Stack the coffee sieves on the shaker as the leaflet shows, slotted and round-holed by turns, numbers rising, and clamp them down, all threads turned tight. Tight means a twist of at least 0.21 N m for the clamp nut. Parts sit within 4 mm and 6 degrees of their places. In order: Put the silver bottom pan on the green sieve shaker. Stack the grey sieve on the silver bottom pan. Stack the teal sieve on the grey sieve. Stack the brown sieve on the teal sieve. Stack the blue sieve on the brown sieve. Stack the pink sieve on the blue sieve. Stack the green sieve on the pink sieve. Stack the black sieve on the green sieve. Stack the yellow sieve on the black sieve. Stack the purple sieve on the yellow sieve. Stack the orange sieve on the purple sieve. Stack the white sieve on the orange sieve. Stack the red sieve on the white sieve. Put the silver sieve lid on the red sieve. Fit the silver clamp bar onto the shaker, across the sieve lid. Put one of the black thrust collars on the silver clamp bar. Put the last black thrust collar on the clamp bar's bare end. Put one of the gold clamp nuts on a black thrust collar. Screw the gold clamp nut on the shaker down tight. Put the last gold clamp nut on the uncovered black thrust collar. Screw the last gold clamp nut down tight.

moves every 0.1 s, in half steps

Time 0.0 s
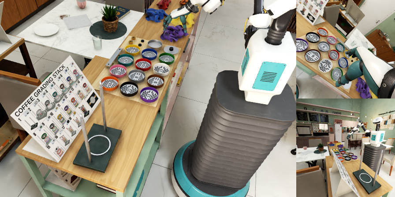C545 R551675562500600500402500519096t515488623i521606624m504606625r487607622l472604602e646593579

R500496496
hold
Ri501500500r500489501l500498501
R500498498i502500500m501500500r500458494l502476507
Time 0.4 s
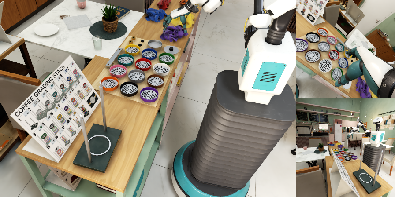C545 R551675561500600500402500519096t515488623i522605624m504606625r487599622l472602603e646593578

Ri502500500m502500500r502437467l506446496
Rm502500500r503450448l507439468
Rl505462455
Rl501489465
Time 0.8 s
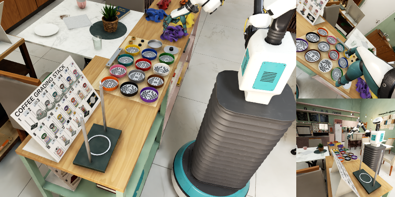C545 R551676562500600500402500519096t515488623i523606624m506606625r490540572l479537570e646593579

Rl500500486
Rt500501500i500499500m500499500r500501495l500501494
R498502502t500512501i500485501m500488500
R497510510
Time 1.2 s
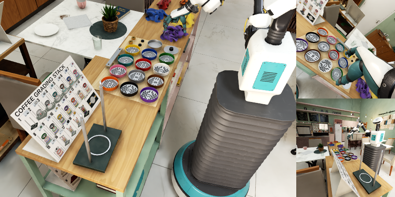C545 R550676562500600500402500519088t515495624i523596626m506599625r490541567l478539560e646594579

R497512510t500514501i501487500m500488500r500500499
R498506506t500512500i501489500m500488500
Rt500513500i500488500m500488500
Rt500513500i500488500m500488500
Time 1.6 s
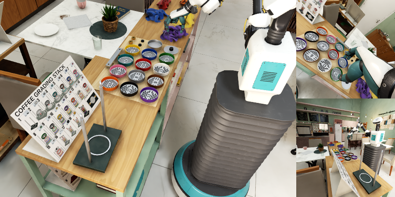C545 R550678564500600500402500519057t515510624i524581625m506584625r490540566l478539560e646597582

Rt500512500i500488500m500488500
Rt500510500i500488500m500488500
Rt500509500i500488500m500488500
R498496496t500509500i500495500m500489500
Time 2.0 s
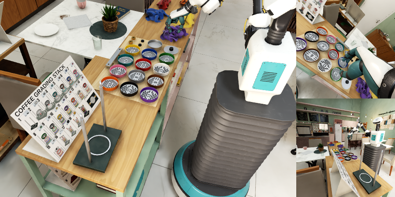C545 R550678564500600500402500519029t515523625i524566626m506569626r490540566l478539560e646597582

R498494494t500508500i500496500m500495500
Rt500504500m500496500
Rt500500499
Rt500505499i499496499m500496499r500500499l500500499
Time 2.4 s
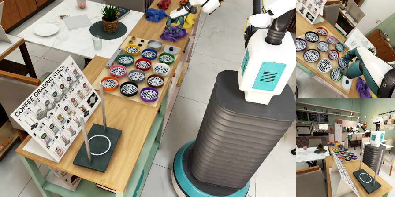C545 R550677563500600500402500519020t515528624i524563625m506564626r490540566l478539560e645596581

Rt500499500i500499500m500499500r500499500
R500494498t500504499i500498499m500498499r500500499
R502488496t500500501i500502500m500501500r500500501l501500500e504498504
R502474496e504484504
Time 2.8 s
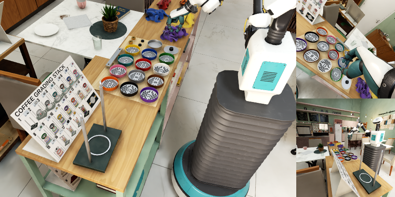C545 R550676563500600500402500519016t515531624i523562625m506562625r490540566l479539559e646595581

R502460496e504466502
R500446498e504452498
R500438496e503442490
R500438496e503444492
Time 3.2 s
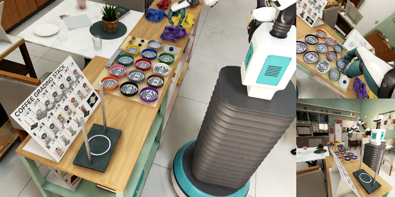C545 R550665563500600500402500519018t515530625i523563625m506563625r490540567l479539559e646585578

R500448496r500500499e502452500
R500456498e500460506
R498456498e500460506
R498452498e500456504
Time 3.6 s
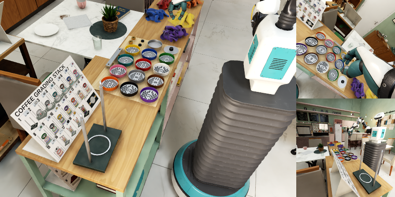C545 R550657563500600500402500519018t515530625i523563625m506563625r490540566l479539559e646575577

R498452496e500456504
R500454496e500458506
R500456496e500462508
R498456498e500462508
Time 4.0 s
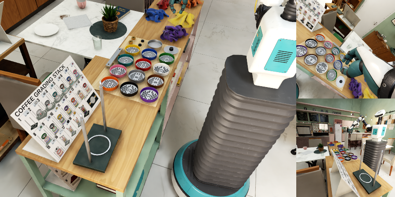C545 R550648563500600500402500519018t515530625i523563625m506563625r490540566l479539559e646565576

R498462498e499468514
R498474498e499480516
R500488496e501494514
hold
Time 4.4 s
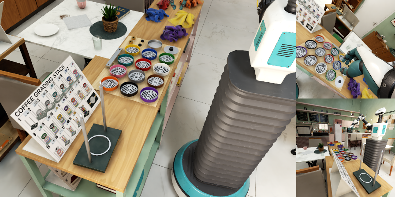C545 R550644563500600500402500519018t515530625i523563625m506563625r490540566l479539559e645559578

hold
hold
hold
hold
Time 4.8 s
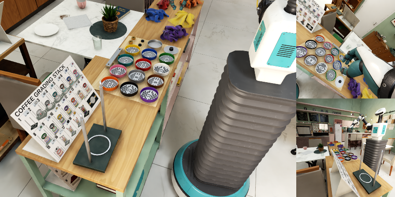C545 R550644563500600500402500519018t515530625i523563625m506563625r490540566l479539559e645559578

hold
R498494500500500502500
R494492504
R490490507500498506500
R489488511500498508500
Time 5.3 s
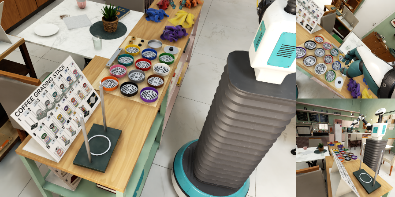C545 R549643564498600500402498518018t515530625i523563625m506563625r490540566l479539559e645560579

R487484515501498510500
R483482521501498510500
R481480523501498512500
R480480527501498514500
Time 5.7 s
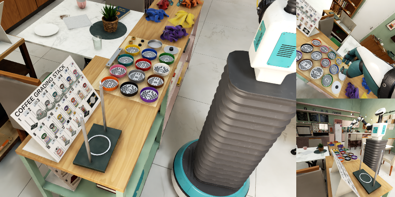C545 R546640568491600500402491517018t515530625i523563625m506563625r490540566l479539559e648566584

R478480533501500518500
R479480541501500518500
R479480545501502518500
R479480551503502520500
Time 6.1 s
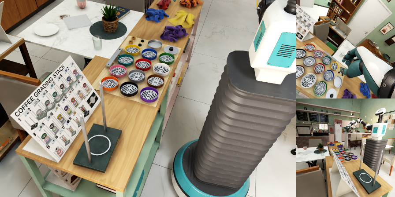C545 R541637577480598500403480517018t515530625i523563625m506563625r490540566l479539559e652576592

R479484555503504522500
R482488561503504522500
R484494567503508520500
R488500569503508520500
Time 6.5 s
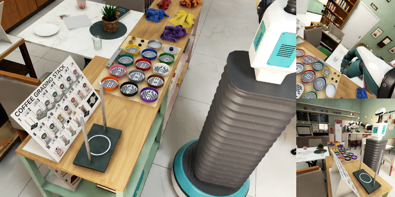C545 R537635589466594503408466519018t515530625i523563625m506563625r490540566l479539559e655592599

R490506571503510520500
R493514573503512518500
R495522574503514516500
R497532572505516514500
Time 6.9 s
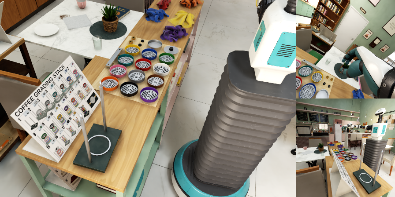C545 R535637605455589508414455525018t515530625i523563625m506563625r490540566l479539559e658612603

R500542570503518514500
R502552566503518510500
R502562560502518508500e497620482
R503568554502518506500
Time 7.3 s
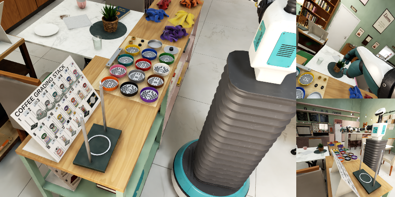C545 R535647619450585515422448534018t515530625i523563625m506563625r490540566l479539559e658634602

R505578546500518504500
R504582540500518500500
R504586530500518498500
R503590520500516496500
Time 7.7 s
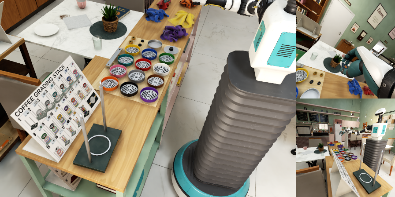C545 R536664628451585520427448544018t515530625i523563625m506563625r490540566l479539559e655656595

R503592510500514496500
R502592500500514494500
R501592492498512492500
R499588484497512490500
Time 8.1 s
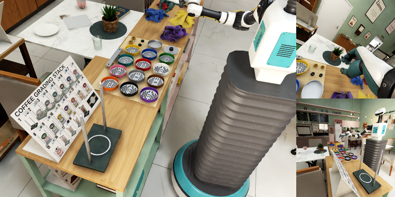C545 R537682629457587524429451551018t515530625i523563625m506563625r490540566l479539559e651672585

R497586478497510490500
R496580472497508490500
R496574470497506490500
R496566468497504490500
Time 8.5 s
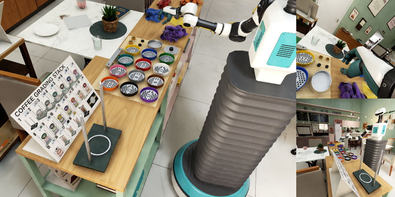C545 R536699624464590524429457556018t515530625i523563625m506563625r490540566l479539559e646683574

R496558466498504492500
R496550468498504492500
R496542468498502494500
R496534472498502494500
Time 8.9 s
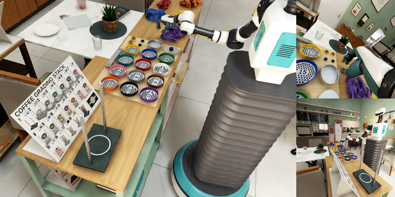C545 R536710619469592523428462558018t515530625i523563625m506563625r490540566l479539559e642689565

R497530476498500494500
R497520480
R499512486500500498500
R501504492
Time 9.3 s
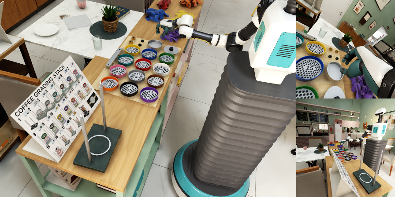C545 R535716615472593522427464559018t515530625i523563625m506563625r490540566l479539559e641691561

hold
hold
hold
R500510498500506500500
R500526498500514498500
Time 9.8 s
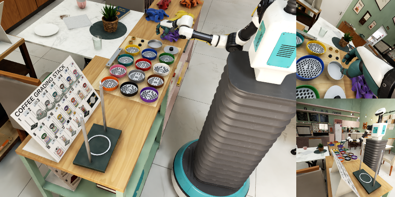C545 R535717615472593523428464560018t515530625i523563625m506563625r490540566l479539559e640692560

R500546496500524498500
R500554496500530500500
R500558496500530500500
R500554498500526500500
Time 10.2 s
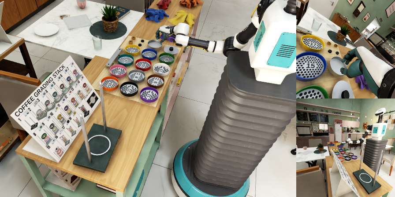C545 R535727615478594526440465572018t515530625i523563625m506563625r490540566l479539559e635695552

R500544498500522500500
R502532496500516500500
R502514496
R502502498502504500500
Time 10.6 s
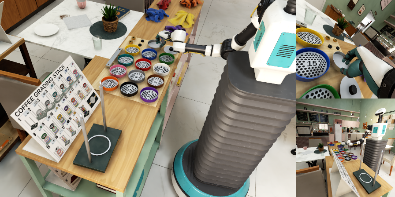C545 R536735614481594529448466578018t515530625i523563625m506563625r490540566l479539559e631695549

hold
hold
hold
R500508500
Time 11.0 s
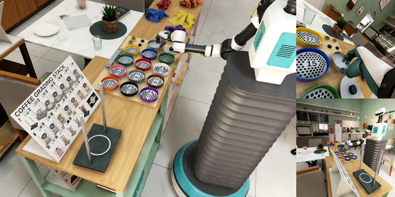C545 R536735615481594529449465579018t515530625i523563625m506563625r490540566l479539559e631695548

R500518500500498500500
R502522500
R502518500
R502518498
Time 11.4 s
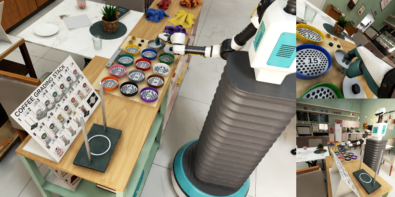C545 R536739615481594529448465578018t515530625i523563625m506563625r490540566l479539559e630695548

R500520498
R500516498
R502512498
hold
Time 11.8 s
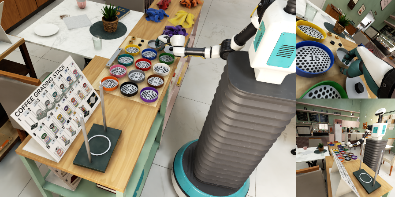C545 R536743615481594529448465578018t515530625i523563625m506563625r490540566l479539559e630695548

hold
hold
Rt500507499i500496500m500496500
hold
Ri500496500m500495500
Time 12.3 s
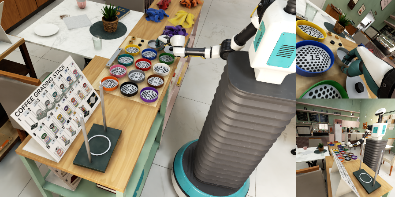C545 R536743615481594529448465578009t515536624i523560625m506560625r490540566l479539559e630695548

Rt500504500i500496500m500495500
Ri500496500m500495500
Rt500503500i500496500m500495500
Rt500504500i500496500m500495500
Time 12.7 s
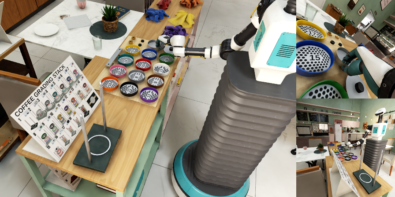C545 R536743615481594529448465578002t515539624i523556625m506555626r490540566l479539559e630695548

Rt500499500i500496500m501500500
Rm500501499
R500498498t500507498i499498499m500496498
Rt501514495i499496498m499492497r500500497l500500498
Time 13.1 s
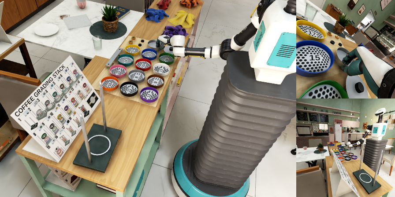C545 R536743615481594529448465578000t515539624i523554625m506554625r490540566l479539559e630695548

Rt501511496i499498498m500494498
Rt501511496i499496498m499494497r500500497l501500497
Rt501511496i499495498r500500497
R500488498m499493497r500500497l501501497
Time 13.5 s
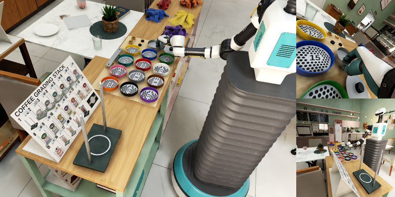C545 R536743615481594529448465578000t515540624i523554625m506554625r490540562l480539556e630695548

R500478498r500500497
R502460498r500500497l500500498
R502440498l500500498
R502440498r499501498
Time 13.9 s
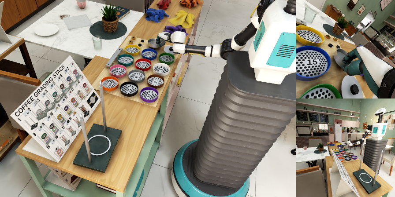C545 R536735615481594529448465578000t515540624i523554625m506554626r491540559l479540553e631695548

R500462498t501513496i499494498m500492496
R502486498t501514495i499493497m499491495r500501498l500501499
Rt501516494i498492497
Rr500501499l500501499
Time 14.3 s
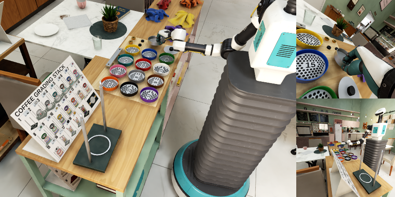C545 R536733615481594529448465578000t515541624i523554625m505553626r490541557l479541552e631695549

R500496498r499501499l500501499
hold
R499492490500496500500
R498488474502490500500m500490495r500502499
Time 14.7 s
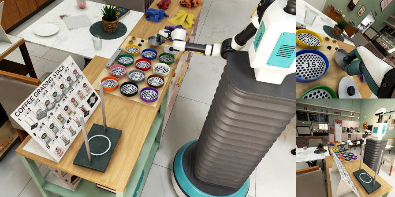C545 R535732614481594529447465577000t515541624i523554625m505553626r490542556l478541551e631695549

R499482454502480502500
R500478436504470502500
R499476424504464502500
R499478414502460502500
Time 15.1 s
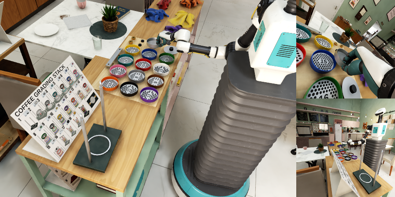C545 R535729602474593526433463564000t515541624i523554625m506553626r490543556l478541551e638698545

R498480410502458500500
R498480410500458500500
R498482412500460500500
R499486420500464502500
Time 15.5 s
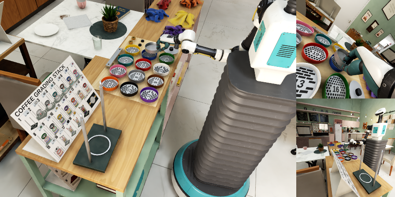C545 R535726584468593519418463543000t515541624i523554625m506553626r490543556l478541551e644700540

R500490432498470502500
R499490448498478500500
R498492466498484500500
R499496484
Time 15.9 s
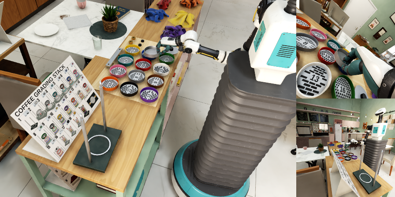C545 R534725575466593513412463531000t515541624i523554625m506553626r490543556l478541551e646701536

hold
hold
hold
hold
hold
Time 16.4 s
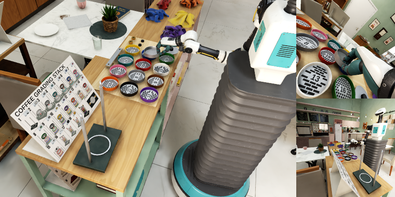C545 R534725575465593513412463531000t515541624i523554625m506553626r490543556l478541551e647701536

B500501505
B500501514
B501502525
B501503536
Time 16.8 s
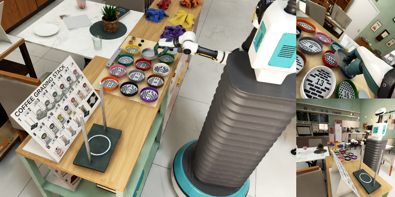C545 R529725569465593511411463527000t515541624i523554625m506553626r490543556l478541551e644701535

Rt501515495m500490494 B501505545
B501505554
B502506562
B502507569
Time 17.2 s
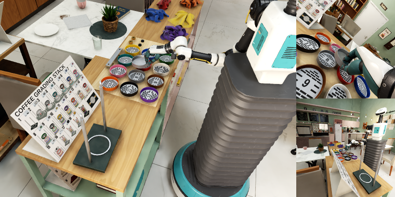C545 R515725546463593505408463512000t515540624i523554625m508553625r490543556l478541551e634701533

R500496498 B501508574
B501508579
B502508583
B502508583
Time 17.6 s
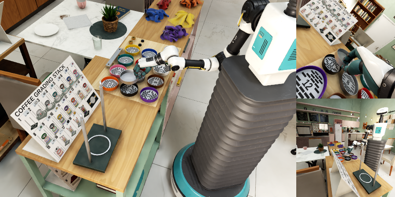C545 R501725511463593497408463490000t516540624i523554625m508553625r490543556l478541551e621701526

B501508584
B501508581
Rt500515494i499493497m497490494 B502507579
B502507575
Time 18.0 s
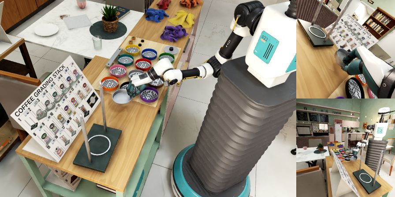C545 R495725474465593489412463469000t515541624i523554625m506553625r490543556l478541551e608701516

B501507570
B501506563
B501505556
B501504547
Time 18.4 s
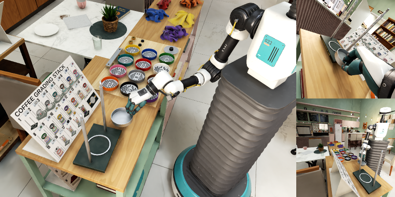C545 R497725445468593482419463454000t515540624i523554625m505553625r490543556l478541551e600701506

B501504538
B501503527
B501502517
hold
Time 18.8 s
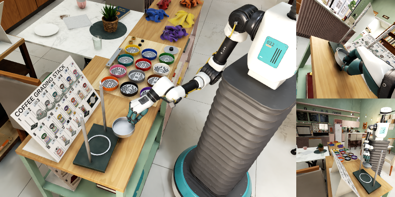C545 R499725433469593480423463448000t515540624i523554625m505553625r490543556l478541551e597701501

hold
hold
hold
hold
hold
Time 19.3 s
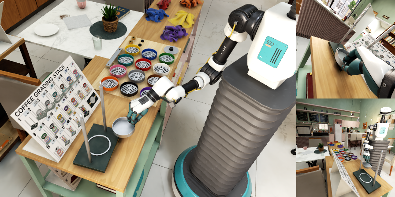C545 R499725434469593480423463448000t515540624i523554625m505553625r490543556l478541551e597701501

R489500481500506500500
R474506464500512500500
R458512438498520500500
R451516427500526500500
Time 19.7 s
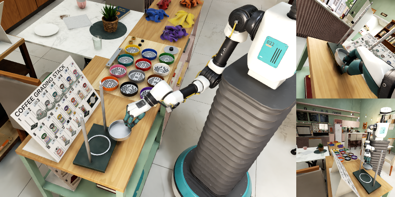C545 R494726428468593482419463454000t515540624i523554625m505553625r490543556l478541551e595701491

R445516427500532502500
R444518439502536502500t499514494m501490494
R447520455502538504500
R450518467502536506500
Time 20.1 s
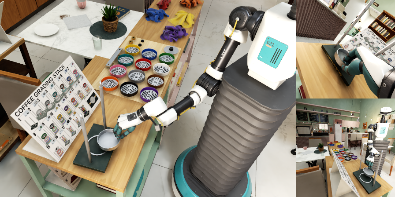C545 R483731416465593491411463474000t515540624i523554625m507553625r490543556l478541551e587696473

R457516479502532506500
R463512486500528506500
R473508492500522504500
R482504495500516504500
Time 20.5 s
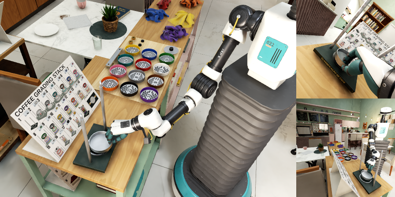C545 R475734413461592499408461491000t515540624i523554625m507553625r490543556l478541551e579690464

R492500499
R498498500
hold
hold
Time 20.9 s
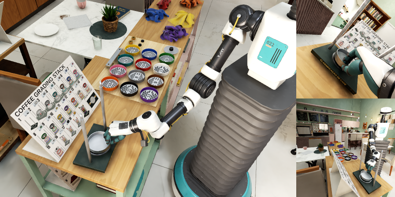C545 R473735412460592500409460494000t515540624i523554625m507553625r490543556l478541551e577688462

hold
hold
hold
R504494502
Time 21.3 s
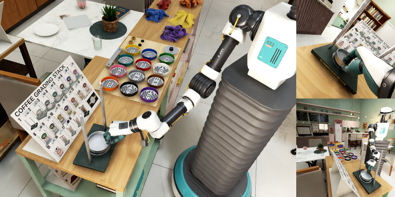C545 R473735412460592500409460494000t515540624i523554625m507553625r490543556l478541551e577688463

hold
hold
hold
R498496502498500496500
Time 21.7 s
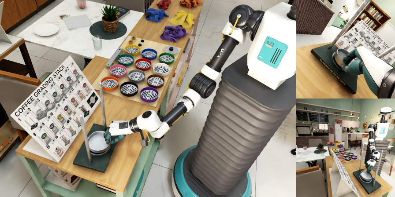C545 R473735413460592500409460494000t515540624i523554625m507553625r490543556l478541551e578688463

R494498502496500494500
R494500502496500494500
R500506500
R500504500t500514495i499494498
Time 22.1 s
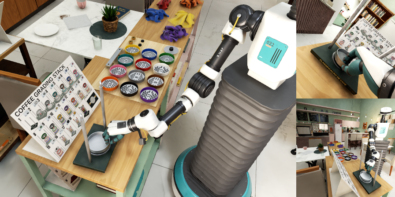C545 R472736413464593498407463495000t515540624i523554625m507553625r490543556l478541551e576688463

R500502500
R500502500499500508500
R504506500499500512500
R506508502
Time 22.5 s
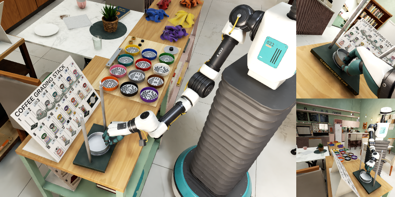C545 R472738413460592498409460495000t515540624i523554625m507552625r490543556l478541551e576688463

R504504500500500504500
hold
R502498500t500511496i500495498m499492495
Rt500504499i500498500m499497499
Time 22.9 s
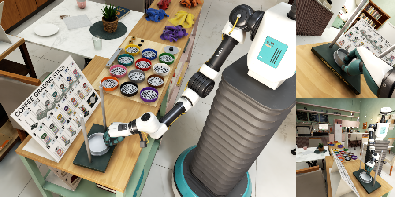C545 R472739413459591498409459495000t515540624i523554625m507552625r490543556l478541551e576688463

Rt500499500i500501500m500501500
Rt500497500i500503500m500503500
Rt499495500i500506500m500505500
Rt499491500i500509500m500510500r500498504l500500503
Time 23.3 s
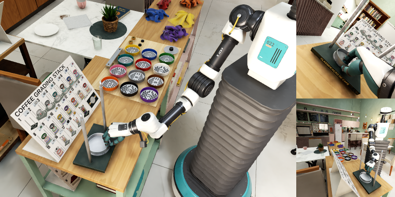C545 R472739413459591498409458495005t515537624i524557625m507556625r490543556l478541551e576688463

Rt500493500i500506500m499508500l500499503
Rt500496500r500498507l501498506
Rm499501500r500500504l500499504
Rr500500502l500500503
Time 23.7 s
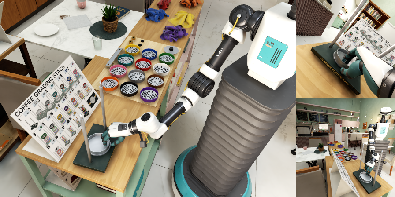C545 R472739413458591498409458495018t515530624i524563625m506564625r490541562l478540556e576688463

Rr500500502l500500502
hold
Rr500500502
Rr500500502l501500501
hold
Rr500499501
R504486500l500499501
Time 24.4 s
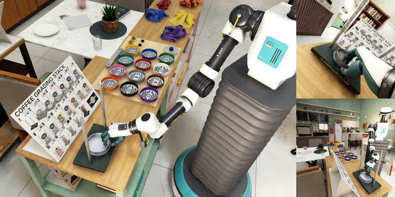C545 R472739413458591498409458495018t515530624i524563625m506564625r490540566l479540559e576688463

R504468500
R510458501500504500500
R520464507500510500500
R536474524502520498500
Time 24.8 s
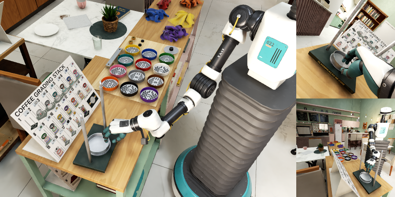C545 R474732414459591500409459499018t515530624i524563625m506564625r490540566l479539560e579689464

R547478551502530496500
R551480579500534496500
R548484601500534498500
R541490612500532498500
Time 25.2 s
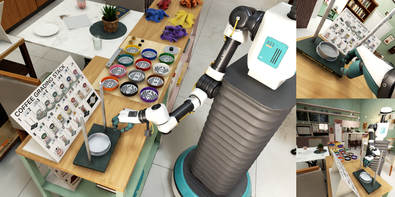C545 R483729430462592508410461519018t515530624i524563625m506564625r490540566l479539560e587695469

R535492616500530498500
R531494618500528498500
R531492618502526500500
R530492620502526500500
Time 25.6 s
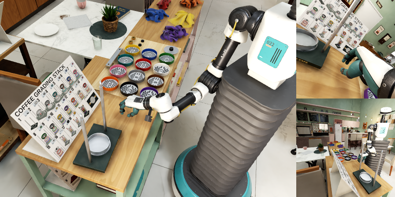C545 R489729454465592514415462535018t515530624i524563625m506564625r490540566l479539560e593699483

R529494618502526500500
R530496620502526500500
R529496618502524500500
R529496618500524500500
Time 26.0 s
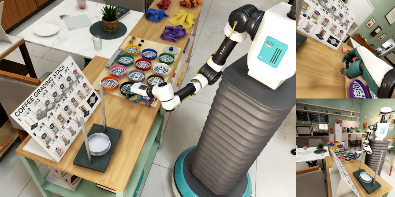C545 R495728477468592520422462549018t515530624i524563625m506564625r490540566l479539560e595701500

R529498618500524500500
R529500616502524500500
R529502616502524500500
R529504616500524500500
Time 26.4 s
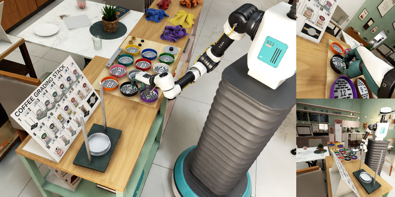C545 R501729501471593524430462561018t515530624i524563625m506564625r490540566l479539560e596697520

R529508614500524498500
R529512608500522498500
R526516597500520496500
R521516579498518496500
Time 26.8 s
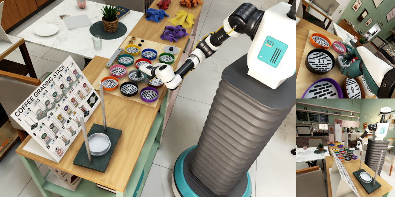C545 R506732522476593527439464571018t515530624i524563625m506564625r490540566l479539560e595687540

R516512559500514498500
R510508537500510498500
hold
R502498502
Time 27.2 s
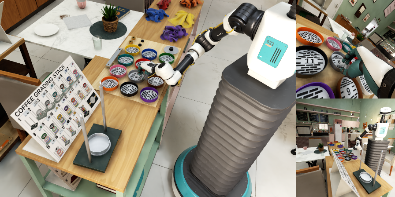C545 R508734529479594528443465574018t515530624i524563625m506564625r490540566l479539560e594682546

hold
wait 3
R498498496
R496500494
hold
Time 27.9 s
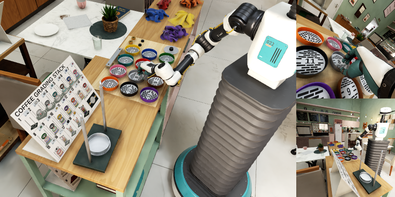C545 R507735529479594528443465574018t515530624i524563625m506564625r490540566l479539560e594682546

R500498496
hold
hold
R498508498
R498520496
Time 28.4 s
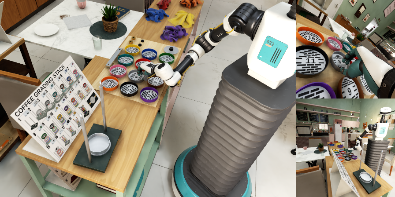C545 R507736529479594528443465574018t515530624i524563625m506564625r490540566l479539560e594683545

R498524496
R500520496
R500518498
R502522496
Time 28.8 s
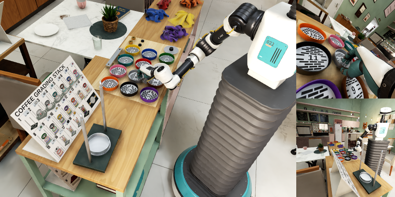C545 R507740529479594528443465574018t515530624i524563625m506564625r490540566l479539560e596686542

R502518498
R500510498
R500504498
hold
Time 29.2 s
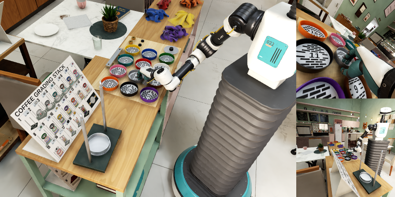C545 R507743529479594528443465574018t515530624i524563625m506564625r490540566l479539560e597687540

hold
Rt500504500i500495500m500495500
hold
Rt500504500i500495500m500495500
Rt500504500i500495500m500495500
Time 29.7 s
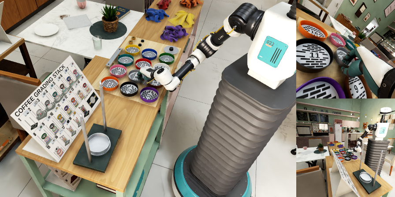C545 R507743529479594528443465574010t515534624i524559625m506559625r490540566l479539560e597687540

Rt500504500i500495500m500495500
Rt500504500i500494500m500495500
Rt500504500i500495500m500495500
Rt500504500m500496500
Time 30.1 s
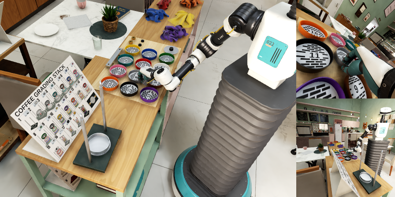C545 R507743529479594528443465574001t515538624i524553626m506554626r490540566l479539560e597687540

Rt500503499i499497499m500498499
Rt501510496i498494497m500496497r500500498l500501498
Rt502516493i498492496m499493495r500500497l501500497
Rt502517493r500500497l501501497
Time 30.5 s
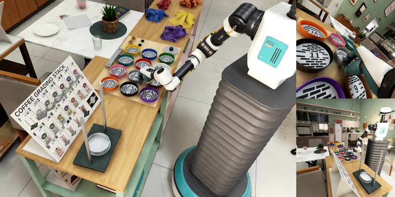C545 R507743529479594528443465574000t515540624i524552625m506553625r490540564l479539558e597687540

Rt502516494i498492497m499492496r500500497l501501497
Rr500500497
R500494498i498491497r500500497l500500498
R500484498r500500497l500500498
R500470498
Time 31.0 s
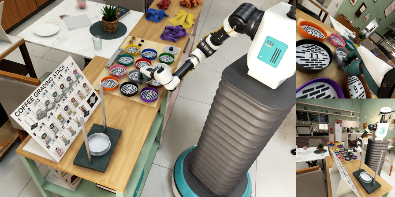C545 R507742529479594528443465574000t515539624i524551626m506553625r490540559l479540554e596687541

R502450498r500501497l500501498
R502438498
R500452496
Rr500501499l500501498
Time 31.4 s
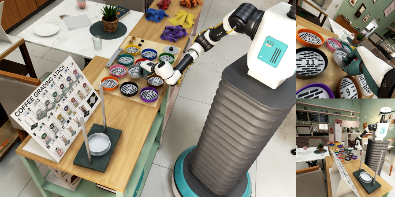C545 R507733529479594528443465574000t515539624i524551626m506553625r490541557l478541552e593681547

R500494498
hold
Rr499502499
R499494488500496500500
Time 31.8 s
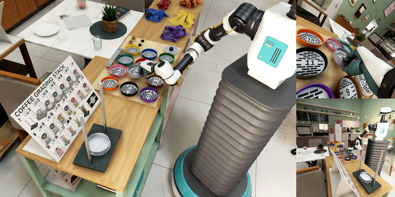C545 R507732529479594528443465574000t515539624i524551626m506552625r490543556l478542551e593681547

R496490472500488500500
R495482448500478500500
R494476430500470500500
R493472416500464500500
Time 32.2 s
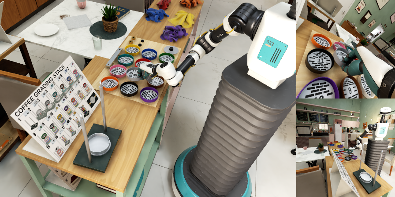C545 R506729518475594524432466565000t515539624i524551626m506553625r490543556l478542551e595684544

R492470408500460500500
R492470404498460500500
R492472404498460498500
R492474402498458498500
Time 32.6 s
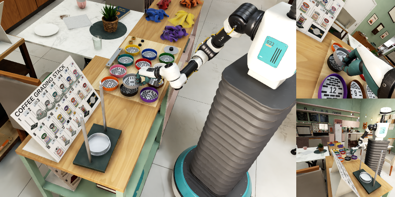C545 R504724500471594516416467544000t515539624i524551626m506553625r490543556l478542551e598689537

R492474400498458498500
R494474400498458500500
R494476398498458498500
R492478396498458498500
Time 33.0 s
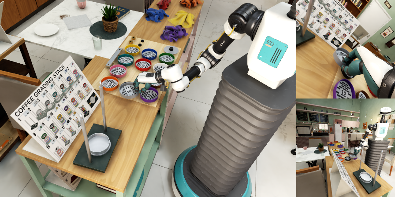C545 R503720480469595506407468519000t515539624i524551626m506553625r490543556l478542551e600695526

R491478392496458496500
R491480392496460496500
R489482388496460496500
R487486385496462496500
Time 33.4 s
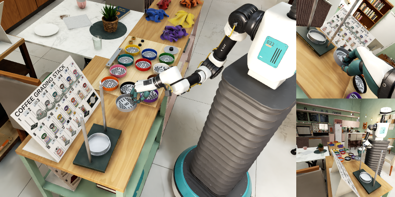C545 R501717458471596496405471493000t515539624i524551626m506553625r490543556l478542551e599700511

R485490383494464496500
R481496383494470496500
R477502383496476496500
R469508388
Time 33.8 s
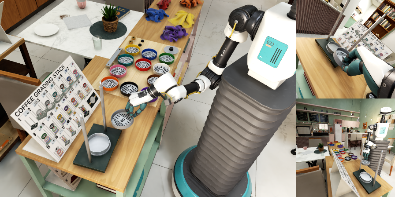C545 R497717435476596488407473476000t515539624i524551626m506553625r490543556l478542551e596701492

R459516390498500500500
R448524403500514504500
R437530420502528506500
R434532440504534508500
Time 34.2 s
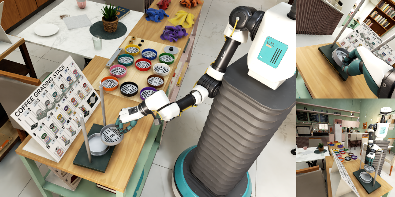C545 R486722417473596492405472486000t515539624i524551626m506553625r490543556l478542551e589696471

R435532460504536508500
R444528475502534508500
R455520487500530506500
R468512494500522504500t503516494i497491496
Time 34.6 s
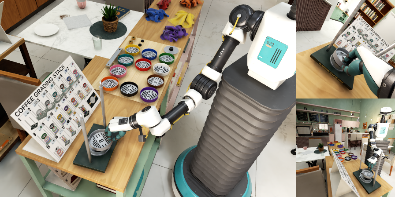C545 R475728412469595500405469505000t515539624i524551626m506553625r490543556l478542551e578687460

R478506497500514504500
R488502499500510504500
hold
hold
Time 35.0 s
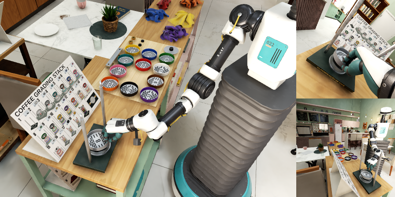C545 R472729411467594502406467511000t515539624i524551625m506552625r490543556l478542551e574683457

hold
hold
hold
R504496502
hold
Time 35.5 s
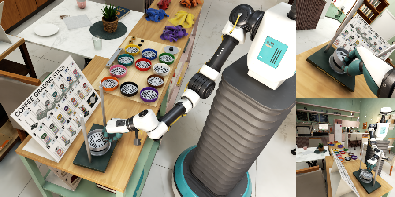C545 R472729411467594502406467511000t515539624i524551625m506552625r490543556l478542551e574684457

R504496502
hold
hold
R502498502
R500500504502500502500
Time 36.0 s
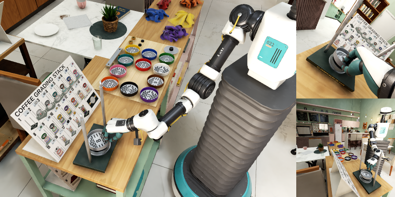C545 R472729412467594502406467511000t515539624i524551625m506552625r490543556l478542551e575684457

R500504504
R502506502
R500506500
R500504500
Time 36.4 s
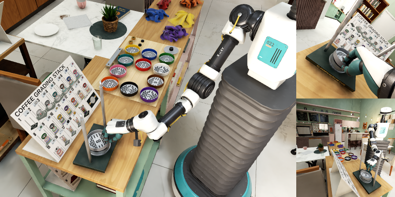C545 R472731412467594503406467511000t515539624i524551625m506552625r490543556l478542551e574684457

R500502500502500506500
R504504500503500512500
R506506502
R506506500
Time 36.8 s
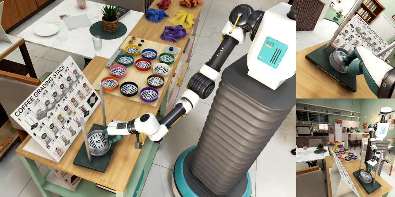C545 R472733412462592504408462510000t515539624i524551625m506552625r490543556l478542551e574684457

R504500500498500502500
R502498500t502512496i498493497m500494497
Rt501504499i499498499m500498499
Rt500499500i500501500m500501500
Rt500497500i500503500m500503500
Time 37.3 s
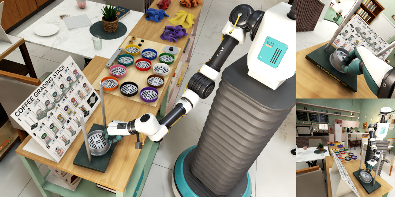C545 R472733412462592504408462510000t515538624i523552626m506553625r490543556l478542551e574684458

Rt500495500i500506500m500505500
Rt500490500i501513501m500510500r500498504l500498504
Rt500493500i500509500m500508500r500499503l500499503
Rt500497500r500498507l501498506
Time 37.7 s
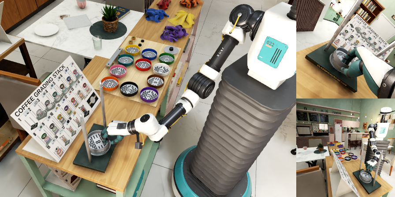C545 R472733412462592504408462510018t515530624i524563626m506562625r490542559l478540553e574684458

Rm500501500r500500504l501499503
Rr500500504l500500502
Rr500500502l500500502
Rr500500502
Rr500500502
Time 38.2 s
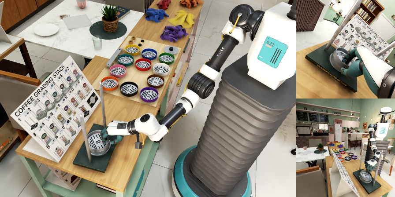C545 R472733412462592504408461510018t515530624i523564625m506563625r490541564l478539558e574684458

Rl501500502
Rr500499501
hold
R504486500
R504468500
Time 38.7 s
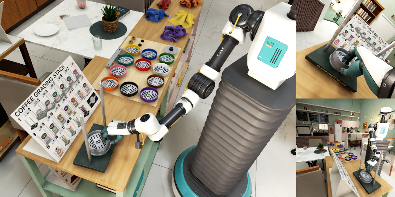C545 R472732412462592504408461510018t515530624i523564625m506563625r490540566l479539560e574684458

R508458503500504500500
R519462511502510500500
R536474530502520500500
R548480555502528500500
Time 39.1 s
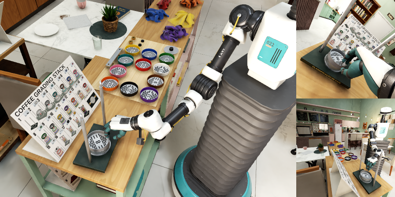C545 R476726416462592507410462518018t515530624i523564625m506563625r490540566l479539560e578686458

R549484583500534500500
R542488602500534498500
R531494612500532498500
R521496617500528498500
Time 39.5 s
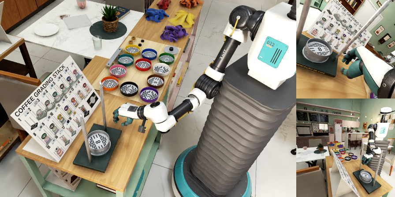C545 R483725436466593515415463538018t515530624i523564625m506563625r490540566l479539560e585693467

R514498621502528500500
R508498622502526500500
R506500620500524500500
R504500620500524500500
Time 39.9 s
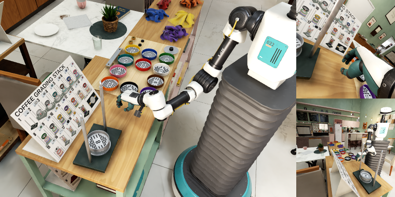C545 R485725460469593520423463551018t515530624i523564625m506563625r490540566l479539560e586697481

R501498618502524500500
R499498618502522500500
R499500618500522500500
R500500620500522500500
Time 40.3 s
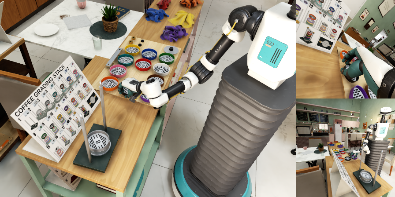C545 R484726484472593524431463563018t515530624i523564625m506563625r490540566l479539560e583697498

R499500618502522500500
R499500616502520500500
R499502618502520500500
R499502616500520500500
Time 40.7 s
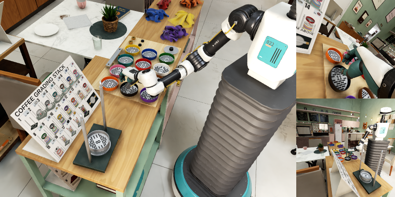C545 R483727508476593528441463571018t515530624i523564625m506563625r490540566l479539560e580693516

R501502616500522498500
R501502618502522498500
R501504618502522500500
R501506616502520500500
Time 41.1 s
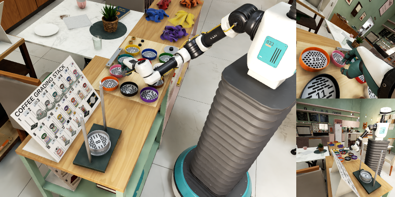C545 R483728531481593531451463579018t515530624i523564625m506563625r490540566l479539560e577685532

R503508616500520500500
R505512616500520498500
R507514610500520500500
R508514600500516500500
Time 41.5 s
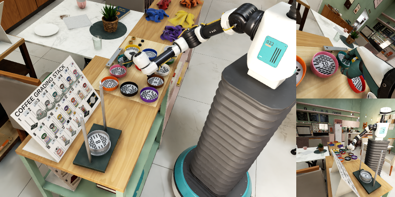C545 R484732554485593533462464585018t515530624i523564625m506563625r490540566l479539560e575675544

R507514582498514500500
R506510562498510500500
R506506538500506500500
hold
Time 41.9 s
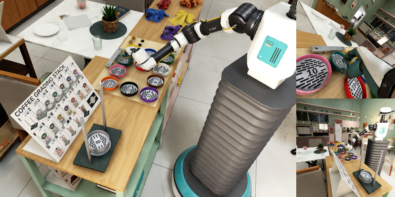C545 R485734566487594533467465588018t515530624i523564625m506563625r490540566l479539560e574670548

R502498502
hold
hold
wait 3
R500494496
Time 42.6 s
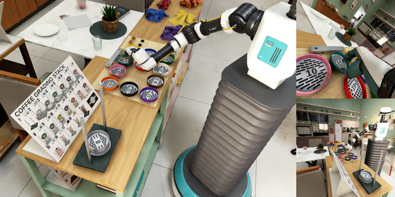C545 R485734566487593533467464588018t515530624i523564625m506563625r490540566l479539560e574671548

hold
R500496496
hold
hold
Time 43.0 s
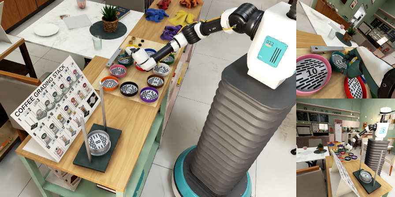C545 R485734566487593533467464588018t515530624i523564625m506563625r490540566l479539560e574671548

R500508498
R500520496
R500524496
R500518496
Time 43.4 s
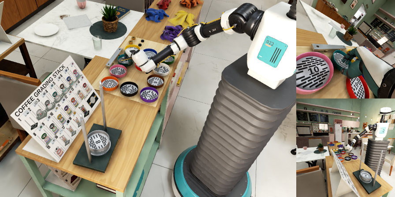C545 R485738565488594533467465588018t515530624i523564625m506563625r490540566l479539560e574674544

R500518498500500500500
R502520498
R502518498
R502512498
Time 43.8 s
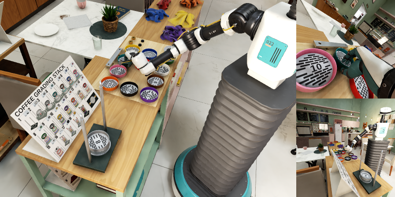C545 R484742565488594533467465588018t515530624i523564625m506563625r490540566l479539560e574677541

hold
hold
hold
Rt500504500i500495500m500495500
hold
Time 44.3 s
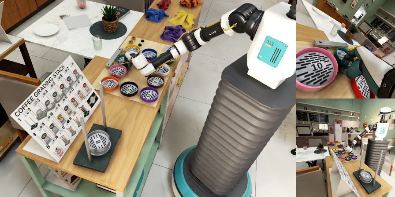C545 R484743565488594533467465588016t515531624i523563625m506562625r490540566l479539560e574678540

R502496498t500504500i500495500m500495500
Rt500504500i500495500m500495500
Ri500495500m500495500
Rt500504500i500494500m500495500
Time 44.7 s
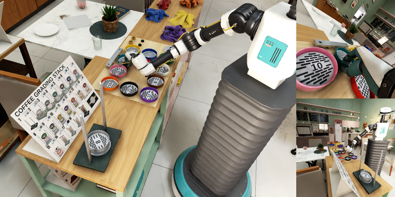C545 R484743565488594533467465588005t515536624i524556626m506556626r490540566l479539560e574678540

Rt500504501i500494500m500495500
Rt500504500m500499499
Rt501505498i499497498m500497498l500500499
Rt501511495i498494496m500494496r500500497l500500497
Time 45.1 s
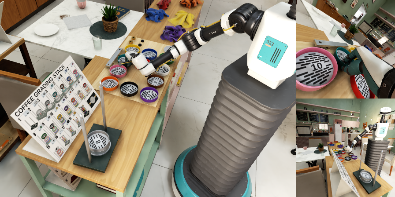C545 R484743565488594533467465588001t515538625i524553626m506554626r490540566l479539559e574678540

Rt502517493i498492496m499491496
Rt502516494m499492496r500500497l501500497
Rm499492496r500500497l501501498
Rl501501498
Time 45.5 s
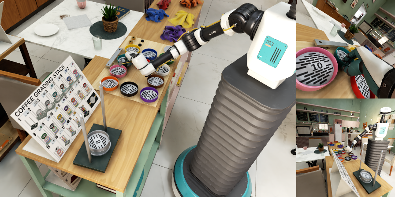C545 R484743565488594533467465588000t515539624i524552625m506553625r490540562l479540556e574678540

R502488498r500500497l500500498
R502478498l500500498
R500458500r500501497l500500498
R500438500
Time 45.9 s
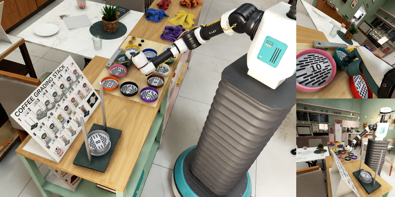C545 R484740565487594533467465588000t515539624i524552625m506553625r490540559l479540553e574676543

R500440498r500501498l500501498
R502464498
R502486498
Rr500501499l500501499
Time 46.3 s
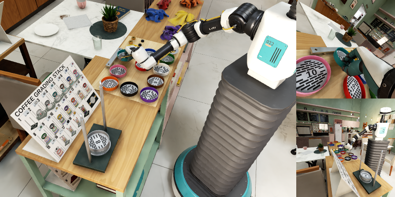C545 R485733565488594533467465588000t515539624i524552625m506553625r490541557l478541551e573669549

hold
R500494494
R500490474r499501499
R501486450
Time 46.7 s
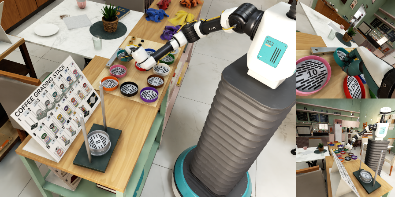C545 R484732564488594533467465588000t515539624i524552625m506553625r490542556l478542551e573670548

R501480422502502498500
R500474400
R501474386
R502476380
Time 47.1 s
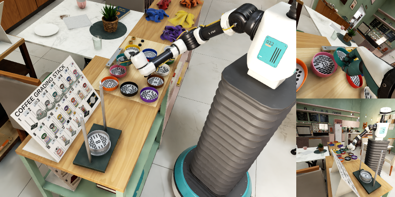C545 R485728546489593534468464588000t515539624i524552625m506553625r489543556l478542551e573678539

R506480377
R506482375
R508484377500498500500
R510484377
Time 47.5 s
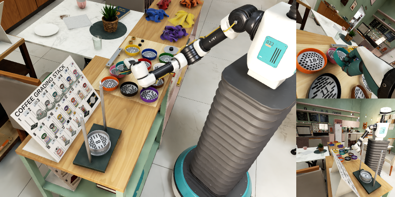C545 R486725522489594534468465588000t515539624i524552625m506553625r489543556l478542551e572688519

R510484379500498500500
R510486379500498500500
R513486381500496500500
R512488377498496500500
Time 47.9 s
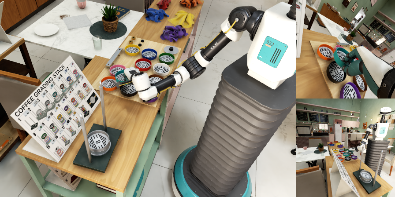C545 R488723498488594533466465587000t515539624i524552625m506553625r489543556l478542551e573693498

R514488379498496500500
R514488377498496500500
R514486379500494498500
R512486379500492498500t503515494i497491496
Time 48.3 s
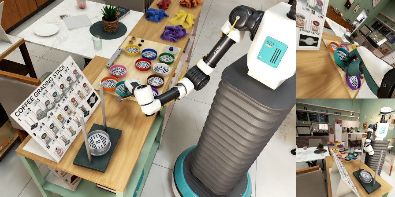C545 R491721474488594532463466586000t515539624i524552625m506553625r489543556l478542551e575692478

R513488381500490498500
R514488379498488498500
R513488381498488496500
R512486379496486496500
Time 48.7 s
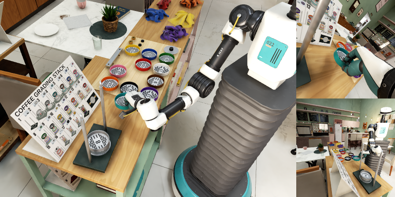C545 R493719450488594531456467584000t515539624i523552625m506553625r489543556l478542551e576686460

R510488379496482496500
R506488379496476494500
R501488384496470494500
R493488390496464494500
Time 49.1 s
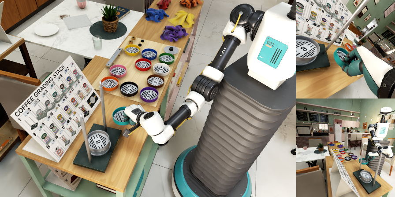C545 R494717426487595527443471577000t515539624i523552625m506553625r489543556l478542551e576677446

R484494409496462496500
R476498429494460498500
R469502452494458502500
R464504468496458504500
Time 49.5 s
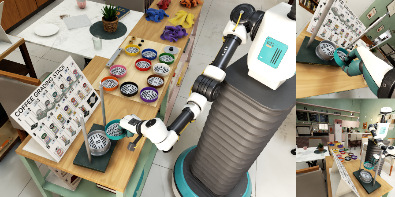C545 R489717411483596520424474559000t515539624i523552625m506553625r489543556l478542551e575672441

R463508484498458506500
R462508494499458508500
R466512504499460508500
R466510508499464508500
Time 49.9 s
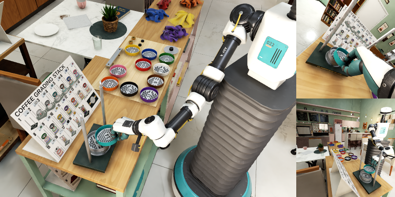C545 R481720408474596514411471536000t515539624i523552625m506553625r489543556l478542551e576677446

R471510512500468506500
R473510514500472506500
R477510513500476506500
R483508511500478504500
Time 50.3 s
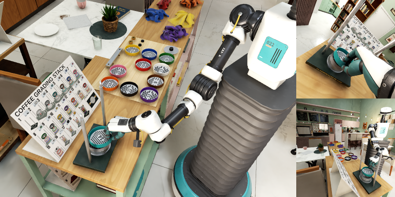C545 R475723410469595508407468518000t515539624i523552625m506553625r489543556l478542551e575681453

R489502509500484504500
R492500506500488504500i499492497
hold
hold
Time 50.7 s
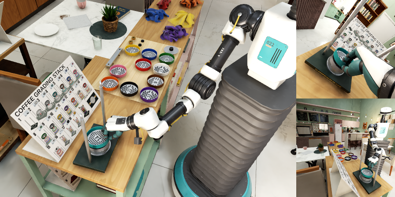C545 R472724411466594506406466510000t515539624i524552625m506553625r489543556l478542551e575683456

hold
hold
hold
R504496502
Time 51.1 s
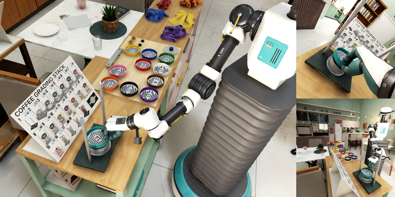C545 R472724411466594506406466510000t515539624i524552625m506553625r489543556l478542551e575683456

R504496504
hold
hold
hold
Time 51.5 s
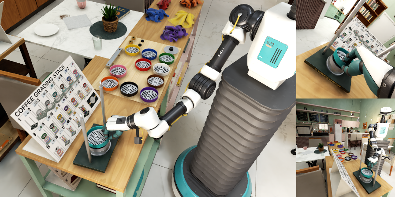C545 R473724412466594506406466510000t515539624i524552625m506553625r489543556l478542551e575684456

R500498502502500502500
R498502504502500504500
R500506504
R502508502
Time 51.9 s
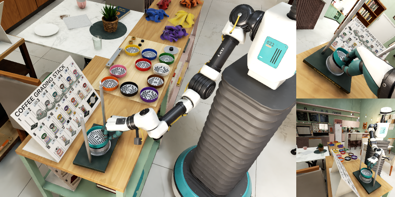C545 R472725412465593507407465509000t515539624i524552625m506553625r489543556l478542551e575684457

R502506500
R500502500
R502502500500500506500
R504506500503500512500
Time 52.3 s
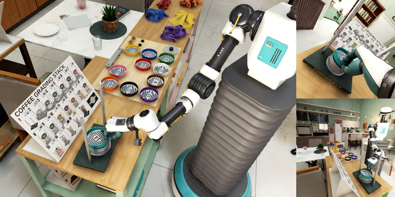C545 R471727412463593507408462509000t515539624i524552625m506553625r489543556l478542551e575684457

R506508500503500510500
R504504498
hold
R502498500t502511496i498493497m500494497
Rt501504499i499498499m500498499
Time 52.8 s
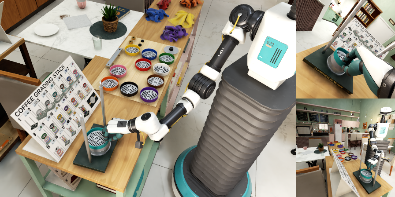C545 R472728412460591508409460509000t515539624i525552625m507553625r489543556l478542551e575684457

Rt500499500i500501500m500501500
Rt500497500i500503500m500503500
Rt500495500i500505500m500505500
Rt500491500i500511500m500510499r500500503l501498504
Rt500493500i500509500m500508500r500499503l500499503
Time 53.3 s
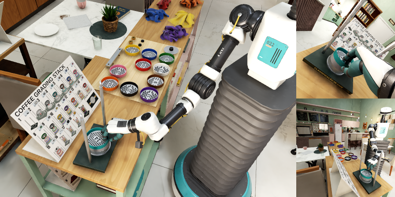C545 R472728412460591508409460509010t515533624i524558625m507559625r490542556l478541551e575684457

Rt500497500i499505500m500504500r500498507l501498506
Rr500499503l500499503
Rt500501501l500500503
Rr500500502l500500502
hold
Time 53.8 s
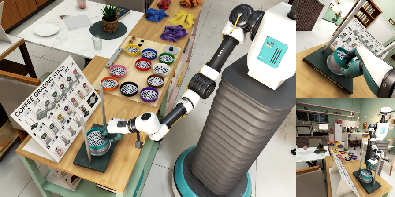C545 R472728412460591508409460509018t515530625i524563625m507563625r490541563l478540558e575684457

hold
Rr500500502l501500501
R504486500
R504468500r500500502l501500501
R510458505500502500500
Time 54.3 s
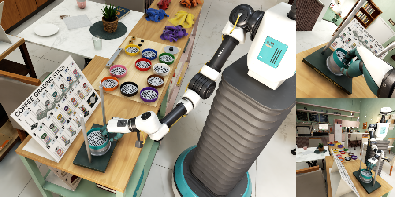C545 R472726412460591508409460509018t515531625i524563625m507563625r490541565l479539559e576684457

R523460517498508500500
R539472540498514498500
R550480565498520498500
R552486587498522498500
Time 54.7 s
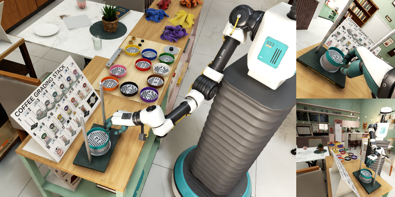C545 R478720419462592509410461517018t515531625i524563625m507563625r490541566l479539559e582689461

R548492601500520498500
R541496608500518498500
R537500610500516498500
R535500610500516498500
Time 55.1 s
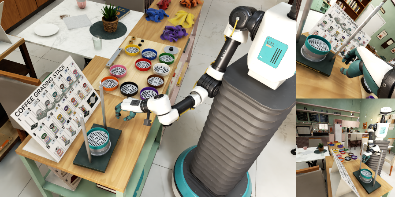C545 R486720440464593512412462529018t515531625i524563625m507563625r490541566l479539559e590697474

R535502610502516498500
R539504608502514498500
R543506608502514500500
R549508605500514500500
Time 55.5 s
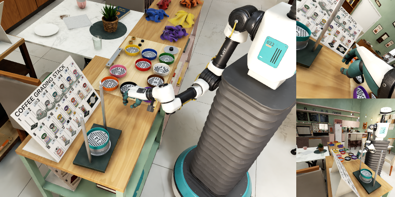C545 R493721462467593516415463537018t515531625i524563625m507563625r490541566l479539559e595701491

R554508601500514500500
R560510596502512500500
R564512592502512500500
R568514590502512500500
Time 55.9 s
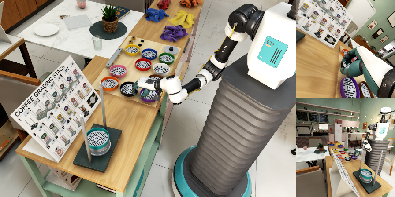C545 R504724482468593519418463544018t515531625i524563625m507563625r490541566l479539559e603701510

R571514586500514500500
R573516586500514500500
R573516584500512500500
R575518581500512500500
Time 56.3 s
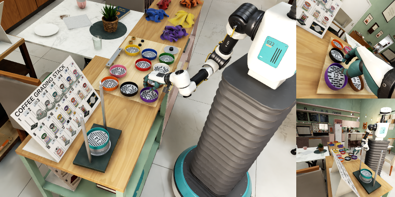C545 R518727499469593521422463551018t515531625i524563625m507563625r490541566l479539559e614695529

R577520581500512498500
R573520576500512498500
R564520568500510498500
R553518553498508498500
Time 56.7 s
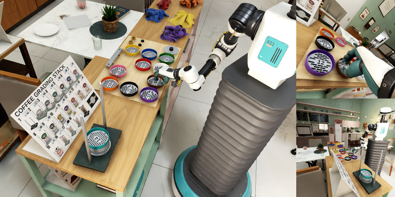C545 R533732515471593522426464557018t515531625i524563625m507563625r490541566l479539559e623685545

R541514542498508498500
R526508524
R513502509
hold
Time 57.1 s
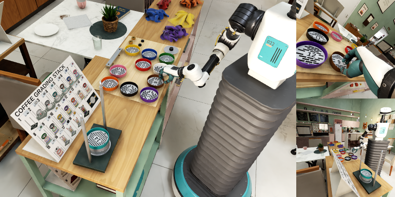C545 R539734521473594522428465560018t515531625i524563625m507563625r490541566l479539559e626679550

hold
R500498498
R500500498
R498512498
R498522496
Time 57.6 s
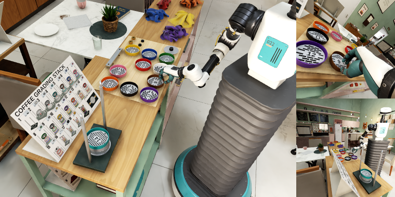C545 R539735521473594522428465560018t515531625i524563625m507563625r490541566l479539559e626680550

R498524496
R500520496
R500520496
R500522496
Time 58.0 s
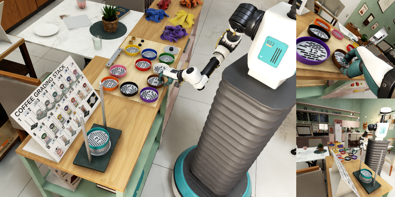C545 R538740521473594522428465560018t515531625i524563625m507563625r490541566l479539559e627682547

R500518498
R500510498
R500504498
hold
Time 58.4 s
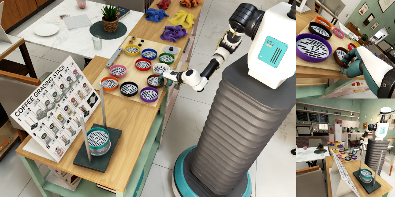C545 R538743521473594522428465560018t515531625i524563625m507563625r490541566l479539559e627683546

hold
Rt500506500i500495500m500495500
hold
Rt500506500i500495500m500495500
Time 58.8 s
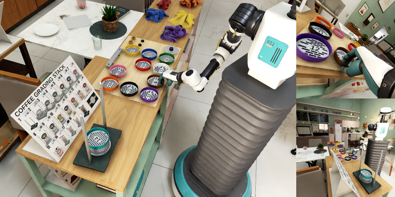C545 R538743521473594522428465560009t515535625i524559625m507559625r490541566l479539559e627683546

Rt500506500i500495500m500495500
Rt500505500i500495500m500495500
Rt500506500i500494500m500495500
Rt500503499i500497500m500499500
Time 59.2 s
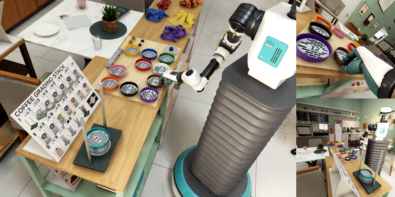C545 R538743521473594522428465560001t515539626i524555626m507555626r490541566l479539559e627683546

Rt501510497i499497499m499496498r500500499l500500499
Rt501516494i498494497m499493496r500500497l500500497
Rt502517494
Rt502516494i499493497r500500497
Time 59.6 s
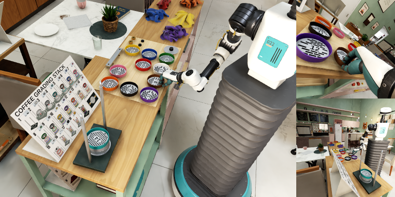C545 R538743521473594522428465560000t515541625i523555626m506555626r490541563l479539557e627683546

R500496496t502515494m499493496r500500497l501501498
R500494496l501501498
R500484496r500500497l501501498
R500472498i498493497l500500498
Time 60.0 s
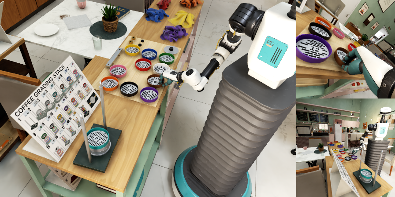C545 R538742521473594522428465560000t515541624i524555626m506555625r490541560l479541554e627683546

R500450498r500501497l500500498
R500438498t501512496i498494498m500494497l500500498
R500452496t502513495i498493497m500493497r500501498l500501498
R500478496t502515494i498492496m500492496r500501498
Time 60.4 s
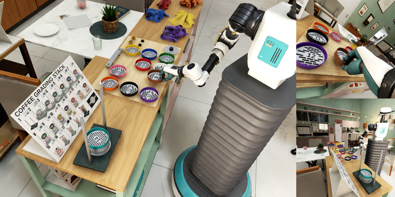C545 R538733521473594522428465560000t515541624i523555625m506555625r490542557l478541552e625679551

Rt502517493i498491496l500501499
Rm499491496r500501499
Rt502516494
hold
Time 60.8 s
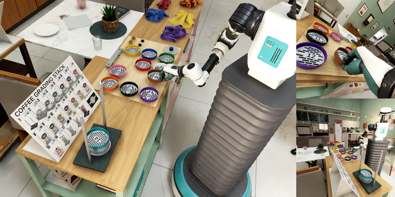C545 R538732521473594522428465560000t515542624i523555625m506555625r490543556l478542551e625679551

hold
R498498496
hold
R498498496
hold
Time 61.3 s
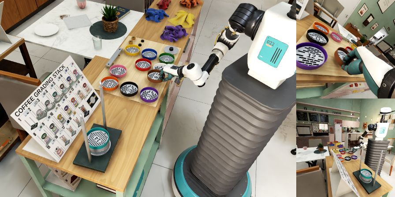C545 R538733521473594522428465560000t515541624i523555625m506555625r490543556l478542551e625679551

hold
R491490479500492500500
R479482459502484500500
R466474434502474500500
R457470421502468498500
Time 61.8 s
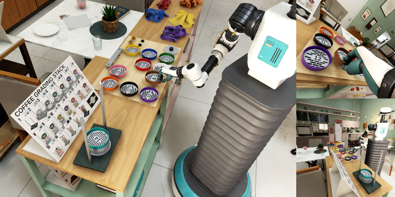C545 R534730514471594520422465552000t515541624i523555625m506555625r490543556l478542551e624682547

R450466409500462498500
R450464403500460498500
R450464399500458500500
R449464397500458500500
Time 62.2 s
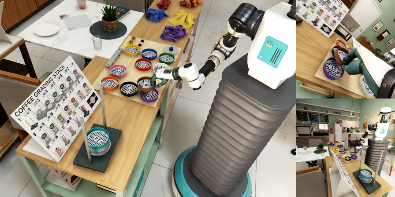C545 R525724496469594513411466530000t515541624i523555625m506555625r490543556l478542551e620689538

R447464397500458500500
R449466397500458498500
R449468397498460498500t501516494i499491497m499491495
R449470395498460498500
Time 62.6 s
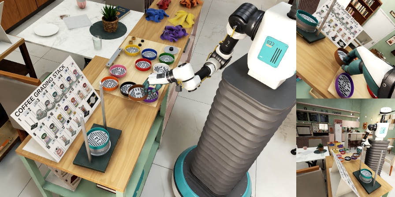C545 R515718476467594504406467504000t515541624i523555625m506555625r490543556l478542551e612697525

R451472395498462498500
R453472391498462498500
R455476391496466496500
R457478390496470496500
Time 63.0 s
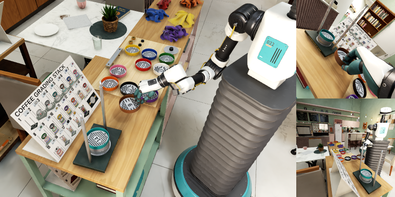C545 R505713454469595495407469481000t515541624i523555625m506555625r490543556l478542551e602701508

R459482390496476496500
R461486390496482498500
R459494390
R457500390498502500500
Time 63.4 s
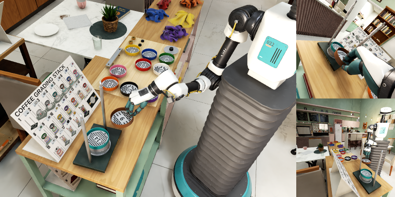C545 R497711433472596489409470469000t515541624i523555625m506555625r490543556l478542551e594700487

R448506401502518502500
R439512416504530504500
R438516436504538506500
R441518454504538506500
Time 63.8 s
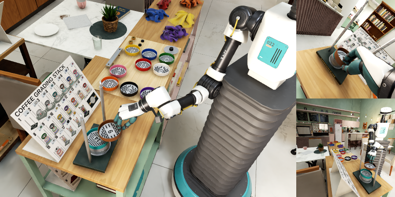C545 R485714415470595496406470484000t515541624i523555625m506555625r490543556l478542551e587693466

R448516471504538506500
R457514481502534504500
R467512486502528504500
R473508490502522504500
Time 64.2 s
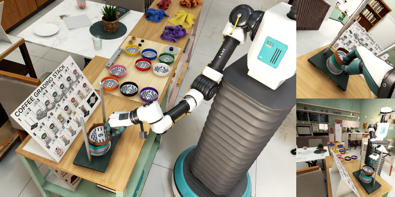C545 R475717411468595505405468505000t515541624i523555625m506555625r490543556l478542551e578685456

R482504493502516504500
R488500497500512502500
hold
hold
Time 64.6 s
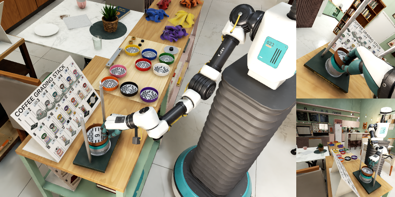C545 R472719410468594509407467513000t515541624i523555625m506555625r490543556l478542551e574681453

hold
hold
R502496500
R500498502
R498502504496500500500
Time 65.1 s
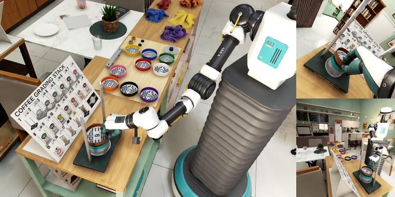C545 R472719410468594508407467513000t515541624i523555625m506555625r490543556l478542551e574681453

R498504504494500500500
R502508504
R502506502
R502506502
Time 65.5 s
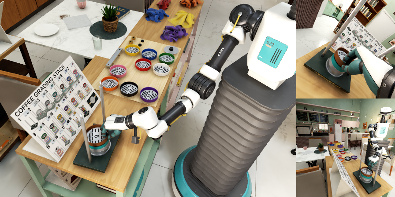C545 R472721410468595506406467514000t515541624i523555625m506555625r490543556l478542551e574681454

R500502500500500504500
R502506500503500510500t500516494i498491496
R504506500503500512500
R506506500
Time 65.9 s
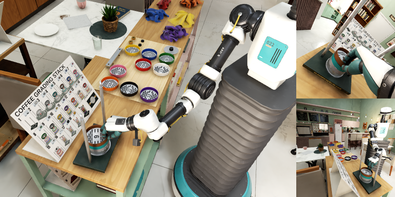C545 R471723410463593507408462514000t514541624i523555625m506554625r490543556l478542551e574682454

R504502500
hold
R502500500t500508497i499495498m500496498
Rt501500500i500499500m500499500
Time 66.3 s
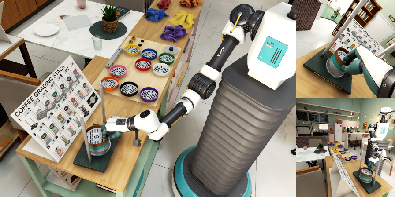C545 R471723410463592507409462514000t514541624i523555625m506555625r490543556l478542551e574682454

Rt500498500i500502500m500502500
Rt500496500i500504500m500504500
Rt500490500i500510500m500509500r500499502l500499501
Rt500490500m500508500r500497503l500500503
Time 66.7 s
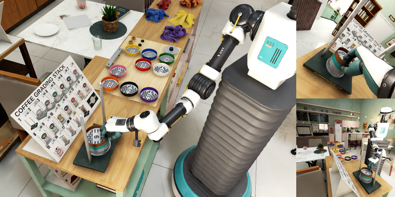C545 R471724410463593507408462514013t514534625i523562625m506562625r490542557l478541552e574682454

R504494502t501494500i500504500m500504500r500498506l500499504
Ri500499500r500499504
Rm501499500r500500503l501498505
Rr500500502l501498503
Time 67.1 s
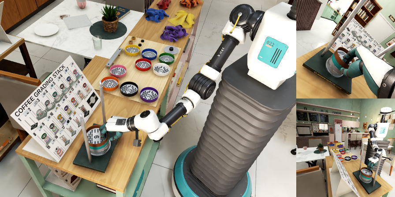C545 R471723411463593507408462514018t515530624i523563625m506563625r490540562l478540557e574682455

Rr500500502l501499503
Rr500500502
Rr500500502
Rr500500502l500500501
hold
R504496500
R506494502
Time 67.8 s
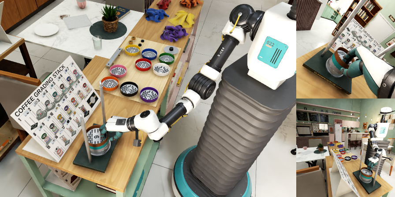C545 R471723411463592507408462514018t515530624i523563625m507563625r490540566l479539560e574682455

hold
hold
hold
R502478500
R504462502500502500500
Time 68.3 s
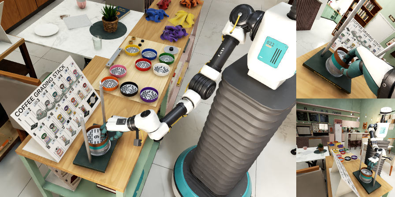C545 R472722411463593507408462514018t515530624i523563625m507563625r490540566l479539560e575683455

R517456513500506500500
R532466530498512500500
R546474555498518498500
R551482577500522498500
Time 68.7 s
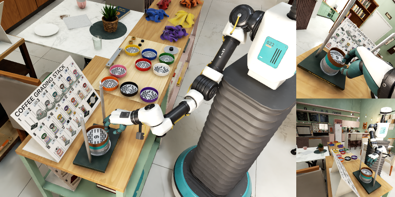C545 R476716416464593508410463521018t515530624i523563625m507563625r490540566l479539560e580687457

R546490597500522498500
R537498608502522500500
R521504613502520500500
R511506614502518500500
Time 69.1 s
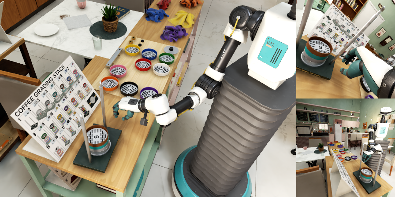C545 R484715437466593513413463533018t515530624i523563625m507563625r490540566l479539560e586694469

R503506614500518500500
R501506614500516500500
R501504604502514500500
R500502590502512500500
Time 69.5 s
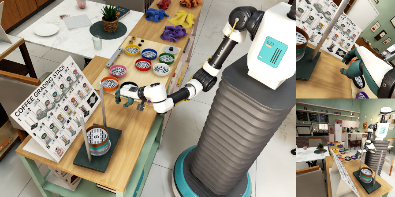C545 R483717459468593517417463542018t515530624i523563625m507563625r490540566l479539560e585698485

R500502568502510500500
R499500550500508500500
R502500528
hold
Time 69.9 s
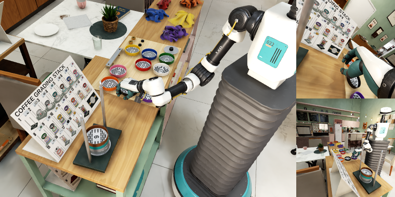C545 R483718470469593518419464547018t515530624i523563625m507563625r490540566l479539560e584698494

hold
hold
hold
hold
R500498500
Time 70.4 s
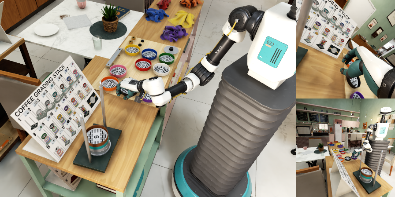C545 R483718470469593519419464547018t515530624i523563625m507563625r490540566l479539560e584698494

hold
hold
R502496498
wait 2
B499501496
B496504483
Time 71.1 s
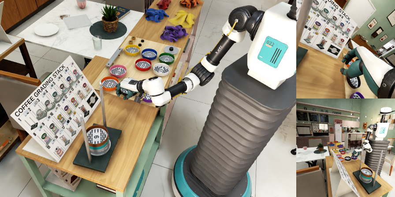C545 R483718471469593519420464547018t515530624i523563625m507563625r490540566l479539560e584698494

B492507465
B489511448
B487513438
B486514436
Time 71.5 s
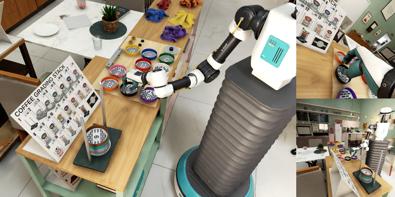C545 R491718492472593523426464557018t515530624i523563625m507563625r490540566l479539560e595698502

B486513439
B489511449
B493507466
B497503485
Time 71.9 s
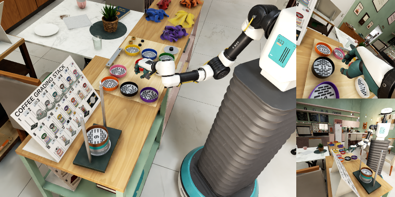C545 R505717514475593526436463567018t515530624i523563625m507563625r490540566l479539560e607698508

hold
hold
hold
hold
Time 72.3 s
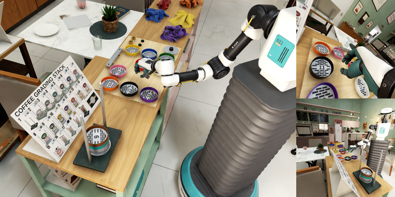C545 R504718515475593527436464568018t515530624i523563625m507563625r490540566l479539560e607698509

hold
hold
hold
hold
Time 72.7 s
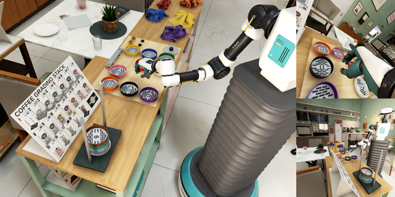C545 R504718514475593527436464568018t515530624i523563625m507563625r490540566l479539560e608698508

R505502520500502500500
R513506543500506500500
R521512573500510500500
R526514589500512500500
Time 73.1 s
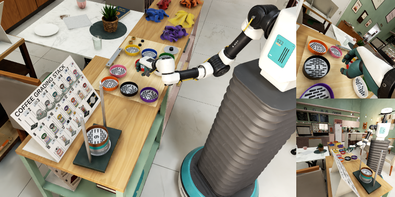C545 R506720522476593527438464570018t515530624i523563625m507563625r490540566l479539560e609697515

R530516602500514500500
R533516606500514500500
R531516606500514500500
R531518608502516500500
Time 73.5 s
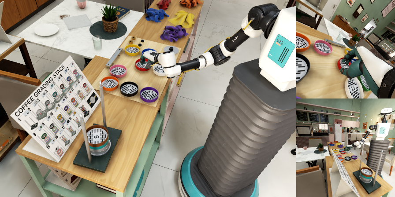C545 R512724543479593529445464575018t515530624i523563625m507563625r490540566l479539560e613692534

R531520608502516500500
R533522606500516500500
R533522604500514500500
R533524604500514498500
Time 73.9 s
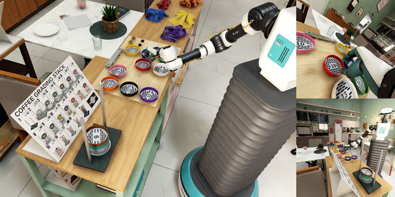C545 R518729565482593531453464581018t515530624i523563625m507563625r490540566l479539560e616683550

R530524594500512498500
R527522582498512500500
R524516565498510500500
R517510545
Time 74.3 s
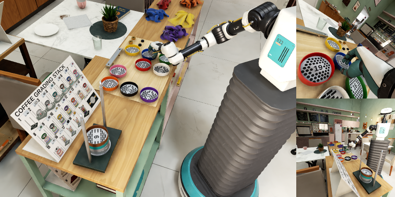C545 R523734582485594531459465584018t515530624i523563625m507563625r490540566l479539560e618675560

R510504525500504500500
hold
hold
hold
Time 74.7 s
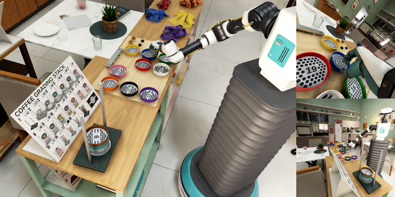C545 R524735585485594531461465585018t515530624i523563625m507563625r490540566l479539560e618674561

hold
R500508496
R500520496
R502524496
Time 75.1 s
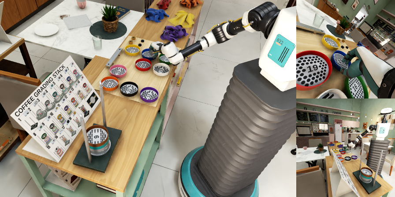C545 R524737585485594531461465585018t515530624i523563625m507563625r490540566l479539560e618676559

R500518496
R500518498502500500500
R500520498
R502518498
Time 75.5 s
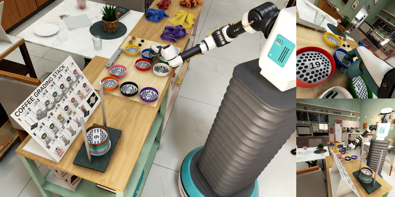C545 R524742585485594532461465585018t515530624i523563625m507563625r490540566l479539560e618680556

R502510498
R500504498
hold
hold
Rt500505500i500495500m500495500
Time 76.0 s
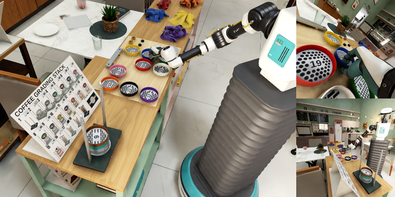C545 R524743585485594532461465585018t515530624i523563625m507563625r490540566l479539560e618681554

hold
Rt500505500i500495500m500495500
Rt500505500i500495500m500495500
Rt500505500i500495500m500495500
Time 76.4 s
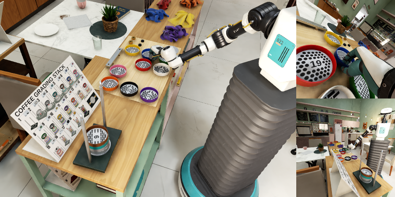C545 R524743585485594532461465585006t515536625i523557626m507557625r490540566l479539560e618681554

Rt500505500i500494500m500494500
Rt500501500i500497500m500499500
Rt500507497i499497498m499497498r500500499l500500499
R502494498t501514494i498494496m499495496r500500497l501500497
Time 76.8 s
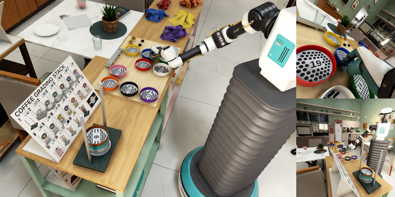C545 R524743585485594532461465585001t515537625i524554626m507554626r490540566l479539560e618681554

R500486498t502518493i498493497m499492496
R500470498t502516494i499493497r500500497l501501497
R500448498i499492497m499492496r500500497l501500497
R502436498
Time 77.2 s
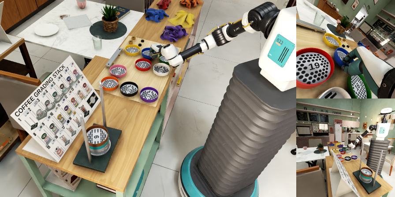C545 R524738585485594532461465585000t515540624i524554625m506554625r490540562l479540556e618677558

R500450498r500500497l500500498
hold
Rr500501497l500500498
hold
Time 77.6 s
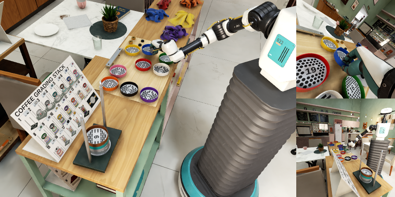C545 R524733585485594532461465585000t515540624i524554625m506554625r491540559l479540553e618673562

Rl500501498
R497492486500496500500
R494488466502488500500r499501499
R486480439502478500500
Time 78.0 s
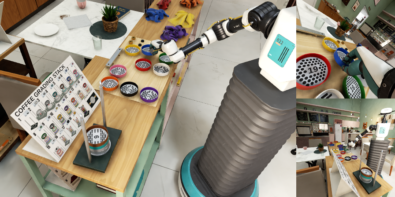C545 R523732582484594532458465584000t515540624i524554625m506554625r490541557l479540552e618673562

R483476415502472498500r499502499l500501499
R480470397500466500500
R479470389500462500500
R481472385500458500500
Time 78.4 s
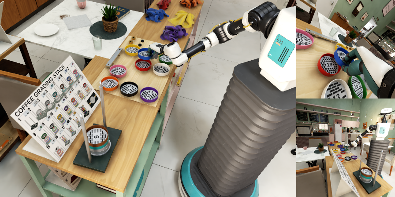C545 R520727564478593528441465572000t515540624i524554625m506554625r490542556l478541551e620677559

R479474383500458500500
R481474385500460500500
R481474385500460500500
R483474383500458500500
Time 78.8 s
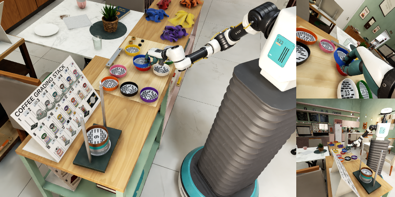C545 R516722541472593521423465553000t515540624i524554625m506554625r490542556l478541551e622685551

R483476383498460500500
R485476385498460500500
R485478383498460500500
R485478385500460500500
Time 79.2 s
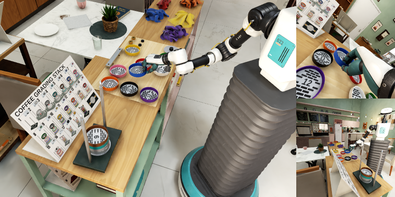C545 R513718518468594513411465530000t515540624i524554625m506554625r490542556l478541551e623693538

R483478383500460500500
R485480383498460500500
R485480383498460500500t501514495i498491497r500501500
R485482383498458500500
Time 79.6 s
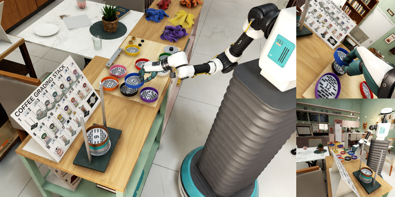C545 R509715495466594503406466506000t515540624i524554625m506554625r490543556l478541551e621699520

R483482383498460500500
R483484385498460500500
R483484385498462500500
R481484385498462500500
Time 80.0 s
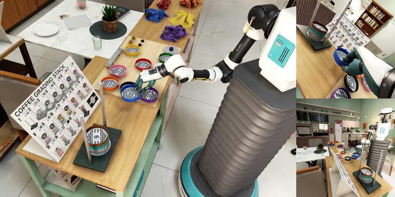C545 R506712472466594494408466481000t515539624i524553625m506554625r490543556l478541551e616701503

R479484383496464500500
R475486383496464498500
R473488385496466498500
R467488388498470498500
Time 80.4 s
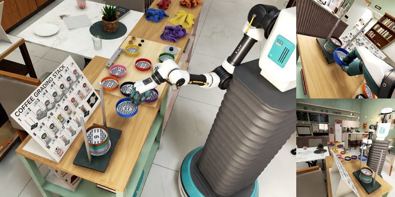C545 R501710449470594484415466460000t515539624i524553625m506554625r490543556l478541551e608697488

R461490390496474498500
R449492395498482498500
R438494402
R430498412500504500500
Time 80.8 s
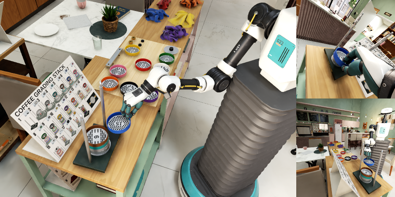C545 R491709427474594479421467449000t515539624i524553625m506554625r490543556l478541551e596688474

R427506428502516502500
R435510448504524504500
R446510469504530506500
R459510487502530506500
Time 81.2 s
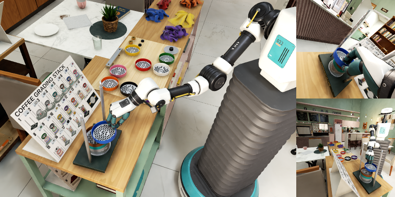C545 R478711416471594485415467459000t515539624i524553625m506554625r490543556l478541551e586676464

R470510496502526506500
R478506501502518506500
R486504501500514504500
R492500502
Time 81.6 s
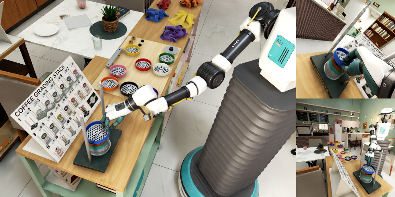C545 R472713416466594491411465471000t515539624i524553625m506554625r490543556l478541551e582671461

R498498500500504502500i498492496m500491495
hold
hold
hold
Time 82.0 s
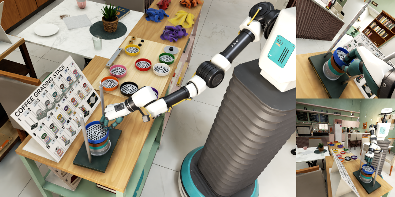C545 R471713416466593491411464472000t515539624i523553625m506554625r490543556l478541551e582670461

hold
hold
R504496502
hold
hold
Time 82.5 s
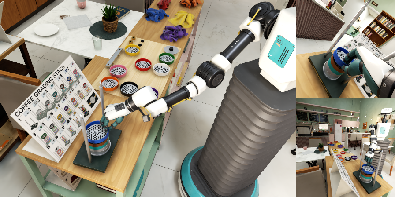C545 R472714416466593491411465472000t515539624i523553625m506554625r490543556l478541551e582670461

R504494500
hold
hold
R502498504
R500500506500500498500
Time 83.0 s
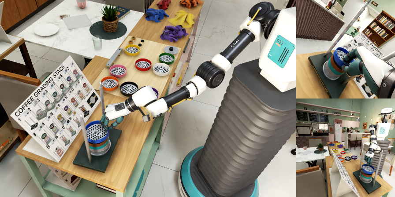C545 R472714416466593491411465472000t515539624i523553625m506554625r490543556l478541551e582670461

R500504506
R500504502
R502506500
R500504500
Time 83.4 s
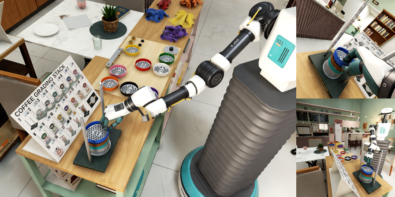C545 R471715417467594491410466472000t515539624i523553625m506554625r490543556l478541551e581670461

R502504500498500506500
R506504502497500510500
R508506501497500510500
R506504502
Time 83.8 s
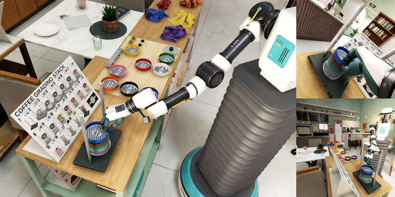C545 R471717417462592490412461473000t515539624i523553625m506554625r490543556l478541551e582672462

hold
R504502500t502511496i499494498m499494497
Rt501504499i499498499m500498499
Rt500499500i500501500m500501500
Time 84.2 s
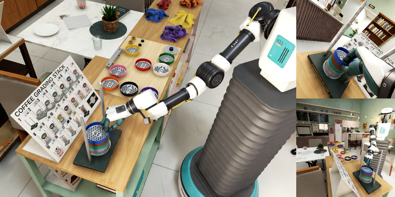C545 R471718417462592490412460473000t515539624i524553625m506554625r490543556l478541551e582672463

R504494500t500497500i500503500m500503500
Rt500495500i500504500m500505500
Rt500492500i500509500m500509500r500498503l500499504
Rt500494500i500507500m500506500r500499503l500499503
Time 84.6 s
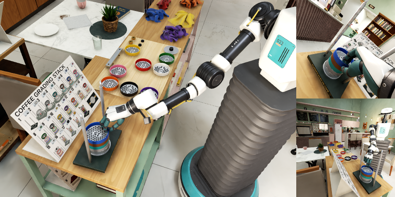C545 R471718417462592490412460473011t515534624i523558625m506560625r490543557l478541551e582672463

Rr500498507l501498505
Rr500500504l500500503
Rr500500504l500500503
Rr500500502l500500503
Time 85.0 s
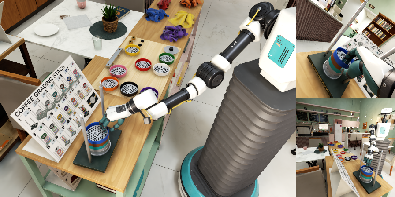C545 R471718417462592490412460473018t515530624i523563625m506563625r490541563l478540556e582672463

Rr500500502l500500502
Rl501500501
Rr500499501l501500501
R502486500r500499501
R504468500l500499501
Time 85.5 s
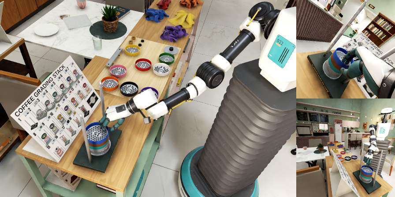C545 R471717417462592490412460473018t515530624i523563625m506563625r490540565l479540559e583672463

R508458500500496498500r500500501
R514466499500490498500
R522478501500482498500
R534486504500476498500
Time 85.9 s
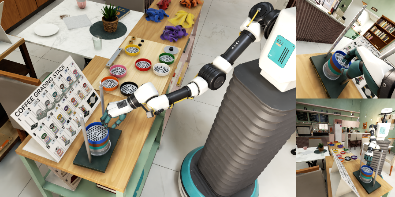C545 R474711417464592486414461466018t515530624i523563625m506563625r490541566l478539560e585675463

R547490519500476498500
R559498542498478498500
R559506570
R546512593500498498500
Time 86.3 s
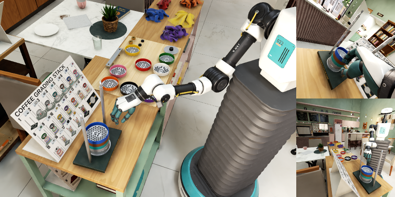C545 R485712427466592481419462456018t515530624i523563625m506563625r490541566l478539560e594685471

R531516608502510498500
R517518615502518500500
R509520618502524500500
R505518618502526500500
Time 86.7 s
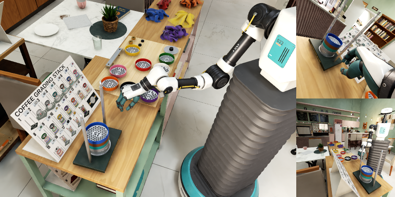C545 R487716450465593486414462466018t515530624i523563625m506563625r490541566l478539560e600693485

R501516618502526500500
R499516618500526500500
R497518618500526500500
R495518617502528500500
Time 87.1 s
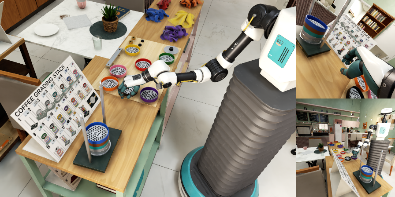C545 R487720474463593492409463482018t515530624i523563625m506563625r490541566l478539560e602696501

R495518617502528500500
R495518617502528500500
R495518617500528500500
R493518615500528500500
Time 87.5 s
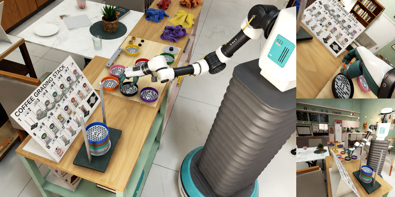C545 R485724498463593500407463500018t515530624i523563625m506563625r490541566l478539560e603695515

R495520617502528500500
R495520617502528498500
R497520616500530498500
R495520615500530500500
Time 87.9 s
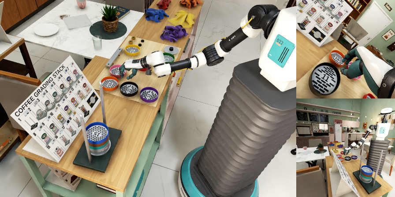C545 R483729521465593507408464518018t515530624i523563625m506563625r490541566l478539560e602691527

R497522608500528500500
R498522598500526498500
R499518582500522498500
R500512562500516500500
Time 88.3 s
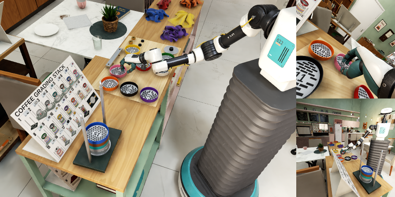C545 R483733540467594512412465533018t515530624i523563625m506563625r490541566l478539560e600688533

R502506538502510500500
R503500518
hold
hold
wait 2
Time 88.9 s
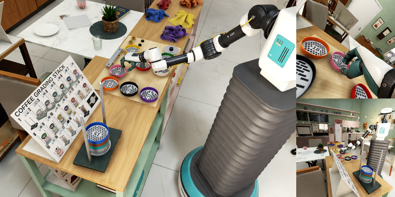C545 R483734544467594513413465535018t515530624i523563625m506563625r490541566l478539560e600687534

R502498498
R500498496
hold
hold
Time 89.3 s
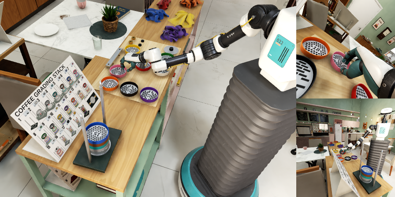C545 R482734544468594513413465535018t515530624i523563625m506563625r490541566l478539560e599687534

hold
R502508500
R502518500
R502522498
R500518498
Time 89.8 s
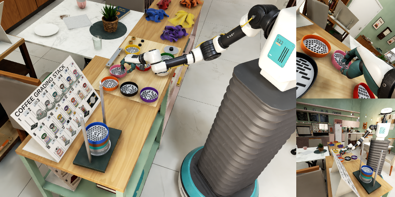C545 R482738544468594513413465535018t515530624i523563625m506563625r490541566l478539560e599687532

R502518498
R502520498
R502518498
R502510498
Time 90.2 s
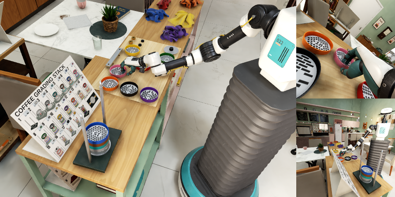C545 R482742544468594513413465535018t515530624i523563625m506563625r490541566l478539560e598688530

R502502498
hold
hold
Rt500504500i500496500m500495500
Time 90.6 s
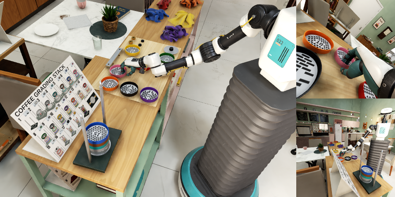C545 R482743544468594514413465535018t515530624i523563625m506563625r490541566l478539560e598688530

hold
Rt500504500i500496500m500495500
Rt500504500i500496500m500495500
Ri500496500m500495500
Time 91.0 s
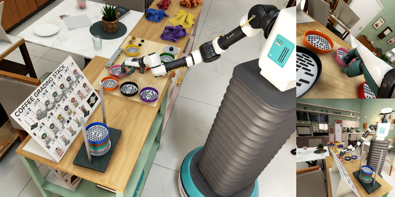C545 R482743544467594513413465535007t515535624i524557625m506556626r490541566l478539560e598688530

Rt500504500i500496500m500495500
Rt500504500i500496500m500499500
Rt500504500i500495500
Rt500501500i500499500m500498499
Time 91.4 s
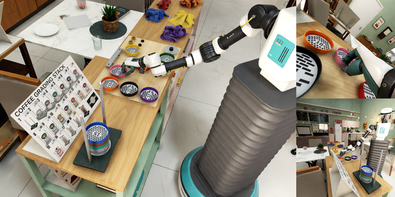C545 R482743544467594513413465535001t515538625i524554626m506555626r490541566l478539560e598688530

Rt501507498i499497499m500495498r500500499l501500499
Rt501513495i498494497m499492497r500500497l501500497
Rt502517493i498492496m499491496
Rm499492496r500500497l501500497
Ri498492497m499491496r500500497l501501497
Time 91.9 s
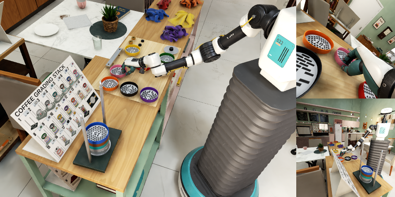C545 R482743544468594513413465535000t515540624i523553625m506553625r490540563l479539557e598688530

R502494500
R502484500r500500497l500500498
R502470500l500500498
R502448500r500501497l500500498
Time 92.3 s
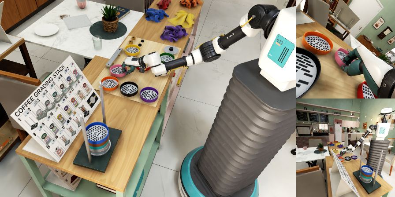C545 R482741544468594513413465535000t515539624i523554625m505552626r490540560l479540554e598688531

R502434498
R502450498
R502476498t501516494r500501498l500501499
hold
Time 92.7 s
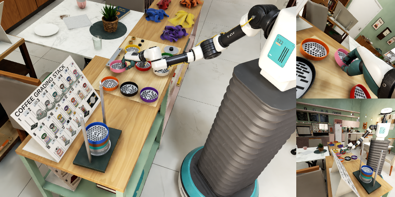C545 R482732544468594513413465535000t515540624i523554625m505552626r490541557l479540552e599687535

hold
Rr499501499l500501499
R503494486500498500500
R506488466500492500500
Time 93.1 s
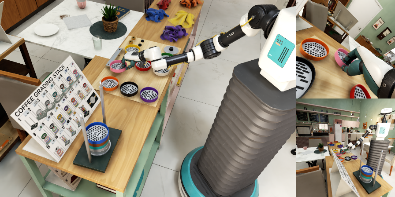C545 R482732543468594513413465535000t515540624i523554625m505552626r490542556l478541551e599687535

R512480439502484502500
R517472415502476502500
R520466399502472500500
R521464388502470500500
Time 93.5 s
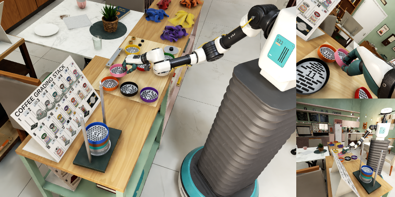C545 R485728528466593510409464522000t515540624i523554625m505552626r490543556l478542551e603689533

R523464386502468500500
R523466384500468500500
R523466386500468500500
R523466384500468500500
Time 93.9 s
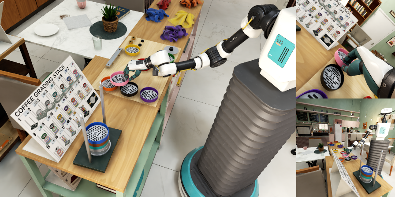C545 R490722506464593503407464502000t515540624i523554625m505552626r490543556l478542551e607694525

R523466384500468500500t500515494m500491495r500501500
R523466386498468500500
R523466384498468500500
R521466384498470500500
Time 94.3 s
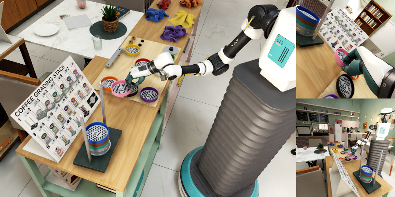C545 R494716483465593495408464482000t515539624i523553625m506552626r490543556l478542551e608697513

R521468382498470500500
R517468385498468500500
R513468385498468500500
R509466383498470498500
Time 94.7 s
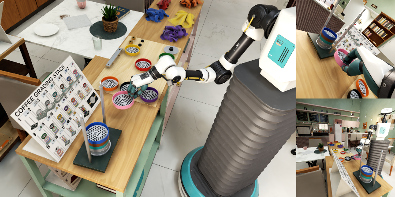C545 R497710460466593488414464463000t515539624i523553625m506552626r490543556l478542551e607698497

R503468384498472498500
R495470384498474498500
R481474385498476498500
R463476390498482496500
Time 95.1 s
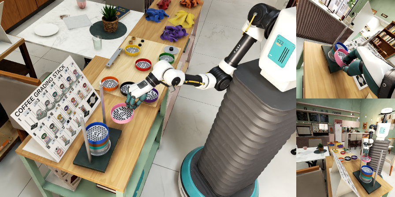C545 R496705437471594481422465449000t515539624i523553625m506552626r490543556l478542551e601693480

R444482401498494498500
R430490410500506500500
R427500428502518502500
R434506446504528504500
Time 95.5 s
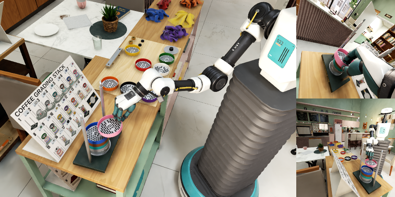C545 R483704419472594482420467449000t515539624i523553625m506552626r490543556l478542551e589680467

R450510465504534504500
R465510480502534506500
R478508493502528506500
R484506501502524506500
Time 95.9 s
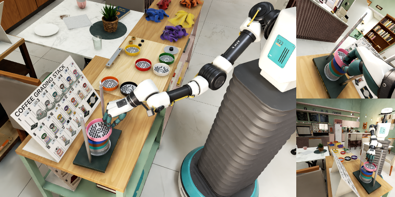C545 R475707414468594490412466466000t515539624i523553625m506552626r490543556l478542551e584672460

R488502503500520506500
R494502502500514506500
R498500500500508504500
R502498500500504502500
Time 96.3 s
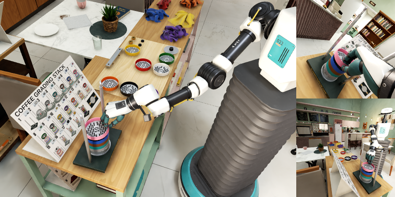C545 R472708415464593494410464475000t515539624i523553625m506552626r490543556l478542551e583670459

R502496500
hold
R502496500500500502500
hold
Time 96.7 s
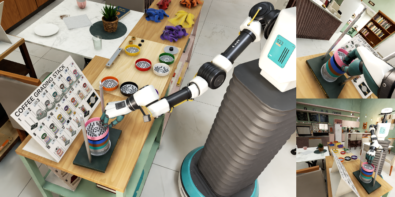C545 R472708415463593495410463476000t515539624i523553625m506552626r490543556l478542551e583670459

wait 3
R504494500
R506494502
hold
hold
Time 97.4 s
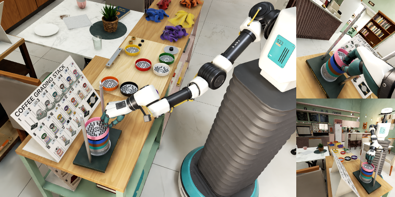C545 R472708415463593495410463476000t515539624i523553625m506552626r490543556l478542551e583670459

hold
R502496500
R500500504
R500504504
R502506502
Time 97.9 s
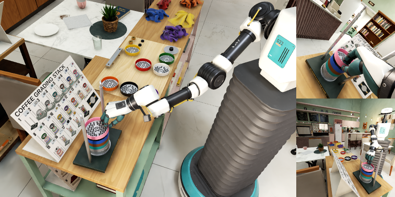C545 R472709415463593495410463476000t515539624i523553625m506552626r490543556l478542551e583670460

R502506500
R500504500498500502500
R500504500497500508500
R504506502497500512500t500514495
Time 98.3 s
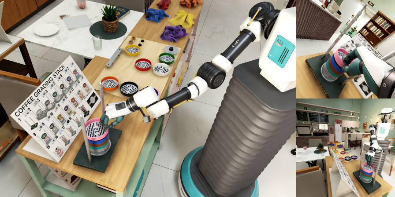C545 R471710415462592494411461476000t515539624i523553625m506552626r490543556l478542551e583671460

R506508502
R504502502
hold
R502498500t500511496i499494497m500493496
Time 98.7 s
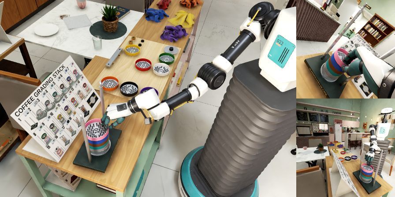C545 R472712416458591493412458477000t514539624i523553625m506552626r490543556l478542551e584672461

Rt500504499i500498499m500498499
R504496500t500499500i500501500m500501500
Rt500497500i500503500m500503500
Rt500495500i500505500m500505500
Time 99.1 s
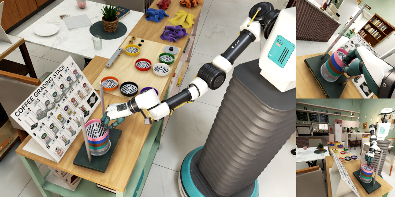C545 R472712416458591493412458477002t514537624i523555625m506554626r490543556l478542551e584672461

Rt500491500i500509500m500511499r500498503l500499504
Rt500494500m500508499r500499503l500499503
Ri501504500m500505500r500498506l501498506
Rr500499503l500500503
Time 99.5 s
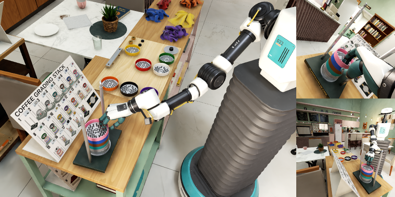C545 R472712416458591493412458477018t514530624i523563625m506564625r490542560l478540555e584672461

Rl500500503
Rr500500502l500500502
hold
Rr500500502
Rr500500502l501500501
R502486500r500500502
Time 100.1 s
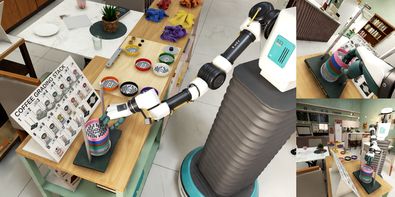C545 R472712416458591493412458477019t514530624i524563625m506564626r490541564l478540559e584672461

R502468498
R506460498500496500500r500499501l500499501
R510468499500492498500
R514480499500484496500
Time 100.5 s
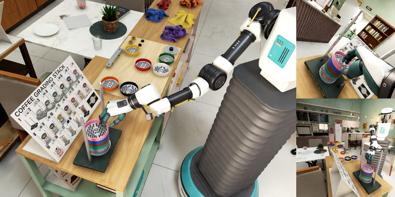C545 R473706416459591491413458474019t514530624i524563625m506564626r490540566l478539560e585673461

R520484499500478494500
R531488508500474492500
R547488521500470492500
R559492544498476494500
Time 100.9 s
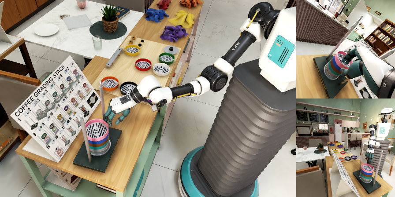C545 R479705418466593484417462458019t514530624i524563625m506564626r490540566l478539560e588678464

R565498570
R560504594500502498500
R553506605500512500500
R547508609500522500500
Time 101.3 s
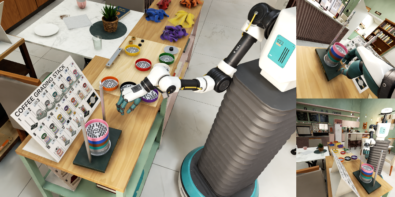C545 R490706436466593483416462460019t514530624i524563625m506564626r490540566l478539560e598690475

R545512611502528500500
R543512612502532500500
R541512612502536500500
R541512612502538500500
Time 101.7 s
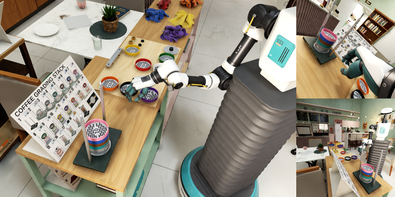C545 R498708459463593492410462479019t514530624i524563625m506564626r490540566l478539560e609697488

R541512612502538500500
R543512612502540500500
R543514612502540500500
R543514608502540502500
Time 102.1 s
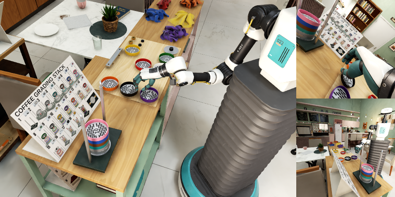C545 R506711481463593502407463502019t514530624i524563625m506564626r490540566l478539560e618701502

R545516607502542500500
R547516607502544500500
R547518607502544500500
R547520605502542500500
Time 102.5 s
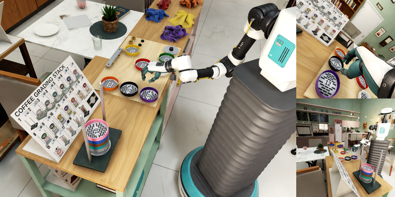C545 R515715502465593512411463528019t514530624i524563625m506564626r490540566l478539560e625700517

R547520605502542500500
R547520603502544502500
R549520603502544502500
R548520599502542500500
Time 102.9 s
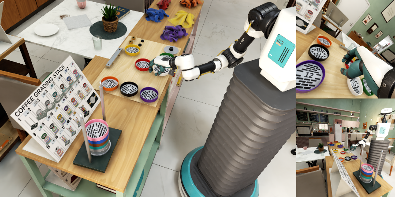C545 R525720523469593522423462551019t514530624i524563625m506564626r490540566l478539560e631696532

R548522599502542500500
R546522597500544500500
R548524597500544500500
R548522595500544500500
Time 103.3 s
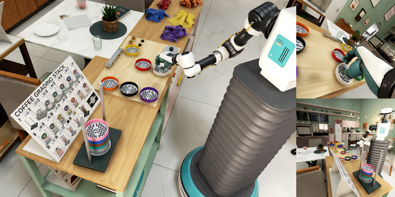C545 R534725543477593529440463571019t514530624i524563625m506564626r490540566l478539560e633690545

R548524593500542500500
R546524591500542500500
R548526591500542498500
R545522583500540498500
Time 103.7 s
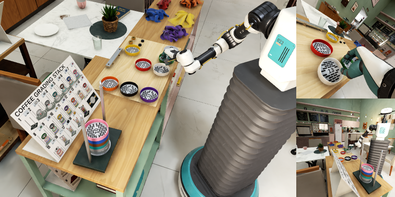C545 R544730562485593533463464585019t514530624i524563625m506564626r490540566l478539560e633681556

R541520576498536498500
R532516560498530500500
R525512547500524500500
R516506527500516500500
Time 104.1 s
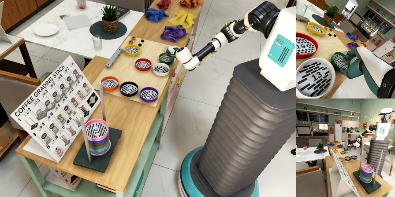C545 R550734574492594534480465591019t514530624i524563625m506564626r490540566l478539560e631675563

hold
hold
hold
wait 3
R496498496
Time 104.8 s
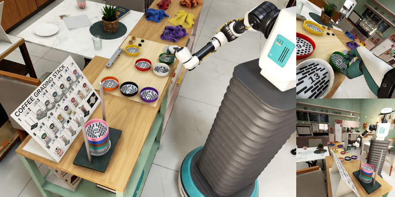C545 R551734574493594534481465592019t514530624i524563625m506564626r490540566l478539560e631674563

hold
hold
hold
R498510496
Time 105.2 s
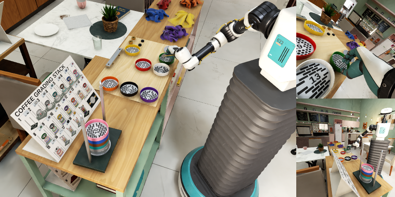C545 R550734574493594534481465592019t514530624i524563625m506564626r490540566l478539560e631675563

R498522496
R498526496
R500520496
R500518498
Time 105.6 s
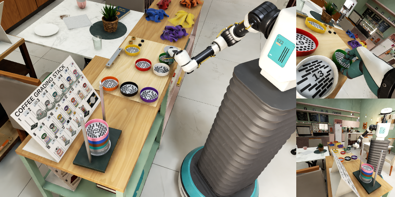C545 R550740574493594534481465592019t514530624i524563625m506564626r490540566l478539560e632679559

R500520498
R500518498
R500512498
hold
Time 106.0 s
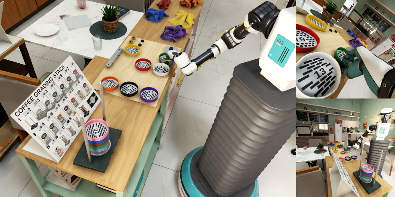C545 R550743574493594534481465592019t514530624i524563625m506564626r490540566l478539560e632682556

hold
hold
Rt501504500i500496500m500494499
hold
Rt500504500i500496500m500495500
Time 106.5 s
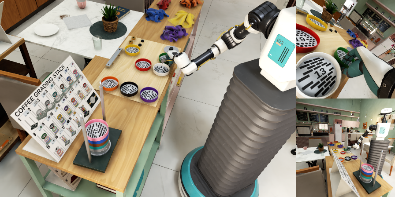C545 R550743574493594534481465592011t515533624i524560625m506559625r490540566l478539560e632682556

Rt500503500i500495500m500496500
Rt500503500m500496500
Rt500503500i500495500m500495500
Rt500503500i500495500m500496500
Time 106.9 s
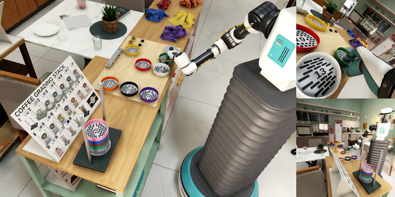C545 R550743574493594534481465592003t515537624i524555625m506554625r490540566l478539560e632682556

Rt500504500i500495500m500495500
Rt500501500i500497500m500499500
Rt501506498i499497498m500497498l501501499
Rt501512495i498495497m499495496r500500497l501500497
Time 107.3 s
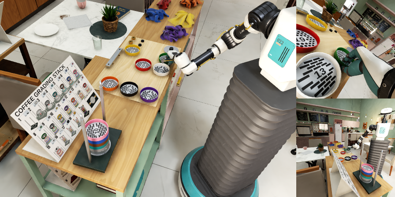C545 R550743574493594534481465592000t515538624i524552625m507553625r490540566l479539559e632682556

Rt502517494i497493497m499493496l501500497
Rt502515494i498493497r500500497l501500497
Rm500492496r500500497l501500497
R500490498i498492497
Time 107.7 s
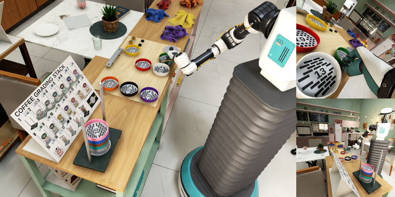C545 R550743574493594534481465592000t515539623i524552625m507552625r490540561l479539555e632682556

R500480498t501514495i498492497m499492496r500500497l500500498
R500460498r500501497l500500498
R500440498
R498440496r500501498l500501498
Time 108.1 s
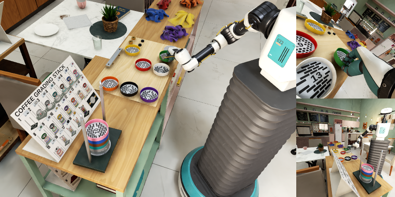C545 R550735574492594534481465592000t515539624i523552625m506552625r490540558l479539553e631677561

R498464496
hold
R500496498r500501499l500501499
hold
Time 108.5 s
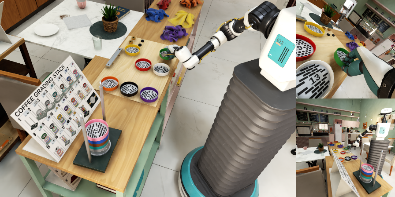C545 R550733574493594534481465592000t515539624i523552625m506552625r490541557l478541552e630673564

R498496494502498500500
R493492480502492500500r499501499l500501499
R484486463500484498500
R474476443500474498500
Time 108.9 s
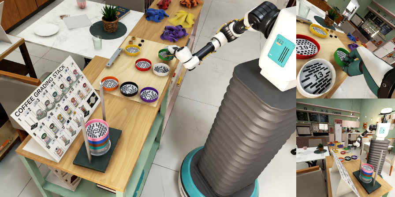C545 R548731570491594533474465590000t515539624i523552625m506552625r490542556l478542551e631675563

R467472428500466500500
R465468416500462500500
R460466412500460500500
R460466408500458500500
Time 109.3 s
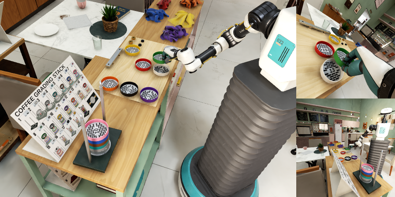C545 R541725554483594530452465581000t515539624i523552625m506552625r490542556l478542551e632680557

R460468408500458500500
R460468406500458500500
R460468406498458500500
R462468406498458500500
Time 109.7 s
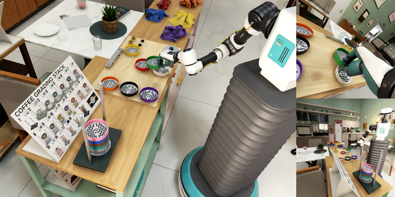C545 R533719536476594524431466564000t515539624i523552625m506552625r490542556l478542551e633688547

R462468404498458500500
R462470406500458500500
R462470404498458502500
R464470404498458502500
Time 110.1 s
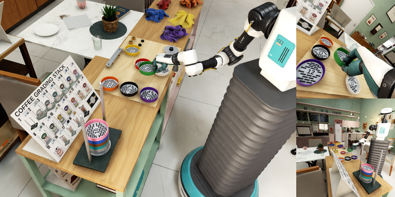C545 R525714517470594516416466542000t515539624i523552625m506552625r490542556l478542551e631695535

R464470402498458500500
R464470402500458500500
R464472400498460500500
R464472398498458500500
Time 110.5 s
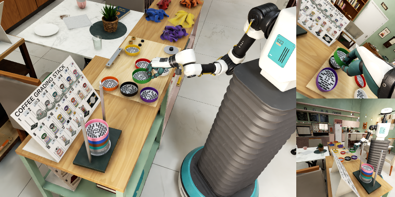C545 R518709497467594506407467517000t515539624i523552625m506552625r490542556l478542551e627700520

R463474396498458500500
R465474396498458500500
R465476394498458500500t500514495i499493497r500501500
R465476392498460500500
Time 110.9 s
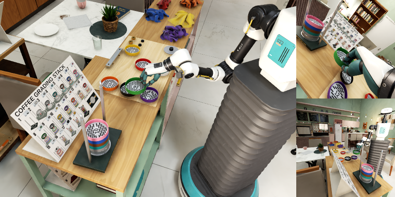C545 R511704476467594496406467490000t515539624i524552625m506552625r490542556l478542551e619701505

R465478390498460500500
R465478388496462500500
R465480388496462500500
R463480388496464498500
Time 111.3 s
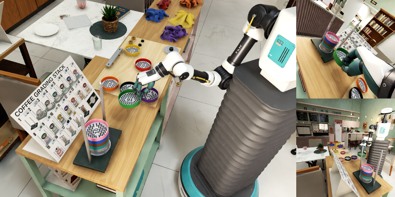C545 R504701454470594487411467467000t515539624i524552625m506553625r490543556l478542551e610698489

R461482388498468498500
R457484388498472496500
R451488391496478496500
R442490399498488498500
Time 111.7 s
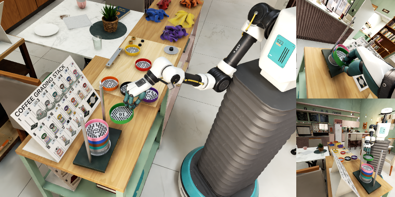C545 R495699432475595480418469452000t515539624i524552625m506553625r490543556l478542551e598690476

R434494408
R429500416502512500500
R430506430502524500500
R443508451504530504500
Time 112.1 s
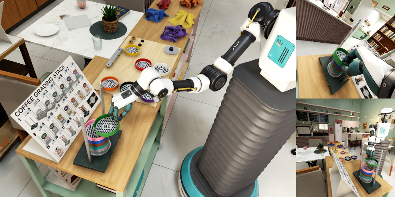C545 R480699416475595484414470459000t515539624i524552625m506553625r490543556l478542551e587677464

R456508471504532506500
R471508486502532506500
R480508495502530506500
R486508501502526506500
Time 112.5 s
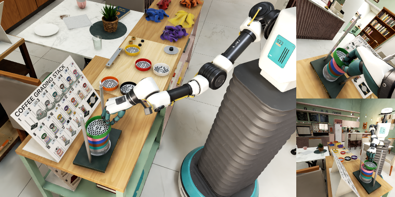C545 R474702414469595492408468476000t515539624i524552625m506553625r490543556l478542551e583669458

R490506501500522504500
R494502500500516504500
R496500500500512504500
hold
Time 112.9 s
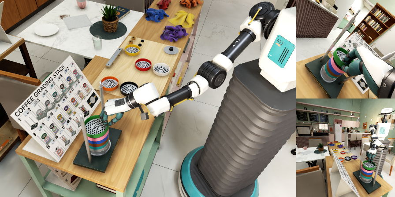C545 R472703414467594495407466486000t515539624i524552625m506553625r490543556l478542551e582667457

hold
hold
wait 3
R504496502
R506494504
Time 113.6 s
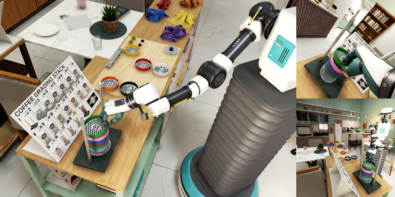C545 R472703414466594495407466486000t515539624i524552625m506553625r490543556l478542551e582667457

hold
hold
hold
R502500502500500504500
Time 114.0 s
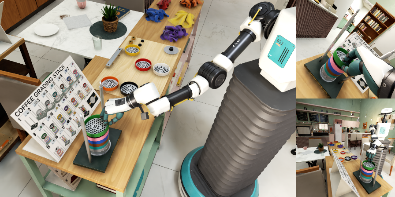C545 R472703414466594495407466486000t515539624i524552625m506553625r490543556l478542551e582667457

R500502504
R502506506500500504500
R502504502
R502506500
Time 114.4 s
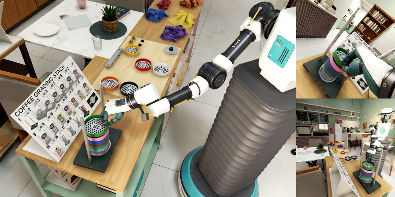C545 R472704415464593495408464486000t515539624i524552625m506553625r490543556l478542551e583669458

R500504498
R502504500498500506500
R504504500499500512500
R506506502
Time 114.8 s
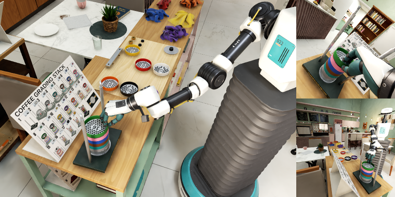C545 R472706415461592495409461487000t515539624i524552625m506553625r490543556l478542551e583670458

R506504500
R504500500
R502500500t501511496i498495498m500493497
R502496500t500504499i499498499m500498499
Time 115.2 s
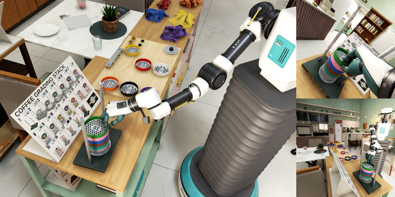C545 R472707415460591495410459487000t515539624i524552625m506553625r490543556l478542551e584670459

Rt500499500i500501500m500501500
Rt500497500i501503500m500503500
Rt500495500i501505500m500505500
Rt500491500i500512500m500510499r500499502l500498504
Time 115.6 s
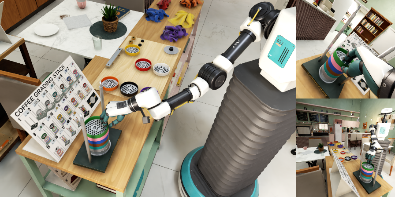C545 R472707415460591495410459487007t515535624i525556625m506557625r490543556l478542551e584670459

Rt500494500i499509500m500508500r500498506l500499503
Ri499505500m500504500r500499504l501498506
Rl501499503
Rr500500502
Rt500500501l500500502
Rr500500502l500500503
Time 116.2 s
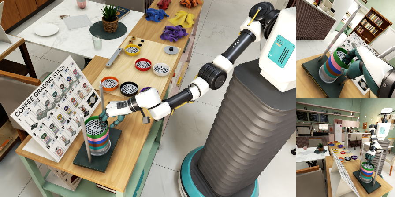C545 R472707415460591495410459486018t515530624i524563625m506563625r490541562l478539557e584670459

Rr500500502l500500502
Rr500500502l501500502
R504486498r500500502
R504470498
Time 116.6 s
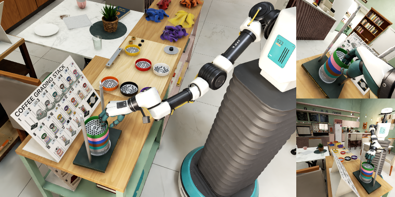C545 R472706415460591495410459486018t515530625i524563625m506563625r490541565l479539560e584670459

R504462500500496500500r500499501
R506468500500492498500r500499501
R510478499502484498500
R514484497502478498500
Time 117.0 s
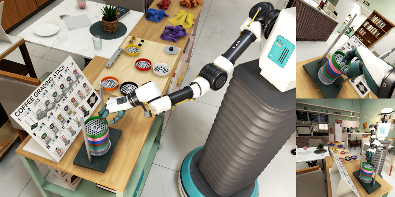C545 R473701415461592492411460479018t515530625i524563625m506563625r490540566l479539560e585671459

R520488501502474498500
R528488506500470496500
R541492517500466496500
R554502535500464498500
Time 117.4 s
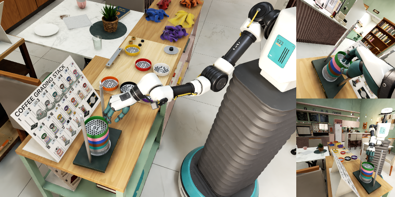C545 R479700417466593485416462461018t515530625i524563625m506563625r490540566l479539560e588676462

R558514559500464500500
R553526581500468500500
R544532597500474500500
R535538606500478500500
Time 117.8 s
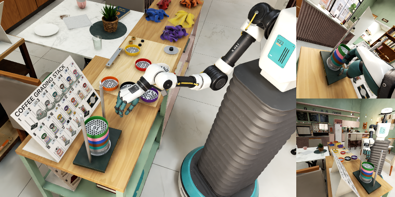C545 R489705433469592478426462445018t515530625i524563625m506563625r490540566l479539560e594688477

R525538609498484500500
R519538611498486500500
R517536609500490500500
R515536609500490500500
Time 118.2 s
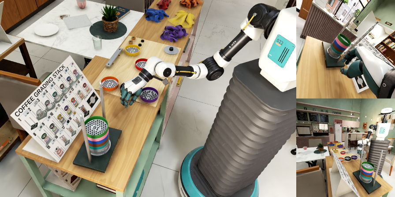C545 R492713454470592475431461439018t515530625i524563625m506563625r490540566l479539560e597693501

R513536609500492498500
R513534611500494498500
R513532609500496498500
R513534609
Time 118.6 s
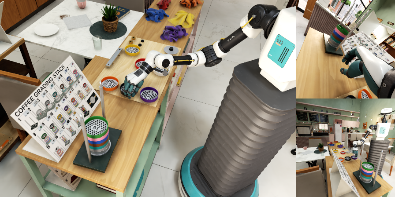C545 R494721476473592474433462436018t515530625i524563625m506563625r490540566l479539560e599691524

R513532609500498500500
R515532609
R515532609502500498500
R517532609502502496500
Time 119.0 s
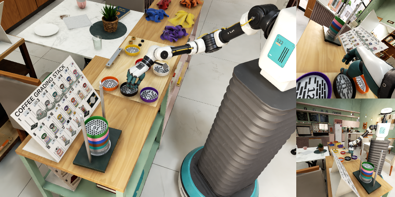C545 R496728498473593474434463435018t515530625i524563625m506563625r490540566l479539560e601683543

R516528601502504498500
R516526593502504498500
R515522575502504498500
R512514557502504498500
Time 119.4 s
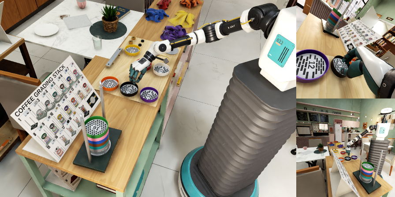C545 R499733516474593475431464437018t515530625i524563625m506563625r490540566l479539560e602674555

R508508536502504500500
hold
R502498502
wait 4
R500496494
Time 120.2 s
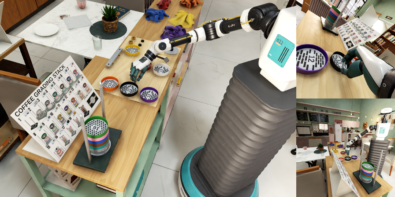C545 R499734519474594476431465437018t515530625i524563625m506563625r490540566l479539560e603672557

hold
R502498494
R502498496
hold
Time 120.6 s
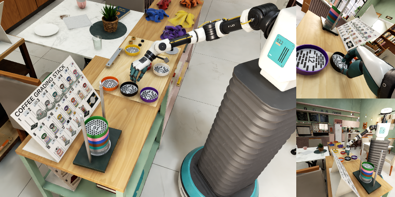C545 R499734519474594476431465437018t515530625i524563625m506563625r490540566l479539560e603672557

hold
R502510498
R502522498
R502524498
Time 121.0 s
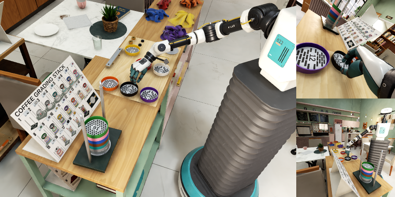C545 R499737519474593476431465437018t515530625i524563625m506563625r490540566l479539560e603674555

R502518498
R502518498
R502520498
R502516498
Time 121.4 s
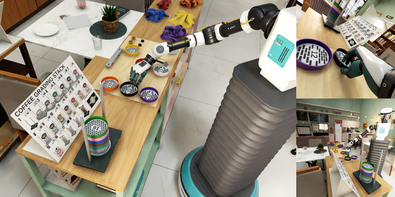C545 R499742519474594476431465437018t515530625i524563625m506563625r490540566l479539560e602676552

R502510498
R502504496
hold
hold
Rt500506500i500496500m500495500
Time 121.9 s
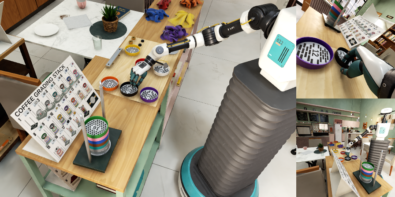C545 R499743519474594476431465437018t515530625i524563625m506563625r490540566l479539560e602677551

hold
Rt500506500i500496500m500495500
Rt500506500i500496500m500495500
Rt500506500i500496500m500495500
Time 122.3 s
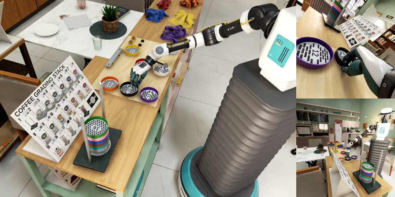C545 R499743519474594476431465437006t515537625i524559625m506557625r490540566l479539560e602677551

Rt500506500i500495500m500495500
Rt500502499i500495500m500499499
R500496498i500495500m500500499
R500494498t501508497i499498499m500496498l500500499
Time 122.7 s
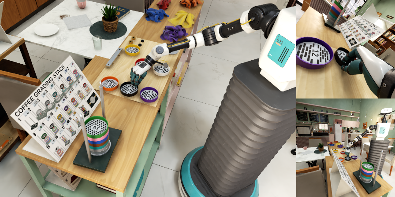C545 R499743519474594476431465437001t515539625i524555626m506555625r490540566l479539560e602677551

R500484498t502515495i498496497m499493497r500500497l500500497
R502470498t502521492i498494496m499491496
R502450498t502519493i498492497m499491496r500500497l501500497
R502436498t502517494r500500497l501501497
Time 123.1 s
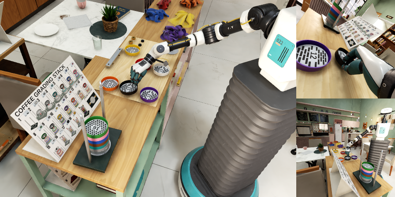C545 R499739519474594477430465437000t515542624i524556625m506555626r490540563l479539557e602675554

R502450498i498491497
R502476498m500490495r500500497l500500498
Rr500501497l500500498
hold
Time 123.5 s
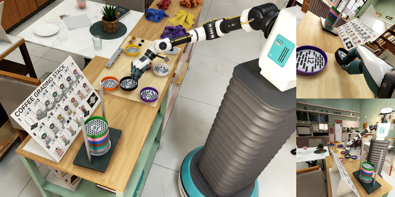C545 R499733519474594477431465437000t515542624i523556626m507554626r490540559l479540554e603671558

hold
R500488476500496500500r500501498l500501498
R499478452500494500500
R497466426500492502500
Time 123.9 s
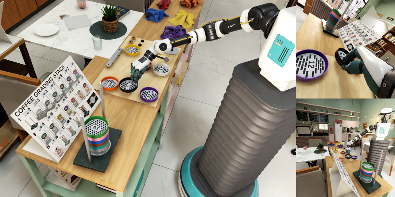C545 R499731514474594476432465435000t515542625i523556626m507554625r490542557l478541551e603672556

R498458410500490502500r499501499l500501499
R498452398500490502500
R497450394500490502500
R499448392500492502500
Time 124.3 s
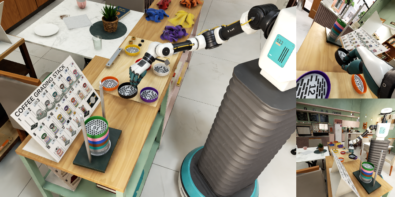C545 R498722494475593474437464431000t515542625i523556626m507554625r490542556l478542551e601680548

R501448392502494502500
R501446390500496502500
R501446390500496502500
R501448394
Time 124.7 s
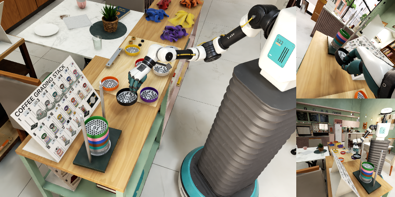C545 R498712473475593474439464429000t515542625i523556626m507554625r490542556l478542551e599688531

R501448394
R499446392500502500500
R497446392500504500500
R493448392500506500500
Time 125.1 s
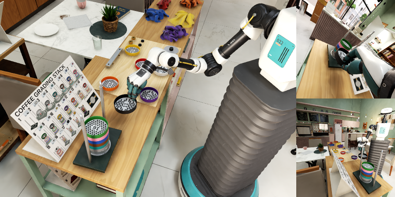C545 R498703452475593475438464430000t515542625i523556626m507554625r490542556l478542551e596693508

R489450392500508500500
R481452393500512500500
R473456393500518500500
R458468398500524500500
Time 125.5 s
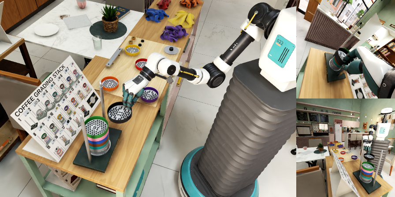C545 R493694431473594477431465436000t515542625i523556626m507554625r490542556l478542551e593689482

R444480405502530500500
R437494424502534502500
R438504442504536502500
R446512465504536504500t501516493i499491496r500501500
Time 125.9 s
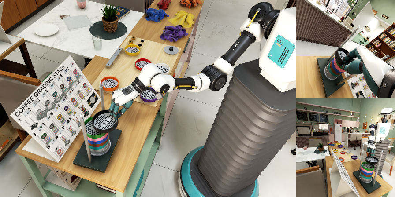C545 R481694417470594486419467453000t515542624i523556626m507554625r490542556l478542551e587677464

R457512481502534504500
R469512492502528504500
R478510497500522504500
R486506499500516506500
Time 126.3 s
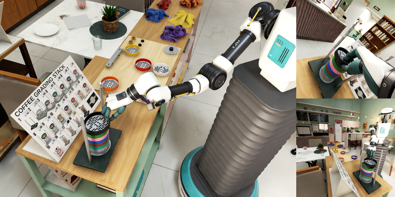C545 R474697415466594492412465467000t515542624i524555625m507554625r490543556l478542551e584671459

R492504500500512504500
hold
R500496500500502502500
hold
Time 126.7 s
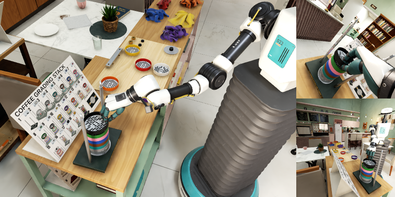C545 R473697415464593494411464471000t515542624i524555625m507554625r490543556l478542551e584670459

hold
hold
hold
hold
R504496502
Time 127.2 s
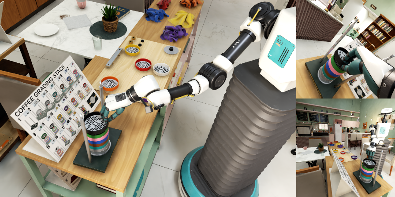C545 R473697415464593494411464471000t515542624i524555625m507554625r490543556l478542551e584670459

R504496504
hold
hold
hold
R502498502502500500500
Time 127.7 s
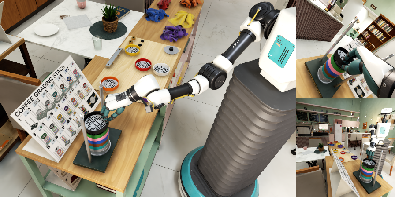C545 R473698416464593494411464471000t515542624i524555625m507554625r490543556l478542551e584671459

R500502504504500500500
R500506504
R500508500
R500506498500500500500
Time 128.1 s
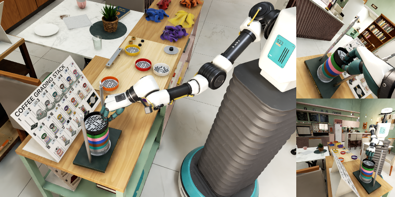C545 R472699416465593495411465470000t515542624i524555625m507554625r490543556l478542551e583670459

R500504498
R502504502498500506500t502516494i498493497m498490494
R504506502497500512500
R506506504
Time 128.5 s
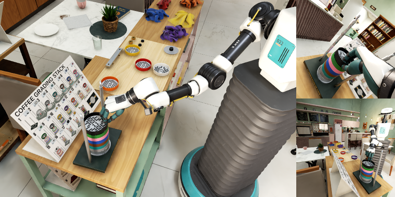C545 R472701417462592495412462470000t515541624i524555625m507554625r490543556l478542551e584672460

R504502502
R502500500
R502500500t501512496i499494498m499493497
Rt500504499i500498499m500498499
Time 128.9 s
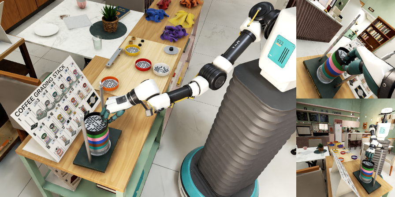C545 R472702417460592494413460471000t515541624i524555625m507554625r490543556l478542551e585672460

Rt500499500i500501500m500501500
R504496500t500497500i500503500m500503500
Rt500495500i500505500m500505500
Rt500489500i500510500m500509500r500498503l500498504
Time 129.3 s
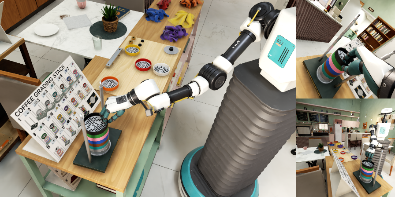C545 R472702417460591494413460471005t515538625i524558625m507557625r490543556l478542551e585672460

Rt500491500i500506500m500507500r500497504l500499503
Rt500495500i500502500m500504500r500498507l501498506
Rl501500503
Rr500500504l500500503
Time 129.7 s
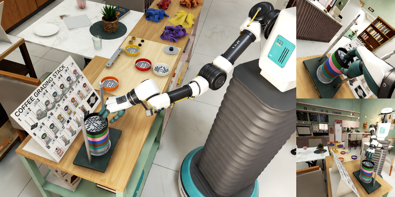C545 R472702417460591494413460471019t515530625i524564625m507564625r490540563l478540556e585672460

Rl500500502
Rr500500502
hold
Rl501500501
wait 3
Rl500499501
R504496498
hold
hold
R502478500
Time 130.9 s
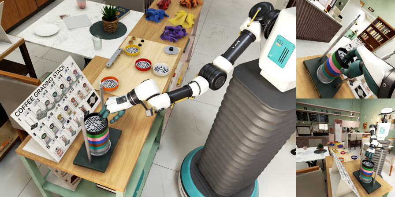C545 R472702417460591494413460471019t515530625i524563625m507564625r490540566l479539560e585672460

R504460500
R508458500500494498500
R518472499500486496500
R530482504498478494500
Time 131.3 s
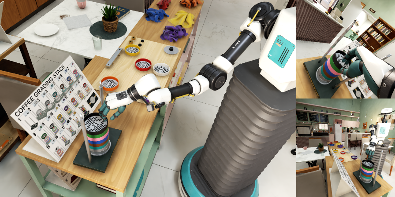C545 R473696417462592492414461467018t515530625i524563625m507564625r490540566l479539560e585673460

R545486513496474494500
R559496540498476494500
R562506566498484496500
R552516591498498498500
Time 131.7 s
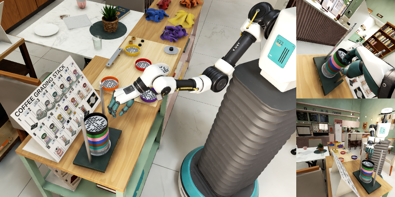C545 R483696423466593485419463455018t515530625i524563625m507564625r490540566l479539560e591682467

R539520606500508500500
R525522611500516500500
R519522611500520500500
R513524611500522500500
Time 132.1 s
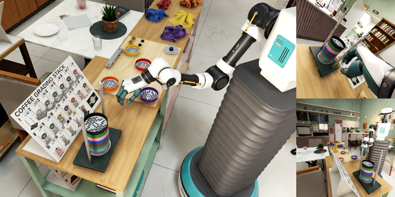C545 R489700445465593487415463463018t515530625i524563625m507564625r490540566l479539560e598691481

R511524614502524500500
R509522614502526500500
R509520614502526500500
R507522612500526500500
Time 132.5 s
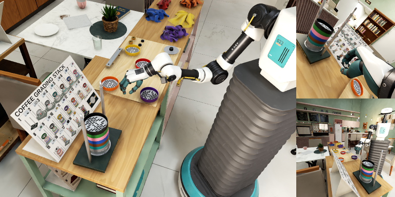C545 R490705468463593494410463477018t515530625i524563625m507564625r490540566l479539560e602696498

R507522612500526502500
R507522612502526502500
R507522612502526500500
R505520612502526500500
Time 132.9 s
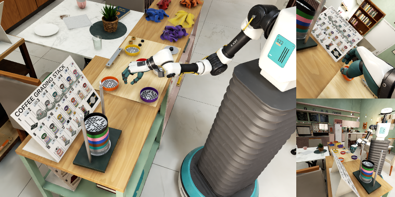C545 R491710491462593500408462493018t515530625i524563625m507564625r490540566l479539560e605696516

R505522612502526500500
R505522612502526500500
R505522612502526500500
R505522612500524500500
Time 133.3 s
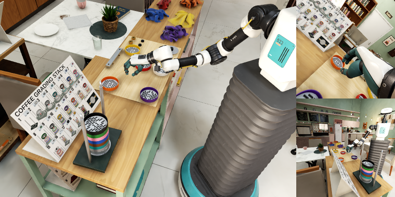C545 R491715514463593507408463509018t515530625i524563625m507564625r490540566l479539560e607691532

R507522612500524500500
R507520612500526500500
R507520612502526500500
R507522612502526498500
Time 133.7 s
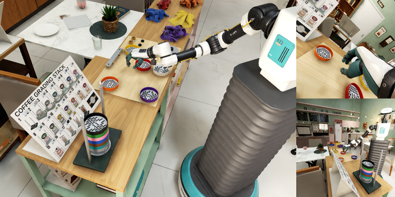C545 R492720536465593513411463525018t515530625i524563625m507564625r490540566l479539560e609684546

R509522612500526498500
R511522610500526500500
R513522611500526500500
R515522611500526500500
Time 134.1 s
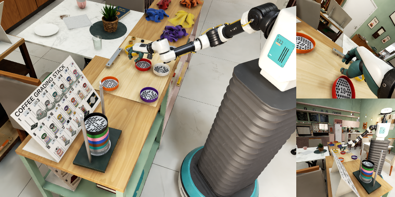C545 R494725559469593519416464540018t515530625i524563625m507564625r490540566l479539560e609678554

R515520611500526500500
R517522609498526500500
R517522609498526500500
R518520599498524502500
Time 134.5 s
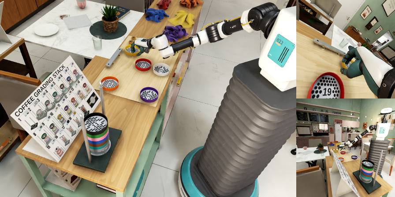C545 R497730581472593522424465555018t515530625i524563625m507564625r490540566l479539560e607674557

R517518587498520502500
R514512567498516500500
R511508549500512500500
R507502524500508500500
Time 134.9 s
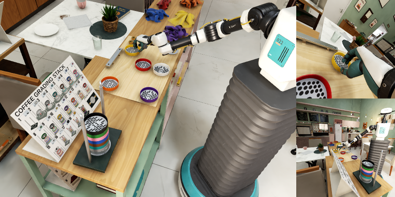C545 R499734596474594524431465564018t515530625i524563625m507564625r490540566l479539560e605673557

R506500508
hold
hold
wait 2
R500496496
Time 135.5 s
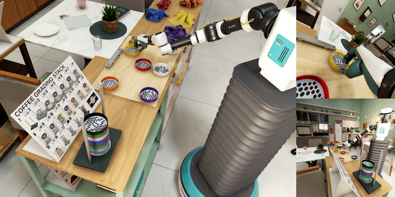C545 R500734598475594524433465565018t515530625i524563625m507564625r490540566l479539560e605673557

hold
hold
hold
R500508498
R500518498
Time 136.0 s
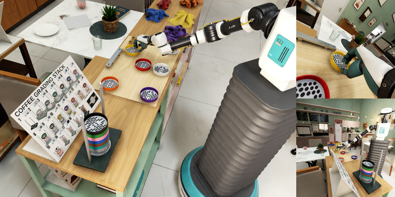C545 R499736598475594524433465565018t515530625i524563625m507564625r490540566l479539560e604674556

R500522496
R500518496
R502518498
R502520498
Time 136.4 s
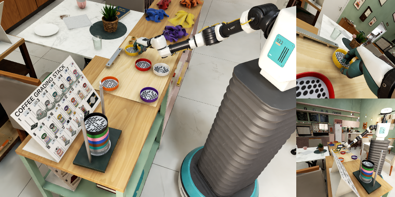C545 R499740598475594524433465565018t515530625i524563625m507564625r490540566l479539560e602677552

R502516498
R502510496
hold
hold
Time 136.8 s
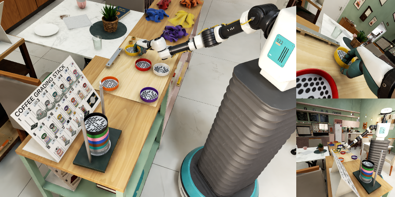C545 R499743597475594524433465565018t515530625i524563625m507564625r490540566l479539560e601678549

hold
Rt500506500i500496501m499495500
hold
Rt500506500i500495500m500494500
Rt500505500i500493500m500495500
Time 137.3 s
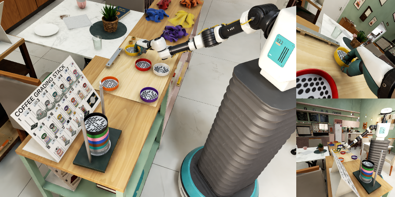C545 R499743597475594524433465565007t515536625i524559626m506558626r490540566l479539560e601678549

Rt500505500i500493500m500495500
Rt500505500i500493500m500494500
Rt500502499i499497499m500499499
R502496498t501508497i498494498m500497498r500500499l500501499
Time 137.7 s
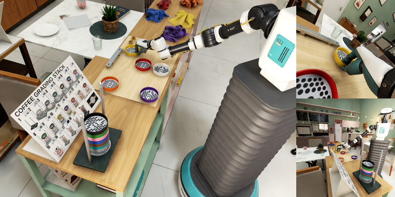C545 R499743597475594524433465565001t515538625i524553627m506555626r490540566l479539560e601678549

R502494498t501515494i497492496m499495496r500500497l501500497
R502484498t503520492i499494497m499492496l501500497
R502470500i500498498r500500497l501501497
R500446500i500497498r500500497l501501497
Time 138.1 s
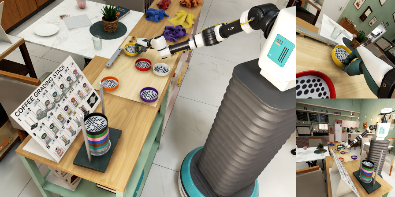C545 R499740598475594524433465565000t513539624i523550625m506555625r490540562l479540556e602677551

R502434498t504518493i499497498m500492496
R502448496i499497498r500500497l500500498
hold
Rt504518493i499497498r500501497l500500498
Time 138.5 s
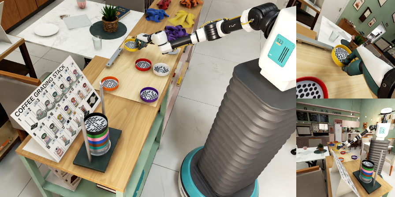C545 R499732597475594524433465565000t514539624i523550625m507555625r490540559l479540554e605672558

hold
hold
R499490476500494500500i499497498r500501498l500501499
R495484450500488498500
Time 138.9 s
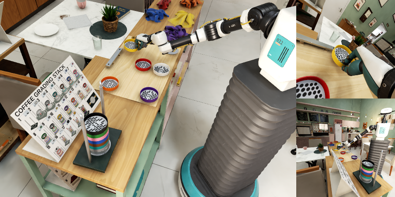C545 R499732595475594523431466564000t514539624i523550625m507555625r490541557l478541552e605672558

R493478422500484496500
R490476404498480496500t505518493i500497498r499502499l500501499
R491474390496476494500
R491472384496474494500
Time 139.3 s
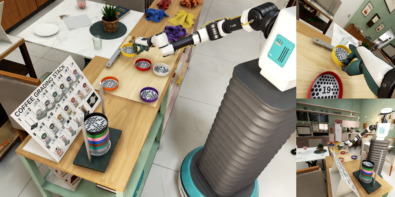C545 R497728576475595518422469554000t514539624i523550625m507555625r490543556l478542551e608672559

R494470380498474494500
R494470380498474496500
R496468380498472496500
R497466382496472496500
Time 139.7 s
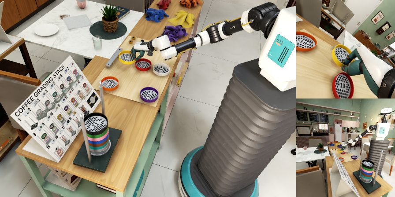C545 R496723552475596513412472539000t514539624i524550625m507554625r489543556l478542551e609675557

R501466382496472498500
R501466382498474498500
R503466384498474498500i499498498m499492496
R503466382498472498500
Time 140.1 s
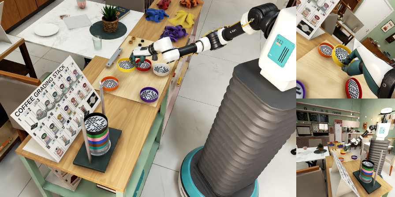C545 R497716529475597506406474523000t514539624i523550625m507554625r489543556l478542551e608682549

R505464381498472500500
R505464383500472500500
R505462383500472500500
R505464383498472500500t505519493i499498498
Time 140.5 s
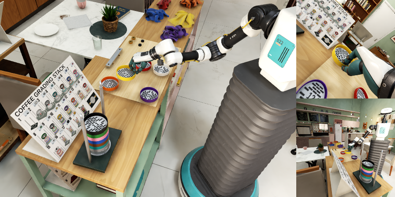C545 R498710506474597501404474505000t514539624i523550625m507554625r489543556l478542551e607690535

R505462381498472500500
R505462381498472500500
R505462383498472500500
R505462385498472500500
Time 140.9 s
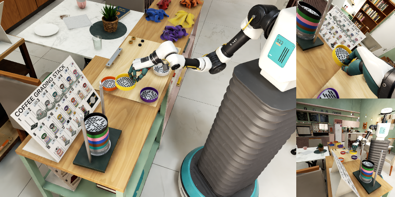C545 R499703483475597496404474486000t514539624i523550626m507554625r489543556l478542551e603695516

R505462385498474500500
R503462384498474498500
R499462382498474498500
R495462384498476498500
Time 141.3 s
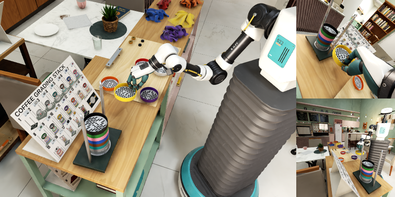C545 R499697460477597490408475470000t514539624i523550626m507554625r489543556l478542551e599695494

R491464384498478496500
R487464387498482496500
R477464385498486494500
R467468388498492494500
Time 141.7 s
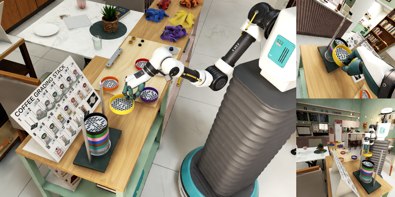C545 R495690437482598487411478460000t514539624i523550626m507554625r489543556l478542551e593687475

R451476397498504494500
R442484405500514496500t506520492i500497498
R439492424502524498500
R446500443504530500500
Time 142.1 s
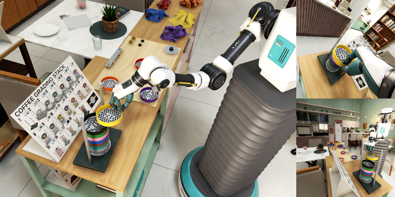C545 R483689420485598489407482469000t515539624i524550626m507554625r489543556l478542551e585673461

R456504465504532500500t505519492i499498498
R465504478504530500500
R469504488504528502500
R473506492502526502500
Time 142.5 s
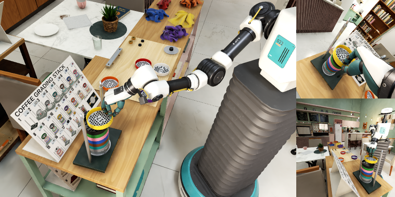C545 R476690416484599496402483488000t515539624i523551626m507554625r489543556l478542551e579662455

R478506495502522502500
R482504499502518500500
R488502501502514500500
R494498500500512502500
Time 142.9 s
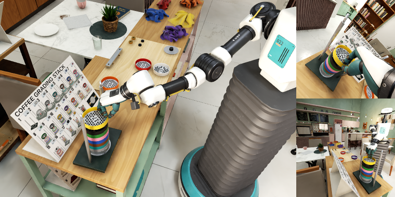C545 R472692415484599499401484499000t515539624i523551626m507554625r489543556l478542551e575654454

R500496500
R502496500
hold
hold
hold
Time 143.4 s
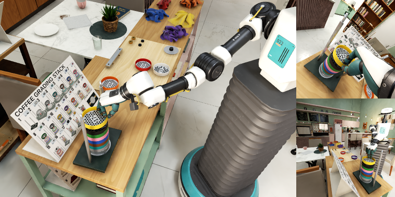C545 R471692416483599499401483501000t515539624i523551626m507554625r489543556l478542551e575653453

hold
hold
R506496502
hold
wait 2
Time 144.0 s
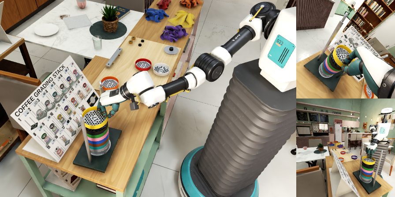C545 R472692416483599499401483501000t515539624i523551626m507554625r489543556l478542551e575654453

R504498494502500498500
R503502492502500494500
R503504492
R504506498
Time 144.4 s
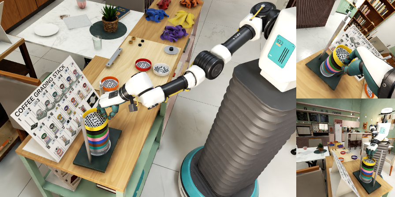C545 R472693415486599499401486501000t515539624i523551626m507554625r489543556l478542551e574650453

R502506500
R502504500500500502500
R502502500500500508500
R506504500501500512500
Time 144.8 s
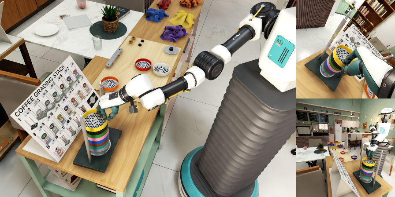C545 R471695415483599500401483501000t515539624i523551626m507554625r489543556l478542551e574651453

R506506500
R504504500
R504500500
R504500500t503515495i501501500m499495498
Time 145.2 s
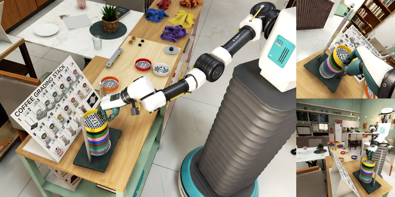C545 R472696415481598500402481501000t515539624i523551626m507554625r489543556l478542551e576654453

Rt501505499i500499500m500498500
R504496500t500499500i500501500m500501500
R504496500t500497500i500503501m500503500
Rt500495499i500507501m500505499
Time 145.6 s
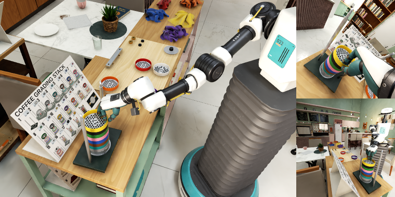C545 R472696415481598500402481501003t515536624i523553626m506556625r489543556l478542551e576654453

Rt500491499i499514499m500510500r500498504l501498504
Rt500493500i500512499m500506500l500499503
Rt500497500i500508499r500498507l501498506
Ri501502499r500500504l500500503
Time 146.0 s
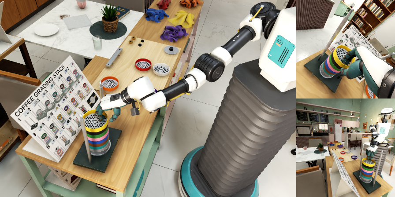C545 R472696415481598500402481501020t515529624i523565626m506563625r490541562l478540556e576654453

Rt500501500r500500504l500500503
Rl500500502
Rr500500502
Rr500500502
Rl501500501
Rr500499501
hold
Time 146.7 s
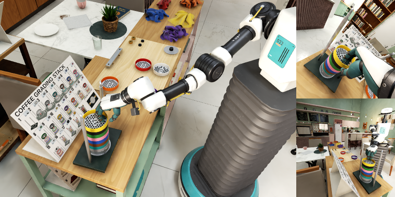C545 R472696415481598500402481501018t515530624i524564625m506563625r490540566l479540559e576654453

R504486500
R504468500
R506460498500496500500
R508466498498490502500
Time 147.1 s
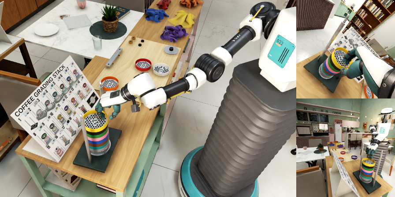C545 R472691415481598499402481499018t515530624i524564625m506563625r490540566l479540559e576654453

R514480499498482502500
R518486501498476502500
R522488503500472502500
R528490504498470504500
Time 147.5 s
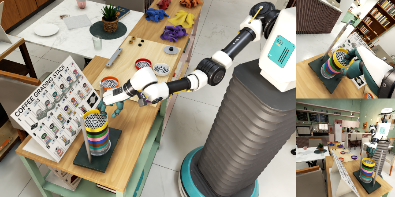C545 R475689415480598495404479483018t515530624i524564625m506563625r490540566l479540559e579661455

R535494510498466504500
R541498517498466502500
R550508537498466502500
R560520560496470502500
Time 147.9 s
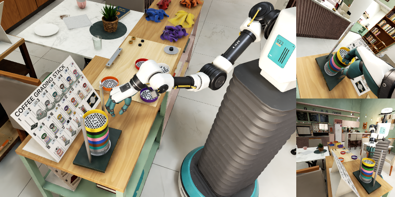C545 R483690420479597489410477462018t515530624i524564625m506563625r490540566l479540559e584672460

R565534580498478502500
R564540590498488504500
R560546592500498504500
R558550595500504502500
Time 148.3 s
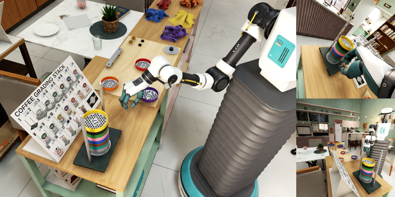C545 R495699438477596486414473456018t515530624i524564625m506563625r490540566l479540559e595688474

R556550593500508502500
R554550593500510502500
R554550593500514502500
R554550593500516502500
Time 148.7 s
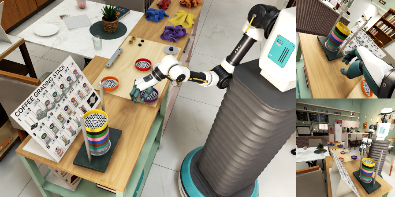C545 R505709456475596488411472463018t515530624i524564625m506563625r490540566l479540559e608697490

R556550593500516504500
R556548593500516504500
R556548593500516504500
R556548593500518504500
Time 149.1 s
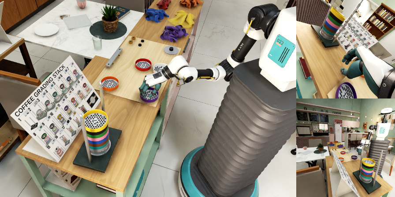C545 R516719475471595491409469473018t515530624i524564625m506563625r490540566l479540559e622701509

R558550593500518504500
R558550591500516504500
R553546585500514504500
R549542577500514504500
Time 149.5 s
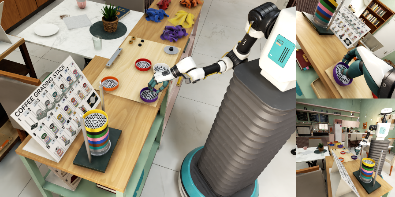C545 R526729493467594493407467483018t515530624i524564625m506563625r490540566l479540559e637697529

R540534564500510504500
R531526548500506504500
R522516531500504502500
R511508511
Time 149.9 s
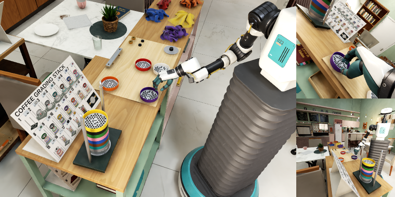C545 R532734502465594494407465487018t515530624i524564625m506563625r490540566l479540559e643691541

hold
R498498496502500500500
hold
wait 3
R498498498
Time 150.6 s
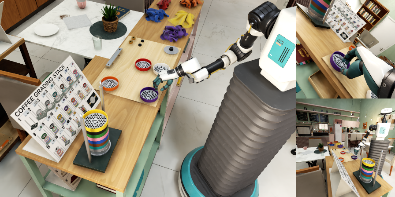C545 R532734502465594495407465487018t515530624i524564625m506563625r490540566l479540559e644691541

R496500496
hold
hold
hold
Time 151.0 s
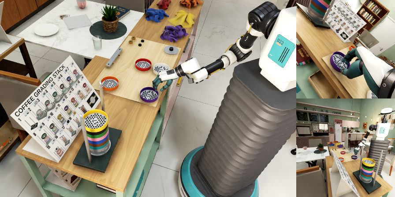C545 R531734502465594495407465487018t515530624i524564625m506563625r490540566l479540559e643692541

R500510498
R500522498
R500526498
R500520498
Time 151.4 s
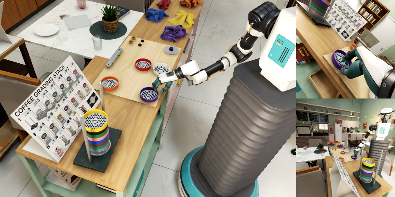C545 R531739502465594495407465487018t515530624i524564625m506563625r490540566l479540559e644693539

R500520498
R500522496
R500518496
R498510498
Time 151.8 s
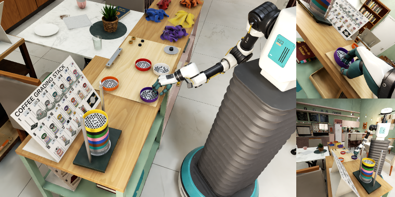C545 R531743502465594495407465487018t515530624i524564625m506563625r490540566l479540559e644694537

R498504498
hold
hold
Rt500504500i500496500m500496500
hold
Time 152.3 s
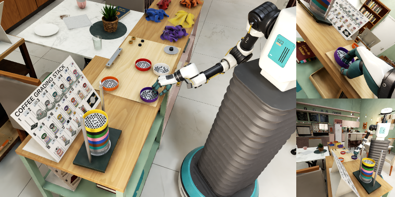C545 R531743502465594495407465487017t515531624i524563625m506562625r490540566l479540559e644694536

Ri500496500m500496500
Rt500503500i500496500m500496500
Rt500503500i500496500m500496500
Rt500503500i500496500m500496500
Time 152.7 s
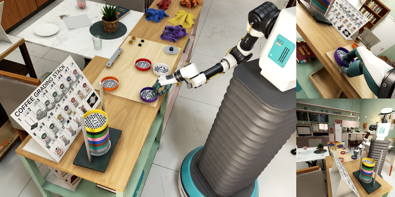C545 R531743502465594495407465487007t515535624i524557625m506557625r490540566l479540559e644694536

Rt500504500i500495500m500496500
Ri500495500m500495500
Rt500504500i500495500m499500500
Rt501505499i499498499m499498499
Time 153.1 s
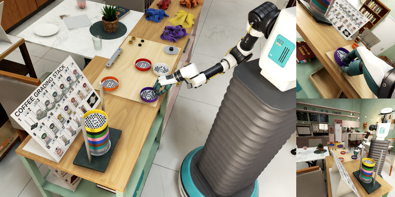C545 R531743502465594495407465487001t515537625i524554626m506554626r490540566l479540559e644694536

Rt501511496i498495497m499495497r500500497l500500498
Rt502516493i498493496m500492496
Rr500500497l501500497
Rt502515494i498491497m500491496r500500497
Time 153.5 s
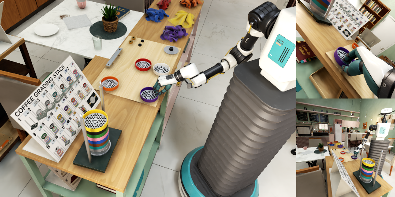C545 R531743502465594495407465487000t515540623i524554625m506554625r490540563l479540557e644694536

R500494498l501501498
R500484498r500500497l500500498
R500472498
R500450498r500501497l500500498
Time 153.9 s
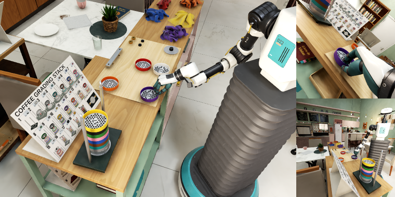C545 R531741502465594495407465487000t515540624i523553625m507553625r490540560l479540554e644693538

R500438498
R500452496r500501498l500501498
R500478496
Rr500501498l500501498
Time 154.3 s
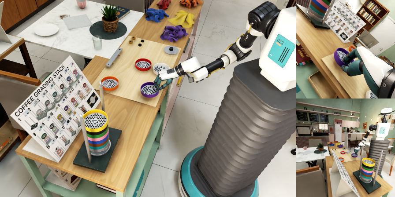C545 R531733502465594495407465487000t515540624i523553625m507553625r490541558l478541552e643691541

hold
hold
R491484483500498502500r500502499l500501500
R482470463500496502500
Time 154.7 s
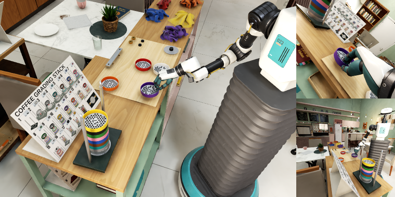C545 R531732501465594495407465487000t515540624i523553625m507553625r490542556l478542551e643692541

R470454440500490502500
R463444426500486502500
R459436414500484502500
R456434413500484500500
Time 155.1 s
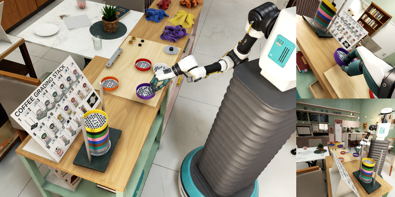C545 R524722488464593492409464480000t515540624i523553625m507553625r490543556l478542551e636698528

R456432411500482500500
R456432413500482500500
R456432411500482500500
R456432411500482500500
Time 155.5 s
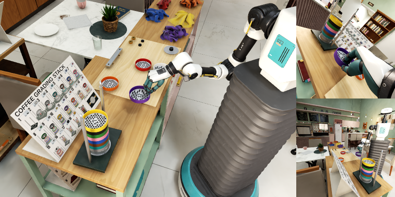C545 R516710471466593489412464469000t515540624i523553625m507553625r490543556l478542551e624701509

R456432409500482500500
R458434410498484500500
R456434409498484500500
R456436411498484500500
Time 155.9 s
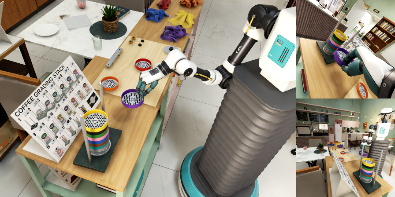C545 R507697453468593484416464459000t515540624i523553625m507553625r490543556l478542551e610698489

R454438411500486498500t501514495m498491495
R452442409500488498500
R446446407498492498500
R442454407
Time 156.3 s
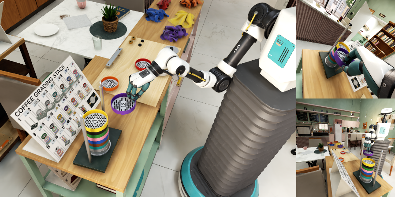C545 R497686435471594481419466452000t515539624i523553625m506553625r490543556l478542551e597688474

R434466412500506498500
R429478418502514498500
R430494430502526500500
R436506446502534504500
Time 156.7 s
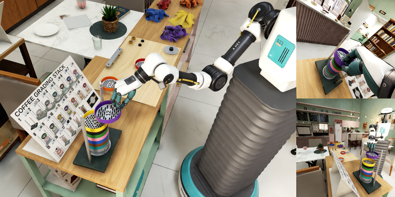C545 R483682419472595484415468459000t515539624i523553625m505553625r490543556l478542551e586674461

R450514467502536506500
R465514482502534506500
R478512495502528506500
R486510499500522506500
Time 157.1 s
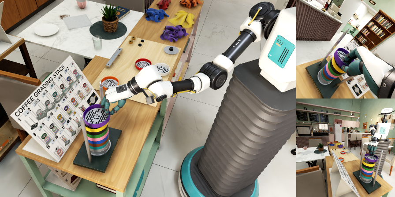C545 R474686414467594493408466478000t515539624i523553625m505553625r490543556l478542551e583667456

R490506501500516504500
R494504500500512504500
hold
hold
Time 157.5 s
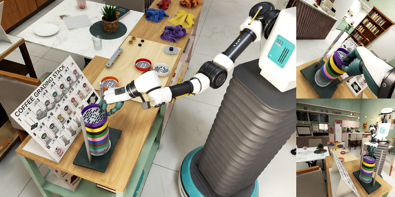C545 R472687414464593496408464486000t515539624i523553625m505553625r490543556l478542551e582665455

hold
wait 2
R506496500t500515495i499492497
R508496501
hold
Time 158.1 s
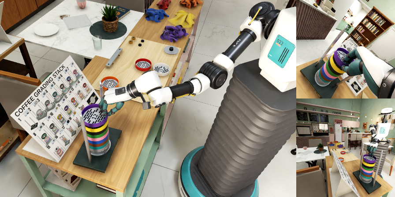C545 R473687415464593496408464486000t515539624i524553625m506553625r490543556l478542551e583666455

R504494500
R502494498500502500500
hold
R502496500500500500500
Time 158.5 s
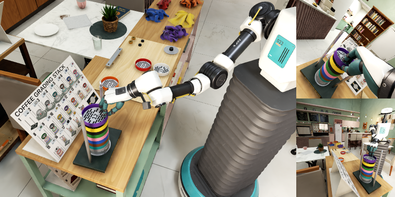C545 R473687415465593496408464486000t515539624i524553625m506553625r490543556l478542551e583666455

R500498504498498496500
R498502506496498494500
R500504504
R502508502
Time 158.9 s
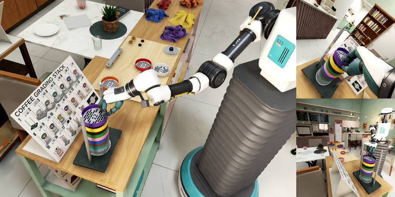C545 R472688415467594494407467486000t515539624i524553625m506553625r490543556l478542551e582665456

R502506500
R500504500500500502500
R502504500500500508500
R504506500499500512500
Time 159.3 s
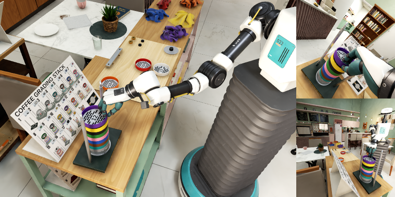C545 R472690416466594494407465486000t515539624i524552625m506553625r490543556l478542551e582666456

R504506500
R502502500
hold
R502498500t500509497i498495498m500495498
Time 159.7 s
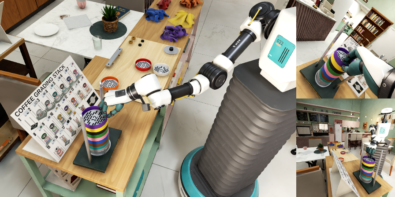C545 R472691416462592494409462486000t514539624i524552625m506553625r490543556l478542551e583668457

Rt500502500i500499500m500499500
Rt500498500i500502500m500502500
Rt500496500i500504500m500504500
Rt500492499i500510500m500508499r500499501l500499501
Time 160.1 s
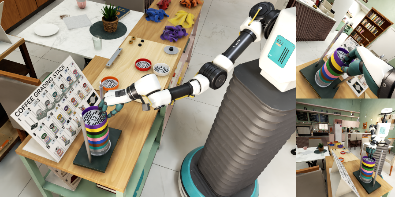C545 R472691416462592494409462486003t514537624i524555626m506555626r490543556l478542551e583668457

Rt500491500i500510500m500508500r500499502l501498504
Rt500495500i500506500r500498506l500499503
Rt501499500r500499504l501498505
Rr500499507l500500503
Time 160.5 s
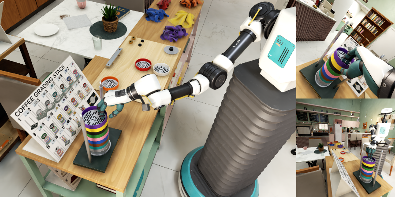C545 R471691416462592494409462486019t515529624i524564626m506563626r490541561l478540555e583668457

Rm501500500r500499505l500500503
Rr500499503l500500502
Rr500500502
hold
R504494498l501500501
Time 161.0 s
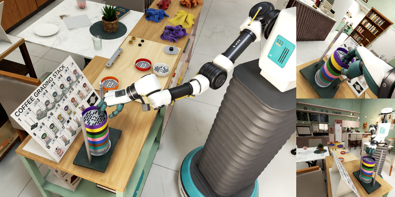C545 R472691416462592494409462486018t515530624i524564626m507563625r490541566l478540558e583668457

R504480498
R504462498
R506460500500496500500l500499501
R512470499502488498500
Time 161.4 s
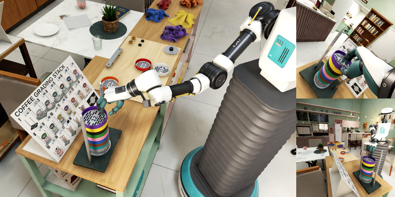C545 R472686415463592493409462485018t515530624i524563626m507563625r490541566l479539560e583667456

R518482501502480498500
R524484502500476498500
R537490512500470498500
R549494521500468498500
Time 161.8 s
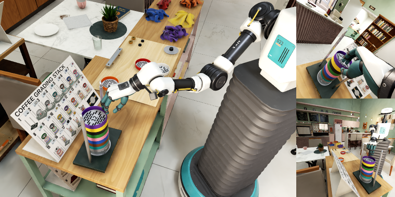C545 R477684417466593487412463469018t515530624i524563626m507563625r490541566l479539560e585671458

R555510547500468500500
R555526571500472500500
R542542594500478500500
R522548603500486500500
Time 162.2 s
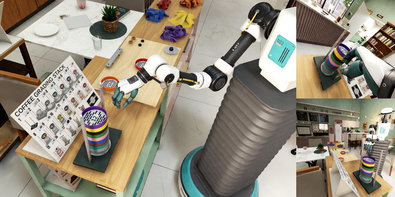C545 R486690431468593481420463454018t515530624i524563626m507563625r490541566l479539560e591683470

R505554608500492500500
R495552607500496500500
R491552605
R489548605
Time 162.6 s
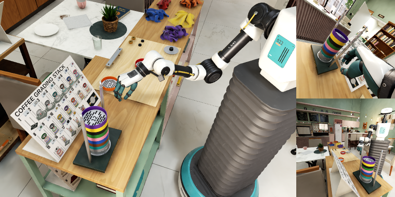C545 R485701452468593481421463451018t515530624i524563626m507563625r490541566l479539560e591690491

R487548605
R485548605500502500500
R485548605500504498500
R483548605500506498500
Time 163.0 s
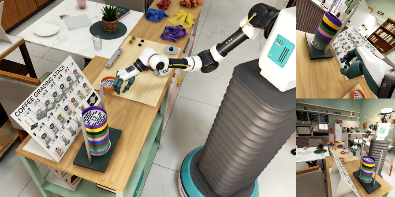C545 R481711473469593481420463453018t515530624i524563626m507563625r490541566l479539560e591690511

R483546605500506500500
R485546605500508500500
R485544607502508500500
R487544607502510500500
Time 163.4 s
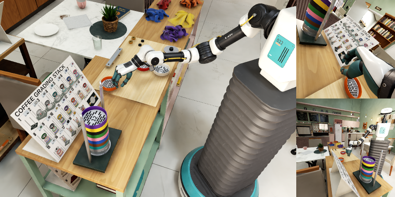C545 R477721494468593483417464456018t515530624i524563626m507563625r490541566l479539560e591686525

R487544607500510500500
R489544605500512500500
R490540599502512500500
R492536589502512500500
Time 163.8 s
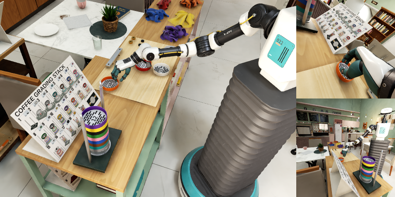C545 R474730515468593485414464463018t515530624i524563626m507563625r490541566l479539560e590682533

R494526570502510500500
R497518552502510500500
R500508530
hold
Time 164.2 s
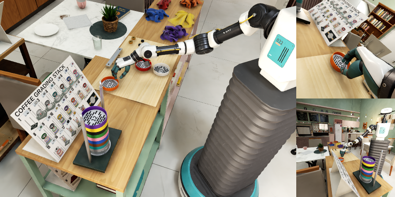C545 R473734525467594488412465467018t515530624i524563626m507563625r490541566l479539560e588679535

hold
hold
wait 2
R504494496
hold
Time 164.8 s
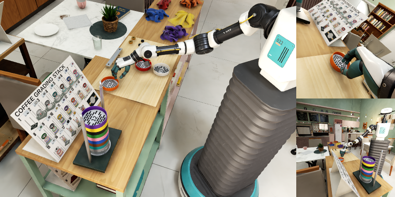C545 R473734525467594488412465467018t515530624i524563626m507563625r490541566l479539560e588679535

hold
hold
R502508498
R502522498
R502524498
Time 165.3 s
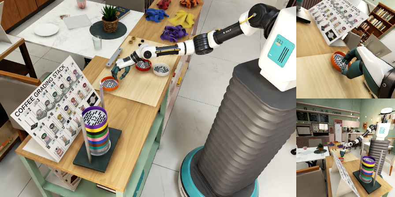C545 R473736524467594488412465467018t515530624i524563626m507563625r490541566l479539560e587679533

R504518500
R502516500
R504520498
R504516498
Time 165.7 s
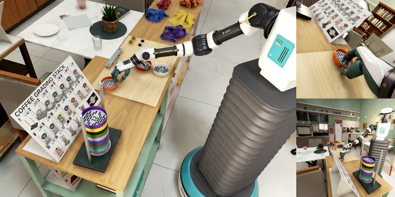C545 R473741525467594488412465467018t515530624i524563626m507563625r490541566l479539560e585679531

R504508498
hold
R504498498
hold
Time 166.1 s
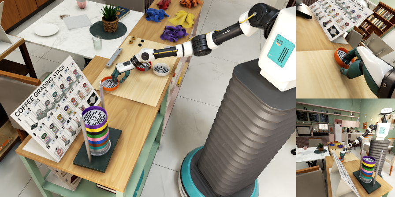C545 R473743525467594488412465467018t515530624i524563626m507563625r490541566l479539560e584679530

Rt500504501i500494500m500494500
hold
Rt500504500i500494500m500494500
Rt500506500i500494500m500494500
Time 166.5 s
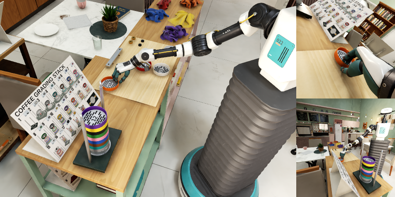C545 R473743525467594488412465467009t515534625i524558626m507557626r490541566l479539560e584679530

Rt500506500i500494500m500494500
Rt500505500i499494500m500494500
Rt500504499i499497499m500498499
Rt500507498i498495498m499496498r500500499l500500499
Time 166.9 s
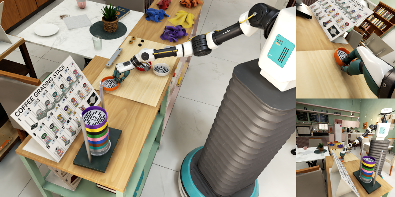C545 R473743524467594488412465467001t515537625i524554627m507553626r490541566l479539560e584679530

R504488498t501514495i498492496m499494496r500500497l501500497
R504478498t503520492i499494497m499491495
R502458498i499497498r500500497l501501497
R502438498i499497498r500500497l501500497
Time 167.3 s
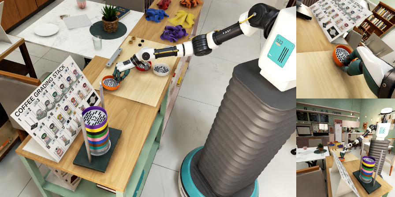C545 R473740525467594488412465467000t514538625i523549625m507552625r490540563l479539557e586679532

R504438498t504519493i499497498l500500498
R504460500i499497498r500500497l500500498
hold
R502494498i499497498r499500497l500501498
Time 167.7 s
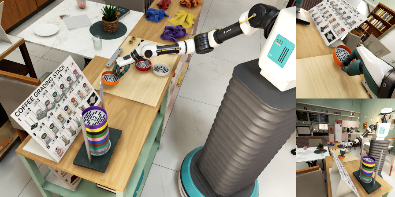C545 R473733525467594488412465467000t514538625i523549625m507552625r491540560l479539554e588679535

hold
R504494494
R507484480500496498500i500497498r500501498l500501498
R511474459500492496500
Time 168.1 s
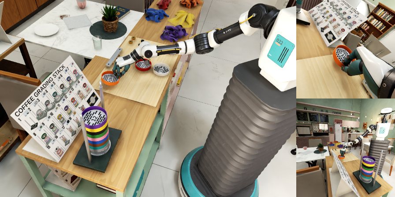C545 R473732523468594488412465466000t514538625i523549625m507552625r490540558l478540552e588679535

R518460435502488496500
R523450418504486494500i499498498r500502499l500501500
R526442406504486494500
R528440402502488494500
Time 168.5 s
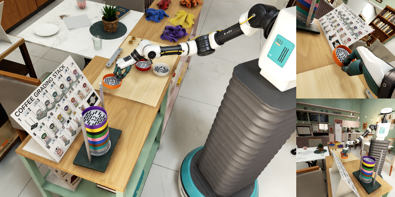C545 R477724509473595487414470458000t514538625i523549625m507552625r490542556l478542551e590682534

R530442402502488494500
R532440402502488494500
R532438402502490496500
R532438402502492498500
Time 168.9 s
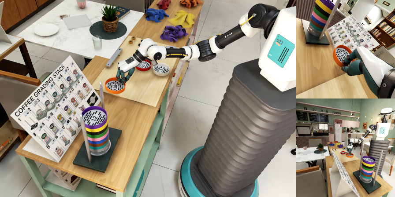C545 R483713490477596487417473452000t514538625i523549625m507552625r490543556l478542551e591686526

R532438402502492498500
R532438402
R532438402500494498500
R530438404t505519492i500498498
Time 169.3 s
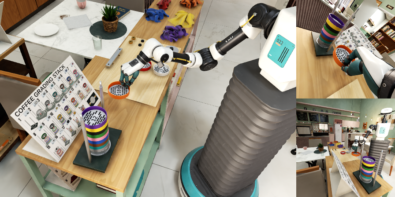C545 R489701471479597487418475448000t514538625i523549625m507552625r490543556l478542551e590689511

R528438402500496498500
R526440402
R522438400
R516438399500502498500
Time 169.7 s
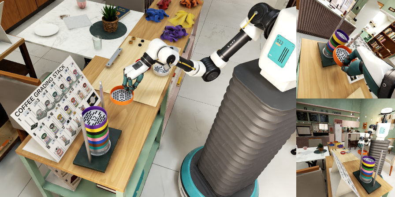C545 R494690452480597486419475447000t514538624i523549625m507552625r490543556l478542551e589688490

R506442397500506496500
R492446396500512496500
R474454399500518496500
R458462402500524494500
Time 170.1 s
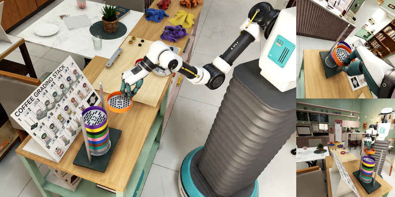C545 R493680431482598487414478453000t514538624i523549625m507552625r490543556l478542551e587679468

R447478415502530494500
R444492431504536496500
R449502451504536498500
R456506469504534498500
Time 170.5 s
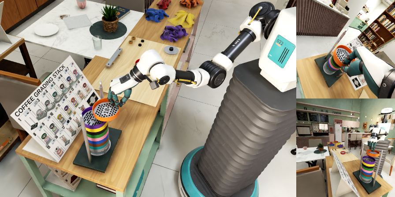C545 R482678417484599493405483473000t515538624i523549625m507552625r490543556l478542551e581664456

R461508482502532498500
R463510488502530498500
R470508494502526498500
R478506499502522500500
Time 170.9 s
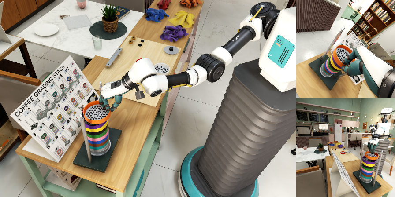C545 R474681414486599498401486492000t515538624i523549625m507552625r490543556l478542551e575653452

R486502503500516500500
R492502502500512500500
hold
hold
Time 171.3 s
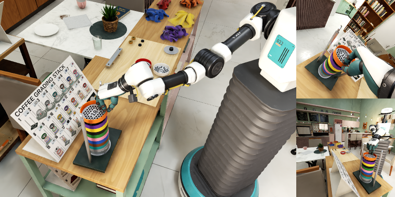C545 R471682415486599499401486501000t515538624i523550625m507552625r490543556l478542551e573647452

hold
hold
hold
hold
Rt506519493i499498498m498491495
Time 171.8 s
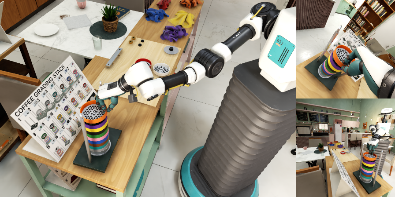C545 R471682415486599499401486501000t515538624i523550625m507552625r490543556l478542551e573648452

R504496502
hold
Rt505519493i500497498m500494497
hold
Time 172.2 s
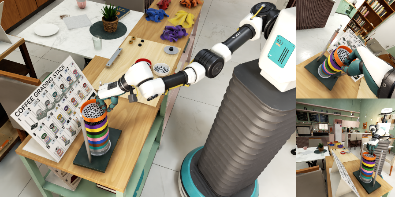C545 R471682415486599499401486501000t515538624i523550625m506551625r490543556l478542551e573648452

hold
R502498494498500500500
R501500490496500498500
R501504492
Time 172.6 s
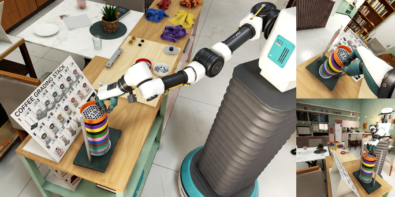C545 R471682414487599498401487501000t515538624i524550625m506551625r490543556l478542551e573647452

R504508496
R502508500
R502504500500500502500
R502502500500500506500
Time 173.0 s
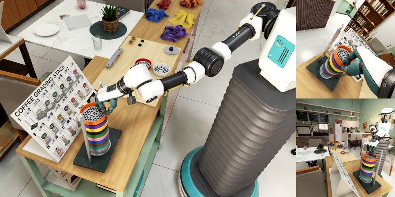C545 R471684414487599498401487501000t515538624i524550625m506551625r490543556l478542551e573646452

R506506500501500512500
R506506500
R506504500
hold
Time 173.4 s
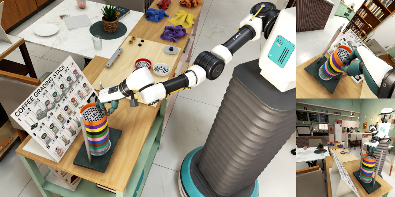C545 R471686414482598498402482501000t515538624i524550625m506551625r490543556l478542551e574651452

R502500500t503515495i499498499m499495497
Rt501505499i500499500m500498499
R504494500t500499500i500501501m500501500
Rt500497500i501506502m500503500
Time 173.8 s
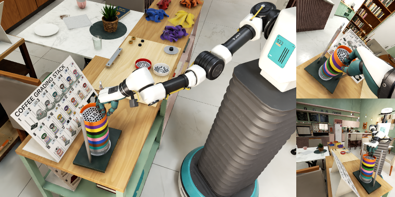C545 R471686414482598498402482501001t515536625i524550626m506552625r490543556l478542551e574651452

Rt501495500i501507502m500505500
Rt501490499i500513499m500512500r500499502l501498502
Rt500494500i499511500m500509501r500498506l500499503
Rt500499500i499507498m500506500r500499504l501498506
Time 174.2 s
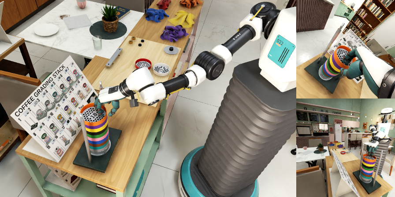C545 R471686414482598498402482501020t515528624i524563626m506563625r490541560l478540554e575651452

Rm500501500r500499503
Rt500502500r500500502l500500503
Rl500500502
Rr500500502l500500502
Rr500500502
Rr500500502
Rr500500502
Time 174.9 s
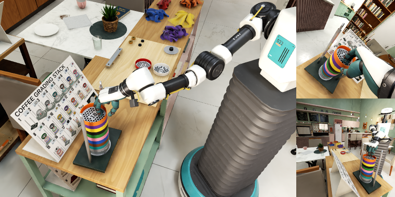C545 R471686414482598498402482501018t515530625i523564625m506563625r490541565l478539559e575651452

hold
R502486500r500499501
R502470500
R506450498500498502500
R512440493502496504500
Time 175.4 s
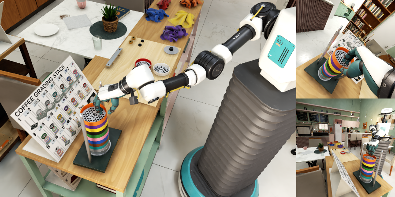C545 R471682414482598498402482501018t515530625i523564625m506563625r490540566l478539559e574650452

R520430503504494506500
R529424522504494508500
R539434554502498508500
R545462581500504504500
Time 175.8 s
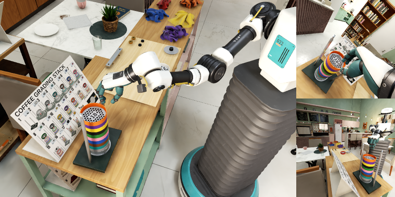C545 R475668418477597499403477497018t515530625i523564625m506563625r490540566l478539559e578656452

R544492601500510502500
R543514608498512502500
R545530605498514502500
R545538603500516500500
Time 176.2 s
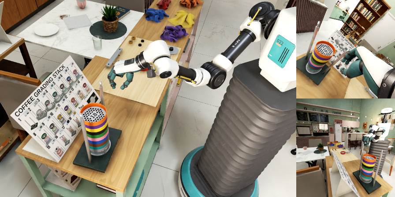C545 R483670438475597499403475505018t515530625i523564625m506563625r490540566l478539559e584671460

R546544599502518500500
R548546597502520500500
R550550597500520500500
R552552595500520502500
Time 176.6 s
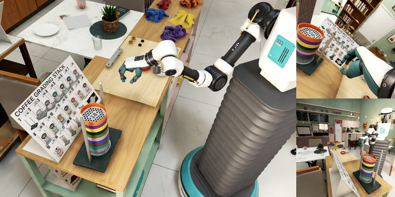C545 R492679458475597502405474517018t515530625i523564625m506563625r490540566l478539559e591684470

R552552593500520502500
R552552589502520500500
R552552589502520500500
R554554589502520500500
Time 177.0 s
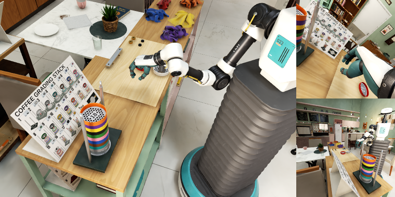C545 R502690476474596506408474529018t515530625i523564625m506563625r490540566l478539559e601694484

R556554589502520500500
R556554587502520500500
R555554585502520500500
R555554585502520500500
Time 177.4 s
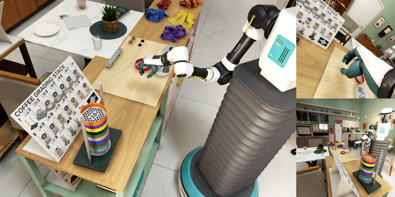C545 R512701494475596510413473541018t515530625i523564625m506563625r490540566l478539559e613700502

R557552585502520502500
R557552585502520502500
R557552585502520502500
R557554585502520500500
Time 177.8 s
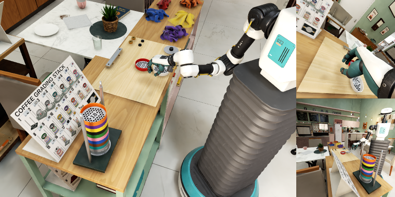C545 R523712512475596514420471552018t515530625i523564625m506563625r490540566l478539559e625699522

R557554585504520502500
R557552585504520502500
R557550585506520502500
R557550585506518502500
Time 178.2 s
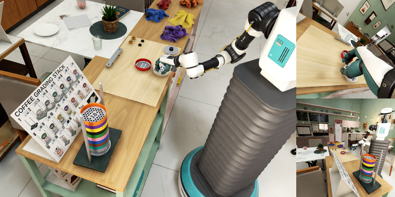C545 R535723529476595519428469562018t515530625i523564625m506563625r490540566l478539559e636692540

R555548579504518504500
R551542573504516504500
R542534560504514504500
R531524546504510502500
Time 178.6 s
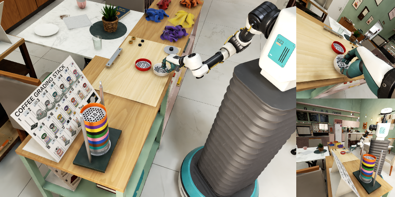C545 R544732545476594525436466568018t515530625i523564625m506563625r490540566l478539559e643684552

R520516529
R509506511
hold
R500498498
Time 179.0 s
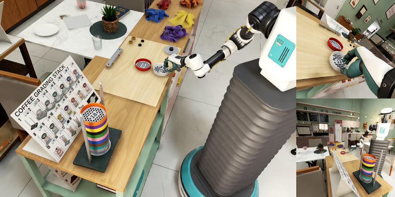C545 R547734549476594526437465570018t515530625i523564625m506563625r490540566l478539559e644681555

hold
R500500498
R498510496
R498520496
R498522494
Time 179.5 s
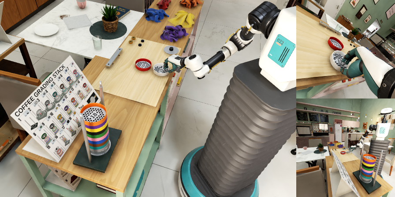C545 R547737549477594526437465570018t515530625i523564625m506563625r490540566l478539559e645683553

R498518496
R498520496
R500522498
R500518498
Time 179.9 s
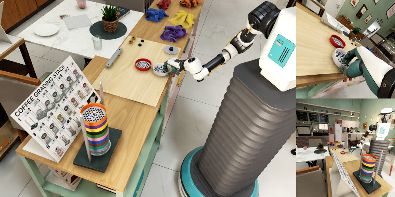C545 R547741549477594526437465570018t515530625i523564625m506563625r490540566l478539559e645685550

R500510498
R498504498
hold
hold
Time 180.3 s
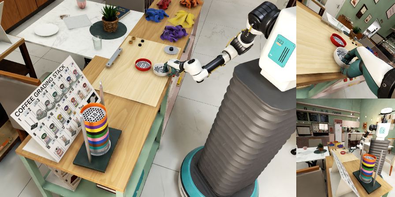C545 R547743549476594526437465570018t515530625i523564625m506563625r490540566l478539559e645686549

Rt500506500i500496500m500495500
hold
Ri500496500m500495500
Rt500505500i500495500m500495500
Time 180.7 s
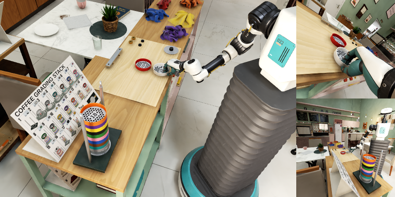C545 R547743549476594526437465570008t515536625i523559625m506558625r490540566l478539559e645686549

Rt500505500m500495500
Rt500505500i500495500m500495500
Ri500495500m500499500
Rt500500499i500495500m500500499
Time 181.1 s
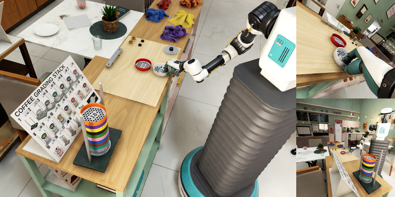C545 R547743549476594526437465570001t515539625i524555626m506555626r490540566l478539559e645686549

R500496498t500506498i500498499m500496498
R500486498t501513496i499496498m499493497r500501498l501500498
R500472496t502520493i498494497m499491496r500500497
R500450496t502519493i498493497m499490496r500500497l501500497
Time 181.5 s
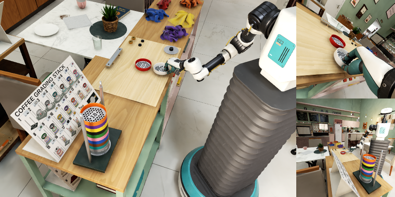C545 R547740549477594526437465570000t515541624i524555626m506555626r490540564l479539557e645685551

R500438496i498491496m500490495r500500497
R500452498r500500497l500500498
Rr500500497l500500498
R500494498
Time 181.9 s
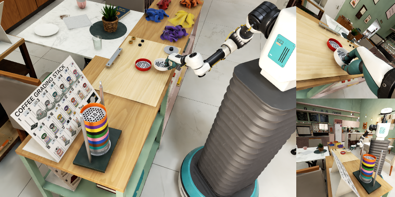C545 R547733549477594526437465570000t515541624i524554625m508554626r490540560l479540555e644680556

R498496496r500500497l500501498
hold
R493492486502498500500r500501498l500501498
R486482471502490500500
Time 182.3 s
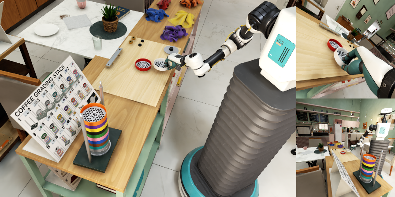C545 R546732547476594526437465569000t515541624i524554625m508554626r491541558l479541552e644681556

R475468447502482500500
R463456426502474498500r499501499l500501499
R456448411502468498500
R454444405500464498500
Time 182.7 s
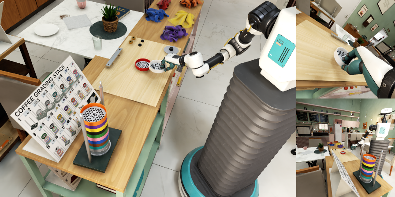C545 R539724533473594523425465556000t515541624i524554625m508554626r490541557l478542551e642687549

R454442403500462500500r500501499
R454440403500462500500
R454440401500462500500
R454440401500462500500
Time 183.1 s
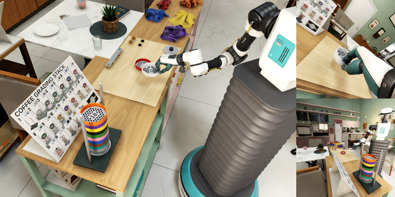C545 R530713514469594515413466535000t515541624i524554625m508554626r490542556l478542551e637695536

R456442401500462500500
R456442401500462500500
R458442400498462500500
R458442398498462500500
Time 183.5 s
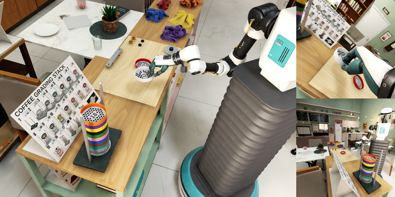C545 R522702494467594506407466512000t515541624i524554625m508554626r490542556l478542551e628700518

R458444400498464502500
R458444398500464502500
R460446398500464500500
R462446398498464500500
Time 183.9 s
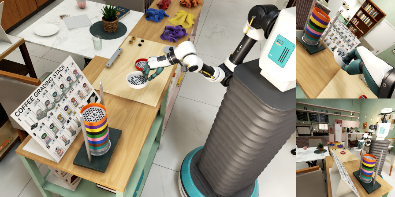C545 R513691474466594498407466488000t515541624i524554625m508554626r490542556l478542551e616700498

R462446398498464500500
R462448398498466500500
R461448396498468500500
R459450396498468498500
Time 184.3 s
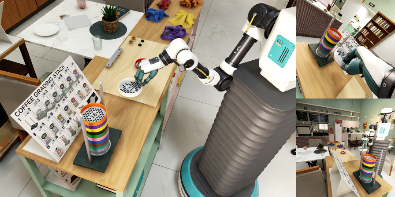C545 R505682453468594490411467468000t515541624i524554625m508554626r490542556l478542551e604694482

R457450396496470498500t503517493m498490495r500501500
R455454397496476498500
R451458397498482498500
R446464399498490498500
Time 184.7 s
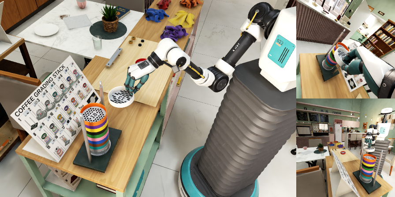C545 R496674433473595484417468454000t516541624i524555625m507554626r490543556l478542551e592684469

R434476408500500500500
R425490417502516502500
R424502435504528504500
R435510454504534506500
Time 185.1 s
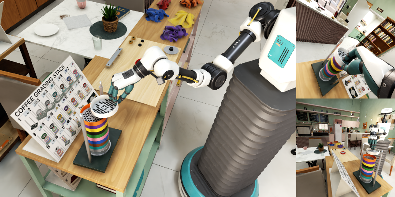C545 R481673418471595489412469463000t516541624i524555625m507554626r490543556l478542551e584670458

R452514475504532506500
R465512488502526508500
R476510496502520506500
R486508497502516506500
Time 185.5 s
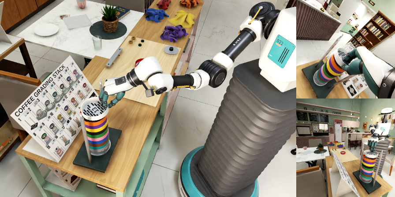C545 R474676415467594496408467477000t516541624i524555625m507554626r490543556l478542551e581663455

R492502497
R500500498500504502500
R502496500
hold
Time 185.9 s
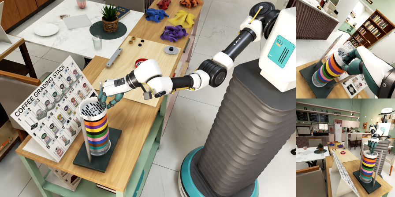C545 R473676415466594497408466480000t516541624i524555625m507554626r490543556l478542551e580662454

hold
R502504500502500502500
R502510500
R502512500502500500500
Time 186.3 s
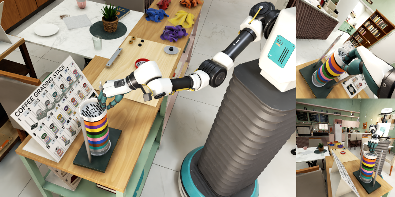C545 R472678415466594498408466480000t516541624i524555625m507554626r490543556l478542551e581662454

R500504498
R502504500500500506500
R504506500499500512500
R506508500499500510500
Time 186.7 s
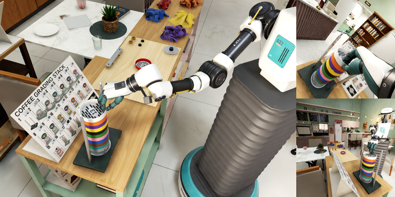C545 R472680415462592498410462480000t516541624i524555625m507554626r490543556l478542551e582664455

R504502500
hold
R502500500t502513495i499493497m499493496
Rt501504499i500498499m500497499
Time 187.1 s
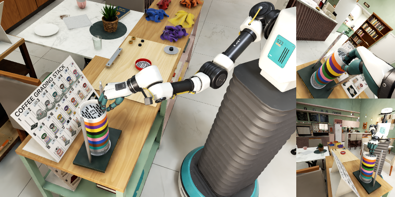C545 R472681415461592498410462480000t516541624i524555625m507554626r490543556l478542551e582665455

Rt500499500i500501500m500501500
R504494500t500497500i500503500m500503500
Rt500495500i500505500m500505500
Rt500490500i500510500m500510499r500499502l501498502
Rt499492500i499506500m499507500r500498506l500499503
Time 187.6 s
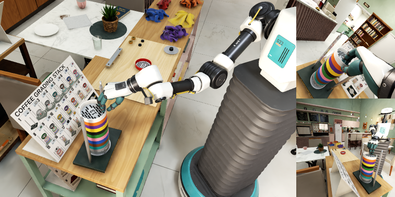C545 R472681415461592498410461480011t516535625i524561625m507560626r490543557l478541552e582665455

Rt499495500r500499504l500498506
Ri500499500m499500500
Rr500500502l500500503
Rl501500502
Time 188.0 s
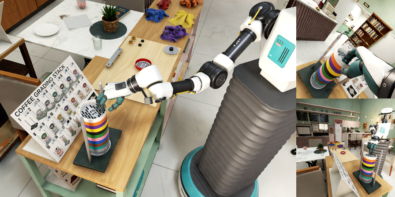C545 R472681415461592498410461480019t515530625i524563625m506564625r490541562l478540558e582665455

Rr500500502
Rr500500502
Rr500500502l500500501
hold
Rr500500502
R502488500r500499501
R502470500r500499501
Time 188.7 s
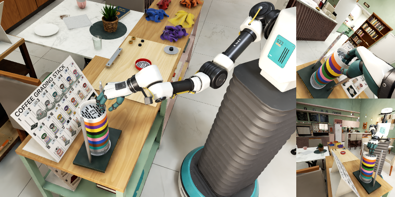C545 R472680415461592498410461480019t515530625i524563625m506564625r490541566l478539559e582665455

R506450504
R517440511500500498500
R528444532498502494500
R540456566498504494500
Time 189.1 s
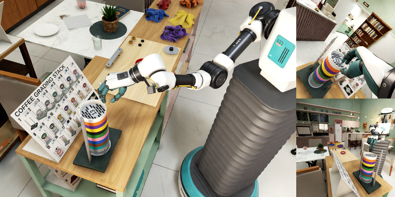C545 R475670420463593497409463481019t515530625i524563625m506564625r490540566l479539559e582665454

R546480591498510494500
R545506603498514496500
R539524606498516498500
R537538606500518500500
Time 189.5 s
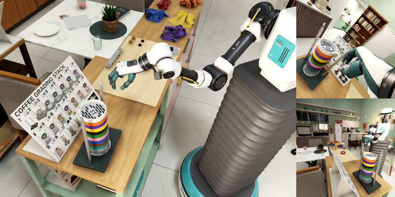C545 R483671440464593498407464490019t515530625i524563625m506564625r490540566l479539559e587675462

R535542606500520500500
R532548602502520502500
R530548600502520502500
R532550600502520500500
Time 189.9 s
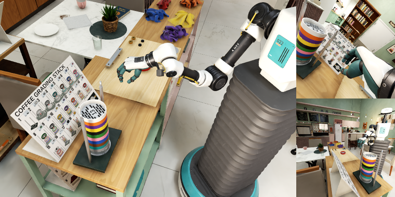C545 R489681461463593504407463502019t515530625i524563625m506564625r490540566l479539559e593687475

R532548600500520500500
R532552600500522500500
R530552598502522500500
R530552596502520500500
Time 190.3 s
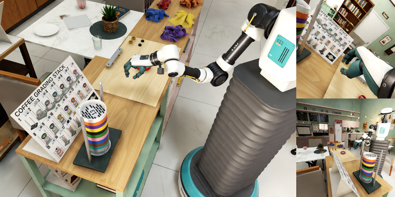C545 R494692481464593509408463515019t515530625i524563625m506564625r490540566l479539559e600694491

R532552598502520500500
R532552598500520500500
R532552598500520500500
R532552596502520500500
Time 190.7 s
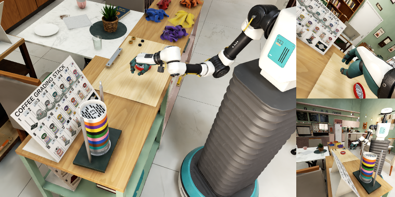C545 R500703501466593513411463528019t515530625i524563625m506564625r490540566l479539559e608697511

R532552596502520500500
R532552598502520500500
R532552598500520500500
R534552596500518500500
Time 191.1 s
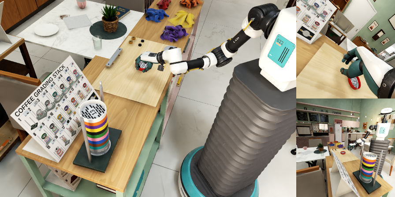C545 R506714520468593518416463539019t515530625i524563625m506564625r490540566l479539559e615695530

R534552598500518500500
R534550598500518500500
R534550598498520500500
R534550598498520500500
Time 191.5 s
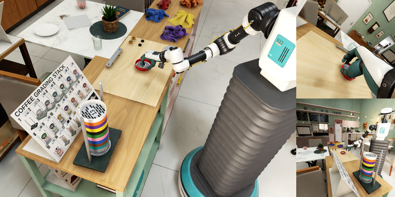C545 R513725540470593521421464550019t515530625i524563625m506564625r490540566l479539559e621687547

R532546592498518500500
R529540584498516500500
R524532569498512500500
R521524553498510500500
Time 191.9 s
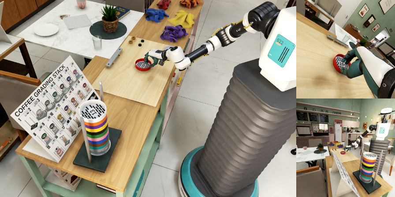C545 R518733557472593522427464558019t515530625i524563625m506564625r490540566l479539559e624679557

R514514533500506500500
R507504514500504500500
hold
hold
hold
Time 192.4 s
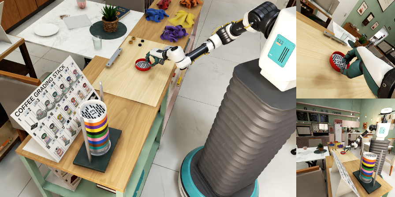C545 R519734560472594522428465560019t515530625i524563625m506564625r490540566l479539559e625677560

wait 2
R498498496
R496498496
hold
R500498498
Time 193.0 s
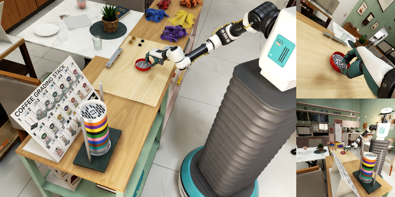C545 R519734560472594522428465560019t515530625i524563625m506564625r490540566l479539559e624678559

hold
hold
R500510498
R500520496
R500524496
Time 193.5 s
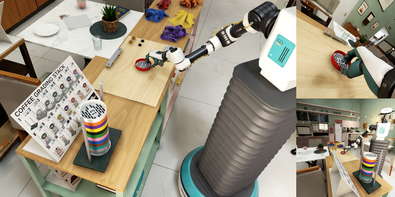C545 R519737559473594522428465560019t515530625i524563625m506564625r490540566l479539559e625680557

R500518496
R500520498
R500520498
R500518500
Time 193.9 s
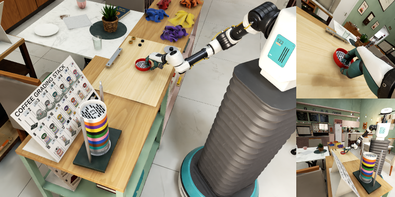C545 R519742559473594522428465560019t515530625i524563625m506564625r490540566l479539559e625683554

R500510498
R500504498
hold
hold
Rt500506500i500495500m500495500
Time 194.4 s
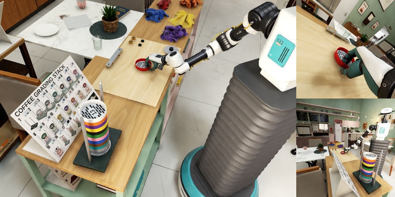C545 R519743559472594522428465560019t515530625i524563625m506564625r490540566l479539559e625684553

hold
Rt500506500i500495500m500495500
Rt500505500i500495500m500495500
Rt500505500i500495500m500495500
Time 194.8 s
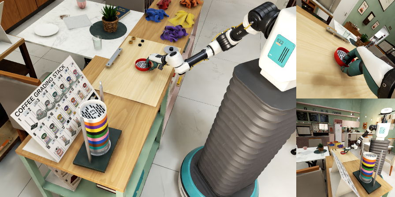C545 R519743559472594522428465560006t515537625i524557626m506558626r490540566l479539559e625684553

Rt500505500i500494500m500494500
Rt500502499i499498499m500497499
Rt501508497i498496498m500497498r500500499
R500496498t501515494i498494497m500495496r500500497l500500497
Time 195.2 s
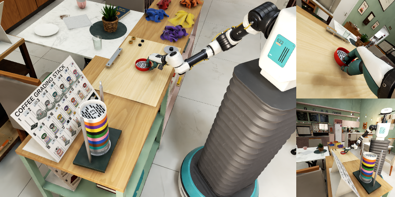C545 R519743559472594522428465560001t515538625i524554625m506554626r490540566l479539559e625684553

R500484498t502519493i498492497m500493496l501500497
R500470498t502517493r500500497
R500448498m499492496r500500497l501501498
R500436498t502516494i498491496l501500498
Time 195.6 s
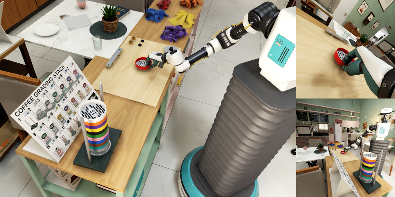C545 R519738560473594522428465560000t515540624i523555626m507555625r490540562l479540556e625681556

R500450498r500500497l500500498
Rr500500497l500500498
R500494498
Rr500501498l500501498
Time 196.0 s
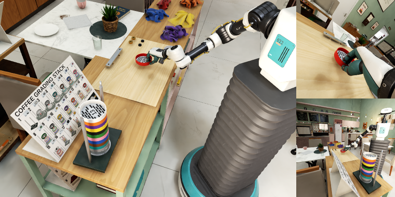C545 R519733560473594522428465560000t515540624i523555625m506555625r491540559l479540553e624676560

hold
R497492486502498500500
R494482466502492500500i499491497r499501499l500501499
R488470441502484500500
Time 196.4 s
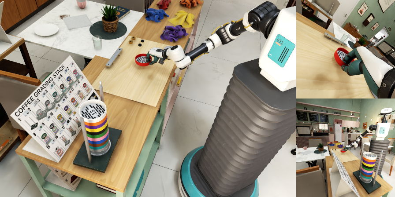C545 R518731557472594522427465558000t515540624i524555625m506555625r490541557l479541552e624677559

R485458419500478498500
R482450401500474498500r500501499
R481444393500472500500
R483444391500472500500
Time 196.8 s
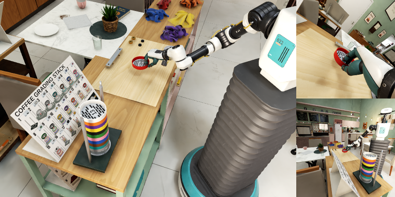C545 R515723539470594518418465545000t515540624i524554625m506555625r490542556l478542551e623682554

R483442391500470500500
R483440391500470500500
R483440391500468500500
R483440391498468500500
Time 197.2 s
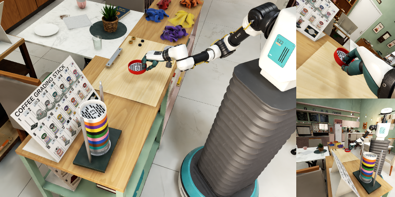C545 R512712518467594511410465528000t515540624i524554625m506555625r490542556l478542551e621690542

R485440391498468500500
R485438391498468502500
R485440391500468502500
R485440393500468500500
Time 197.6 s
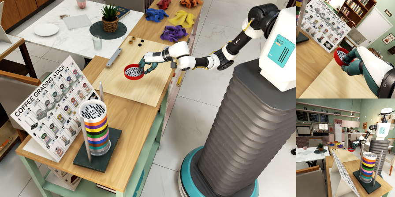C545 R509700496465594503407465508000t515540624i524554625m506555625r490542556l478542551e615697523

R485440393500468500500
R485438391498468500500
R485440393498468500500
R485440393498468500500
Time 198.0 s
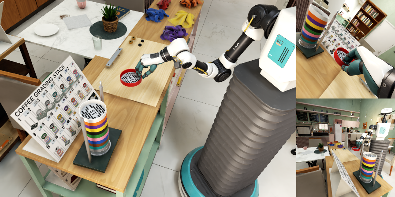C545 R506689475466594495407465488000t515540624i524554625m506555625r490542556l478542551e607698501

R483440393498468500500
R483440391498468500500
R481442391498470500500
R477444391498472498500
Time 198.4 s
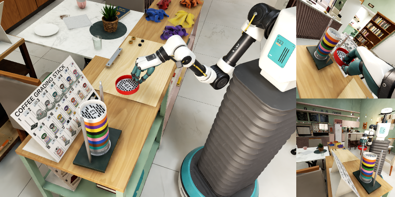C545 R502678453468594488412466468000t515540624i524554625m506555625r490542556l478542551e598692481

R473446393498474498500
R465450392498480498500
R457456394496486498500
R442466399498498498500
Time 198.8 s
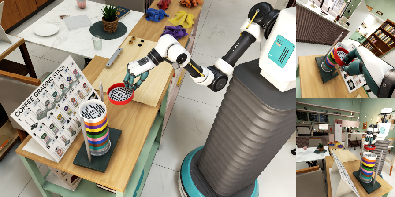C545 R495669432472594482416467456000t515540624i524554625m506555625r490542556l478542551e589680466

R426482410500510500500
R421498427500524502500
R427510448502532504500t503516494r500501499
R444514469502532506500
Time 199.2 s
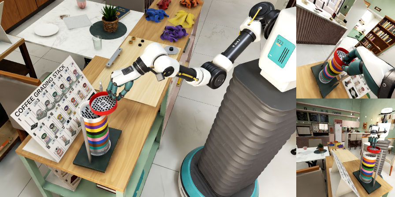C545 R480668417471595486411468467000t515540624i524554625m506555625r490542556l478542551e582666457

R459512483502528506500
R471510490502522506500
R482506493502516506500
R492504497500510504500
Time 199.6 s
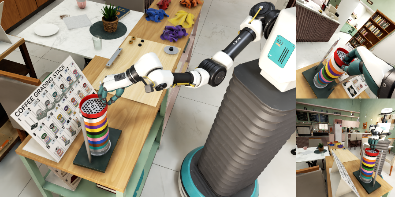C545 R473671414467594493408466480000t515540624i524554625m506555625r490543556l478542551e580661454

R498500498
hold
hold
hold
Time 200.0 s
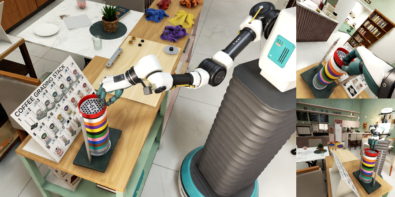C545 R472672414466594493408466482000t515540624i524554625m506555625r490543556l478542551e580661454

hold
hold
R504496502
hold
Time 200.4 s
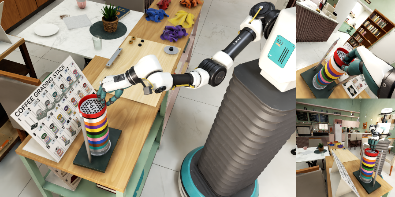C545 R472672414466594493408465482000t515540624i524554625m506555625r490543556l478542551e580661454

hold
hold
R504496502
R504500504498500500500
R504504504
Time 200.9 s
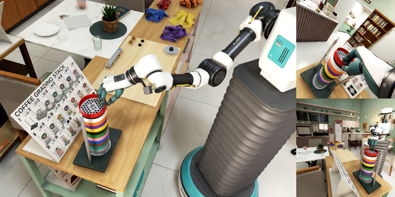C545 R473672415466594493408466482000t515540624i524554625m506555625r490543556l478542551e580661454

R502506502
R502504500
R500504500498500502500
R502504500499500508500
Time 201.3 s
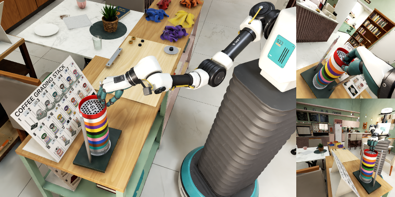C545 R472674415466594492408465482000t515540624i524554625m506555625r490543556l478542551e580662455

R504506502499500512500
R506506502499500510500
R504504502
hold
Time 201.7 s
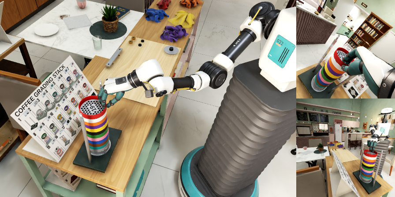C545 R472676416461592491410460483000t515540624i524554625m506555625r490543556l478542551e582666456

R502500500t502512496i498493497m499494497
R502496500t501504499i499498499m500498499
Rt500499500i500501500m500501500
Rt500497500i500503500m500503500
Rt500495500i500505500m500505500
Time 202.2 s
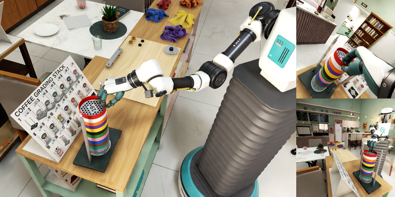C545 R472676416461592491410460482003t515538624i524556626m506556625r490543556l478542551e582666456

Rt500491500i500509500m500508500r500498504l500499502
Rt500493500i500506500m500506500l500498505
Rt500496500m500503500r500498507l500499504
hold
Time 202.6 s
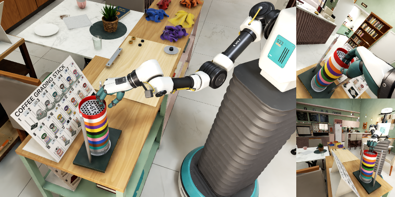C545 R472676416461592491410460483018t515530624i524563625m506564625r490541560l478540555e582666456

Rr500500504l500500502
Rr500500502
Rr500500502
Rr500500502l501500502
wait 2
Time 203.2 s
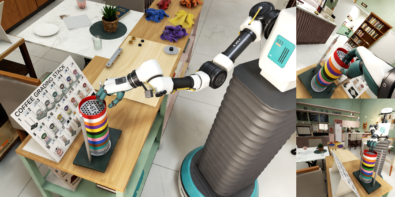C545 R472676416461592491410460483019t515530624i524563625m506564625r490541566l479540559e582666456

R504478498t500489500i499511500m500511500l500499501
R504460500
R508454505500506496500
R517466515499512490500t500497500i500503500
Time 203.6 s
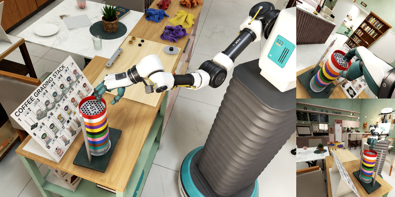C545 R473670417462592492409462485039t515520624i523574625m506574625r490541566l478539559e581664455

R524472529499522486500
R529476542501528486500
R534488562501532484500
R537500578501536484500
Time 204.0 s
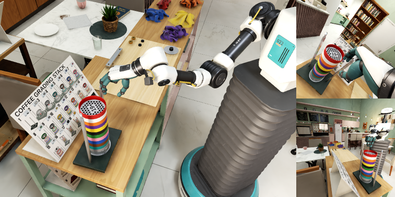C545 R478667427471596498404471503040t515519624i524574625m506574625r490541566l478539559e582664454

R536510594501538486500
R534518600501540490500
R533526606501540492500
R533532608502540494500
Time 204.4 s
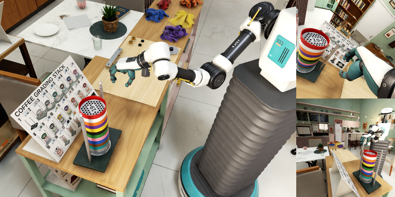C545 R485672447478597504407477528040t515519624i524574625m506574625r490541566l478539559e583670459

R533534610502540496500
R531536610502538498500
R529538608502536498500
R529540608502536498500
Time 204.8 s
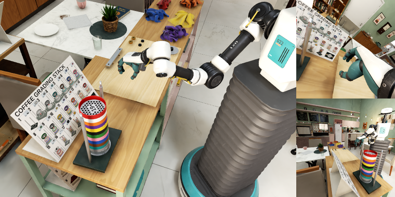C545 R490679469481598510417479551040t515519624i524574625m506574625r490541566l478539559e585679470

R531540606502536498500
R531540606502536500500
R531540606502534500500
R531540606502534500500
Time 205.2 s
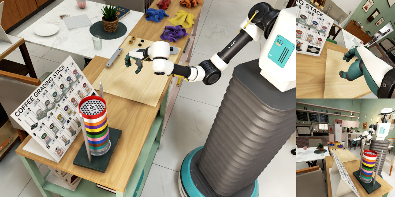C545 R496688490484598515431478569040t515519624i524574625m506574625r490541566l478539559e587686483

R531542606502534500500
R531542604502536500500
R533542606502536500500
R533540604502534500500
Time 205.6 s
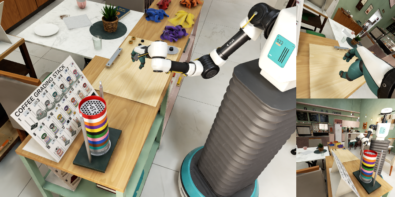C545 R501697512488598519449478583040t515519624i524574625m506574625r490541566l478539559e590689499

R535540606500534500500
R535540604500534500500
R537540606500534500500
R537540606502534500500
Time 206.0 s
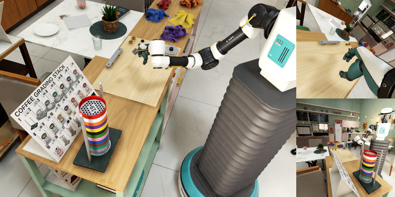C545 R508706533492598521470478593040t515519624i524574625m506574625r490541566l478539559e593690516

R539538604502536500500
R541538604500536500500
R540536602500536502500
R545534603500538502500
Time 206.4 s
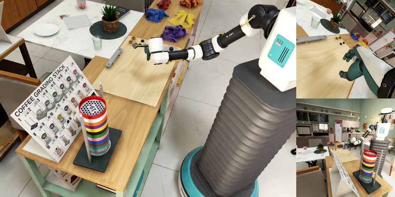C545 R515714554497598522494478597040t515519624i524574625m506574625r490541566l478539559e596686532

R547534603498540500500
R548532601498540500500
R552530599498540500500
R554528595498540500500
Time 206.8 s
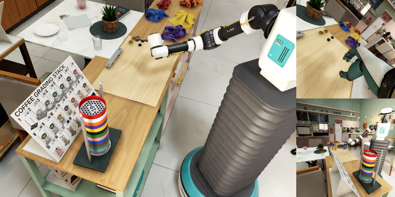C545 R525721574502598520520480596040t515519624i524574625m506574625r490541566l478539559e599680546

R556524591496540502500
R555522585496540502500
R557520583494542502500
R557520577494542502500
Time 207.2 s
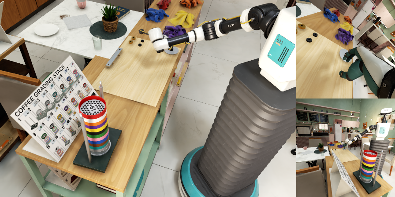C545 R536727591506599516547484587040t515519624i524574625m506574625r490541566l478539559e601671557

R557518575494540502500
R561518572492540502500
R563516570492540504500
R562516564492540506500
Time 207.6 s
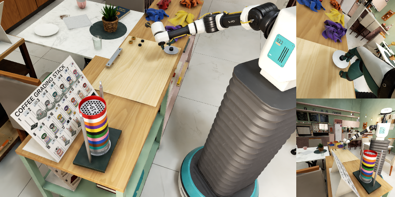C545 R547731606507599509569489572040t515519624i524574625m506574625r490541566l478539559e602663564

R560516556492536506500
R553514547492530506500
R542508535494524504500
R534502526496518504500
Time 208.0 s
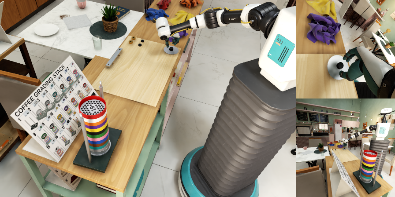C545 R556735615504600503582495557040t515519624i524574625m506574625r490541566l478539559e603658567

R519498511498510502500
hold
hold
hold
hold
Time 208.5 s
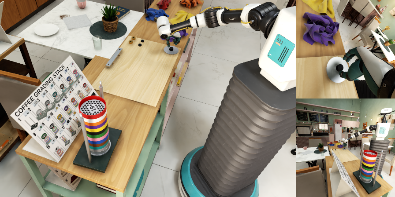C545 R557735616503600502584496554040t515519624i524574625m506574625r490541566l478539559e603657568

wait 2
R504494494
R503492492
R504492494
hold
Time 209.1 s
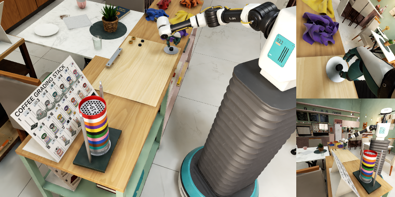C545 R557735616503600502584496554040t515519624i524574625m506574625r490541566l478539559e604656569

hold
R502508496
R502518498
R502522496
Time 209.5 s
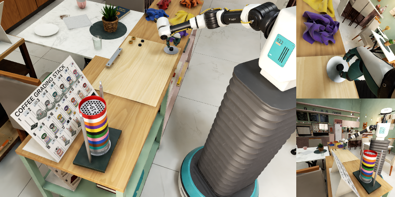C545 R557737616503600502584496554040t515519624i524574625m506574625r490541566l478539559e603660566

R502516496
R502514496
R504516496
R504512494
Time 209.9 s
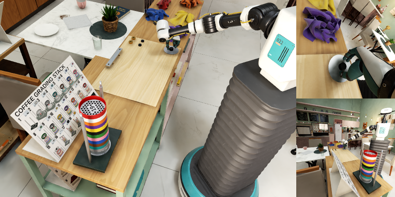C545 R557741616503600502584496554040t515519624i524574625m506574625r490541566l478539559e601664562

R504508494
R502500496
hold
hold
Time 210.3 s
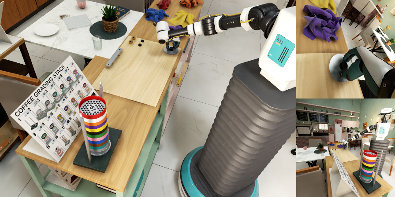C545 R557743616503600502584496554040t515520624i524574625m506574625r490541566l478539559e600666560

Rt500506500i500495500m500495500
hold
Ri500495500m500495500
Rt500505500i500495500m500495500
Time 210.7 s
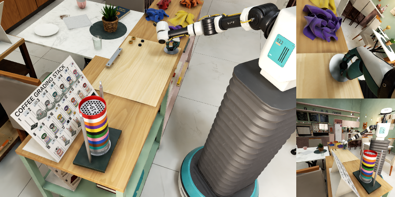C545 R557743616503600502584496554029t515525624i524569626m506569625r490541566l478539559e600666560

Rt500505500i500495500m500495500
Ri500494500m500495500
Rt500502500i500494500m500495500
Rt500502499i500499499m500499499
Rt501509498i499497499m500497499r500500499l501500499
Rt501516496i499495498m500495498r500500497l501500497
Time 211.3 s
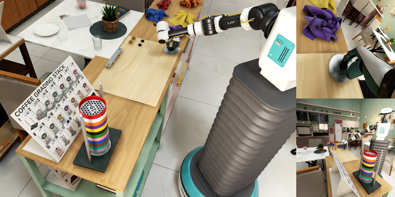C545 R557743616503600502584496554023t515527624i524564625m506564625r490540566l479539559e600666560

Rt502519495i499492498m499493497
R504494496m499492497r500500497l501500497
R504492496i499491498m499491497r500500497l501500498
R504482498i499491497l500500498
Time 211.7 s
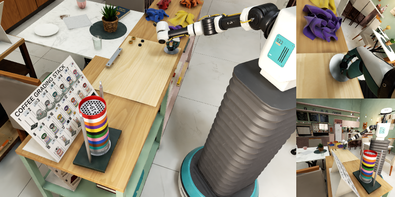C545 R557743616503600502584496554020t515529624i524564626m506564625r490540562l479539556e600666560

R504468498r500500497l500500498
R502446498
R502434496t501518495r500500497l500501498
R502448496
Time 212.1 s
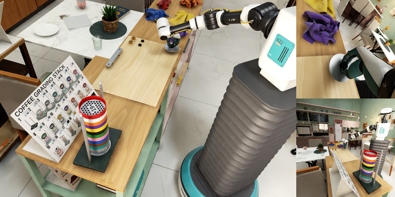C545 R557736616503600503584496555020t515529624i524563625m506564625r491540559l479539553e604658568

hold
Ri498492498r499501499l500501499
hold
hold
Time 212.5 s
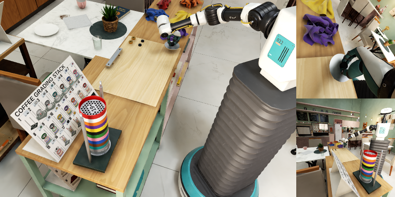C545 R557733616503600502584496554020t515529624i524564625m506564626r490541557l478541552e604654570

R485488481498492500500r500501499l500501499
R466482466498484500500
R441474448498476500500
R426470437498470498500r500502499
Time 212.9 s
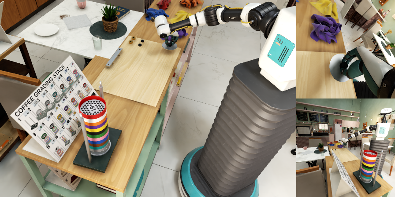C545 R551731611503600501578497562020t515529624i524564625m505564626r490542556l478542551e603656568

R415464427498468500500
R413460423498466502500
R415458421500464502500
R417460419500464502500
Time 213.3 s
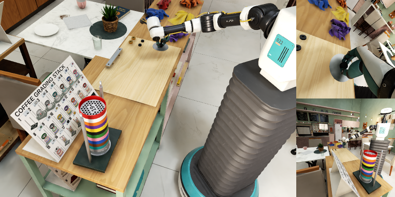C545 R534724597503600501562498578020t515529624i524564625m505564626r490543556l478542551e596663560

R419460415500464502500
R421460415498466502500
R422458413498466502500
R426456412500466502500
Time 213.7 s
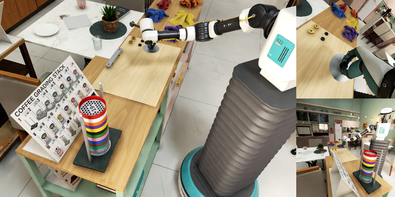C545 R518717580502600500542499591020t515529624i524564625m505564626r490543556l478542551e588670547

R428454410500466502500
R432452408500468502500
R434452408500468502500
R436452408500468502500
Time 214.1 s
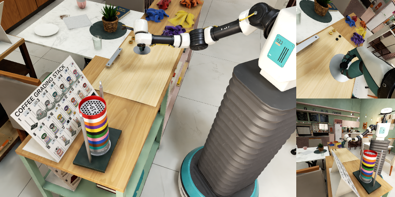C545 R504708562501600501521499598020t515529624i524564625m505564626r490543556l478542551e579673532

R436450406500468502500
R440450408500468500500
R449452415500472500500
R457456427500476500500
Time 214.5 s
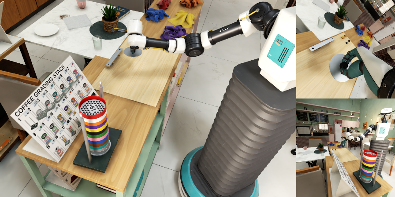C545 R491700544501600501499499600020t515529624i524564625m505564626r490543556l478542551e570670516

R468462440500480502500
R477470455500484502500
R488482475
hold
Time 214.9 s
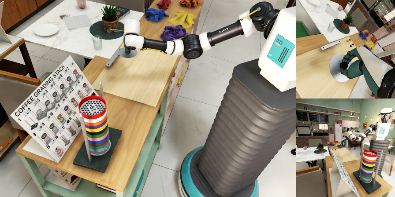C545 R486694535500600501489499599020t515529624i524564625m505564626r490543556l478542551e567668509

hold
hold
R504494500
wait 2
R504496502
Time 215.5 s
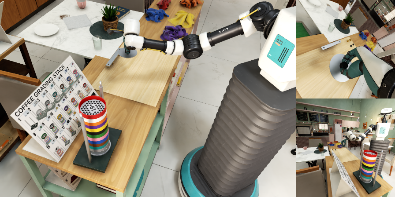C545 R486694535500600501489499599020t515529624i524564625m505564626r490543556l478542551e567668509

hold
hold
hold
B501499501
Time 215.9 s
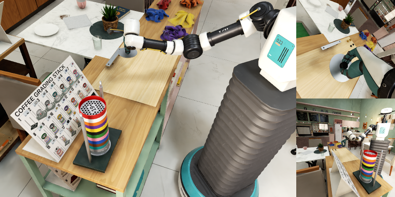C545 R486694535500600501489499599020t515529624i524564625m505564626r490543556l478542551e567668509

B507494506
B517486515
B527477525
R488504501 B534472531
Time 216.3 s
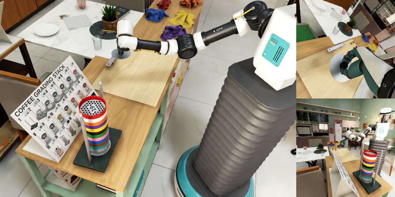C545 R473694529500600501484499599020t515529624i524564625m505564626r490543556l478542551e557667508

B535471532
B530475528
B520483519
hold
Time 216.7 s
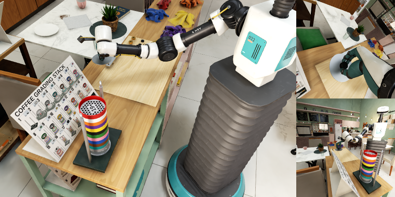C545 R452696519501600501477499597020t515529624i524564625m505564626r490543556l478542551e539668503

hold
hold
hold
hold
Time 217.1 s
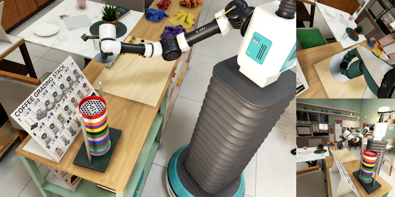C545 R456693519500600501477499597020t515529624i524564625m505564626r490543556l478542551e539668504

Rt500517495i498491497m501491496
hold
hold
hold
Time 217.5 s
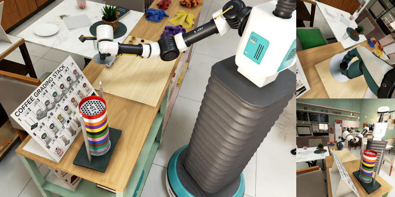C545 R454694519500600501477499597020t514529624i523563625m507564625r490543556l478542551e538668503

hold
hold
R499486480500494500500
R493474458500488500500
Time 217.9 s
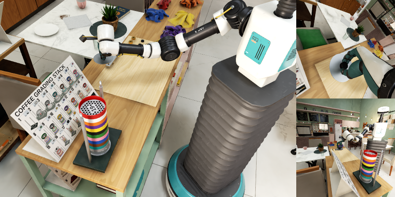C545 R454693517500600501474499597020t514529624i523563625m507564625r490543556l478542551e538667503

R490458433500482500500
R489448419500476500500
R488444407500472500500t502517495
R488442403500470500500
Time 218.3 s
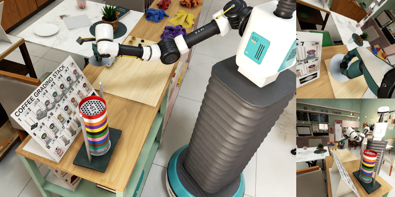C545 R451684501500600501459499591020t514529624i523563625m507564625r490543556l478542551e537664493

R488440403500472500500
R488438403500472500500
R490438402500470502500
R492440400500468502500
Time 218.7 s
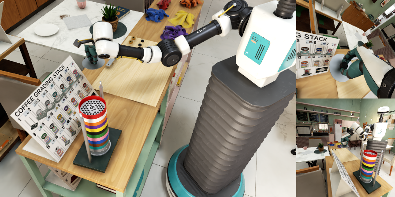C545 R449673482500600502442499581020t514529624i523563625m507564625r490543556l478542551e535657480

R494440400500468502500
R494440400500468500500
R496442398498468500500t503518495
R498444398498468502500
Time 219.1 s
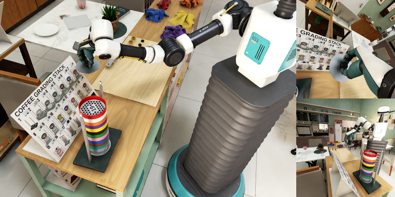C545 R447662462500600501425499566020t514529625i523563625m507564625r490543556l478542551e536648469

R501446396498468502500
R504448398500468502500
R507452393498466502500
R511462393498466504500
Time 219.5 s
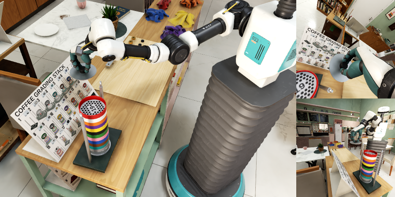C545 R447653441499600501412498548020t515529625i523563625m507564625r490543556l478542551e538638459

R519476391496466504500
R527494392496466504500
R536520400498470500500
R541542413500474498500
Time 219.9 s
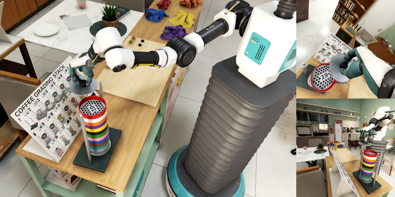C545 R452655420497600499404498528020t515529625i523563625m507564625r490543556l478542551e543635451

R542554435502480494500
R538552460502488494500
R531540480502492496500
R521526489502496498500
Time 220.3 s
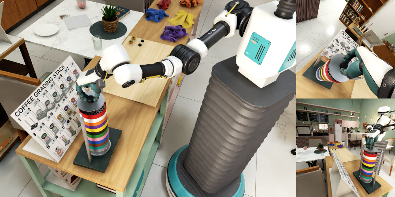C545 R459665413501600501402501519020t515529625i523563625m507564625r490543556l478542551e547641448

R514510495502498498500
hold
hold
hold
R502498502496500498500
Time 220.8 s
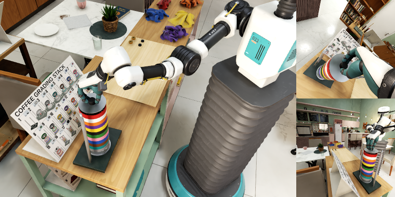C545 R459666412502600501402502519020t515529625i523563625m507564625r490543556l478542551e548642447

R500502504492500499500
R500506504492502499500
R502508502
R502506500
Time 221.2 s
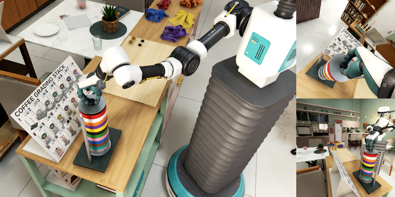C545 R459668413503600497402504520020t515529625i523563625m507564625r490543556l478542551e548644449

R502502500500500502500
R502500500502500506500
R504500502503500512500
R506502502
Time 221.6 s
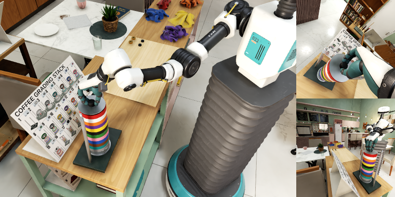C545 R459669413498600498402499520020t515528625i523563625m507564625r490543556l478542551e549646449

R506500502
R504498500
R504500500t501514496i500494498m499493497
Rt500505499i500498499m500498499
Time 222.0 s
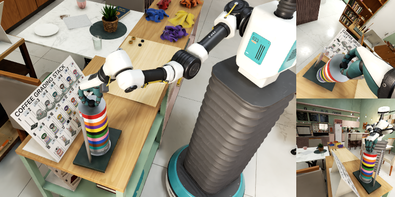C545 R459670413498600498402498520020t515528625i524563625m506564625r490543556l478542551e550648449

R504496500t500499500i500501500m500501500
Rt500497500i499503500m501503500
Rt500495500i499505500m500505500
Rt500491500i500511500m500510500r500498504l500498504
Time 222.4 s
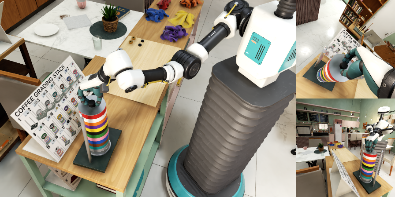C545 R459670413498600498402498520029t515524625i523568625m507568625r490543556l478542551e550648449

Rt500493500i500508500r500499503l500499503
Rt500496500i501504500m500504500r500498507l501498506
Rr500499504
Rr500500504l500500503
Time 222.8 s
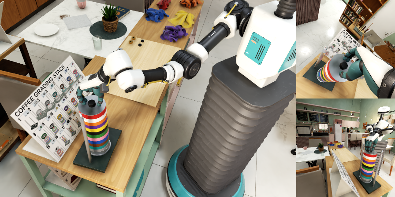C545 R459670413498600498402498520041t515518625i524574625m507574625r490541563l479539557e550648449

Rt500501500r500500502l500500502
Rr500500502
hold
Rr500499501l501500501
Rr500499501
Rl500500501
R504486500r500500501
R504468500
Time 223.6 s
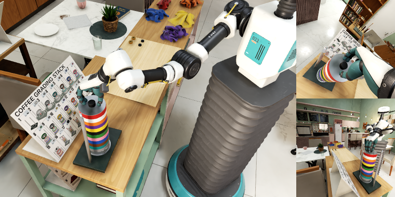C545 R459670413498600498402498520040t515519625i524574625m507574625r490540566l479539560e549648449

R499456508
R490458525
R477468552
R469474574
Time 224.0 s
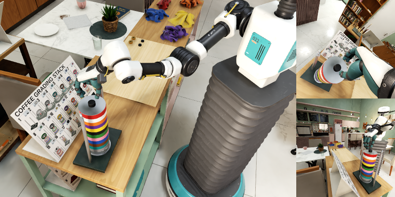C545 R456663418498600498402498520040t515519625i524574625m507574625r490540566l478539560e547645450

R464484590502502502500
R464496602
R469510608
R475520610500502500500
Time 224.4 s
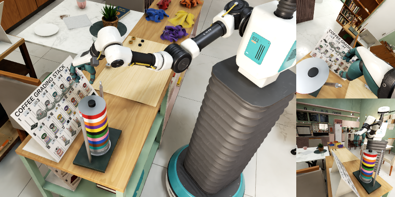C545 R448662438497600499402497520040t515519625i524574625m507574625r490540566l478539560e541649461

R481530607
R487538609500504500500
R491544607
R495546607
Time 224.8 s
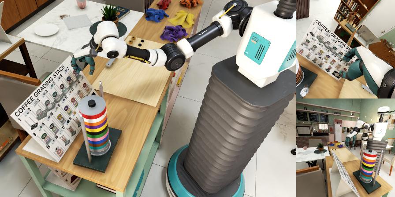C545 R444670459497600499403498522040t515519625i524574625m507574625r490540566l478539560e538659475

R497548606502502500500
R499550604
R501552604500502502500
R503552604500502502500
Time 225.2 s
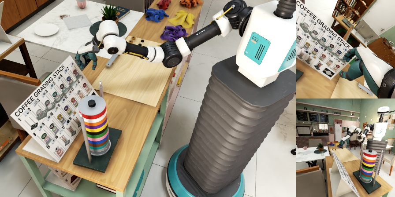C545 R443681480497600499403497523040t515519625i524574625m507574625r490540566l478539560e539668492

R505552604
R506552604500502500500
R508554604500504500500
R508554604
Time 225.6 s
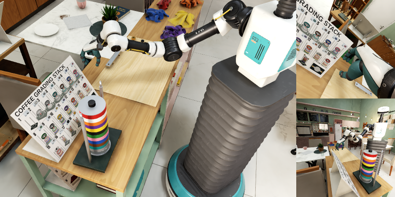C545 R443692501497600499403497525040t515519625i524574625m507574625r490540566l478539560e543673511

R510554602
R512552603500502500500
R516552603
R516552603500502500500
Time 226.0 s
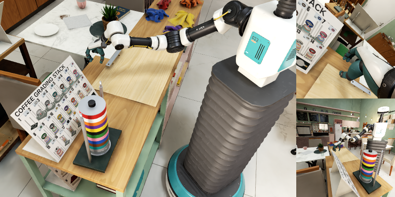C545 R445703521497600499403497526040t515519625i524574625m507574625r490540566l478539560e548673529

R518552603
R521552605500502500500
R523550605
R524550601500504500500
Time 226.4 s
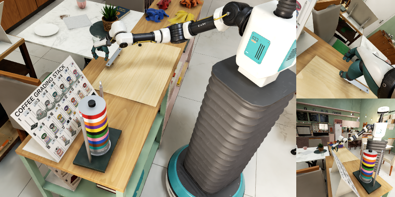C545 R448714542497600499404498527040t515519625i524574625m507574625r490540566l478539560e554670544

R528550600
R530550600502504500500
R532548602
R536546602502504502500
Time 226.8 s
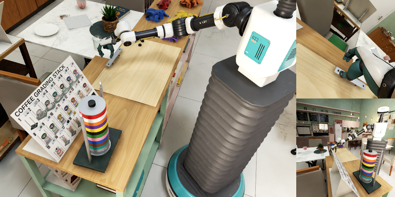C545 R453725562498600500404498529040t515519625i524574625m507574625r490540566l478539560e559666553

R538542594
R537538584502504502500
R532530568502504502500
R525522553502504502500
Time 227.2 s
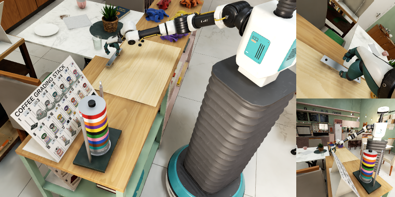C545 R459734580497600501405497531040t515519625i524574625m507574625r490540566l478539560e562664557

R518512533
hold
hold
hold
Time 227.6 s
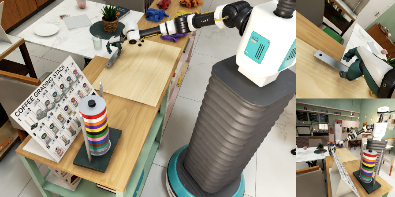C545 R461736585496600501405496532040t515519625i524574625m507574625r490540566l478539560e562664557

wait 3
R504496496
R504496494
hold
hold
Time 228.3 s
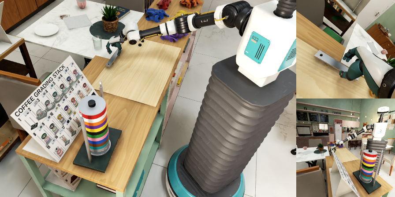C545 R461736584496600501405496532040t515519625i524574625m507574625r490540566l478539560e562664557

hold
R502506498
R502518498
R504522496
R504516496
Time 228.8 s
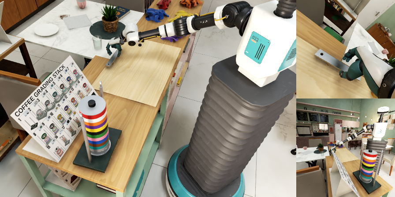C545 R461739584496600501405496532040t515519625i524574625m507574625r490540566l478539560e560666554

R504512496
R504514496
R504512496
R504506496
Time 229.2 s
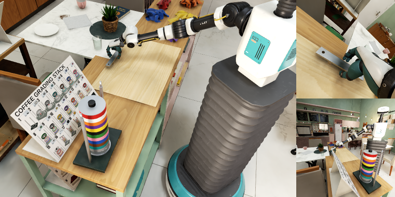C545 R461743584496600501405496532040t515519625i524574625m507574625r490540566l478539560e558668550

hold
hold
hold
Rt500506500i500495500m499495500
hold
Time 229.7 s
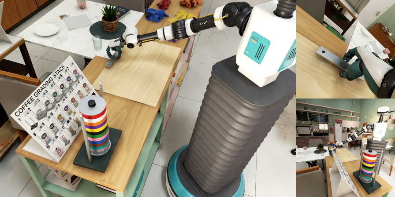C545 R461743584496600501405496532038t515521625i524573625m507573625r490540566l478539560e558668550

Rt500506500i500495500m500495500
Rt500506500i500495500m500495500
Rt500505500i500495500m500495500
Rt500501500i500495500m500495500
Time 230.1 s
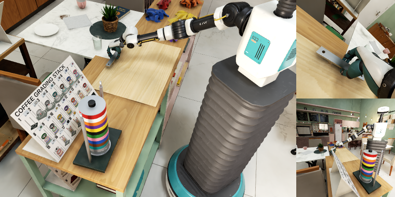C545 R461743584496600501405496532025t515527625i524567626m506567626r490540566l478539560e558668550

Rt501506498i499498499m500498499r500500499
Rt501515495i499495498m500495497r500500497l501500498
Rt502523492i498492497m500492496
Rt502522493i499490497m500490496r500500497l501500497
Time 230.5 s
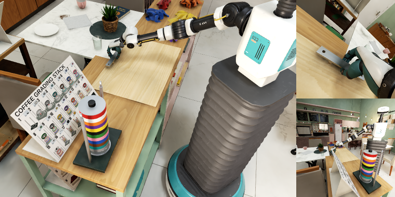C545 R461743584496600501405496532023t515529624i523567625m507567625r490540564l479539558e558669550

Rr500500497
Rt502520494i499489497r500500497l501500497
R504486498m499490496r500500497
R504476498r500500497l500500498
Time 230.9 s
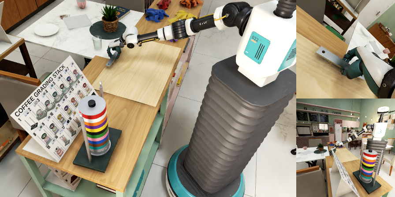C545 R461743584496600501405496532023t515529624i524566625m507567625r490540560l480539555e558668550

R504464498l500500498
R504456498r500501497l500500498
R504460498
hold
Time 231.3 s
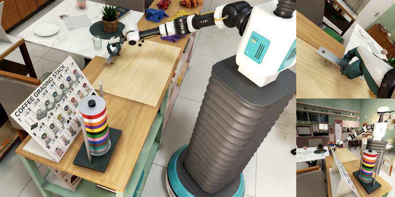C545 R461736584496600501405496532023t515529624i524566625m506567625r491541557l479539553e561665556

R506490496r499501499l500501499
hold
hold
R495484478r500502499l500501499
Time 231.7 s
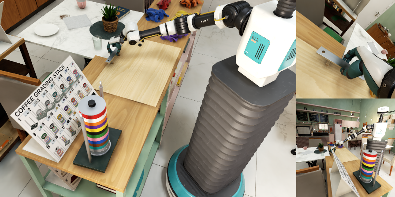C545 R461736584496600501405496532023t515529624i524566625m506567625r490541557l479540552e562665557

R485474457500498500500
R476460431500496498500
R471452416500494498500
R468444406
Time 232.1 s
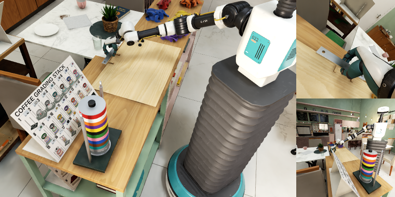C545 R456729571497600501404497529023t515529624i524566625m506567625r490543556l478541551e561665556

R470442400500496500500
R472440398500496500500
R474440397500496500500
R476440399500496500500
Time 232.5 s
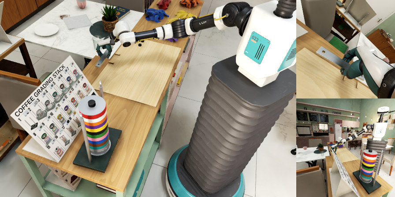C545 R450718551497600501404497527023t515529624i524566625m506567625r490543556l478541551e557667550

R480440397
R482438397498496500500
R484436397
R486436397
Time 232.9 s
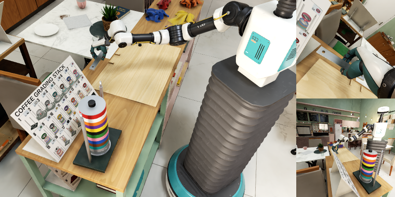C545 R446707531497600500403497525023t515529624i524566625m506567625r490543556l478541551e552671539

R490436396500498502500
R492438398
R492436398500498500500
R494436398500498500500
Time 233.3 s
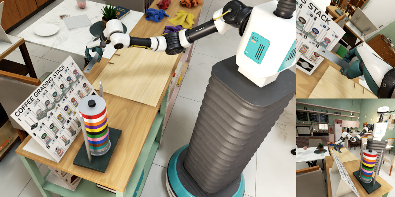C545 R444695511496600500403496524023t515529624i524566625m506567625r490543556l478541551e546673523

R494434396
R498436398
R500436398500498500500
R502436398
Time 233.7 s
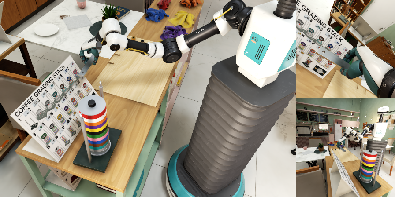C545 R443683490496600500403496524023t515529624i524566625m506567625r490543556l478541551e541671504

R502436398
R504438398
R505438395500498500500
R507438395
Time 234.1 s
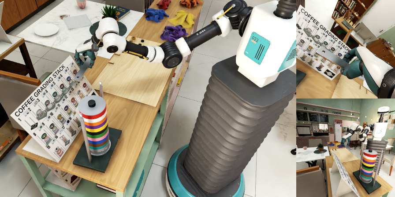C545 R443672470496600500403496523023t515529624i524566625m506567625r490543556l478541551e538664485

R509440395
R513444395502500502500
R517446393
R521450390
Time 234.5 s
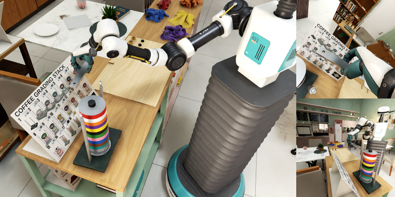C545 R446662449496600501403496523023t515529624i524566625m506567625r490543556l478541551e538654468

R523454390
R527462392
R533470392
R540484397498502500500
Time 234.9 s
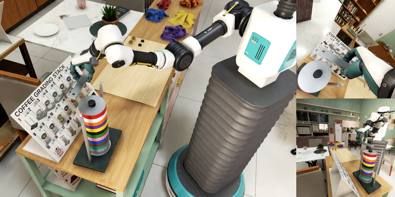C545 R451656428496600501403495523023t515529624i524566625m506567625r490543556l478541551e542643455

R542496409498504500500
R538506428
R533510448498502500500
R524510466498502500500
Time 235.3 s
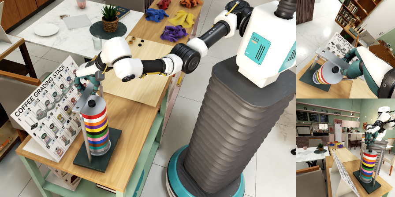C545 R458657414496600500403496525023t515529624i524566625m506567625r490543556l478541551e547640448

R519508477
R511502487500502500500
hold
hold
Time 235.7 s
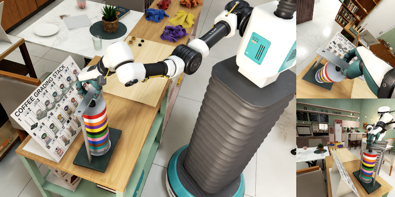C545 R459659412496600500404496526023t515529624i524566625m506567625r490543556l478541551e549640446

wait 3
R504496502
R504496504
hold
hold
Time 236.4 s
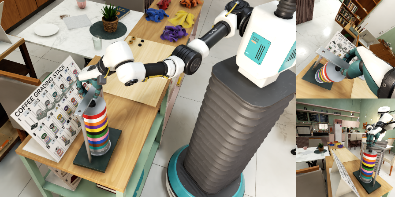C545 R459659413496600500404496526023t515529624i524566625m506567625r490543556l478541551e549640446

hold
R504496502
R506498504
R506498504502502500500
R504498500
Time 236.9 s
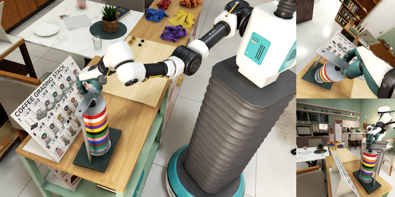C545 R459659413496600500404496526023t515529624i524566625m506567625r490543556l478541551e549641447

R504498498500500500500
R504500498
R504500500
R504500500
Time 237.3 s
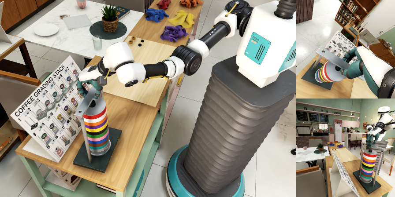C545 R459660413496600500404496526023t515529624i524566625m506567625r490543556l478541551e549641447

R504502502
R504502500
hold
hold
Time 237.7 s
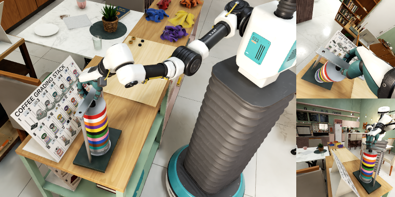C545 R459661413496600500404496526023t515529624i524566625m506567625r490543556l478541551e549642447

R504496500
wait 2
R504500500
R504504500
R504508500
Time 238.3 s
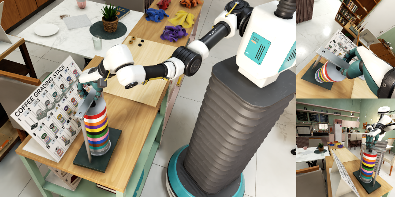C545 R459662413496600500404496526023t515529624i524566625m506567625r490543556l478541551e549642447

R504510500
R504512500498500500500
R504512500
R504510500498498500500
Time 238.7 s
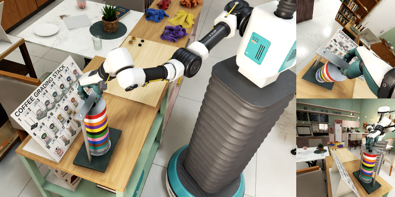C545 R459666413496600500404497526023t515529624i524566625m506567625r490543556l478541551e549644447

R504508500
R504504500
R504502500
hold
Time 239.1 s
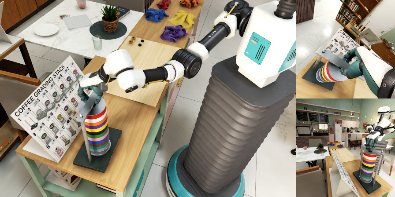C545 R459667413496600499403497526023t515529624i524566625m506567625r490543556l478541551e550646447

R504498500t501515496i499492498m499493498
Rt500505499i500497499m500497499
Rt500499500i500501500m500501500
Rt500497500i500503500m500503500
Rt500495500i500505500m500505500
Rt500491500i500508500m500508500r500498504l500500503
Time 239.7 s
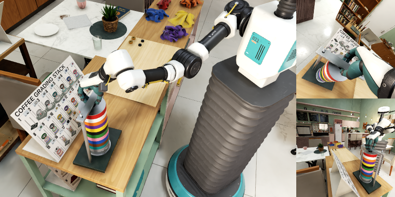C545 R459667413496600499403497526029t515525624i524570625m506570625r490543556l478541551e550646448

Rt500494500i500505500m500505500r500499504l500499503
Rm500502500r500498507l501498506
Rr500499504l500499503
Rr500500503l500500503
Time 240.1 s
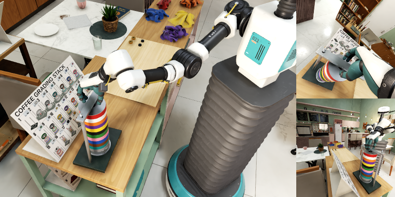C545 R459667413497600499403497526040t515519624i524575625m506575625r490541562l479539556e550646448

Rr500500502l500500502
Rr500500502
Rr500500502l501500502
Rr500500502
R504486500r500499501
R504468500
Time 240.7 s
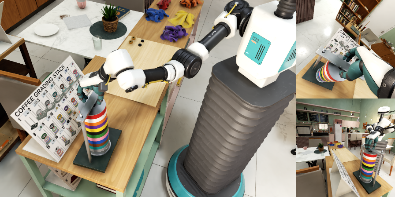C545 R459666413497600499403497526040t515519624i524575625m506574625r490540566l479540559e550646448

R502454500
R504454500
R504466500
hold
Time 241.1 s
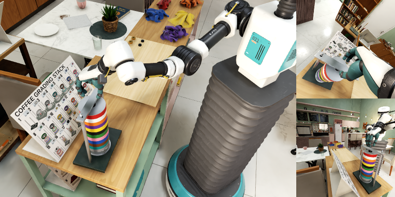C545 R459659413496600499403497526040t515519624i524575625m506574625r490540566l479540559e549642447

R504492498
hold
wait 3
Rt501497501i499504502m500496498
Rt500487501i496515502m499481487
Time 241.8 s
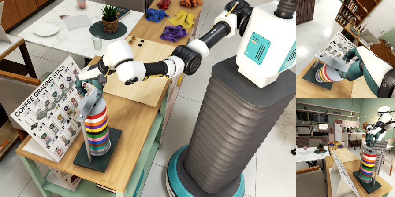C545 R459659413497600499403497526041t515518625i524576626m506574625r490540566l479540559e548641447

Rt500477501i494521501m499474471
Rt500476499i493524497m500476457
Rt501481497i495516496m501488468
Rm501496484
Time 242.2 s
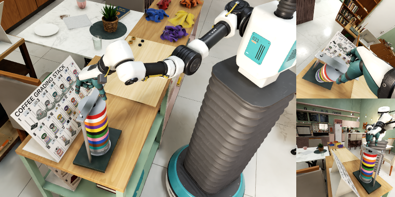C545 R459659413497600499403497526066t515492624i517603625m506544582r490540566l479540559e548641447

Rm500499494
Rm500500495
hold
hold
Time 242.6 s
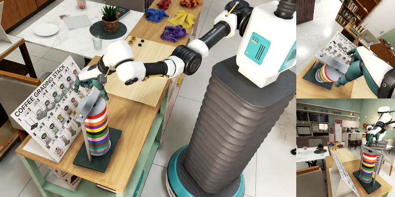C545 R459659413497600499403497526072t516488623i516605624m506543574r490540566l479540559e548641447

hold
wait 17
R493492518500498500500t499505501i499490502
R483488541500496500500t499512501i499482497
R470488570500492498500t500514501i500484496
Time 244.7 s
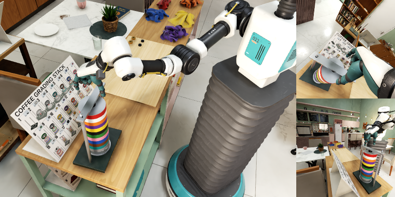C545 R457658418497600499403497524056t515496624i515590623m506543574r490540566l479540559e547642449

R463494586500490498500t500512498i500486487
R462508601500488498500t500511492i501488486
R466520604500486500500t500513484i501489489
R475534606502486500500t501510485i501495495
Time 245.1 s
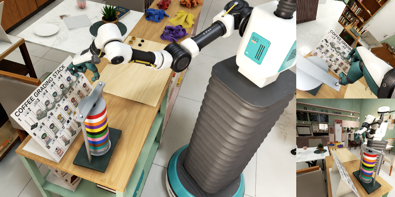C545 R449661438498600499401498515031t516513613i516575608m506543574r490540566l479540559e541648459

R479540606500486500500t501511490
R487548605500488500500t499500500i500497499
R490552603500488500500t499503501i501493498m500500498r500501498l500500499
R494556603500488500500t500501499i500499500m501500500r500501500l500499500
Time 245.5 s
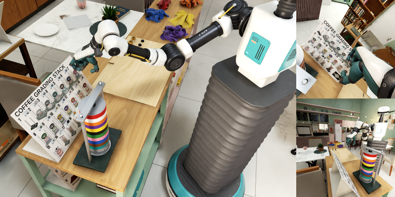C545 R445671458498600499400498506024t515518609i517570606m506543573r490540565l479540559e539659475

R496556602500488500500t501507496i500497499m500500499r500500499l500500499
R498556602500488500500t501510496i501494498m500500497r500500497l500500497
R500556602500488500500t500500499i500499500m500500501r500500501l500500501
R502558602500488500500t500498501i499504502m500500502
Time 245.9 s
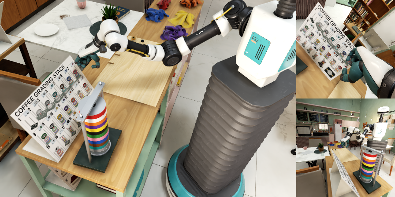C545 R444683479499600499400499498016t516524606i517568606m506543573r490540564l479539558e539669495

R504558600500488500500r500500502l500500502
R506558600500488500500r500500501
R506556600500488502500
R508552594500490502500
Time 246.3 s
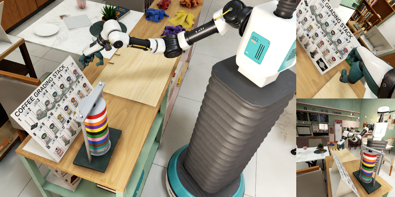C545 R444695499498600499401498489021t516522607i517572608m506543574r490540566l478539560e543673516

R507544582500492500500
R508532562500494500500
R507524546500494500500
R505512524
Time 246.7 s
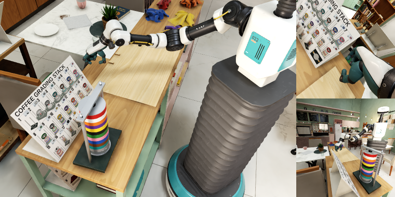C545 R445702510499600499401498485021t516522607i517572608m506543574r490540566l478539560e547672529

hold
hold
hold
hold
hold
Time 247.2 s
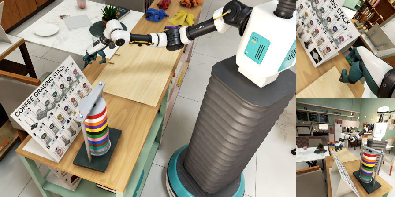C545 R445702511499600499401498485021t516522607i517572608m506543574r490540566l478539560e547672530

R502498498
hold
hold
hold
B500499499
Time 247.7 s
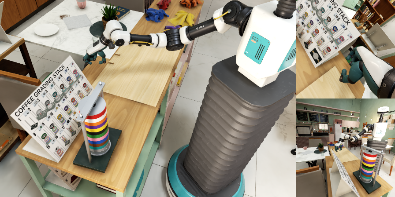C545 R445703511499600499401498485021t516522607i517572608m506543574r490540566l478539560e547672529

B500496489
B500490472
B499485455
B499482447
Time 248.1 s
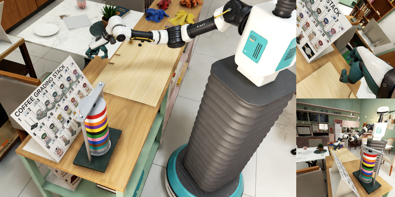C545 R447703526498600500400498492021t516522607i517572608m506543574r490540566l478539560e550672538

B499482449
B499486460
B499493479
hold
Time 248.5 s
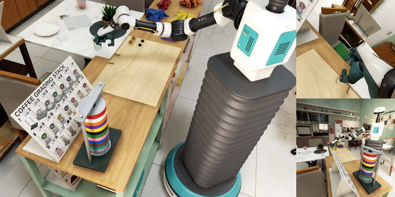C545 R452703554498600499400498503021t516522607i517572608m506543574r490540566l478539560e556672552

hold
hold
hold
hold
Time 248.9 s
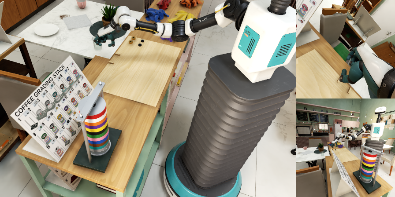C545 R453702552498600500400498503021t516522607i517572608m506543574r490540566l478539560e556672552

hold
hold
hold
hold
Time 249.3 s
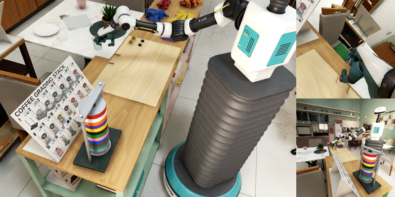C545 R452703553498600499400498503021t516522607i517572608m506543574r490540566l478539560e556672552

hold
R511508517
R518520539500498500500
R530532562
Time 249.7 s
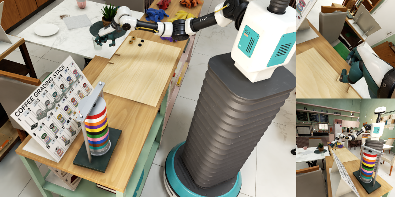C545 R454705556499600500400499503021t516522607i517572608m506543574r490540566l478539560e558672555

R539540578498496498500
R546544589
R548544593498496500500
R552544593
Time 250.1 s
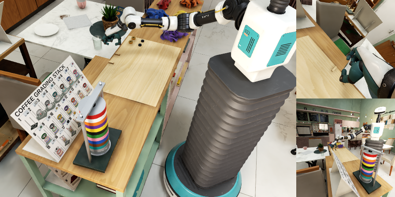C545 R461714573500600498400500500021t516522607i517572608m506543574r490540566l478539560e567667569

R554544593500498500500
R556544591500500498500
R558546591
R562544588
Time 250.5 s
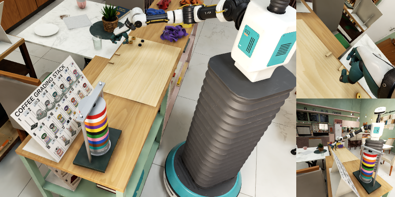C545 R472724591500600498400500499021t516522607i517572608m506543574r490540566l478539560e574660579

R564544586500502500500
R568542586500504500500
R569542582500506500500
R573540582502508500500
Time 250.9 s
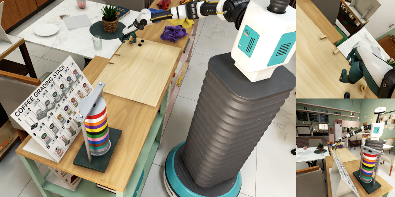C545 R484733609500600498400500502021t516522607i517572608m506543574r490540566l478539560e579655584

R575540575502508500500
R570534568504508500500
R564528558504508500500
R553518543504506500500
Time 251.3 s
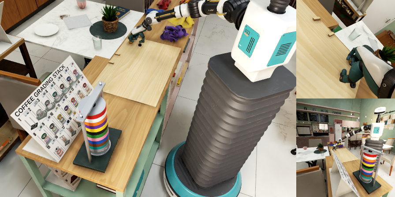C545 R497741624500600499400500507021t516522607i517572608m506543574r490540566l478539560e581654586

R540512530502504500500
R523502515
hold
hold
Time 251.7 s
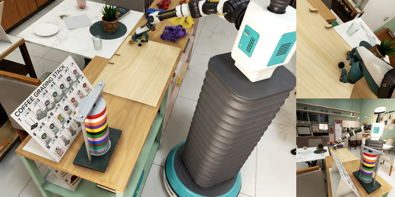C545 R502743629500600500400500509021t516522607i517572608m506543574r490540566l478539560e582654586

hold
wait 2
R501494492
hold
hold
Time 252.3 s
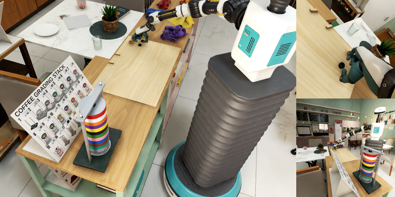C545 R502743628500600500400500509021t516522607i517572608m506543574r490540566l478539560e582654586

hold
R504506494
R503518492
R503524492
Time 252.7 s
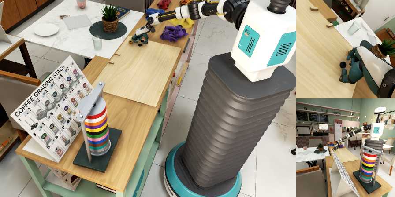C545 R502746628500600500400500509021t516522607i517572608m506543574r490540566l478539560e581656585

R501520492
R502514494
R503510492
R504502494
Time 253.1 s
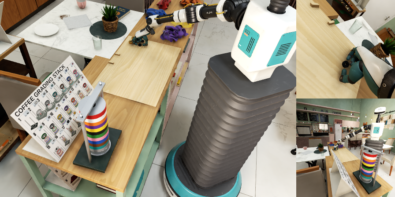C545 R502750628500600500400500509021t516522607i517572608m506543574r490540566l478539560e578660580

hold
hold
Rt501505500i500495501
hold
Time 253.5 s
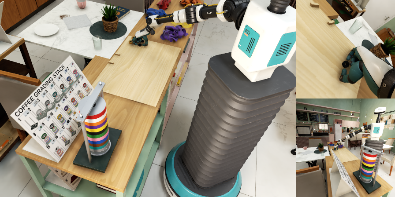C545 R502750628499600500400500509017t517524607i517570608m506543574r490540566l478539560e577661580

Ri501495500
Ri501495500
Rt500501500i500495500
Rt500502500i500495501
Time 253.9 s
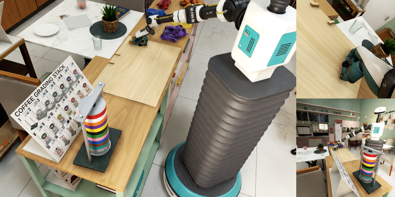C545 R502750628500600500400500509011t517527607i518564607m506543574r490540566l478539560e577661580

Rt500503500i500495501
Rt500500499i500499500
Rt500501499i500498499m500500499r500500499l501500499
Rt501503498i501497498m500500497r500500497l501500497
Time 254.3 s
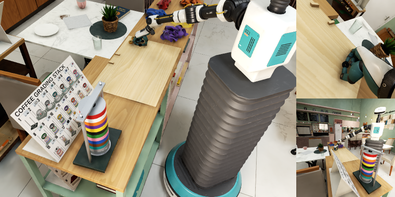C545 R502750628500600500400500509010t517528606i518562607m506543574r490540565l479539559e577661580

hold
Rt500504499i500496499m500500497r500500497l500500497
R504492494t499503499i500496499m500500497r500500497l500500498
R504482496m500500497l500500498
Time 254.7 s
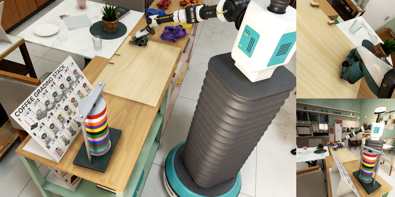C545 R502750628500600500400500509009t518530606i518563608m506544569r491540561l479539555e577661580

R504468496m500500497r500500497l500501498
R502448496502502500500
R504436494t500501499i501495498m500500497r499501498l500501498
R503450492500500500500
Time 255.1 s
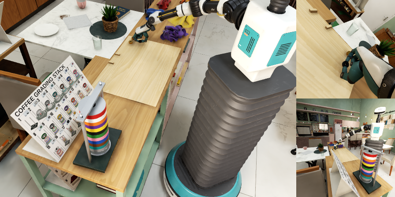C545 R502741628500600501400500509008t518530606i518563608m506544566r490541559l479540553e583652587

hold
Rm500501499r500501499l500501499
hold
hold
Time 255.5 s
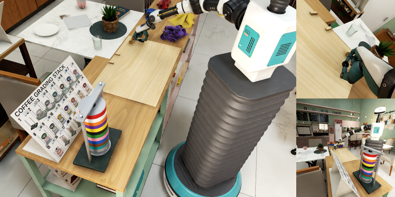C545 R502740628500600500400500509009t518530606i518563608m506544565r490542558l478541552e584648589

hold
R489486477500496500500
R473478458500490500500
R454468435500482500500
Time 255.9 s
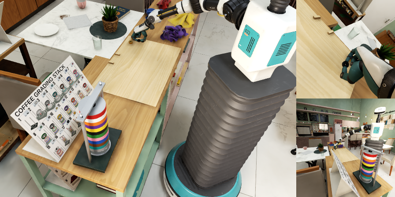C545 R499738623500600500400500505009t518530606i518563608m506545565r490542558l478542552e583648589

R445462419500480500500
R440454406500478500500
R442450399500476500500
R443448397498476502500
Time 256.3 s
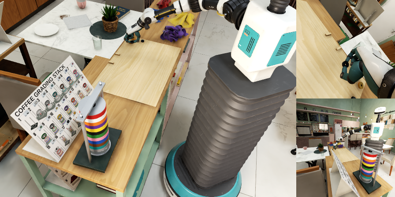C545 R487730605500600500401500489009t518530606i518563608m506545565r490542558l478542552e581646589

R445448395498478502500
R449448395500480502500
R453446393500480500500
R457444394500482500500
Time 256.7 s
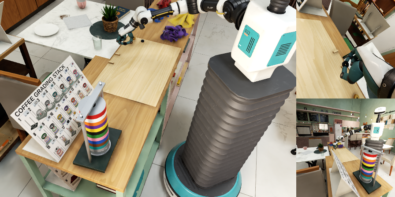C545 R477720585500600500403500475009t518530606i518563608m506545565r490542558l478542552e578648587

R461444394500484502500
R465444392500484502500
R469442392500484502500
R469440392500484502500
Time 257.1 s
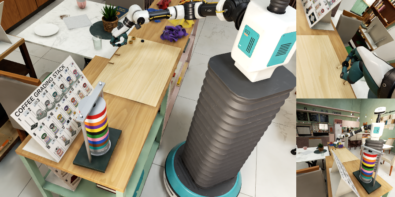C545 R470710564498600500406498465009t518530606i518563608m506545565r490542558l478542552e574656581

R473440391500486500500
R475440389500488500500
R477440389500488500500
R479440391500488502500
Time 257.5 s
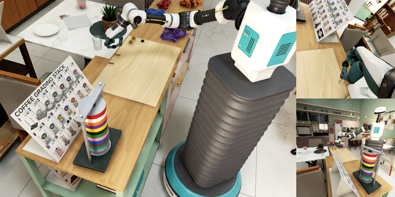C545 R465698543498600500410498457009t518530606i518563608m506545565r490542558l478542552e566666569

R481440391500488500500t499501500i501494497
R485438391500488500500
R487438389500488500500
R487438389500488502500
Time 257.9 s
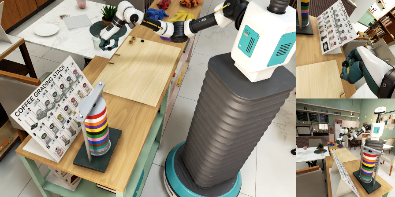C545 R462687521498600500413498450009t518529607i518563608m506545565r490542558l478542552e555672550

R489438388500490500500
R491438390500490500500
R493440390500490500500
R495440390500490500500
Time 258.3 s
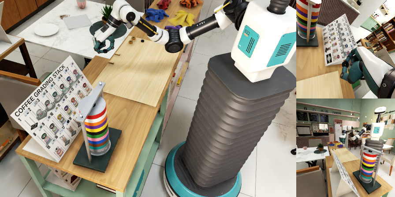C545 R460675500498600499417498444009t518529607i518563608m506545565r490542558l478542552e546672527

R497440388498490500500
R499442388500490502500
R501444388500490502500
R503446386500490502500
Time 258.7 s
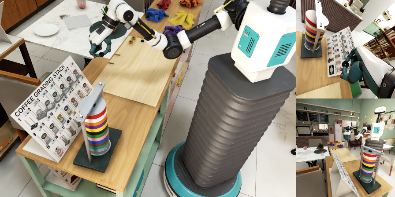C545 R459665478497600499421497439009t518529607i518563608m506545565r490542558l478542552e541666505

R505450383498490500500
R507456381498490502500
R511462381500490502500
R515472383500488502500
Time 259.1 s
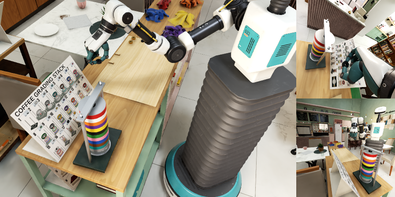C545 R460657454497600498426496433009t518529607i518563608m506545565r490542558l478542552e541657487

R517482389500488502500
R518494407500490502500
R517500427500492502500
R515504447
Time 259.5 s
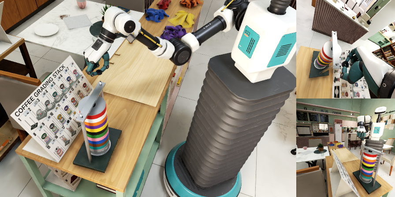C545 R463657437497600498430496428009t518529607i518563608m506545565r490542558l478542552e544652475

R512504461500496502500
R509500477
hold
hold
hold
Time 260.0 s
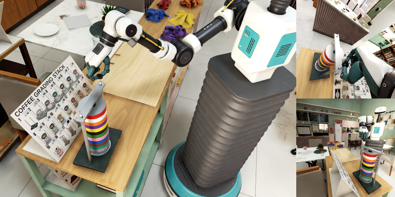C545 R464657433496600498431496428009t518529607i518563608m506545565r490542558l478542552e545651472

hold
hold
R504498500
R504500504
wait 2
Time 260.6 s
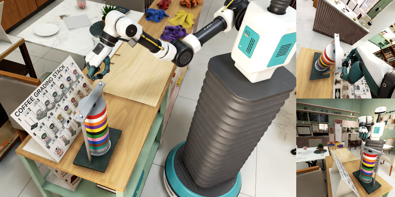C545 R464658434496600498431496428009t518529607i518563608m506545565r490542558l478542552e545652473

hold
R502508502502500496500
R500520504506500494500
R500526502
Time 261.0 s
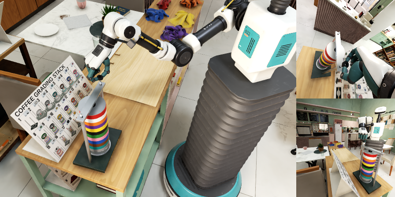C545 R464661435499600500431499427009t518529607i518563608m506545565r490542558l478542552e545652473

R500522500
R504514500
R504506500
R504502498
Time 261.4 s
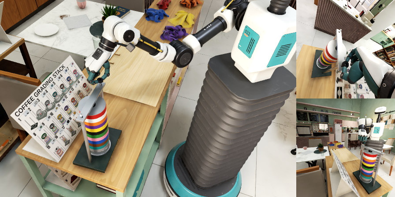C545 R464664435499600500431499428009t518529607i518563608m506545565r490542558l478542552e546653473

R502502498
R502502498
R502502500
hold
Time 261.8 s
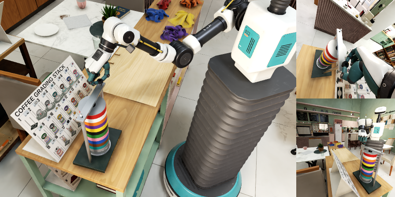C545 R464665435499600500431499427009t518529607i518562608m506545565r490542558l478542552e546654473

hold
hold
R504500498
R504504498
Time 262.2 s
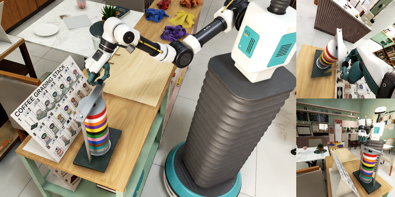C545 R464665435499600500431499428009t518529607i518562608m506545565r490542558l478542552e546654474

R504508498498500502500
R504510498
R504510498
R502506498
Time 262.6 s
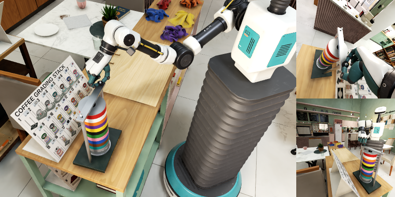C545 R464668435498600499431498428009t518529607i518562608m506545565r490542558l478542552e547656474

R502504498500500502500
R502502498
hold
Ri501496499
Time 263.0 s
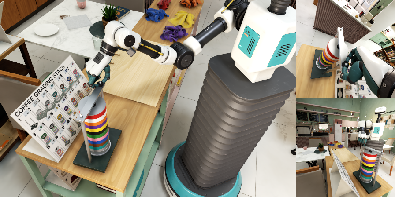C545 R464668435497600499431497428009t517529607i518562608m506545565r490542558l478542552e547656474

Rt500501500i500499500
Rt500499500i500501500
Rt500496500i500503499
Rt499494500i499505499
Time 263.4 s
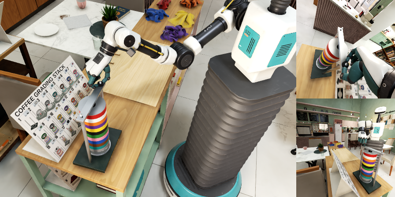C545 R464668435497600499431498428012t517527606i518564607m506545565r490542558l478542552e547656474

Rt498489501i498512500m500499504r500500502l500499502
Rt498490501i499509500m500500506l501497503
Rt498490500m500500506r500499506l500499503
Rt500494499m500500505
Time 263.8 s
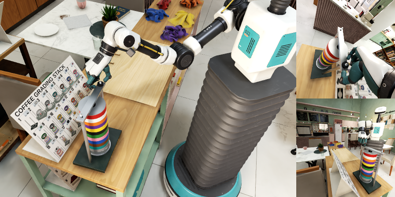C545 R463668434497600499431498428028t515516607i517574607m506544571r490541562l478540555e547656474

Rt500497499m500499504r500499505l500500502
R504498500t501502499r500500502
Rt501503499r500500502l500500502
Rt501503500i499500501l500500502
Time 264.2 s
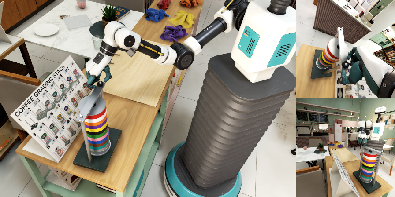C545 R464668435497600499431497428026t517518606i517574607m506543574r490540566l478540558e547657474

Rt501502500
R504488500t500501500i500499500l501499502
R504472500t500503499i501496499m500500498r500500498l501500500
R498460502500504500500t500504499m500500497r500500497l501501497
R493460508498508500500i501496499m500500497r500500497l501500497
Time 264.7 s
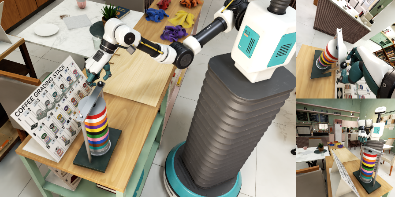C545 R463665435497600499431498428021t517521606i517571607m506543572r490541564l479540558e546655474

R489472521498514500500t500501501i500501501m500500502r500500502l500499502
R486486533498520500500t500499501i500499501m500500502r500500502l500499503
R483498549500524500500t500499501i499502501m500500503r500500502l500500502
R484510567500526500500l500500501
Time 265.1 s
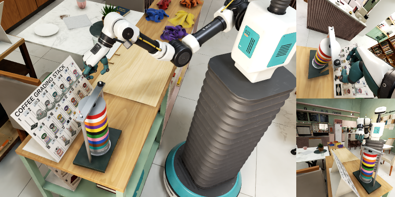C545 R460662441497600498422497437020t517522607i517571607m506543574r490540566l479539559e545654476

R487522587500530500500
R490532601500532498500
R495538609500530498500
R499542610502528500500
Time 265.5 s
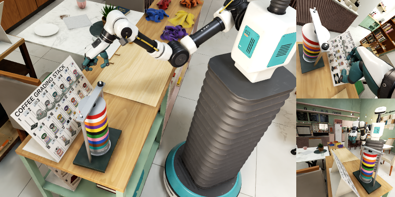C545 R457668460498600499411498454021t517522607i517572608m506543574r490540566l479539560e544663486

R505544610502526500500
R509546610502526500500
R511544608500524498500
R511546608500524498500
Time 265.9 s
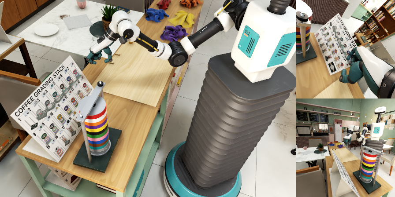C545 R458678482498600499404498471021t517522607i517572608m506543574r490540566l479539560e547673501

R513546607500524500500
R515548607502524500500
R517548609502524500500
R517546607502522500500
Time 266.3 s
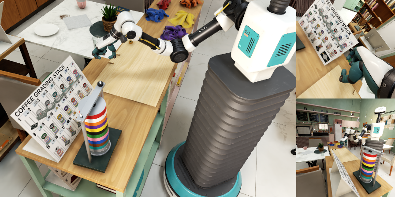C545 R460688504498600500401498487021t517522607i517572608m506543574r490540566l479539560e552680519

R519546607500522500500
R519546607500522500500
R521546607500522500500
R523546607502522500500
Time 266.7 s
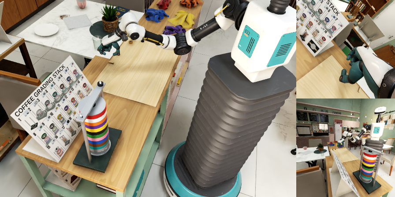C545 R463697525499600500400499502021t517522607i517572608m506543574r490540566l479539560e560682539

R525546607502522500500
R525546607502522500500
R525544607500520500500
R527544607500520500500
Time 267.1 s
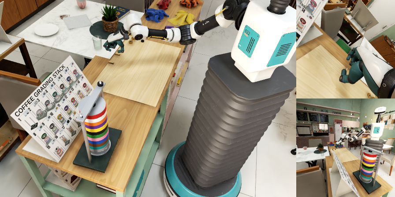C545 R467707547499600501401499516021t517522607i517572608m506543574r490540566l479539560e569678558

R529542606500522500500
R531544608502522498500
R531542606500522498500
R533542606500520500500
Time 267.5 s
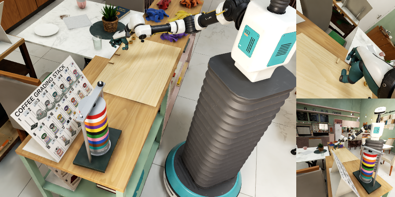C545 R472716568500600501405500530021t517522607i517572608m506543574r490540566l479539560e576671572

R537540606500520500500
R539538606502520500500
R541538604502522498500
R543538604500522498500
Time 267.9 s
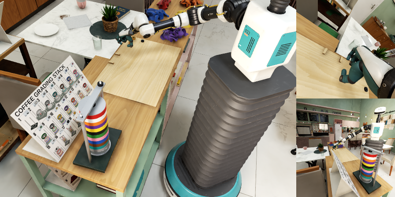C545 R479725589501600501410500543021t517522607i517572608m506543574r490540566l479539560e582662581

R545536603500522500500
R549534603500520500500
R552534601500520500500
R554532599500522500500
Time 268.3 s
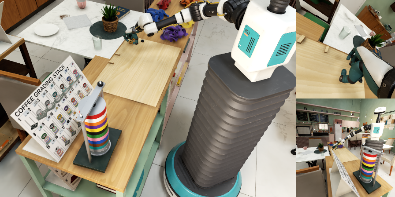C545 R488733610501600500417501555021t517522607i517572608m506543574r490540566l479539560e585657585

R558532599500522500500
R562530596502522500500
R562528590502522502500
R559524580500520502500
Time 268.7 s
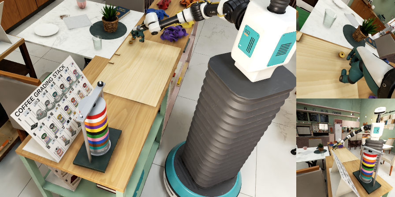C545 R499740630501600500426501568021t517522607i517572608m506543574r490540566l479539560e587658585

R550518563500516502500
R539512546502514502500
R528506528
R513500509502504500500
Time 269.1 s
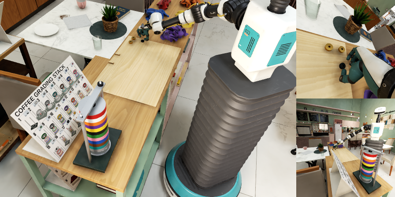C545 R507744641500600500433500574021t517522607i517572608m506543574r490540566l479539560e587660584

hold
hold
R502494496
R502496496
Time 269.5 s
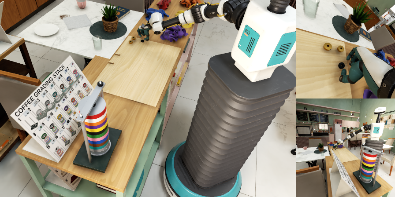C545 R507744641500600500433500574021t517522607i517572608m506543574r490540566l479539560e587660584

R502506496
R502518494
R501522492
R501520492
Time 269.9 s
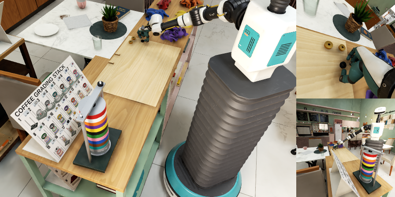C545 R507747641500600500433500575021t517522607i517572608m506543574r490540566l479539560e585664581

R502514494
R502510494
R502504494
hold
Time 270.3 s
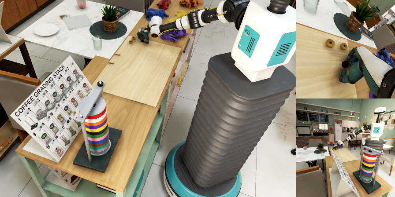C545 R507750641500600500433500575021t517522607i517572607m506543574r490540566l479539560e582667578

hold
Rt501505500i501496501
hold
Ri500496501
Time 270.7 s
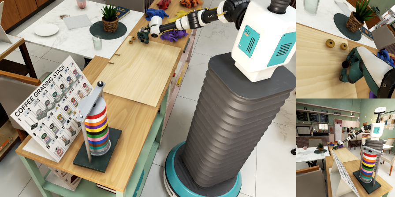C545 R507750641500600500433500574016t517525606i517569607m506543574r490540566l479539560e582667577

Ri500495501
hold
Rt500502500i501495500
Rt500503500i501495500
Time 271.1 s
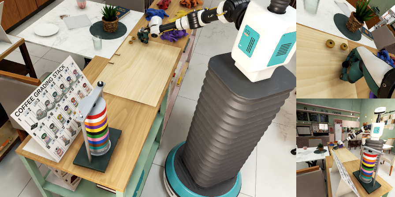C545 R507750641500600500433500574012t517527606i518564607m506543574r490540566l479539560e582667577

Rt500503500i500495500
Rt500499500i499500500
Rt500502499i500498499m500500498r500500499l500501499
R506498496m500500497r500500497l501500497
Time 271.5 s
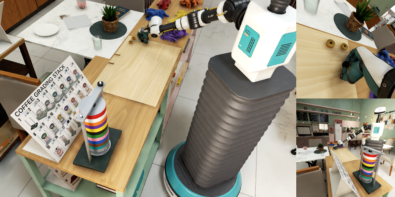C545 R507750641500600500433500574010t517528606i518562607m506543574r490540566l478539559e582667577

Rt500504499i500497499m500500497l501501497
R506494496i500496499m500500497r500500497
R504486498i501496499m500500497r500500497l500500498
R504472498m500500497l500500498
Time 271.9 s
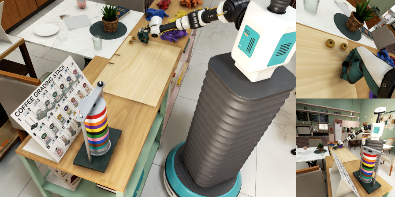C545 R507750641500600500433500574008t518530606i518563608m507543570r490540562l479540556e583667578

R502448496i501495498m500500497r500500497l500500498
R504436494
R504450494m500500497r500501498l500501498
hold
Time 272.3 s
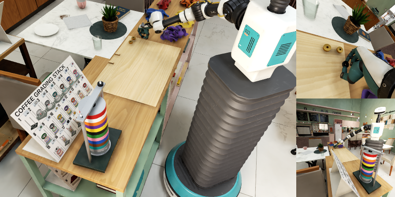C545 R507741641500600501433500574008t518530606i518563608m507543567r490540559l479540554e588657586

hold
Rm500501499r499501499l500501499
hold
hold
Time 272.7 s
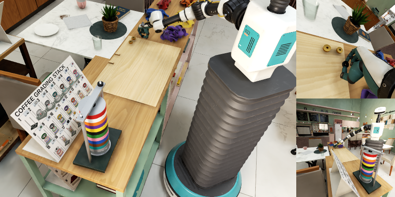C545 R507741641500600500433500574009t518530606i518563608m507544565r490542558l478541552e588656587

hold
R501492492
R501492492
hold
hold
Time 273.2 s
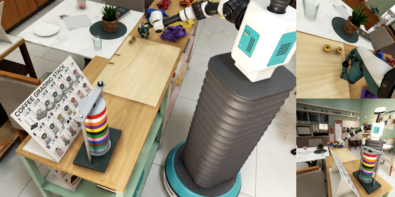C545 R507740641500600500433500575009t518530606i518563608m507544564r490542558l478541552e588656587

hold
R487486479500496500500
R471480460500492500500
R454470439502488500500
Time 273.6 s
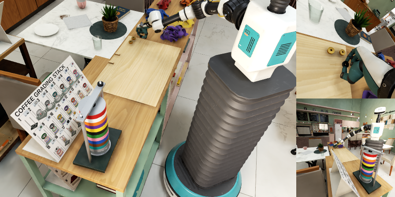C545 R503739636500600500431500572009t518530606i518563608m507544565r490542558l478541552e588655587

R445466425502486500500
R440460414500484500500
R440458408500484502500
R442456405500484502500
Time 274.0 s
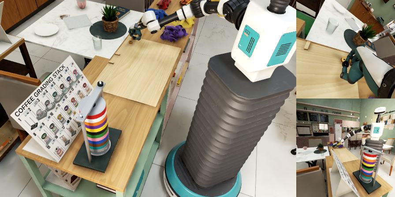C545 R491732620499600501424499564009t518530606i518563608m507544565r490542558l478541552e586653587

R444456403500484500500
R446456401500484500500
R450454401500484500500
R454452401500484500500
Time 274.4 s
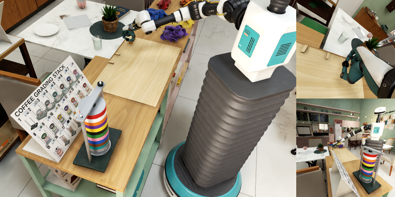C545 R481723601499600501417499556009t518530606i518563608m507544565r490542558l478541552e582656585

R456450399500482500500
R458450398500482500500
R460450398500482500500
R462450398498484500500
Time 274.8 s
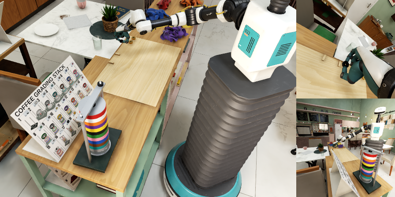C545 R473714581499600501411498546009t518530606i518563608m507544565r490542558l478541552e578663578

R464448398498484500500
R466446398500482500500
R466446398500482500500
R466446398500482500500
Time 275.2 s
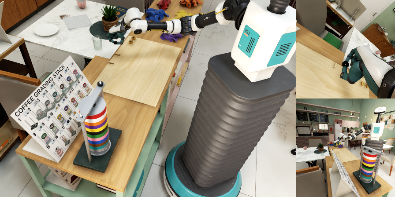C545 R466704562499600501406499535009t518530606i518563608m507544565r490542558l478541552e569672566

R468446400500484500500
R474450409500484500500
R479454419500486500500
R484464437500488500500
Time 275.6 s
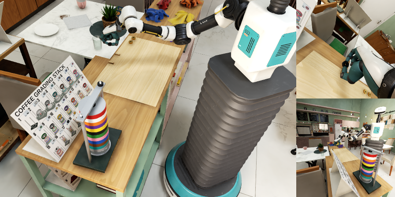C545 R460695544499600501403499525009t518530606i518563608m507544565r490542558l478541552e560676551

R487472453500492500500
R494484474
hold
hold
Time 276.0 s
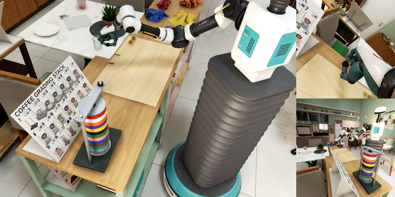C545 R459693540499600501403499523009t518530606i518563608m507544565r490542558l478541552e556677544

hold
hold
hold
R502496502
R502498502
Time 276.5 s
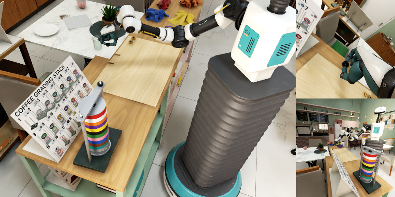C545 R459693540499600501403499523009t518530606i518563608m507544565r490542558l478541552e557677545

hold
hold
hold
B501500501
B505501511
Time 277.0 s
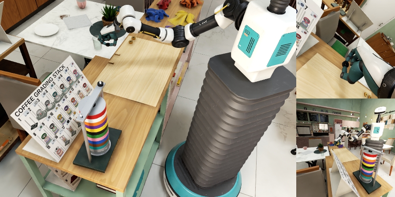C545 R459693540499600501403499523009t518530606i518563608m507544565r490542558l478541552e557677545

B513502529
B521503545
B525504552
B523504548
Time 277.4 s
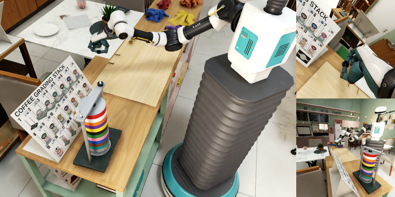C545 R446693517499600500401499512009t518530606i518563608m507544565r490542558l478541552e543677532

B516503533
R510492503500500502500
hold
hold
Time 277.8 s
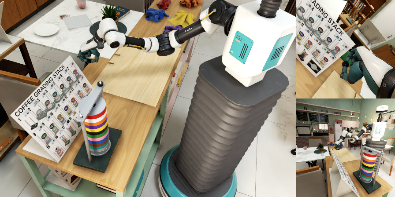C545 R440693503499600501400499506009t518530606i518563608m507544565r490542558l478541552e537677526

hold
hold
R493500490
hold
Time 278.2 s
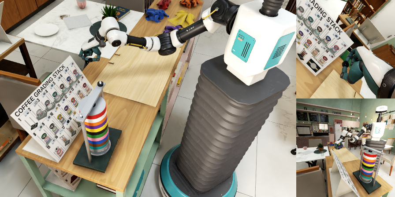C545 R441693504499600500400498506009t518530606i518563608m507544565r490542558l478541552e536677525

Rt499501499i501494497
hold
hold
hold
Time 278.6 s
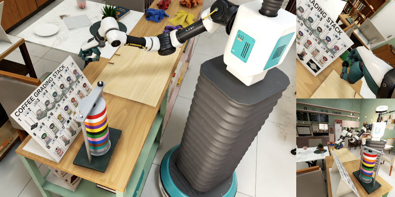C545 R441693504498600500400498506009t517530606i518563608m507544565r490542558l478541552e536677525

R500488476500496500500
R499478452500492500500
R499464424500488500500
R500456410500486500500
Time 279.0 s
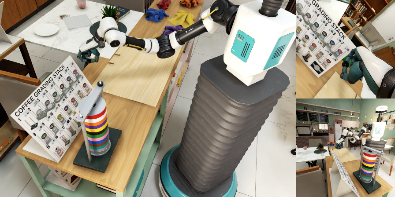C545 R440690497499600500400499501009t517530606i518563608m507544565r490542558l478541552e534677518

R500450398500484500500
R499448394500482500500
R501446390500480502500
R503446390500480502500
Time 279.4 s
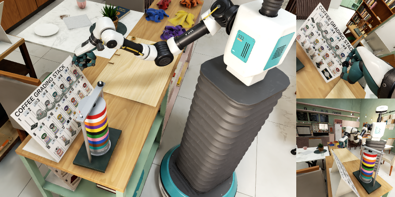C545 R440680476499600500401499490009t517530606i518563608m507544565r490542558l478541552e530674498

R505450389500482500500
R505450389500482500500
R507452389500482500500
R509452389500480502500
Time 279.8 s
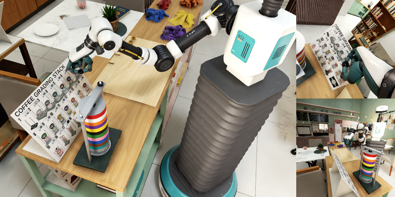C545 R440671454499600500403499477009t517530606i518563608m507544565r490542558l478541552e529666480

R513454387500480502500
R515456387498482502500
R517460385498482500500
R519464387500480500500
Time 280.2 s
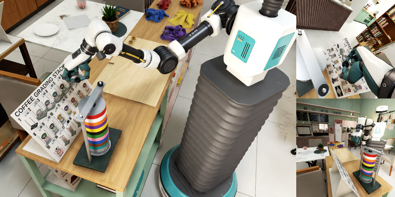C545 R443663432498600499406498465009t517530606i518563608m507544565r490542558l478541552e530656465

R523468388500480502500
R527470386498480502500
R531478388498480502500
R531482392498482502500
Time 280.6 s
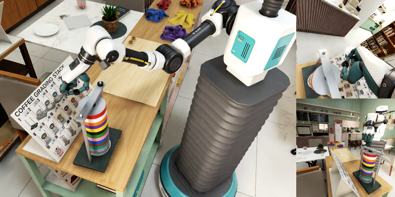C545 R447658409498600499412498452009t517530606i518563608m507544565r490542558l478541552e533646454

R530490410500484502500
R526492428500488502500
R521496449500490502500
R516496465498494502500
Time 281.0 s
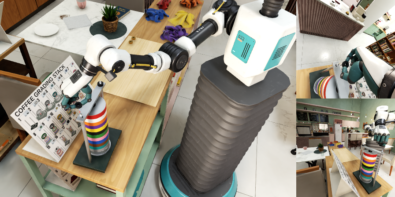C545 R452657394497600499417497444009t517530606i518563608m507544565r490542558l478541552e536639448

R511498481
R507496492
R504496500500500500500
R504496500
hold
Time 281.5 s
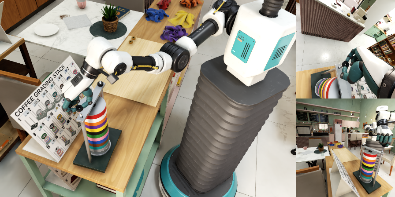C545 R453657392497600499418497443009t517530606i518563608m507544565r490542558l478541552e536638447

R504502502
R502516504
R502526504
R502526502
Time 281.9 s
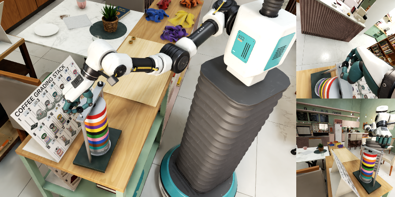C545 R453660392497600499418497443009t517530606i518563608m507544565r490542558l478541552e537640447

R504518500
R504510500
R504504500
R504502500
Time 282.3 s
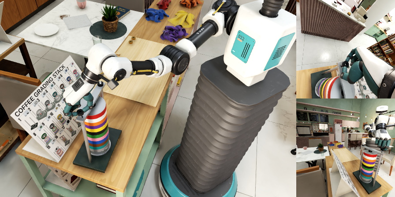C545 R453663392497600498418497443009t517530606i518563608m507544565r490542558l478541552e537642448

R504504500
R504504500
hold
R504498500
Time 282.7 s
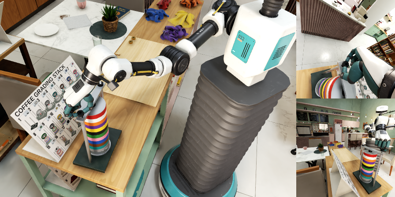C545 R453665392497600499418497443009t517530606i518563608m507544565r490542558l478541552e537643448

hold
hold
R504500500
R504504498
R504508498
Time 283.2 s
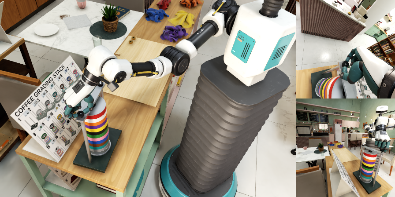C545 R453666392497600498418497443009t517530606i518563608m507544565r490542558l478541552e537643448

R502508498
R502508500498500502500
R504508500
R504506500
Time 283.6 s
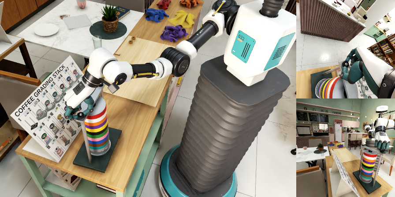C545 R453668392496600498418495443009t517529606i518562607m507544565r490542558l478541552e538645448

R504506500
hold
Rt500501500i501496498
Ri500499499
Rt500499500i500501500
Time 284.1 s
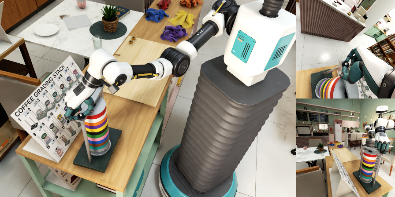C545 R453668392496600498418495443009t517530606i518563608m507544565r490542558l478541552e538645448

Rt500496501i500503500
Rt499494501i499505500
Rt497489501i498511500m500499504r500500502l500499502
Rt498488501i499509500m500500506l501497503
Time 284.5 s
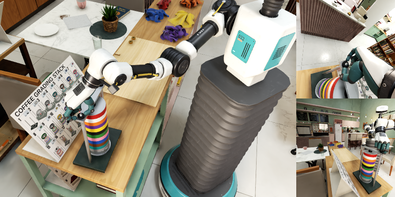C545 R452668392496600498418495443017t516525606i517569608m507544565r490542558l478541553e538645448

Rt498489500m500500506r500499506l501498504
Rt500493500i500501500m500500505
Rm500500504r500499505
Rt501497499r500500502l500500502
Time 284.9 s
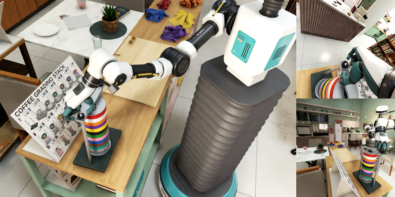C545 R452668392496600498418495443028t515516607i516575608m507544573r490540565l479539557e538645448

Rt502498499r500500502
Rl500500502
Rt502499499
hold
Rt502500499l501500501
R504490498
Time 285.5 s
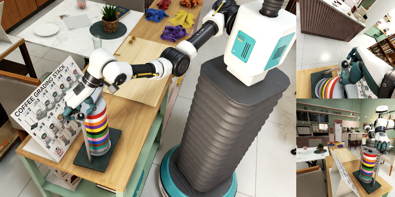C545 R452668393496600498418496443027t517517607i516575608m506544574r490540566l479539559e538645448

R504470498
R504452498t500500499
R504446498t500502500
R504456500
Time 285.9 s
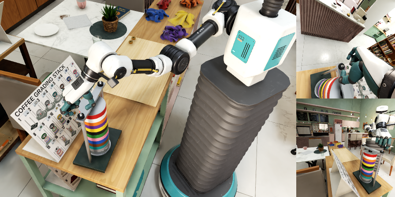C545 R452660392496600498418495443026t518518606i516575608m507544574r490540566l479539560e537642447

Rt499501500
hold
hold
R504496498
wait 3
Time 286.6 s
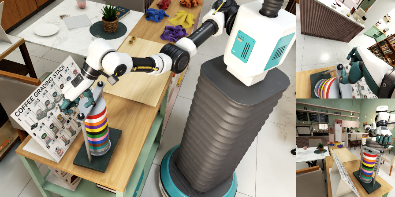C545 R453659392496600498418495443025t517519606i516575608m506544574r490540566l479539560e537640447

R506496500
hold
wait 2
Rt500500501i500501502m500500501
Rt501496508i500507510m499501512
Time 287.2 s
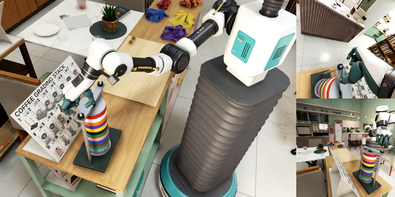C545 R453659392496600498418495443026t517519607i516575609m506544575r490540566l479539560e537640447

Rt501486515i501519516m498509532
Rt498476515i505526513m499538546
Rt498474508i507521505m501559536
Rt501483502i506508501m502544518
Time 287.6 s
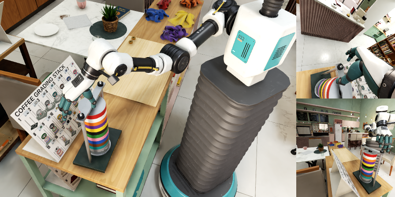C545 R453659392496600498418495443090t516492624i522604624m505589625r490540566l479539560e537640447

Rt499493499i503503500m501525502
Rt499498500i501502500m500511500
hold
Rm500504500
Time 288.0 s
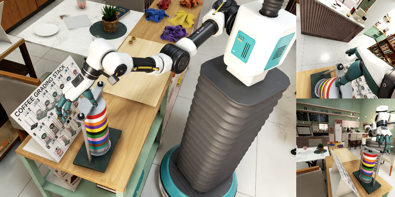C545 R453659392496600498418495443096t515488623i524606624m506606626r490540566l479539560e537640447

hold
R500496506500502500500t500511501i500488501m500488499
R495492516500504500500t500516501
R488490537500508500500t500514501i500488500m500488500
R482488557500512500500t500512500i500489500m500487500
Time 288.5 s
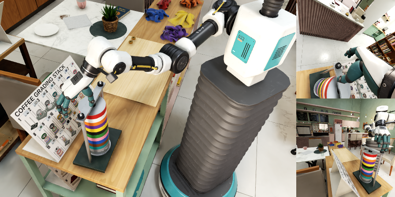C545 R451658395496600498416495445076t515502624i523593625m506594625r490540566l479539560e536641448

R477492582502516498500t500514500i500488500m500488500
R474500600502520498500t500513500i500488500m500488500
R475510612502522498500t499500500i500498500m500497500
R479518616502524498500t500503500i500499500m500497500r500500499l500500499
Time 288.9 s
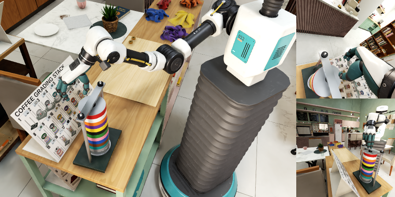C545 R446658414497600499410497456050t515515625i523580625m506581625r490540566l479539560e532648456

R483524615502522498500i500495500m500496500r500499500l500501500
R489530613500522500500i500495500l500500501
R491536613500522500500t500503500i500496500m500496500l500500501
R495538613502522500500t500504500r500501499l500500499
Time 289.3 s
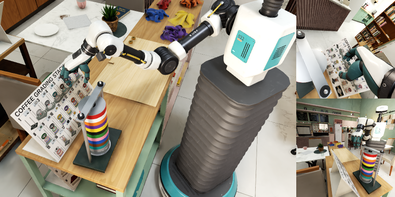C545 R442665437497600499404497471045t515517625i523576626m506577625r490540566l479539560e530659468

R495540613502520498500t500499500m501500500r500501500l501500500
R497544612500520498500t500504500i500497500m500498500r500501499l501500499
R499544610500520500500t500499500i500499500m500499500r500500501l500500501
R501546612502520500500
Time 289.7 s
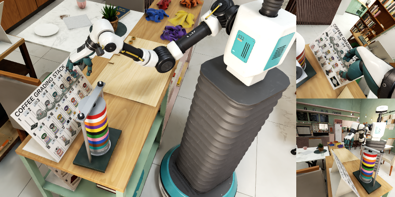C545 R441674459498600499401498484040t515519625i523574626m506575625r490540566l479539559e530669483

R503544610502520500500t500499500m500501500
R503546612500520500500
R505546610500520500500l501500500
R505546612500520500500
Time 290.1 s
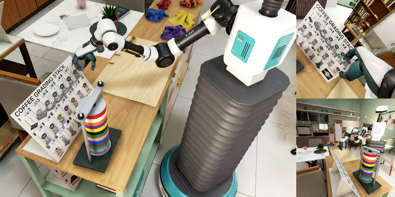C545 R441684481498600500400498498042t515518625i523575626m506576625r490540567l478539560e532676502

R506542604500520500500
R506540596500518500500
R507532578500514500500
R506524560502510500500
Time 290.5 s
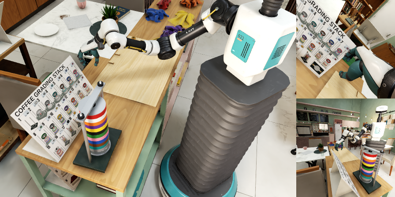C545 R441692500498600500401498510042t515518625i523575626m506576625r490540567l479539560e536678520

R504514538502508500500
R503504516
hold
hold
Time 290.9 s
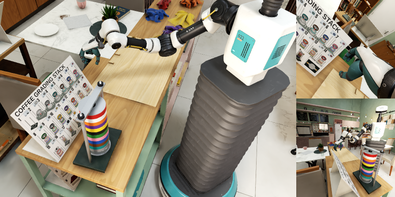C545 R441694505498600501401498513042t515518625i523575626m506576625r490540567l479539560e537678525

hold
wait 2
R502498500
R500498500
hold
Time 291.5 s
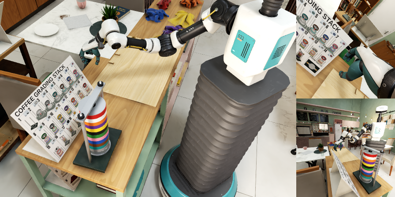C545 R441695505498600501401498513042t515518625i523575626m506576625r490540567l479539560e537678525

hold
hold
B497499498
B487496494
B476492489
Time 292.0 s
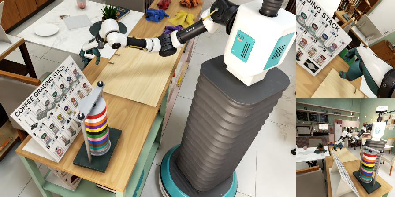C545 R442695507499600501401498514042t515518625i523575626m506576625r490540567l479539560e539678527

R510492507498500502500 B469490486
B472491487
B482494491
hold
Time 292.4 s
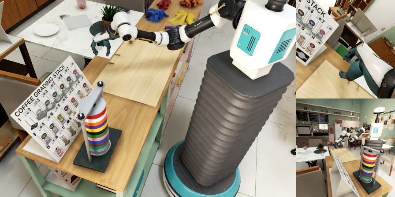C545 R453694525497600500402497517042t515518625i523575626m506576625r490540567l479539560e549678539

hold
hold
hold
hold
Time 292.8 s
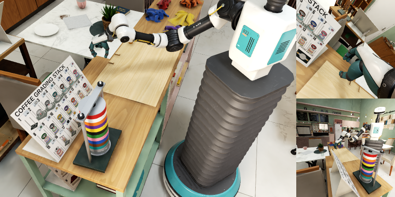C545 R450695522498600501402498517042t515518625i523575626m506576625r490540567l479539560e548678538

hold
hold
hold
R500498494
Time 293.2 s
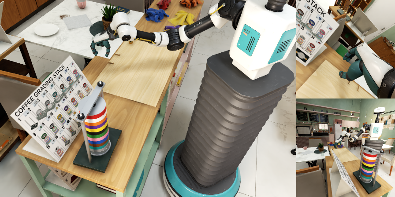C545 R452694524498600500402498518042t515518625i523575626m506576625r490540567l479539560e549678539

hold
hold
R505502514500502500500
R508510534500506500500
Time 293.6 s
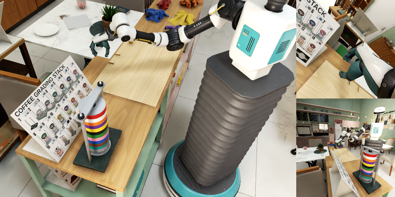C545 R451695524498600500402498518042t515518625i523575626m506576625r490540567l479539560e549678539

R512522559500510500500
R513530581500514502500
R516538595500516500500
R518540603500518500500
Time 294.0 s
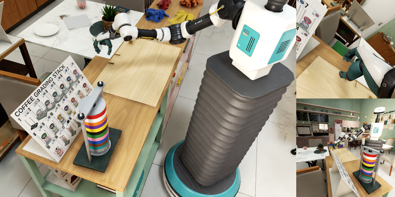C545 R453701538498600501403498526042t515518625i523575626m506576625r490540567l479539560e554675552

R521542607500520500500
R521542607500520500500
R523542607502518500500
R525540607502518500500
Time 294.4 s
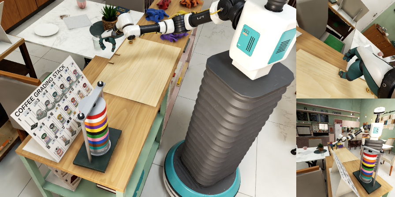C545 R457710560498600501408498538042t515518625i523575626m506576625r490540567l479539560e560668567

R527540607500518500500
R529538606500520500500
R533538606500518500500
R535536604500518500500
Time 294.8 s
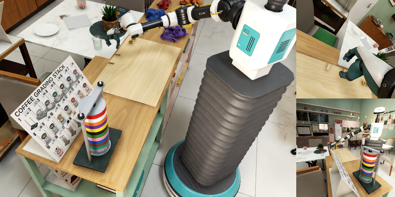C545 R462719581499600501413498550042t515518625i523575626m506576625r490540567l479539560e565660577

R537536604500518500500
R541534604500518498500
R545534603500518498500
R549532603502518500500
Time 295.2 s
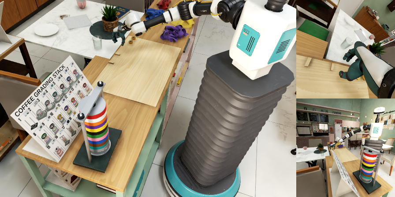C545 R469727602500600500420500560042t515518625i523575626m506576625r490540567l479539560e568655582

R552532599500520500500
R556530597500518500500
R554526591500518500500
R553524581500516500500
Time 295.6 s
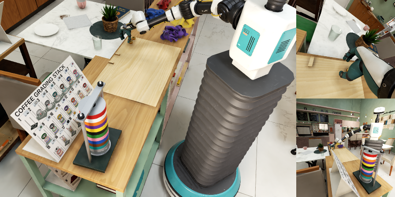C545 R478734622500600500428500569042t515518625i523575626m506576625r490540567l479539560e570655584

R546518563500514500500
R537512546500510500500
R526506526502506500500
hold
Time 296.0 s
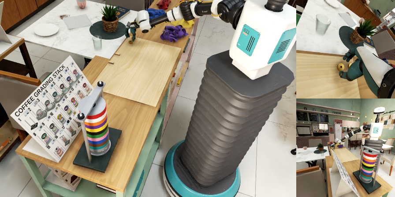C545 R485738633500600499433500574042t515518625i523575626m506576625r490540567l479539560e571656583

hold
hold
R502494496
hold
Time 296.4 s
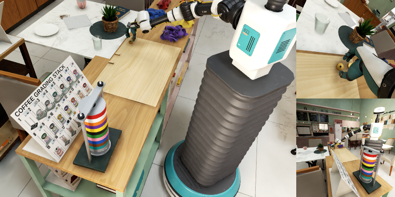C545 R485738633500600500433500574042t515518625i523575626m506576625r490540567l479539560e571657583

R504496496
R504506496
R504516494
R501518492
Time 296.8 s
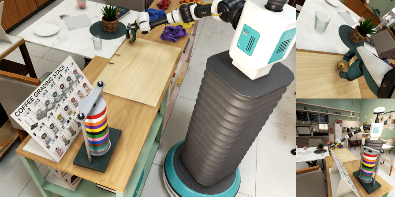C545 R486740633500600500433500575042t515518625i523575626m506576625r490540567l479539560e570659581

R502514494
R502512496
R504512496
R504510494
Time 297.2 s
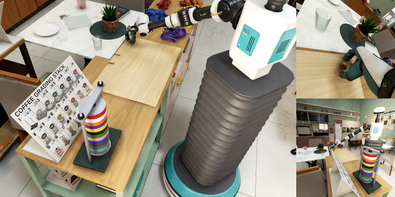C545 R485744633500600500433500574042t515518625i523575626m506576625r490540567l479539560e568663577

R504504494
R504498494
hold
hold
Rt500505500i500495500m500495500
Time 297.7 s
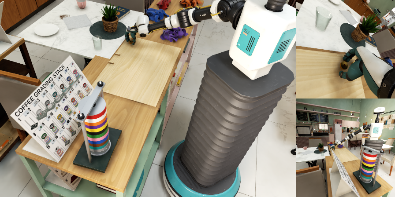C545 R485745633500600500433500574042t515518625i523575626m506576625r490540567l479539560e567665575

hold
Rt500505500i500494500m500495500
Rt500505500i500494500m500495500
Rt500505500i500494500m500495500
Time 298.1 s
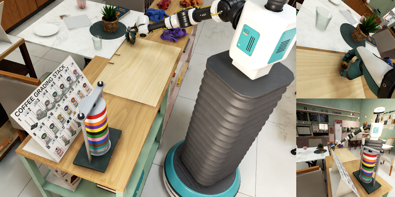C545 R485745633500600500433500575030t515524625i523568626m506569625r490540567l479539560e567665576

Rt500505500i500494500m500495500
Rt500500499i500499500m500495500
Rm500498500
Rt501511497i499494498m500497498r500500498l500500499
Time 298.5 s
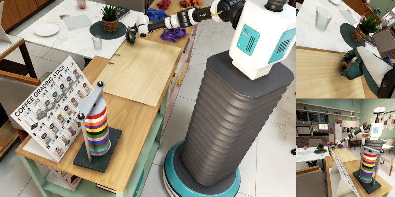C545 R485745633500600500433500575026t515524624i524566626m506565626r490540567l479539560e567665576

Rt501519495i499491497m500495497r500500497l500500497
Rt501518496
Ri499491498m500494498r500500497l501500497
R504490496r500500497
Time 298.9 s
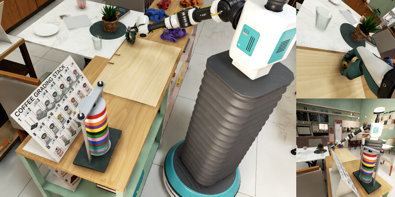C545 R485745633500600500433500575023t515527624i524565626m506565625r490540563l479539557e567665576

R504480496r500500497l501501498
R504466496t502515496r500500497l500500498
R502446496
R504436496i498490497r500501497l500500498
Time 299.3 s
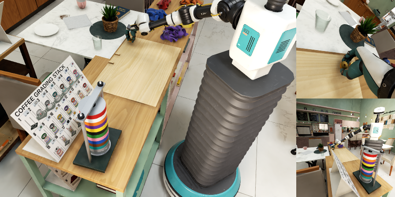C545 R485740633500600500433500575023t515527624i524565626m506565625r490540560l479540554e570660581

R504452496t502516496m499493498l500501498
Rt503518495i498489496m499492497r500501498l500501498
Rt503520494i498488496r500501498l500501498
R502494494m500492497
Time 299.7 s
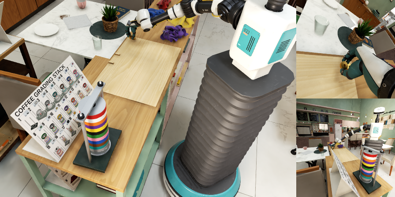C545 R485735633500600500433500574022t515527624i524565625m506565625r490541557l478541552e571653585

Rr500501499l500501499
hold
R495490484500496500500
R484484465500488498500r499501499
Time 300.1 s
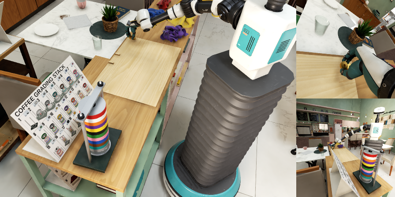C545 R485735632500600500433500574022t515527624i523565626m506565625r490542556l478542551e571652585

R466476440500478498500t502517496i499490498m500494498
R455470421500470498500t502515496
R448464405500464498500i499490497
R447462395500460498500
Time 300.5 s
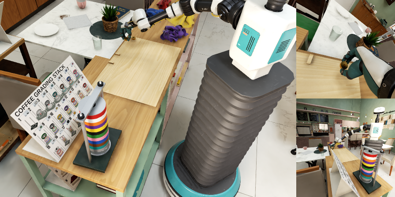C545 R477730619501600500420501560023t515527624i524565626m506565625r490543556l478542551e569649586

R449458393500460500500t502518495i498489496m500493497
R451456391498460500500t502520494m500492497
R457456392498460500500t502521494i498488497
R461454388498460500500t503522493i498488496m500491496
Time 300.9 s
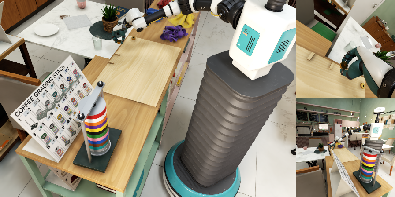C545 R467723598502600500407502536022t515527624i524565626m506565625r490543556l478542551e566648585

R465452390500460500500
R467450390500460500500i498487496
R471450390500460500500
R475448387498460500500
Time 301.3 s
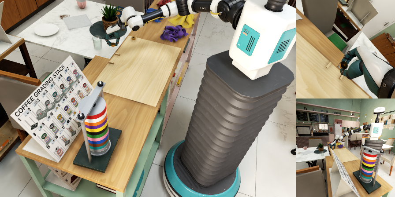C545 R460714576502600501400502509022t516527624i524565626m506564624r490543556l478542551e563650582

R479446387498460502500
R483446387498460502500
R485446387500460500500
R487444387500460500500
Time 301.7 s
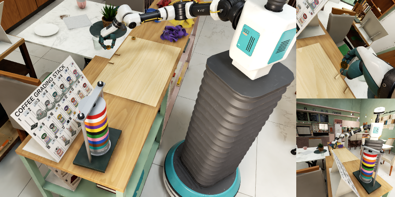C545 R456704554501600501402501482022t516527624i524565626m506564624r490543556l478542551e559656576

R489442386498458500500
R491442388498458502500
R493442388498458502500
R495442388500458500500
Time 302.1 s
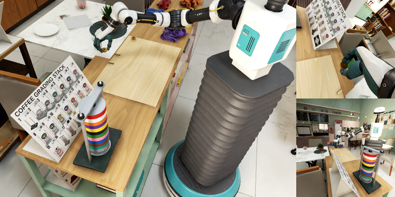C545 R454694532500600500411500455022t516527624i524565626m506564624r490543556l478542551e551663563

R497440388500458500500
R499440390500458500500
R501442392500458500500
R503442392498458500500t501521494m499492498
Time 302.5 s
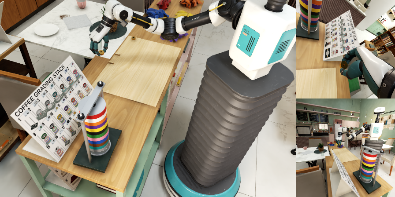C545 R453683511500600501427500431022t516527624i524565626m506564624r490543556l478542551e541666544

R505442391498458500500
R507442393500458500500
R509444393500458500500t502515496i499490497m500495498
R509444393500458498500
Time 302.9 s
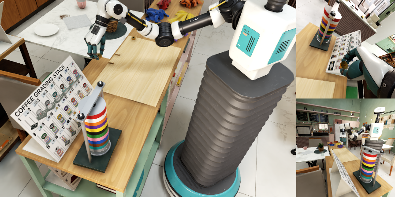C545 R454672489500600500450500413022t515527624i524565626m505565625r490543556l478542551e532662523

R511446395500458498500
R513446393500458500500i498490497
R517450393500458500500
R519450391500458500500
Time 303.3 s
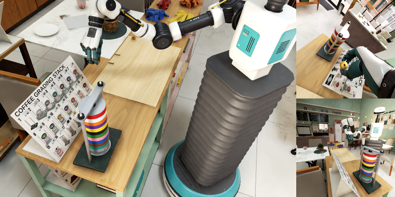C545 R456663468501600500477501403022t515527624i524565626m506565625r490543556l478542551e527651504

R523454392500460500500
R525458392498460500500
R528464396498460500500t503516496i498489497m500494498
R526470404498464502500t503517495m500493497
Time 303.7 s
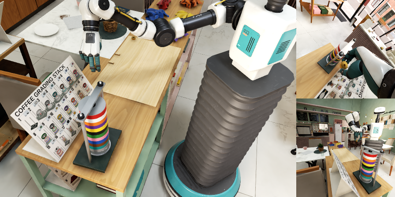C545 R460655447502600500505500400022t515527624i524565626m506565625r490543556l478542551e527636488

R525478420500472502500t503519494i498488496m500492497
R524484438500478502500t503522493i497486495m500492496
R518488465500486502500
R511492485
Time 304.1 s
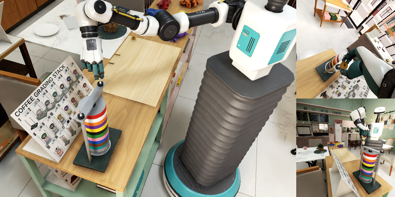C545 R464652434501600501521500402022t515528624i524564626m506564624r490543556l478542551e528624480

Ri498487496
hold
hold
hold
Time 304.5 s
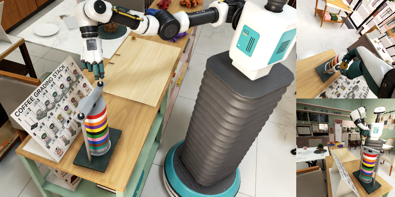C545 R464652434500600500522500402022t515528624i524564626m506564624r490543556l478542551e528624480

R506496498
R508496498
R508496500
hold
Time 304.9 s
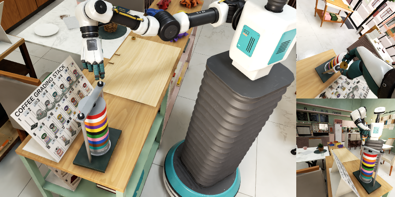C545 R464652434500600500522500402022t515528624i524564626m506564624r490543556l478542551e528624480

hold
hold
R506510500
R504522500
R504528500
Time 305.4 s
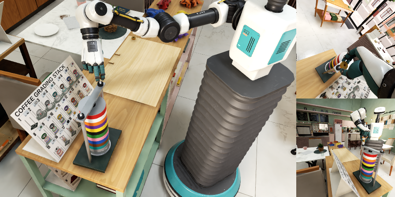C545 R465655434500600500522500402022t515528624i524564626m506564624r490543556l478542551e529627480

R504520500
R506512500
R506506500
R504502500
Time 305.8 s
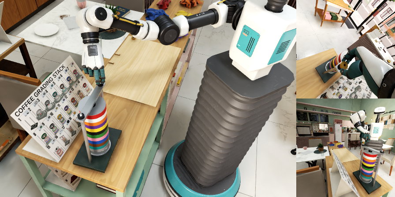C545 R465658434500600500522500402022t515528624i524564626m506564624r490543556l478542551e529629480

R504502500
R504502500
R506504500
hold
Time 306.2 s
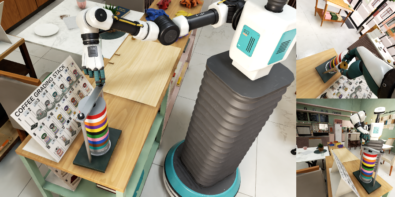C545 R464659434500600500522500402022t515528624i524564626m506564624r490543556l478542551e529630480

hold
hold
R504498498500504502500
R504498498500508502500
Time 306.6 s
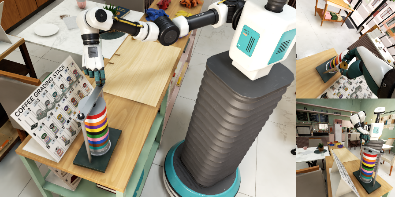C545 R464660434500600500521500402022t515527624i524564626m506564624r490543556l478542551e529631480

R504500498500520500500m501493498
R504500498500536500500
R504500500500556500500
R504500500500574500500
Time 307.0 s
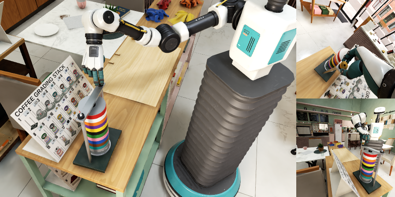C545 R465660434500600500499500400022t515528624i524564625m507565625r490543556l478542551e531642481

R504500500500588500500
R504500498500600500500
R504500498502612500500
R504500498502620500500
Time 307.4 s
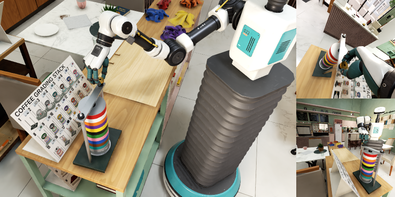C545 R465660435500600500438500422022t514528624i524564625m507565625r490543556l478542551e540655476

R504500500502620500500
R504500500502622500500t506521493
R504502500502620500500
R504500500502622500500
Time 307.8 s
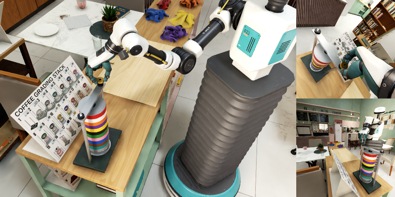C545 R465660435501600499400500491021t515528624i524564625m507565625r490543556l478542551e549656465

R504500500502616500500
R504500500504602500500
R504500498504588500500
R504500500502574500500
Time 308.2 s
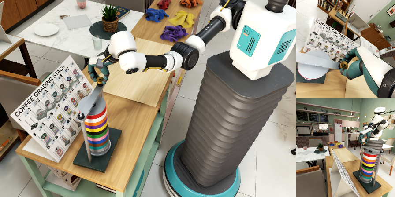C545 R465660434500600500418500558021t516528624i524564625m507565625r490543556l478542551e548644459

R504500500500546500500
R504500500500518500500
hold
hold
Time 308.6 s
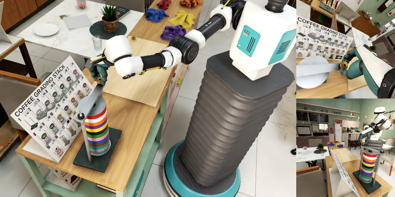C545 R465660434500600500432500573021t516528624i524564625m507565625r490543556l478542551e546637458

R504498500500488500500t503514496i498491497m500494498
R504496498500474500500t500503500i499498500m500499500
R504496498500448500500t500499500i500502500m500502500
R504496498500424500500t499497500i500503500m500504500
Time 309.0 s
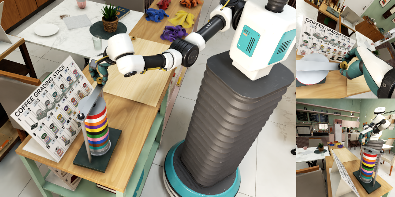C545 R465660434500600500420500560025t516526625i524566626m507566625r490543556l478542551e548643459

R504496498500408500500t499494500i500507500m500506500r500500501l500500501
R504496500500400500500t499494500i500507500m500506500r500500503l501498503
R504496502500396500500t499497500i500504500m500504500r501497505l500499503
R502496502500396502500m500501500r500498506l501498505
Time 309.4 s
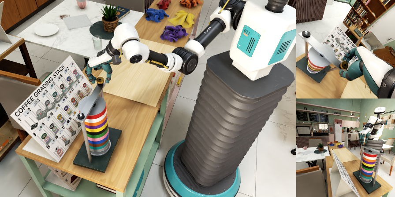C545 R465660434501600500400501499037t515521624i524573626m507573625r490542559l478540553e549655463

R502494502500396502500r500499503l500500503
R502496500500396500500r500500502l500500503
R504496500500394500500r500500502l500500502
R504496500498396500500
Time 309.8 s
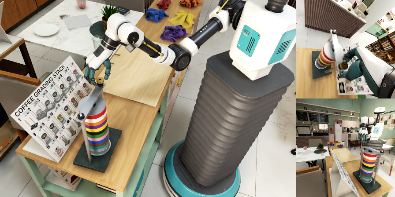C545 R465660434500600501426500433037t515521624i524573626m507573625r490540563l478540557e543657473

R504496500498396498500r500500502
R504496500500396498500t500503500i500496500m500498500r500500502l501499502
R504494500500408498500t500505500i500493500m500495500r500500502
R504494500498428500500t500505500
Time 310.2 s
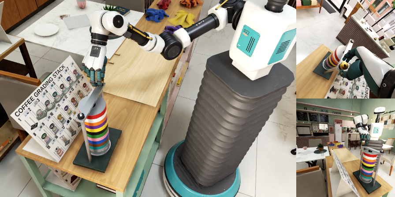C545 R465660434500600501485501401031t515523624i524569626m507571625r490540565l479539559e533646480

R504494500498442500500t500505500i499493500m500495500
R504496500500448500500t500499500i500493500m500495500
R504496500500462500500t500499500i500498499m500495500
R504496500500484500500m500495500
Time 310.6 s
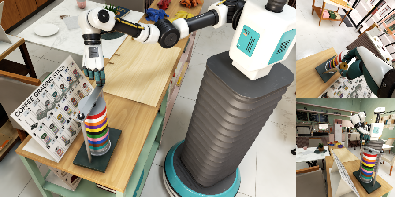C545 R465660434500600500520500402025t515524625i524564626m507565625r490540566l479539560e529632480

R502498502500514500500t500509498i499494498m500498499l500500499
R504496502500540500500t501517496i498490498m499496498r500500497l500500497
R504498502500556500500t501518496i498490498m499495497l501500497
R504496500500564500500t502518495i498489497m499493497r500500497
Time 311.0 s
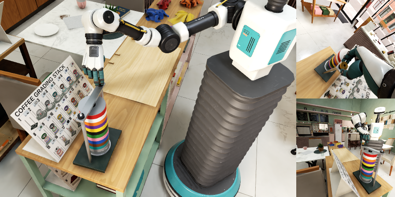C545 R465660434500600500500500400022t514527624i524563626m506564625r490540564l479539557e531642481

R504498500500580500500t503518495i498488496m500492496r500500497l501501497
R504498500500598500500t504518495i498487496
R504498500502606500500t504520494m500491496r500500497l500500498
R504498500502608500500t504521494i497486496r500500497l500500498
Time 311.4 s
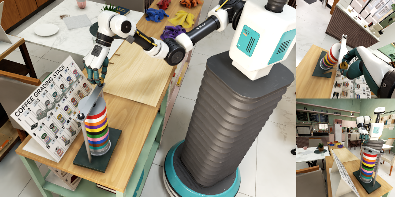C545 R465660434500600500442500418021t514527624i525563626m506564625r490540561l479540555e539655477

R504498498502608500500l500500498
R504498500502610500500r500501497l500501498
R504498500502610500500t505521493
R504498500502608500500
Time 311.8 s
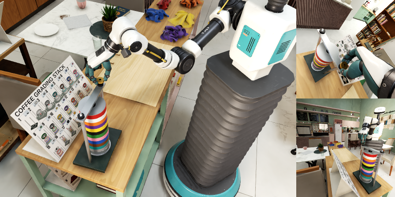C545 R465660434500600499402500479021t514527624i524563626m506564625r490541557l479540552e548657466

R504498498504610500500r499501499l500501499
R504498498504606500500
R504498498502596500500
R504498498502584500500i497486495r500502499
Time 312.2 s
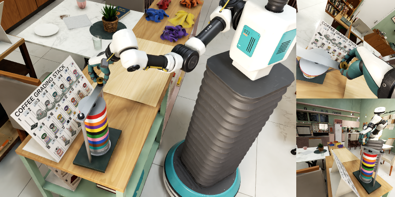C545 R465660435499600500412500548021t515527624i524563626m506564625r490541556l478541551e549647459

R504498498502564498500t502514497i498490497m500494498r500501500
R506496500500528500500t501503499i500498499m500499499r500499500
R506496500500486500500t500498500i500502500m500501500r500499500
R506498498500446500500t501497500i500504500m500504500
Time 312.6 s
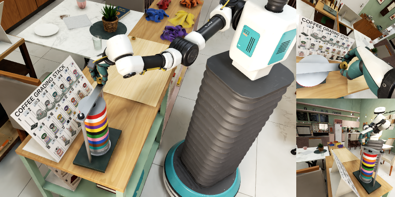C545 R465660435500600500425500567024t515526624i524565626m506565625r490541556l478541551e547640458

R504498498500420500500t500494500i500508500m500506500r500500501l500500501
R504498500500406500500t500494500i499510499m500508500r500500504l500500503
R502496502500400500500t500497500i499506499r500499503l500499503
R502496500500396500500i500501499m500502500r500499506l501498505
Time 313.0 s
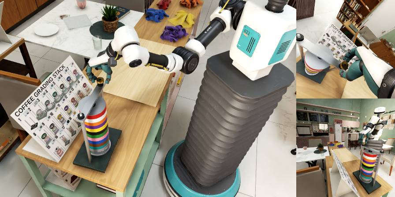C545 R465660434500600500401500513039t515520624i523574625m506573625r490541559l478541554e550653462

R502496500500394500500t500501500m500499500
R502496500500396500500r500500504l500500503
R504496500498396500500i500499500r500500502l500500502
R504496500498396500500r500500502
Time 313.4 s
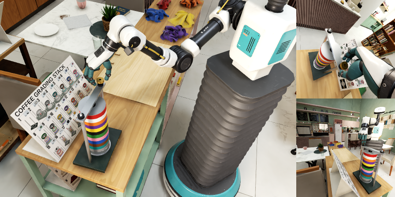C545 R465660434500600501417500445037t515521624i524573625m506573625r490540564l478540558e544657471

R504494500498394500500r500500502
R504496500500394500500l501500501
R504494500500396498500t500504500i500496500m500496500
R504496500498414498500
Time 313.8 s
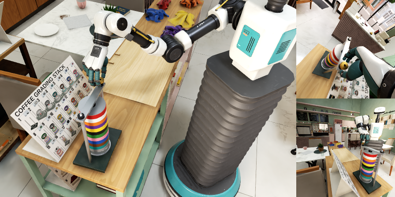C545 R465660434499600501474501403035t515522624i524572625m506572625r490540566l479539559e535649479

R504494500498432498500t500504500i500496500m500496500
R504496500500444500500t500504500i500496500m500496500
R504494500500450500500t500499500i500496500m500496500
R506496500500466500500i500496500m500496500
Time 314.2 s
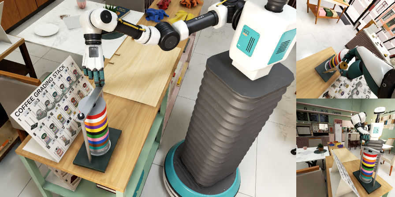C545 R465660434500600500516500401026t515525624i524566625m506566625r490540566l479539559e530635480

Ri500496500m500496500
Rt500501500i499500500m501500500
Rt501509499i499497499m500497499r500500499l500500499
Rt501517496i499494498m500494497r500500497l500500497
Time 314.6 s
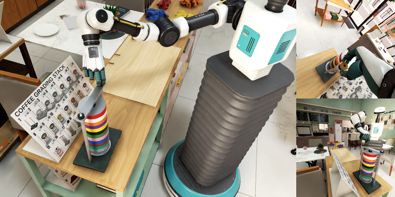C545 R465660434500600500522500402025t515525624i524565625m507565625r490540566l479539559e529631480

Rt502521494i499490497m499490496
R504496500r500500497l501500497
R504496500t502520494i498489497m499489496r500500497l501501498
Rm500489496l501501498
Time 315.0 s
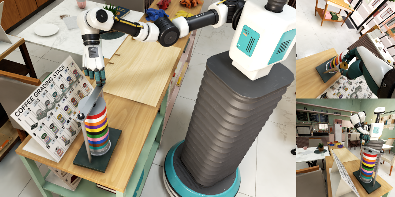C545 R465660434500600500522500402022t515527624i524564625m506564625r490540562l479540555e529631480

Rr500500497l500500498
Rl500500498
Rr500501497l500500498
hold
R504496502500512500500r500501498l500501498
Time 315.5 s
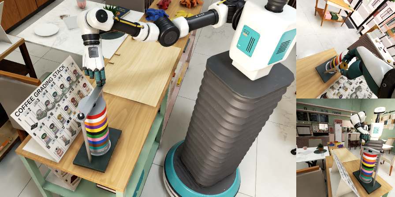C545 R465660434500600500522500402022t515527624i524564625m506564625r490541558l479540553e529631480

R504496502500534500500
R504496502500552500500r500501498
R504496500500560500500
R504498500500574500500
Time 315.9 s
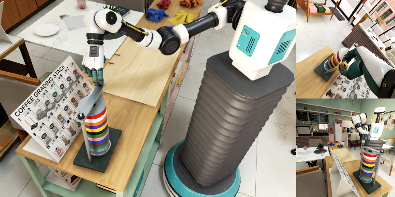C545 R465660434500600500493500400022t515527624i524564625m506564625r490542556l479541551e532644481

R504498500502592500500r499502499l500501500
R504496500502606500500
R504496500502608500500
R504498500500610500500
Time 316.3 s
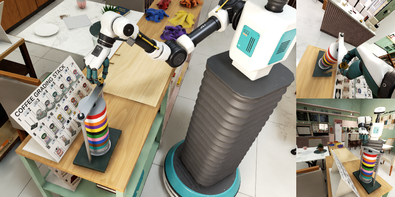C545 R465660434500600500432500426022t515527624i524564625m506564625r490543556l478542551e541656475

R504498500502610500500
R504498500502610500500
R504496500504608500500
R504498500502608500500
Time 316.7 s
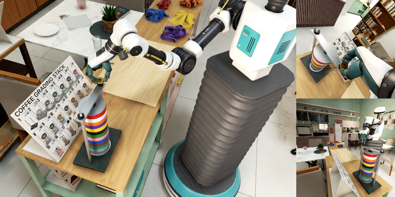C545 R465660435500600499400500492022t515527624i524564625m506564625r490543556l478542551e549656464

R504498500502608500500
R504496500502598500500
R504496500502586500500
R504498500502574500500t501516496i499491498m500491497
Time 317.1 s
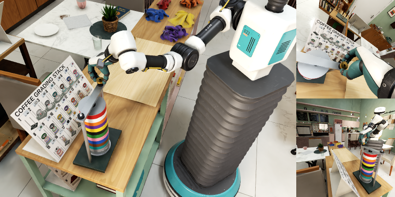C545 R465660435500600500417500556022t515527624i524564625m506564625r490543556l478542551e548644459

R504496500502540500500t500506499i499497499m500497499
R504496500500500500500t500499500i500501500m500501500
R504498500500456500500t500497500i500503500m500503500
R504498500500426500500t500496500i500505500m500505500
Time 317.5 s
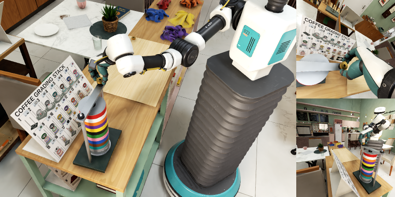C545 R465660435500600500421500562026t515525624i524566626m506566625r490543556l478542551e547642459

R504498500500408500500t500494500i500508500m500508500r500499502l500500502
R504496500498400500500t500497500i500506500m500506500r500498506l501498505
R504496500500398500500t500499500i500503500m500503500r500498504l501497505
R502496500500396500500r500498506l501498505
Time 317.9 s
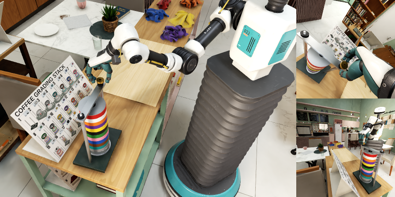C545 R465660435501600500400501501037t515521624i524573626m507573625r490541560l479540555e549655463

R502496500500396502500r500499505l500500503
R504496500498394500500l500500502
R504496500498394500500l500500502
R504494500500396500500r500500501
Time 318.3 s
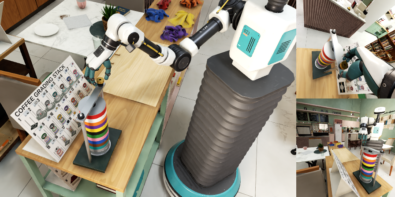C545 R465660435500600500425500434037t515521624i524573626m507573625r490540565l478539558e543657473

R504496500500396500500
R504496498500394498500t500501500i500498500m500498500
R504496500498406498500t500505500i500494500m500495500
R504494500498426498500m500495500
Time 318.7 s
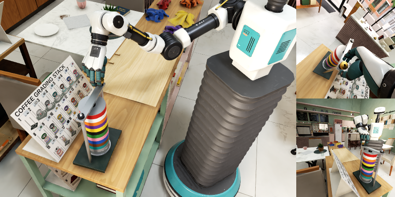C545 R465660435499600501484501401033t515522624i524570626m507571625r490540566l478539559e533647480

R504496500498440498500t500505500i500494500m500495500
R504494500500446500500t500504500i500494500m500495500
R506496500500462500500t500499500i500494500m500495500
Rt500502499i499497499m500499499
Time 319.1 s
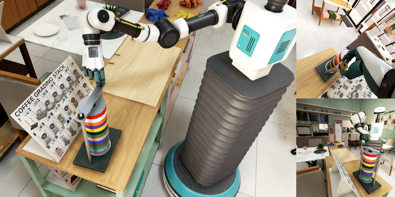C545 R465660434500600500520500402025t515525625i524565626m507565626r490540566l478539559e529632480

R504498502500514500500t501512497i499494498m500496498r500500499l501500499
R504496502500540500500t502521495i498492497m499493497r500500497l501500497
R504496502500556500500t502522493i498489496m499491496
R504496500500564500500t502521493i498488496m499489496r500500497l501500497
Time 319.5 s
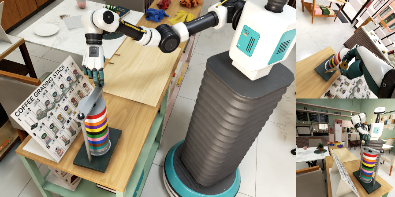C545 R465660435500600500500500400022t515528624i524565626m506565625r490540563l479540557e531642481

R504496498500580500500t502520494i498487496r500500497l500500498
R504496498500596500500l500500498
R504496498502606500500r500500497l500500498
R502496500502608500500
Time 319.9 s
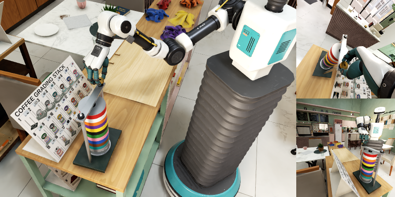C545 R465660435501600500443500418022t515528624i524565625m505565625r490540560l479540554e539655477

R502496500502610502500r500501497l500501498
R504496500502608502500
R504496500502608500500
R502496500502610500500t502521493r500501498l500501498
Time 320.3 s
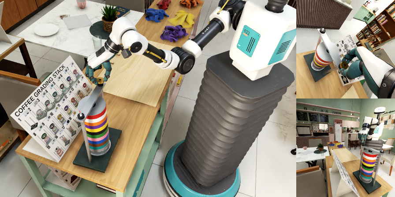C545 R465660435500600499402500479022t515528624i524564625m505564625r490541558l478541552e548657466

R504496500502610500500
R504496500502606500500
R504496500502596500500r500502499
R504496500502584502500
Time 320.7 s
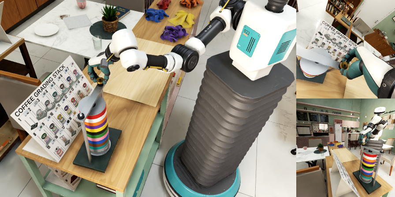C545 R465660434501600500412501548022t515528624i524564625m505564625r490542556l478541551e549647459

R504496500502568502500
R504496500500542500500
hold
R504496502
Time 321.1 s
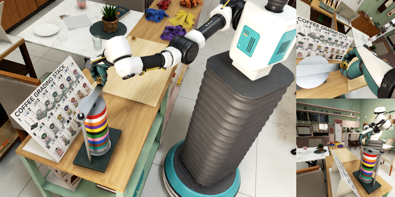C545 R465660434500600500432500573022t515528624i524564625m505564625r490543555l478541551e546637458

hold
hold
R504496500500488500500t501519495i498489497m500492497
R504496500500474500500t500509498i499495499m500496499
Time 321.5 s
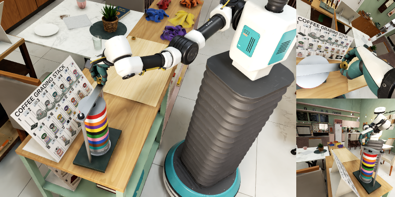C545 R465660434500600500430500572022t515528624i524564625m505564625r490543555l478541551e546638458

R504496500500448500500t500499500i500501500m500501500
R504496500500426500500t500498500i500503500m500503500
R504498500500408500500t499496500i500504500m500505500
R504496500500400502500t499494500i500507500m500507500r500499502l500499501
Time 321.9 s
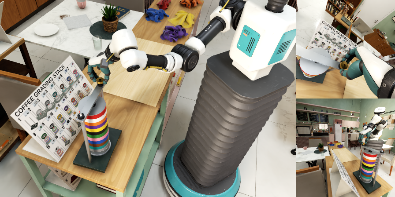C545 R465660435501600500406501534027t515525624i524568626m505567625r490543555l478541551e549650460

R502496500500396502500i500505500r500498506l501498505
R502496498500396500500t500498500m501503500r500498504l500499504
R502496500500396500500r500497504l501499506
R504498500500394500500r500498504
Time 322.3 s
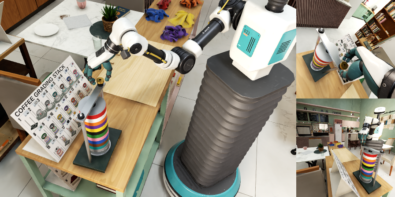C545 R465660434500600501406500465037t515521624i524572626m506573625r490541561l478540555e547657468

R504498500498394500500l501499504
R504496498498394500500l500500502
R504494500500394498500r500500502
R504494500500396498500t500502500i500496500m500497500r500501502
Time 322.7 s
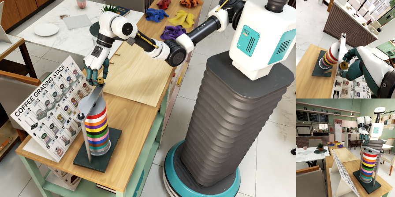C545 R465660434499600501454500411036t515521624i524572626m506573625r490539564l479539559e538653478

R504496500498410498500t500505500i499494500m500495500
R504496500498428498500t500505500i499494500m500495500
R506496500498442498500t500504500i500494500m500495500
R504494500500448500500t500504500i500494500m500495500
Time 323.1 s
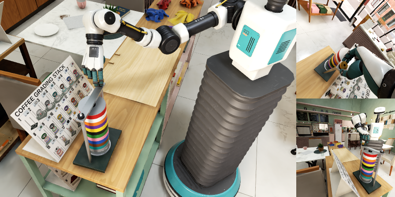C545 R465660434500600500505500400026t515525624i524566626m506567625r491540566l479539559e531639481

R504496500500462500500t500499500i500499500m500495500
R504496500500484500500t500503499i499497499m500499499
R504498502500514500500t500512497i499493498m500496498r500500498l500500498
R504496502500540500500t500517495i499491497m500495497r500500497
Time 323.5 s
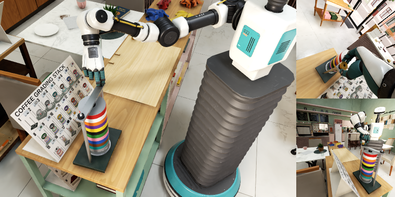C545 R464660434500600500518500402024t516526624i524565626m506565625r491540565l479539559e529633481

R506496502500554500500m500494497l501500497
R504496500500564500500t502515496i498490497m499493497r500500497
R504496498502580500500t503515496m499492497r500500497l501501498
R504496498502598502500l500500498
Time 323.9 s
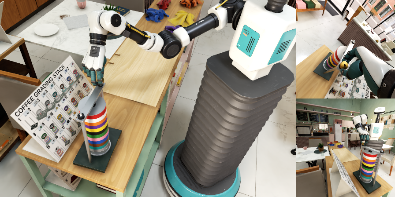C545 R465660435501600500475500403022t514528624i524564626m506565625r491540562l479540556e534649480

R504496498500606502500t503517495i498489496r499500497l500500498
R504496500500608500500t504519494i498488496m500491497l500500498
R502496500500610500500t504520494r500501497l500501498
R502496500502610500500l500501498
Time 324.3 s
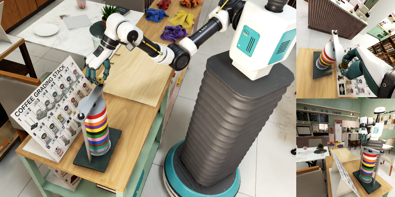C545 R465660435500600499417500445021t515528624i524564625m506564625r490540559l479540553e544658472

R504496498504610500500r500501498l500501498
R504496498504608500500
R504496498502610500500
R504496498502606500500r500502499l500501499
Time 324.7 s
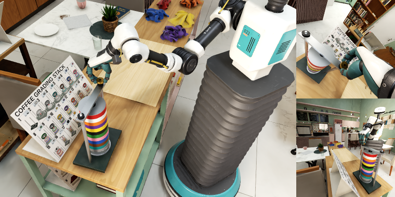C545 R465660435500600499401501516022t515528624i524564625m506564625r490541557l478541551e550653462

R504496500502594500500
R504496500502582500500
R504496500502564500500t502513497i499492498m500495498
R504496500502528500500t500503500i500498500m500499500r500499500
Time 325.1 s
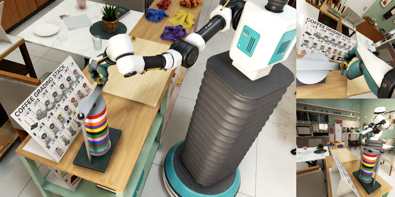C545 R465660434500600500426500567022t514527624i524564625m506564625r490543556l478542551e547640458

R504496500500486500500t500498500i500502500m500501500
R504496500498446500500t501497500i500504500m500503500
R504498498500422500500t500495500i500507500m500507500r500500501l500499501
R504498500500406500500t500494500i500507500m500507500r500498503
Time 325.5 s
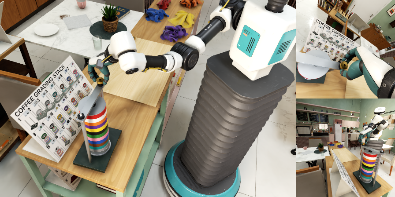C545 R465660434500600500411500545030t515524624i524568626m506568625r490542556l478542551e549648460

R504496500500400500500t500497500i500504500r500499506l501498505
R502496500500396502500m500501500r500499504l501499504
R502496500500394502500l501499506
R502496500500394500500r499501504
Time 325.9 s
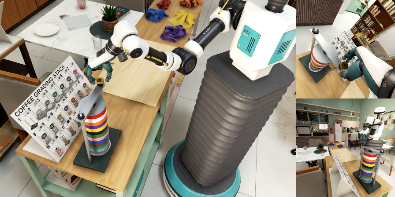C545 R465660434500600500403500477037t515521624i524573626m506572625r491540561l479540556e548657466

R504496500500396500500l500499503
R504496500498396500500
R504496500498394498500r500500502l500500501
R504496500500394498500
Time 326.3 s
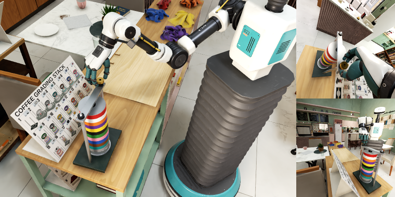C545 R465660434500600500441500419037t515521624i524573626m506572625r490541565l478539559e540655476

R504496500500396498500t500505500i500494500m501495500r500499501
R504496500498412498500
R504494500498430498500t500505500i500494500m500495500
R506496500498444500500t500504500i499494500m500495500
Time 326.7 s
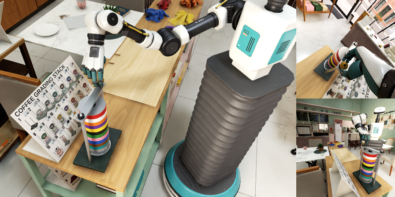C545 R465660434500600500498500400027t515525624i524567626m507567625r490540566l478539559e531642481

R504496500500450500500t500504500i500494500m500495500
R504496500500468500500t500499500i500498499m500495500
R504496502500486500500t501507498i499495498m500497498r500500499
Rt501516496i498492497m499495497r500500497l501500497
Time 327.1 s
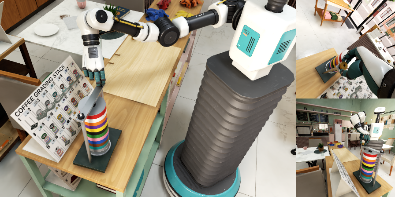C545 R465660434500600500522500402024t515525624i524564626m506564626r490540566l478539559e529631480

Rt502523493i498489497m499492496
Ri498488497r500500497
Rm500491497r500500497l501500498
R504496498500504500500i498487496m500490496l501500498
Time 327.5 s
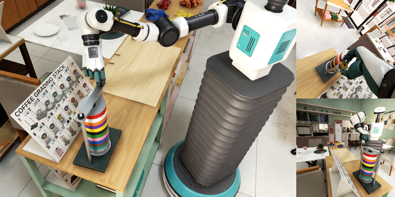C545 R465660435500600500522500402021t515528624i524565626m506564625r490540562l479539556e529632481

R504496498500522500500r500500497l500500498
R504496500500544500500l500500498
R506496500500556500500r500501497l500500498
R504496500502566500500
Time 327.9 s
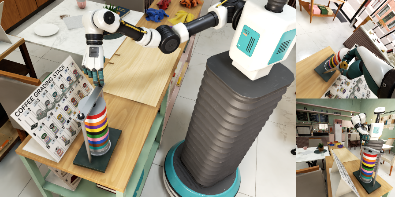C545 R465660434500600500498500400021t515528624i524564626m506564625r490540559l479539554e531643481

R504496500502584500500t502520494r500501498l500501498
R504496500500600502500
R504496498500606502500
R504496498502608500500r500501499l500501499
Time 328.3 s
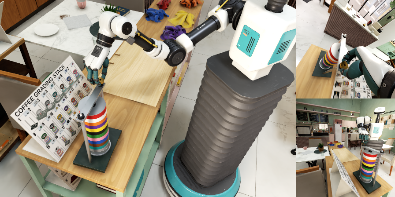C545 R465660435500600500440499420021t514528624i524564626m506564625r490541557l478540552e540656476

R504496498502610500500
R504496500502610500500
R504496500502610500500t503520494r499501499l500501500
R504496500502608500500
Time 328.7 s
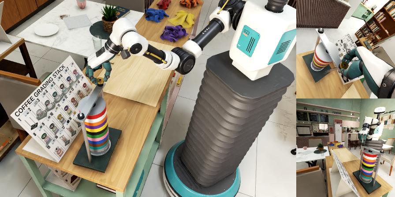C545 R465660435500600499401500483021t514528624i524564626m506564625r490542556l478541551e549657466

R504496498502608500500
R504496498502604500500
R504496498502594500500
R504496500502582500500
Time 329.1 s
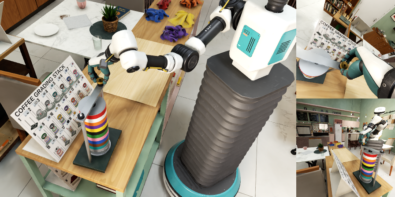C545 R465660434500600499414500551021t514528624i524564626m506564625r489542556l478542551e549646459

R504496500502558500500t502511497i499493498m500495498
R504496500500520500500t500501500i500499500m500499500
R504496500500476500500t500498500i500502500m500502500
R504496500500440500500t500496500i500504500m500504500
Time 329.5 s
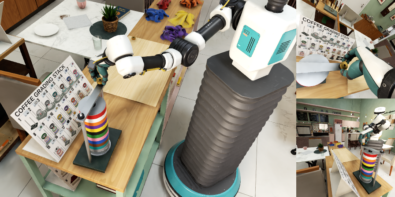C545 R465660435500600500424500565024t514526624i525565626m506565625r489542556l478542551e547641458

R504496498500416500500t500494500i500509500m500507500r500499502l500499501
R504498500500404500500t501495500i499507500m500507500r500499504l501498503
R502498500500398500500t501498500m500504500l501498506
R502498502500396500500i499500500r500499506l501499504
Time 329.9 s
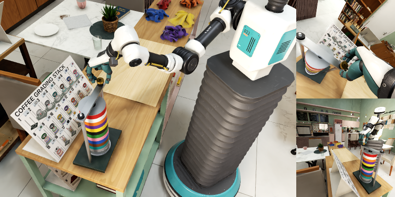C545 R465661434500600500400500510037t514521624i524573626m506573625r490541559l478540554e550654462

R502496500500394500500m501500500
R504496500500396500500r500499505l500500502
R504496500498394500500r500500502
R504496500498396500500r500500502
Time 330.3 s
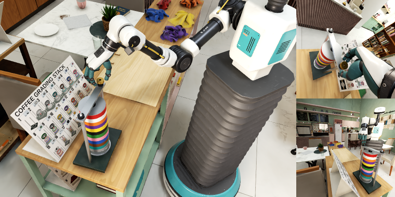C545 R465661434500600501419500442036t515521624i523572626m507573625r490540565l478540558e544657471

R504494500498394500500l501500501
R504496500500394498500
R504494500500398498500t500505500i500493499m500495500l501499501
R504496500498418498500
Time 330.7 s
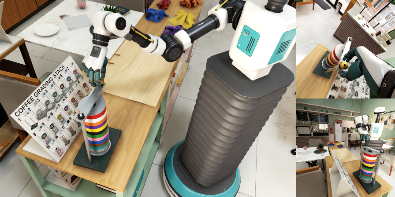C545 R465661435500600501477501403034t515522624i523571626m507572625r490540566l479539559e534648480

R504496500498436498500i500494500m500495500
R504496500498444500500t500504500i500496500m500495500
R504494500500452500500t500501500i500501500m500495500
R506496500500472500500t500499500m500495500
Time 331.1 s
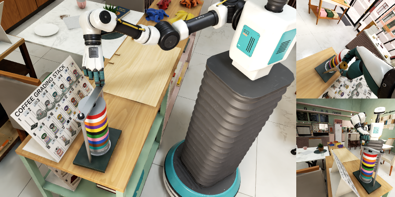C545 R464661434500600500517500401025t515525625i524566626m507565626r490540566l479539559e529634481

R506496500500496500500t501505499i500495499m500498499
R504498502500524500500t501514496i499491498m499495497r500500497l500501498
R504496502500546500500t502516496l501500497
R506496502500558500500t502513497r500500497l501500497
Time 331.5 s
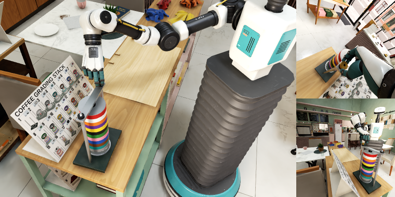C545 R464661434500600500507500400023t514527624i524565625m506565625r490540564l479539557e530639481

R504496500500570500500t502514497i499492498m500493498r500500497l501501498
R504496498502588500500i499491498r500500497l500500498
R504496498502602500500t503516496i499490497m500492497r500500497l500500498
R504496498500608500500t503518495i498489497m500491496r500500497l500500498
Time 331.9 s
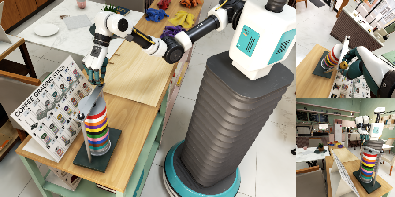C545 R465660435500600500452500412022t514527624i524565625m506565625r490540561l479539554e538653478

R504498498500610500500t504520494i498488497m500490496r500501497l500501498
R504498498502610502500l500501498
R504496498504608500500r500501498
R504496498502610500500i498489496m499491496r500501498l500501499
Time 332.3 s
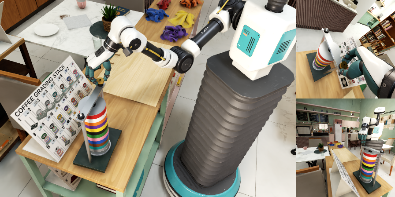C545 R465660435500600499405500468022t514527624i524565626m507564625r490541558l478540552e547657468

R504498498502610500500
R504498498502610500500
R504496498504602500500r500502499l500501499
R504496498504590500500
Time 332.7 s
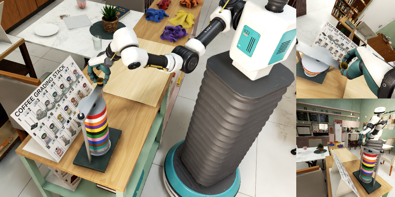C545 R465661435500600499408501540022t514527624i524564625m506564625r490542556l478542551e549649460

R504496498502580500500
R504496498502558500500
R504496500502530500500
hold
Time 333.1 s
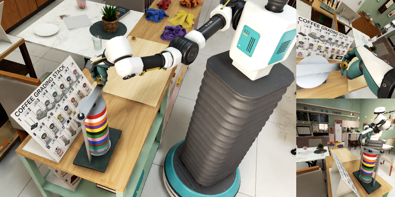C545 R465661435500600500432500573022t514527624i524564625m506564625r490543556l478542551e546637458

hold
R504496500500498500500m500492497
R504496500500488500500t502509498i499495499m500496499
R504496498500474500500t500499500i500501500m500501500
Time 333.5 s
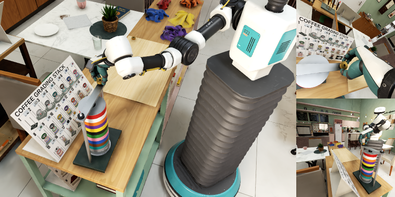C545 R465660435500600500428500570023t515527624i524565625m506564625r490543556l478542551e547638458

R504496498500448500500t500498500i500502500m500502500
R502498498500426500500t499496500i500504500m500504500
R504498500500408500500t499494500i500506500m500506500r500498502l501499502
R504496500500400500500t500496500m500507500r500499504l500499503
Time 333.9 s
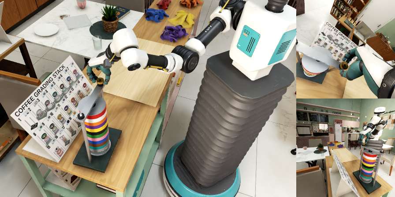C545 R465661434500600500403500525033t514522624i524570625m506570625r490542557l478541552e550650460

R504496502500396500500m500504500r500497504l501498506
R502496502500394500500t501500500r500499506l500499503
R502496500500396500500r500499503
R504496500500394500500r500500502l500500502
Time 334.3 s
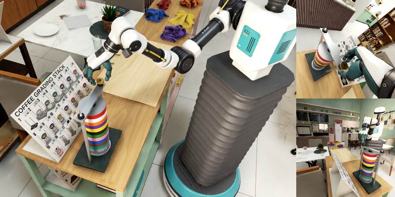C545 R465661435500600501410500456036t515521624i524572625m506573625r490540562l478540556e547657468

R504498500498396500500r500500502
R504496500498394500500
R504496500500394498500r500500502l500500502
R504496500500394498500t500502500i500497500m501498500r500500502l501499502
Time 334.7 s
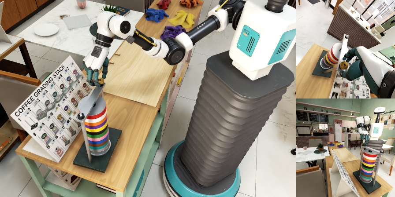C545 R465661435499600501462501408036t515521624i524572625m506573625r490540565l478540558e538653478

R504496500498410498500t500505500i500495500m501495500
R504496500498428498500i500495500
R504496500498442498500t500504500i500495500m500495500
R504496500500446500500t500504500i500495500m500495500
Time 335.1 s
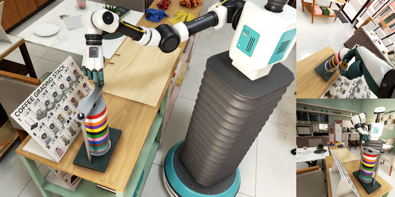C545 R464661434500600500510500401026t515525624i524566626m507567625r490540566l479539559e531640481

R506496500500464500500t500499500i500495500m500495500
Rt500502500i499498500m500499500
R504496500500514500500t501511497i499495498m499497498r500500499l500500499
R504496502500540500500t502520495i498492497m499494497r500500497l500500497
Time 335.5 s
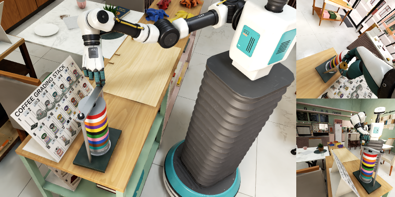C545 R465661434500600500515500401024t515526624i524565626m506565625r490540565l479539559e529633481

R504496502500556500500t502523493i498489496m499491496
R504496500500564500500t502521494r500500497l501500497
R504496498500580500500i498487496m500490496r500500497l501501498
R504496498502596502500l501501498
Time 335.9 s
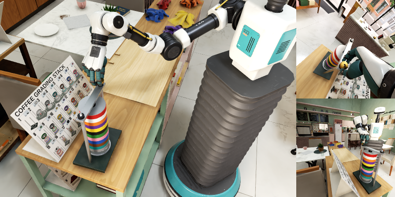C545 R465661435500600500467500406022t515528624i524565625m506565625r491540561l479540555e534649480

R504496498502608502500m500491497r500500497l500500498
R504496498500608500500
R504496498500608500500r500500497l500500498
R502496500502608500500
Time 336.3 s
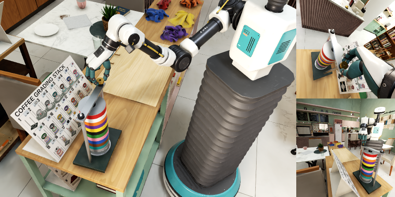C545 R465661435500600499412500453022t514528624i524565625m506565625r491540558l479540553e544658471

R502496500502610500500
R504496498502610500500r499501499l500501499
R504496498502610500500
R504496498504606500500
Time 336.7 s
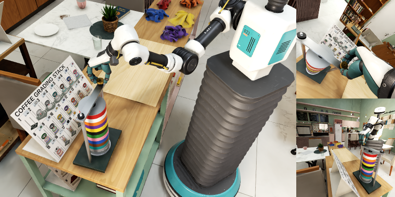C545 R465661434500600499403501525022t514528624i524565625m506565625r490541557l479541552e550654462

R504496500504596500500t503521493r500501499l500501499
R504496500502584500500
R504496500500566500500t502514496i499492498m500494498
R504496500500528500500t500503500i500498500m500498500l500499500
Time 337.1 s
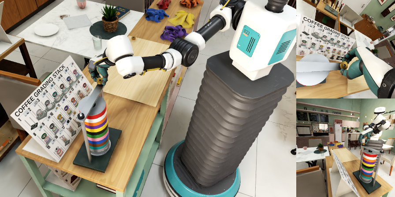C545 R465661434500600500429500570023t514527624i524565625m506565625r490541556l478542551e547640458

R504496500500486500500t500498500i500501500m500501500r500499501l500499501
R504496500500446500500t500497500i500504500m500504500
R504498500500420500500t500494500i500507500m500507500r500499502
R504498500500406500500m500507500r500500503l500500502
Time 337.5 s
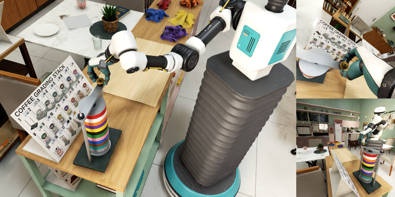C545 R465661434501600500407500538033t514522624i524571626m506570625r490540558l478541552e549648460

R502498500500400500500t501497500m500504500r500500503l501499505
R502496500498396502500t501500500m500501500r500501505
R502496500498394502500l500500503
R504496500500394500500r500500503l500500502
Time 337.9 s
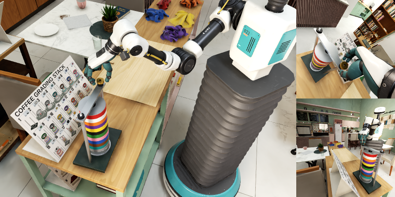C545 R465661435500600500405500469036t515521625i524573626m506573625r490541563l478540557e548657466

R504496500500394500500r500500502l500500502
R504494500500396500500r500500502
R502494500498396500500r500500502
R504496500498394498500
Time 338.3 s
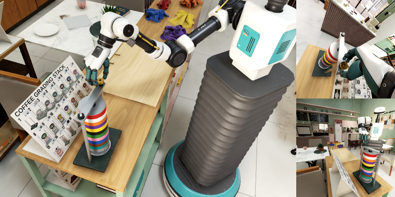C545 R465661434499600501449500414036t515521625i524573626m506573625r490541566l478540559e540655476

R504496500500396498500t500505500i500494500m500495500r500499501l501499501
R504496500500412498500i500493500
R504494500498432498500t500505500i500493500m500495500
R506496500498444498500t500505500i500493500m500495500
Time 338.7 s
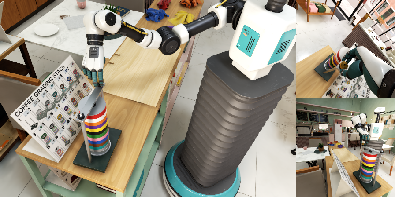C545 R465661435500600500503500400026t515526625i524566626m506567625r490540566l479539560e531642481

R504496500498450500500t500500499m500495500
R504496500500466500500i499498499m500498500
Rt500510498i499494498m500497499r500500499l500500499
Rt501519496i498491497m500494497r500500497l500500498
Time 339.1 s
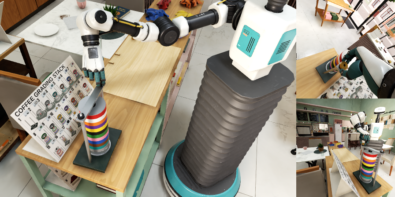C545 R464661434500600500522500403023t516526624i524565626m506565626r490540566l479539559e529631480

Rt501524493i498487496m500491496l501500497
Rr500500497
R504496500500512502500t501521493r500500497l501500497
R504496498500534502500r500500497
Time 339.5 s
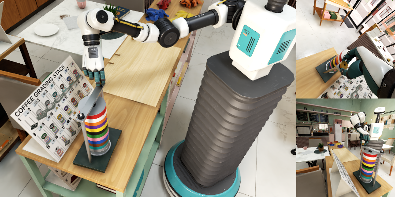C545 R464661435500600500517500401021t515528624i525565626m506565625r490540562l480539556e529633481

R506496500500552500500r500500497l500500498
R504496500500560500500r500500497l500500498
R504496498500574500500
R504496498500592500500t504520494m500490496r500501498l500501498
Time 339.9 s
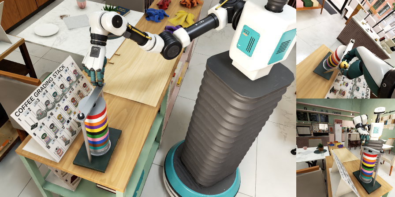C545 R465661435500600500472500404021t514528624i525564626m506565625r491540559l479539553e534648480

R504496498500606500500
R502496498502610500500
R502496498502608500500r499501499l500501499
R502496498502608502500
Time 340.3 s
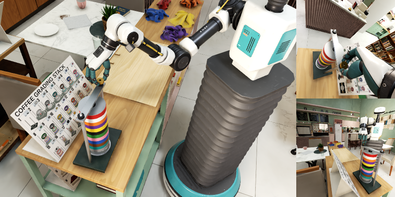C545 R465661435501600499415500448021t514528624i525564626m506565625r490541557l479540552e544657472

R504496500502610502500
R504496500502610500500t505521493r500501499l500501499
R502496500502610500500
R502496498502608500500
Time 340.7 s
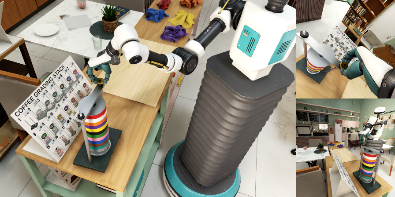C545 R465661435500600499402501520021t515528624i525564626m506564625r490542556l478542551e550654463

R504496498504600500500r500501499
R504496500502586500500
R504496500502574500500t503517495i498490497m500493497
R504496500502540500500t501507499i499496499m500497499
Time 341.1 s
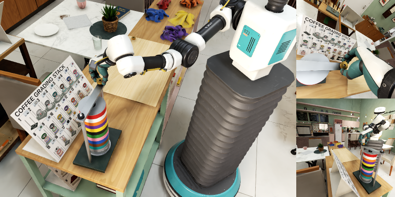C545 R465661434500600500428500569022t514528624i525564626m506565625r490543556l478542551e547641458

R504496500502500500500t500499500i500501500m500501500r500499500
R504496500500456500500t501497500i500503500m500503500
R504498500498428500500t501496500i500505500m500505500
R504498500500408500500t500494500i500509500m500507500r500500503l500500503
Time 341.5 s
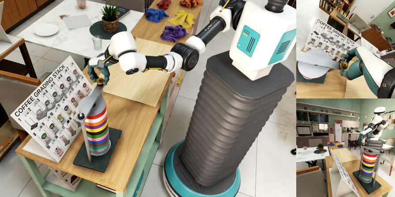C545 R465661434500600500410500543030t515524624i525568626m506569625r490542556l478542551e549647459

R504498500500400500500t500496500i499506500m500505500r500499504l500499503
R502496500500396500500t500498500m500502500r500499507l501498506
R502496500500396500500i499500499l500499504
R502496500500394502500t500501500r500500502l500500503
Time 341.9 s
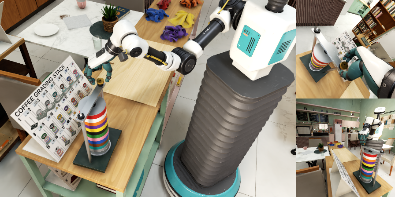C545 R465661434500600500403500474037t515521624i524573625m506572625r490540563l478540557e549656465

R504496500498394500500i500499500r500500502l500500502
R504496500498396500500r500500502
R504494500500394500500
R504496500500396500500r500500502l500500501
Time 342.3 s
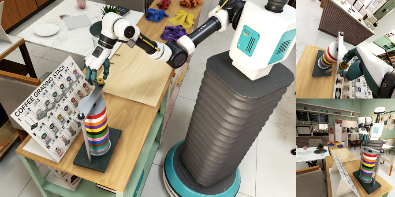C545 R465661435499600501444500417036t515521624i524572626m506572625r490540565l478540558e541656475

R504496500500396498500t500501500i500498500m500499500l500499501
R504496500498408498500t500505500i500494500m500495500
R504496500498426498500
R506496500498440498500t500505500i500494500m500495500
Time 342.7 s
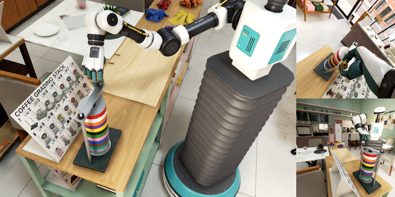C545 R464661435500600500500500400027t515525624i524567626m506568625r490540566l478539559e532644481

R504496500500446498500t500504500i500494500m500495500
R504496500500462500500t500499500i500499500m500495500
Rt500501500i500497499m500499500
R504496500500510500500t500510498i499493498m500497499r500500499l501500499
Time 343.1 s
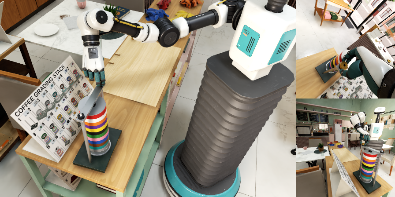C545 R464661434500600500521500402025t515525625i524565626m506565626r490540566l478539559e529632480

R504496502500536500500t501518495i499490497m500495497r500500497l501501497
R506496502500554500500m500494497
R506496500500564500500t502517495i498489497m500493497r500500497l501500497
R504496498500578500500t503516496m499491497r500500497l500500498
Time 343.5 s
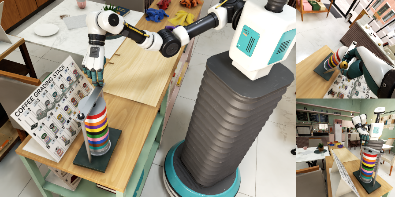C545 R465661435500600500484500401022t513528624i525565626m507565625r490540563l479539556e532645481

R504496498502596500500t504518495i497488497m499490497l500500498
R504496498502606500500t504521493i497487496m499490496r500500497l500500498
R504496498502610500500t504522493l500501498
R504496500502608502500r500500497l500501498
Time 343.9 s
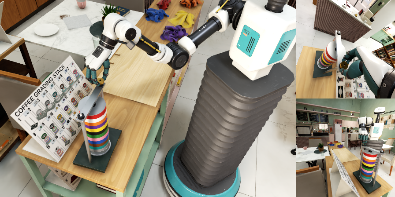C545 R465661435501600500423500436021t514528624i524564626m505564625r491540559l479540553e542657474

R504496500502608502500l500501498
R504496498502608500500
R504496498502610500500i498486496r499501499l500501499
R504496498502610500500
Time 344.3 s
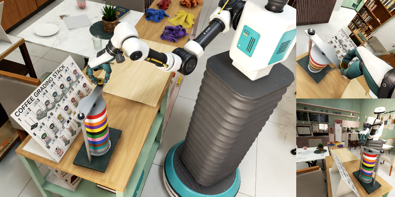C545 R465661435500600499400500505021t515528624i524564626m505564625r490541557l478541551e549656464

R504496498502606500500
R502496498502596500500r500501499
R504496500502584500500
R504496500502572500500
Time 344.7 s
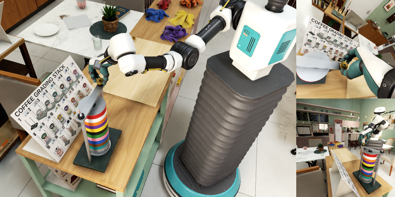C545 R465661435499600499422500563021t514528624i525564626m505564625r490542557l478542551e548645459

R504496500502544500500t505522493r500501499
Rt505520494i497488496m500492497
Rt504516496i498490497m501494498r500501499
R504496500500500498500
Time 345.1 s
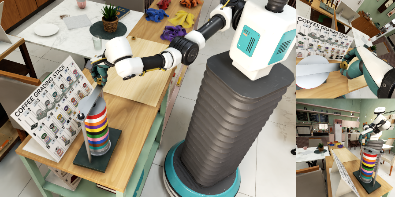C545 R465661435499600500431500573022t515527624i524564626m506564625r490543556l478542551e547638458

hold
hold
Rt503516496i498490497
R504496498500490500500t501508498i499495499m500497499
R504496500500474500500t500499500i500501500m500501500
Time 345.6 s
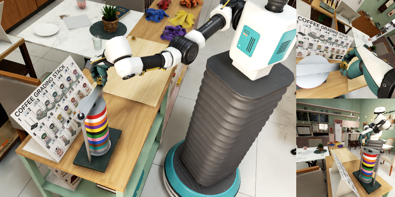C545 R465661435500600500430500572022t515527625i524564626m507564625r490543556l478542551e546638458

R504496498500448500500t500498500i500502500m500502500
R502498498500426500500t500496500i500504500m500504500
R504498500500408500500t500493500i500509499m500508500r500499502l500499501
R504498502500394502500t500495500i499508499m500508500r500499504l501497503
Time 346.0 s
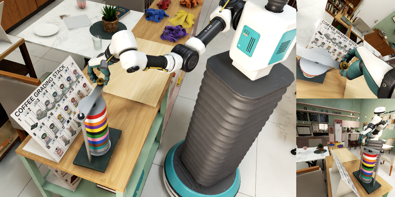C545 R465661434501600500406501534032t515523625i525569626m507569625r490542556l478541551e549650460

R504496502500386502500t500498500i499504499m500504500r500497505l500498505
R502496500500384500500i499500500m499500500r500499506l500499503
R502496500500382500500t500501500m500498500l500500502
R502496500498382500500i500499500r500501503l501500502
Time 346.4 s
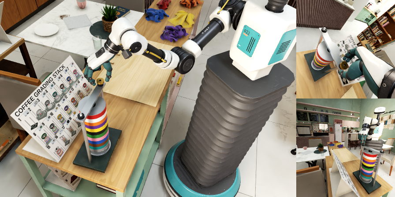C545 R465661435500600501410500457038t515521625i523573625m506573625r490540563l478539556e546658469

R504496500498382500500t500506500i500495500m500495500r500500503l501500504
R504494500498382500500m500495500
R504496500500402498500t500505500i500495500m500495500
R504494500498444498500t500505500i500495500m500495500
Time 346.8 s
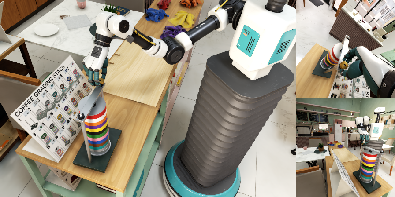C545 R464661435499600501465500406027t516526625i523568625m506568625r490540566l479539559e536652479

R504496498500498498500t499500500i500495500m500495500
R504498498500552500500i500499500m500494500
R506498500500588500500t500506498i500497499m500498499
R506498502500602500500t502514497i499496499m500497498r500500497l500500498
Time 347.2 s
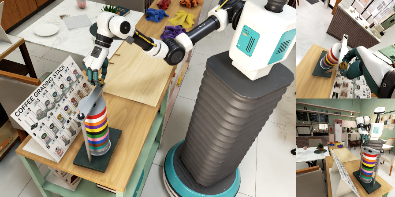C545 R465661434500600500445500416025t514525625i524566626m507565626r490540566l479539560e539655477

R504498502500604500500t503518495i499494498m499494496
R502496500502606500500t503515496i499494498m499492496r500500497l501500497
R502496498502606500500i499492498m500491497r500500497
R502496498502604500500l501501497
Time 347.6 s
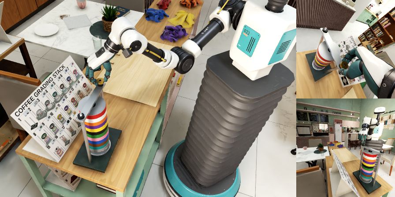C545 R465661435501600499404500472022t515528624i524565625m506565625r490540562l479539557e548658467

R502496500502604500500r500500497
R502496500502604500500
R502496500504600502500t504515496i499494498m499492497r500500497l500500498
R504496500502592502500
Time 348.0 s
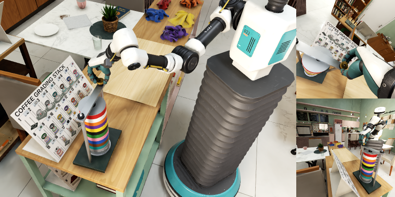C545 R465661434500600500408501540022t513528624i524564625m507565625r491540559l479540554e549649460

R504496502502584500500
R504496502500558500500t507515496r499501498l500501498
hold
R504496502500506502500t509515496i498494498
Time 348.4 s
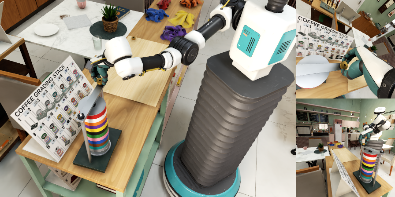C545 R465661435500600500431500573022t512528624i525565625m506564625r490541557l479541552e546638458

Rt509516496i498493498r500502499l500501499
R502496498500500500500
Rm500496498
hold
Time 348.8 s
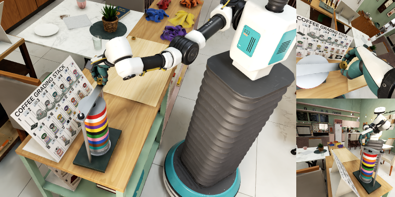C545 R465661435500600501432500573021t513528624i524565625m506563625r490543556l478542551e546638458

R500496498500496500500t505510498i499495499m500497499
R500496498498486500500t501502500i500499500m500499500
R500496498498466500500t500498500i500502500m500502500
R502496496498440500500t500497500i500504500m500504500
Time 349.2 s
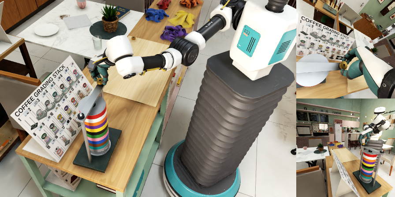C545 R465661435500600500425500566024t513526625i524566625m506564625r490543556l478542551e547641459

R502498496500418500500t501495500i500507500m500508500r500499501l500499501
R504498498500402502500t502495500i500505500m500508500r500499502
R504496502500396502500t502497500m500505500r500498506l501498505
R504494502498390502500r500499504l500499504
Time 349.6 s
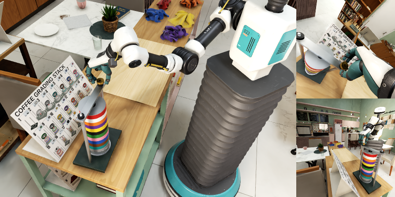C545 R465661434500600500401500511036t514521624i524572625m506573625r490541558l478540553e550654462

R504494500498390500500t501507500i500495500m501496500r500499508l501499507
R502496500500390500500t500506500
R502496500500396500500t500505500m500496500
R504496500498428500500t500504500i499495500m500496500
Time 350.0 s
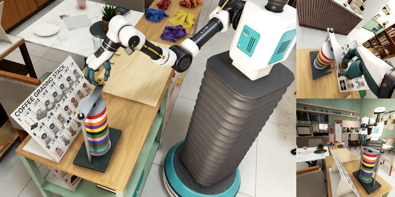C545 R465661435500600501419500441027t515526625i524567625m506569625r490540566l479539559e544658472

R504494498498466500500t500499500m500496500
Ri499500500m500496501
R504496498500502500500t500505499i500498499m500499500
R506498500500520500500t501516496i500494498m500496498r500500498l500500498
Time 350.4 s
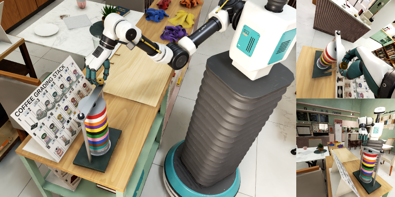C545 R465661434500600500429500430026t515525625i523566625m506566626r490540566l479539560e542657474

R504498500500542500500t502522494i499490498m500494497r500500497
R504496498500556500500t502519495m499493497r500500497l501500497
R504496498500558500500t503520494i498489497m499491497r500500497
R502496498500558500500t505522493i498489496m499490496r500500497l501500498
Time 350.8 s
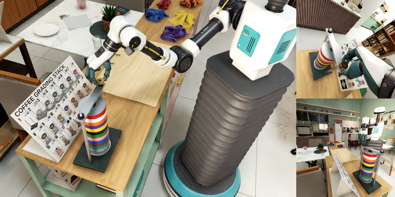C545 R465661434500600499410500456021t512529624i524564625m506566625r490540563l479539557e546658469

R500496500502556500500t507525491i498488496m500489495r500500497l500500498
R502496502502540500500t510525491r500500497l500500498
Rr500500497l500500498
Rt512524491m499488495l500501498
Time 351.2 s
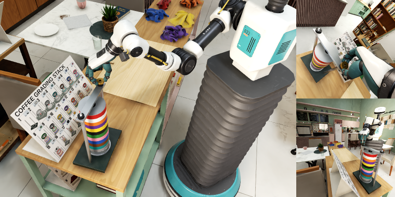C545 R465661434500600500402500481020t509529624i525563625m506566625r491540559l479540554e549657466

Rr500501498l500501498
Rt513524492l500501498
R500496502500512500500
R500496502500532500500r499501499l500501499
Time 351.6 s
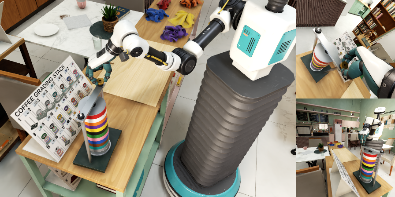C545 R465661434500600500401500483021t512529624i525563625m506566625r491541557l479541552e549657465

R502496502502540502500
R502496500502528502500t512525491i496488496r499501499
hold
hold
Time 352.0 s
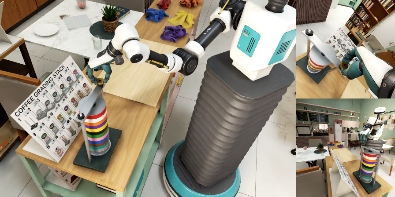C545 R465661434500600500400500501021t512528624i524564625m505566625r490542557l478542551e550656463

Rt513526491r500502499
R502496500500504500500m500491497
R504498496500520500500
R504498494500538500500
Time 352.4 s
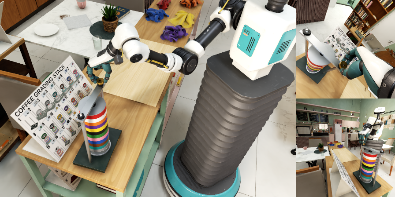C545 R465661435500600500400500506021t515528624i523565625m505562623r490543556l478542551e550655463

R504496494500536500500
hold
hold
hold
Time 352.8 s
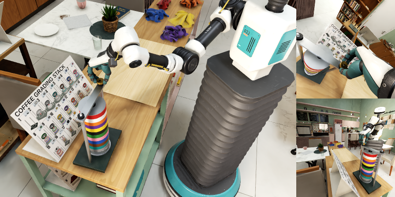C545 R465661435500600500402500521021t518528624i523565625m505563624r490543556l478542551e550653461

R502498498500490500500t503515496i499492498m500496499
R502498498500480500500t500501500i500499500m500499500
R502498498500482500500t500498500i500502500m500502500
Rt500496500i500504500m500504500
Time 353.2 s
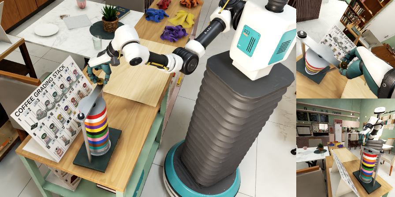C545 R465661435499600500401499512024t519526625i523566626m505564624r490543556l478542551e550654462

R504498498t499494499i500507499m500508500r500499502l500499501
Rt497494500i500505500m501508501r500498503
Rt497497500m501504501r500498507l500498505
R504486500t498497500i500504500m501504500r500500504l501499504
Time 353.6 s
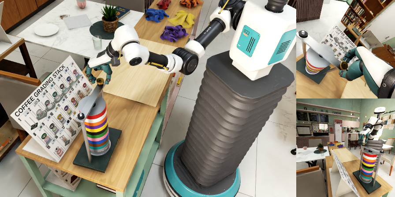C545 R465661435500600500401500512037t516520624i523572625m506572625r490541559l478540553e550654462

R504468500t499498500r500500503
R501460514m500503500r500500502l501499503
R499468542500502500500
R495490574r500500502
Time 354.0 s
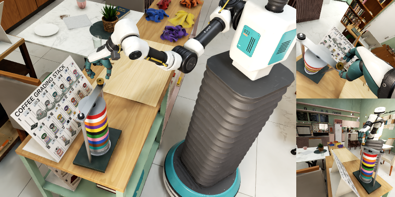C545 R464656438500600500401500512042t516518624i523576625m506575625r490541563l479539558e548652463

R490516597500502500500r500500502l500500502
R487536605500504500500
R485546607r500499501
R486550603500504500500r500499501
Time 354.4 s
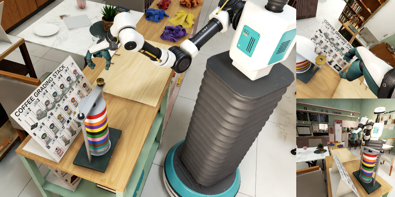C545 R461662458500600500401500514043t515518624i523576625m506575625r490541565l479539559e545662475

R488552603
R488552601500504500500
R488554603
R488554601
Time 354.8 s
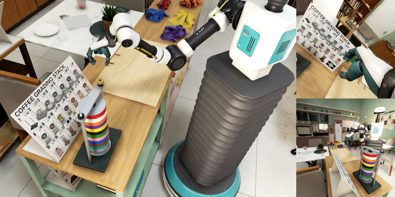C545 R458673478500600500401500516043t515518624i523576625m506575625r490540566l479539560e543672492

R490554601500502500500
R490554603500504500500
R492556603
R492554603500504500500
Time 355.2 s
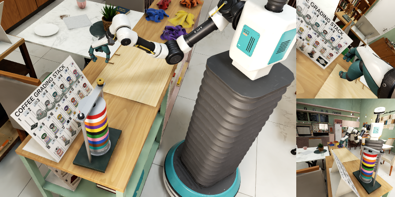C545 R455684498500600500402500518043t515518624i523576625m506575625r490540566l479539560e545678513

R492554603
R494550599
R496546588500502502500
R499536572
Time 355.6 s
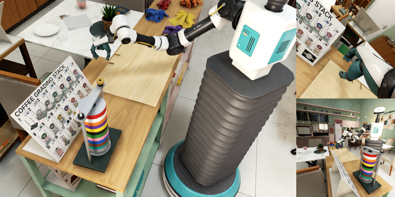C545 R453695518500600500402500519043t515518624i523576625m506575625r490540566l479539560e548679533

R500528556500502500500
R500516536
hold
hold
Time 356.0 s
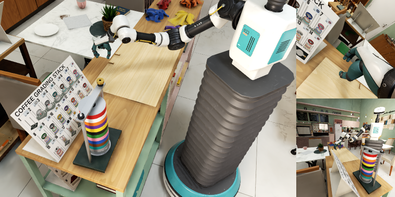C545 R453700526500600500402500520043t515518624i523576625m506575625r490540566l479539560e550678541

R504496498
hold
B500499499
R502496500 B498494490
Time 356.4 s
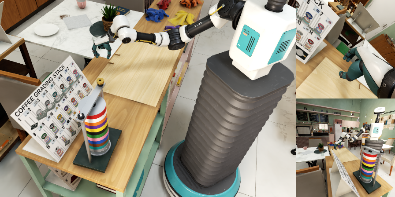C545 R453700526500600500402500520043t515518624i523576625m506575625r490540566l479539560e550678541

B496485475
B494477463
B493474460
B494479467
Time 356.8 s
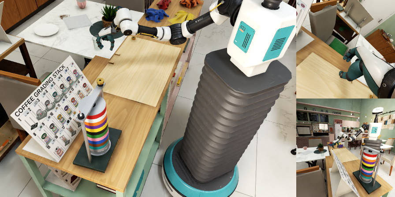C545 R456700550500600500404500529043t515518624i523576625m506575625r490540566l479539560e555678557

B497489483
hold
hold
hold
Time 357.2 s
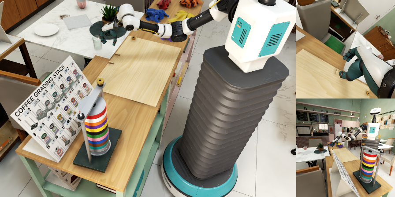C545 R458699558500600500405500532043t515518624i523576625m506575625r490540566l479539560e556679561

hold
hold
hold
hold
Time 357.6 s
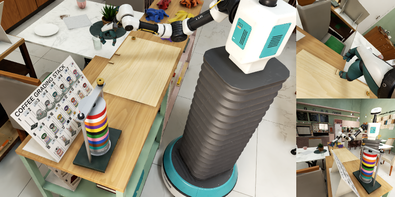C545 R457700558500600500405500532043t515518624i523576625m506575625r490540566l479539560e556678561

hold
hold
hold
R505508520
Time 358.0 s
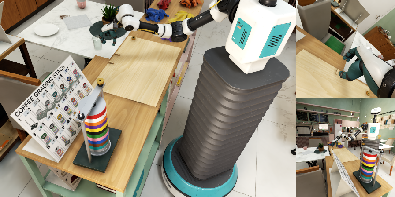C545 R457700558500600500405500532043t515518624i523576625m506575625r490540566l479539560e556678561

R511520543500502500500
R518532571500504500500
R521536587500506500500
R526540599500506498500
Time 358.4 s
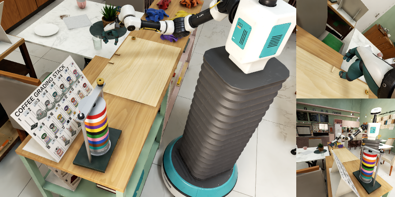C545 R460706570501600500406501534043t515518624i523576625m506575625r490540566l479539560e561676572

R528542602500506498500
R533542606500506500500
R533542606500506500500
R535542606500506500500
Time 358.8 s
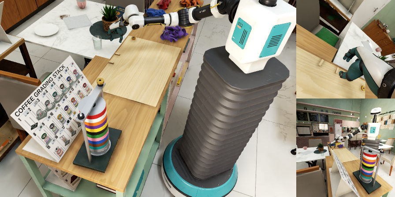C545 R465715591502600500407502537043t515518624i523576625m506575625r490540566l479539560e569668586

R537542604500506500500
R539540604500508500500
R543540604500508500500
R547538603502508500500
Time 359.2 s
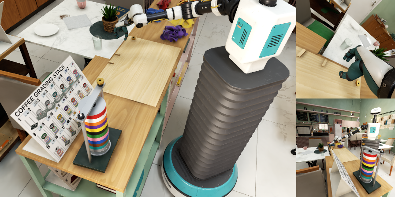C545 R472724612502600499409502542043t515518624i523576625m506575625r490540566l479539560e574661594

R550540601502508500500
R552538599500508500500
R554536595500510502500
R554530587502510502500
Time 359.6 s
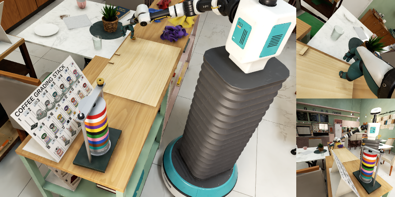C545 R481732632502600499411502546043t515518624i523576625m506575625r490540566l479539560e576658597

R551526575502508502500
R542518556502506502500
R533512540502506502500
R519504519
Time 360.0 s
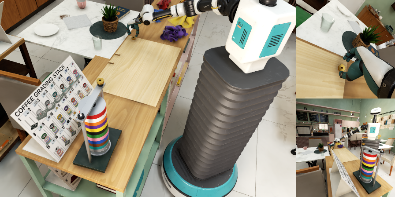C545 R489737645500600499414501551043t515518624i523576625m506575625r490540566l479539560e577658597

hold
R502494496
hold
hold
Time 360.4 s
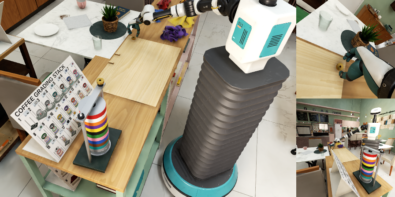C545 R490738647500600500414500551043t515518624i523576625m506575625r490540566l479539560e577659597

R504506496
R504516494
R503520492
R502514494
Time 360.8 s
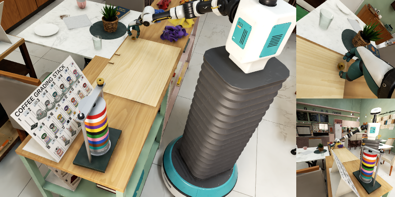C545 R490741646500600500414500551043t515518624i523576625m506575625r490540566l479539560e576662595

R502512496
R504514494
R504510494
R504504494
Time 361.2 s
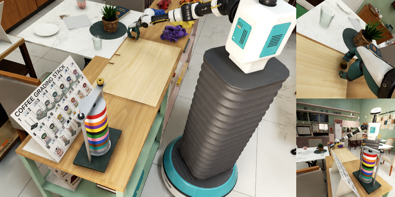C545 R490744646500600500414500551043t515518624i523576625m506575625r490540566l479539560e573664591

hold
hold
R504494496
Rt500505500i500496500m500495500
hold
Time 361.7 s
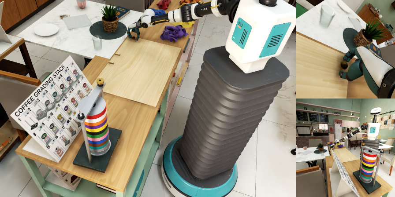C545 R490745646500600500414500551041t515519624i523575625m506574625r490540566l479539560e572665591

Rt500505500i500496500m500495500
Rt499504500i500496500m500495500
Rt499504500i500496500m500495500
Rt500504500i500496500m500495500
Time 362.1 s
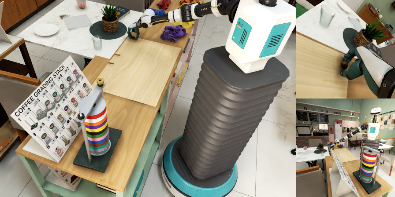C545 R490745646500600500414500551029t515525625i523569625m506567625r490540566l479539560e572665591

Rt500505500i500496500m500495500
Rt500501500i500496500m500495500
Ri500496500m501500500
Rt501509498i500498499m500497498r500500499
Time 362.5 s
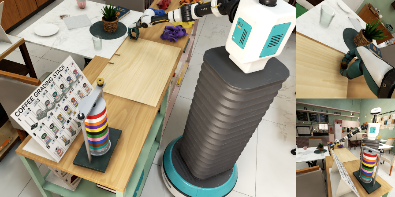C545 R490745646500600500414500551025t515525625i523565625m506564626r490540566l479539560e572665591

Rt502518495i499496498m500494497r500500497l501501498
Rt502521494i499494498m499491497
Rt501515496m500493498r500500497l501500497
Rm500492497r500500497l500500497
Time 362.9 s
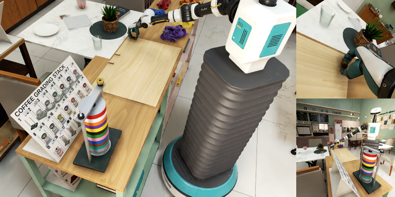C545 R490745646500600500414500551022t515529624i523567625m506565625r490540563l479539557e572665591

R504486496
R504476496r500500497l500500498
R502458498l500501498
R504440496r500501497l500501498
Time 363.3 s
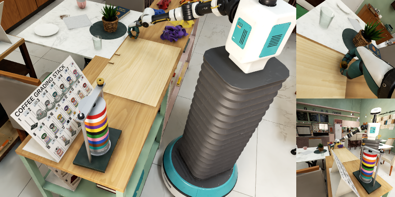C545 R490742646500600500414500551022t515528624i524566625m506565625r490540560l479540554e575662594

R504440496
R504464494t501515496r500501498l500501498
Rt501516495i499492498m500491496r500501498
hold
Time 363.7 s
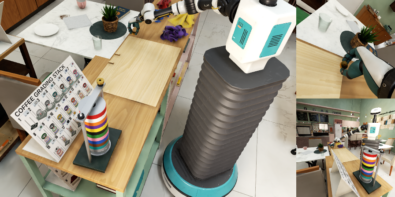C545 R490735647500600500414500551022t515528624i524566625m506565625r490541557l478541552e578655599

Rr499501499l500501499
hold
hold
R503492492
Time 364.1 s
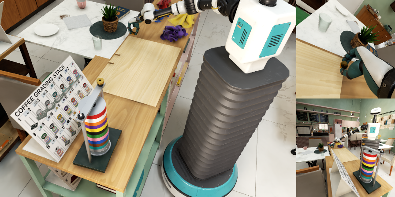C545 R490735646500600500414500551022t515528624i524566625m507564625r490542556l478542551e578656599

hold
R501492492
hold
hold
hold
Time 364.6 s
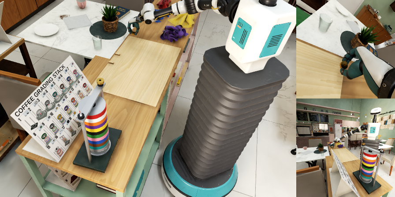C545 R490735646500600500414500551022t515528624i524566625m507564625r490542556l478542551e579655600

R493488478500494500500
R480478461500486500500
R464468440500476500500
R455460427500470500500
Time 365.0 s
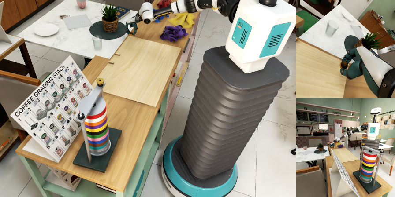C545 R485731638500600500409500541022t515528624i524566625m507564625r490542556l478542551e578654600

R448454413500464500500t501518495r500501500
R448452409500462500500t502520494i499491497m499490496
R450450407500462500500t502521493
R456450407500464500500
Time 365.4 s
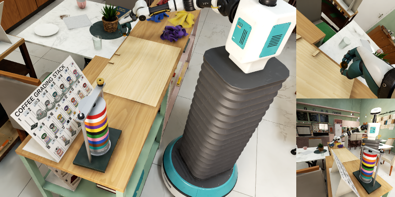C545 R474723621501600500401501517021t515528624i524566625m506564625r490543556l478542551e575651600

R460448404500464500500
R462448406500464500500t501517495i498492498m500491497
R464448404498464500500
R466448404498464500500t501518495
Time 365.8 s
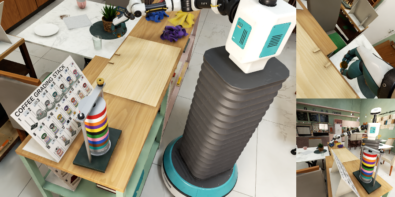C545 R467713602501600500400501492022t515529624i524566625m506565625r490543556l478542551e571652598

R468446404500464500500t501520494i499490498m499489496
R472444404500462500500
R474442401498462500500i499490497
R476442403498462500500
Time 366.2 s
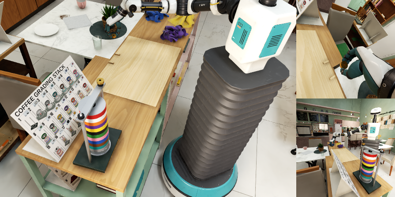C545 R461703583501600500406500467021t515529624i524566625m505564625r490543556l478542551e565656592

R478444403500462500500
R478442405500464500500
R483448413500466500500
R485452423498470500500
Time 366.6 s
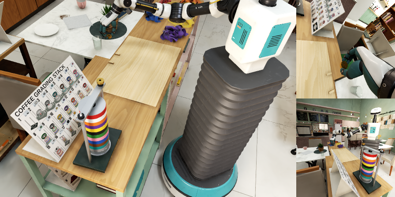C545 R457693566500600501416501445021t515529624i524566625m505564625r490543556l478542551e555661581

R490462438498476500500
R493470454500482500500
R499482476
hold
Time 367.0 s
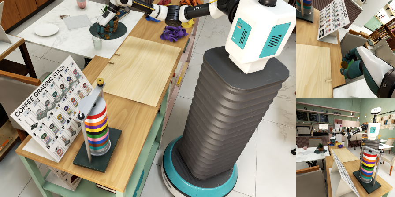C545 R455688558501600500422501437021t515529624i524566625m505564625r490543556l478542551e549662574

hold
hold
hold
hold
R502498500
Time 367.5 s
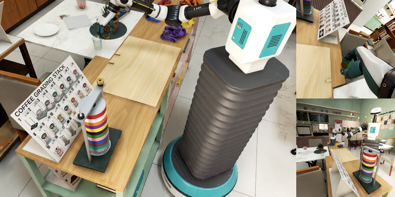C545 R455688558501600500422501437021t515529624i524566625m505564625r490543556l478542551e549662574

hold
hold
hold
hold
B504505501
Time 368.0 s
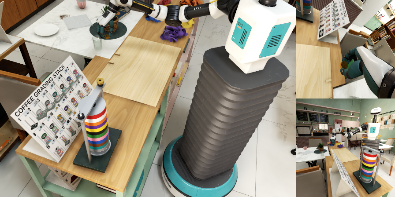C545 R455689559500600500422500437021t515529624i524566625m505564625r490543556l478542551e549662574

B510515503
B517527504
B523537506
B528545508
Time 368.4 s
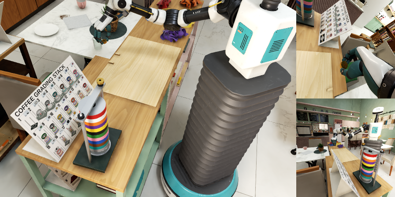C545 R452689542500600500423500436021t515529624i524566625m505564625r490543556l478542551e546662561

R500496492 B533551509
B535554509
B536556509
Rt501513496i498493498m501493497r500500499 B534555509
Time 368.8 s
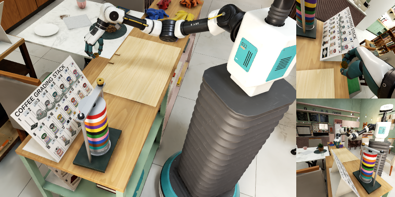C545 R446689510501600500425501434021t515528624i524566625m505564625r490543556l478542551e540662533

B532551509
B528544508
Rt501515496 B523536506
B517527504
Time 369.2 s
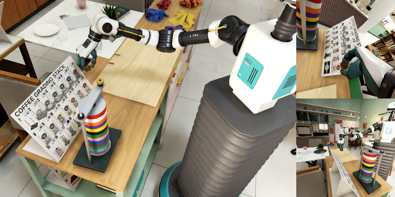C545 R442689486501600501426501432022t515528624i523566625m507564625r490543556l478542551e535661510

B511516503
hold
hold
hold
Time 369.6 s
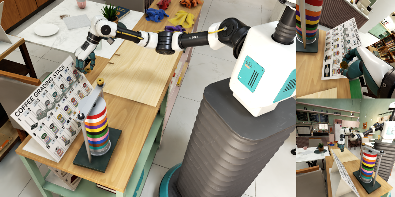C545 R441689484501600500427500432022t515528624i523566625m507564625r490543556l478542551e534661505

hold
hold
hold
hold
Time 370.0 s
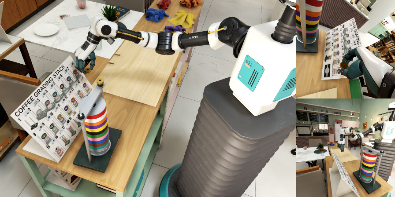C545 R441688482500600500427501432022t515528624i523566625m507564625r490543556l478542551e534662504

hold
hold
hold
hold
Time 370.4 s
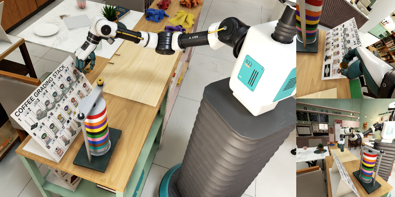C545 R441689483500600500427500432022t515528624i523566625m507564625r490543556l478542551e534662504

R502486476500492500500
R501474454500484500500
R497460426500476500500t502516496
R496452412500470500500
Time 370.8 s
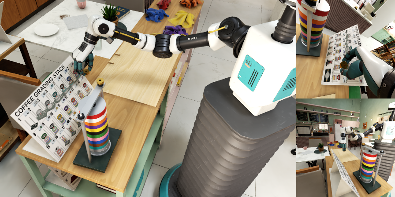C545 R441684473501600500435501424022t515528624i523566625m507564625r490543556l478542551e531662498

R498448400500466500500t502518495i499492498m499491497
R499444394500464500500t502520494i499491497m499490496
R503444392500464500500t502521494i499490497
R505442393500462500500
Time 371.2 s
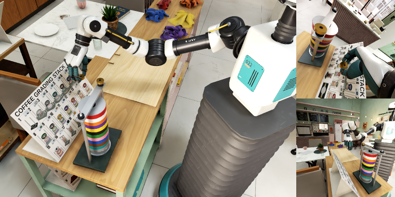C545 R440674453501600500455501410021t515528624i524565625m506564625r490543556l478542551e522658480

R507444393500462500500t501514496i499494498m500493497
R507444393500462500500
R511446391498462500500i499493498
R515446391498462500500
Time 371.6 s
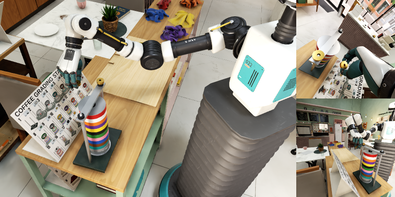C545 R442664432501600500480500402022t515528624i524566625m506564625r490543556l478542551e516649462

R519450391500462502500
R523454388500460502500
R529460390500460500500
R535462392500460500500
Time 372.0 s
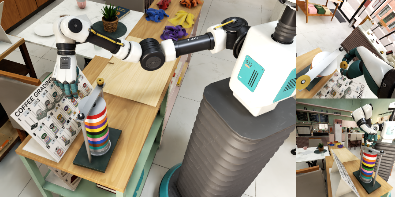C545 R446656410501600500508500400022t515528624i524566625m506564625r490543556l478542551e514636446

R538470401500464500500t501516496i499492498m500492497
R537476416500470502500
R532484434500476502500
R525488452500482502500
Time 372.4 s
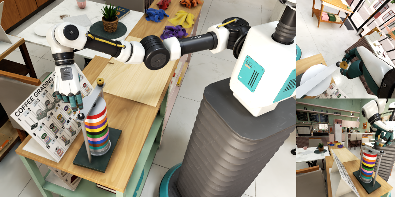C545 R452653394500600501527501404022t515528624i524566625m506564625r490543556l478542551e516626435

R516492473500490500500
hold
R506496500
R506496500498500500500
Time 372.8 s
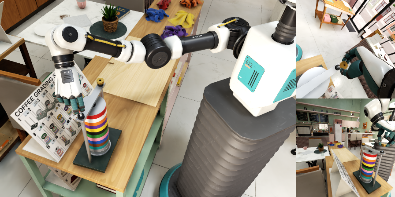C545 R453652392500600500530500405022t515528624i524566625m506564625r490543556l478542551e516623432

hold
hold
R506510500
R506522500
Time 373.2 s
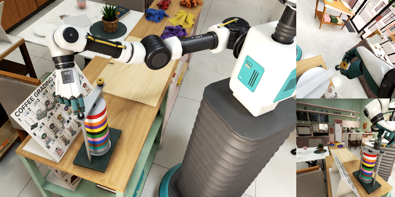C545 R453654392500600500530500405022t515528624i524566625m506564625r490543556l478542551e516624433

R506526500
R504520500
R504514500
R504508500
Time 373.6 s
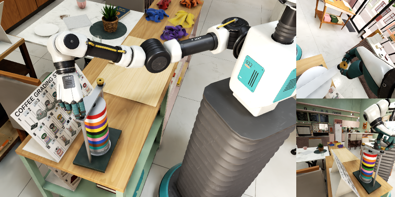C545 R453658392500600500530500405022t515528624i524566625m506564625r490543556l478542551e517628433

R506502500t501518495i498492498
R506500500t501520494i498491497m500491496
R506502500t501521493i498490497m500490496
R504502500
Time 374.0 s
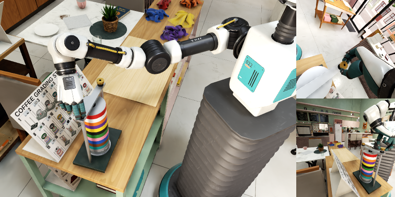C545 R453659392500600500530500405022t515528624i523565625m506564625r490543556l478542551e517629433

hold
R504498500
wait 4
R506496500
hold
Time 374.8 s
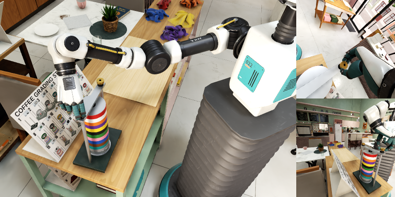C545 R453660392500600500530500405022t515528624i523566625m507564625r490543556l478542551e517629433

hold
hold
R506498500500504500500
R506500500500508500500
R506500500502520500500
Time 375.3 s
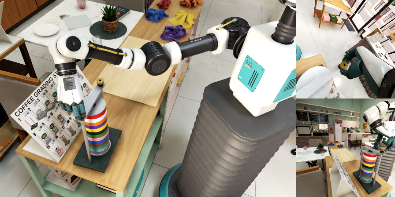C545 R453660392500600500528500404022t515528624i523565625m507564625r490543556l478542551e517632433

R504498500502534500500
R504500500500556500500
R504498500500570500500
R504498500500582500500
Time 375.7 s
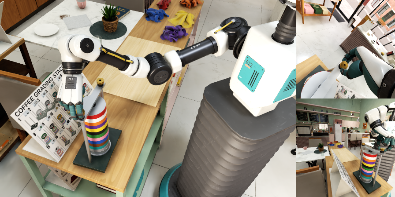C545 R453660392500600500495500400022t514528624i523565625m507564625r490543556l478542551e520646434

R504500500502594500500t504520494
R506500500502606500500
R506500500502614500500
R506500500502614500500
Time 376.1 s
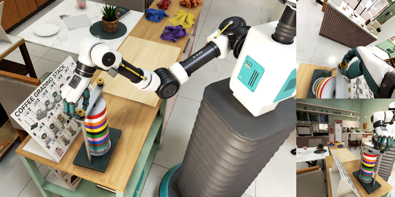C545 R453660392501600500432500427022t515528624i523566625m507564625r490543556l478542551e529658428

R506500500502614500500
R506500500502612500500
R506500498504612500500
R506500498504614500500
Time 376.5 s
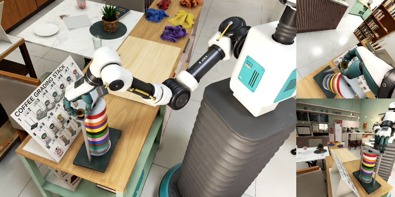C545 R454660392501600499400500495022t516528624i523566625m507564625r490543556l478542551e538659416

R506500498504614500500
R506500498504610500500
R506500498504596500500
R506498498502586500500
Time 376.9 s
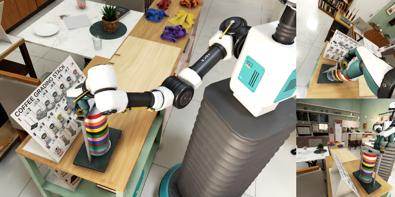C545 R454660392500600500422500563022t516528624i523566625m507564625r490543556l478542551e537648410

R506500498500568498500
R506498500500540498500
hold
hold
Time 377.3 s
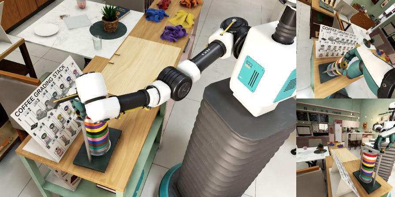C545 R454660392500600500446500584022t516528624i523566625m507564625r490543556l478542551e534638409

R504496500500488500500t501517495i499492498m499492497
R502496498500474500500t500507498i500496499m500496499
R502496498500446500500t500499500i500501500m500501500
R502496498500424500500t500497500i500503500m501503500
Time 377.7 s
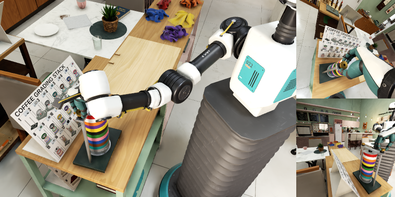C545 R454660392501600500432501574023t516527624i524567625m506565625r490543556l478542551e535643409

R502496498500404500500t500496500i500505500m500505500
R502496498500394500500t499494500i500507500m500507500r500499504l501498502
R504496498500388502500i500504500m500506500r500499503l500499503
R504496500500386502500t499498500i500501500m500503500r500498507l501498506
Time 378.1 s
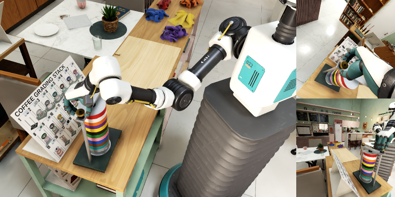C545 R454660392501600500401501513036t516521624i524573625m507572625r490542558l478541553e539656413

R502496502500382502500r500499504l500500504
R502496502498382500500l500500502
R502496500498384500500r500500502l500500502
R504494500500384500500r500500502
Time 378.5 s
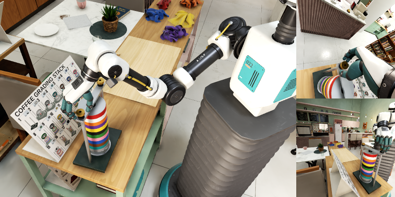C545 R454660392500600500421500438037t515521624i524573625m507573625r490541563l478540557e532659425

R504496500500384498500r500500502
R504496500498384498500r500500502l501500501
R504496500498396498500t500505500i500496500m500495500l501499502
R504494500498418498500
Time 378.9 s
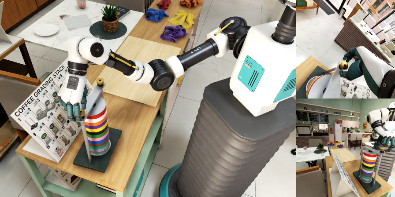C545 R454660392499600501487501401034t516522624i524572625m507572625r490541565l479540559e522648433

R504494500498434498500t499505500i500496500m500495500
R504494500500442500500t499501500i500496500m500495500
R504496500500454500500t499499500m500495500
R506496500500474500500t500499500i500496501m500495500
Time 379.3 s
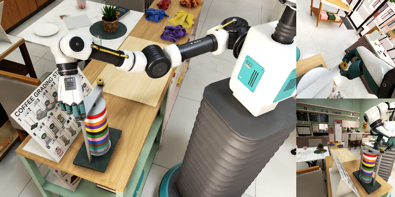C545 R454660392500600500527500404026t515525625i524566625m506566626r490541566l479539560e517632433

R506496500500502500500i500496501m500501500
R504496502500530500500i500495500
R504498502500548500500i500493499m500501499
R504498502500556500500t500509498i499495498m500495498l500500499
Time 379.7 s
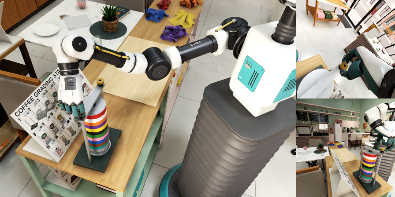C545 R454660392500600500514500401026t515524625i524563626m506566626r490541566l479539560e518639434

R504498500500562500500t501516496i498492497m499491497r500500497l500500498
R502498500502582500500t502523493i498489496m499487496l501500497
R502498500502604500500t502518495i498490497m499489497r500500497
R502496500502616500500t502519494i498488496m500489496r500500497l501501497
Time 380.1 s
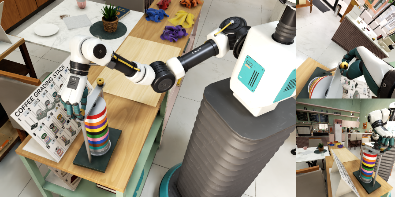C545 R454660392501600500460500408021t515527624i524563625m506564625r490540563l479539557e525654432

R504498500502620500500t502520494
R504498500502622500500m500488495r500500497l500500498
R504498502502622502500r500501497l500500498
R504498502504620500500
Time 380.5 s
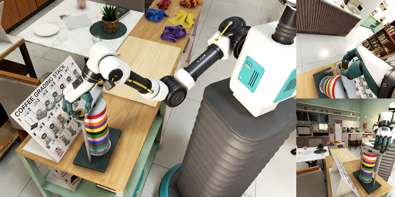C545 R454660392500600499406500467021t515527624i525562625m506564625r490541559l479540554e536660420

R506498502504620500500r500501497l500501498
R506498500504620500500
R506498500502616500500
R506496502502604500500r500501499l500501499
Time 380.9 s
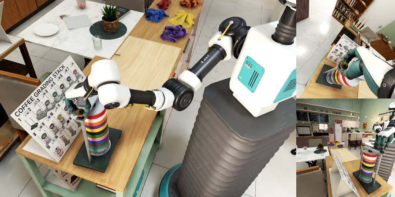C545 R453660392500600499411500545021t515527624i525562625m506564625r490542557l479540552e538652411

R506498500502590498500
R506496500502574498500t501514496i498491497m500492497
R508496500502534498500t500504499i499498499m500498499l500499500
R508496500500492498500t500499500i500501500m500501500r500499500l500499501
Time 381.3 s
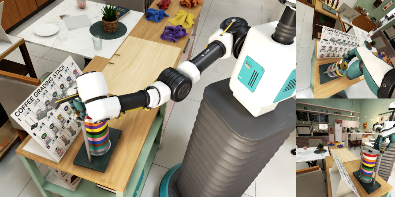C545 R453660392499600500442500582022t516526624i525563625m506565625r490542556l478541551e534639409

R508498500500448498500t500497500i500503500m500503500
R506498500500422498500t499495500i500506500m500506500r500499501
R506498498500404500500t499493500i500509500m500507500r500498503l500500503
R502498498500392500500t500497500i499508499r500499506
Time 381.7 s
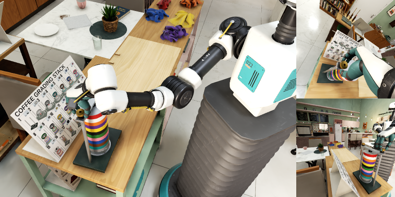C545 R454660392501600500412501548034t515522624i525570626m506571625r490541558l478540553e538651411

R502498500500386500500i499503500m500502500r500500504
R500496500500382500500t500501500r500499503l501500502
R502496500500384500500i500498500r500500502
R502496500498382500500i500499500l500500502
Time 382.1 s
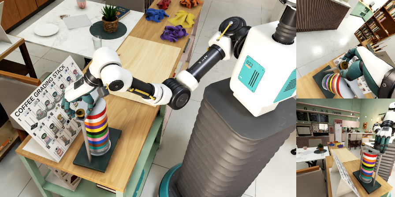C545 R454660392501600501404501472037t515521624i524573626m506573626r491539563l478540556e536659418

R504496500498382500500r500500502
R504494500498384500500r500500502l500500502
R504496500498384500500r500500502l501499503
R504496500498384498500i500498500m500498500l501499502
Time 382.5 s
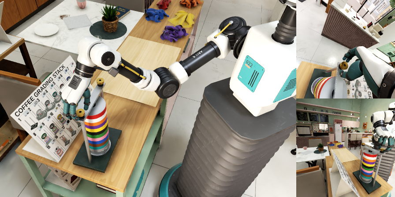C545 R454660392499600501453501412037t515521624i524573626m506573626r491540565l478540559e526655430

R504496500498398498500t500504500i500494500m500495500
R504494500498420498500m500495500
R506496500500436498500t500504500i500494500m500494500
R506496500500444500500t500503500i500494500m500494500
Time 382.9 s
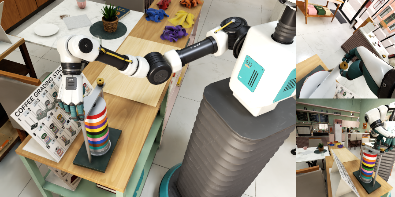C545 R454660392500600500511500401027t515524624i524567626m506567626r491540566l479539560e519641434

R504494500500456500500t500503500i500494500m500494500
R504494500500476500500t500499500i500494500m500499500
R504496502500492500500t500507498i499496498m500496498
Rt500516496i498493497m500493496r500500497l500500497
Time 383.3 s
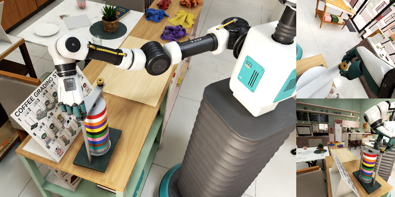C545 R454660391500600500531500405024t516524624i524563626m506564626r491540566l479539560e517630433

hold
R504496502500504500500r500500497l501500497
R504496500500522500500t500513497i499492498r500500497l501501498
R506496500500542500500l501501498
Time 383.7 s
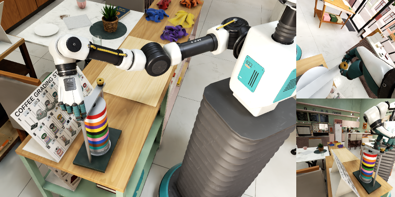C545 R454660392500600500526500403022t515527624i524564625m506564625r491540562l479540556e517633433

R506496500500552500500t501513497r500500497l500500498
R504496500500556500500r499500497l500500498
R504496500502574500500t504513497m499492497l500500498
R504496500502598500500r500501498l500501498
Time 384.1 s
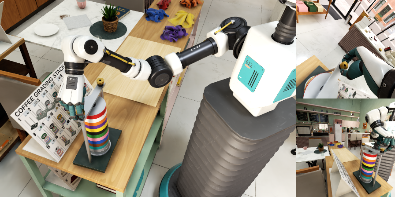C545 R454660392500600500485500401022t514527624i524563626m506565625r490540559l479540553e522649434

R504496500500614500500t503514496i498491497m499491497l500501498
R504496500500620502500t503516495i498490496m500490496r500501499
R504496500502620500500t503518494i498489496m500489496r499501499l500501499
R504496498502620500500i498488496
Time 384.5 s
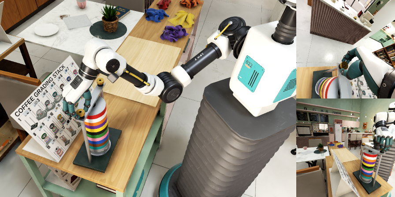C545 R454660392500600499419500441021t515528624i524564625m506565625r490541557l478541551e532660425

R504496498502620500500t503518495r500501499
R506496500504620500500r500502499
R506496498504618500500
R506496498504620500500
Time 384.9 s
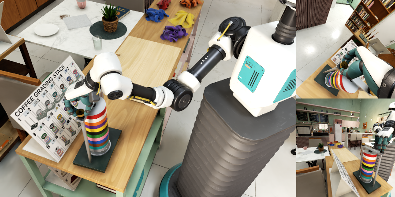C545 R454660392500600499402501519021t516528624i525564625m506564625r490543556l478542551e539656413

R506496498504610500500
R506496500502596500500
R506496498502584500500t502516495i497489496m500491496
R506496500500552500500t501507499i499495499m500496499
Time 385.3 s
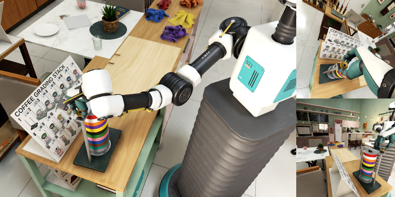C545 R454660392500600500435500576021t516528624i525564625m506564625r490543556l478542551e535643409

R506496500500510498500t500499500i500501500m500501500
R506496498500464498500t500498500i501503500m500503500
R504496498500430500500t500496500i500504500m500504500
R504496498500408500500t499494500i499508500m500507500r500498502l500499501
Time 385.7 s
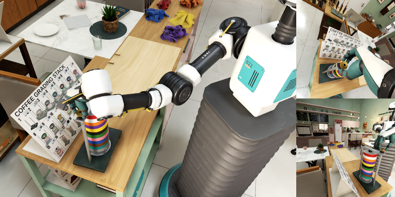C545 R454660392500600500425500567028t516525624i525567626m506568625r490543556l478542551e536646409

R504498500500396500500t499496500m500506500r500499504l500500503
R502498500500390500500i499504500m500503500l500499504
R502498500500384500500i499500500r500499506l501497504
R502496500500384502500i500499500l501498505
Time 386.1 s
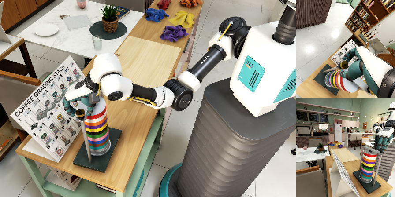C545 R454660392501600500400501499037t515521624i524573626m506573626r490541561l478540555e538658415

R502496500498384502500r500499505
R504496500498384500500r500500502l500500502
R504494500500384498500r500500502l500500501
R504494500500382498500
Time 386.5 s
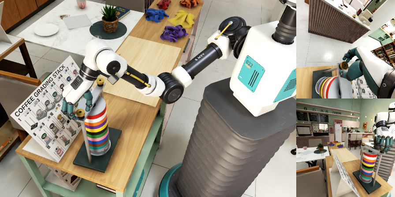C545 R454660392500600501430500428037t515521624i524572626m506572626r490540565l479539559e530659427

R504496500498382498500
R504496500498390498500t500504500i500494500m500495500
R504496500498412498500
R504494500498432498500t500504501i500494500m500495500
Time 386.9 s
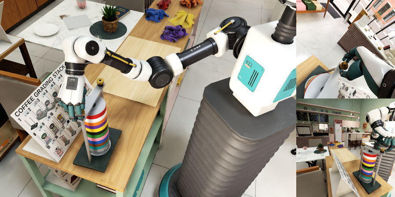C545 R454660392500600501497501400030t515524624i524568626m506569626r490540566l479539559e520645433

R504496500498442500500t500504501i500494500m500494500
R504496500498448500500t500504500i500494500m500495500
R506496500500468500500t500500499i500493500m500497500
R504496502500492500500t500508498i499496499m500498499
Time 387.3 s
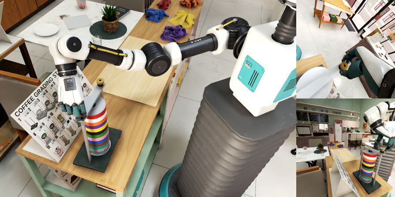C545 R454660392500600500530500405025t516524625i525563626m506565626r490540566l479539559e517631433

R504496502500522500500t500517496i498493497m500494497r500500497l500500498
R504496502500542500500t501523494i498492496m500492496l501500497
R504496502500554502500t501517496i498492497m500493497r500500497
R504496500502558500500m500492497r500500497l501501497
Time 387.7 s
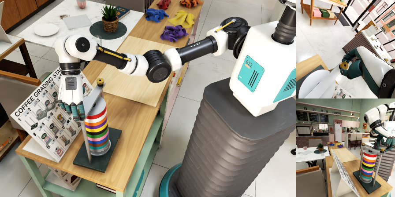C545 R454660392500600500508500400022t514528624i524564626m506566626r490540563l479539557e519642434

R504496498502576500500r500500497
R504496498502600500500t503516495i499491497m500491496r500500497l500501498
R504496498500614502500t503517495i499490497m499490496r500500497l500500498
R504496500500620500500t504520494i498489497m499489496l500500498
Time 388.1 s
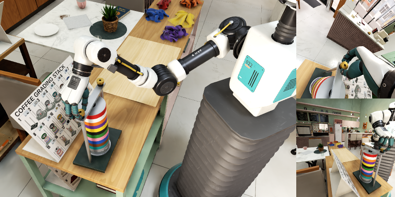C545 R454660392500600500448500415022t514528624i525563625m506565625r490540560l479540554e527657430

R504496500500620500500t504521493i497489496m499488495r500501497l500501498
R504496500502622500500i497488496
R504496500504620500500l500501499
R504496500504622500500t503520494m500489496r499501499l500501499
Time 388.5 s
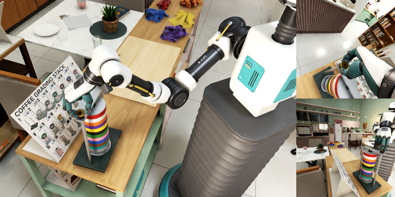C545 R454660392501600499402500480021t515529624i524564626m505565625r490541557l478541552e537660418

R504496500504620500500
R504496500504618500500
R504496500502608500500t502520494r500502499
R506496500502596500500
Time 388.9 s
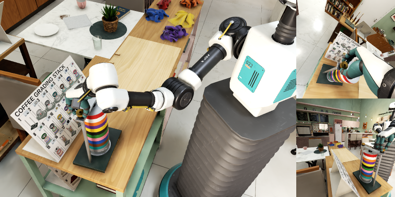C545 R454660392500600500417500556021t516528624i524564626m505565625r490542556l478542551e538650410

R506496500502582500500
R506496500502556500500
R506496500500526500500
hold
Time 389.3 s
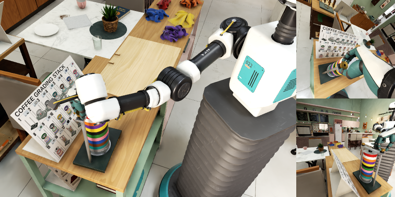C545 R453660392499600501446499584021t516528624i524564626m505564625r490543556l478542551e534638409

hold
R506496500500488498500t500518495i498489497m500491497
R506496500500474498500t500507498i499495499m500496499
R506496498500446498500t500499500i500501500m500501500
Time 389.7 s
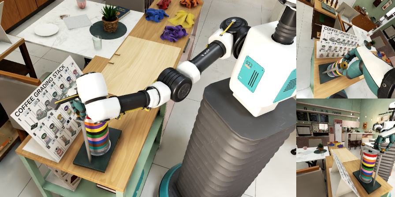C545 R454660392500600500440500580022t517527625i524565626m505564625r490543556l478542551e535640409

R506496498500422500500t499497500i500503500m500503500
R504496498500404500500t499496500i500504500m500505500
R504498498498392500500t499494499i500507499m500507499r500498504l501498502
R502498500500386500500t499496500m501505500l500499503
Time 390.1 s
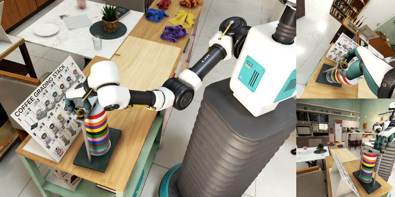C545 R454660392501600500405501532032t516523624i524570626m505570625r490543556l478541551e539654412

R502498500500384500500i500503500r500498507l501498506
R502496500500384500500r500500504l500499504
R502496500498384500500r500500504
R502496500498384500500r500500502l500500502
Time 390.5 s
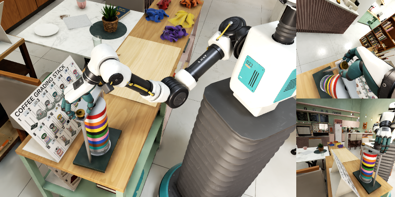C545 R454660392501600501411501455037t515521625i524573626m506573626r490541563l478540557e534660421

R504496500498384500500r500500502
R504496500498384500500r500500502
R504496500498384498500t500501500l500500501
R504494500498394498500t500505500i500493500m500494500r500499501l501500501
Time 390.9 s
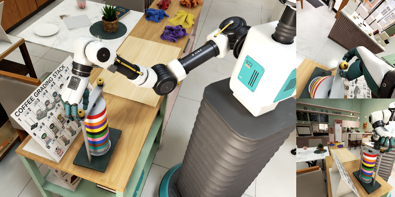C545 R454661392499600501469501405037t515521625i524573626m506573626r490541565l478539558e524653432

R504494500498418498500t500505500
R506496500498436498500t500505500i500493500m500494500
R506496500498444500500t500505500i500493500m500494500
R504494500500452500500t499500500i500493500m500494500
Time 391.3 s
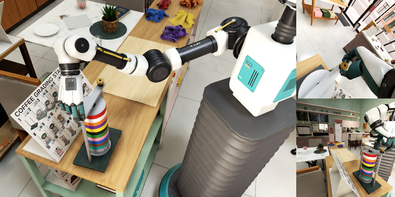C545 R454660392500600500519500402025t516525625i524565626m506566626r490540566l479539559e518638433

R504496500500472500500t499502499i499497499m500498499
R504496500500498500500t500511497i498494497m500496497r500500499l500500499
R504496502500528500500t501521494i498492496m500493496r500500497l500500497
R504496502500546500500t501522494i499490497m500491497
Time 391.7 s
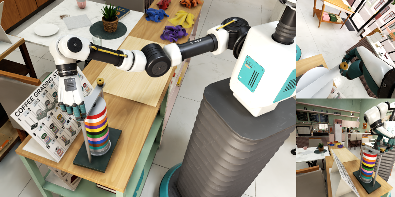C545 R454660392500600500524500403023t515526624i524563625m507565625r490540565l479539558e518635433

R504496500500556500500t501516496i499492498m499493498r500500497
R504496498500560500500m499492497r500500497l501501498
R504496498502580500500t503515496l501501498
R504496498502602500500i498491497r500500497l500501498
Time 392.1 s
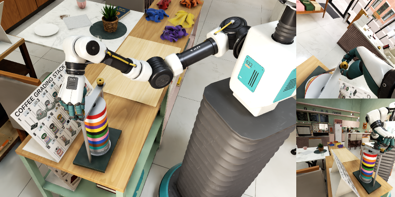C545 R454660392501600500481500402022t514527624i524563626m506565625r490540561l479540555e522650433

R504496498500616502500t503517495i498490497m500491496l500500498
R504496498500620502500t503519494i498489496m500490496r500501497l500500498
R504496500502620500500t504521493i498488496l500501498
R504496500502620500500t504521494r500501498
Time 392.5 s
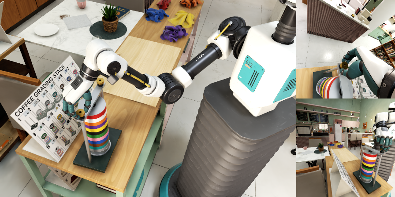C545 R454660392500600499416500446021t514528624i525563625m506565625r490541558l479541552e533660423

R504496500502620500500t504520494m500489496r500501498l500501499
R504496500504622500500
R504496498504622498500
R506496498504618500500i497488496r499502499l500500499
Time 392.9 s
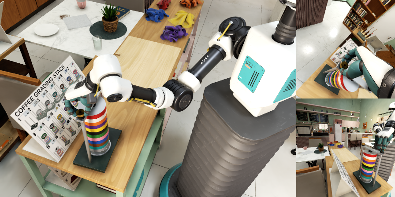C545 R454660392500600499403501525021t515528624i525563625m507565625r490542556l478542551e539656413

R506496500502606500500
R506496498502592500500
R506496498502576498500t502516496i498491497m499492497
R506496500502540500500t501505499i499497499m500497499
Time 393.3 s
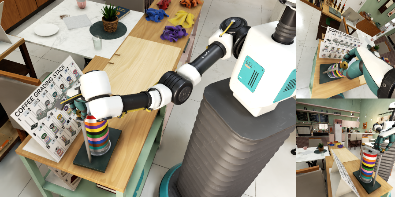C545 R453660392500600500438500578021t515528624i524564625m506565625r490543556l478542551e535641409

R506496500500496500500t500499500i500501500m500501500r500499500
R506496498500452500500t500497500i500503500m501503500
R506496498500424498500t500495500i500505500m500505500
R504496500500404500500t499493500i500508500m500506500r500499504l501498502
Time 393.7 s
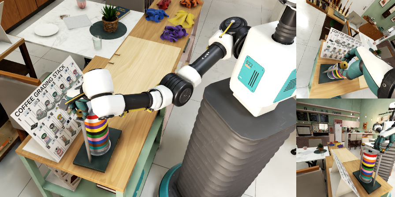C545 R454660392500600500422500563029t516524624i525568626m507569626r490542556l478542551e537648410

R502498500500394500500t499496500i499507499m500505499l501498505
R502498500500386500500t500499500i499503500m500502500r500499507l500499504
R502498500500384500500t500501500r500499505l500499505
R502496502500382500500i500498500r500500504
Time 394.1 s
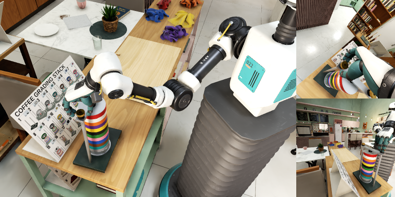C545 R454661392501600500400501493037t515521624i524574626m506573625r490541563l478540556e538659416

R502496500498384500500r500500502l501499504
R504496500498384500500r500500502l501500502
R504496500498384500500
R504494500500384500500
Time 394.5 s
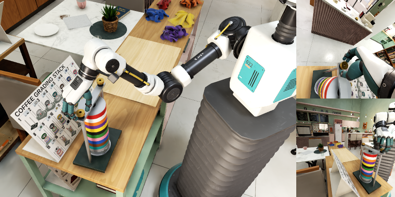C545 R454661392500600501435500424036t515521624i524572625m506573626r490541565l479539559e529658428

R504494500500382498500
R504496500498396498500t500505500i500495500m500494500
R504496500498418498500
R504496500498436498500t500505500i500495500m500494500
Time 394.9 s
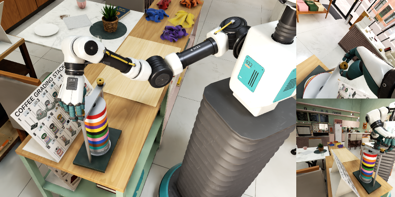C545 R454661392500600501499501400029t515525624i524569625m506568626r490541565l479539559e520645434

R504494500500444498500t500504500i500495500m500494500
R504496500500454500500t500499500i500495500m500494500
R506496500500472500500i500495500m500499499
Rt499507498i499498499m500496498
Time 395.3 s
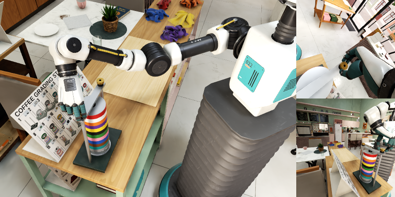C545 R454660391500600500530500405026t516524625i524564626m506564626r490541565l479539559e517631433

R504496502t500518496i499496498m500494497r500500498l500501498
Rt501522494i499494498m499491497r500500497l500500497
Rt501517496i499494498m499492497l501500497
Rt500515496i499493498r500500497l501501498
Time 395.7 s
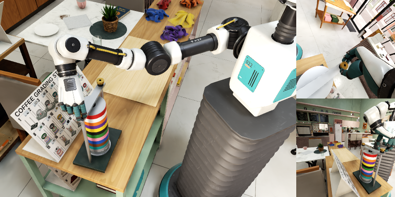C545 R454661392500600500531500405022t516527624i524565625m506565626r490541563l479539557e517630433

R504496498500518500500r500500497l501501498
R504496498500538500500l500500498
R504496500500552502500t500517495i499492498m500491496r500500497l500500498
R504496500500556502500t501519494m500490496l500500498
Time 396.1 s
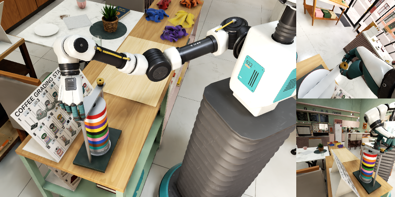C545 R454661392500600500511500401022t516527624i524564625m506565626r490541560l479540554e519641434

R504496498500570500500t500515496i499494498m500491497r500501497l500501498
R504496498500592500500l500501498
R504496498500612500500t501516496i498493498
R504496500500620500500t501518495i498492498m500490496r500501499l500501499
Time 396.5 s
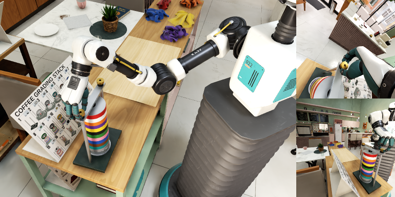C545 R454661392500600500453500412022t515527624i524564625m506565626r490541557l478541552e526656431

R502496500502620500500t502520494i498491497m499488495
R504496500502620500500t502521493i499490497r499501499
R504496500504620500500r499501499
R504496500504620500500
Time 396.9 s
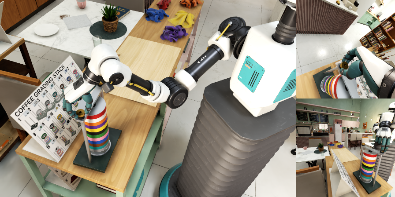C545 R454661392501600499403500474022t515528624i524564625m506565626r490542556l478542551e537660419

R504496500504620500500
R504496500502622500500
R504496500502612500500
R506496500502598500500
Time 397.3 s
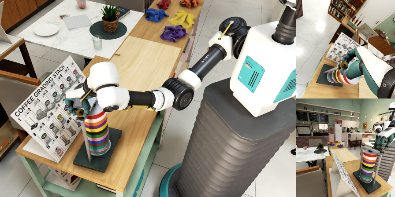C545 R453661392500600499414500552022t515528624i524564625m506565626r489543556l478542551e538651411

R506496500502586500500
R506496500502560500500t501510498i499495499m500494498
R506496502502518498500t500499500i500499500m500499500
R506496500500472498500t500498500i500502500m500502500
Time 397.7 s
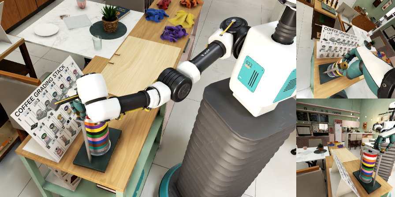C545 R453660392500600501442499581023t516527624i524565625m506566626r489543556l478542551e534639409

R506498500498436498500t500496500i500504500m500504500
R506498498498412500500t499495500i500507500m500507500r500499502l500499501
R504498500500398500500i499506500r501497503l500500503
R502496500500390502500r500498506l500499503
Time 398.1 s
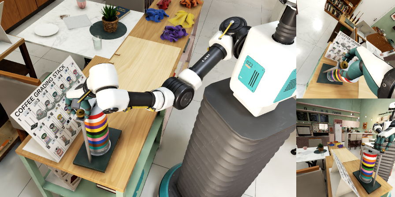C545 R454661392501600500409501541035t515522624i524572626m506572626r490541558l478541552e538653411

R502496500500384500500i499501500m501500499r500499504l501498506
R502496500500384500500r500500503
R502496500500384500500r500500502l500500503
R502496500498384500500t500501500r500500502l500500502
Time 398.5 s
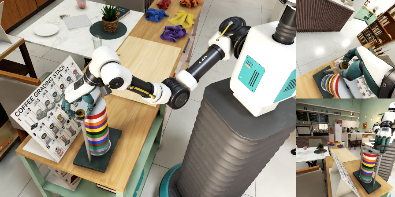C545 R454661392501600501407501464037t515521624i523573626m507572625r490540563l478539558e536660420

R504496500498384500500r500500502
R504494500498384500500r500500502
R504496500498382498500r500500502
R504496500498386498500t500505500i500495500m500495500
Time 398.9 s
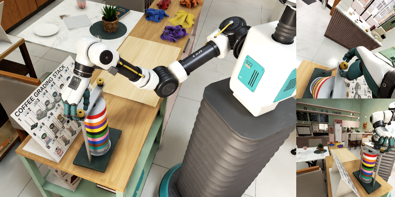C545 R454661392500600501460501408036t515522624i523573626m507572625r490540565l478539559e525654431

R504496500498406498500
R504494498498430498500t500505500i500494500
R504494500498442500500t500504500i500494500m500495500
R506496500500446500500t499500500i500494500
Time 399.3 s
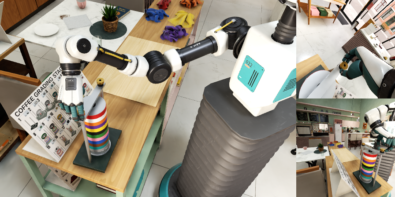C545 R454661392500600500514500401026t516525625i523566626m507566625r490540566l478539559e519640434

R504496500500462500500i500497500m500495500
R504496500500484500500t499508498i500496499m500498499
R504498500500514500500t501518496i499494498m499496498r500500497l501500498
R504496502500538500500t502522494i499492497m499494497
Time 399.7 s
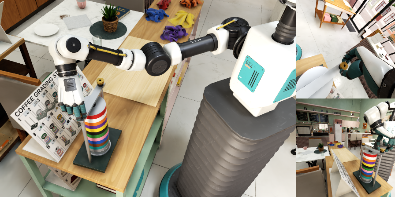C545 R454661392500600500528500404024t515526625i524564626m506565625r490540565l478539559e517633433

R504496500500552500500t502521494i498491497m499493497r500500497l501501497
R504496498500556500500t502521493i498490496m500491496r500500497
R504496498500570500500l501500498
R504496498502592500500i498489496r500500497l500500498
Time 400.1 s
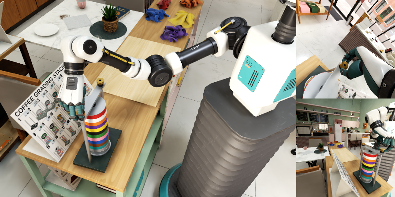C545 R454661392501600500489500401022t515528624i524565625m506565625r490540561l479540556e521648434

R504496498502612502500l500500498
R504496498502618502500r500501497l500500498
R504496498500620500500
R502496498502620500500i499489497r500501498l500501498
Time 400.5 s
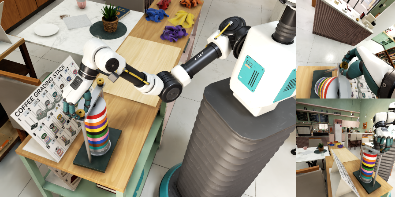C545 R454661392500600499422500437022t515528624i523565625m506566625r490541558l479540553e532660425

R502496500502622500500
R504496500504620500500
R504496500504620500500t503520494m499490496r500501499l500501499
R504496500504622500500
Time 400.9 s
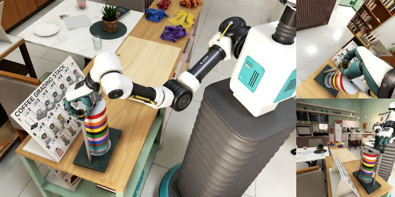C545 R454661392501600499401501514022t515528624i524565625m506566625r490541557l478541552e539657414

R504496500502614500500
R504496500502600500500r499501499
R504496500502586500500
R506496500502564500500
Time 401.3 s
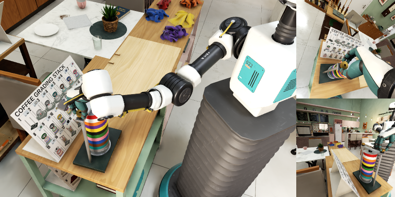C545 R453661392500600500433500575022t516528624i524565625m506565625r490542556l478542551e535643409

R506496502500536500500
hold
hold
hold
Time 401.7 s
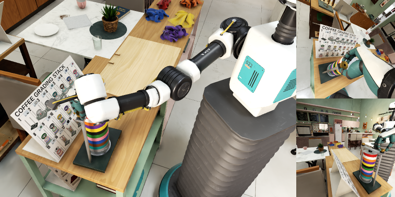C545 R454661392500600500446500584022t517528624i524565625m506565625r490542556l478542551e534637409

R504496500500488500500t500510497i499494498m500495498
R504496498500472500500t499500500i500499500m500501500
R504496498500446500500t500498500i500502500m500503500
R504496498500422500500t500496500i500504500m500504500
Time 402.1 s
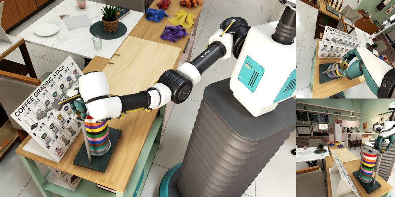C545 R454661392500600500432500574025t517526624i525566626m505567625r490542556l478542551e535643409

R504498498500404500500t499494500i500507500m500506500r500499502l500499501
R504498498498394500500i499506500r500498506l501498505
R504496500498388500500t499498500i499503500r500499505l500499503
R502496502500384502500t499500500m501501500l501498504
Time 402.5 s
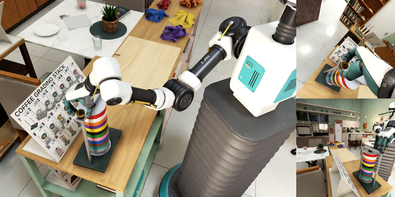C545 R454661391501600500401501513036t516521624i524573625m506572625r490541560l478540555e539657414

R502496502500384502500t499500500r500500502l501498503
R502498500500384500500r500500502
R504496498500384500500r500500502l500500502
R504494498498382500500r500500502
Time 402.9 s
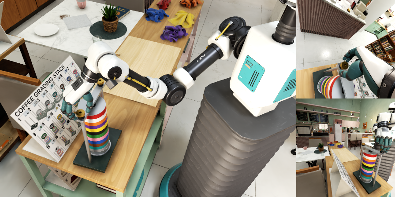C545 R454661392500600501421501438036t515521624i524573625m506572625r490541563l479538558e532660424

R504494500498384498500r500500502l500500501
R504496502498384498500r500500502l501500502
R504496502498396498500t500505500i500495500m500496500
R504496500498418498500
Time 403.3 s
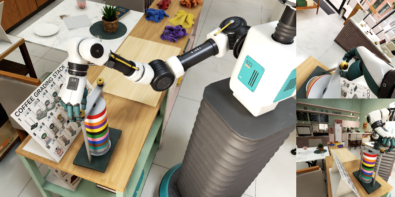C545 R454661392500600501487501401034t515522624i524571625m506572625r490541565l479539560e522649433

R504496500498436498500i500495500m500496500
R504496498500444500500t500501500i500495500m500496500
R504494500500454500500t500499500i500495500m500496501
R506494500500472500500i500495500m500496501
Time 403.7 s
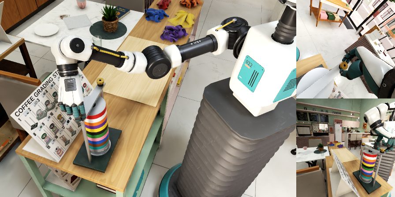C545 R454661392500600500527500404026t516524624i524565626m506566625r490541566l479539560e517633433

R504496500500498500500m500495500
R504498502500528500500t500501500i500499500m500499500
R504498502500548500500t500509498i499496498m500497498l500501499
R504498502500556500500t501517496i499492497m499493497r500500497l500500497
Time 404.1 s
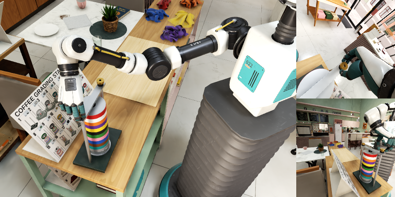C545 R454661392500600500515500401024t515524624i524563626m507565626r490541566l479539560e518640434

R504496500500560500500t502522494i498489496m499489495l501500497
R502496500502580500500r500500497l501500497
R504498498502602500500i498488496m500488495r500500497l501501497
R504496498502616502500
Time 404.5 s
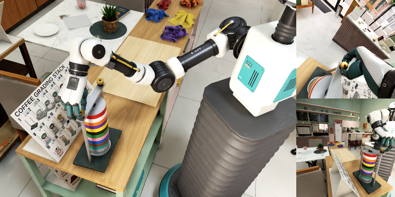C545 R454661392501600500463500407021t515527624i524563625m506564625r490541562l479539556e525654432

R504496500500620502500r500500497l500500498
R504496500502620500500r500501497l500500498
R504498500502620500500
R506498500502620500500r500501497l500501498
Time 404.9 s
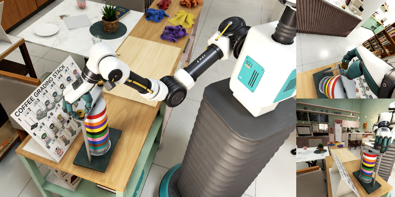C545 R453661392500600499407500464021t515527624i524562625m507564625r490541558l479540553e535660420

R506496500502620500500
R506496500504622498500
R506498498504618498500t503519494r500501499l500501499
R506496498504606500500
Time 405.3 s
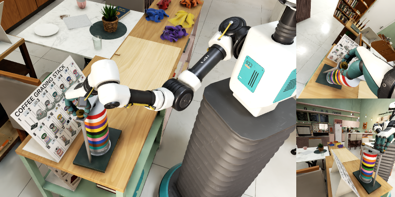C545 R453661392500600499410501544021t515527624i524562625m507564625r490542556l478541552e538653411

R508496498502592500500
R508496498502578500500
R508496498502550498500
hold
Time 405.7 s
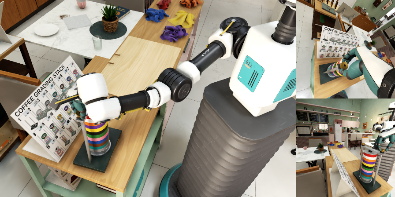C545 R453661392499600500444499583021t515527624i524563625m507564625r490542556l478541551e534639409

R508496498500504498500
hold
hold
R506496498500488498500t501510498i499494498m500494498
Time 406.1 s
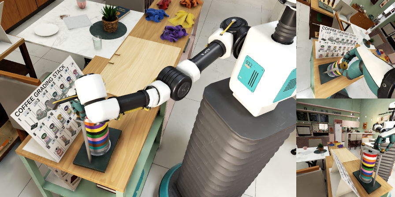C545 R453661392499600500446499584021t516527624i524563625m507564625r490542556l478541551e534638409

R506496498500472498500t499500500i500499500m500499500
R506496498500446498500t500498500i500502500m500502500
R506498498500422498500t499496500i500504500m500504500
R504498498500404500500t499494500i500508500m500508500r500499502l500499501
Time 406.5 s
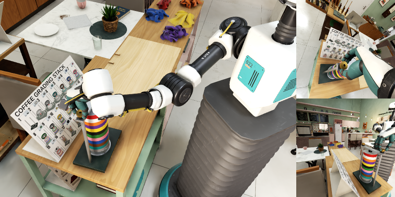C545 R454661392500600500422500563027t516525624i525566626m507567626r490542556l478541551e537648410

R504498498500394500500t499496500i499508499m500507499r500497503l501497503
R502498500500386500500t500499500r500498506l501498505
R502498500500382500500i499501500m500501500
R502496500500384500500m500499500r500500503l500500502
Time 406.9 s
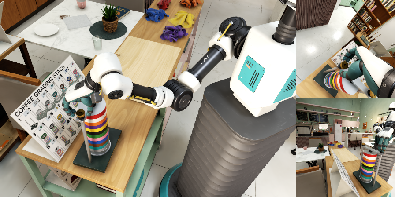C545 R454661392500600500400500493037t515521624i524574625m507574625r490540562l479539556e538659416

R502496500498384500500r500500502l500500502
R504496500498382500500m500499500r500500502
R504496500498384500500r500500502
R504494500500384498500r500500502l500500502
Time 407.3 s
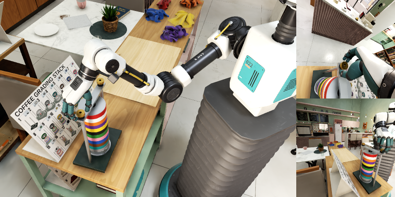C545 R454661392499600501435500424036t516521624i524573625m507572625r490540564l479539557e529659428

R504496500500384498500r500500502
R504494500498394498500t499504500i500495500m500495500
R504496500498418498500
R504496502498438498500t500504500i500495500m500495500
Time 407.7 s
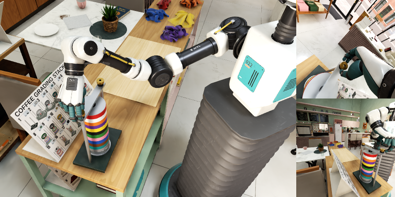C545 R453661392500600501499501400030t515524624i524569625m507569625r490540566l478539559e520645434

R504496500498444500500t500504500i500495500m500495500
R506494500500452500500t500499500i500495500m500495500
R506494500500472500500i500495500m500495500
R504496500500498500500t500504499i500498499m500499499
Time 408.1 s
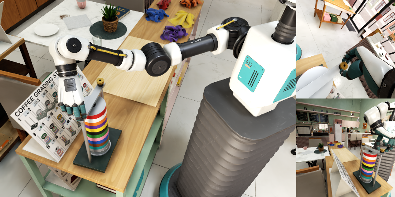C545 R454661391500600500531500405026t515524624i524564626m506564626r490540566l478539559e517631433

R504498502500526500500t501514497i499496499m500496498r500500498l501501499
R504496502500546500500t502522494i499493497m499493496r500500497l501501497
R506496502500554500500t502518495i499493498m499493497
R504496498500558500500t502514497r500500497l500500498
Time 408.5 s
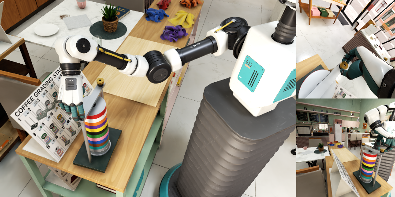C545 R454661392500600500506500400022t514528624i524564625m506565625r490540563l479540557e519643434

R504496498502576500500r500500497l500500498
R504498498502600500500l500500498
R506498498500616500500t503515496r500500497l501501498
R504498498500622500500t503517495i498491497m500492497l500501498
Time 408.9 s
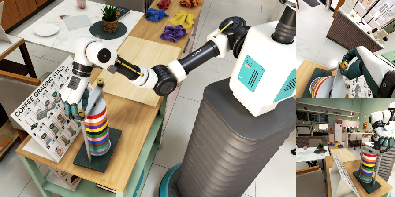C545 R454661392500600500447500415022t514528624i524564625m506564625r490540560l479540554e527657430

R504498498502622500500t504519494i498490497m500491496r500501497l500501498
R504496498504620500500t504520494m500490496l500500498
R504498498504620500500l500501498
R504498498502622500500i498489497r499501499
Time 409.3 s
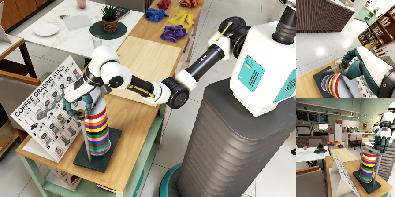C545 R454661392501600499402501482021t515528624i524564625m506564625r491541557l479541552e537660418

R504496498502620500500
R504498498504618500500
R504496498504606500500r500501499
R504496498504594500500
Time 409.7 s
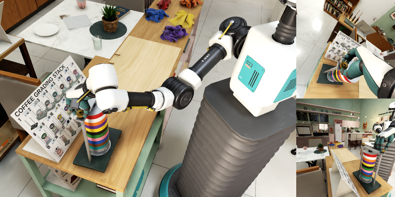C545 R454661392500600499418500557021t515528624i524564625m506564625r490542557l478542551e537649410

R504498498502580500500
R504496498500552500500
R504496500500522500500
Rt503517495i499490497m500492497r500501499
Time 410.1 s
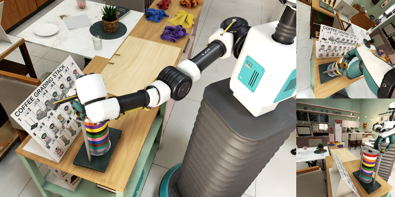C545 R454661392500600500446500584021t515528624i524564625m506564625r490542556l478542551e534638409

Rt502513496i499492497m500494498
R504496498500500500500
hold
Ri498492498
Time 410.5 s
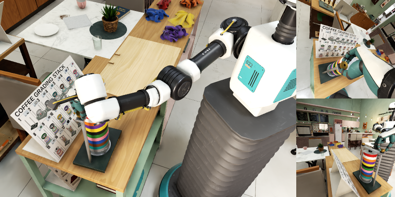C545 R454661392500600500446500584022t515528624i524564625m506564625r490543555l478542551e534637409

R504496498500496500500t501508498i499496499m500496499
R504496498500484500500t500501500i500499500m500499500
R504496498500464500500t500498500i500502500m500502500
R504498498500438500500t500496500i500504500m500504500
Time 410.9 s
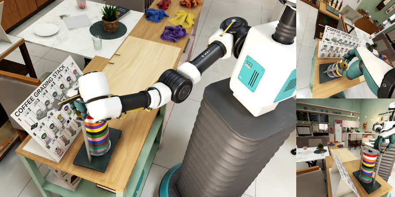C545 R454661392500600500433500574026t515526624i524567625m506566625r490543555l478542551e535641409

R504498498500416500500t500495500i500506500m500507500r500499502l500499501
R504498500500400500500i500505500m500506500r500498504l500498504
R504496502500392500500r500498507l501497504
R504496502500388500500m501501500l501499505
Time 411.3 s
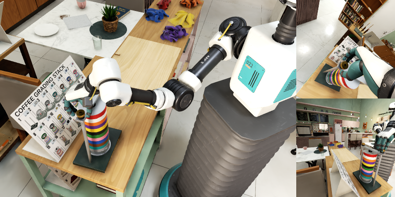C545 R454661392501600500401501515036t515521624i524572625m506573625r490541561l479539555e539655412

R502496502498384500500
R502496500498382500500r500500502l500500503
R502496500498384500500t500505500i500495500m500495500r500500503l500500503
R504496500498384500500
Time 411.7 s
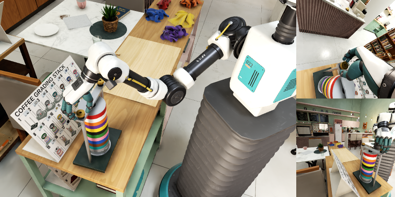C545 R454661392500600500419500441031t515524624i524570625m506570625r490540565l479539559e534660423

R504494500498388500500i500495500m500495500r500500502
R504496500498422500500t500504500i500495500m500495500
R504496500498470500500t500498500i500495500m500495500
R504498498500528498500t500498500i500495500m500495500
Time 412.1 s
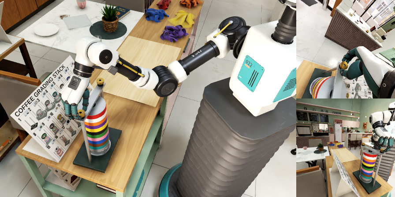C545 R454661392500600500451500413025t515525624i524565626m506565626r490540566l479539560e526656431

R504498498502572498500t500504499i499498499m500498499
R506498500502596500500t501511498i499496499m500496498r500500498l500500498
R504496502500602502500t502516497i499495498m499494497r500500497l501500497
R504496502500602500500t502514497i499494498m499492497
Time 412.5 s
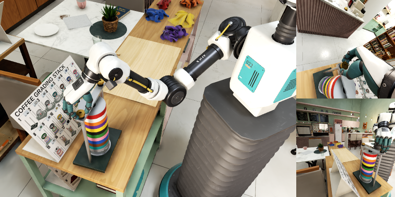C545 R454661392500600499409500459022t515528624i524564625m506566626r490540564l479539557e534661422

R502498500502602500500t501512497r500500497l501501497
R502496500504602500500i498493498m500491496r500500497
R504496500504602500500l500500498
R504496502502602500500r500500497l500500498
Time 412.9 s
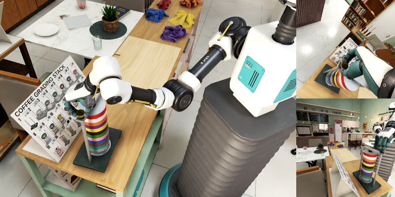C545 R454661391501600500403501526022t515528624i524564625m506566625r490540561l479540555e539656413

R504496502502600500500
R506496502502596500500t500511497i499493498r500501497l500501498
R506496502502588500500
R506496502502568500500
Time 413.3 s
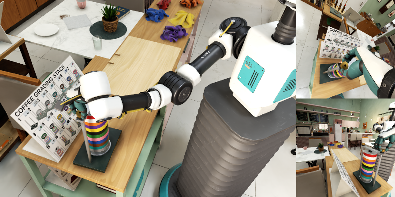C545 R453661392500600500437500578023t513527624i524564625m507566625r490541558l479541552e535643409

R508496501500538500500r499501498l500501498
hold
hold
Rt503512497m500493498r500501499
Rt503510498i499495499m500494499r500501500
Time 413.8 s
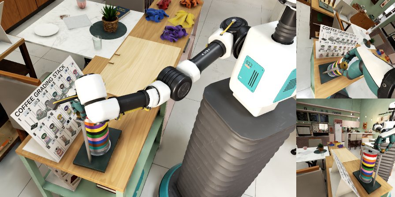C545 R453661392500600500446500584022t513527624i524564625m506565625r490542556l478542551e534638409

R506496500500490498500t501504499i500498499m500498499
R506496500500476498500t500499500i500501500m500501500r500499500
R506498498500450500500t499497500i500503500m500503500
R504498498500426500500t499495500i500504500m500505500
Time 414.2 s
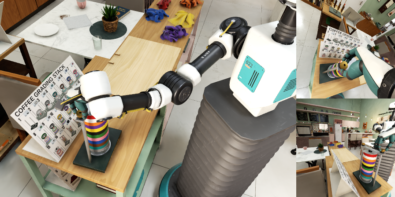C545 R454661392500600500428500570028t513525624i525567625m507568625r490542556l478542551e535643409

R504498498500408500500t500495500i499506500m500505500r500500503l500499501
R502496500500398500500t501497500i499506500m500504500r500499504l501498505
R502496500500392500500i499503500r500499507l500498504
R502496500500392500500t501500500l501499506
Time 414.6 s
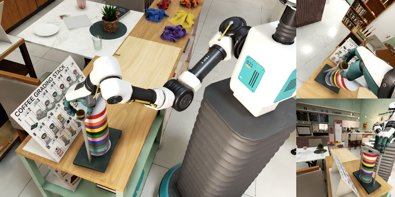C545 R454661392501600500400501507036t514521624i524573625m507573625r490540561l478540555e539656413

R502496500500390500500t501505500i500495500m500495500r500500506l500499505
R504496500498390500500
R504496500498412500500i500495500m500495500
R504496500498452502500t500503500i500495500m500495500
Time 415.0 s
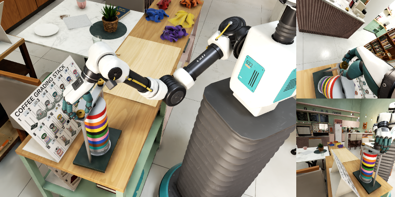C545 R454661392500600500416500445027t515526624i524567625m507567626r490540566l478539559e534660423

Rt500503500i500495500m500495500
Rt500498500i500495500m500499500
R504496498500514498500t501504499i500498499m500497498
R504498500500534498500t502514497i499494498m499492497r500500498l501501498
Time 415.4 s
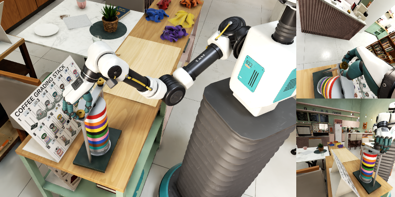C545 R454661392500600500415500448024t515526624i524564625m506566625r490540566l478539559e533660423

R504496500500550500500t502523493i498489496m499488495r500500497
R504496500502558500500i498490497l501501497
R504496500502560500500t504517495i498491497m500490496r500500497
R502496500502558500500t506519495i498490497m500489496r500500497l500500498
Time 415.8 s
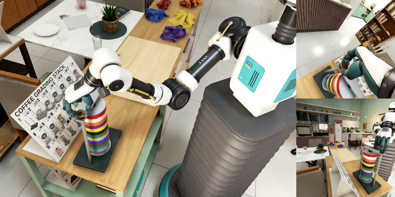C545 R454661391500600500401500484022t512528624i524564625m506566625r490541562l479540556e537660418

R504496502500546502500t506521493i498489496m500487495r500500497l500500498
R504496502500526502500t507523492r500500497l500500498
R504496502l500501498
Rt509523492m499486494r500501497l500501498
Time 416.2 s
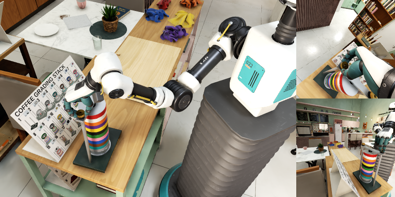C545 R454661391500600500400500500021t511528623i524563625m507566625r490540559l479541553e539659415

hold
R504496502502504500500r500501498l500501498
R504496502502522500500
R504496500500540500500
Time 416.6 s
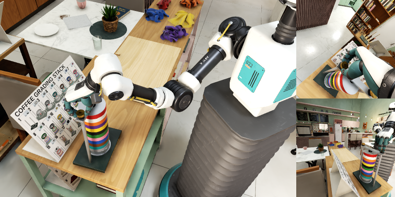C545 R454661392500600500400500508021t512528624i524564625m507566625r490542557l478542551e539658414

R504496500500534500500t509523492r499501499
hold
hold
hold
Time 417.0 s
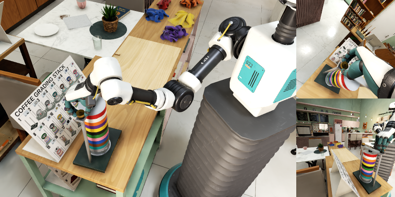C545 R454661391500600500402500519021t511529623i524563625m507566625r490542556l478542551e539657413

R504496502500524500500t511523492r500501499
R504496502500542500500
R504496502502536500500
R504496502502518500500
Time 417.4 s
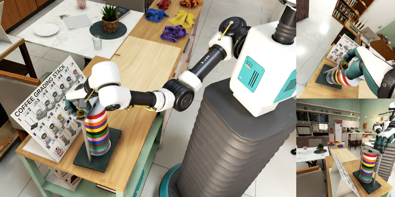C545 R454661391499600500407499537021t516529624i524563625m507566625r490543556l478542551e539654411

Rt512523492i497489496
Rt504522493m499485494
hold
R506496504500514498500
R506496504500534498500
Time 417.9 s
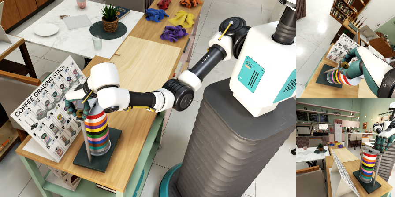C545 R453661391500600500410500543020t518529624i524563624m507566625r490543556l478542551e539653411

R506496504500540500500t502521492i498490497
R508496505500526500500
Rt497518493m499483493
hold
hold
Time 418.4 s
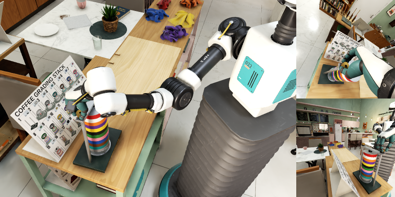C545 R453661391499600499417500556017t521532623i524561624m507567625r490543556l478542551e538650410

R510496507502490498500t498509497i499496499m499491497
R510496507502482498500t500501500i500499500m499500500
R508496507502484498500t500498500i500502500m500502500
Rt499496500i500503500m500504500
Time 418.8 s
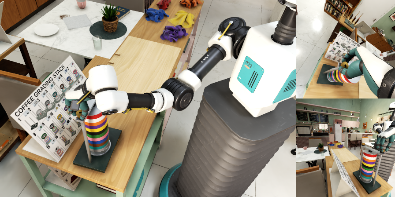C545 R453661391500600500413500549021t523530623i525564625m507568626r490543556l478542551e538652410

R506498502500498500500t496493500i499506499m500506499r500499502l500499501
Rt493493501i499507500m499504500r500497503l500500503
Rt493494501i499507500r500498506l500499504
R500488496t496497501i499503501r500499504l501497504
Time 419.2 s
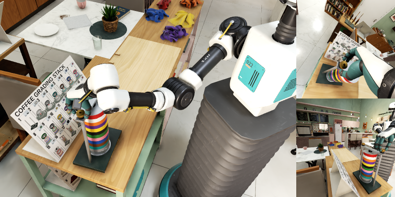C545 R454661392500600500412500548036t517522624i524572625m506573626r490540559l478541554e538652411

R502470498m500499500l501498505
R504448502498498502500t500493500i500506500m500506500r500500502
R506428506496500506500r500500502
R507414522493500512500r500500502l500500502
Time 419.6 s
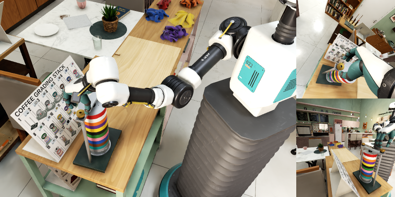C545 R454653392498600499412499548046t515516625i524578625m506578626r490540563l479539558e537648410

R511410545491500519500r500500502
R512418571491500521500r500500502
R515432587491500519500r500500502
R514448593493500514500
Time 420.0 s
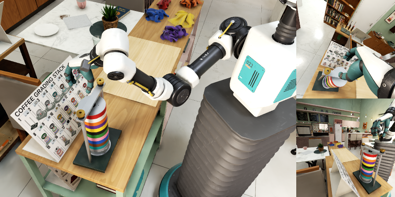C545 R455637404486599493413491548050t516514624i524579625m506579626r490540565l478539560e535650413

R513462587495500512500
R513472573497500510500
R511480555496500506500
R508486536498500504500
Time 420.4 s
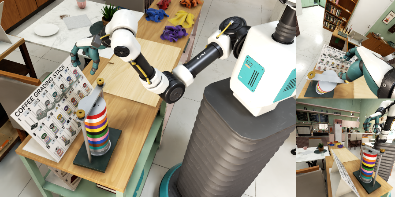C545 R456632419479597489413487548050t516514624i524579625m506579626r490540566l478539560e531654421

R505492516
hold
R504496498
hold
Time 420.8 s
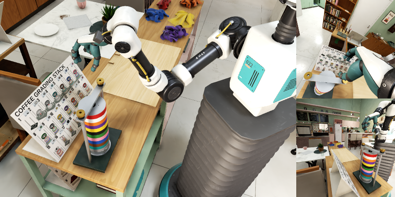C545 R457631422478597489414486548050t516514624i524579625m506579626r490540566l478539560e530654422

R504496500
hold
hold
hold
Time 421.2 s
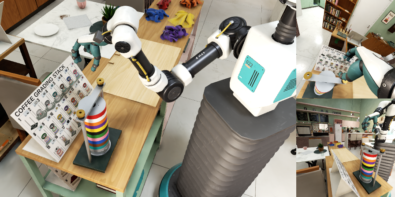C545 R457631422478597489414486548050t516514624i524579625m506579626r490540566l478539560e530654422

hold
hold
hold
hold
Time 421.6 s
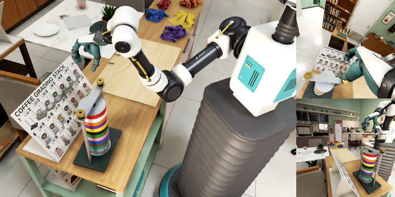C545 R457631422478597489414486549050t516514624i524579625m506579626r490540566l478539560e530654422

done
